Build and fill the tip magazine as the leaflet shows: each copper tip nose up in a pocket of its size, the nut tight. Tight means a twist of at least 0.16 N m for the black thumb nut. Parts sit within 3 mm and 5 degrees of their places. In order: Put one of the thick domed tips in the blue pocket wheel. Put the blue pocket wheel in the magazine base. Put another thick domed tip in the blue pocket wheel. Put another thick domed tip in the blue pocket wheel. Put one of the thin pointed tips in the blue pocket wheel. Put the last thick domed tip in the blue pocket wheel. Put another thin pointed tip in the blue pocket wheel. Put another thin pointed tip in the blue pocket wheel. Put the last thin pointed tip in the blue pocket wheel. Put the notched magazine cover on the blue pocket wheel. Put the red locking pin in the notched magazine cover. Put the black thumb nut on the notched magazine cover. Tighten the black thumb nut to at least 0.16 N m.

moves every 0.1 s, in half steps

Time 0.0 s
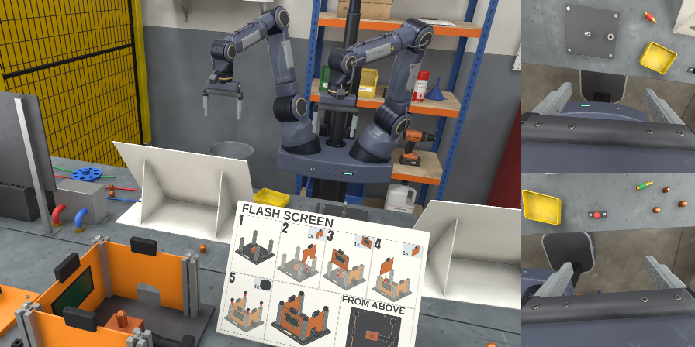C526 R472612599500600500402500521110e517533660 L565609558500600500402500521110e630534598

R502498501 L502498501
R504492502 L502492501
R504478502e502482501 L504480502e502482501
R504462502e502464501 L503462504e502464501
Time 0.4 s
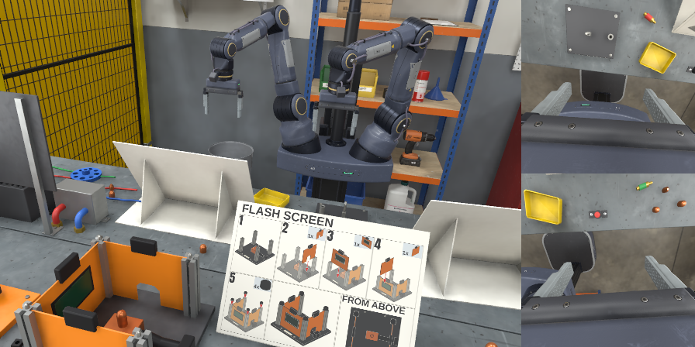C526 R472609599500600500402500521110e517532660 L565606558500600500402500521110e630533598

R501450503e500454500 L503452504e500454500
R501454503e499456502 L501454503e500456500
R501460503e498456499 L502462501e498456499
R504476502e499468497 L504476502e498470499
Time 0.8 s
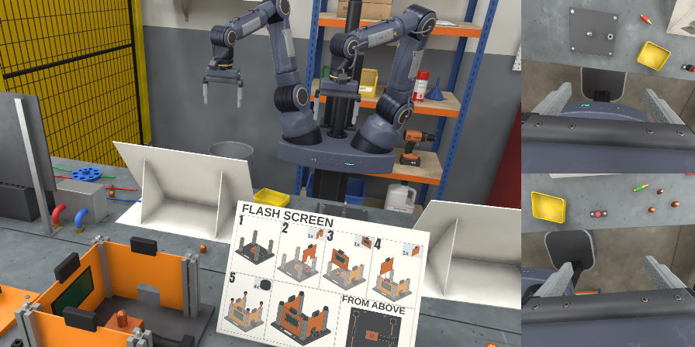C526 R472600599500600500402500521110e517523660 L565597558500600500402500521110e630523598

hold
hold
L502498501
hold
hold
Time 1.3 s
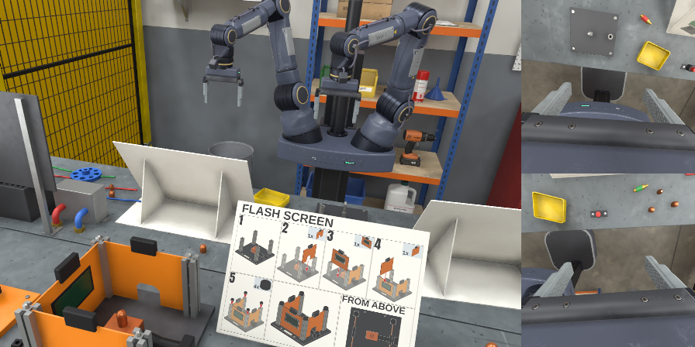C526 R472600599500600500402500521110e517521660 L565597558500600500402500521110e630522598

B501498499
B504491495
B509482490
B514473485
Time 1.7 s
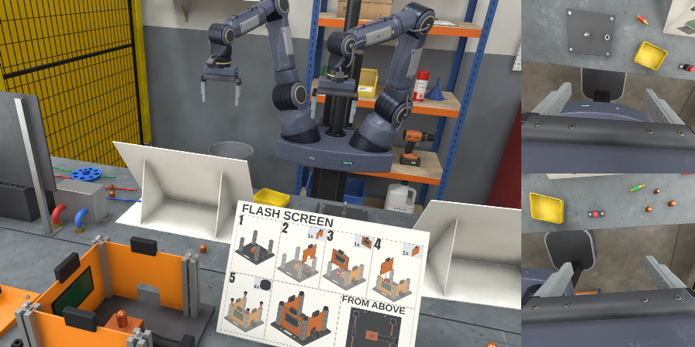C526 R469599600500600500402500522110e513521660 L560597557500600500402500522110e626522596

B517465482
B521456477
B524449473
B526445471
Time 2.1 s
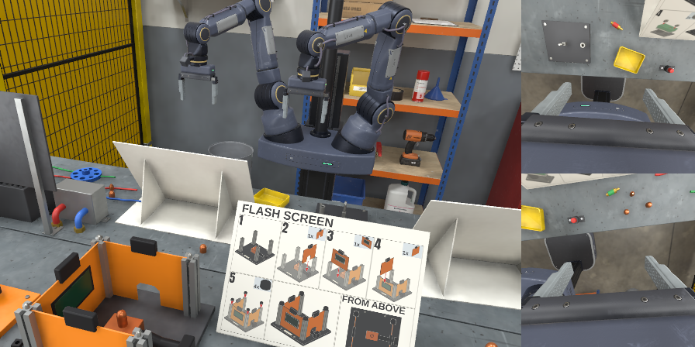C526 R446600603500600500404500528110e495521661 L535597555500600500404500528110e603522589

R499500502 B528441468
B529437466
B530435465
B530436466
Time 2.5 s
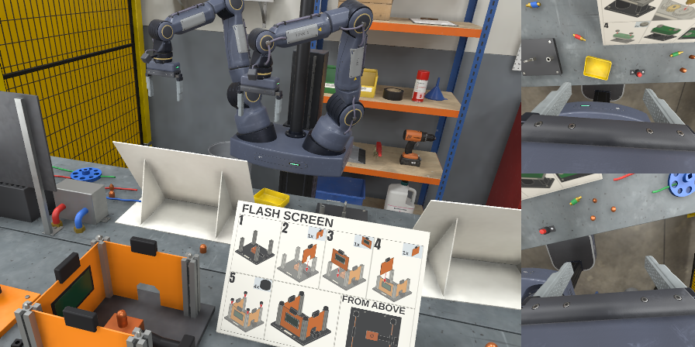C526 R414600611500600500407500537110e469521663 L499597554500600500407500537110e570522583

B530436466
B529439468
B527443470
B525448472
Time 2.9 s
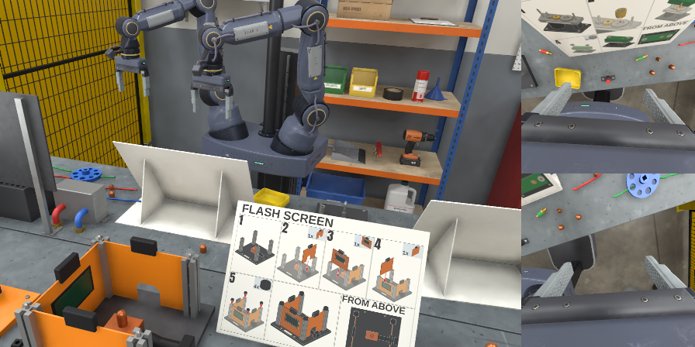C526 R384600622500600500411500546110e443521669 L462597558500600500411500546110e536522579

B521456476
B518463480
B514471484
B510480489
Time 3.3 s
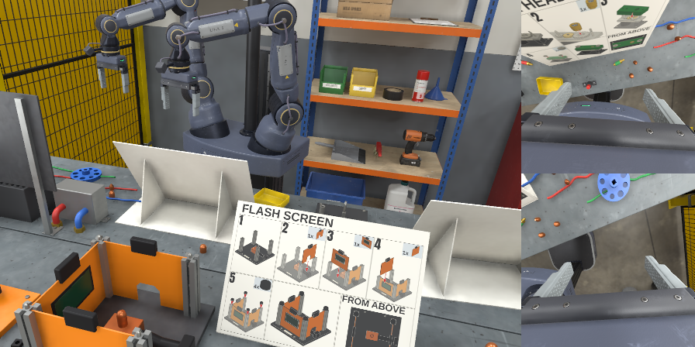C526 R365600630500600500414500551110e428521674 L440597561500600500414500551110e515522578

B506489494
hold
hold
hold
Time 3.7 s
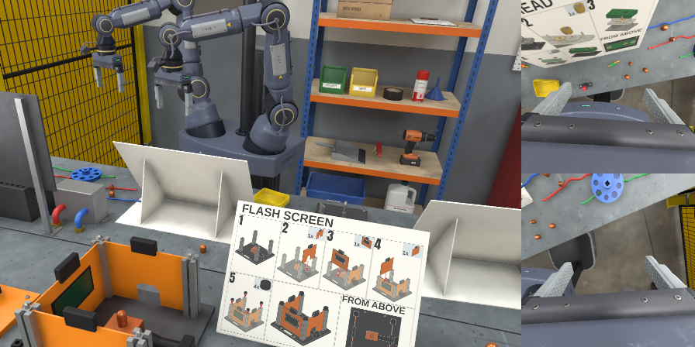C526 R362600631500600500415500552110e425521674 L436597562500600500415500552110e511522578

hold
hold
hold
hold
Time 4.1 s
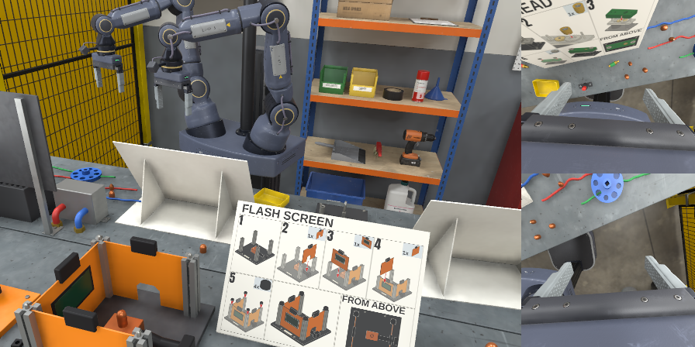C526 R362600631500600500415500552110e425521674 L436597562500600500415500552110e511522578

R497516492500496500460 L513500482500494500460
R491536482500492500460 L522504457503488499460
R482556472500486500460 L533506431503484499460
R479570466499482502460 L538506416503480499500
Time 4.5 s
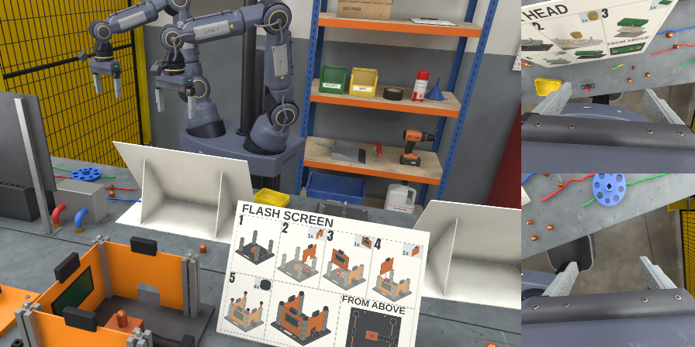C526 R360605629500600500413500549094e419522671 L438597556500600501412500547110e512522576

R474582461499480502460 L543508405503476499500
R471586458500480500500 L547510401504474497460
R470588455500480500500 L549510397504474497460
R470588457499480502500 L548508399504474500465
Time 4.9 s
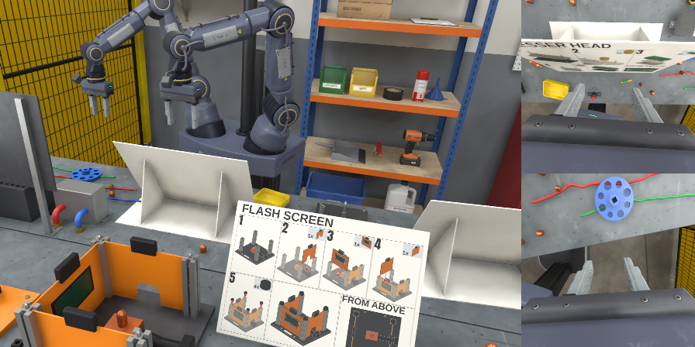C526 R353625619501600501406501534046e404525662 L448600533501600504404500529070e513524570

R471588458499480502500 L548508399504474500500
R471588458499478502500 L548510399503474499500
R470588457499478502500 L544520402503474499500
R471586458499480502500 L542532407503474499500
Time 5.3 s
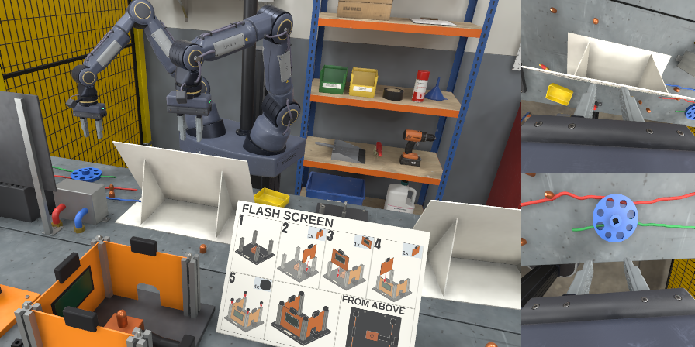C526 R347644610501600500402500519046e389534651 L458602512501600508401500510035e512528562

R474582461499482502500 L537554418504474500500
R477576465499482502500 L534576428504472500500
R480564473499484502500 L527592444504472502500
R486552478500488500500 L521600457502474501500
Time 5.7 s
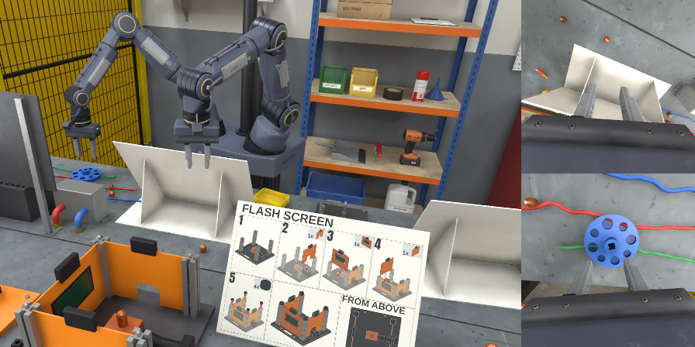C526 R342660602500600500400500506046e377544642 L464617496499599511400500491035e508535551

R493538488500492500500 L516604470502476501500
R496528494 L513610477504474502500
R498514499499498502500 L510608485504474502500
L508610488504474502500
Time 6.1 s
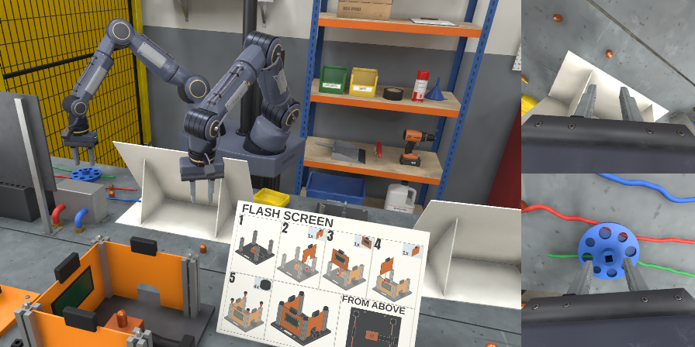C526 R340667600500600500400500502046e374549639 L466640491496599514404500473035e504544542

L503602493502476501500
L504596495502476501500
L503582499502480501500
L503570499501484503500
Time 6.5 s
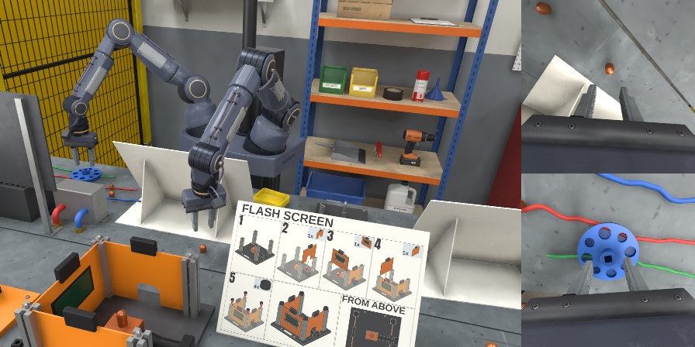C526 R340667600500600500400500502046e374549639 L467660490493599515410501457035e500554535

L500550500501490503500
L502534501502494501500
L502516501
hold
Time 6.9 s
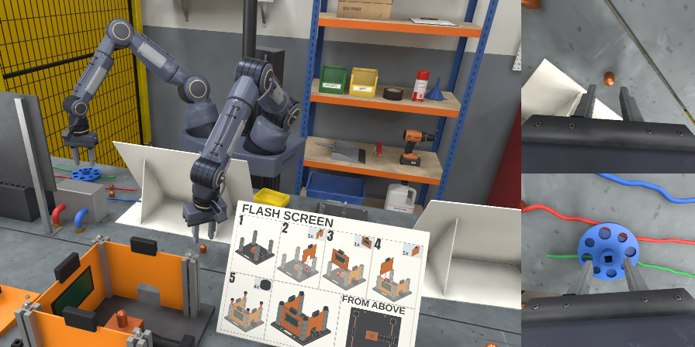C526 R340667600500600500400500502046e374549640 L467669489492598516412501452035e499559533

hold
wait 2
R504496502 L501498503
hold
hold
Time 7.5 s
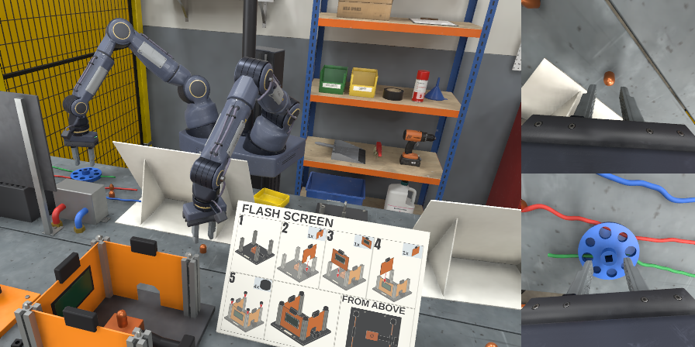C526 R340666600500600500400500502046e374549640 L467668490492598516412500452035e499559533

hold
R502512501 L503516499
R502524501 L504534497
R500532500 L504538497
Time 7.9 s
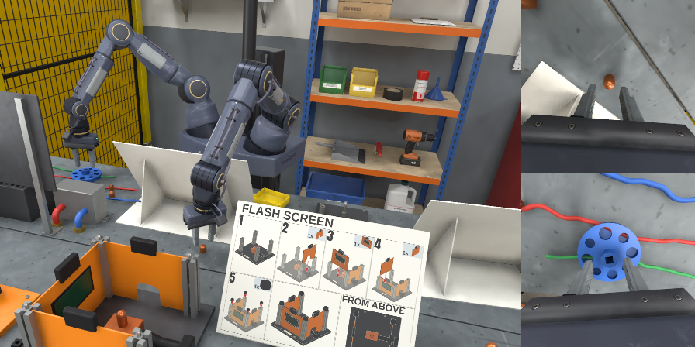C526 R340668600500600500400500502046e373550639 L467671489492598516412500452035e499561531

R498528499 L503528499
R502524501 L502514501
R502516501
hold
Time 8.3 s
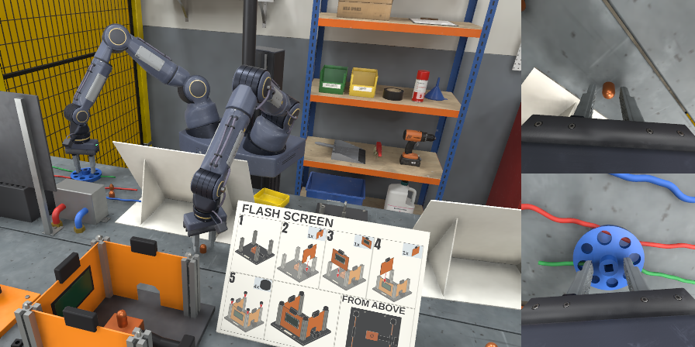C526 R340674600500600500400500502046e371554637 L467676489492598516412500452035e498564530

L502498501
hold
R502498501500500500460 L502500501499500502465
R502498501500500500460
R502498501500500500460 L502498501
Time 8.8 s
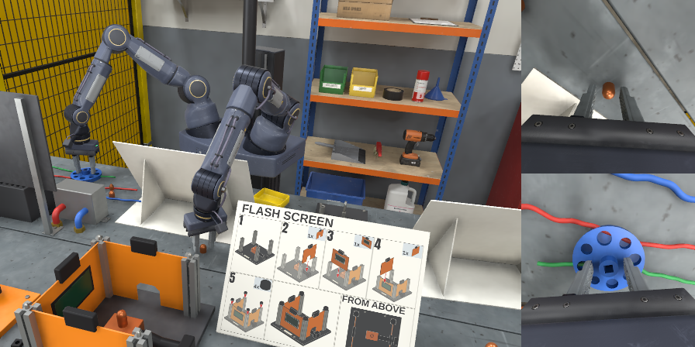C526 R340675600500600500400500502046e371554637 L467676489491598515412500452035e498564530

hold
R502498501500500500461
hold
hold
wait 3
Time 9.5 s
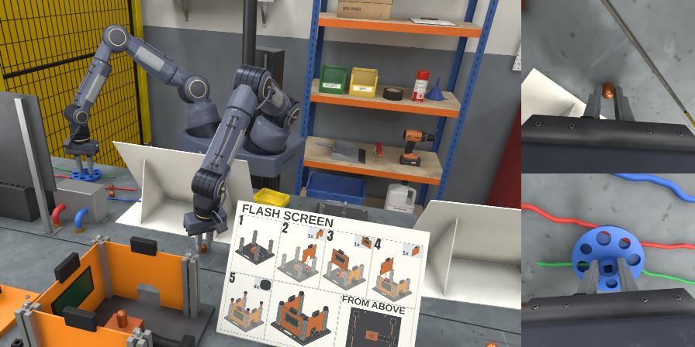C526 R340675600500600500400500502028e371554637 L467676489491598515412500452018e498564530

R502478501 L502478501
R504454500 L504454502500502500500
R512424499 L505428503500508500500
R525408499 L508414502500514500500
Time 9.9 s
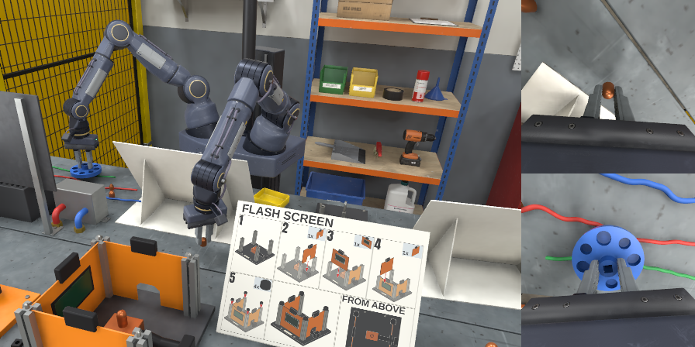C526 R340669600500600501400500502028e374549639 L467670489491598515412499453018e500558533

R546406495 L513400502500518500500
R569418495 L519396502500518500500
R588438491 L525398503500518500500
R600458490 L534400503501518498500
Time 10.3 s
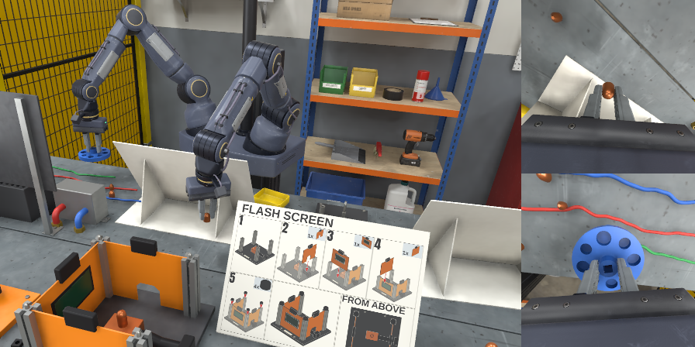C526 R354650599500600500400500502028e386536645 L471647489493599516406499466018e505547539

R602478491 L547406503501518498500
R602488491 L561412502500518500500
R592494493 L579428506500518500500
R576498494 L591446508500518500500
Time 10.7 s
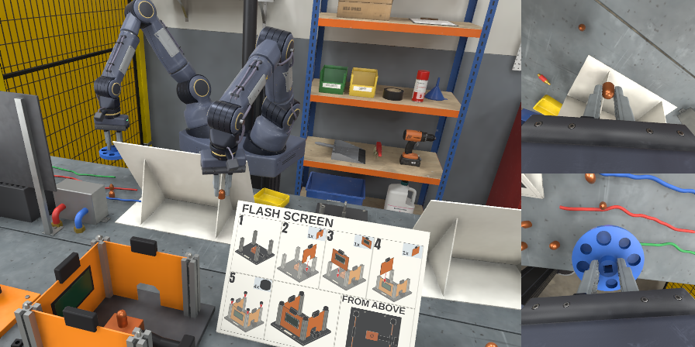C526 R374647597500600501400500502028e394531645 L482629490496599516402500479018e514539545

R558498494 L601468506500518500500
R544498496 L607486507503518499500
R525498499 L605496508503518499500
L599498507500518500500
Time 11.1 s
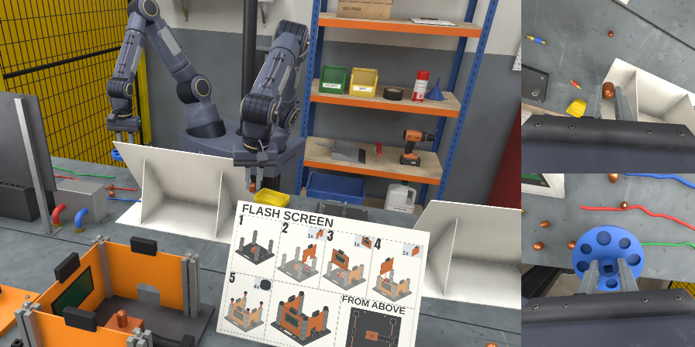C526 R383648595500600501400500502028e396529645 L504625491498598518400500492018e525535549

L585498507498514499500
L570498507500512500500
L555498506500510500500
L540500504500508500500
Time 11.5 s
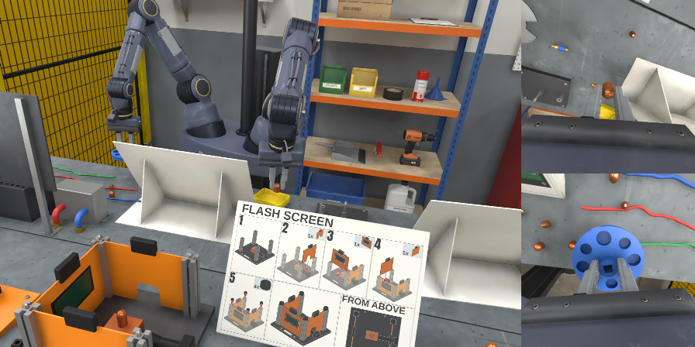C526 R383648595500600500400500502028e396529645 L518625492499598518400499500018e531533552

L523498502
hold
R501496503
hold
hold
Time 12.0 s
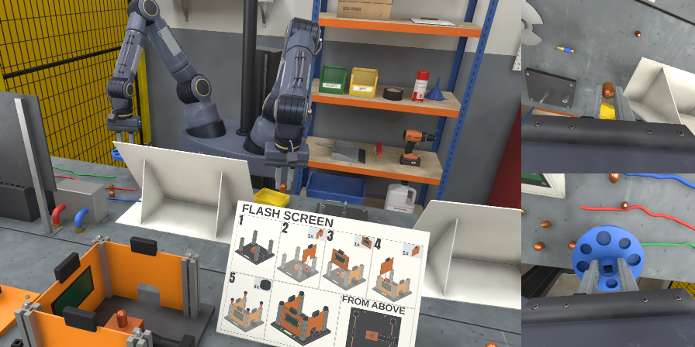C526 R383648596500600500400500502028e396529645 L522625492500598518400500503018e532533552

hold
L499500502
hold
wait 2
B499502501
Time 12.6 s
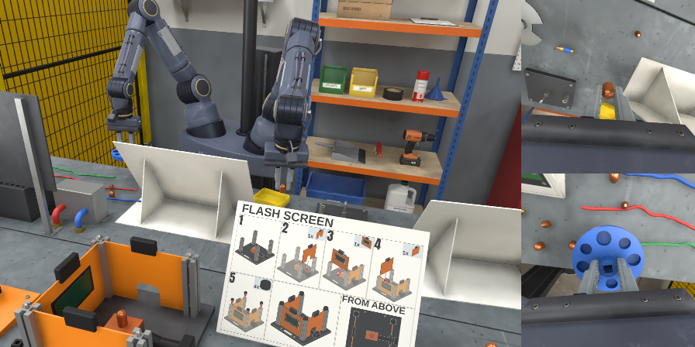C526 R383648596500600501400500502028e396529645 L522625492500598518400500503018e532533552

L501498503 B496510503
B491521505
B485531508
R506494501499500502500 B480541512
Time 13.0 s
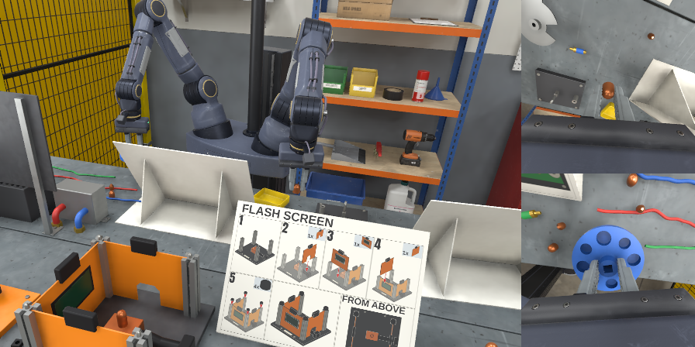C526 R394648592500600500400500500028e404529643 L534625492500598518400500501018e542533552

B477549514
B475556515
B472560517
B471561517
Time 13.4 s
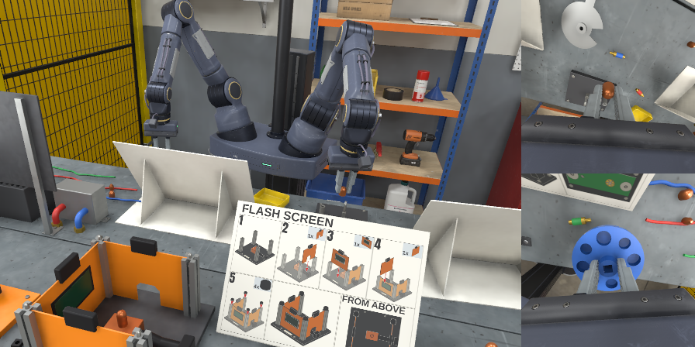C526 R422648585500600500400500496028e428529637 L567625491499598518400500496018e570533551

B471562517
B472560517
B475554516
R497500501 B478548514
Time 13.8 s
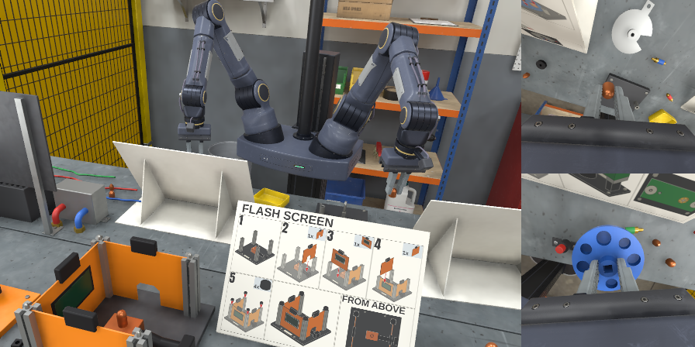C526 R452647580499600500400499491028e456529631 L601625492498598517400499492018e601533553

B482540511
B486530508
B490520506
B495510503
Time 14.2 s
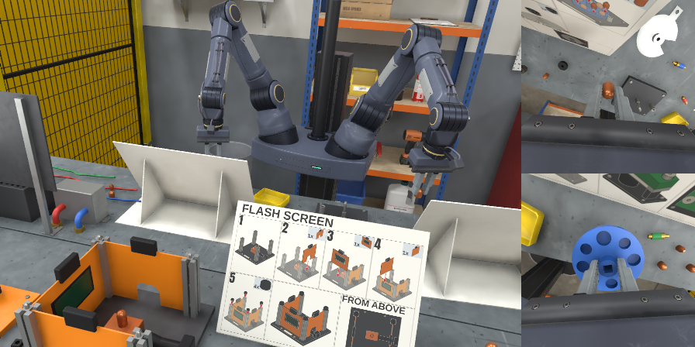C526 R466648577499600500401499489028e471529628 L617625493497598517401499489018e618533554

hold
hold
hold
hold
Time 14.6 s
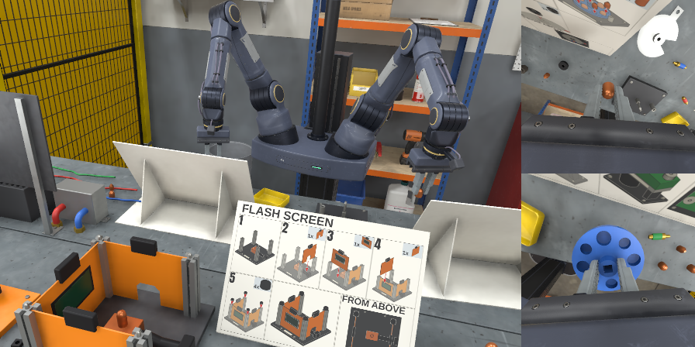C526 R466648577500600500401500489028e472529628 L616625493498598517401500489018e619533554

R522496495500502500500
R547498485500506500500 L499498502
R575500473500508500500
R589500467500508500500
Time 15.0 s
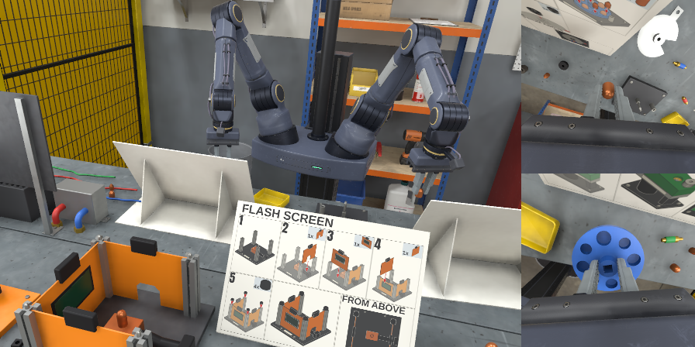C526 R476648573500600500400500493028e473529624 L616625493498598517401500489018e619533554

R601500464500510500500
R607498465500512500500
R608498463498512499500
R607500462498512499500
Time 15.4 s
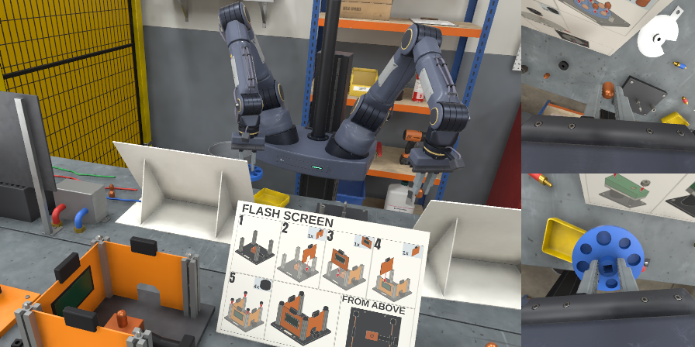C526 R499648565499600500400499501028e480529613 L616625493498598517401500489018e619533554

R607500462500512500500
R609500461501512498500
R607500462499510497500
R607500462498510499500
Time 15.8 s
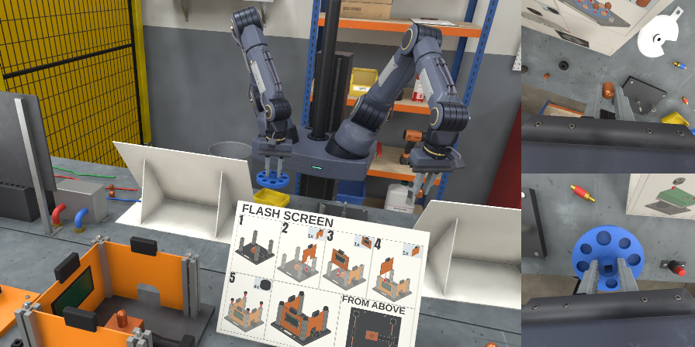C526 R521649557500600500400500510028e492531601 L616625493498598517401500489018e619533554

R607498462500512500500
R608498463500512500500
R609500461498512499500
R609500461498510499500
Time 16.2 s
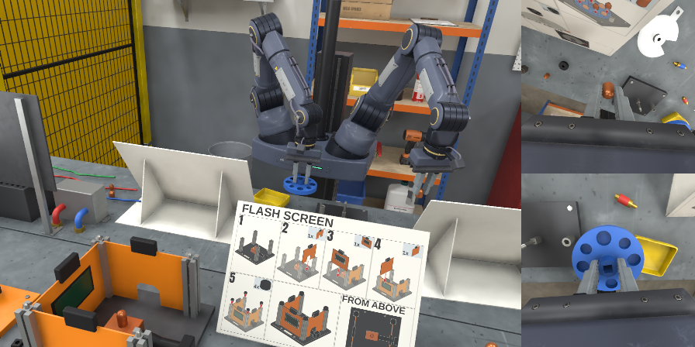C526 R544650548499600501402499518028e507535591 L616625493498598517401499489018e619533554

R604500463498510499500
R604500463498512499500e566534463
R599500465498512499500
R593502467501510498500
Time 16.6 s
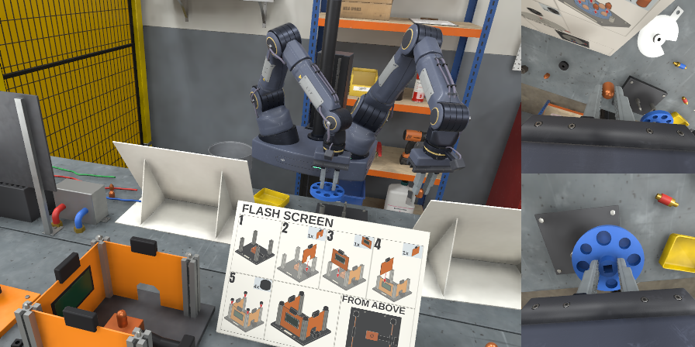C526 R566650540499600500404499526028e521541584 L616625493498598517401499489018e619533554

R580504471501508498500
R561504478498506499500
R542508487
R523510493498502499500
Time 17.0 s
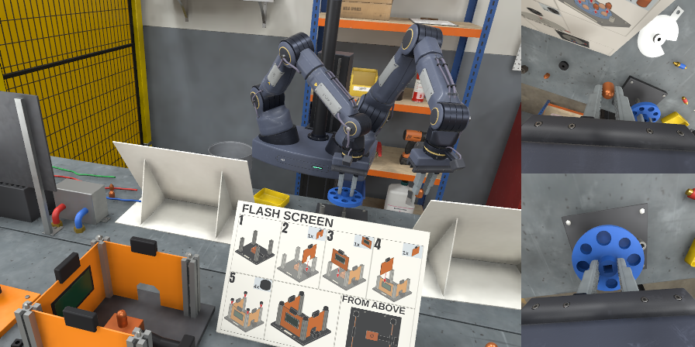C526 R578652536500600501405499530028e531547580 L616625493498598517401499489018e619533554

R508508497
R502500501
hold
hold
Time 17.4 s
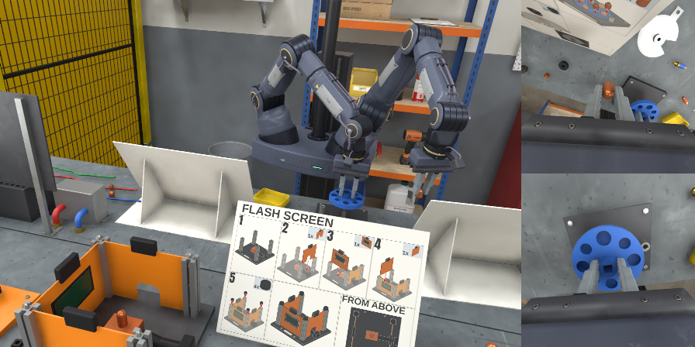C526 R578653535500600500405500530028e532549579 L616625493498598517401499489018e619533554

hold
R499496502
hold
R501498503
R501506503
R501516503
R498524504
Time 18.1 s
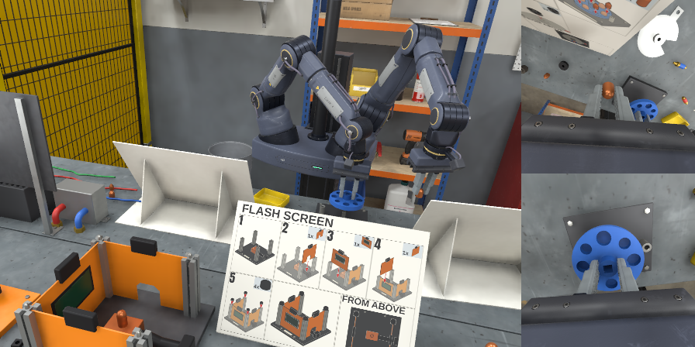C526 R579655535500600500405500530028e533550579 L616625493498598517401499489018e619533554

R498528504
R499530502
R499528502
R499522502
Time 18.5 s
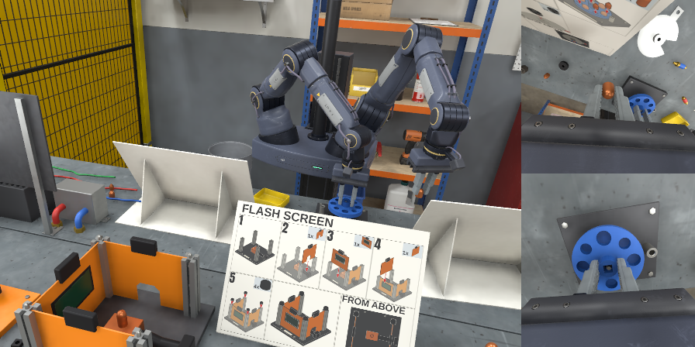C526 R579662535500600500405500530028e535553577 L616625493498598517401499489018e619533554

R498516504
R498516504
R499516502
R501518503
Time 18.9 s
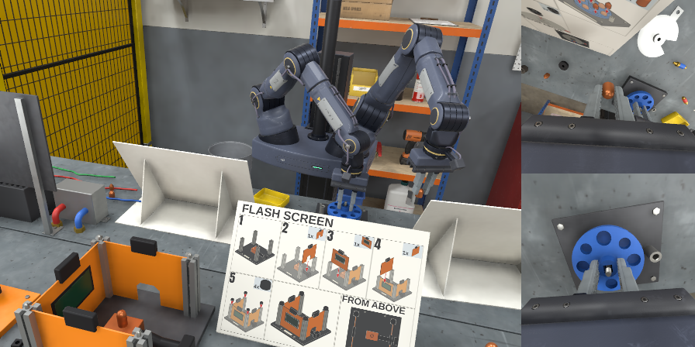C526 R579666536500600500405500530028e536555575 L616625493498598517401499489018e619533554

R501516503
R499512502
R499506502
R499502502
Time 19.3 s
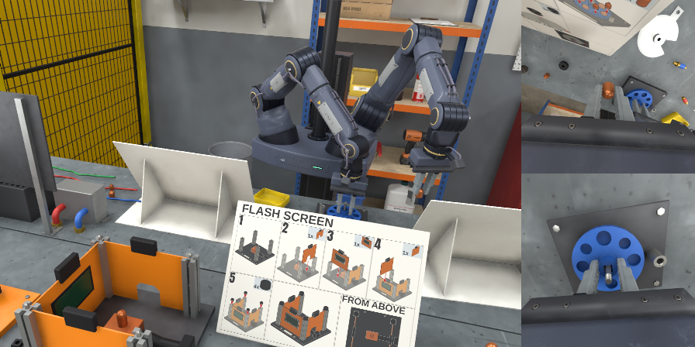C526 R579669536500600500405500530028e537557574 L616625493498598517401499489018e619533554

hold
hold
hold
R501498503500500500511
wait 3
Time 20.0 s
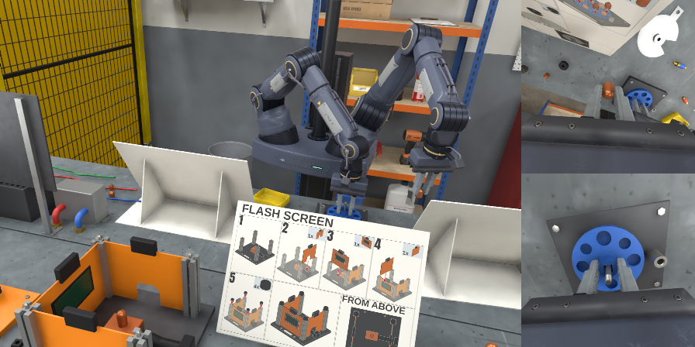C526 R579670536500600500405500530030e537557574 L616625493498598517401499489018e619533554

hold
hold
R496488503 L491504509
R496466503 L479516521
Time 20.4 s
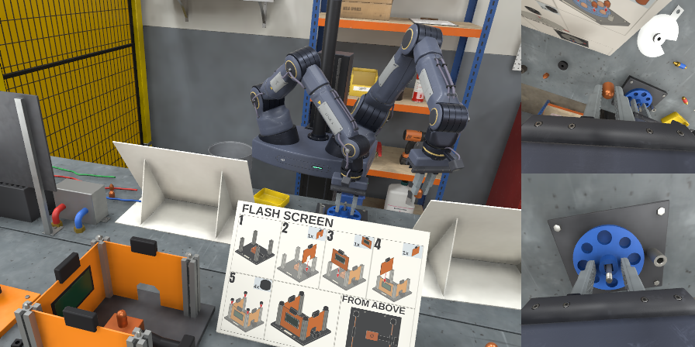C526 R579668535500600500405500530039e537557574 L616626494498598517401499489018e619533554

R503450517 L462528533
R509448542 L448540544
R491462562500500500497 L439550553500498500500
R451480570 L432556559
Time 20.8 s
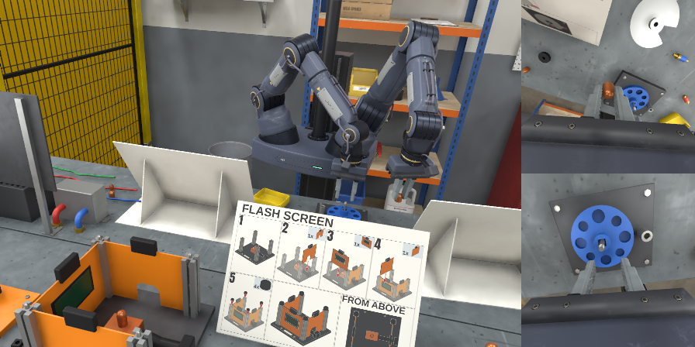C526 R578659544500600500405500530039e535548580 L605636503498598517401500489018e617532556

R415494562 L430556560500498500500
R396498552e432462521 L427558561500498500500
R389498543e427468519 L430558560
R389500538e429472519 L431558558500498500500
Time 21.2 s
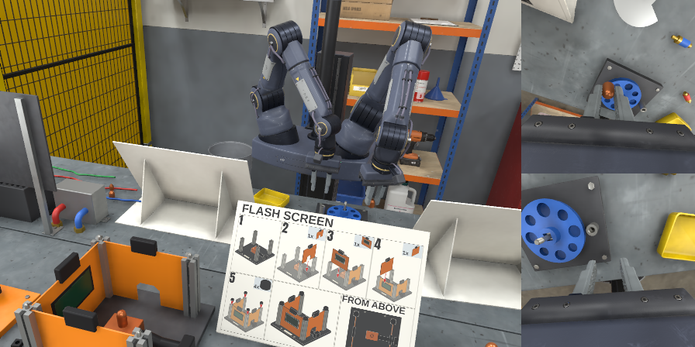C526 R556659554500600500405500530036e522539586 L590648515498598518401500488018e612532554

R391500535e432476523 L433558557
R389498534e431478525 L440556551
R390498532e432480527 L452552541499498502500
R389498534e431484529 L462546533
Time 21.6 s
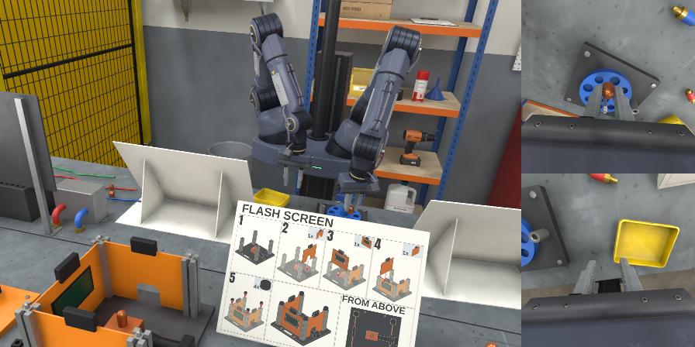C526 R533659560500600500405500530036e508534591 L578660524497598517401500486018e603535549

R390500532e430488531 L476540522
R390498532e430490535 L490530513
R392498533e432492536 L497520505
R392498533e433494539
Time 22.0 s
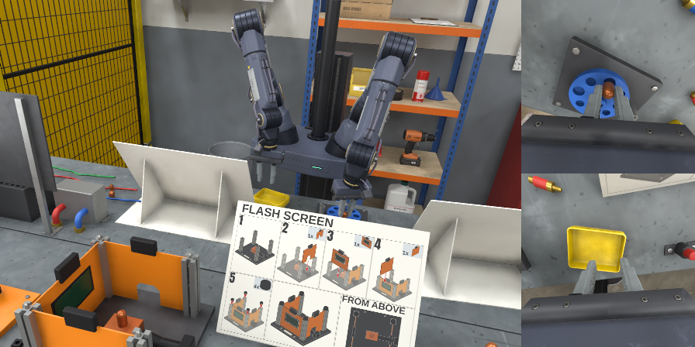C526 R511659567500600500405500530036e493532599 L576666526497598518401499486018e599539546

R392500531e436498543
R388500531 L500498500
R389500534
R390498532
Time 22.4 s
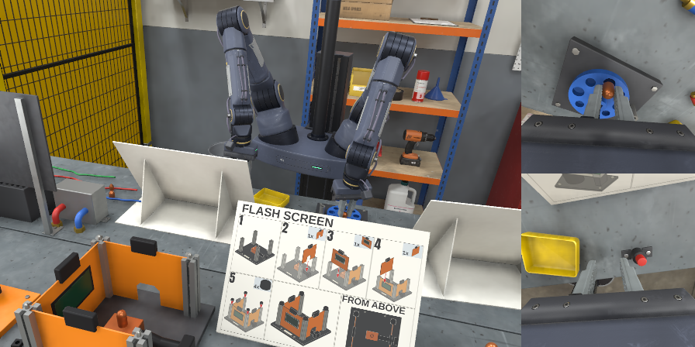C526 R487659573500600500405500530036e479532609 L576666526497598517401499486018e599539545

R391498530
R388498531
R390498532
R392498531
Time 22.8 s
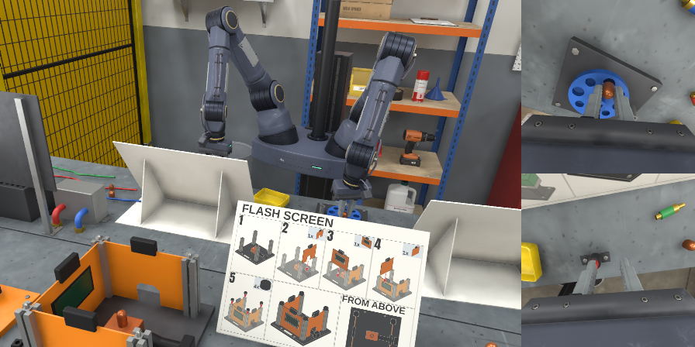C526 R464659579500600500405500531036e470533619 L576666526497598517401499486018e599539545

R388498531
R391498530
R390498532
R392500531
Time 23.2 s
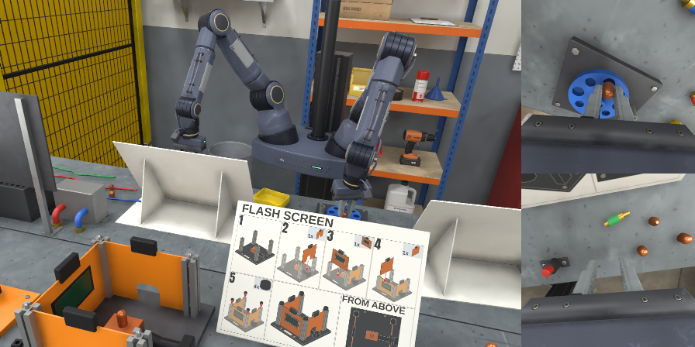C526 R441659585500600500405500531036e462536626 L576666526497598517401499486018e599539545

R392500531
R390502532
R395506530
R403512527
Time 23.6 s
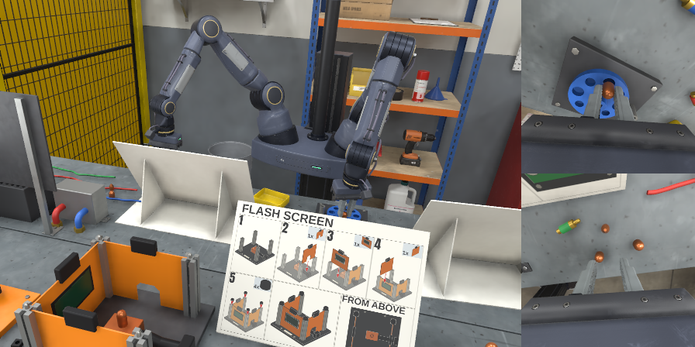C526 R419660591501600500405500530036e455542629 L576666526497598517401499486018e599539545

R416520524
R433530519
R459534512
R481532507
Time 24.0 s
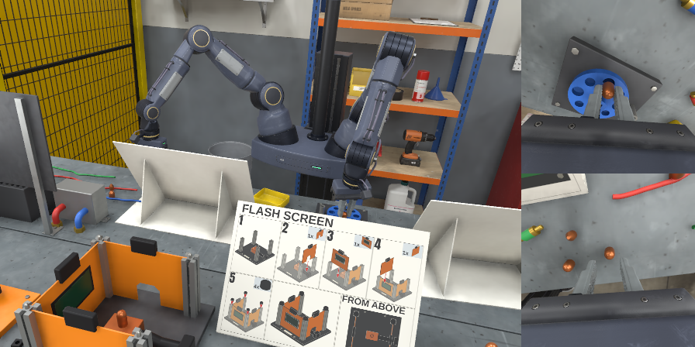C526 R406667595501600500405500530036e447550629 L576666526497598517401499486018e599539545

R496522503499500502500
hold
R502500501
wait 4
L504500500
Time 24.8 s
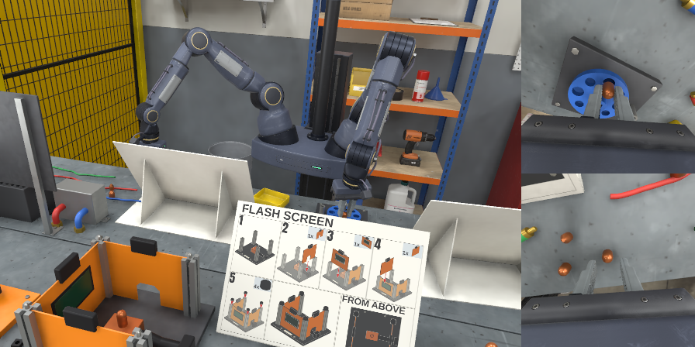C526 R406669595500600500405500530036e446552629 L576666526497598517401499486018e599539545

hold
hold
hold
R504516500 L500498500
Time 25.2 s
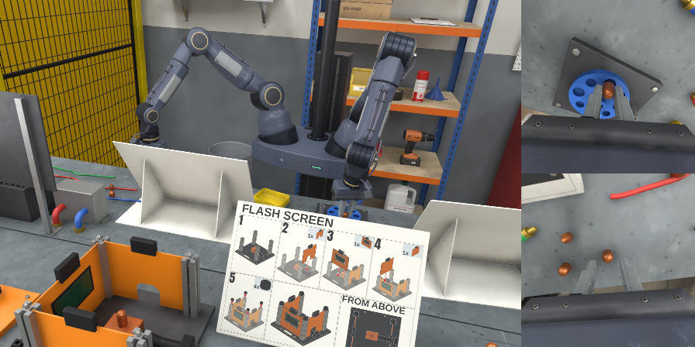C526 R406669595500600500405500530036e446552629 L576666526497598517401499486018e599539545

R503534499 L498498499
R502536501 L498502499
R500526500500500500465 L500504500
R502514501 L502506501
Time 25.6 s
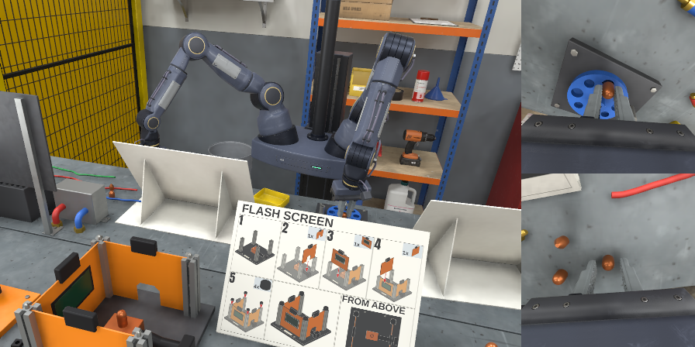C526 R406676595500600500405500530036e444556627 L576667526497598517401499486018e599540545

L504508502
L504510502
L502510501
L502508501
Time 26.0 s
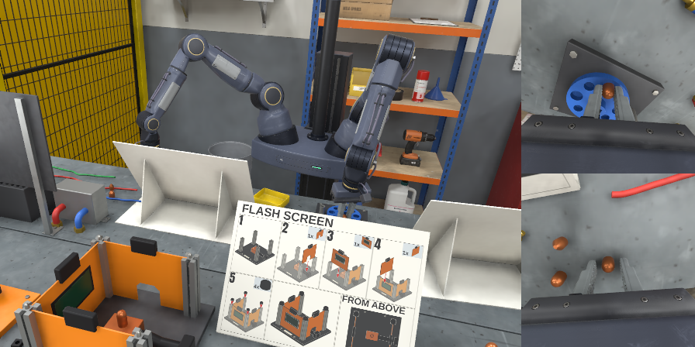C526 R406676595500600500405500530036e443556626 L576669526497598517401499486018e598541543

L502504501
hold
hold
hold
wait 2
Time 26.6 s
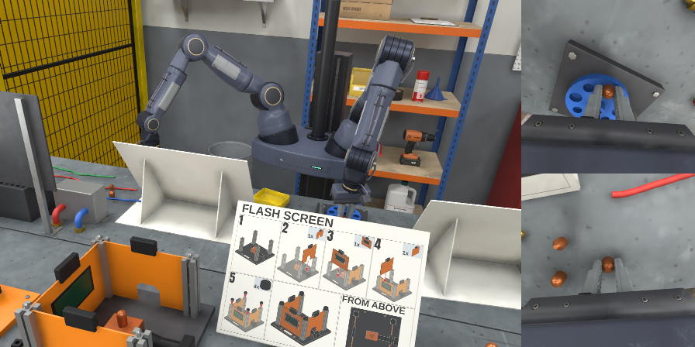C526 R406676595500600500405500530018e443556626 L576670526497598517401499486018e598541543

R504474500 L502500501500500500510
R512452499 L502500501500500500508
R535434492
R562434485
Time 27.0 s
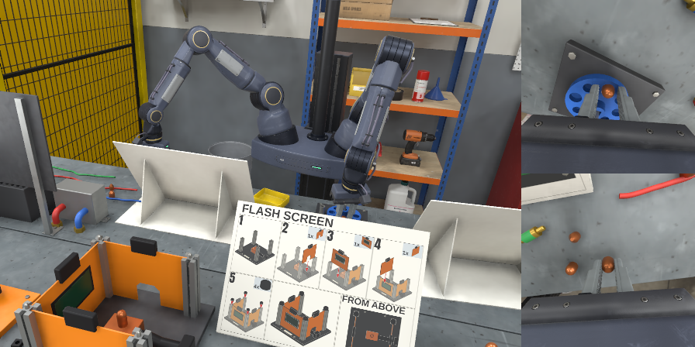C526 R410667593500600500405500530018e447550628 L576670526497598517401500486026e598541543

R586446477e546446506
R604464472500498500500
R612482469
R612490469 L502496501
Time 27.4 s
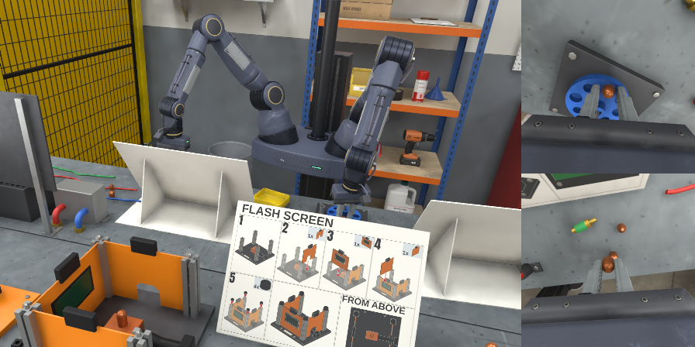C526 R431660587500600500404500530018e457540628 L576670526497598517401500486026e598541543

R612496469 L508480502
R611498471 L523466502500500500505
R614498470 L556468502498500499500
R614498470500498500500 L588482502496500500500
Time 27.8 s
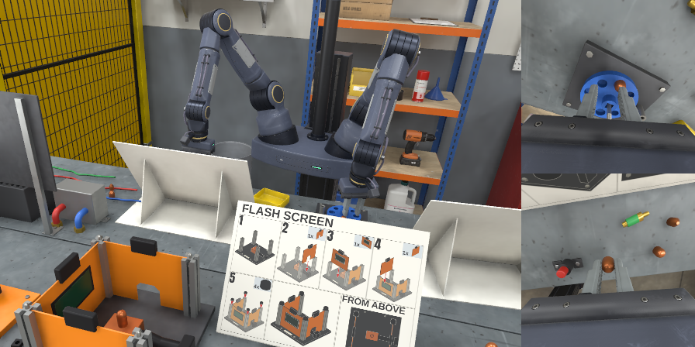C526 R455660581500600500404500529018e465535622 L584664526497599516401500486031e603538547

R612498469 L607492502494500499500
R612500469 L614496503494500499500
R612500469 L616498502494500499500
R612498469499498497500 L616500502494500499500
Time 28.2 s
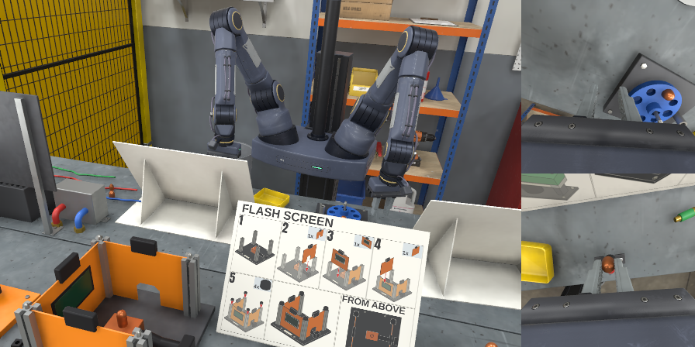C526 R478660574499600500404499529018e474533612 L607664526497599512401499486031e616535551

R609498470 L615500504495500497500
R613500472 L617500505493500497500
R612500469 L616500502492500498500
R612498469500498500500 L615500501494500499500
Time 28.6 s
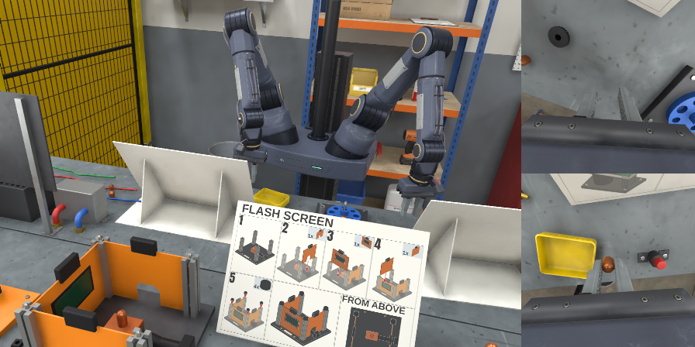C526 R501660567500600500404500528018e485532602 L631664526498600507401499486031e627535555

R610498468e559506455 L615498501494500499500
R611498471 L614500503495500497500
R609500472 L607502504493500497500
R609500472 L598506502494500499500
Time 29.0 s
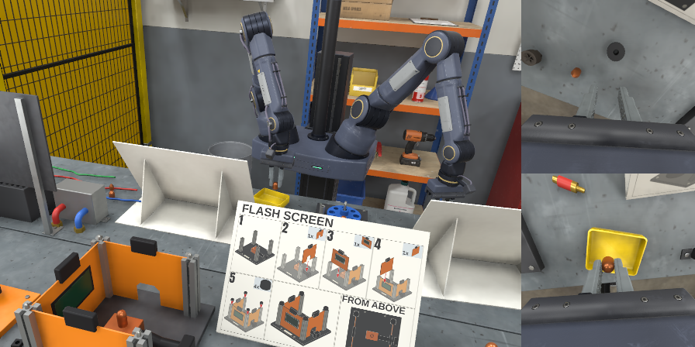C526 R524660561499600500404499527018e499534594 L655665526499600503401500486031e637537558

R609498470 L585508503494500499500
R609498470498498499500 L567512503
R611498471 L541518502496500498500
R609500470 L521522503
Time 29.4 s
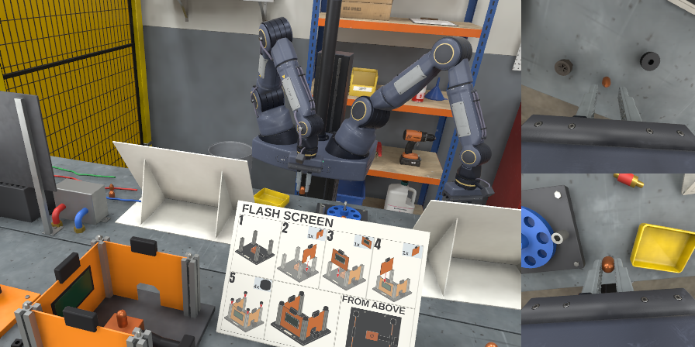C526 R548660554499600500404499526018e514537588 L667668526499600500401499486031e645541559

R612500469501498498500 L505514503
R607500471
R604502472 L499498502
R596506475e559538479
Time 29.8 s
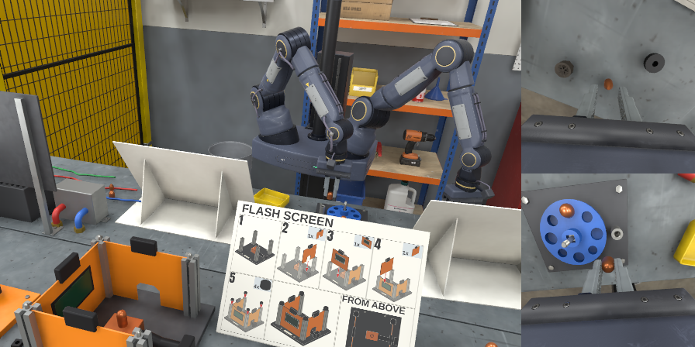C526 R570661548500600501403500526018e529544583 L668669527500600500401500486031e646542558

R578512480e549538481
R559518484498498499500e541536484
R533522491e528528487
R514524498
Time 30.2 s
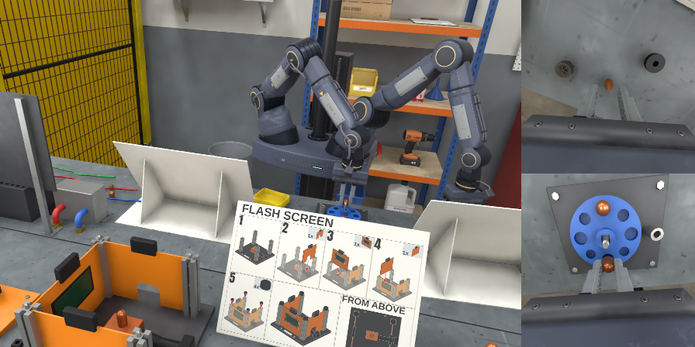C526 R581665545500600501403500525018e537551579 L668670527500600500401500486031e645542558

R501516503
hold
hold
R499498502
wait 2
R498498504 L496498503
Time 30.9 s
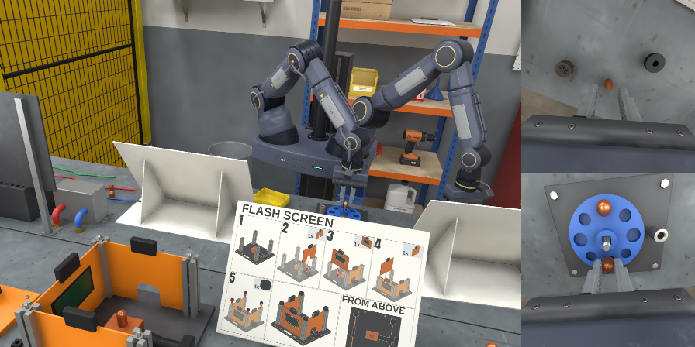C526 R581667545500600500403500525018e538552579 L668669527499600500401500486031e646542558

R496498503 L496496503
R496498503 L496496503
hold
hold
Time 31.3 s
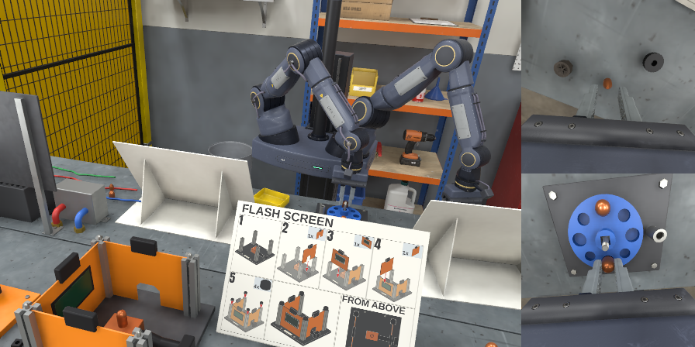C526 R581667545500600500403500525018e538552579 L667669527500600500401500486031e645542558

hold
R500500504
R500504504
R500508504
R501508503
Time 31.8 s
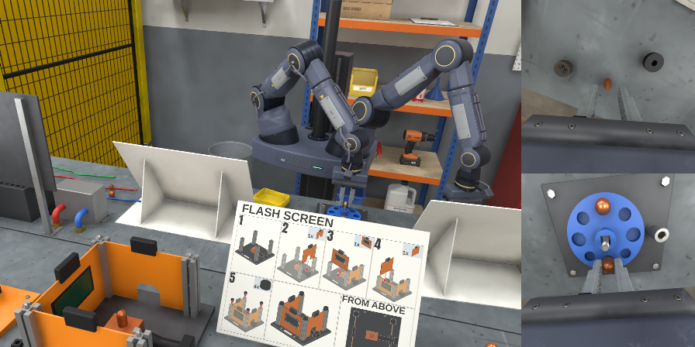C526 R581668545500600500403500525018e538552579 L667669527500600500401500486031e645542558

R499508502
R499508502
R498508504
R498506504
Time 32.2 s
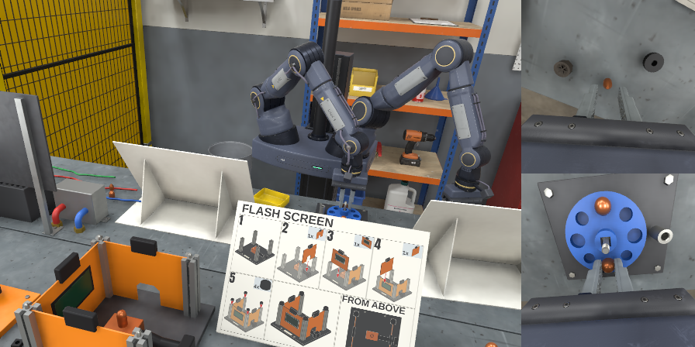C526 R581670545500600500403500525018e539553578 L667669527500600500401500486031e645542558

hold
R499500502
hold
hold
R499498502500500500510
R499498502500500500508
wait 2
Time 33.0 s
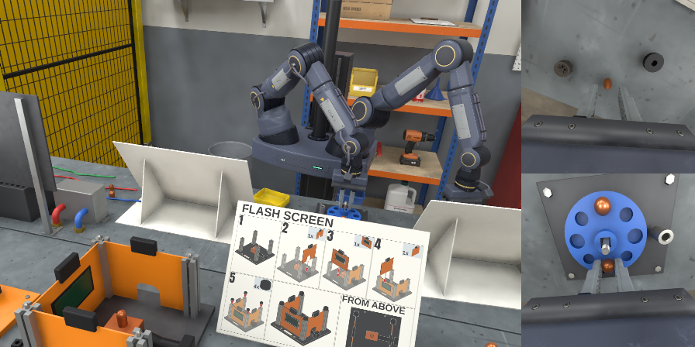C526 R581670545500600500403500525027e539554578 L667669527500600500401500486031e645542558

hold
hold
R496490505
R488470506
R468462511500500500509
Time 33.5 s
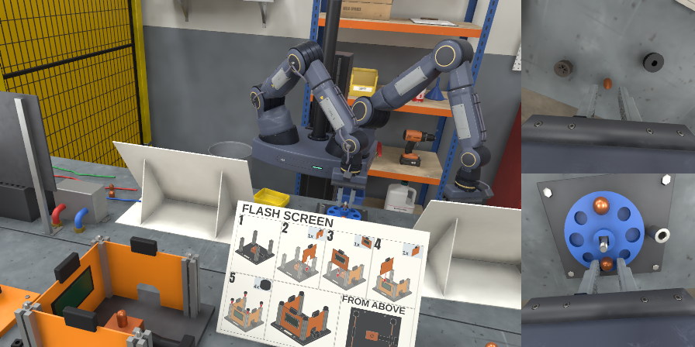C526 R580668546500600500403500525026e538552579 L667669527499600500401500486031e645542558

R434470522
R408484531
R393490535
R393494535
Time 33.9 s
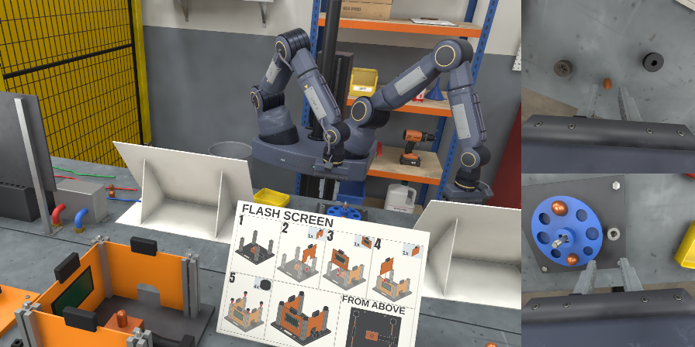C526 R563664551500600500403500525035e527543583 L667669527499600500401499486031e645542558

R390498536
R390498536
R390498536
R392498537e430482522
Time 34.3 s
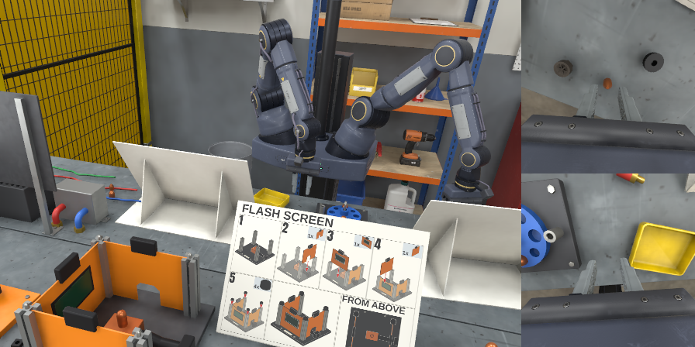C526 R541663557500600500403500525035e513538587 L667669527499600500401499486031e645542558

R389500538e426484525
R390500536e429486528
R392500537e432488532
R394498536e432490536
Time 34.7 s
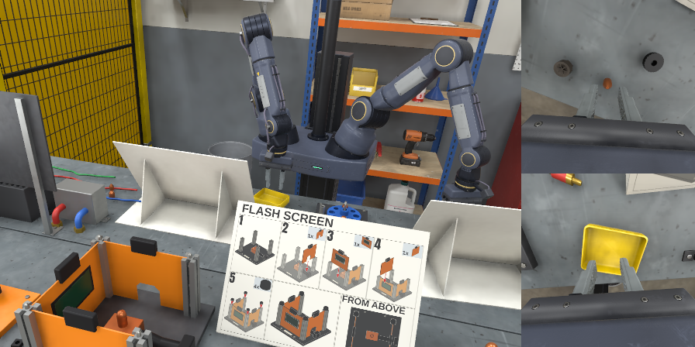C526 R518663565500600500403500525035e498535593 L667669527499600500401499486031e645542558

R389498538e430492540
R393500535e431496543
R392500537e434498546
R390500536e434500551
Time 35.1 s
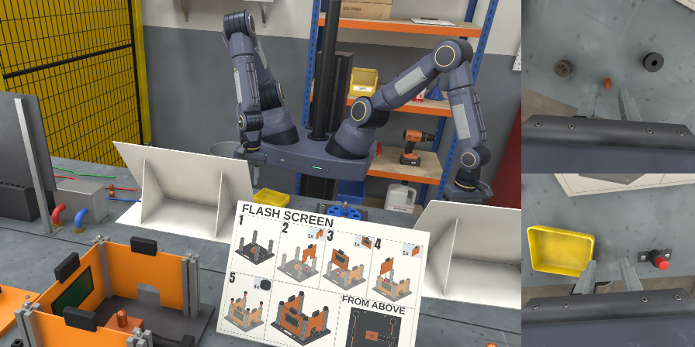C526 R496664572500600500403500525035e483534602 L667669527499600500401499486031e645542558

R388498535
R393498535
R390498536
R390500536
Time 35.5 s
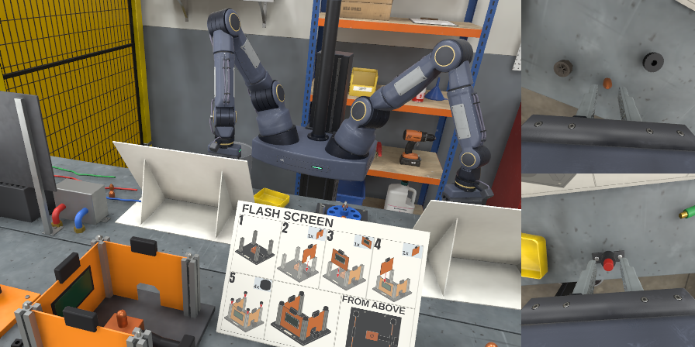C526 R473663579500600500403500525035e470535614 L667669527499600500401499486031e645542558

R390500536
R393500535
R393500535
R395500534
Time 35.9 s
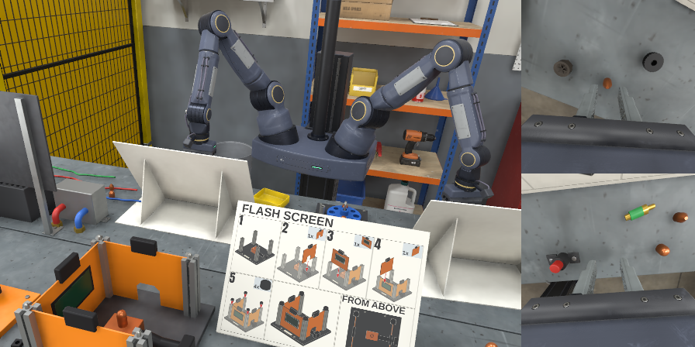C526 R450664586500600500403500525035e462537623 L667669527499600500401500486031e645542558

R400504534
R413508530
R429512524
R448516517
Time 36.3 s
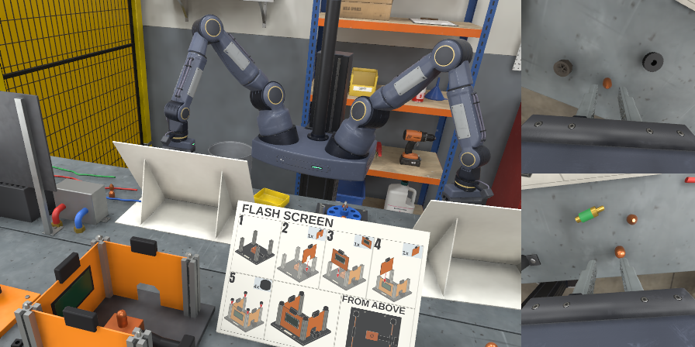C526 R431665592500600500403500525035e455542628 L667669527500600500401500486031e645542558

R473522511
R488520506
hold
hold
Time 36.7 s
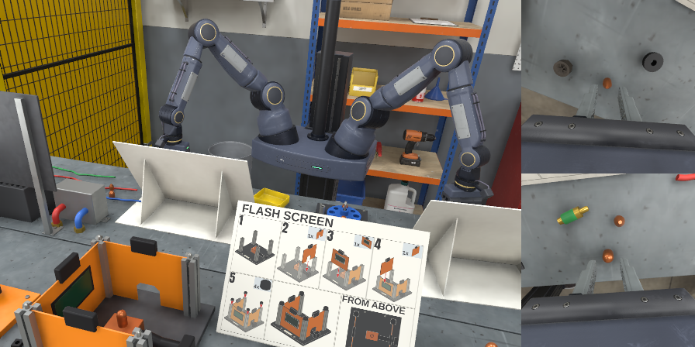C526 R427669593500600501403500525035e452545628 L667669527500600500401500486031e645542558

hold
hold
R500518500
R500536500
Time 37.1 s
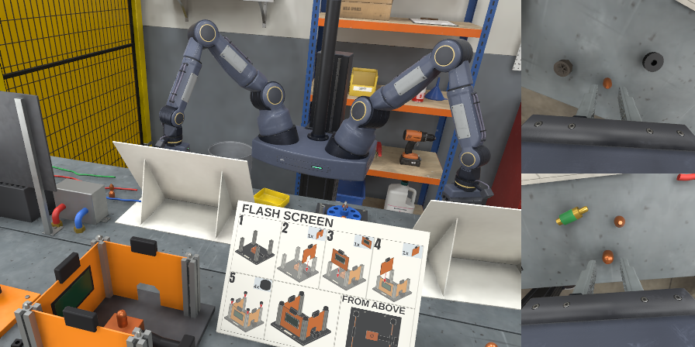C526 R427671593500600501403500525035e452545627 L667669527500600500401500486031e645542558

R500540500498500499500
R499528502
R501514503
hold
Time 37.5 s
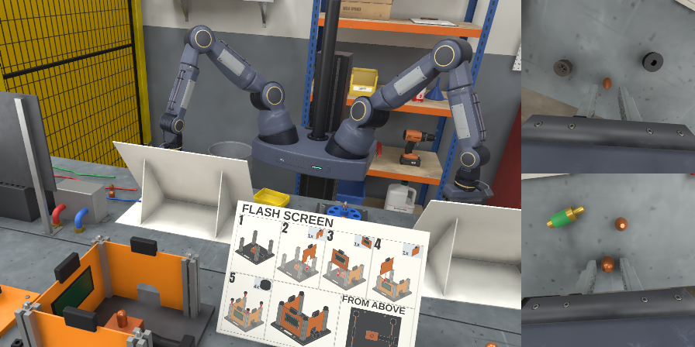C526 R427676593500600500403500525035e449549625 L667669527500600500401500486031e645542558

hold
R499498502500500500465
hold
hold
R502500501
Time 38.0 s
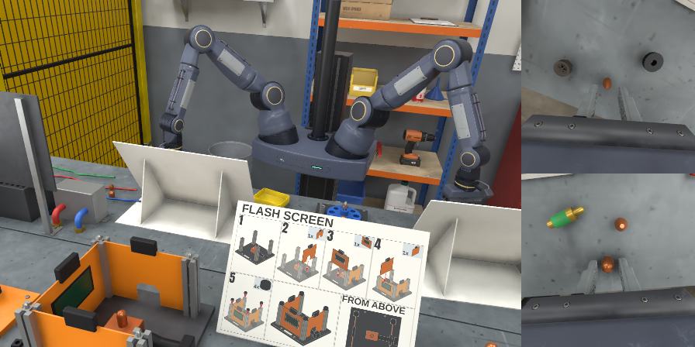C526 R427676593500600500403500525025e449549625 L667669527500600500401500486031e645542558

hold
hold
hold
hold
R502478501
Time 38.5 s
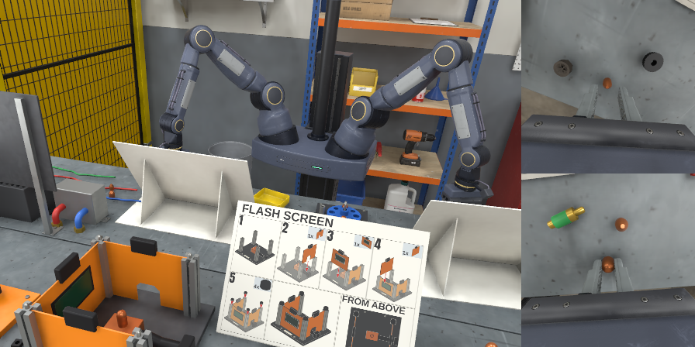C526 R427676593500600500403500525018e449549625 L667669527500600500401500486031e645542558

R509454500500498500500
R529438490499492502500
R553434481500488500500
R580446471500486500500
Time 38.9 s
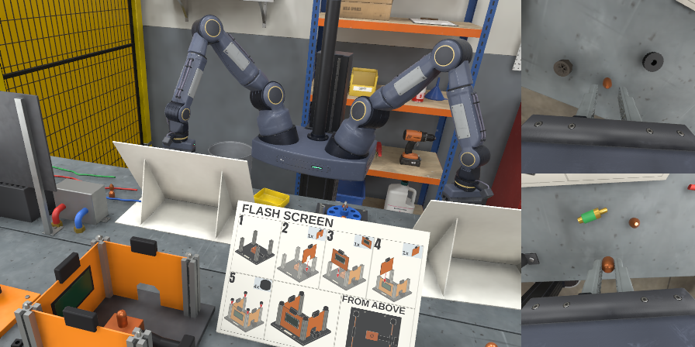C526 R435664590500600500402500519019e456541628 L667669527500600500401500486031e645542558

R596466466500484500500
R604482463500484500500
R602492462501484498500e524488474
R602496462501484498500
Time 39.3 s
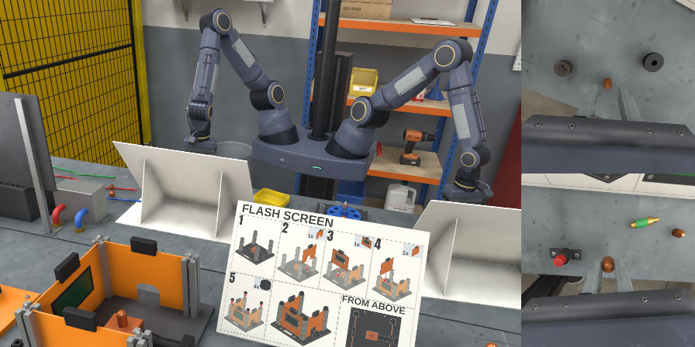C526 R456660582500600500400500507018e463536624 L667669527500600500401500486031e645542558

R605498461500484500500
R604500463498484499500
R606500464498484499500
R604498463501484498500
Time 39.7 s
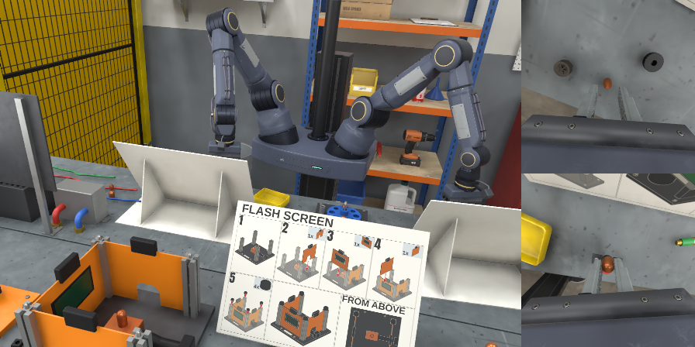C526 R478660574499600500400499496018e470534614 L667669527500600500401500486031e645542558

R604498463501484498500
R605500461498484499500
R604500463498484499500
R607498462500484500500
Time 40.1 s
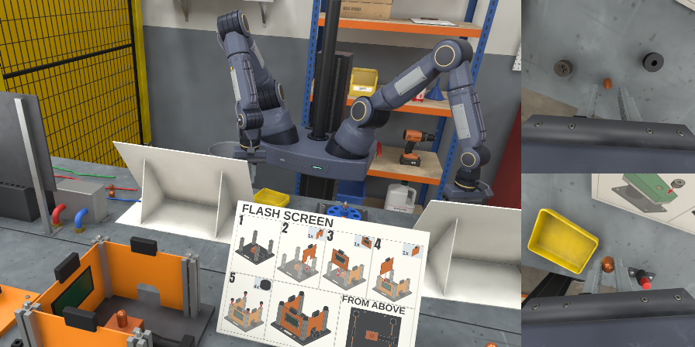C526 R497660566499600500401499485018e479535603 L667669527500600500401500486031e645542558

R604498463500484500500
R602500462498484499500
R603500460499484497500e546518449
R605498461501484498500e547522452
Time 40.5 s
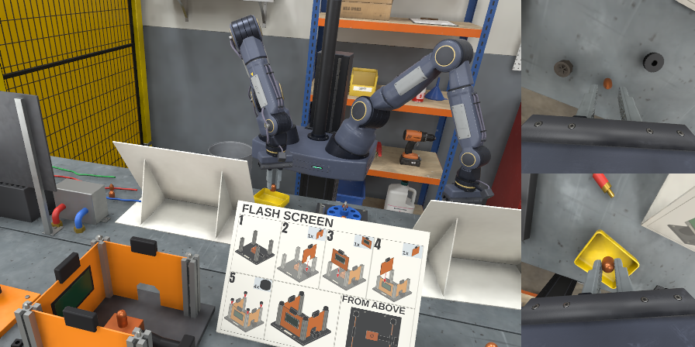C526 R522660557500600500404500473018e491537592 L667669527500600500401500486031e645542558

R605498461500484500500e553524454
R602498462498484499500e557524459
R602498462498484499500
R603498460498484499500
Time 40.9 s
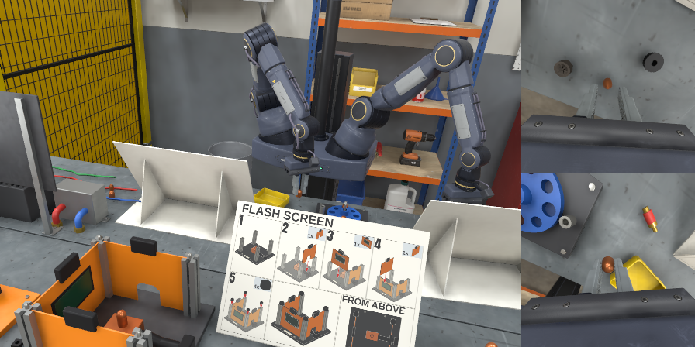C526 R541660549500600500407500463018e503542583 L667669527500600500401500486031e645542558

R601500459500484500500
R597502459500486500500
R588506464498486499500
R571512472498488499500
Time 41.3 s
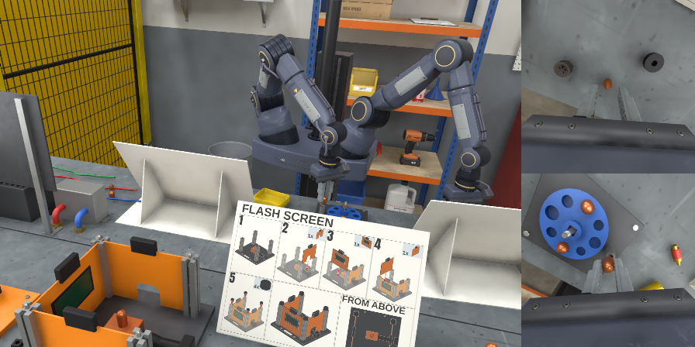C526 R563662540499600500412499452018e515549576 L667669527500600500401500486031e645542558

R554520479499490497500
R529524490
R510524498498498499500
R499514502
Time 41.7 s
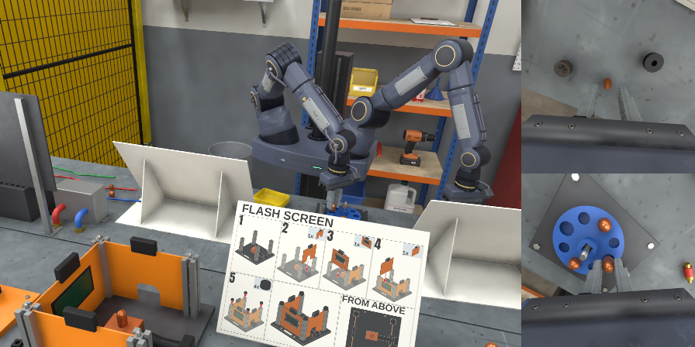C526 R569667538500600500414500449018e521555572 L667669527500600500401500486031e645542558

hold
hold
R499498502
L499502502
R499500502 L499516502
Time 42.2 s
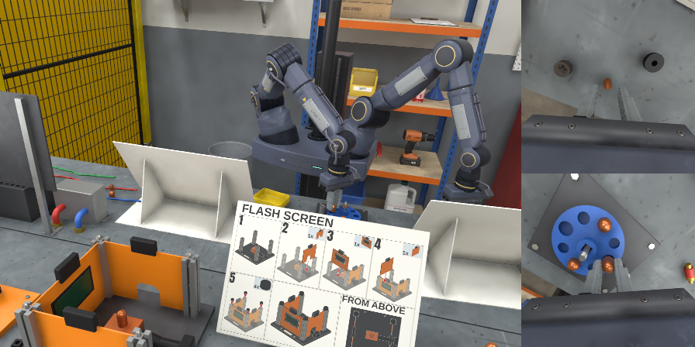C526 R569667538500600499414500449018e522555572 L667670527500600500401500486031e645542558

R499504502 L500532504
R499506502 L500536504
R499508502 L501526503500500500469
R499508502 L499512502
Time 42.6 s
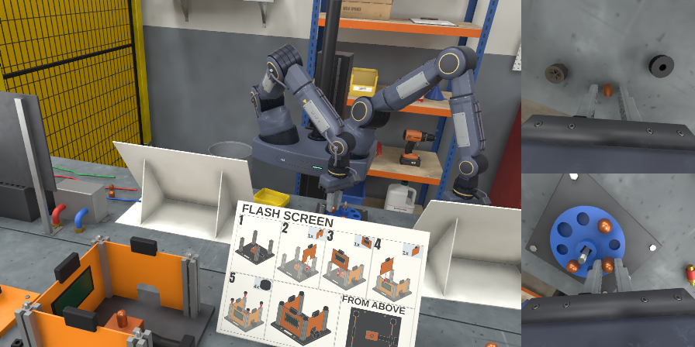C526 R569669538500600499414500449018e522556572 L667676527499600500401499486031e648546554

R499510502
R499508502
R498506504
hold
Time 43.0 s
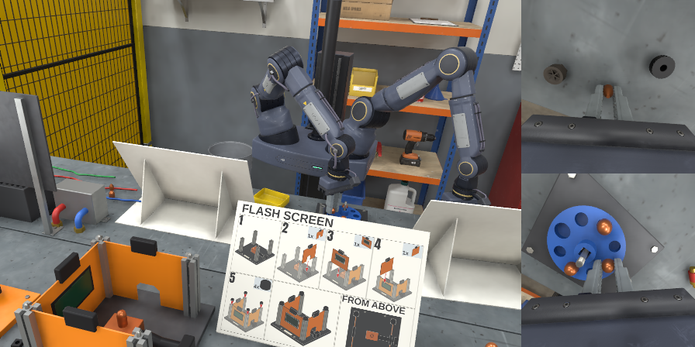C526 R569670538500600499414500449018e523557571 L667677527499600500401499486015e648547554

hold
hold
hold
hold
R499498502500500500510
R499498502500500500508
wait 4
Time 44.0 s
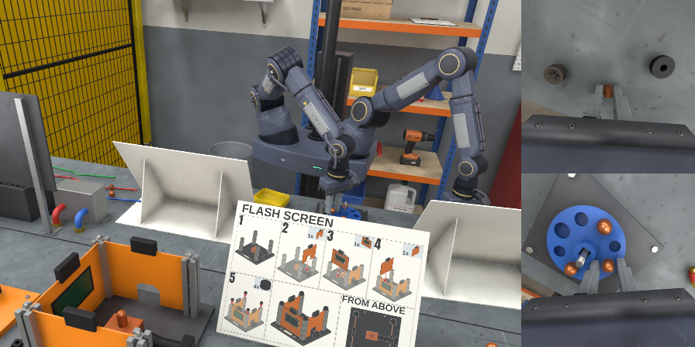C526 R569670538500600500414500449026e523557571 L667677527499600500401499486015e648547554

R499488502 L499486502
R499466502 L499466502
R491438505 L495438506
R480416506 L486416511
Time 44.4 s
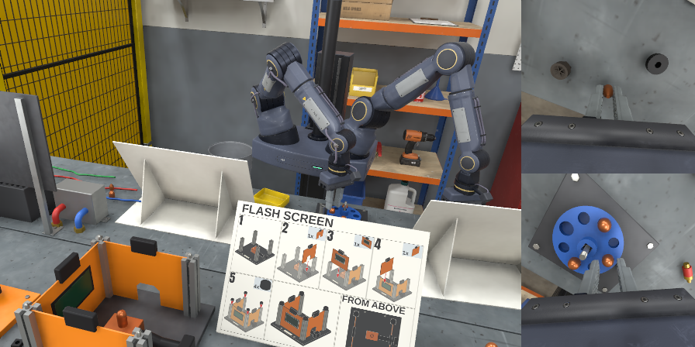C526 R568664538500600499414500449026e521553573 L667670527499600500401499486015e646542557

R458412509500500500509e444452533 L469406519
R431420514 L451410528
R408440516 L436426538
R397462517 L423446545
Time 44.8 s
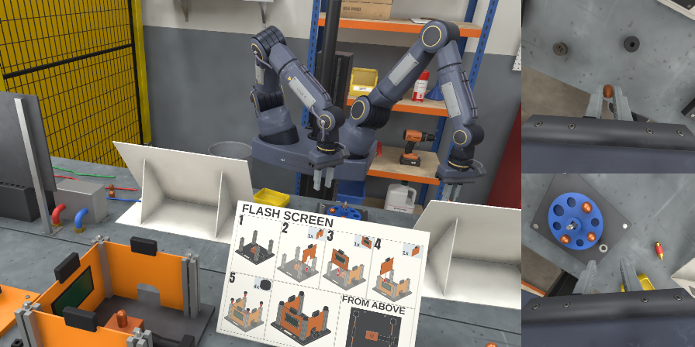C526 R556648540500600499414500449035e507543582 L658652532500600500401500486015e637529572

R388480518 L420466546500500500500
R385492519 L425482542
R385496519 L440492533
R385498519 L454496527
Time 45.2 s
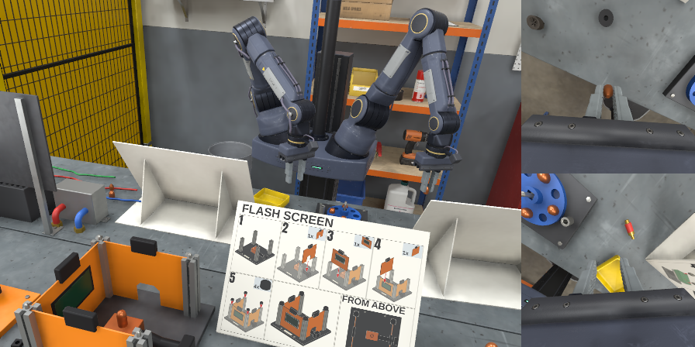C526 R532645543500600499414500449035e492538590 L643648540500600500401500486015e633524583

R387498519 L471498519
R387500519
R387500519
R387500519
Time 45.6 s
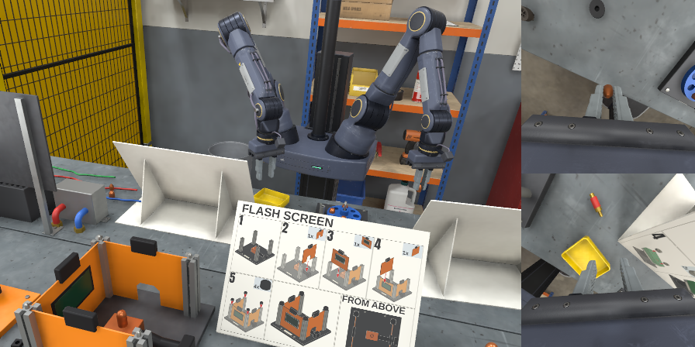C526 R508645547500600499414500449035e480536600 L639648542500600500401500486015e632524585

R388498518
R388498518
R385498519
R387500519
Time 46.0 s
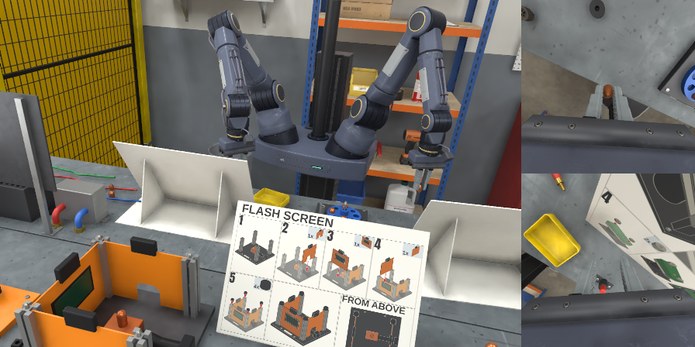C526 R488645550500600499414500449035e471536609 L639648542500600500401500486015e632524585

R387498519e460512534
R387500519
R385498519500500500500
R385498519
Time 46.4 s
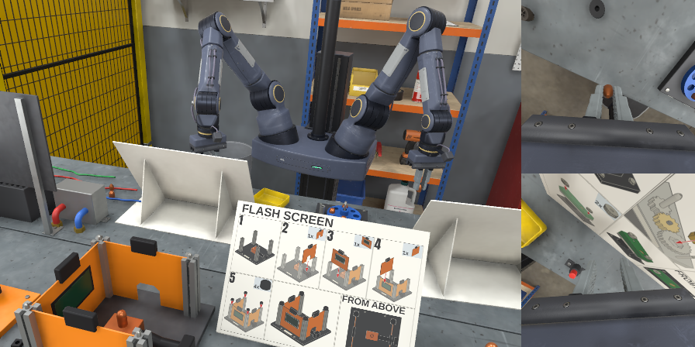C526 R464645553500600500414500449035e463539616 L639648542500600500401500486015e632524585

R387498519
R388500518
R385500519
R388500518
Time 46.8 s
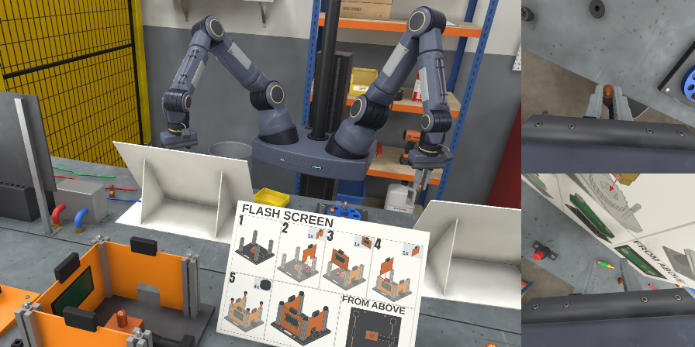C526 R437645557501600500414500449035e456543619 L639648542500600500401500486015e632524585

R388498518
R387498519
R389500518
R386500517
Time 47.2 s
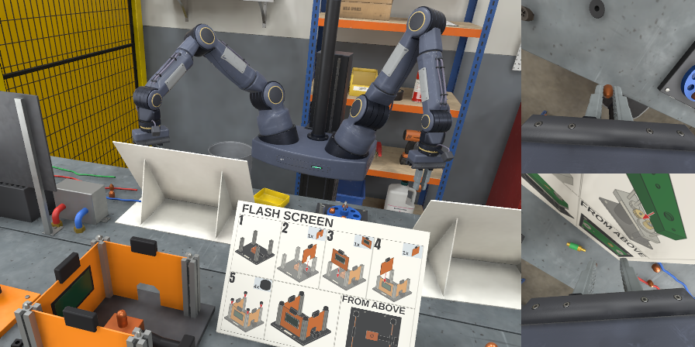C526 R413645560501600500414500449035e449550620 L639648542500600500401500486015e632524585

R387500515
R385498514
R389506510
R393518502
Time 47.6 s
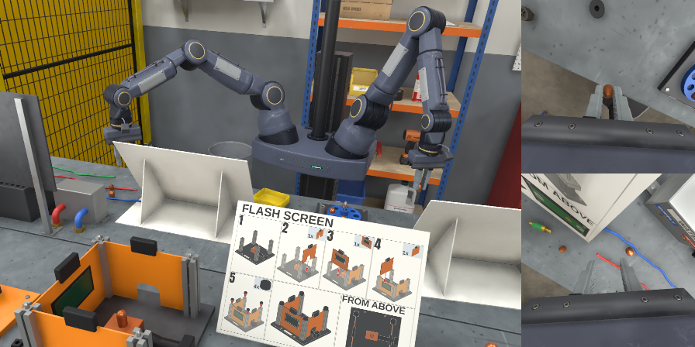C526 R390646563501600500414501449035e442564616 L639648542500600500401500486015e632524585

R414542499
R447570499
R474584499
R492576498
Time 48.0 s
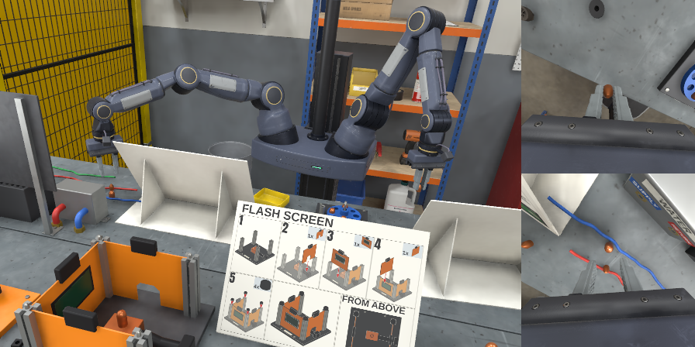C526 R377656563501600500414501449035e437583609 L639648542500600500401500486015e632524585

R498560499
R500540500
R500524500
R502510501
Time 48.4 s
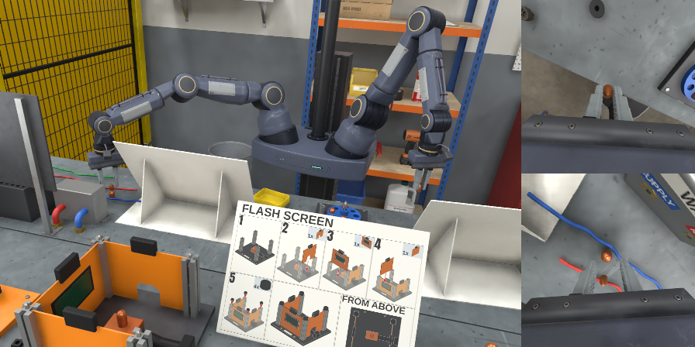C526 R376668562500600500414500449035e436589608 L639648542500600500401500486015e632524585

hold
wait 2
R502498501
L502500501
R504498500
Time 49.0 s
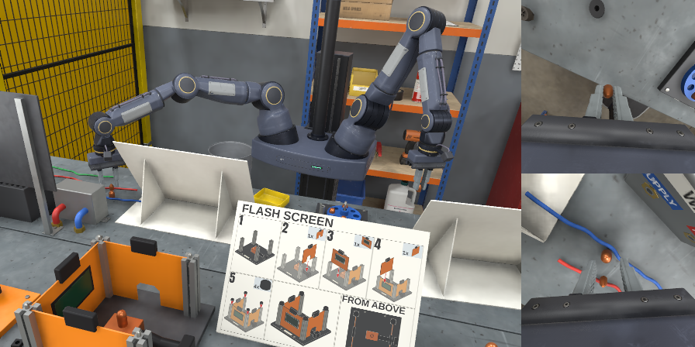C526 R376669562500600500414500449035e436589608 L639648542500600500401500486015e632524585

hold
L504500502
hold
L502500501
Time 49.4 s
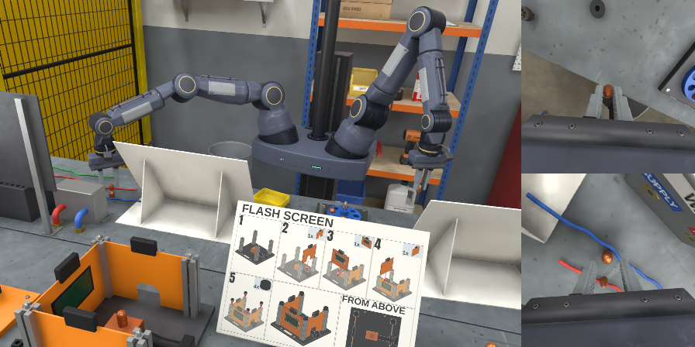C526 R376669562500600500414500449035e436589608 L639648542500600500401500486015e632524584

R502508501
R504526502
R505536503
R505532504
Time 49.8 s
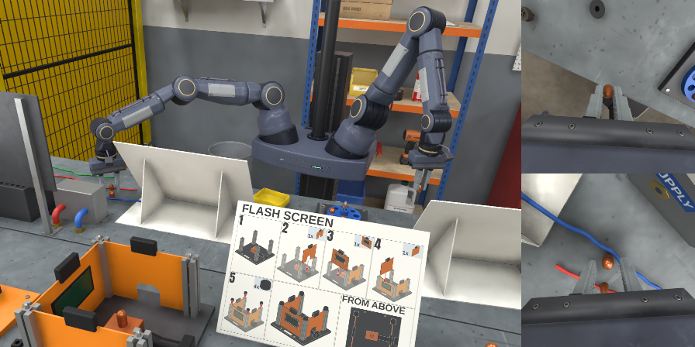C526 R377673562500600500414500449035e436591608 L639648542500600500401500486015e632524584

R503520504
R501508503
hold
R502498501
R502498501500500500465
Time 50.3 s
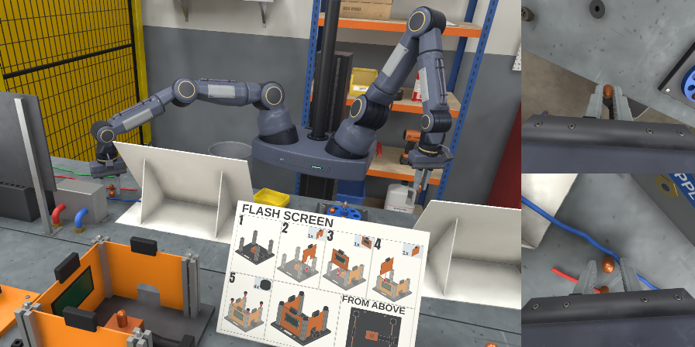C526 R377676562500600500414500449035e436593608 L639648542500600500401500486015e632524584

hold
hold
hold
hold
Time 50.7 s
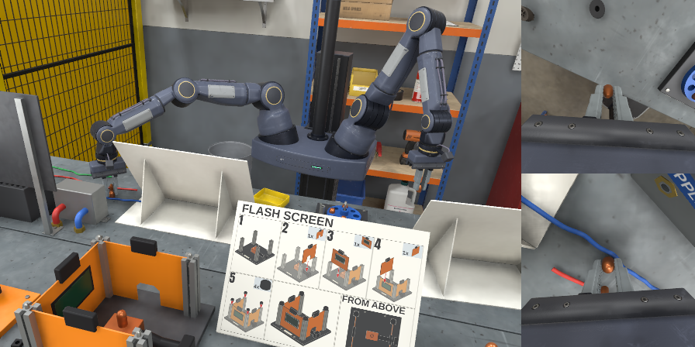C526 R377676562500600500414500449019e436593608 L639648542500600500401500486015e632524584

hold
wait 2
R502474501
R504448502
R506418501
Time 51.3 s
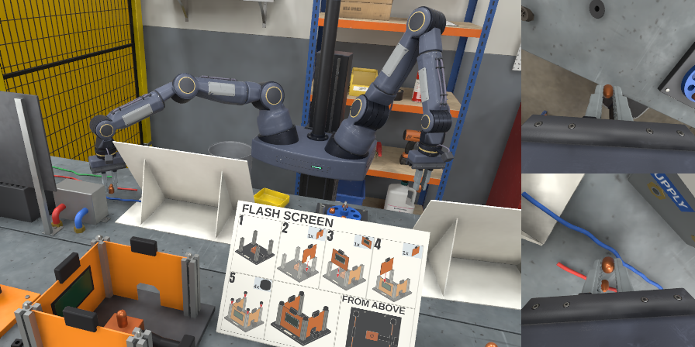C526 R377670562500600500414500449019e436589608 L639648542500600500401500486015e632524584

R513404502
R523390498e514424522
R539394496
R563410497
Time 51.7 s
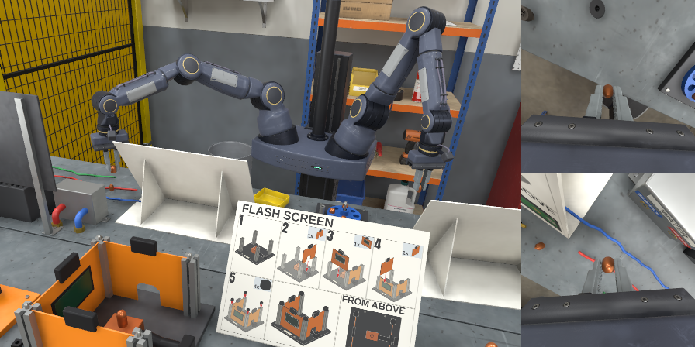C526 R383649562500600500414500449019e439573613 L639648542500600500401500486015e632524584

R585434494
R604462492
R614484488
R616496489
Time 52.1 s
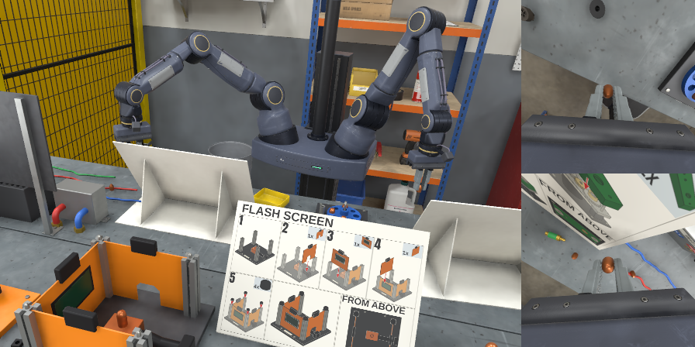C526 R401642560500600500414500449019e446555618 L639648542500600500401500486015e632524584

R615498486
R617498487
R617498487
R617498487
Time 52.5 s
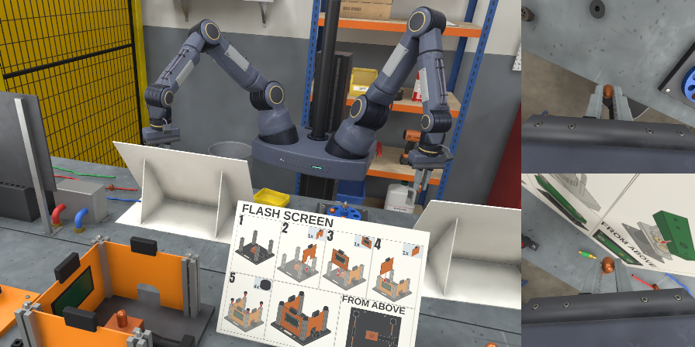C526 R428642556500600500414500449019e454545619 L639648542500600500401500486015e632524584

R613498485
R616498484
R617498482
R613498485e525486485
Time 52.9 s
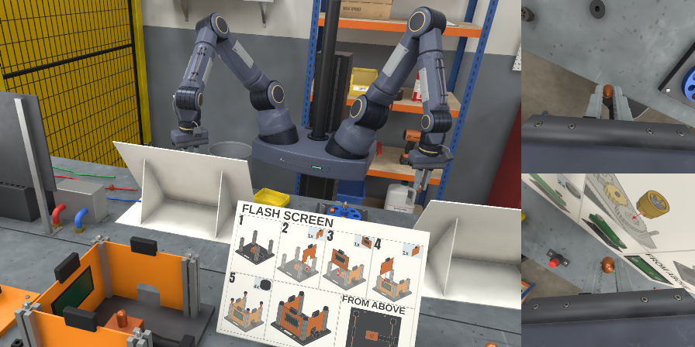C526 R452642553500600500414500449019e461540617 L639648542500600500401500486015e632524584

R616498484
R616498484
R614498483
R615500486
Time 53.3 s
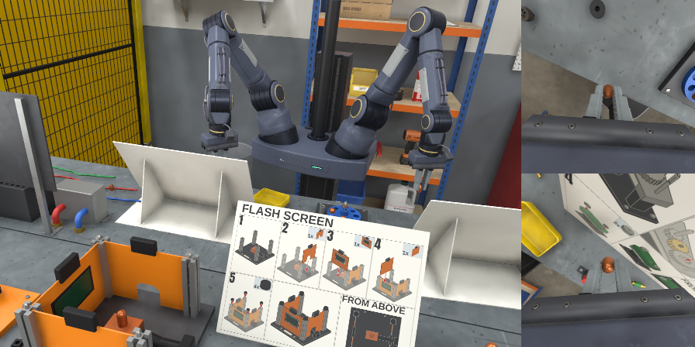C526 R476642549500600500414500449019e467537613 L640648542500600500401500486015e632524584

R613500485
R616498484
R613498485
R616498484
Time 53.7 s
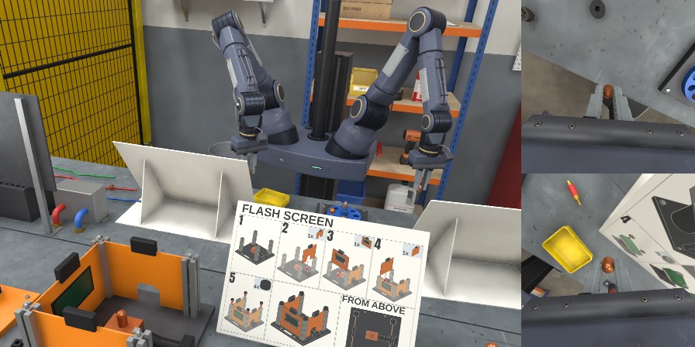C526 R497642546500600500414500449019e475536605 L640648542500600500401500486015e632524584

R613500485
R616498484
R613498485
R611498486e551512453
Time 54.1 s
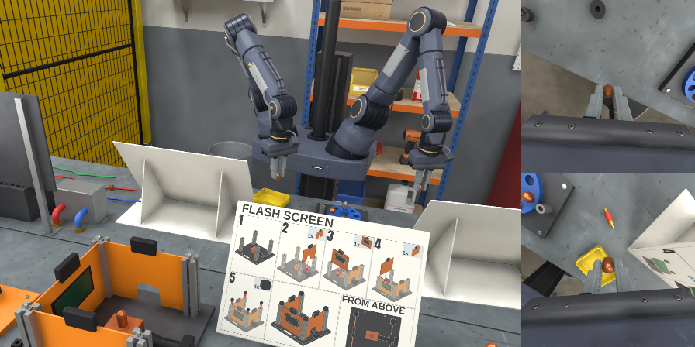C526 R524642542500600500414500449019e486537595 L640648542500600500401500486015e632524584

R613498485
R613498485
R613498485
R613498485
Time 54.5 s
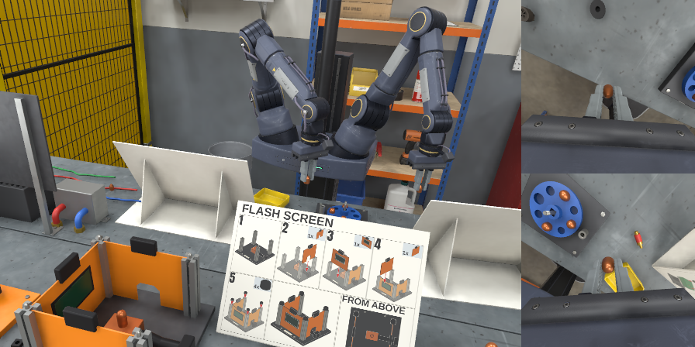C526 R548642539500600500414500449019e499540586 L640648542500600500401500486015e632524584

R613500485
R613504485
R613510485
R608524487
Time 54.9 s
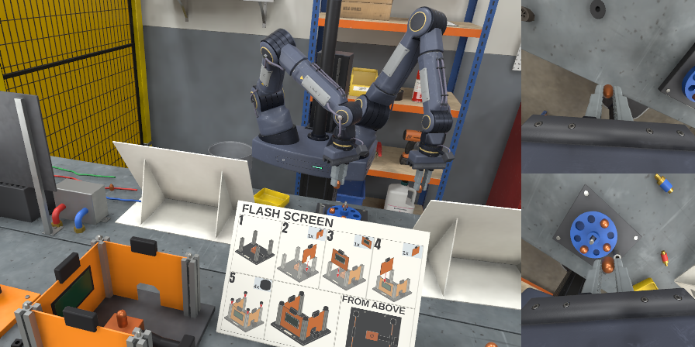C526 R572644535500600500414500449019e516546579 L640648542500600500401500486015e632524584

R599540487
R580560489
R557572492
R530572497e533552476
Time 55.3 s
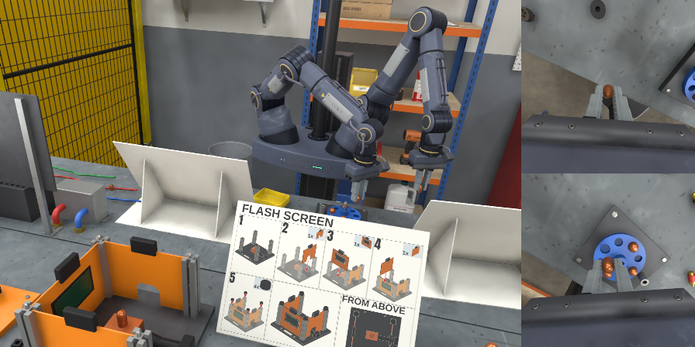C526 R587655533500600500414500449019e532557573 L640648542500600500401500486015e632524584

R513564500e518544480
R504548502
R501534503
R499516502
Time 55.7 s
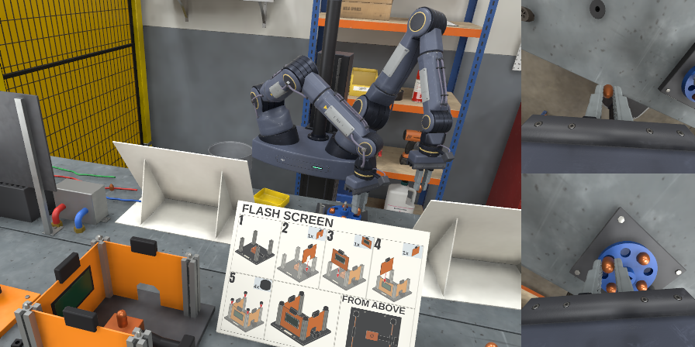C526 R589667533500600500414500449019e535564570 L640648542500600500401500486015e632524585

hold
hold
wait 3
R496498503
hold
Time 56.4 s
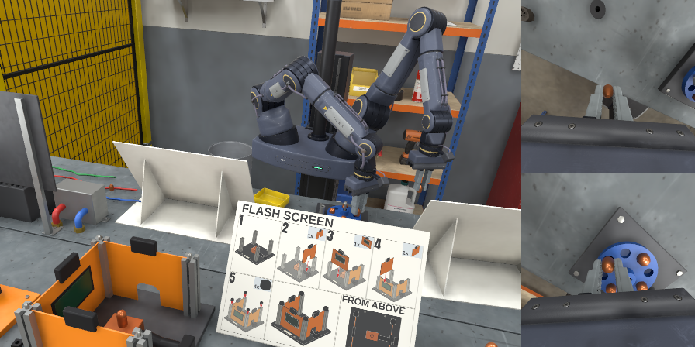C526 R588667533500600500414500449019e535564570 L640648542500600500401500486015e632524585

R496498503
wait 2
R498500504
R500502504
R501506503
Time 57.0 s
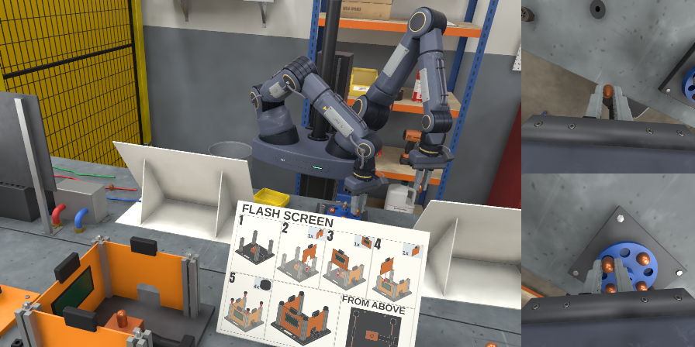C526 R588667533500600500414500449019e535564570 L640648542500600500401500486015e632524585

R499508502
R499508502
R498508504
R499508502
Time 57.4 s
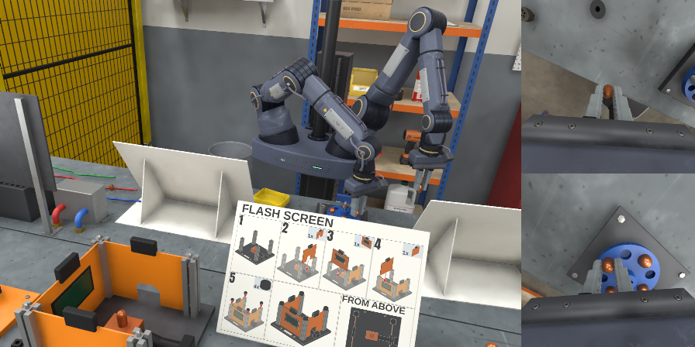C526 R588669533500600500414500449019e535565569 L640648542500600500401500486015e632524585

R499506502
hold
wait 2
R498500504500500500510
R498500504500500500508
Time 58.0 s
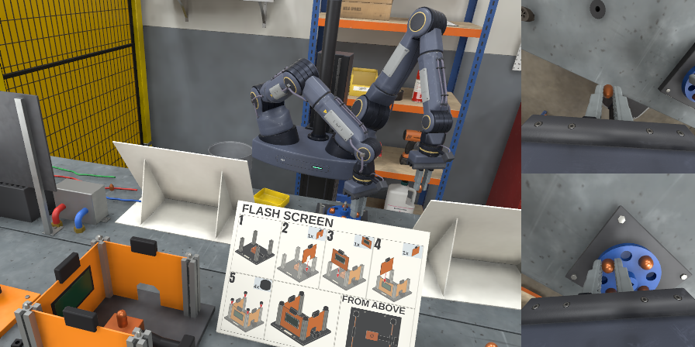C526 R588670533500600500414500449019e535566569 L640648542500600500401500486015e632524585

hold
R499498502
hold
hold
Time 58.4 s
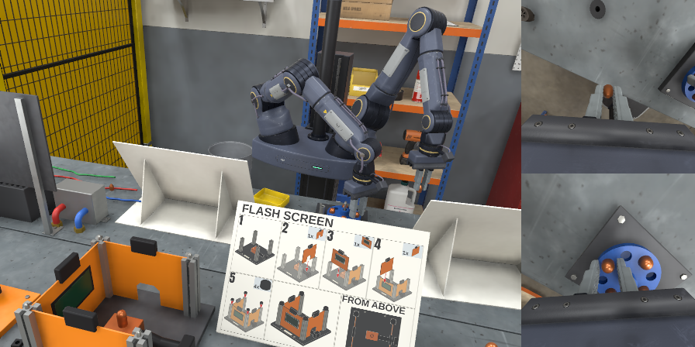C526 R588670533500600500414500449027e535566569 L640648542500600500401500486015e632524585

R499486502
R499464502
R498436504
R493414506
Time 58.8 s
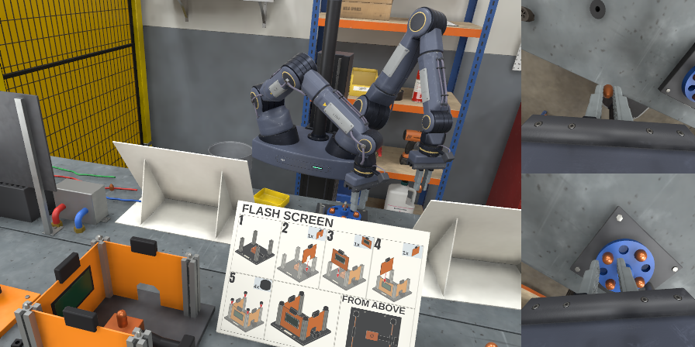C526 R588661533500600500414500449027e534562571 L640648542500600500401500486015e632524585

R472410509500500500505 L488500503500498500500
R440420514 L468506502500494500500
R411440520 L442512501500488500500
R394462523 L419518499500484500500
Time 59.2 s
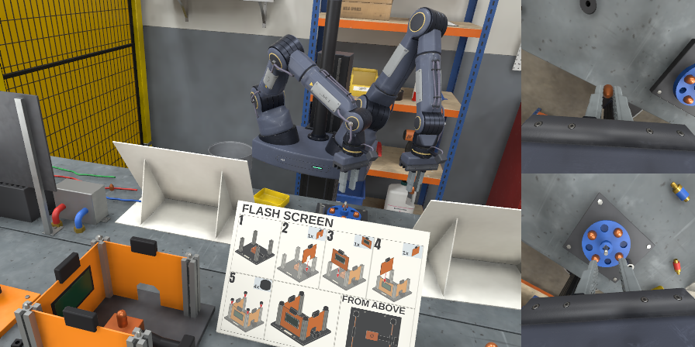C526 R575647536500600499414500449032e523550576 L632650542500600500402500480015e632524583

R387480524e414460528 L403520498500480500500
R386492526e415468526 L394522499500478500500
R386496526e419472530 L390524499500476500500
R389498525e426476534 L394526500500478500500
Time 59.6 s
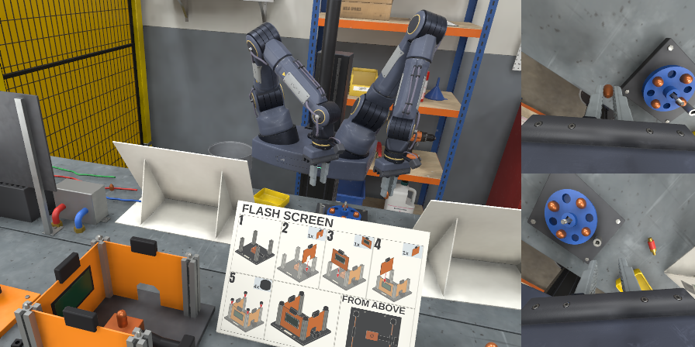C526 R551645540500600500414500449032e505542583 L610655541500600501406501465015e628526572

R386498526e427480538 L398528500499478502500
R388498527 L405528499499478502500
R386498526 L419530499499480502500
R389500525 L436530499500484500500
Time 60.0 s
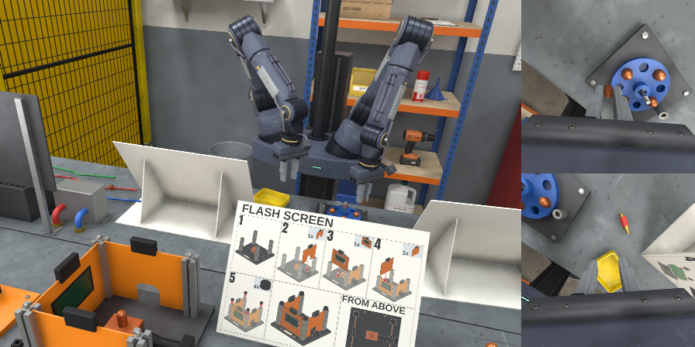C526 R527645545500600500414500449032e490538592 L591662541500600501412500453015e614529559

R389500525 L460530501500490500500
R389498525 L479528501499494502500
R389498525 L495520502
R389498525
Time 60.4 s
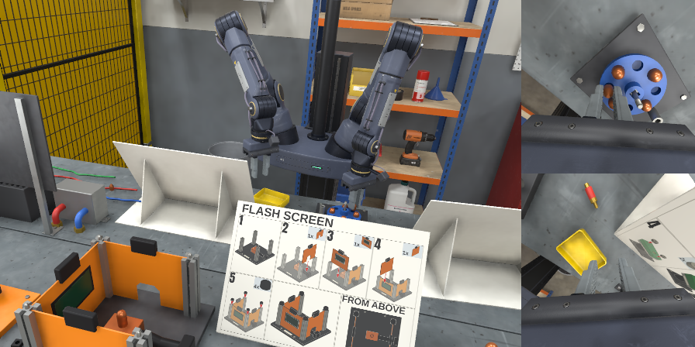C526 R507645549500600500414500449032e478536602 L587667540499600501414500449015e605533553

R389498525
R387498524
R390500523
R389500525
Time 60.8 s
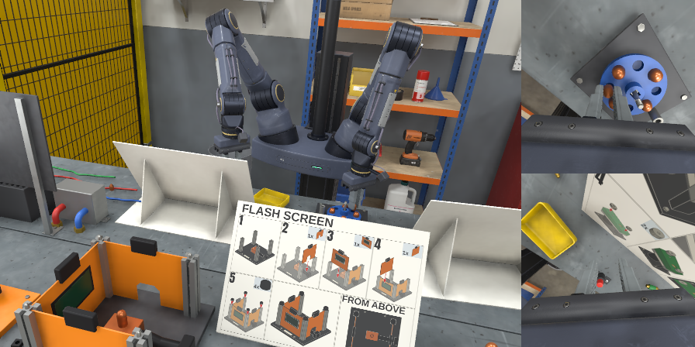C526 R481645554501600500414500449032e470535612 L587667541499600501414500449015e605533552

R389498525
R389498525
R389498525
R387500524
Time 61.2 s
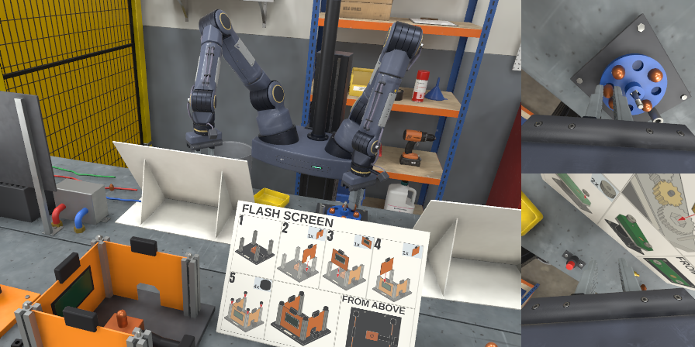C526 R457645559500600500414500449032e464537619 L587667540499600501414500449015e605533552

R387500524
R389500525e466522521
R390498523
R390498523
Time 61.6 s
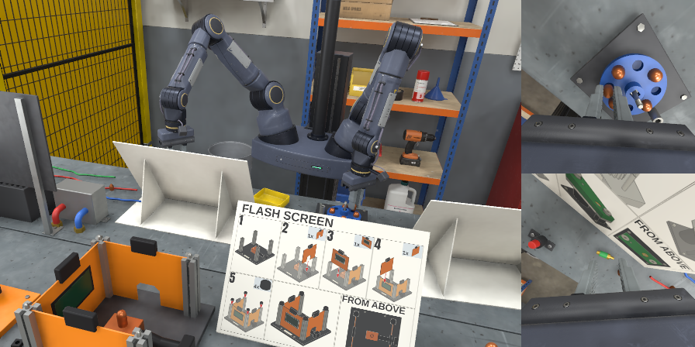C526 R434645564501600500414500449032e457541624 L587667541499600501414500449015e605533552

R389498525
R389498525
R391500524
R389500525
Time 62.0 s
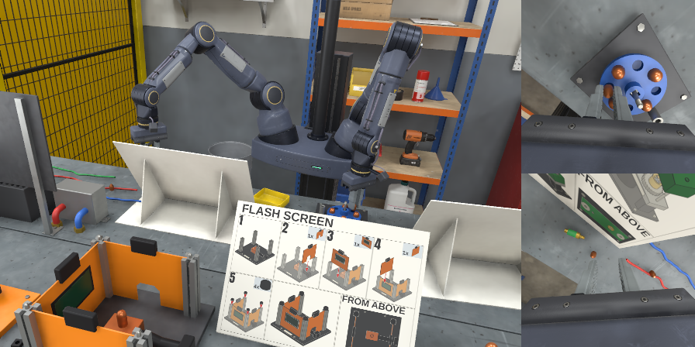C526 R410645568501600500414501449032e450548625 L587667541499600501414500449015e605533552

R391500524
R390502523
R394512523
R396528524
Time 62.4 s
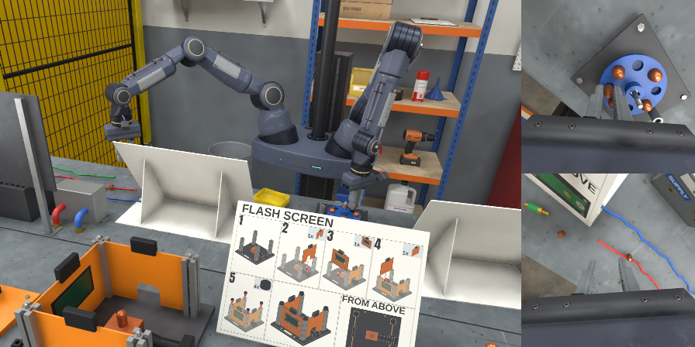C526 R387647573501600500414501449032e442559623 L587667541499600501414500449015e605533552

R409546519
R429564515
R454572509
R475568506
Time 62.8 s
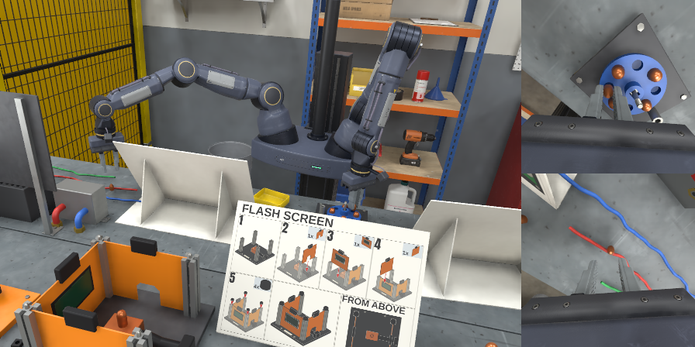C526 R373661576501600500414501449032e435577619 L587667541499600501414500449015e605533553

R488556501
R497542501
R502526501
R502508501
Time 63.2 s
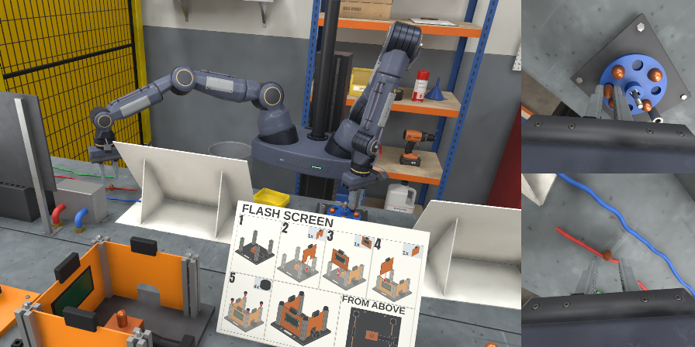C526 R372669576500600500414500449032e434585617 L587667541499600501414500449015e605533553

hold
L502500501
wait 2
R504498500
R507498499
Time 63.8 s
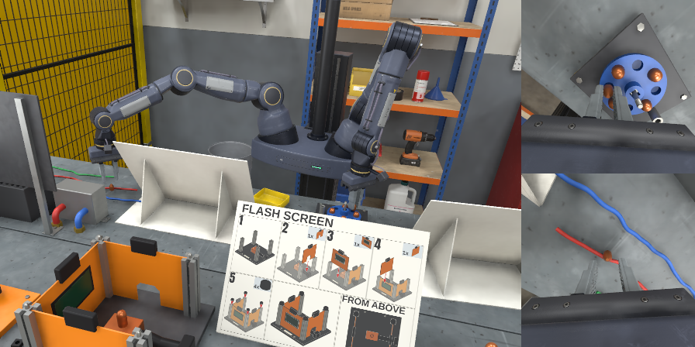C526 R372669576500600500414500449032e434585617 L587667541499600501414500449015e605533552

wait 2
R502496501
hold
R502498501
R502514501 L502502501
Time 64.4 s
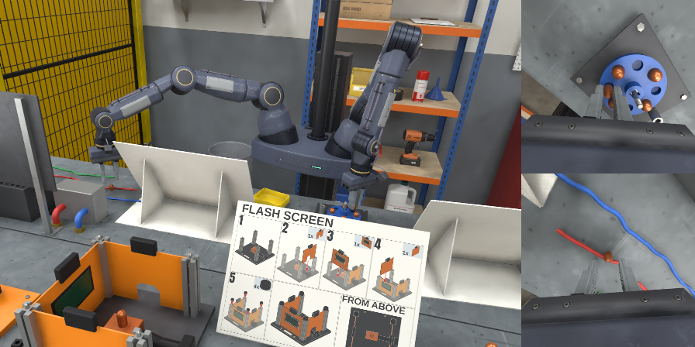C526 R372669576500600500414500449032e434584617 L587667541499600501414500449015e605533552

R504532502 L500504500
R503536504 L500506500
R501528503500500500469 L500508500
R501514503 L502510501
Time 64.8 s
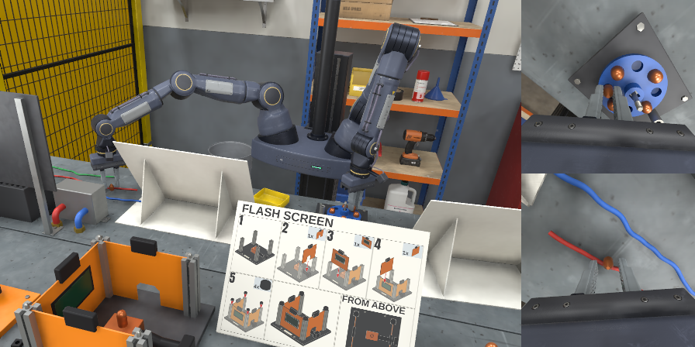C526 R372676576501600500414501449032e433588616 L587669540499600501414500449015e604534551

L502510501
R502496501 L502508501
L504508502
hold
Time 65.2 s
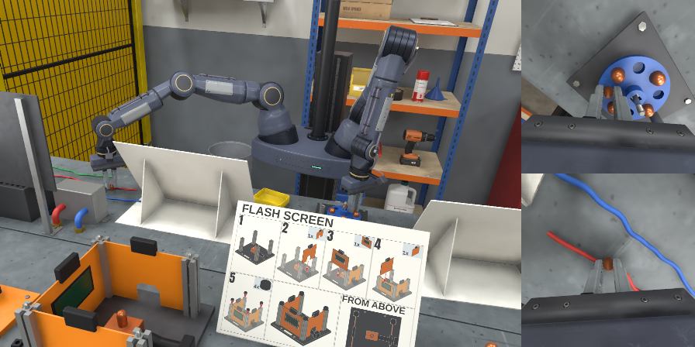C526 R372676576500600500414500449015e433589616 L587671540499600501414500449015e602535549

hold
hold
L502500501500500500510
L502500501500500500508
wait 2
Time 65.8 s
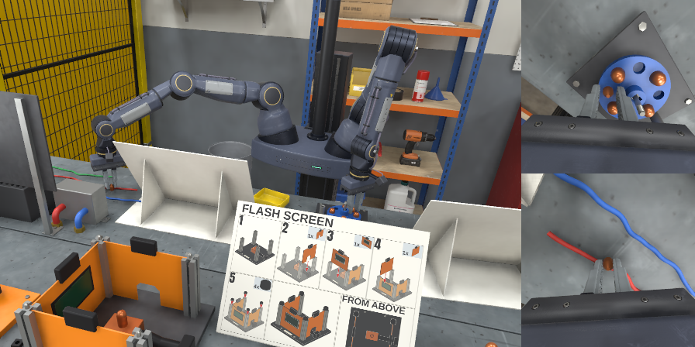C526 R372676576500600500414500449015e433589616 L587671540499600501414500449024e601535549

hold
hold
R504488502 L501490503
R504468502 L499472506e526482524
R506442501 L491462520498508499500e525474536
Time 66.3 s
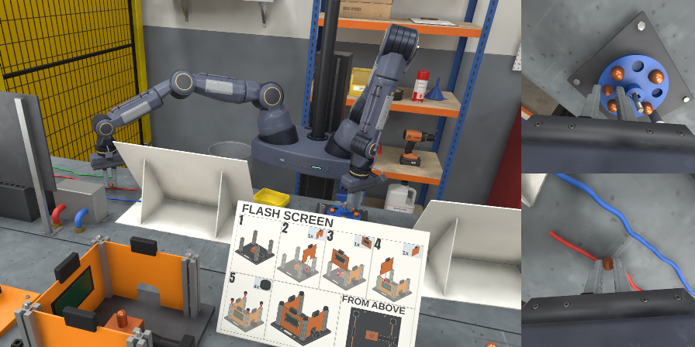C526 R372674576500600500414500449015e433587617 L586668541499600501414500449023e603534552

R516420499 L476468546496520498500e490474540
R530408497 L455480558496530498500e452480535
R550408493 L434490551496536498500
R570420489 L422498520496538498509
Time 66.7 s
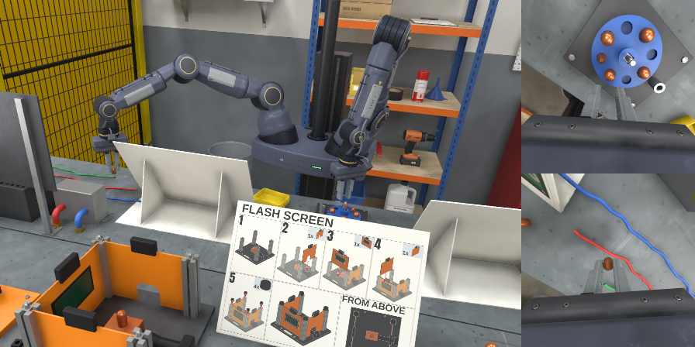C526 R376659575500600500414500449015e437571620 L579663549501600498407500463023e596529559

R588440486e535416525 L419500484496538498500
R601460484 L420500453497536501500
R610478483 L422500436497538501500
R612490482 L425500429497538501500
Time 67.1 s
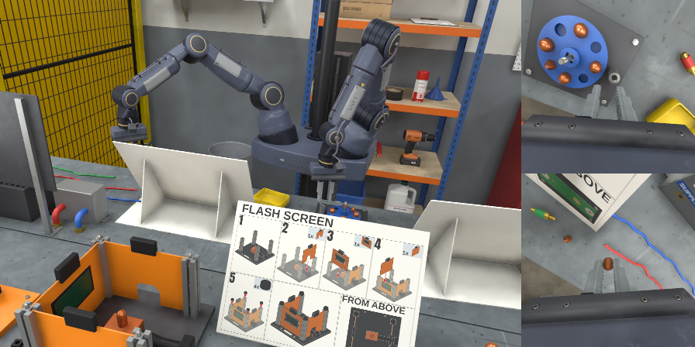C526 R398648572500600500414500449015e445555624 L560663543501600495400500494023e590533555

R610496483 L431500430495536502500
R610498483 L432500428495538502500
R612498482 L432498424495538502500
R611498482 L432498424495538502500
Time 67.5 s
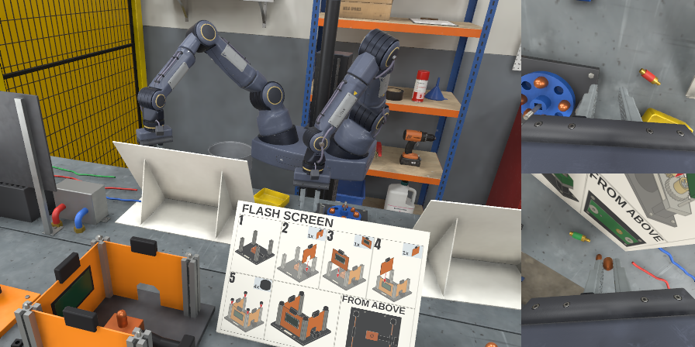C526 R420648568500600500414500449015e452545625 L545663527499600493402500520032e588540547

R612498482 L432498424495538502500
R609498485 L431500425496538503500e490550455
R605498483 L432500424496538503500e490554455
R595498485 L432500424496538505500e487556458
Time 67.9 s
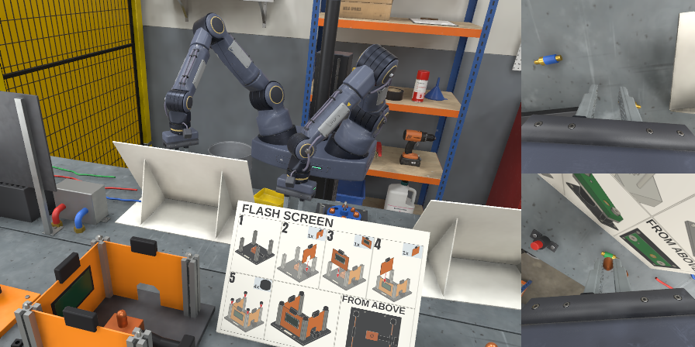C526 R442648564500600500414500449015e459539623 L531663511495599491411500546032e585550538

R584498487 L431498425494538504500e482558463
R566498491 L432498428494536504500e478560467
R552498494 L432500428496536505500
R535498497 L432502428496536503500
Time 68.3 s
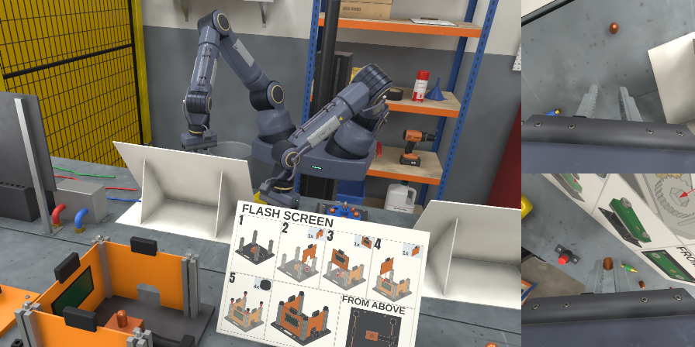C526 R457648562500600500414500449015e463537621 L516663495490599490427500568032e581563531

R516498499 L439504433496534503500
L442506439496532505500
L455510450496526505500
L468514465498520504500
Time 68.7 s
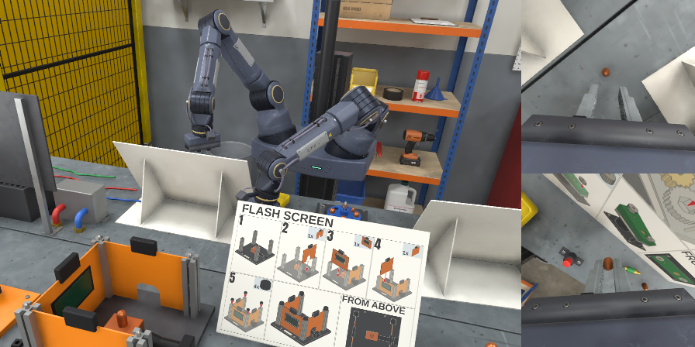C526 R458648561500600500414500449015e463537620 L504665482486599491444500583032e574577527

L483520481499512502500
L494518495497506501500
L500510500
hold
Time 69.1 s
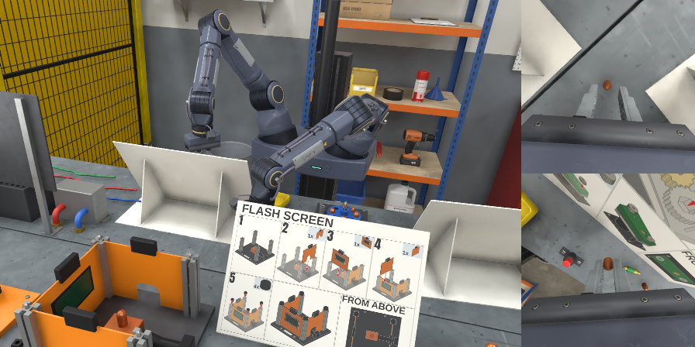C526 R458648562500600500414500449015e463537620 L502669480485598491449500586032e571582527

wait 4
L502496501
hold
hold
hold
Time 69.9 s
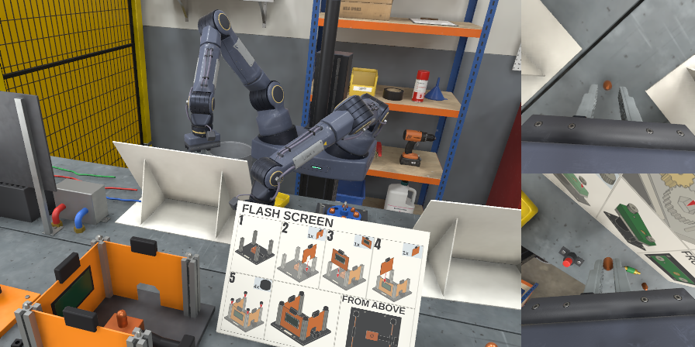C526 R458648562500600500414500449015e463537620 L502669480485598491449500586032e571582527

L502516501
L503534499
R502500501 L503540499
L502528501
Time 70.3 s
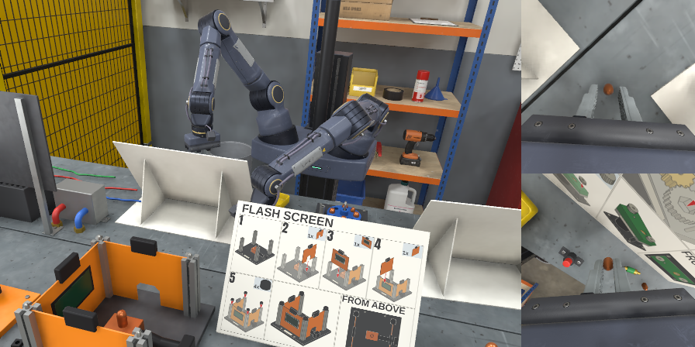C526 R458648561500600500414500449015e463537620 L502675479485598491449500586032e570586526

L502514501
L502504501
hold
L501498503500500500469
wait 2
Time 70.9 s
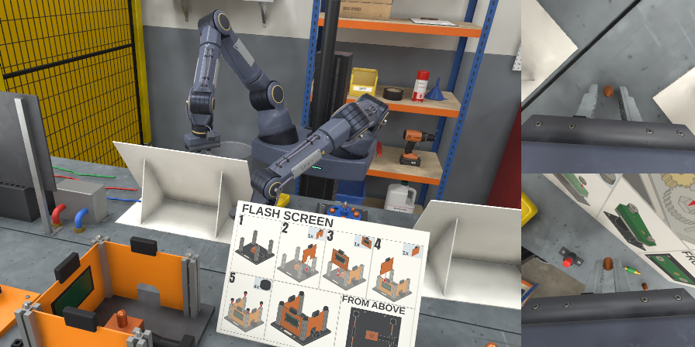C526 R458648562500600500414500449015e463537620 L502676479485598491449500586032e569587526

hold
hold
hold
hold
hold
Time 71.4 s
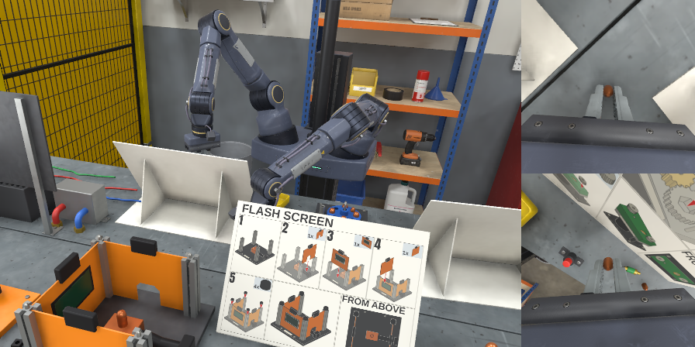C526 R458648561500600500414500449015e463537620 L502676479485598491449500586015e569587526

L504476502
R506498501 L504452502
R524500496 L512426503
R547502489 L523414508
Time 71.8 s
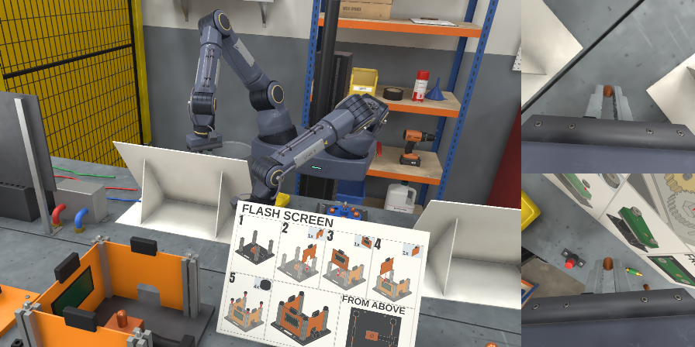C526 R461648561500600500414500449015e464537620 L503665480485598491449501586015e571581527

R574506480 L542406513
R592508475 L560414522e567426503
R606510473e521506450 L582432528
R609510472e525508448 L596456532
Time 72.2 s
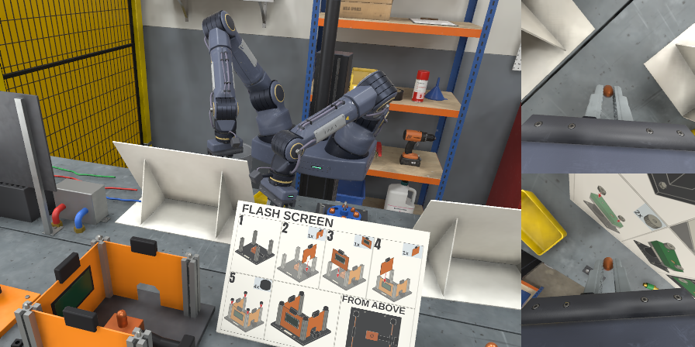C526 R480650556500600500414500449015e468537612 L516650484485598490449501586015e585565528

R609510470e532510442 L603476535
R612510469 L606486537
R609510470 L606496537
R609512470 L608498538
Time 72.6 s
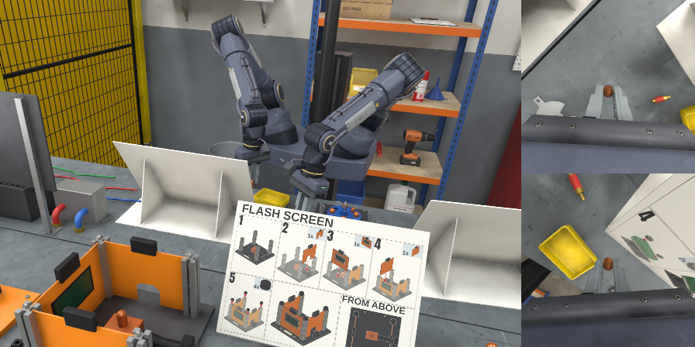C526 R503653549500600500414500449015e476538600 L538647492485598490449501586015e603552533

R608510469 L605500539
R609510470 L605500539
R609510472 L604500538
R609512472 L604498538
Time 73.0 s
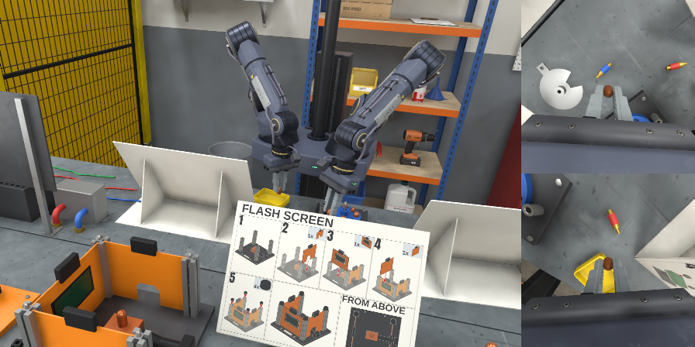C526 R526655542500600500414500449015e489542588 L560648499485598491449500586015e618544541

R607510471 L604498538
R609510470 L606498537
R607512471 L602498537
R607514471e570538460 L602498537
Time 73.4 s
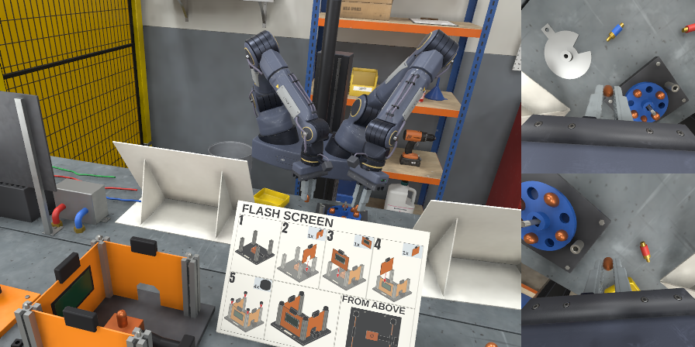C526 R549658536500600500414500449015e504547578 L582648507485598491449500586015e631538552

R601514475e566542463 L604498538
R589516476 L602498537
R574522480 L602498537
R558526485 L604498538
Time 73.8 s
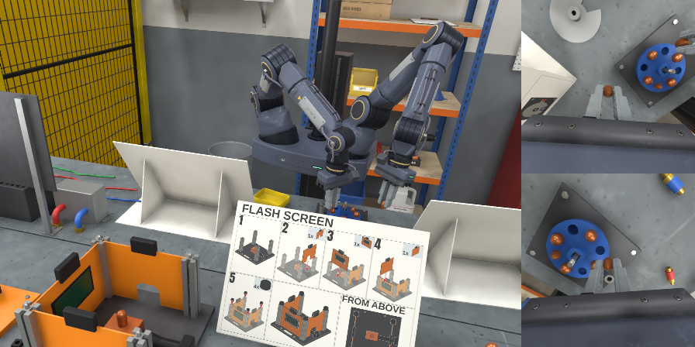C526 R567662531500600500414500449015e518556571 L604648514485598491449500586015e639533565

R532526493 L597498537
R512524499 L594498536
R499514502 L583498530
L569498526
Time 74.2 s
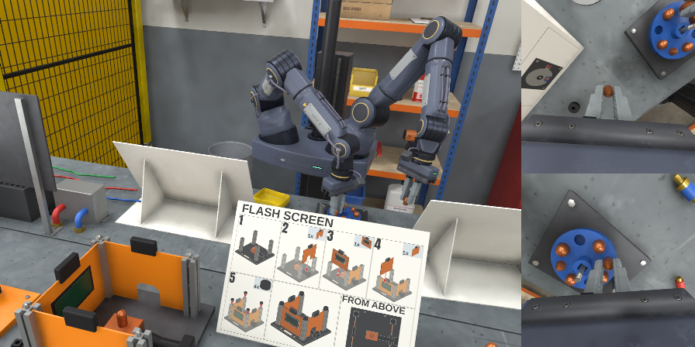C526 R570667530500600500414500449015e522560569 L623648521485598491449500586015e642530575

L553498523
R499498502 L539498516
L520498509
hold
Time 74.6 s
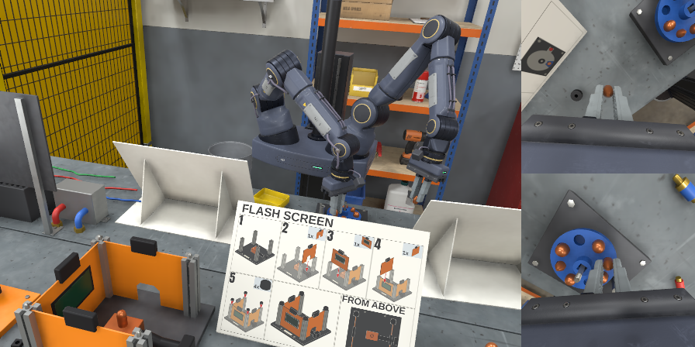C526 R570667530500600500414500449015e522560569 L630648523485598491449500586015e642529578

L501498503
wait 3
R496498503 L496498503
L496498505
hold
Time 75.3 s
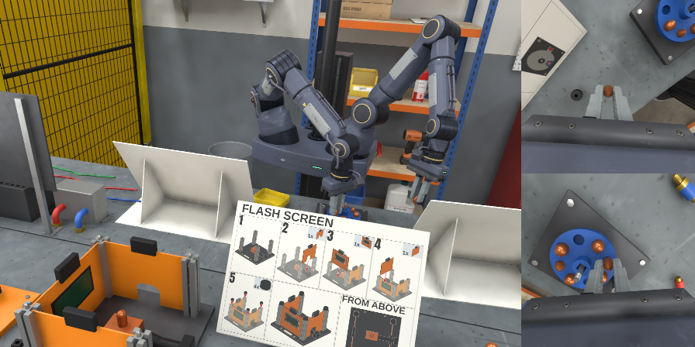C526 R570667530500600500414500449015e521560569 L630648523485599491449500586015e642529579

R498498504
hold
hold
R501502503
R501504503
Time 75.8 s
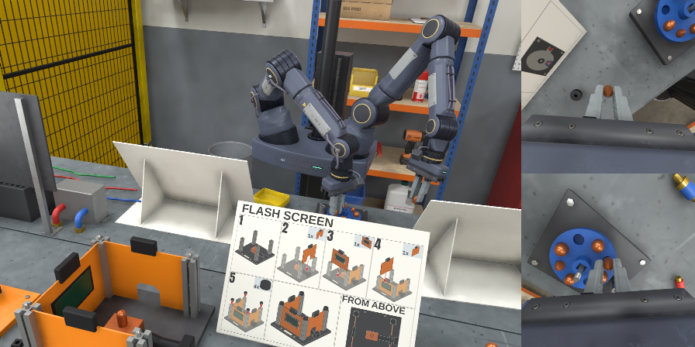C526 R570667530500600500414500449015e521560569 L629648523485599491449500586015e642529579

R500506504
R500508504
R499510502
R499508502
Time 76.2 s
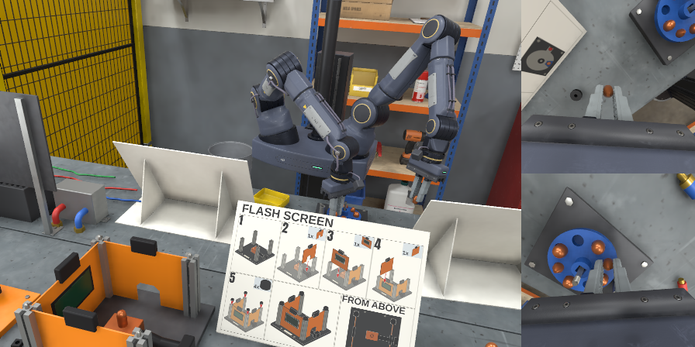C526 R570669530500600500414500449015e522561569 L629648523485599491449500586015e642529579

R499506502
R499506502
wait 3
R499500502500500500510
R498500504500500500508
hold
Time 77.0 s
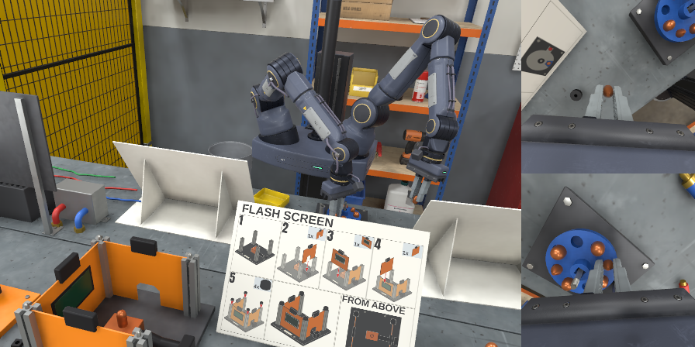C526 R570670530500600500414500449015e522562568 L629648523485599491449500586015e642529579

R499498502
hold
hold
R496488505 L488502503500502500500
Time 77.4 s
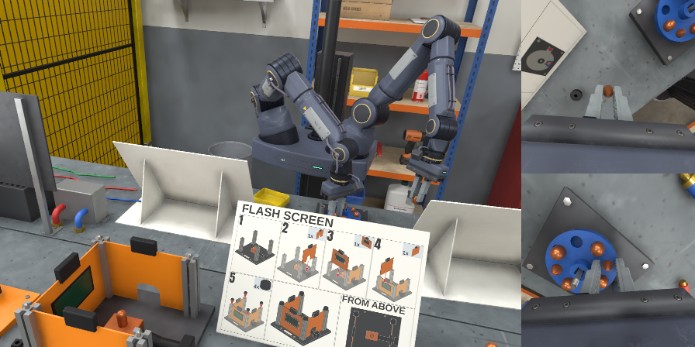C526 R570670530500600500414500449023e522562568 L629648523485599491449500586015e642529579

R490470506 L471506504502504501500
R468464511 L448512506500508500500
R436472523 L430516509500510500500
R409484532500500500509 L414520508500512500500
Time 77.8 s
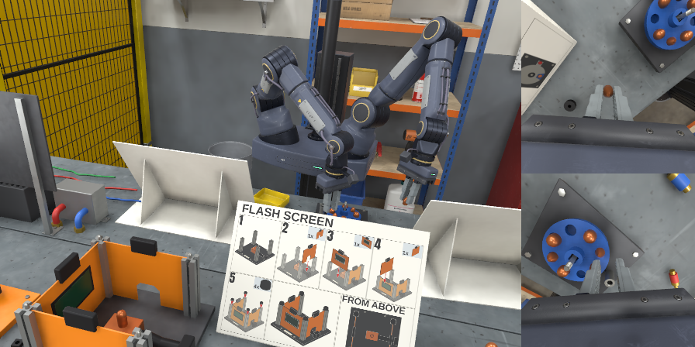C526 R563665532500600500414500449023e517556571 L620650524485599492453500589015e642530575

R393490538 L405524508499514502500e501520452
R393494538 L404526510499516502500e493524444
R391496539 L402528511500516500500e482524436
R393498538 L409528510498514499500
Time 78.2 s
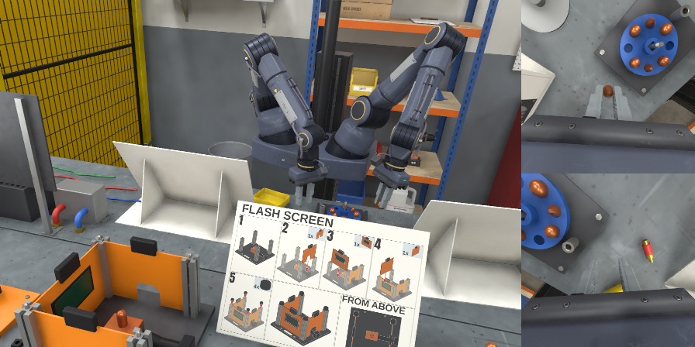C526 R541663540500600500414500449032e502548577 L600656526484599494463499593015e640535564

R391500539 L416528509498514499500
R391500539 L432528508500512500500
R393498538e430486540 L448528506500510500500
R392498537e429488546 L466528506499506502500
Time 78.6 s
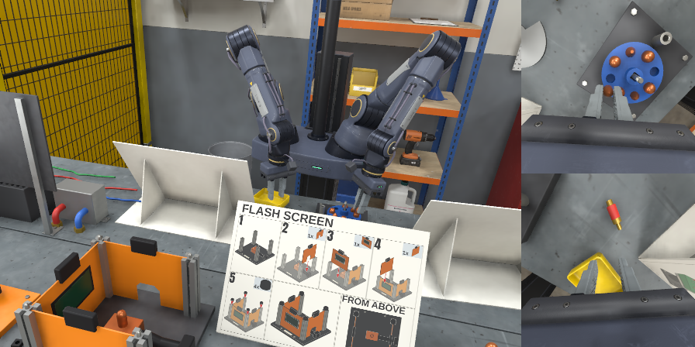C526 R519663547500600500414500449032e487544586 L586663527484599496472500596015e632539552

R393498538e436490547 L483526503
R393498540e438492551 L496518503
R396498537e443494550
R393500538e444498553 L501500503
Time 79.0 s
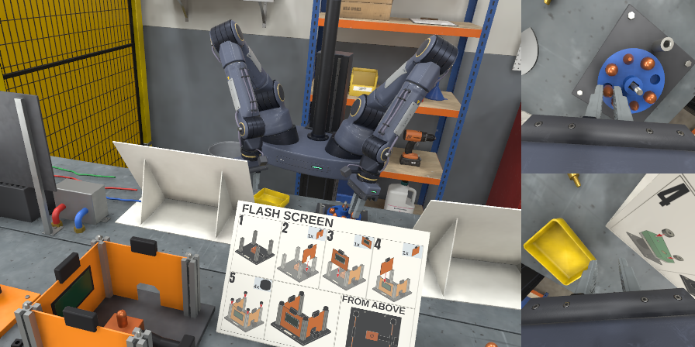C526 R497663554501600500414500449032e474542596 L584667527483598495473500596015e629541548

R391500539
R392500537
R394498536
R394498536
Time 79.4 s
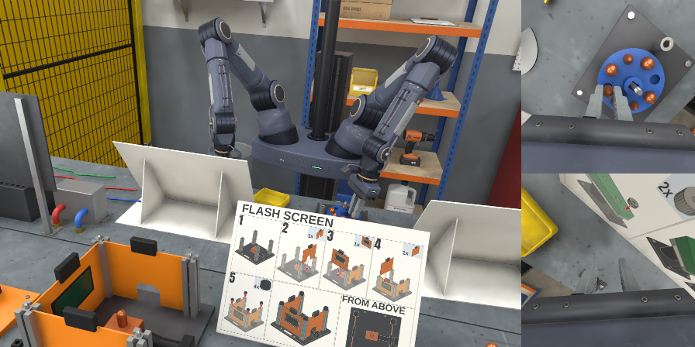C526 R474663562501600500414500449032e463542608 L584667527483598495473500596015e629541548

R393498538
R393500538
R392498537
R394498536
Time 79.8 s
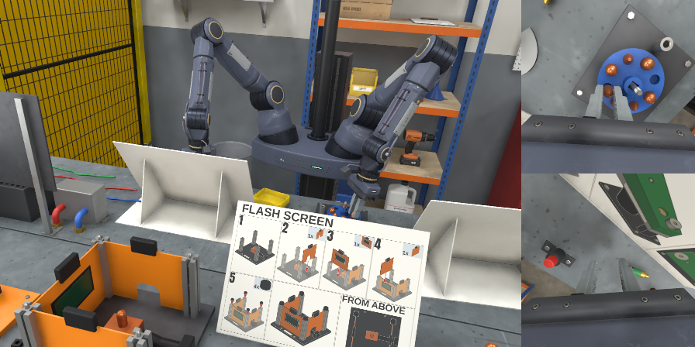C526 R451663569501600500414501449032e456544619 L584667527483598495473500596015e629541548

R394500536
R399502536
R404504534
R415508530
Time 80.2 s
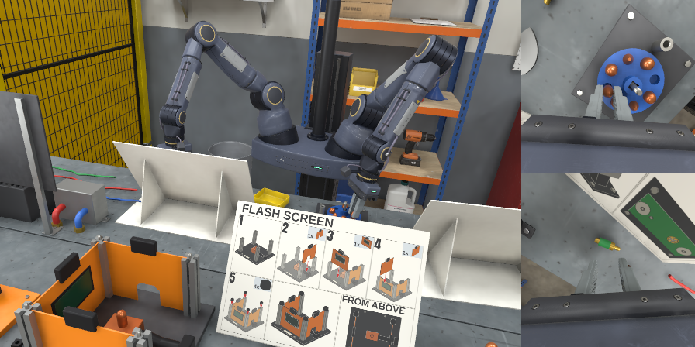C526 R430664577501600500414501449032e450548626 L584667527483598495473500596015e629541548

R431512525
R449516518
R471522510
R490520506
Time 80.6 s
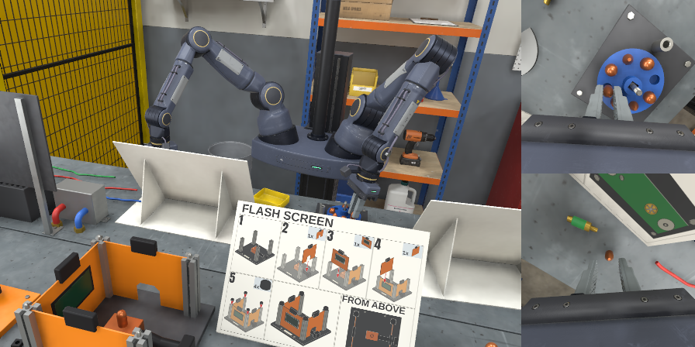C526 R418667580501600500414501449032e446552627 L583666527483598495473500596015e629541548

R498510504
hold
hold
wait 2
R504498500 L503500499
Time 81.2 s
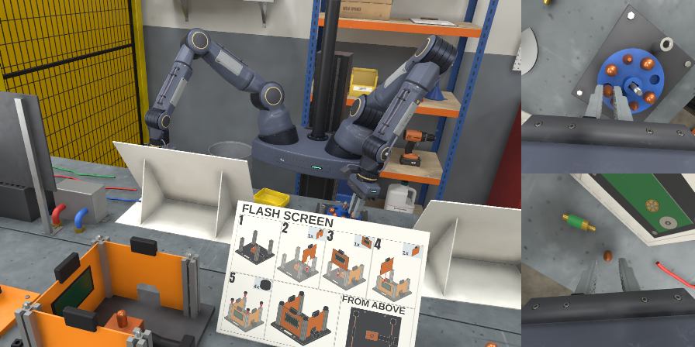C526 R418669581500600500414500449032e445553627 L583667527483598495473500596015e629541548

hold
hold
hold
R502516501 L502502501
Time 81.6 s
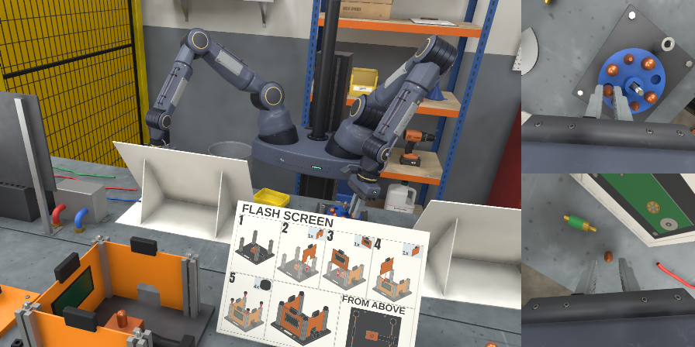C526 R418669580500600500414500449032e445553627 L584667527483598495473500596015e629542548

R502534501 L500504500
R502538501 L500508500
R499526502499500502469 L499508502
R501514503 L501508503
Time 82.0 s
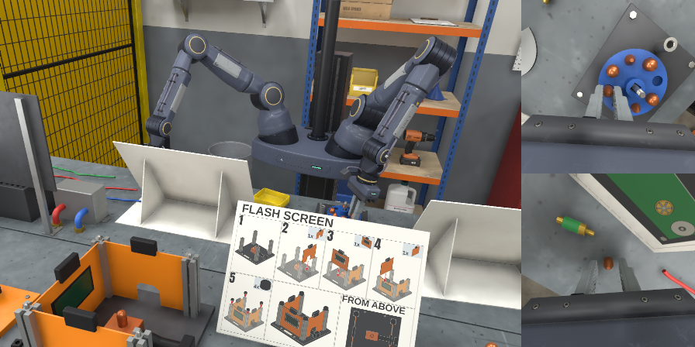C526 R418676580500600500414500449032e443557625 L583668526483598495473500596015e628542546

L503508504
L502508501
L502506501
hold
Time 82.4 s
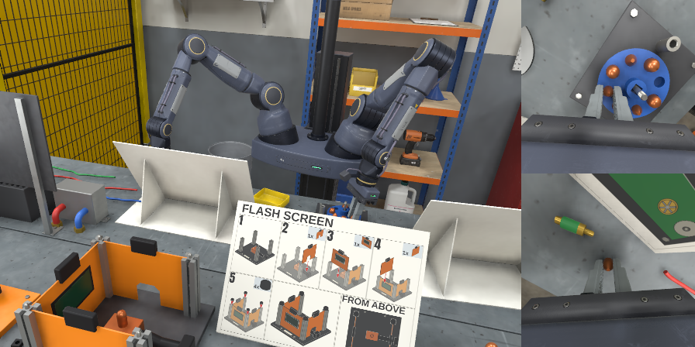C526 R418676580500600500414500449015e443557624 L583670527483598495473500596015e627543545

hold
hold
L502500501500500500510
L502500501500500500508
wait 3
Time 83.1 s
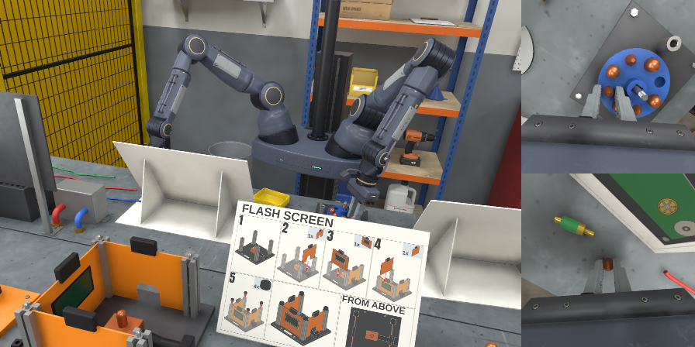C526 R418676580500600500414500449015e443557624 L583670527483598495473500596023e627543545

hold
R502488501 L501490498
R502468501 L501472494
R505444498 L501464474501496498500
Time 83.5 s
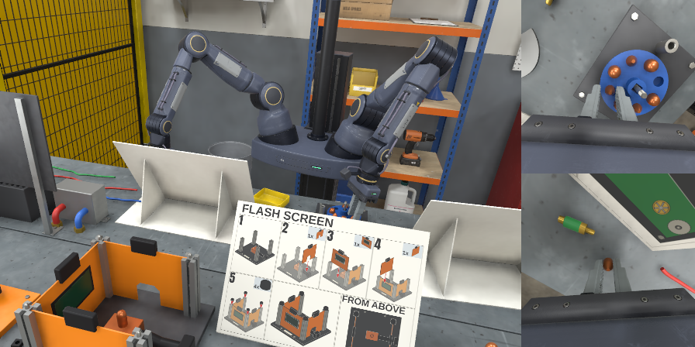C526 R418672580500600500414500449015e444556625 L583666525483598495472500596023e629542547

R511424496e522460524 L501472441503488495500
R523414489 L500484411504482491500
R540412481 L500494398502480490500
R557426474 L500498396502480490521
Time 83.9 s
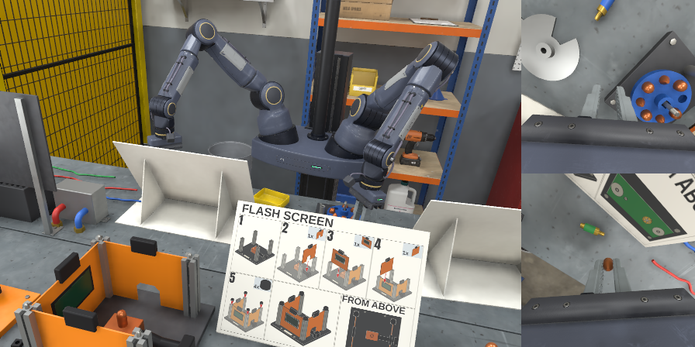C526 R424655577499600500414499449015e451546630 L583664507490599496461500592023e629545543

R567442470 L500500396504478491500
R570460469 L499502400504480491500
R566476469 L499506404504480491500
R553490477 L500510420502484492500e477550460
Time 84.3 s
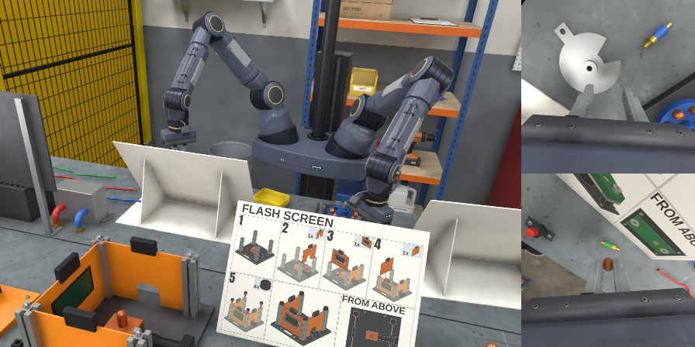C526 R438648571499600500414499449015e457539629 L583665486497600499447499585044e624554534

R543494480 L500516436501486494500
R529496490 L503522457503490495500
L501524479502494496500
L501520494
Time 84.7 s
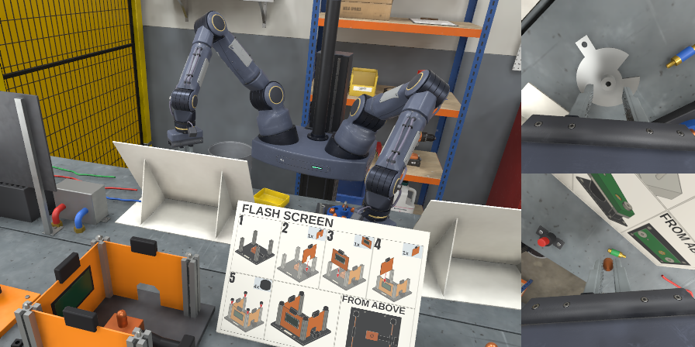C526 R443648568499600500414500449015e459539627 L583669478500600501442499582044e620563528

L500510500498498499500
hold
hold
hold
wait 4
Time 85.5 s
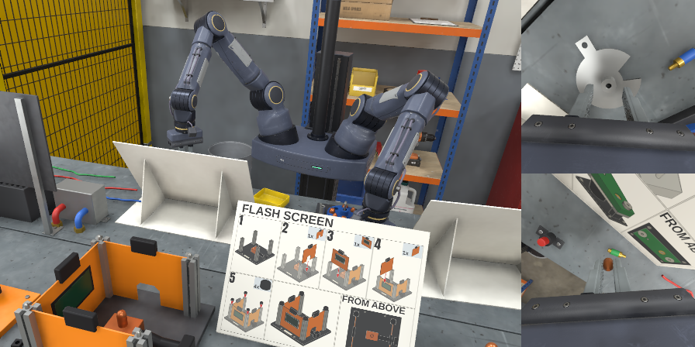C526 R443648569500600500414500449015e459539627 L583670478500600500442500581044e620563528

L499516502
L499532502
L499536502
L500526500
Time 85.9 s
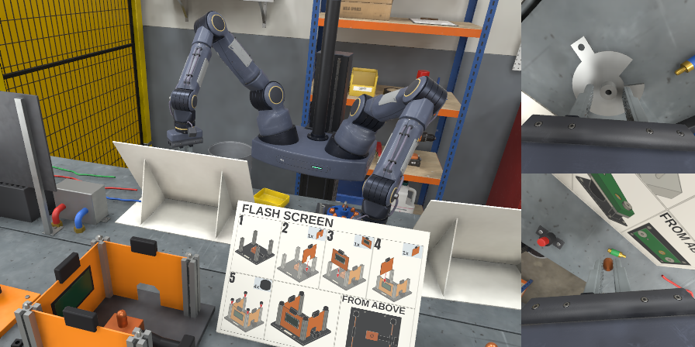C526 R443648569500600500414500449015e459539627 L583676478500600500442500581044e619566526

L501514503
hold
hold
L500498500499500502460
L500498500499500502460
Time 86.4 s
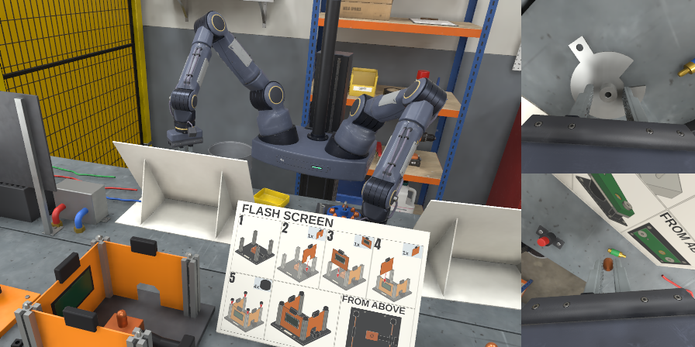C526 R443648569500600500414500449015e459539627 L583677478500600500442500581044e619567526

L502498501500500500460
hold
L501500503
L501500503500500500470
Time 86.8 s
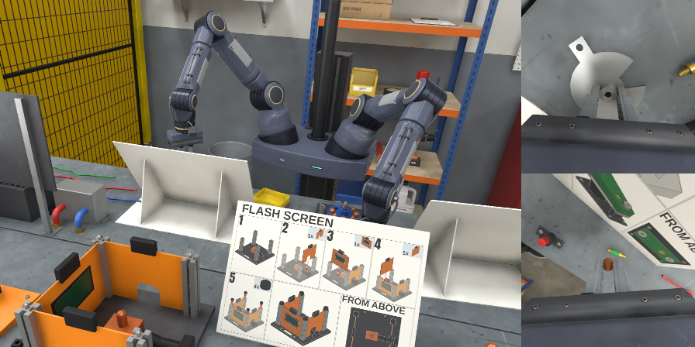C526 R443648569500600500414500449015e459539627 L583677478500600500442500581025e619567526

hold
hold
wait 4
R521502499500494500500 L501476503
R545504493500486500500 L501452503
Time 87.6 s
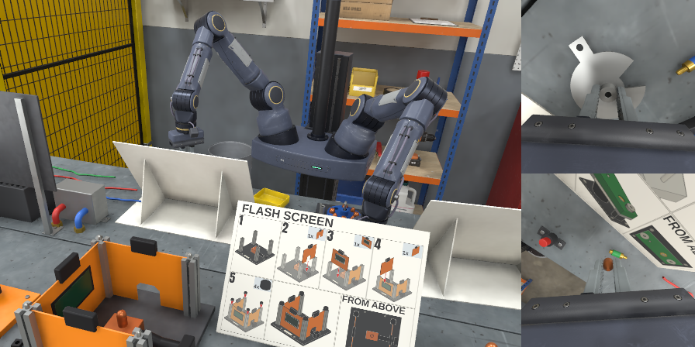C526 R445648568500600500415500447015e459539627 L583675478500600500442500581025e619567526

R572504488500476500500 L500420500
R587506484500470500500 L502404501
R599508483500466500500 L504390502
R605508483498464499500 L507388503
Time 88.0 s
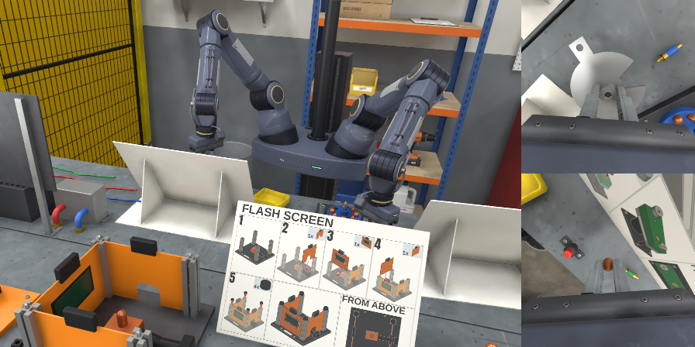C526 R461650565499600500427500432015e461538623 L583658478500600500442500581025e621556532

R608508482498464499500 L510386507
R608510482501464498500 L513386506
R610510479501462498500 L516384508e517460539
R609510481500462500500e515514445 L518386509
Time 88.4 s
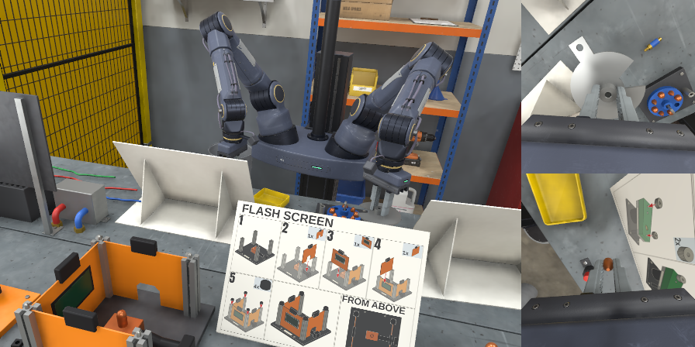C526 R486652560500600500451500413015e465538613 L586631479500600500442500581025e624546541

R606508482500464500500 L528392511
R606508482500464500500 L533392515
R609508481498464499500 L543394521
R608510482498464499500 L555404524
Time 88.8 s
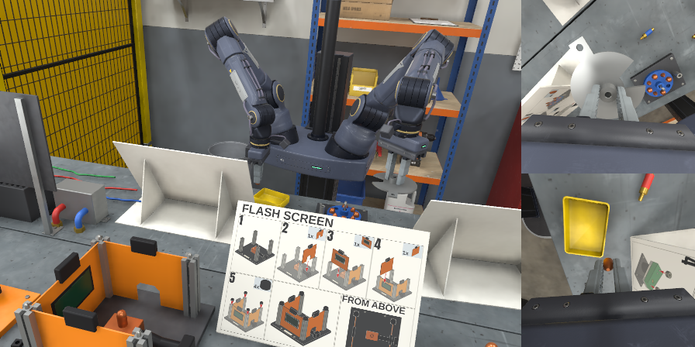C526 R509654556500600500475500403015e471541601 L594609483500600500442500581025e627538551

R608510482500464500500 L570422531
R604508481500464500500 L577444534
R606508482501464498500 L579468535
R606508482499464497500 L570488531
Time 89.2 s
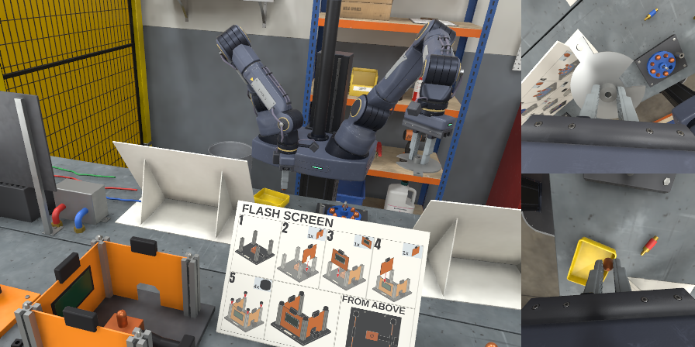C526 R528656552500600500498500400015e481545587 L608599488500600500442500581025e632532562

R606510482498464499500 L555496524
R609510481498462499500 L540498519
R608510482500462500500e566540445 L521498512
R606512482500464500500
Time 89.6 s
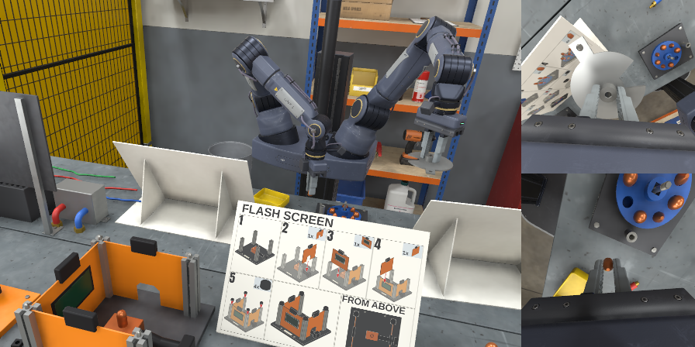C526 R554659548500600501527501404015e495552576 L617599492500600500442500581025e634530567

R599514483498466499500
R587516484498470499500
R570520489498474499500 L500496504
R552524494498480499500
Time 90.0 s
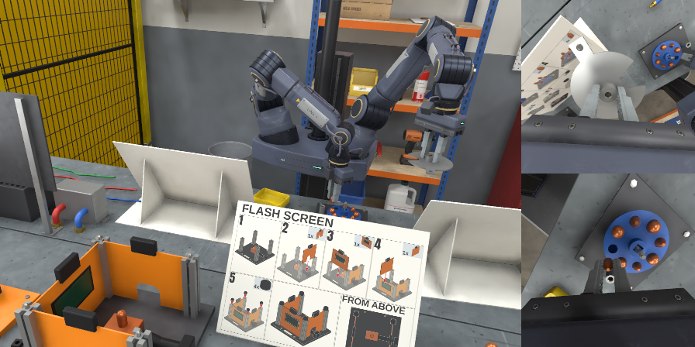C526 R571663544499600500547500412015e509560568 L617599492500600500442500581025e634530568

R528524498499488497500
R512522499501494498500
R500514500500498500500
hold
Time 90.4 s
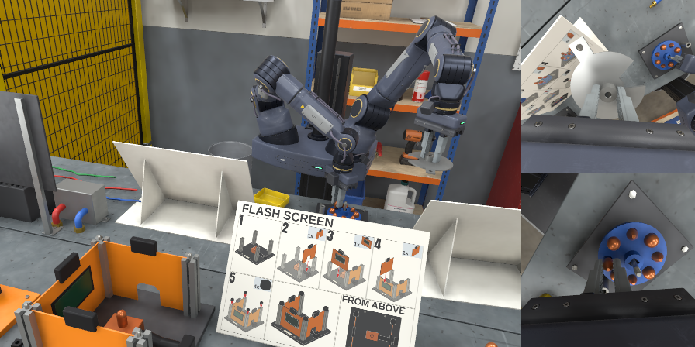C526 R573667544500600500551500414015e512564566 L617599492500600500442500581025e634530568

hold
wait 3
L497496505
R498498504 L496496505
hold
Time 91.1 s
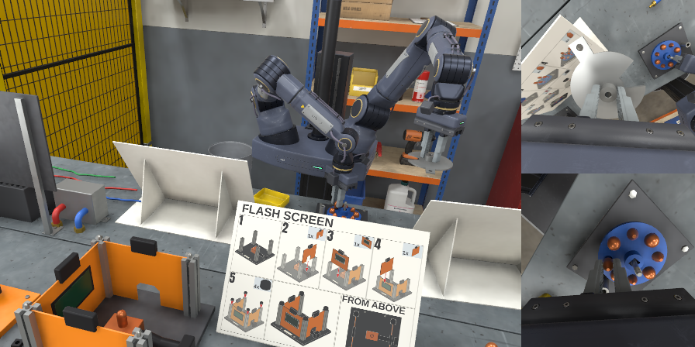C526 R573667544500600500551500414015e513564566 L617599492500600500442500581025e634530568

hold
hold
R499500502
R499504502
R498506504
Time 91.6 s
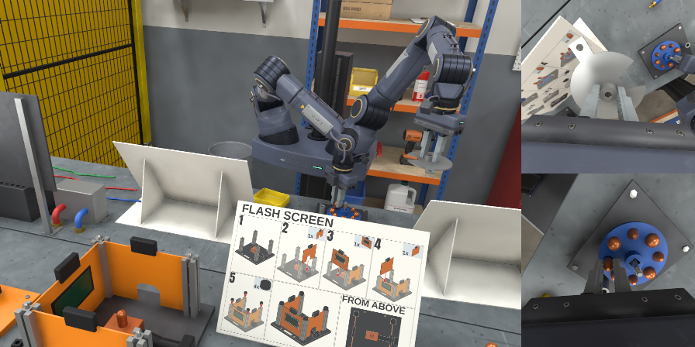C526 R573667544500600500551500414015e513564566 L617599492500600500442500581025e634530568

R500508504
R500508504
R499510502
R499508502
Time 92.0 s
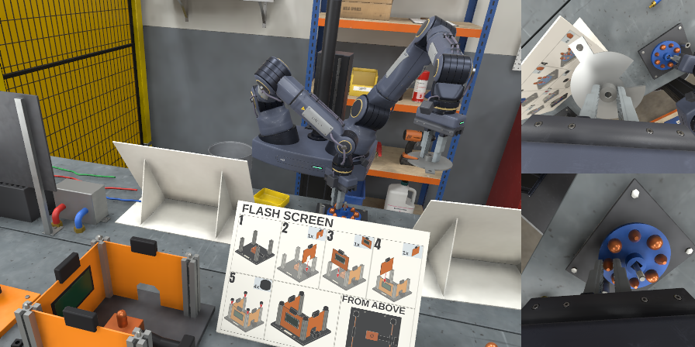C526 R573669544500600500551500414015e513565566 L617599492500600500442500581025e634530568

R499506502
hold
hold
hold
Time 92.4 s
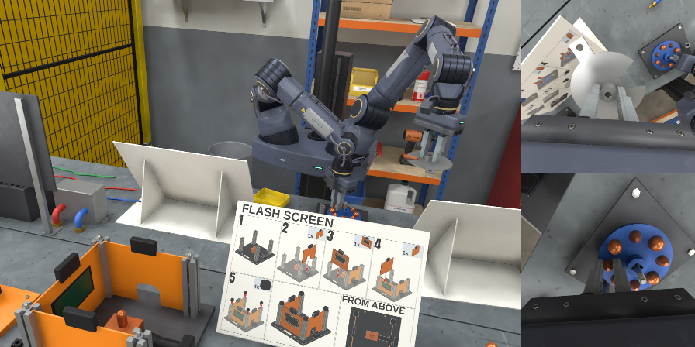C526 R573670544500600500551500414015e514566565 L617599492500600500442500581025e634530568

R499498502500500500510 L492506512500508500500
R499498502500500500508 L486518520500516500500
L477528529500524500500
L470534535500530500500
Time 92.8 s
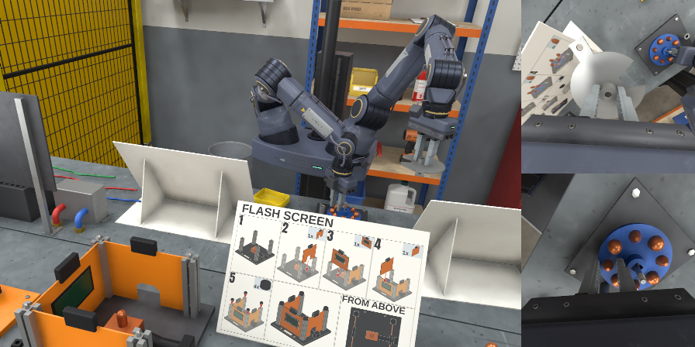C526 R573670544500600500550500414025e514566565 L613604496500600501453499588025e634529569

L466540539499534502500
L465544541499536502500
L467544542500536500500
R498496504 L467544542498536499500
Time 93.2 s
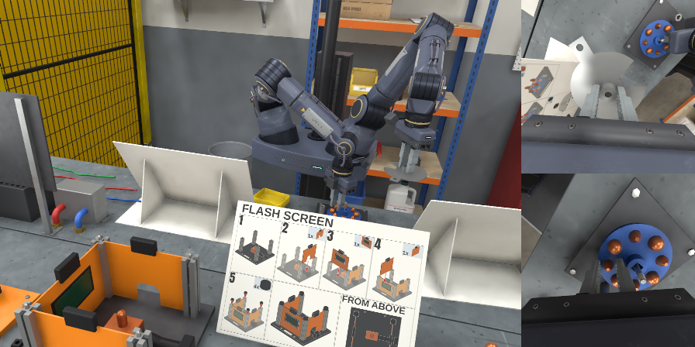C526 R573670544500600500551500414023e514566565 L606614504500600500477500597025e634528572

R493480506 L464544543500538500500
R482464509500502500500 L464544543500538500500
R453466520500510500500 L465544541500538500500
R420476533500516500512e433464526 L464546543500538500500
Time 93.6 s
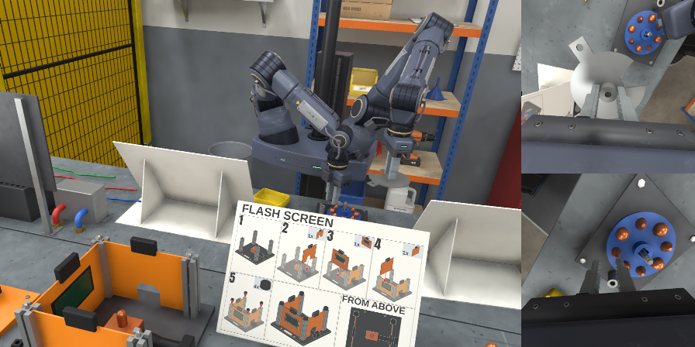C526 R569665546500600500548500412023e509561568 L600622511500600500501500600025e633528572

R399488541500520500500 L464544543500536500500
R395494543500522500500 L465544541500536500500
R397498544500522500500 L465544541499536502500
R395498545500522500500 L467546542499538502500
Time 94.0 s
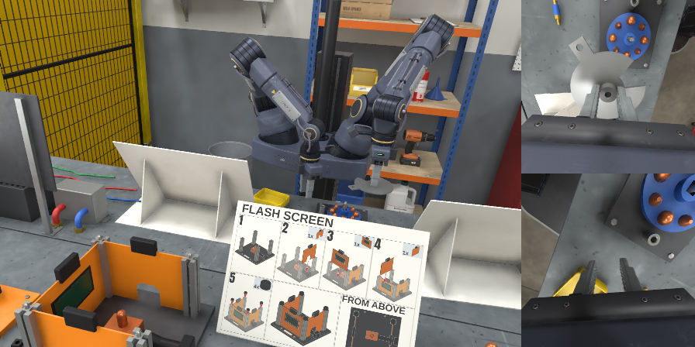C526 R545664555500600500532500405035e493553576 L592634520500600500531500595025e633529569

R395498543500522500500 L467544542500538500500
R391500543500522500500 L464546543500538500500e499518464
R390500545502522501500 L465546541500538500500
R393500544502522501500 L468546540500536500500
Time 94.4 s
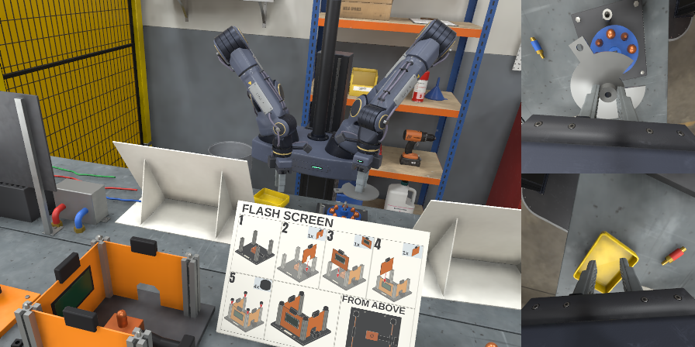C526 R523664564500600500517500401035e480546587 L585644528500600500556500583025e633532563

R395500543500522500500 L469542536500534500500
R395500543500522500500e442484570 L473538534500530500500
R395500543500522500500e446486572 L478532527499526502500
R395500543499522502500e454486573 L483528523499522502500
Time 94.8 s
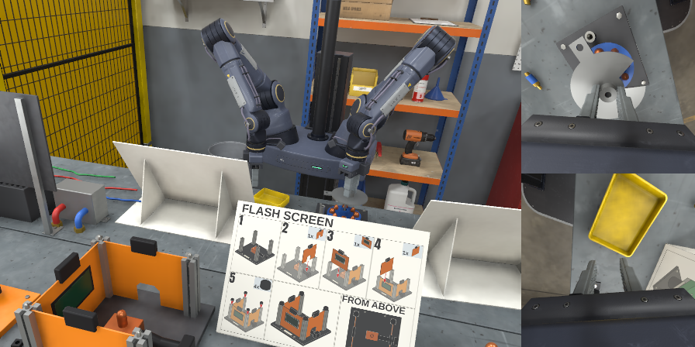C526 R500664572501600500501500400035e468542602 L580652534500600500572500569025e630536555

R401498541499520502500 L489524515500514500500
R409500539502518501500 L494518508500508500500
R422500534502516501500 L498510504500504500500
R436500527500514500500
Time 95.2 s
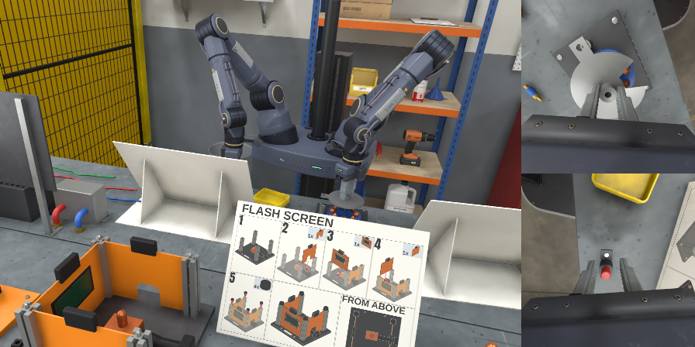C526 R482664580500600500488500401035e461540616 L578656536500600500576500565025e628538551

R453498520500510500500
R465498514499508502500
R483498508
L501498503
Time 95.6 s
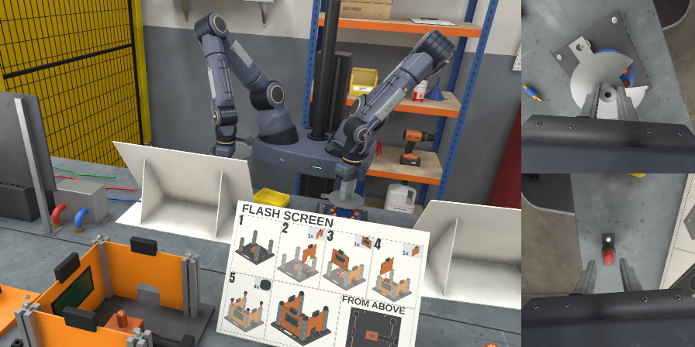C526 R476664582500600500483500401035e460539621 L578656536500600500576500565025e628538551

hold
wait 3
R502500501 L502498501
L503498499
R502500501
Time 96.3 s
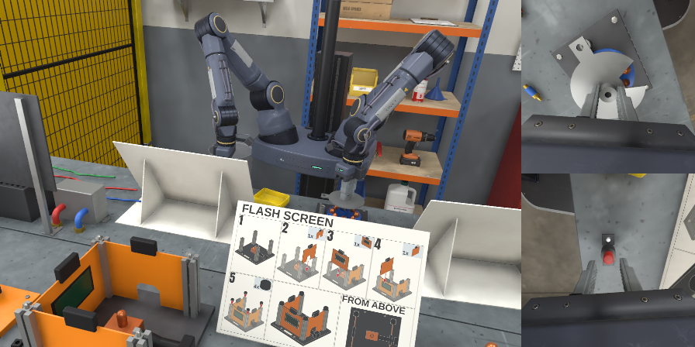C526 R476664582500600500483500401035e460539621 L578656535500600500576500565025e628538551

hold
hold
R502518501 L500502500
R502534501 L500504500
R502536501 L500508500500502500500
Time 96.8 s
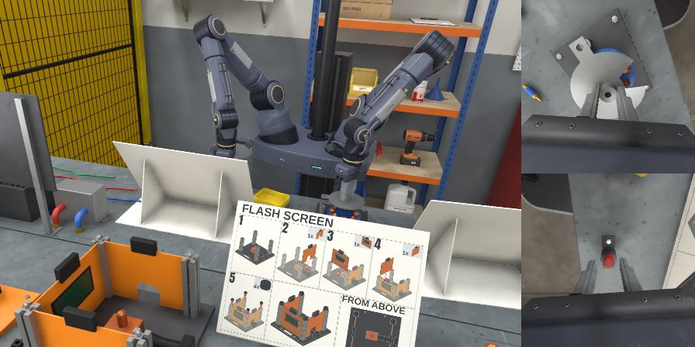C526 R477668582500600500484500401035e459542617 L578656535500600500576500565025e628539550

R501526503 L499512502
R502514501 L501516503
R500504500500500500466 L501520503
L501522503
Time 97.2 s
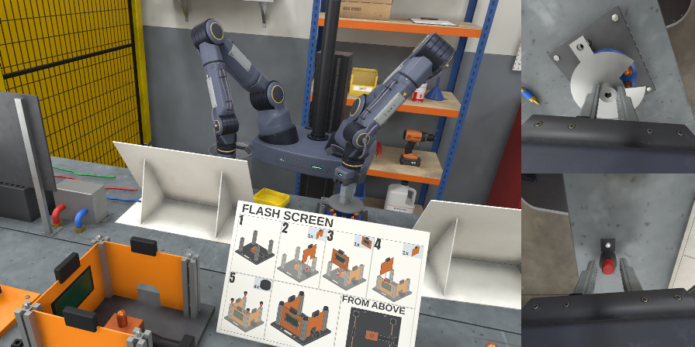C526 R477672582500600500484500401035e458544614 L578660535500600500576500565025e627541548

L501522503
L499516502
L499512502
L502508501
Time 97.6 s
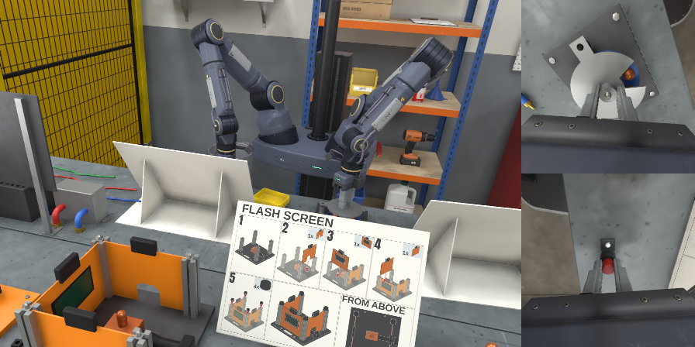C526 R477672582500600500483500401017e458544614 L578664535500600501576500565025e625543544

L502504501
hold
hold
R501476503 L501500503498500499511
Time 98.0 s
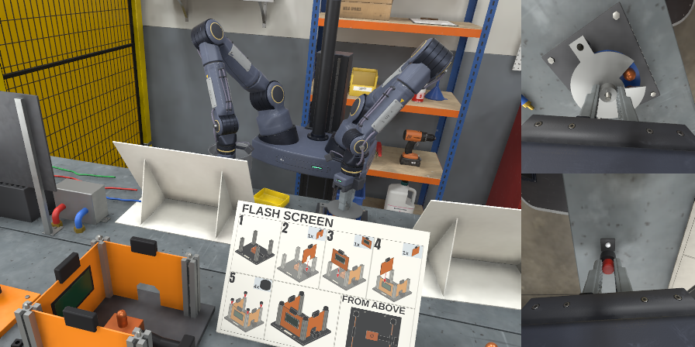C526 R477672582500600500483500401017e458544614 L578665535500600500576500565025e625543544

R504454500
R520436492
R543432480500502500500
R568446468
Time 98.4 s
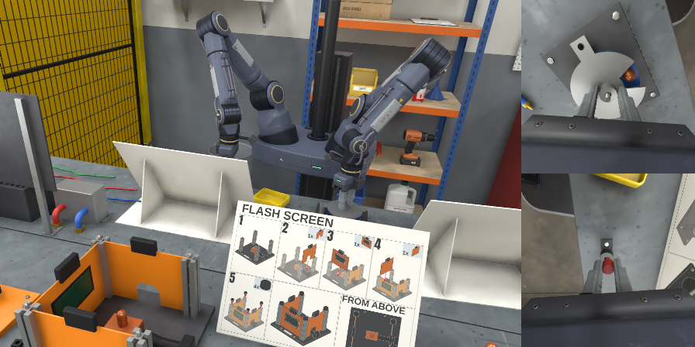C526 R481660580499600500483500401017e462537621 L578665535500600500576500565036e624543544

R589466458501502498500
R598482451501504498500
R604490449 L500496500
R603496451500502500500 L502476501
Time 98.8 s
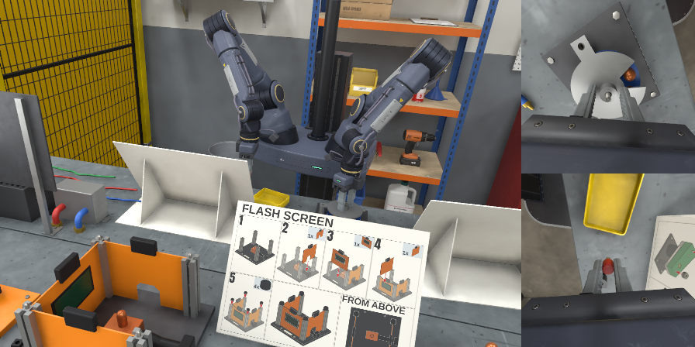C526 R500655570500600500481500402017e469537610 L578665535500600500576500565036e624543544

R600500452500502500500 L509458500500498500500
R603500451498504499500e543522423 L537462493500486500500
R603498451 L564480482502474501510
R601498450498502499500 L582494477502464501500
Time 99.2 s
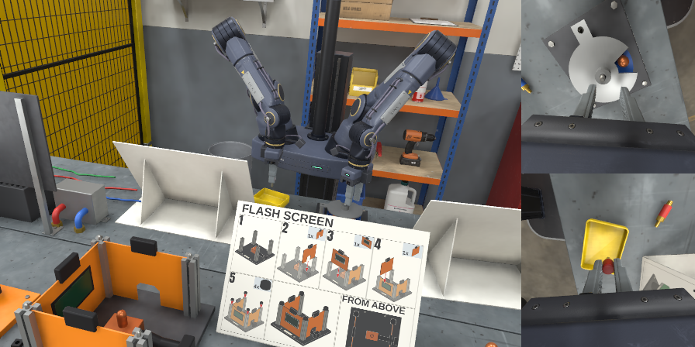C526 R521655560500600500479500402017e478541594 L585658533500600500570500571036e630538552

R601500450500502500500 L587496475500460500500
R600500452 L587498475498460499500
R597500453498502499500 L584498476498462499500
R592500455498504499500 L584498476500462500500
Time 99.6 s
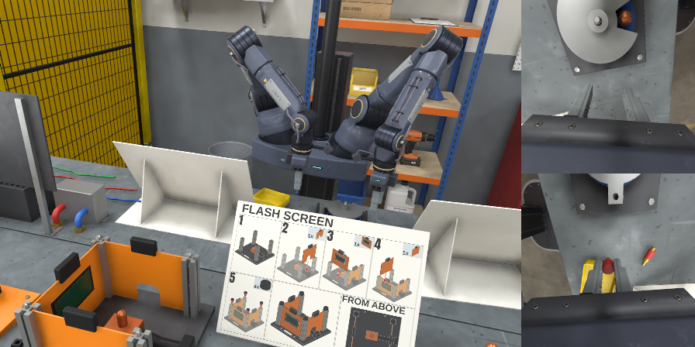C526 R542655549500600500477500403017e492546582 L603658528500600500548500588046e637536559

R586502459 L589498476500460500500
R571504467 L586498477500460500500
R558506472 L586498477500460500500
R538508480 L584498476500460500500
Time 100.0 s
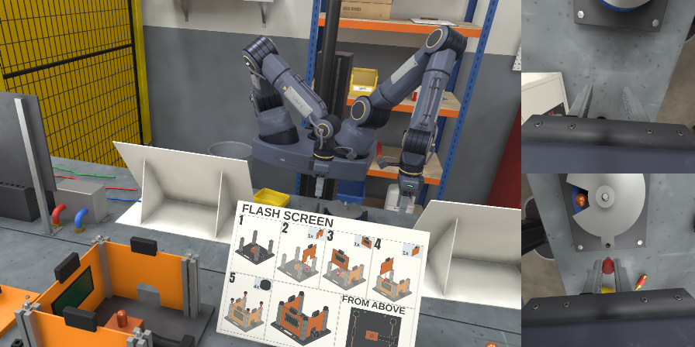C526 R558656541500600500476500403017e504551575 L621658522499600500520500598046e642536564

R522512491500502500500 L585502474499460497500e526512506
R510508498 L584506476499460497500e527516499
R502502501 L584512476500460500500
R499498502498500499500 L578518480500462500500
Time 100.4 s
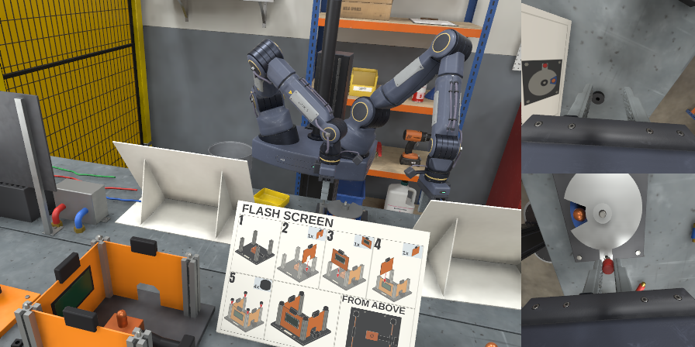C526 R561658540500600500475500403017e507553573 L639659517500600500492500600046e647539564

L570528482500464500500
L548536487498470499500
L533540491499476497500
L515536496501484498500
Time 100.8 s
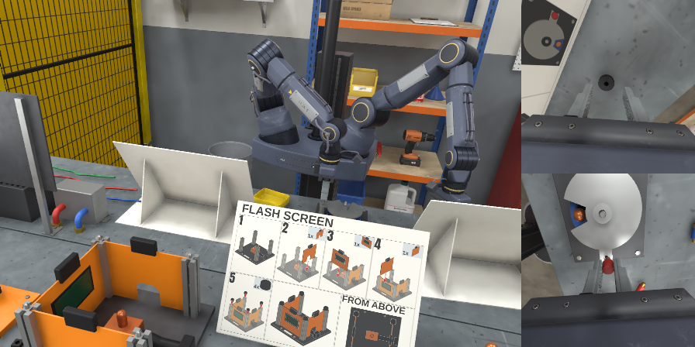C526 R561658540500600500475500403017e507553573 L650666514499600500471500596046e651545560

L504528500500490500500
L499514502
hold
hold
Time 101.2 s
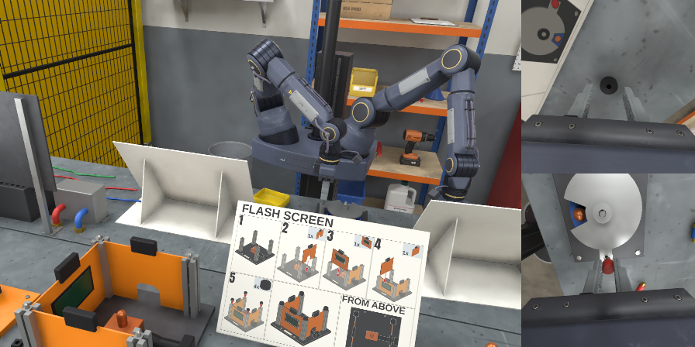C526 R561658540500600500475500403017e507553573 L651671513499600500465500594046e652547557

hold
hold
R498500504
R496498503 L498498504
R496498503
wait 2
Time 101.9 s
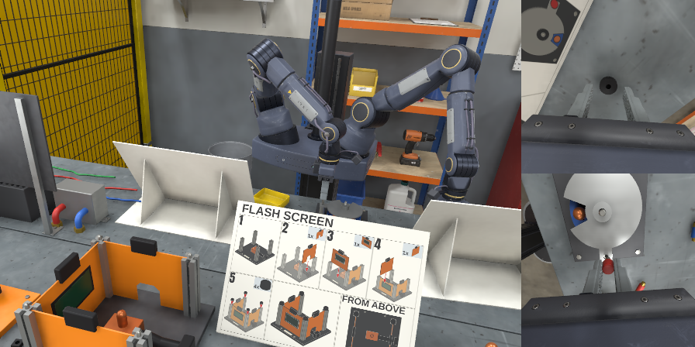C526 R561658540500600500475500403017e507553573 L651671513500600500465500594046e652547557

R502498505 L498514504
R503500508 L498530504
R501502507 L500534504
R500504504 L499526502
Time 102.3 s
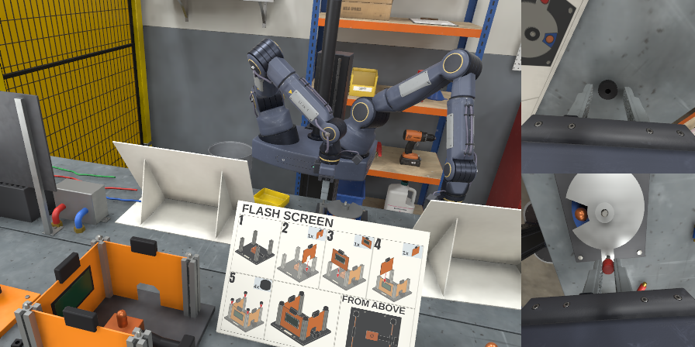C526 R561658540500600500475500403017e507553573 L651676513499600500465499594046e653550555

R498506504 L499512502
R498508504
R497506501
R498502499
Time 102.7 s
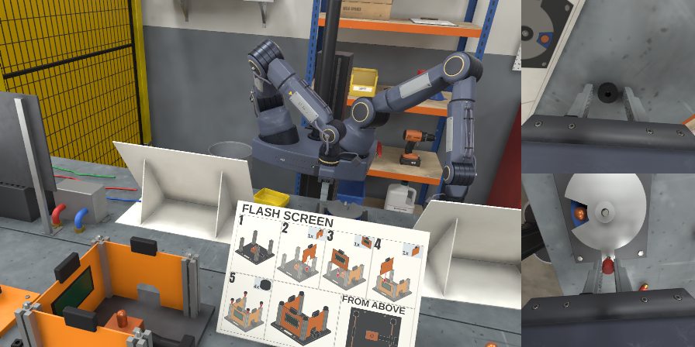C526 R561660541500600500475500403017e507554573 L651678513500600500465500594046e653551554

R499498497
R498500499 L499498502500500500460
R497506501 L499498502500500500460
R499512502 L499498502500500500460
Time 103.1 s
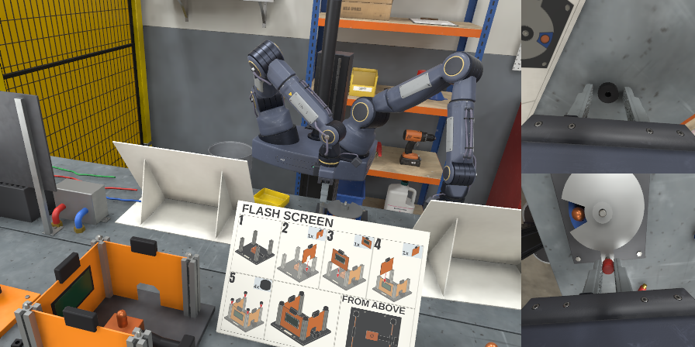C526 R561660540500600500475500403017e507554572 L651678513500600500465500594046e653551554

R499516502e498516490
R499516502
R499514502 L498498504498500499465
R499510502
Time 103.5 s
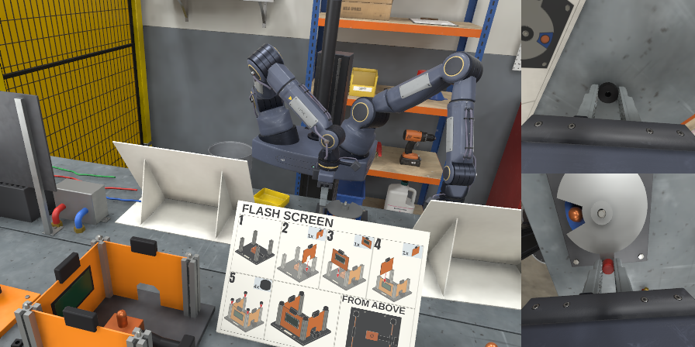C526 R561663540500600500475500403017e507557571 L651678513500600500465500594029e653551554

hold
hold
hold
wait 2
R499500502500500500512 L499482502500496500500
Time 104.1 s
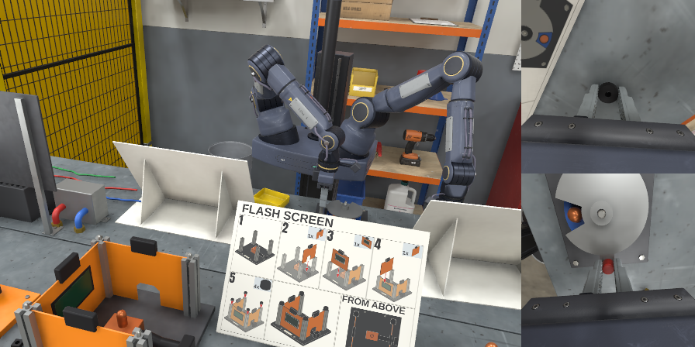C526 R561665540500600500475500403017e507557570 L651677514500600500465500594029e653551554

L499466502500490500500
L496458503500480500500
L494458504500470500500
L491458505500464500500
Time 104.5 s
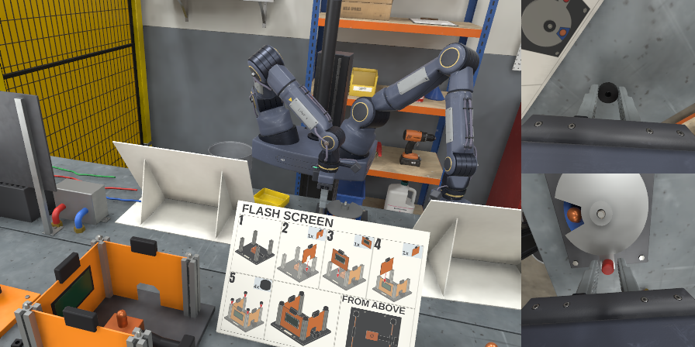C526 R561665540500600500475500403029e508557570 L651669514500600500450500587029e650546557

R498498504 L488458506500462500500
L483460508500462500500
R498494504 L480460510502460501500
R499478502 L473464510502460501500
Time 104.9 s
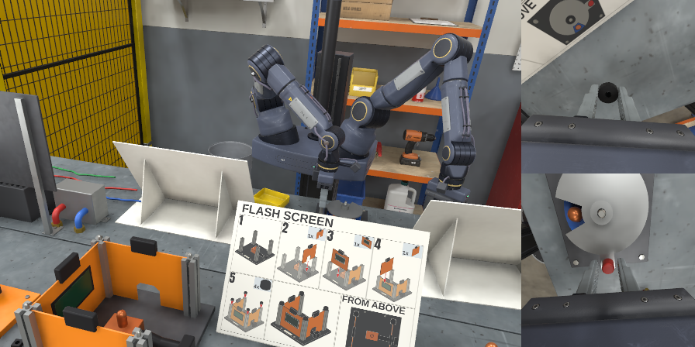C526 R561664540500600500475500403029e507557570 L647661515500600500428500569029e646540561

R496456505500500500536 L472468509500462500500
R478438509 L468472511500462500500
R454434518 L465474514500462500500
R430446527 L463478513500462500500
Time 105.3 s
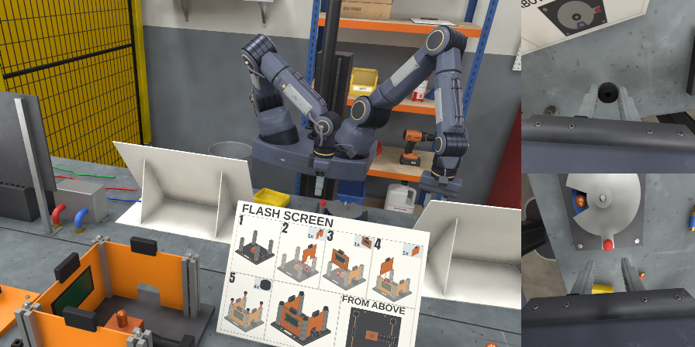C526 R555652542500600500475500403047e502550576 L640656517500600500412500547029e641535564

R410462535 L460482514500462500500
R400476539 L460486514500460500500
R400488539 L460490514500462500500
R403496536 L460492514500462500500
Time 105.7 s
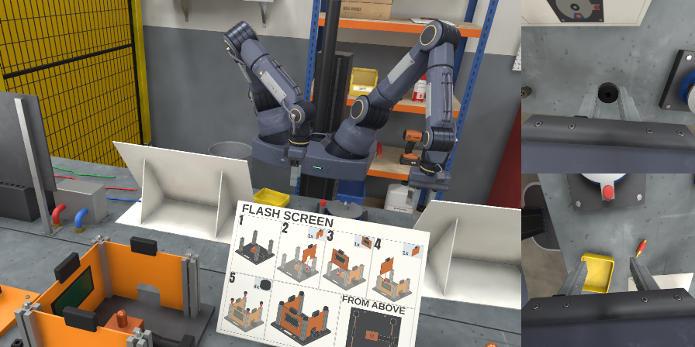C526 R534648549500600500475500403065e487542587 L632654519500600500402500520029e637532566

R406498535500500500500 L458492513500462500500
R419498530 L460494514500462500500
R430500527 L459498516500460500500
R446500521 L457498515500460500500
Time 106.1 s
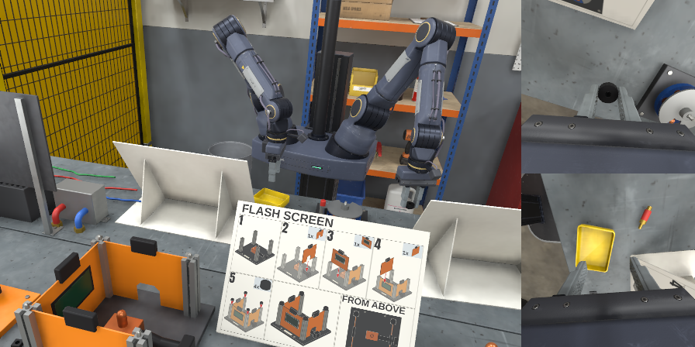C526 R518648555500600500475500403065e477539598 L624653522500600500400500491029e633530566

R461498517 L458498513500462500500
R480498510 L460498514500462500500
Re490504502 L459500516500460500500
L459498516500462500500
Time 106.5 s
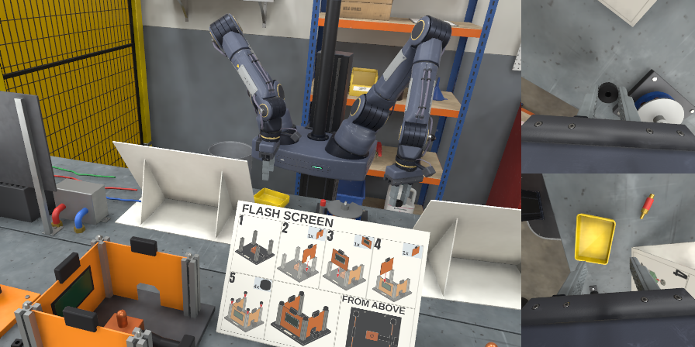C526 R514648556500600500475500403065e474538601 L615653524500600500407500464029e630529566

L457498515500460500500
L457498515500460500500
L458498513500460500500e486500496
L458498513500462500500
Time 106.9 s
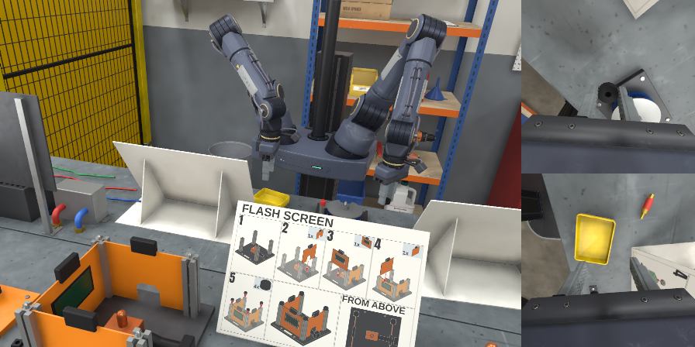C526 R514648556500600500475500403065e474539601 L606653527500600500420500439029e626528565

L460498514499462502500
L460500514499462502500
L459500516500460500500
L457500515500460500500
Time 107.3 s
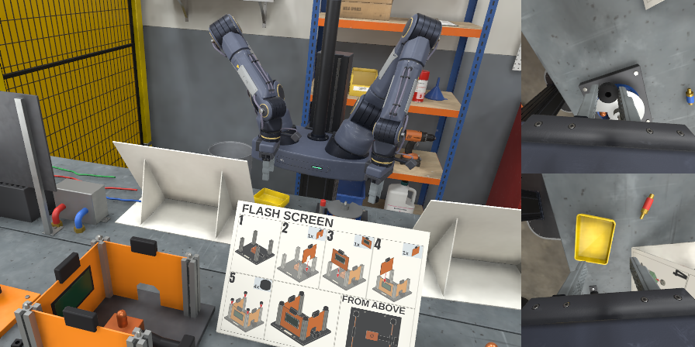C526 R514648556500600500475500403065e474539601 L598653530500600500441500420029e622528564

L458498513500462500500
L460500514500462500500
L460500514500462500500
L459500516500460500500
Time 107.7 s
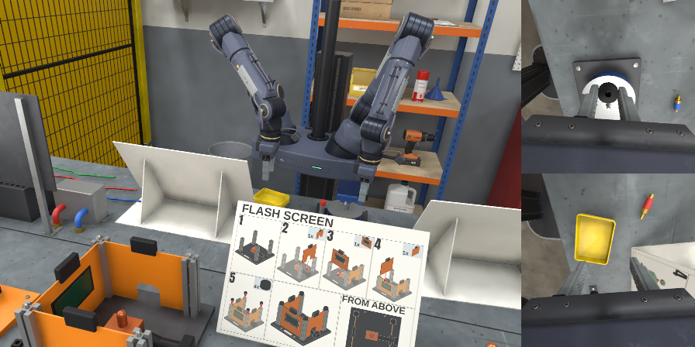C526 R514648556500600500475500403065e474539601 L589653532500600500465500406029e616527563

L457500515500460500500
L463502513500464500500
L465502512500466500500
L471502510500472500500
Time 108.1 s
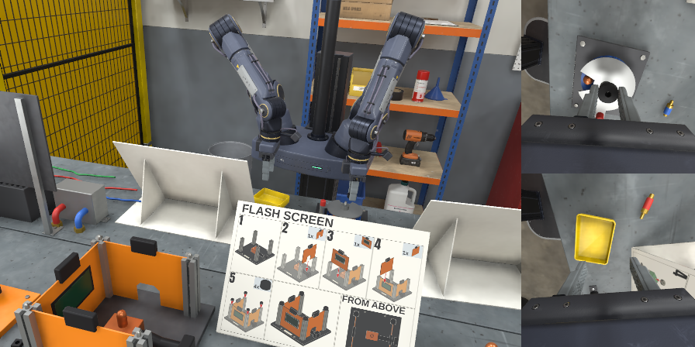C526 R514648556500600500475500403065e474539601 L581654535500600500491500400029e609527562

L476504509500478500500
L486508507500484500500
L491510505499488502500
hold
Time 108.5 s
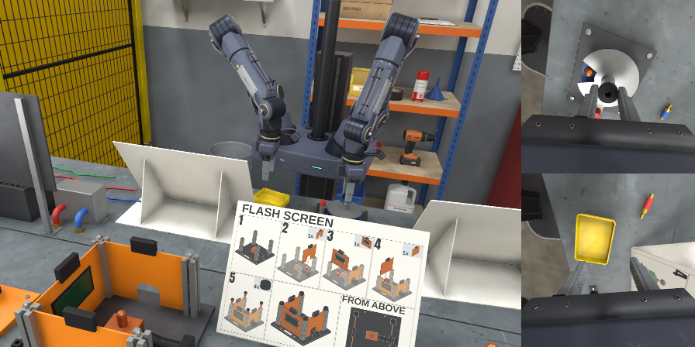C526 R514648556500600500475500403065e474539601 L578655535500600500501500400029e605528561

hold
L501498503498500499500
hold
L499500502
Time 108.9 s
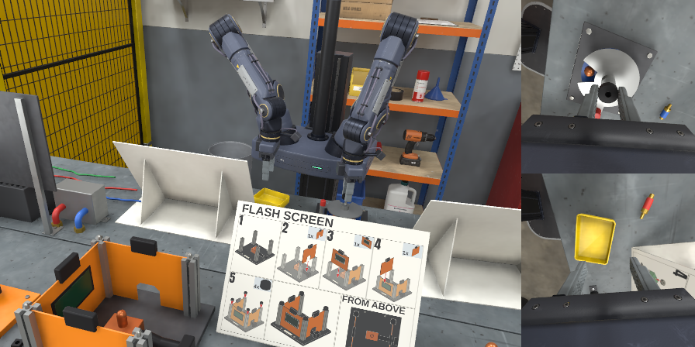C526 R514648556500600500475500403065e474539601 L578656536500600500501500400029e604527561

hold
L500502500
L500504500
L499508502
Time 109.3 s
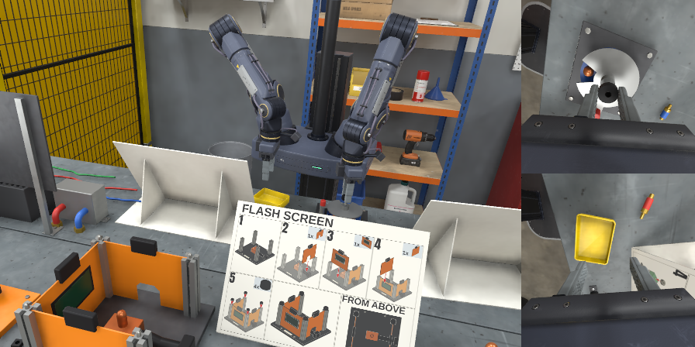C526 R514648556500600500475500403065e474539601 L578657535500600500501500400029e603528561

L501510503
L501510503
L502508501
L499506502
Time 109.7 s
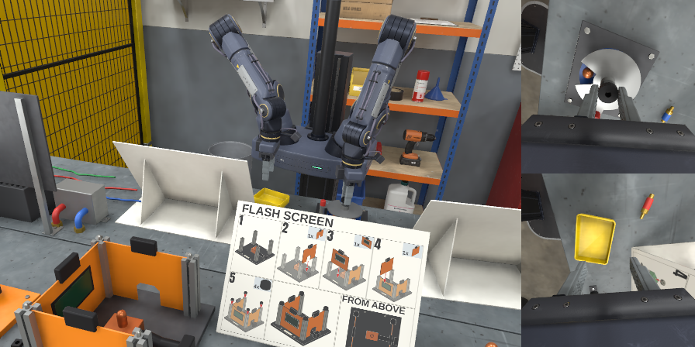C526 R514648556500600500475500403065e474539601 L578659535500600500502500400029e602529559

L499504502
L499500502500500500500
hold
hold
L499500502500544500500
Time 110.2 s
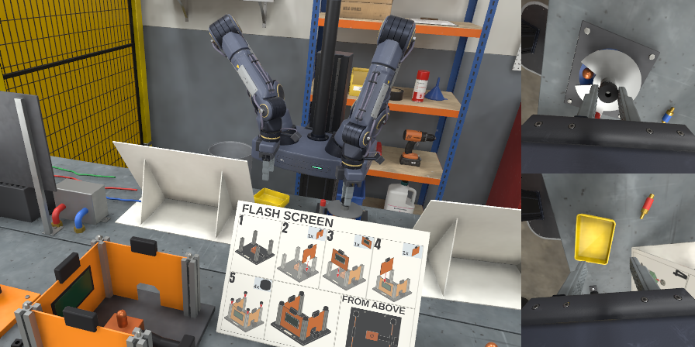C526 R514648556500600500475500403065e474539601 L578659535500600500499500400029e601529559

L499500502500588500500e532508484
L499500502502608501500
L499500502502612501500
L499500502500610500500
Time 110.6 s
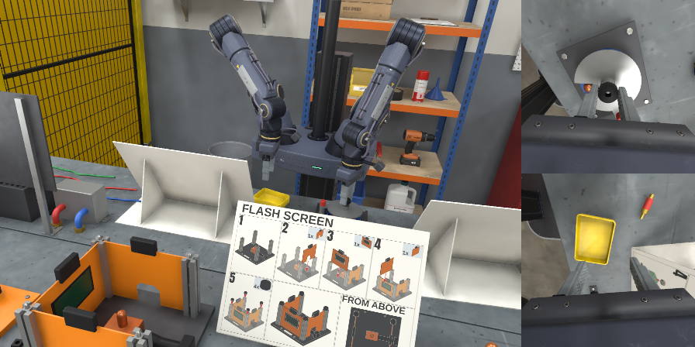C526 R514648556500600500475500403065e474539601 L578659535500600500430500428029e608531556

L499500502500610500500
L499500502500612500500
L499500502500612500500
L499500502502610501500
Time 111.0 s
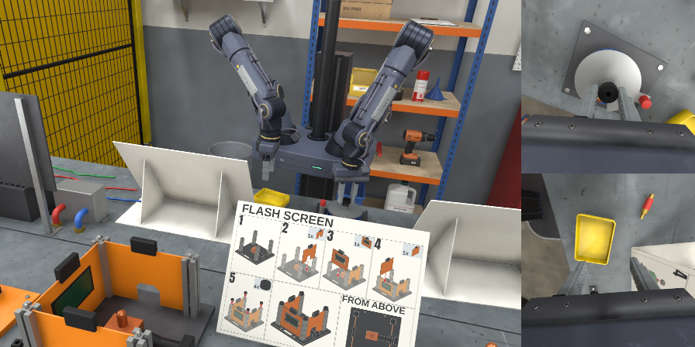C526 R514648556500600500475500403065e474539601 L578659535500600500400500500029e613533554

L499500502502610501500
L499500502500608500500e527516484
L499500502500610500500
L499500502500612500500
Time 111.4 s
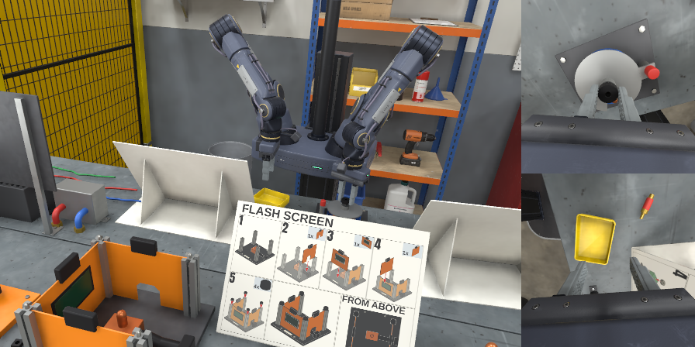C526 R514648556500600500475500403065e474539601 L578659535500600500429500571029e619535551

L499500502500612500500
L499500502500610500500
L499500502500608500500
L499500502500608500500
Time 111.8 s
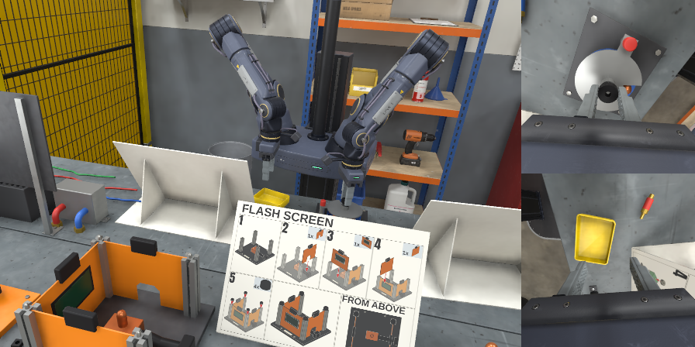C526 R514648556500600500475500403065e474539601 L578659535500600500501500600029e623538549

L499500502502610501500e527520486
L499500502502610501500
L499500502500610500500
L499500502500612500500
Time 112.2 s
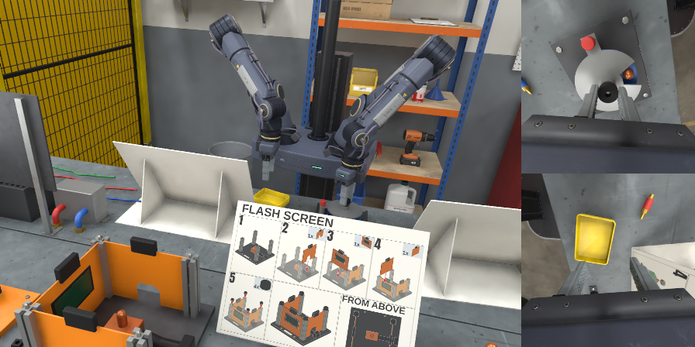C526 R514648556500600500475500403065e474539601 L578659535500600500565500576029e628541547

L499500502500608500500
L499500502500608500500
L499500502502612501500e523522489
L499500502502612501500
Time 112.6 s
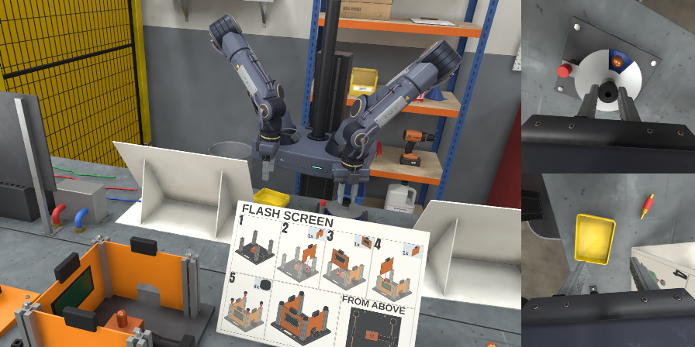C526 R514648556500600500475500403065e474539601 L578659535500600500600500498029e632545545

L499500502500610500500
L499500502499610502500
L499500502500610500500e521524488
L499500502500612500500
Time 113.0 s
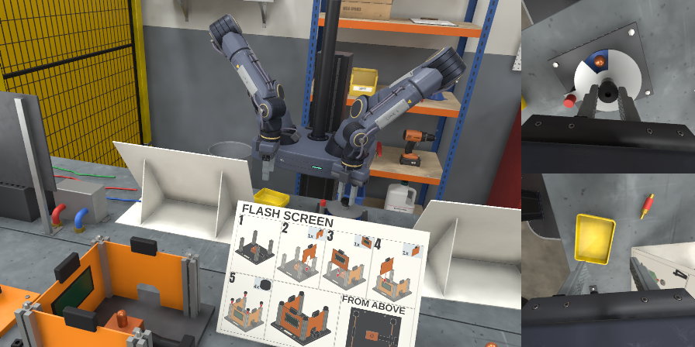C526 R514648556500600500475500403065e474539601 L578659535501600500568499427029e636548544

L499500502502602501510
L499500502500564500508
L499500502500526500500
hold
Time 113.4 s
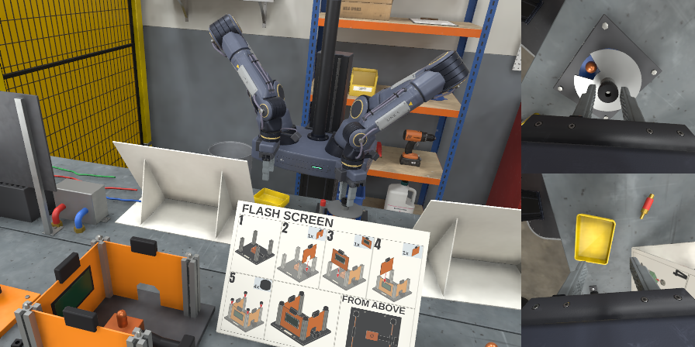C526 R514648556500600500475500403065e474539601 L578659535501600500535500406037e638551543

hold
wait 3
L499498502
L499498502500492500500
L499498502499454502500
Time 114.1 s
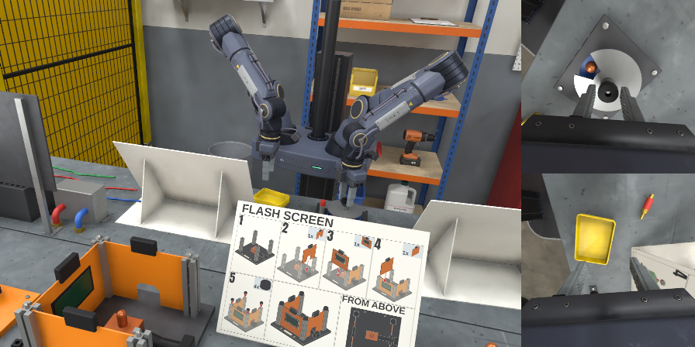C526 R514648556500600500475500403065e474539601 L578659535501600500537500407037e638551542

L501498503500412500500
L501498503500390500500
L499498502500386500500e484484506
L499498502498384499500
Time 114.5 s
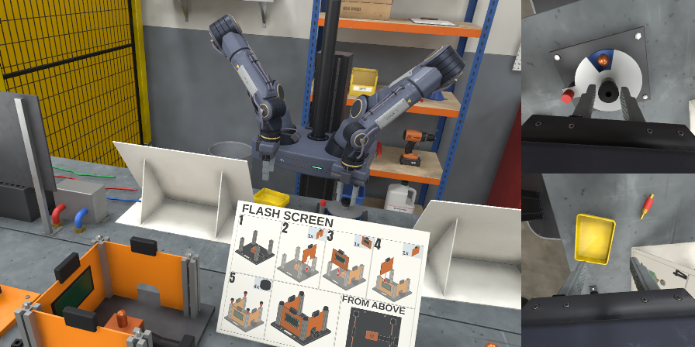C526 R514648556500600500475500403065e474539601 L578659535500600500589500454037e635547544

L499498502498386499500
L501500503500384500500
L501500503500384500500
L499498502500386500500e484488506
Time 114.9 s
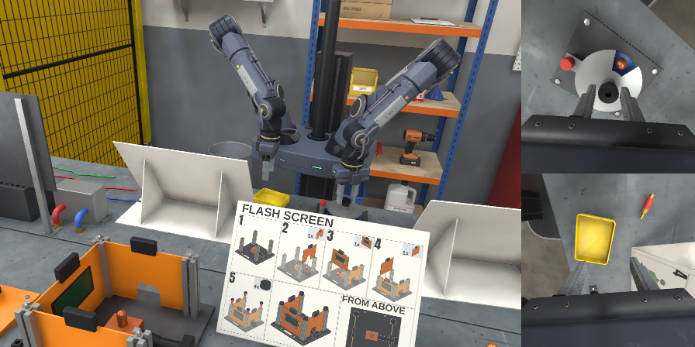C526 R514648556500600500475500403065e474539601 L578660535500600500594500535037e630543546

L499498502500386500500
L501498503500386500500
L501498503498384499500
L499498502500384500500
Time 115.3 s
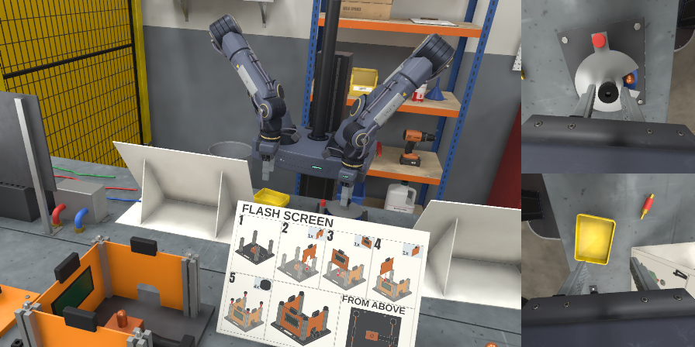C526 R514648556500600500475500403065e474539601 L578659535500600500539500592037e626540548

L499498502500384500500
L500498500501384498500
L501498503501384498500e480490506
L501500503500384500500
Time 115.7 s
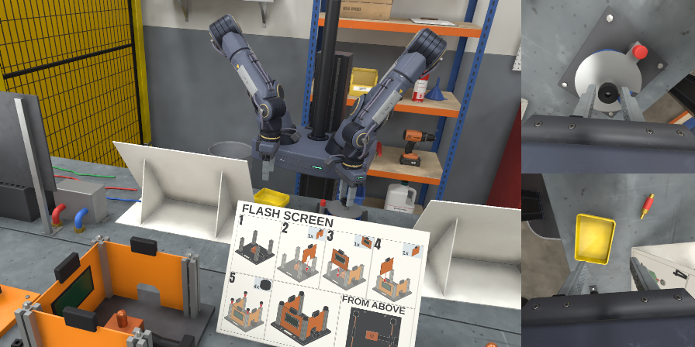C526 R514648556500600500475500403065e474539601 L578659535500600500457500590037e621537550

L501500503500386500500
L499498502500386500500
L499498502498384499500
L499498502498384499500
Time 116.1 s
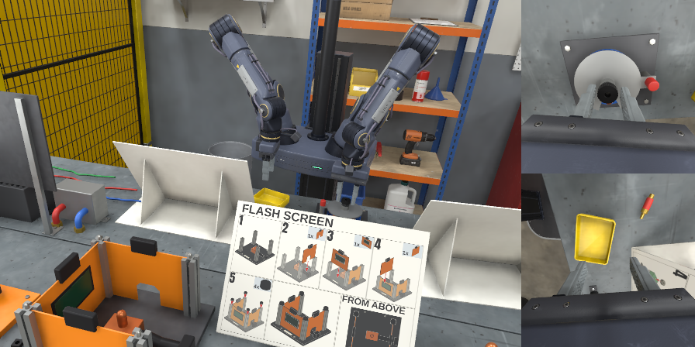C526 R514648556500600500475500403065e474539601 L578659535500600500405500530037e616534552

L501498503500384500500e479492508
L502498501500384500500
L502500501500386500500
L499498502498386499500
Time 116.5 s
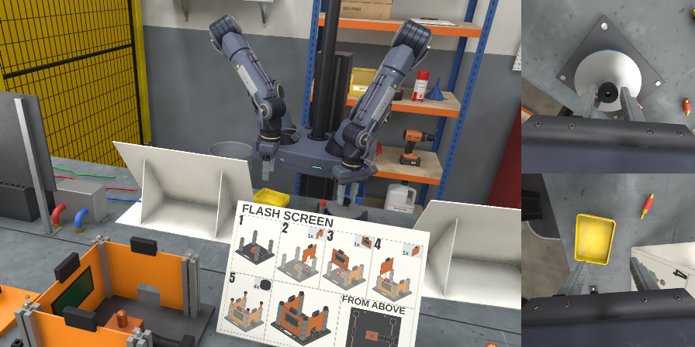C526 R514648556500600500475500403065e474539601 L578659535500600500413500450037e611532554

L499498502498384499500
L499498502500386500500
L501500503500386500500e473494510
L501500503500386500500
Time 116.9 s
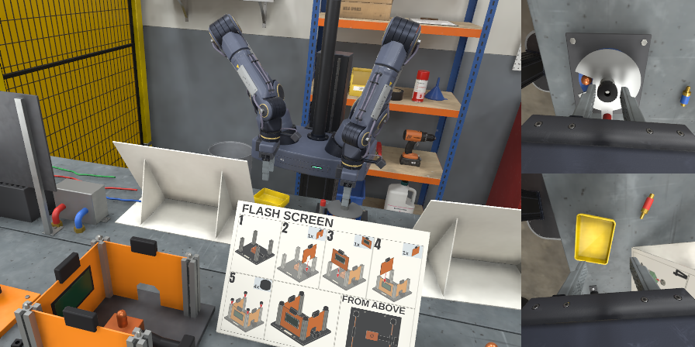C526 R514648556500600500475500403065e474539601 L578659535500600500479500402037e604530557

L501500503500386500500
L501498503498386499500e451492519
L499498502498390499500e436492527
L499498502498432499500
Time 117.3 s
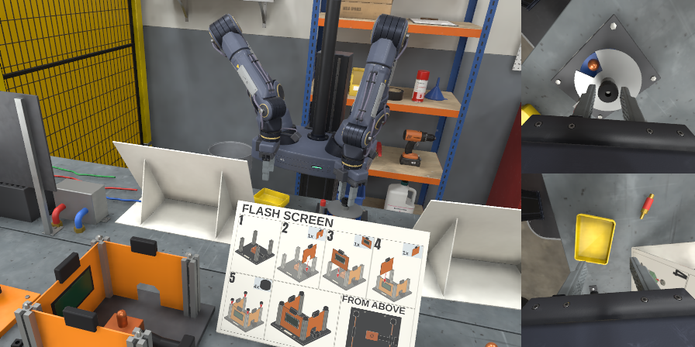C526 R514648556500600500475500403065e474539601 L578659535500600500556500417037e595528561

L500498500500474500500
L502498501500496500500
L502500501500500500463
hold
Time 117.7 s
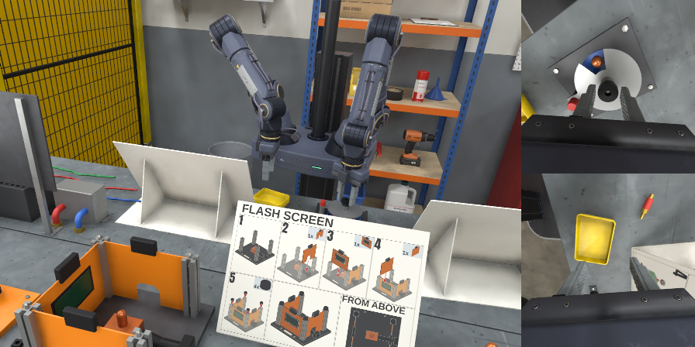C526 R514648556500600500475500403065e474539601 L578659535500600500566500425037e593528562

hold
L501498503
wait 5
L503498504
hold
hold
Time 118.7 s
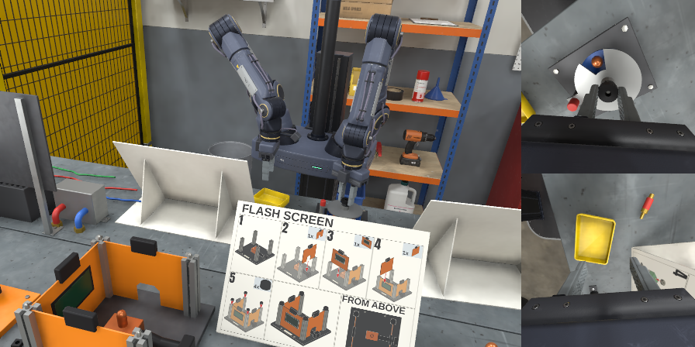C526 R514648556500600500475500403065e474539601 L578659535500600500566500424029e593528562

L503498504500546500500e498500499
L503498504500592500500
L503498504500612500500
L503498504500618500500
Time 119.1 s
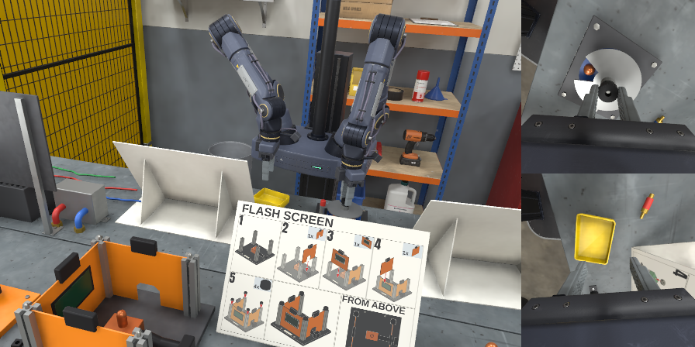C526 R514648556500600500475500403065e474539601 L578659535500600500510500401029e595528561

L503498504500618500500
L504498502500618500500
L502498501501618498500
L502498501501614498500e540510481
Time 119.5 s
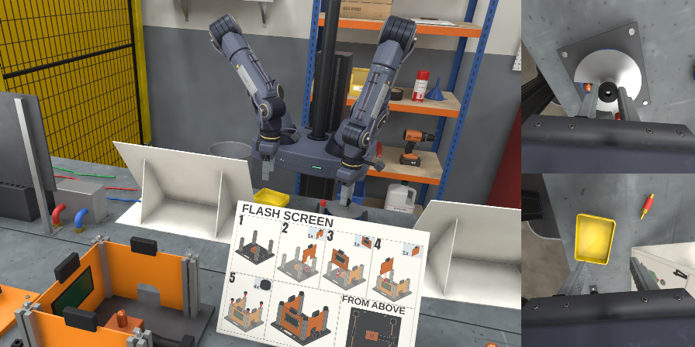C526 R514648556500600500475500403065e474539601 L578659535500600500432500427029e602529558

L502498501500614500500
L502498501502614501500
L502498501502616501500
L502498501500614500500
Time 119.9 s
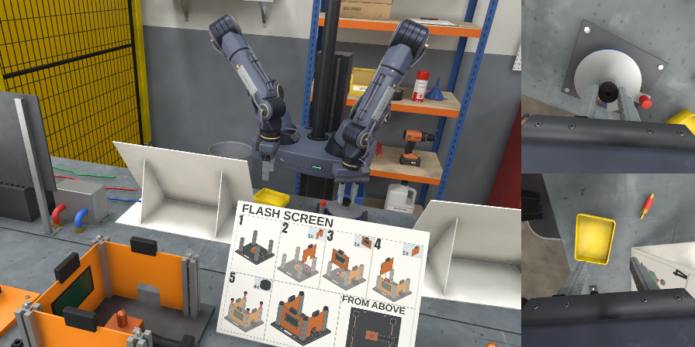C526 R514648556500600500475500403065e474539601 L578659535500600500400500500029e610532555

L502498501500614500500
L500498500500614500500
L499498502500616500500
L499498502500614500500
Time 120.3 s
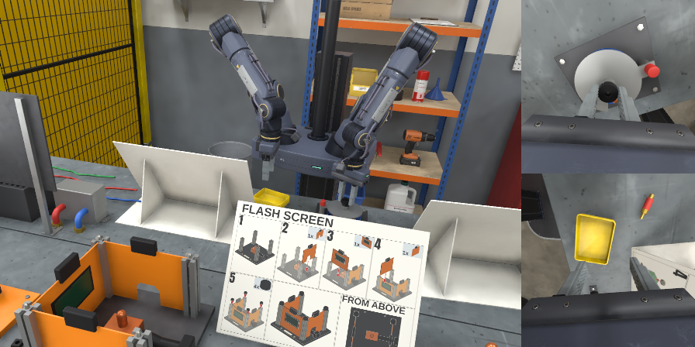C526 R514648556500600500475500403065e474539601 L578659535500600500432500573029e615534552

L499498502500616500500
L499498502500616500500
L499498502499616502500
L499498502499614502500
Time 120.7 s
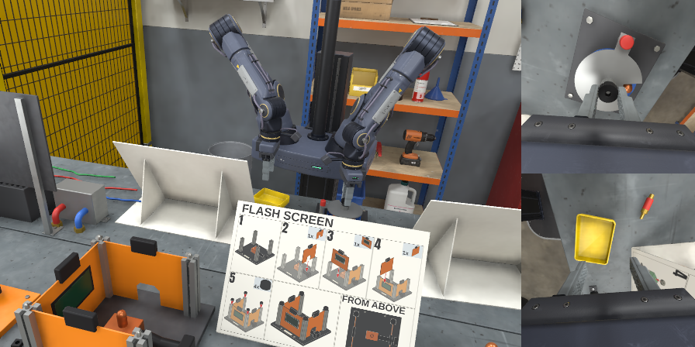C526 R514648556500600500475500403065e474539601 L578659535500600500498500600029e620536550

L499498502500616500500
L499498502500614500500e528520487
L499498502500614500500
L499498502502614501500
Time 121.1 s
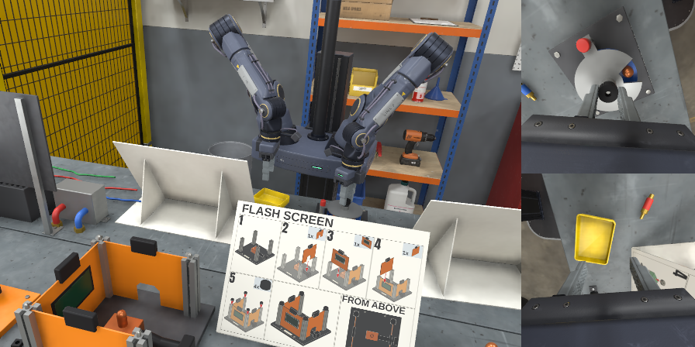C526 R514648556500600500475500403065e474539601 L578659535500600500579500561029e625540548

L499498502502616501500
L501500503500614500500
L501500503500616500500
L501500503500616500500
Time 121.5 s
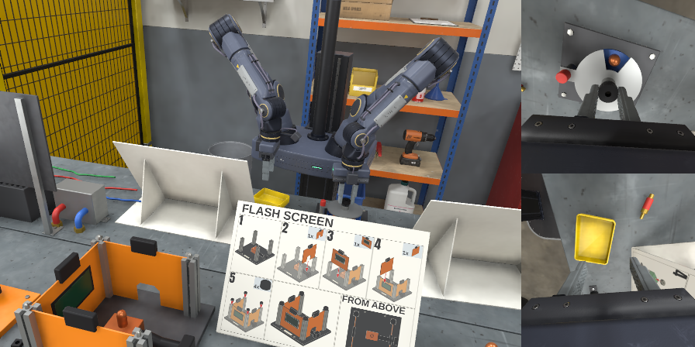C526 R514648556500600500475500403065e474539601 L578660535500600500599500484029e630543546

L501498503500616500500
L501498503500618500500e531530486
L501498503500614500500
L501498503500606500510
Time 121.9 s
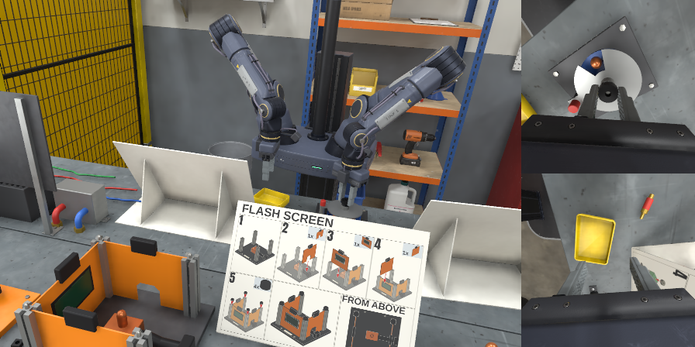C526 R514648556500600500475500403065e474539601 L578660535500600500554500416028e635548544

L501498503500570500509
hold
hold
hold
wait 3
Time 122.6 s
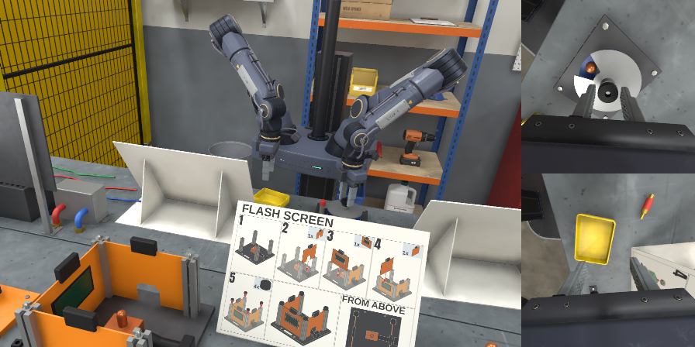C526 R514648556500600500475500403065e474539601 L578659535500600500536500407037e636549544

hold
hold
L499500502
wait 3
L499498502500456500500
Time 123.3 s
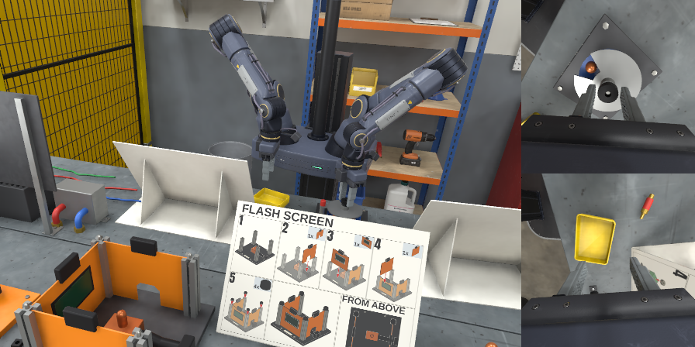C526 R514648556500600500475500403065e474539601 L578660535500600500538500407037e636549543

L499498502500412500500
L499498502500390500500e485488504
L499498502500392500500
L501500503500390500500
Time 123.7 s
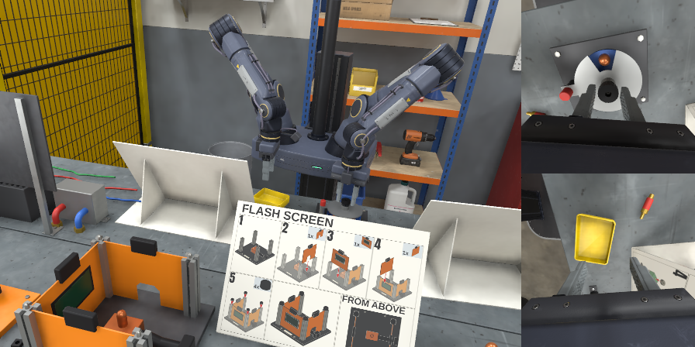C526 R514648556500600500475500403065e474539601 L578660535500600500592500460038e633546544

L499498502500388500500
L501498503500390500500
L499498502498390499500
L501500503500388500500
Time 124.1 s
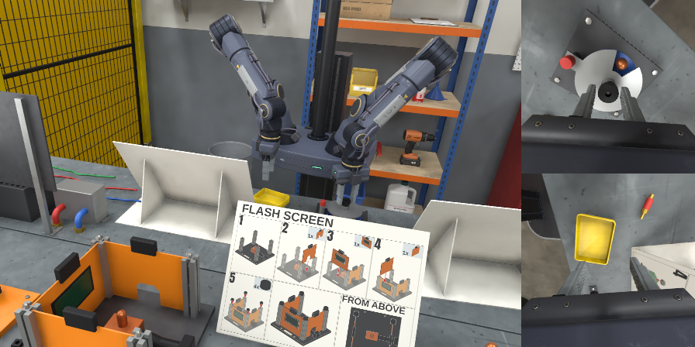C526 R514648556500600500475500403065e474539601 L578660535500600500593500537038e629542546

L499498502500388500500
L499498502500390500500e484490506
L499498502501388498500
L501500503501390498500
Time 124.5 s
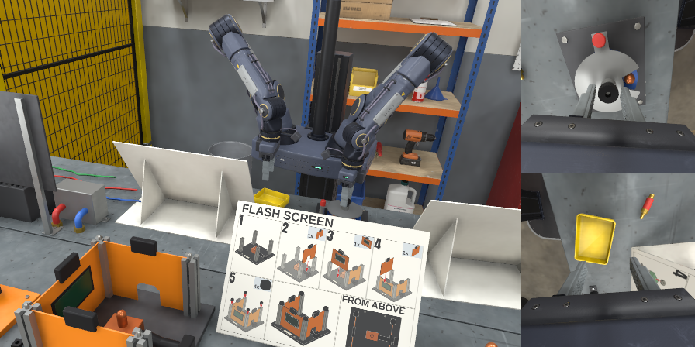C526 R514648556500600500475500403065e474539601 L578660535500600500548500588038e625540548

L499498502500388500500
L501498503498392499500
L501498503498392499500
L501498503500390500500
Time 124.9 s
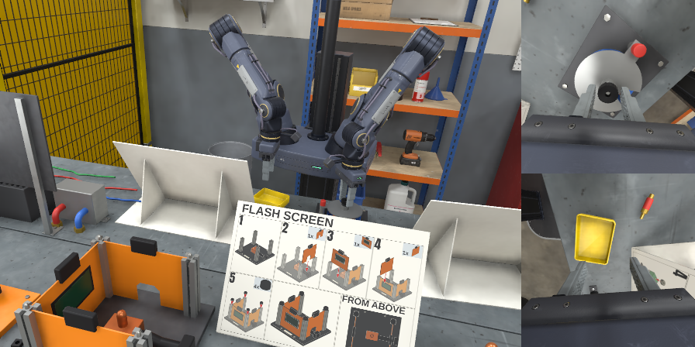C526 R514648556500600500475500403065e474539601 L578660535500600500461500592038e620536550

L499498502500390500500
L500500500500392500500
L499500502500390500500e480492506
L501498503500392500500
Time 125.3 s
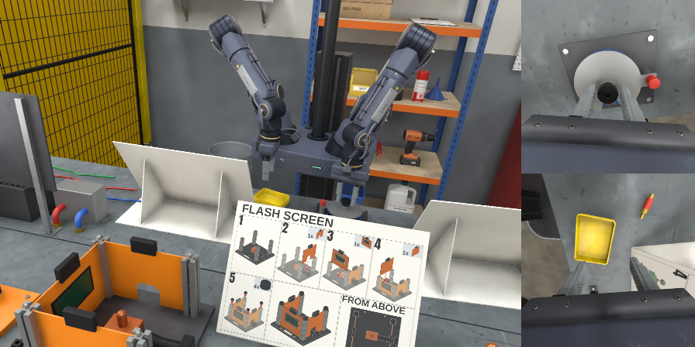C526 R514648556500600500475500403065e474539601 L578660535500600500407500537038e615534552

L501498503500390500500
L501498503500388500500
L499500502500388500500
L501500503498390499500
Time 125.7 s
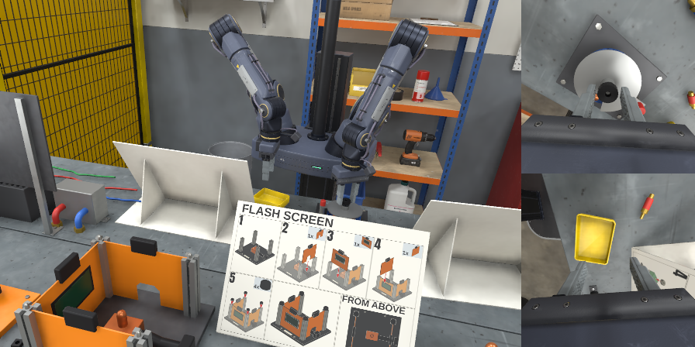C526 R514648556500600500475500403065e474539601 L578660535500600500409500460038e609532554

L499498502498392499500
L501498503500388500500e475494510
L500498500500392500500
L502500501500392500500
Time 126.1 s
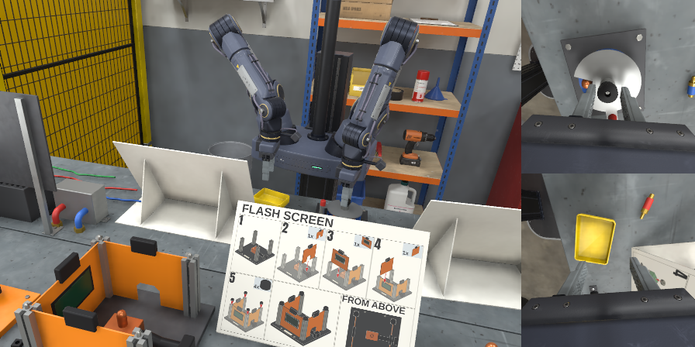C526 R514648556500600500475500403065e474539601 L578660535500600500465500406038e603530557

L501498503500390500500
L501498503500390500500
L499498502498388499500
L499500502498390499500
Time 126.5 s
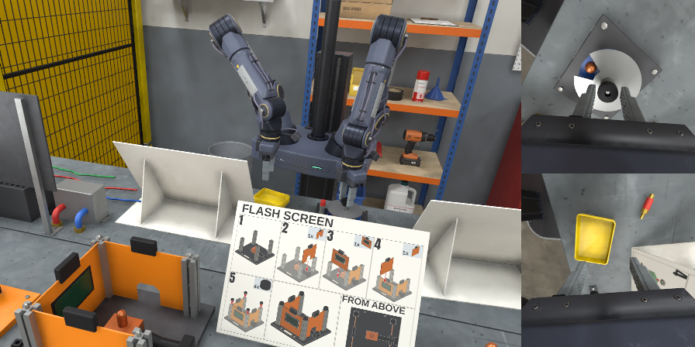C526 R514648556500600500475500403065e474539601 L578660535500600500542500409038e596529560

L501500503500400500500e443498522
L502498501500434500500
hold
L501500503500496500500
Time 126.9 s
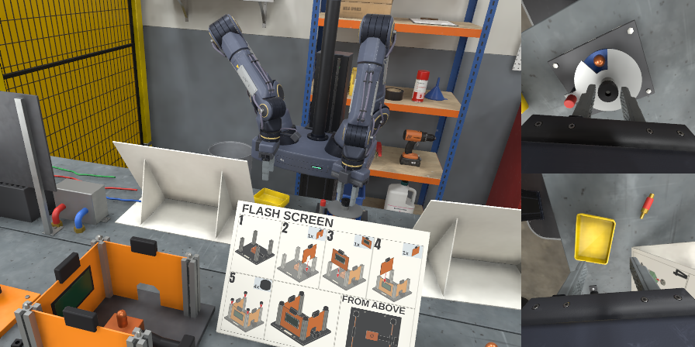C526 R514648556500600500475500403065e474539601 L578659535500600500574500432037e588528563

L501500503500500500463
hold
hold
hold
hold
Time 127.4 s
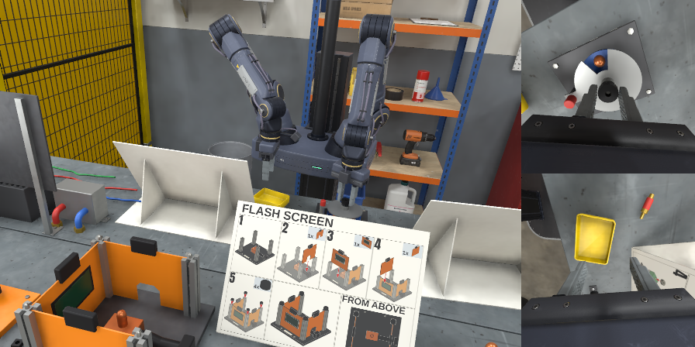C526 R514648556500600500475500403065e474539601 L578660535500600500574500432029e588528563

hold
hold
hold
L499500502500544500500e501500498
L501500503500588500500
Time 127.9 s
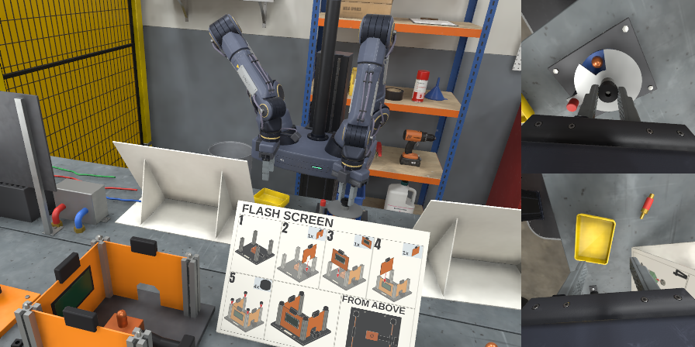C526 R514648556500600500475500403065e474539601 L578660535500600500558500419028e588528563

L501500503500612500500
L501500503500610500500
L501500503500610500500
L502500501502610501500
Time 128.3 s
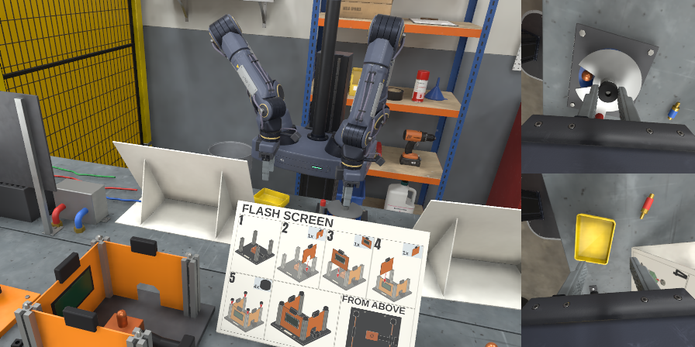C526 R514648556500600500475500403065e474539601 L578660535500600500482500402028e594529561

L500500500502608501500
L500500500500610500500
L500500500500610500500
L500500500500608500500
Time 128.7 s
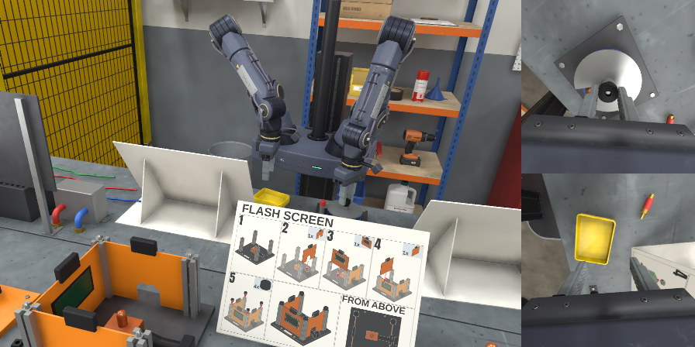C526 R514648556500600500475500403065e474539601 L578660535500600500418500443028e601530558

L500500500500610500500
L500500500500612500500
L500500500500612500500e536512480
L500500500500608500500
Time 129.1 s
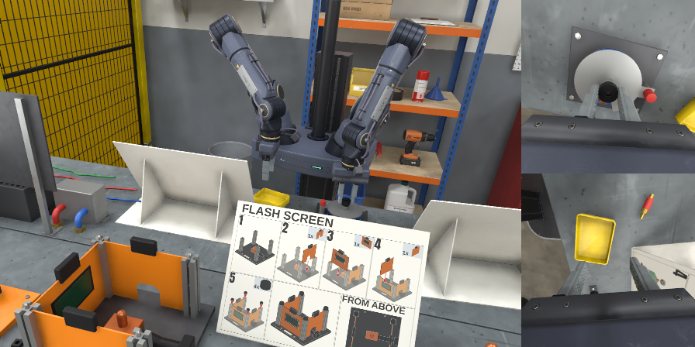C526 R514648556500600500475500403065e474539601 L578660535500600500402500520028e608531555

L500500500500608500500
L500500500500608500500
L500500500500612500500
L497500501500610500500
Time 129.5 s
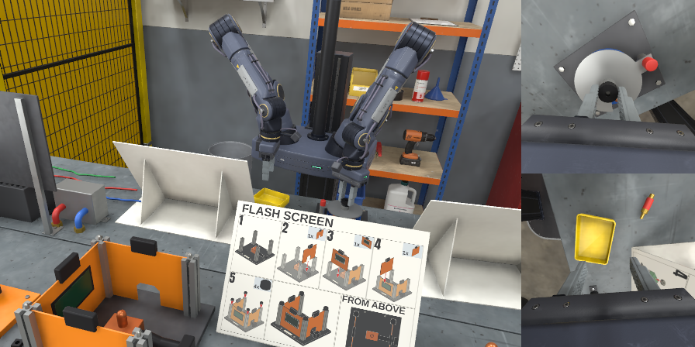C526 R514648556500600500475500403065e474539601 L578660535500600500446500584028e614534552

L497500501500612500500
L497500501502610501500
L497500501502612501500
L499500502500608500500
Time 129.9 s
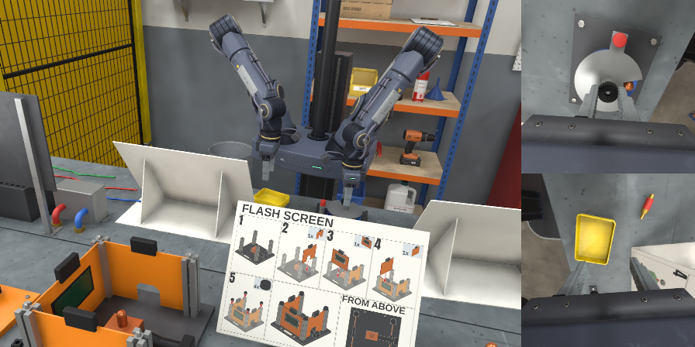C526 R514648556500600500475500403065e474539601 L578660535500600500521500598028e619536550

L499500502500610500500
L499500502502612501500
L499500502502610501500
L499500502500608500500
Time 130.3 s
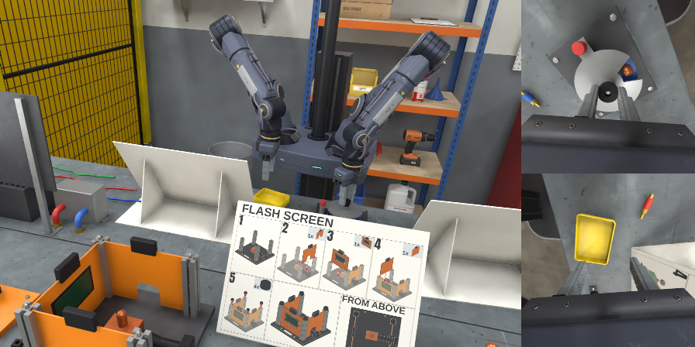C526 R514648556500600500475500403065e474539601 L578660535500600500585500553028e624539548

L499500502500612500500e524520487
L499500502500612500500
L499500502500610500500
L499500502500610500500
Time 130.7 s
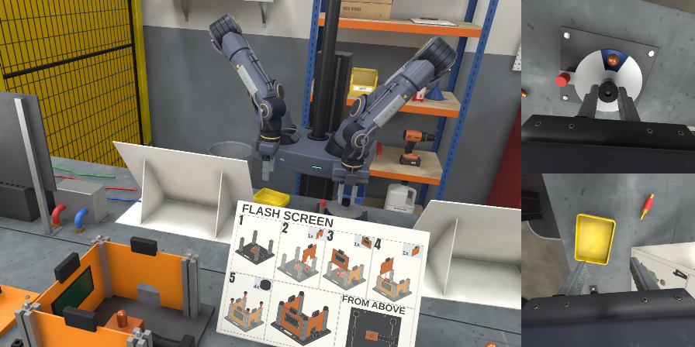C526 R514648556500600500475500403065e474539601 L578660535500600500597500476028e628542546

L499500502500610500500e526524488
L499500502500608500500
L499500502502610501500
L499500502502604501510e523522489
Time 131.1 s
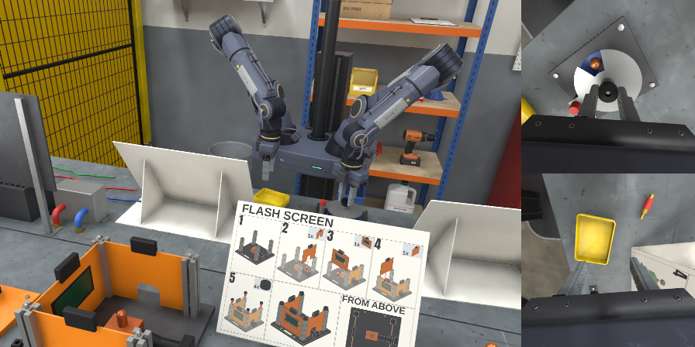C526 R514648556500600500475500403065e474539601 L578660535500600500552500414028e633546544

L499500502500568500509
L499500502500526500500
hold
hold
hold
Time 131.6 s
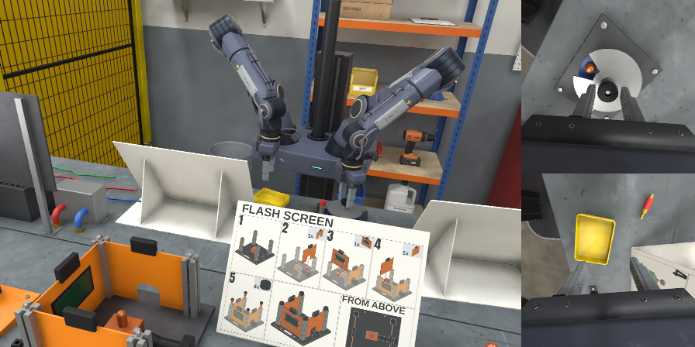C526 R514648556500600500475500403065e474539601 L578660535500600500533500406037e635548543

L501498503
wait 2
L501498503500456500500
L501498503500412500500
L499498502500394500500
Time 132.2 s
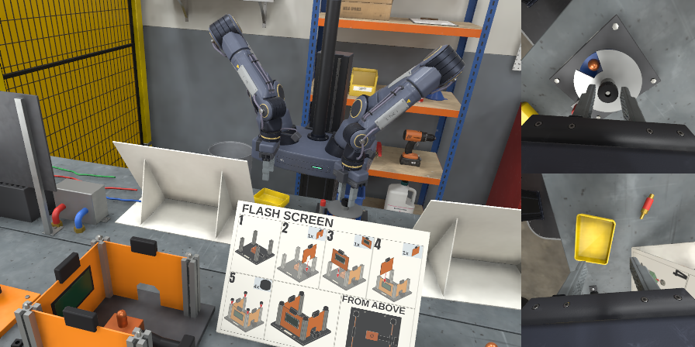C526 R514648556500600500475500403065e474539601 L578660535500600500559500420037e633547544

L499500502498390499500
L499500502498390499500e482488505
L499498502500390500500
L501498503500390500500
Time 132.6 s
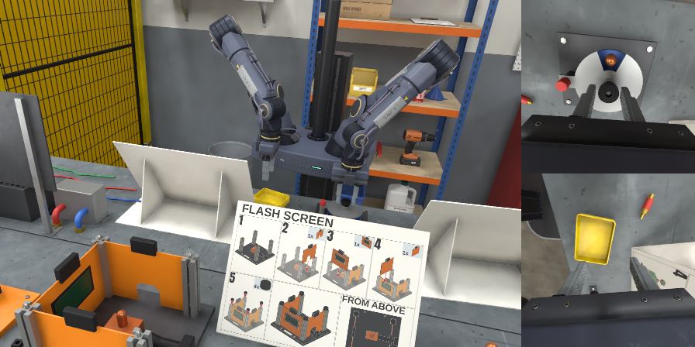C526 R514648556500600500475500403065e474539601 L578660535500600500599500485037e630544546

L501498503498390499500
L501498503498390499500
L499498502500392500500
L499498502500392500500
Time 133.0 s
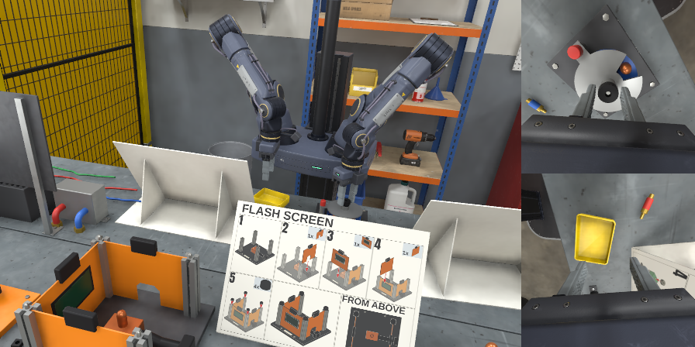C526 R514648556500600500475500403065e474539601 L578660535500600500580500560037e625540548

L499500502500390500500
L501498503500392500500
L501498503500390500500e482490505
L501498503500388500500
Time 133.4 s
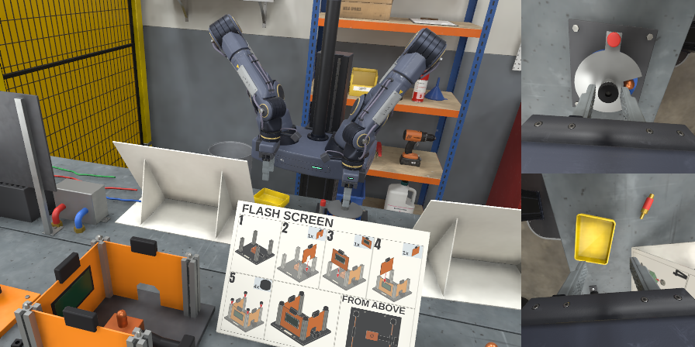C526 R514648556500600500475500403065e474539601 L578660535500600500513500599037e621537550

L499500502500392500500
L499500502501390498500
L500498500501390498500
L501498503498390499500
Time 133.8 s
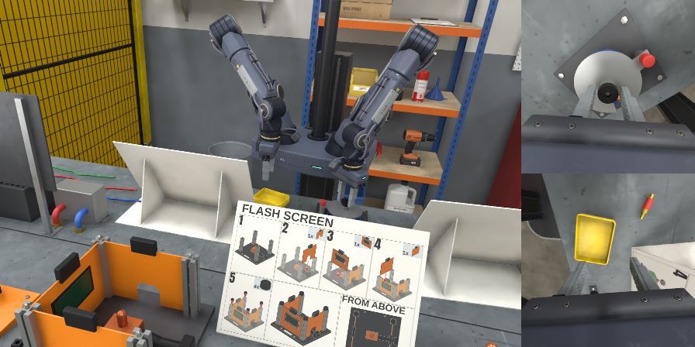C526 R514648556500600500475500403065e474539601 L578660535500600500447500584037e616535551

L501498503498392499500
L501500503500390500500
L500500500500392500500e479494508
L499498502500392500500
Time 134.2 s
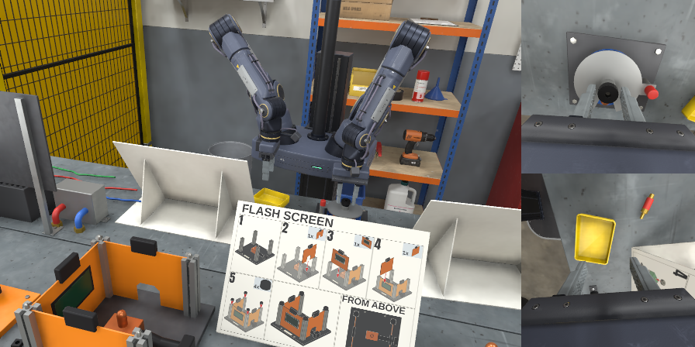C526 R514648556500600500475500403065e474539601 L578660535500600500401500512037e610532554

L499498502500392500500
L501498503498392499500
L501500503498392499500
L501500503500392500500
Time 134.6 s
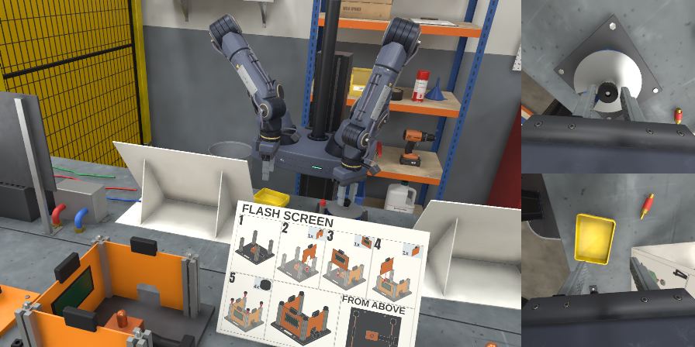C526 R514648556500600500475500403065e474539601 L578660535500600500421500438037e604530557

L501498503500390500500
L500498500500390500500
L499498502498390499500e469496510
L501500503498392499500
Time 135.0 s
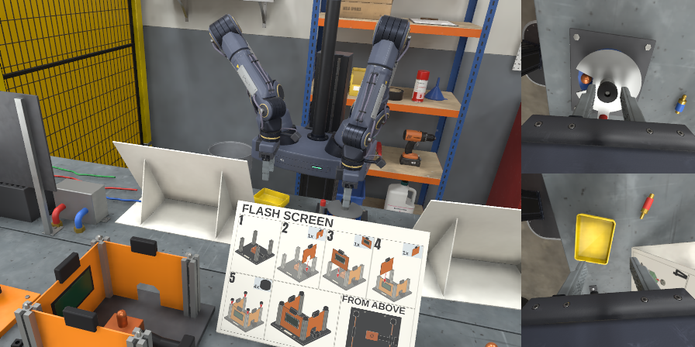C526 R514648556500600500475500403065e474539601 L578660535500600500489500401037e597529559

L501500503500390500500
L499498502500392500500
L500498500500400500500e456500519
L502498501498436499500
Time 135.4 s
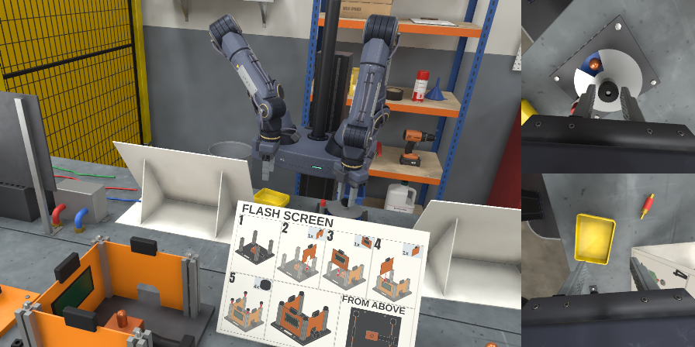C526 R514648556500600500475500403065e474539601 L578660535500600501562500421037e589529562

L501498503498476499500
hold
L501500503500502500463
hold
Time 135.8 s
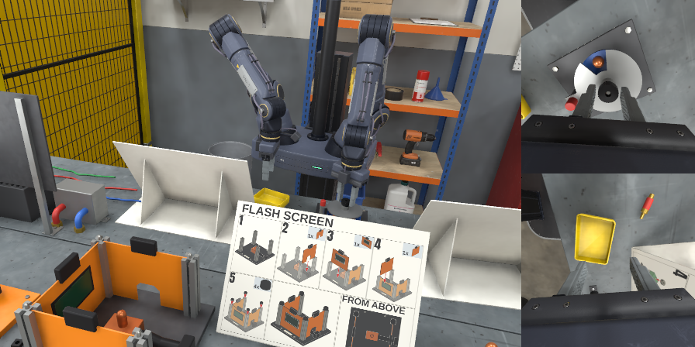C526 R514648556500600500475500403065e474539601 L578660535500600500570500429037e587529563

hold
hold
hold
hold
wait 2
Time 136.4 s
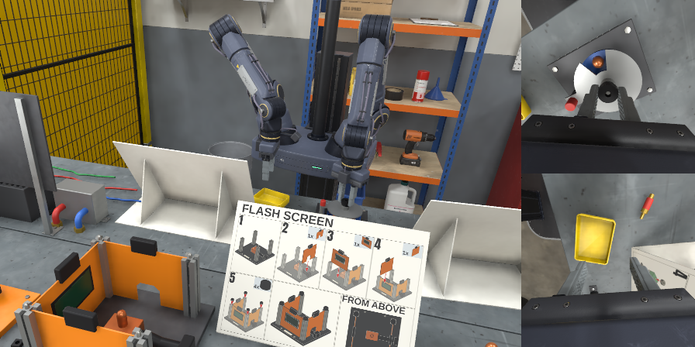C526 R514648556500600500475500403065e474539601 L578660535500600500570500428029e587529563

L499498502500544500500
L499498502500588500500
L499498502502608501500
L499498502502612501500
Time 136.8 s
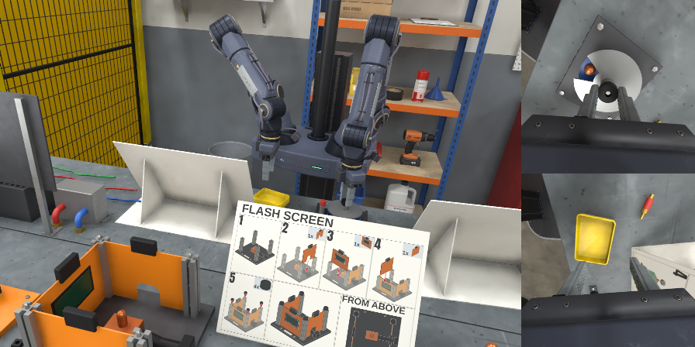C526 R514648556500600500475500403065e474539601 L578660535501600500517500401029e592529561

L499498502502610501500
L499498502502608501500
L500500500502608501500e543506480
L500500500502610501500
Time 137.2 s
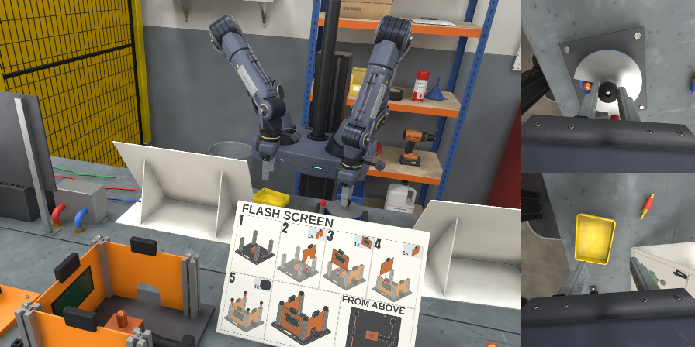C526 R514648556500600500475500403065e474539601 L578660535501600500442500419029e599529558

L500500500502612501500
L500500500500610500500
L500500500500612500500
L500500500500612500500
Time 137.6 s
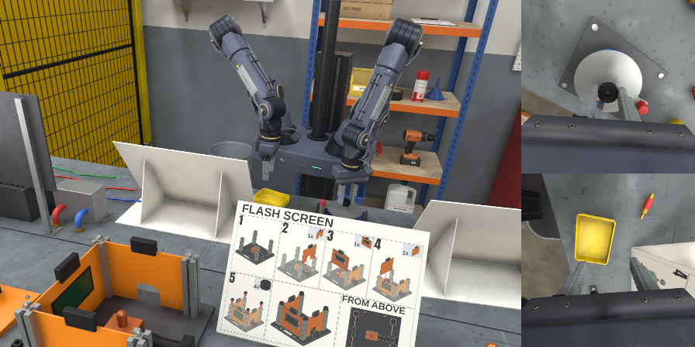C526 R514648556500600500475500403065e474539601 L578660535500600500401500485029e606531556

L500500500500610500500
L500500500502608501500
L499500502502610501500
L499500502500610500500
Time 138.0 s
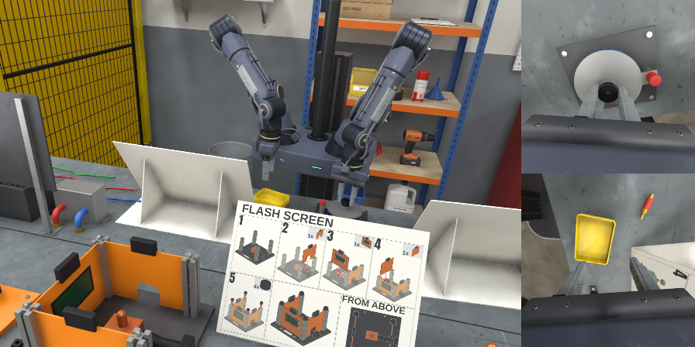C526 R514648556500600500475500403065e474539601 L578660535501600500420500560029e612533553

L499500502499610502500
L499500502501608503500e532516484
L499500502502610501500
L499500502500612500500
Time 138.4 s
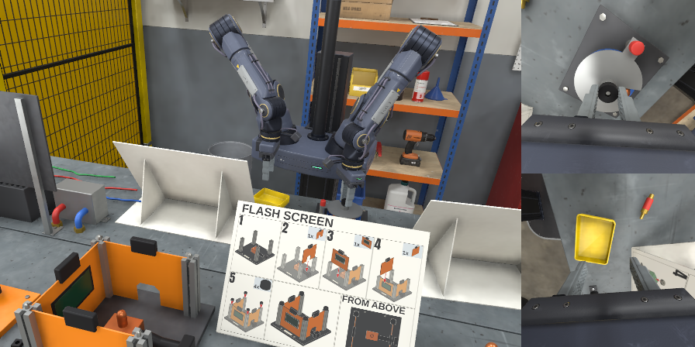C526 R514648556500600500475500403065e474539601 L578660535501600500487500599029e618536551

L499500502500610500500
L499500502502610501500
L499500502502610501500
L499500502500610500500
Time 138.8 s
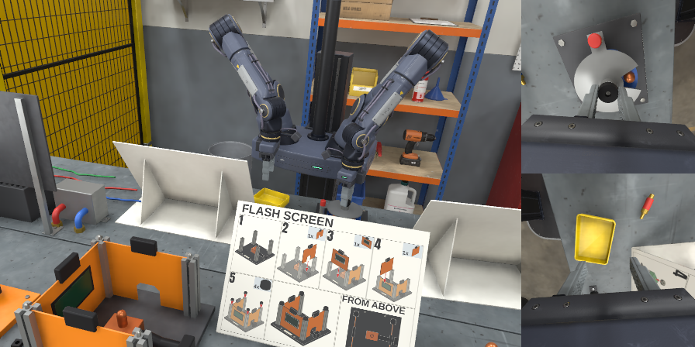C526 R514648556500600500475500403065e474539601 L578660535500600500562500579029e622538549

L499500502500610500500
L499500502500610500500e526520488
L499500502502608501500
L499500502502610501500
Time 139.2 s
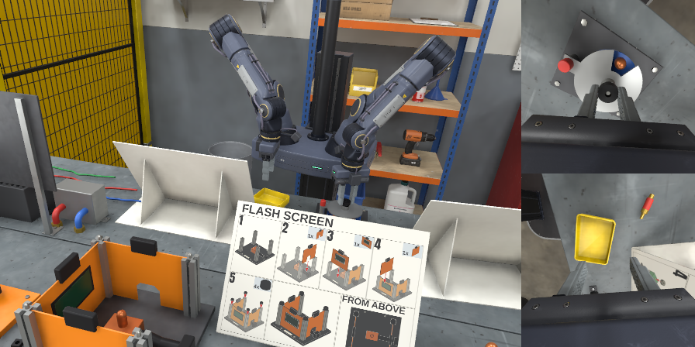C526 R514648556500600500475500403065e474539601 L578660535500600500599500511029e627542547

L499500502500612500500
L499500502499606502500
L499500502499588502500
L499498502500568500500
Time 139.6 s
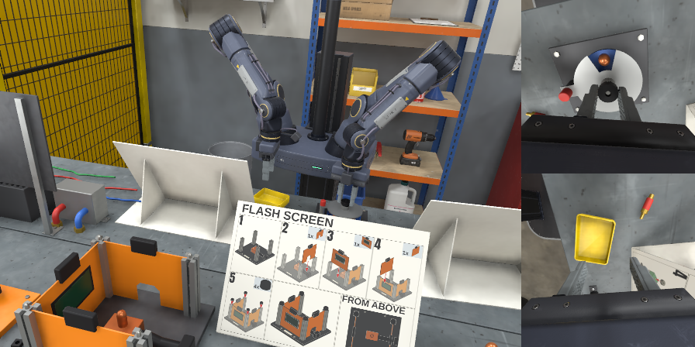C526 R514648556500600500475500403065e474539601 L578660535500600500584500446030e631545545

L501498503500560500500
L499500502500554500500
L501500503500534500500
hold
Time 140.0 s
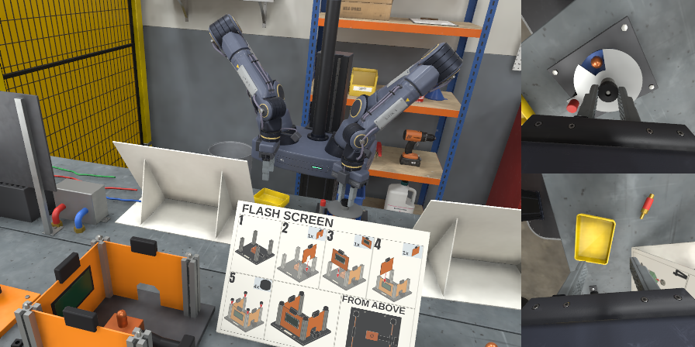C526 R514648556500600500475500403065e474539601 L578660535500600500564500423029e632546544

hold
hold
L501500503500538500500
L501500503500570500500
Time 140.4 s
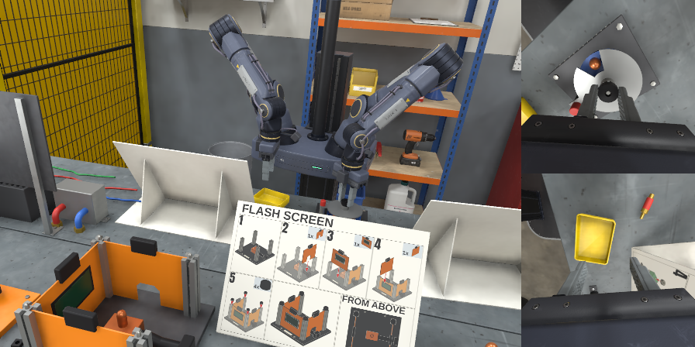C526 R514648556500600500475500403065e474539601 L578660535500600500551500414030e633546544

L501500503500558500500
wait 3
L499498502500500500510
L499498502500500500508
hold
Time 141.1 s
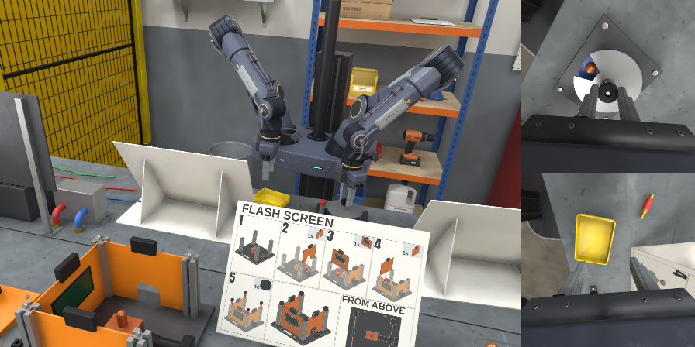C526 R514648556500600500475500403065e474539601 L578660535500600500535500406029e634547544

hold
hold
hold
L499500502500480500500e502504496
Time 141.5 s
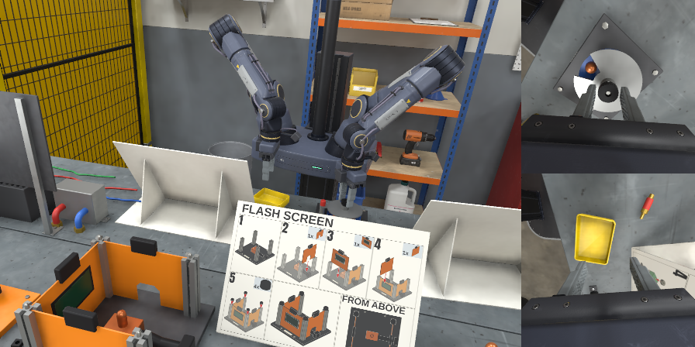C526 R514648556500600500475500403065e474539601 L578660535500600500535500406037e634547544

L499500502500444500500
L501500503500416500500
L501498503498408499500
L501498503500426500500
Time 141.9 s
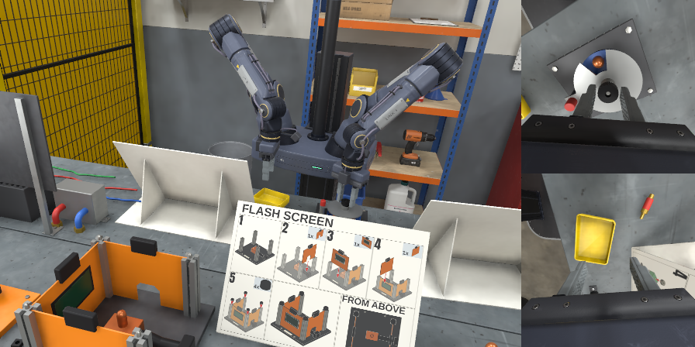C526 R514648556500600500475500403065e474539601 L578660535500600500576500435037e632546545

L499498502500462500500
L500498500500490500500
hold
L501498503500500500463
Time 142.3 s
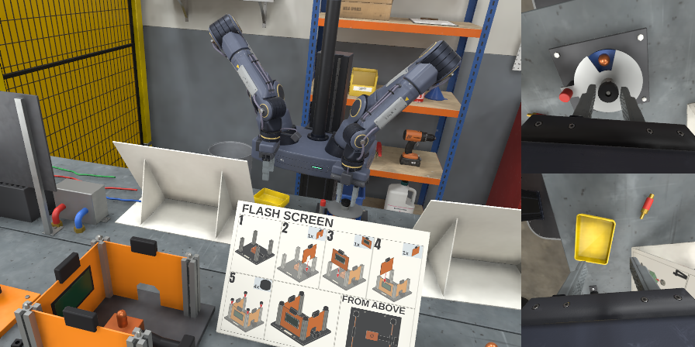C526 R514648556500600500475500403065e474539601 L578660535500600500586500449037e631545545

hold
hold
hold
L499500502
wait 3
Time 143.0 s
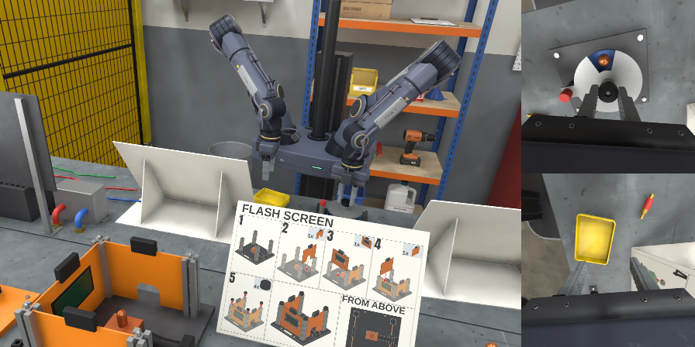C526 R514648556500600500475500403065e474539601 L578660535500600500586500449029e631545545

L499500502500538500500
L499500502500568500500
L499500502500556500500
hold
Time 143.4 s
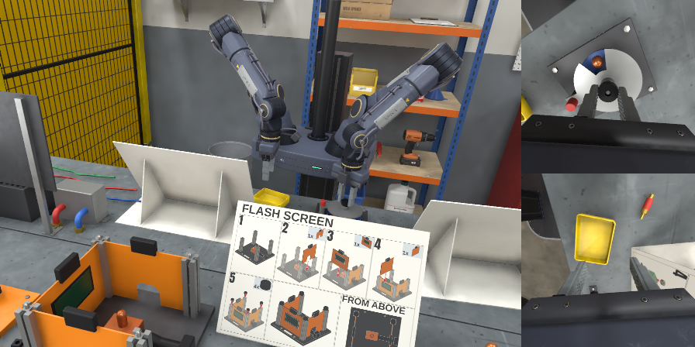C526 R514648556500600500475500403065e474539601 L578660535500600500568500427029e632546544

hold
hold
L501500503500502500510
L501500503500502500509
hold
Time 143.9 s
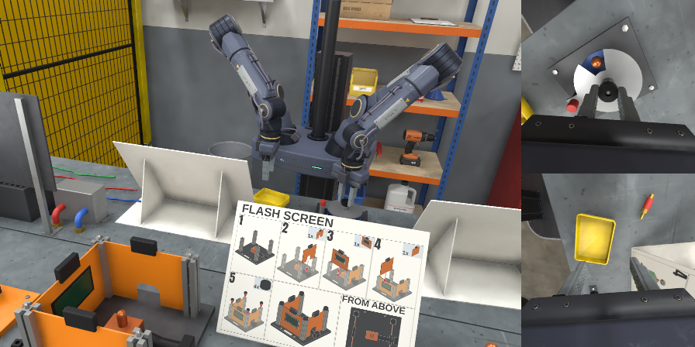C526 R514648556500600500475500403065e474539601 L578660535500600500565500424035e632546544

hold
hold
hold
L499486502
L499466502
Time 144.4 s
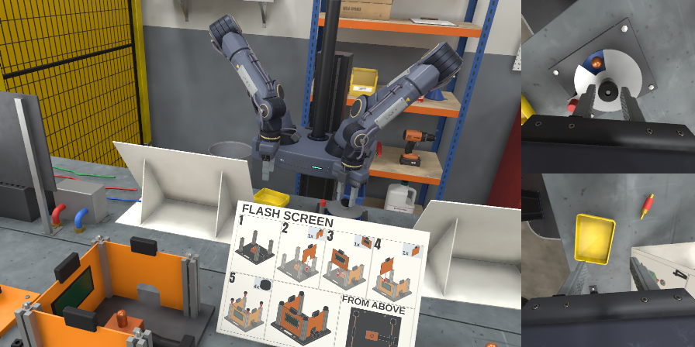C526 R514648556500600500475500403065e474539601 L578659535500600500565500424038e633546545

L495450496500500500527
L485444489
L480452482
L477472478
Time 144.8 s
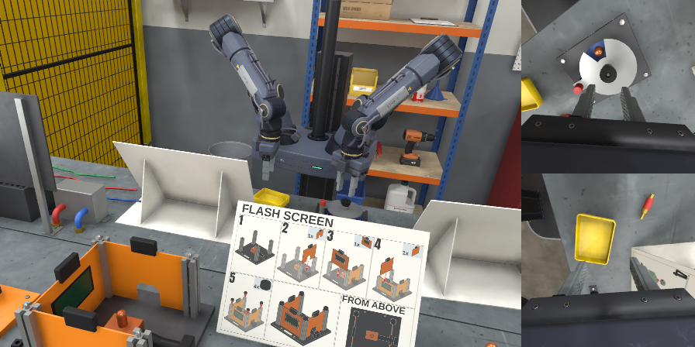C526 R514648556500600500475500403065e474539601 L575648532500600500565500424046e634541550

L480488482
hold
L498498499
hold
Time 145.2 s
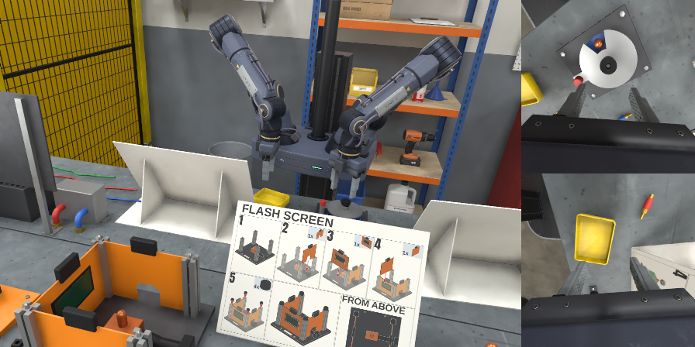C526 R514648556500600500475500403065e474539601 L573648530500600501565500424065e632542549

hold
hold
hold
hold
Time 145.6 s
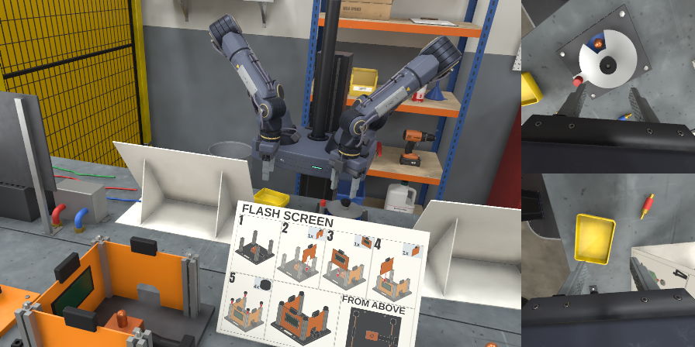C526 R514648556500600500475500403065e474539601 L573648530500600501565500424065e632542549

hold
hold
hold
hold
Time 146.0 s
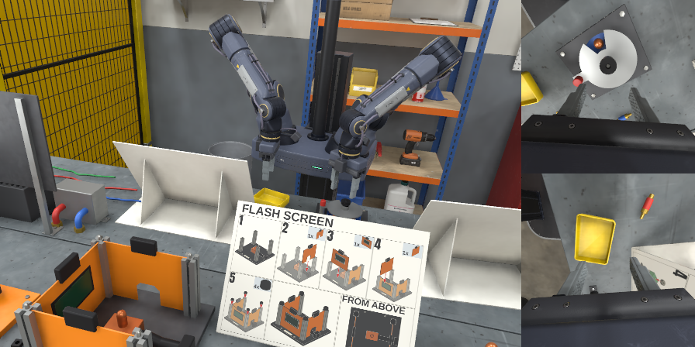C526 R514648556500600500475500403065e474539601 L573648530500600501565500424065e632542549

done
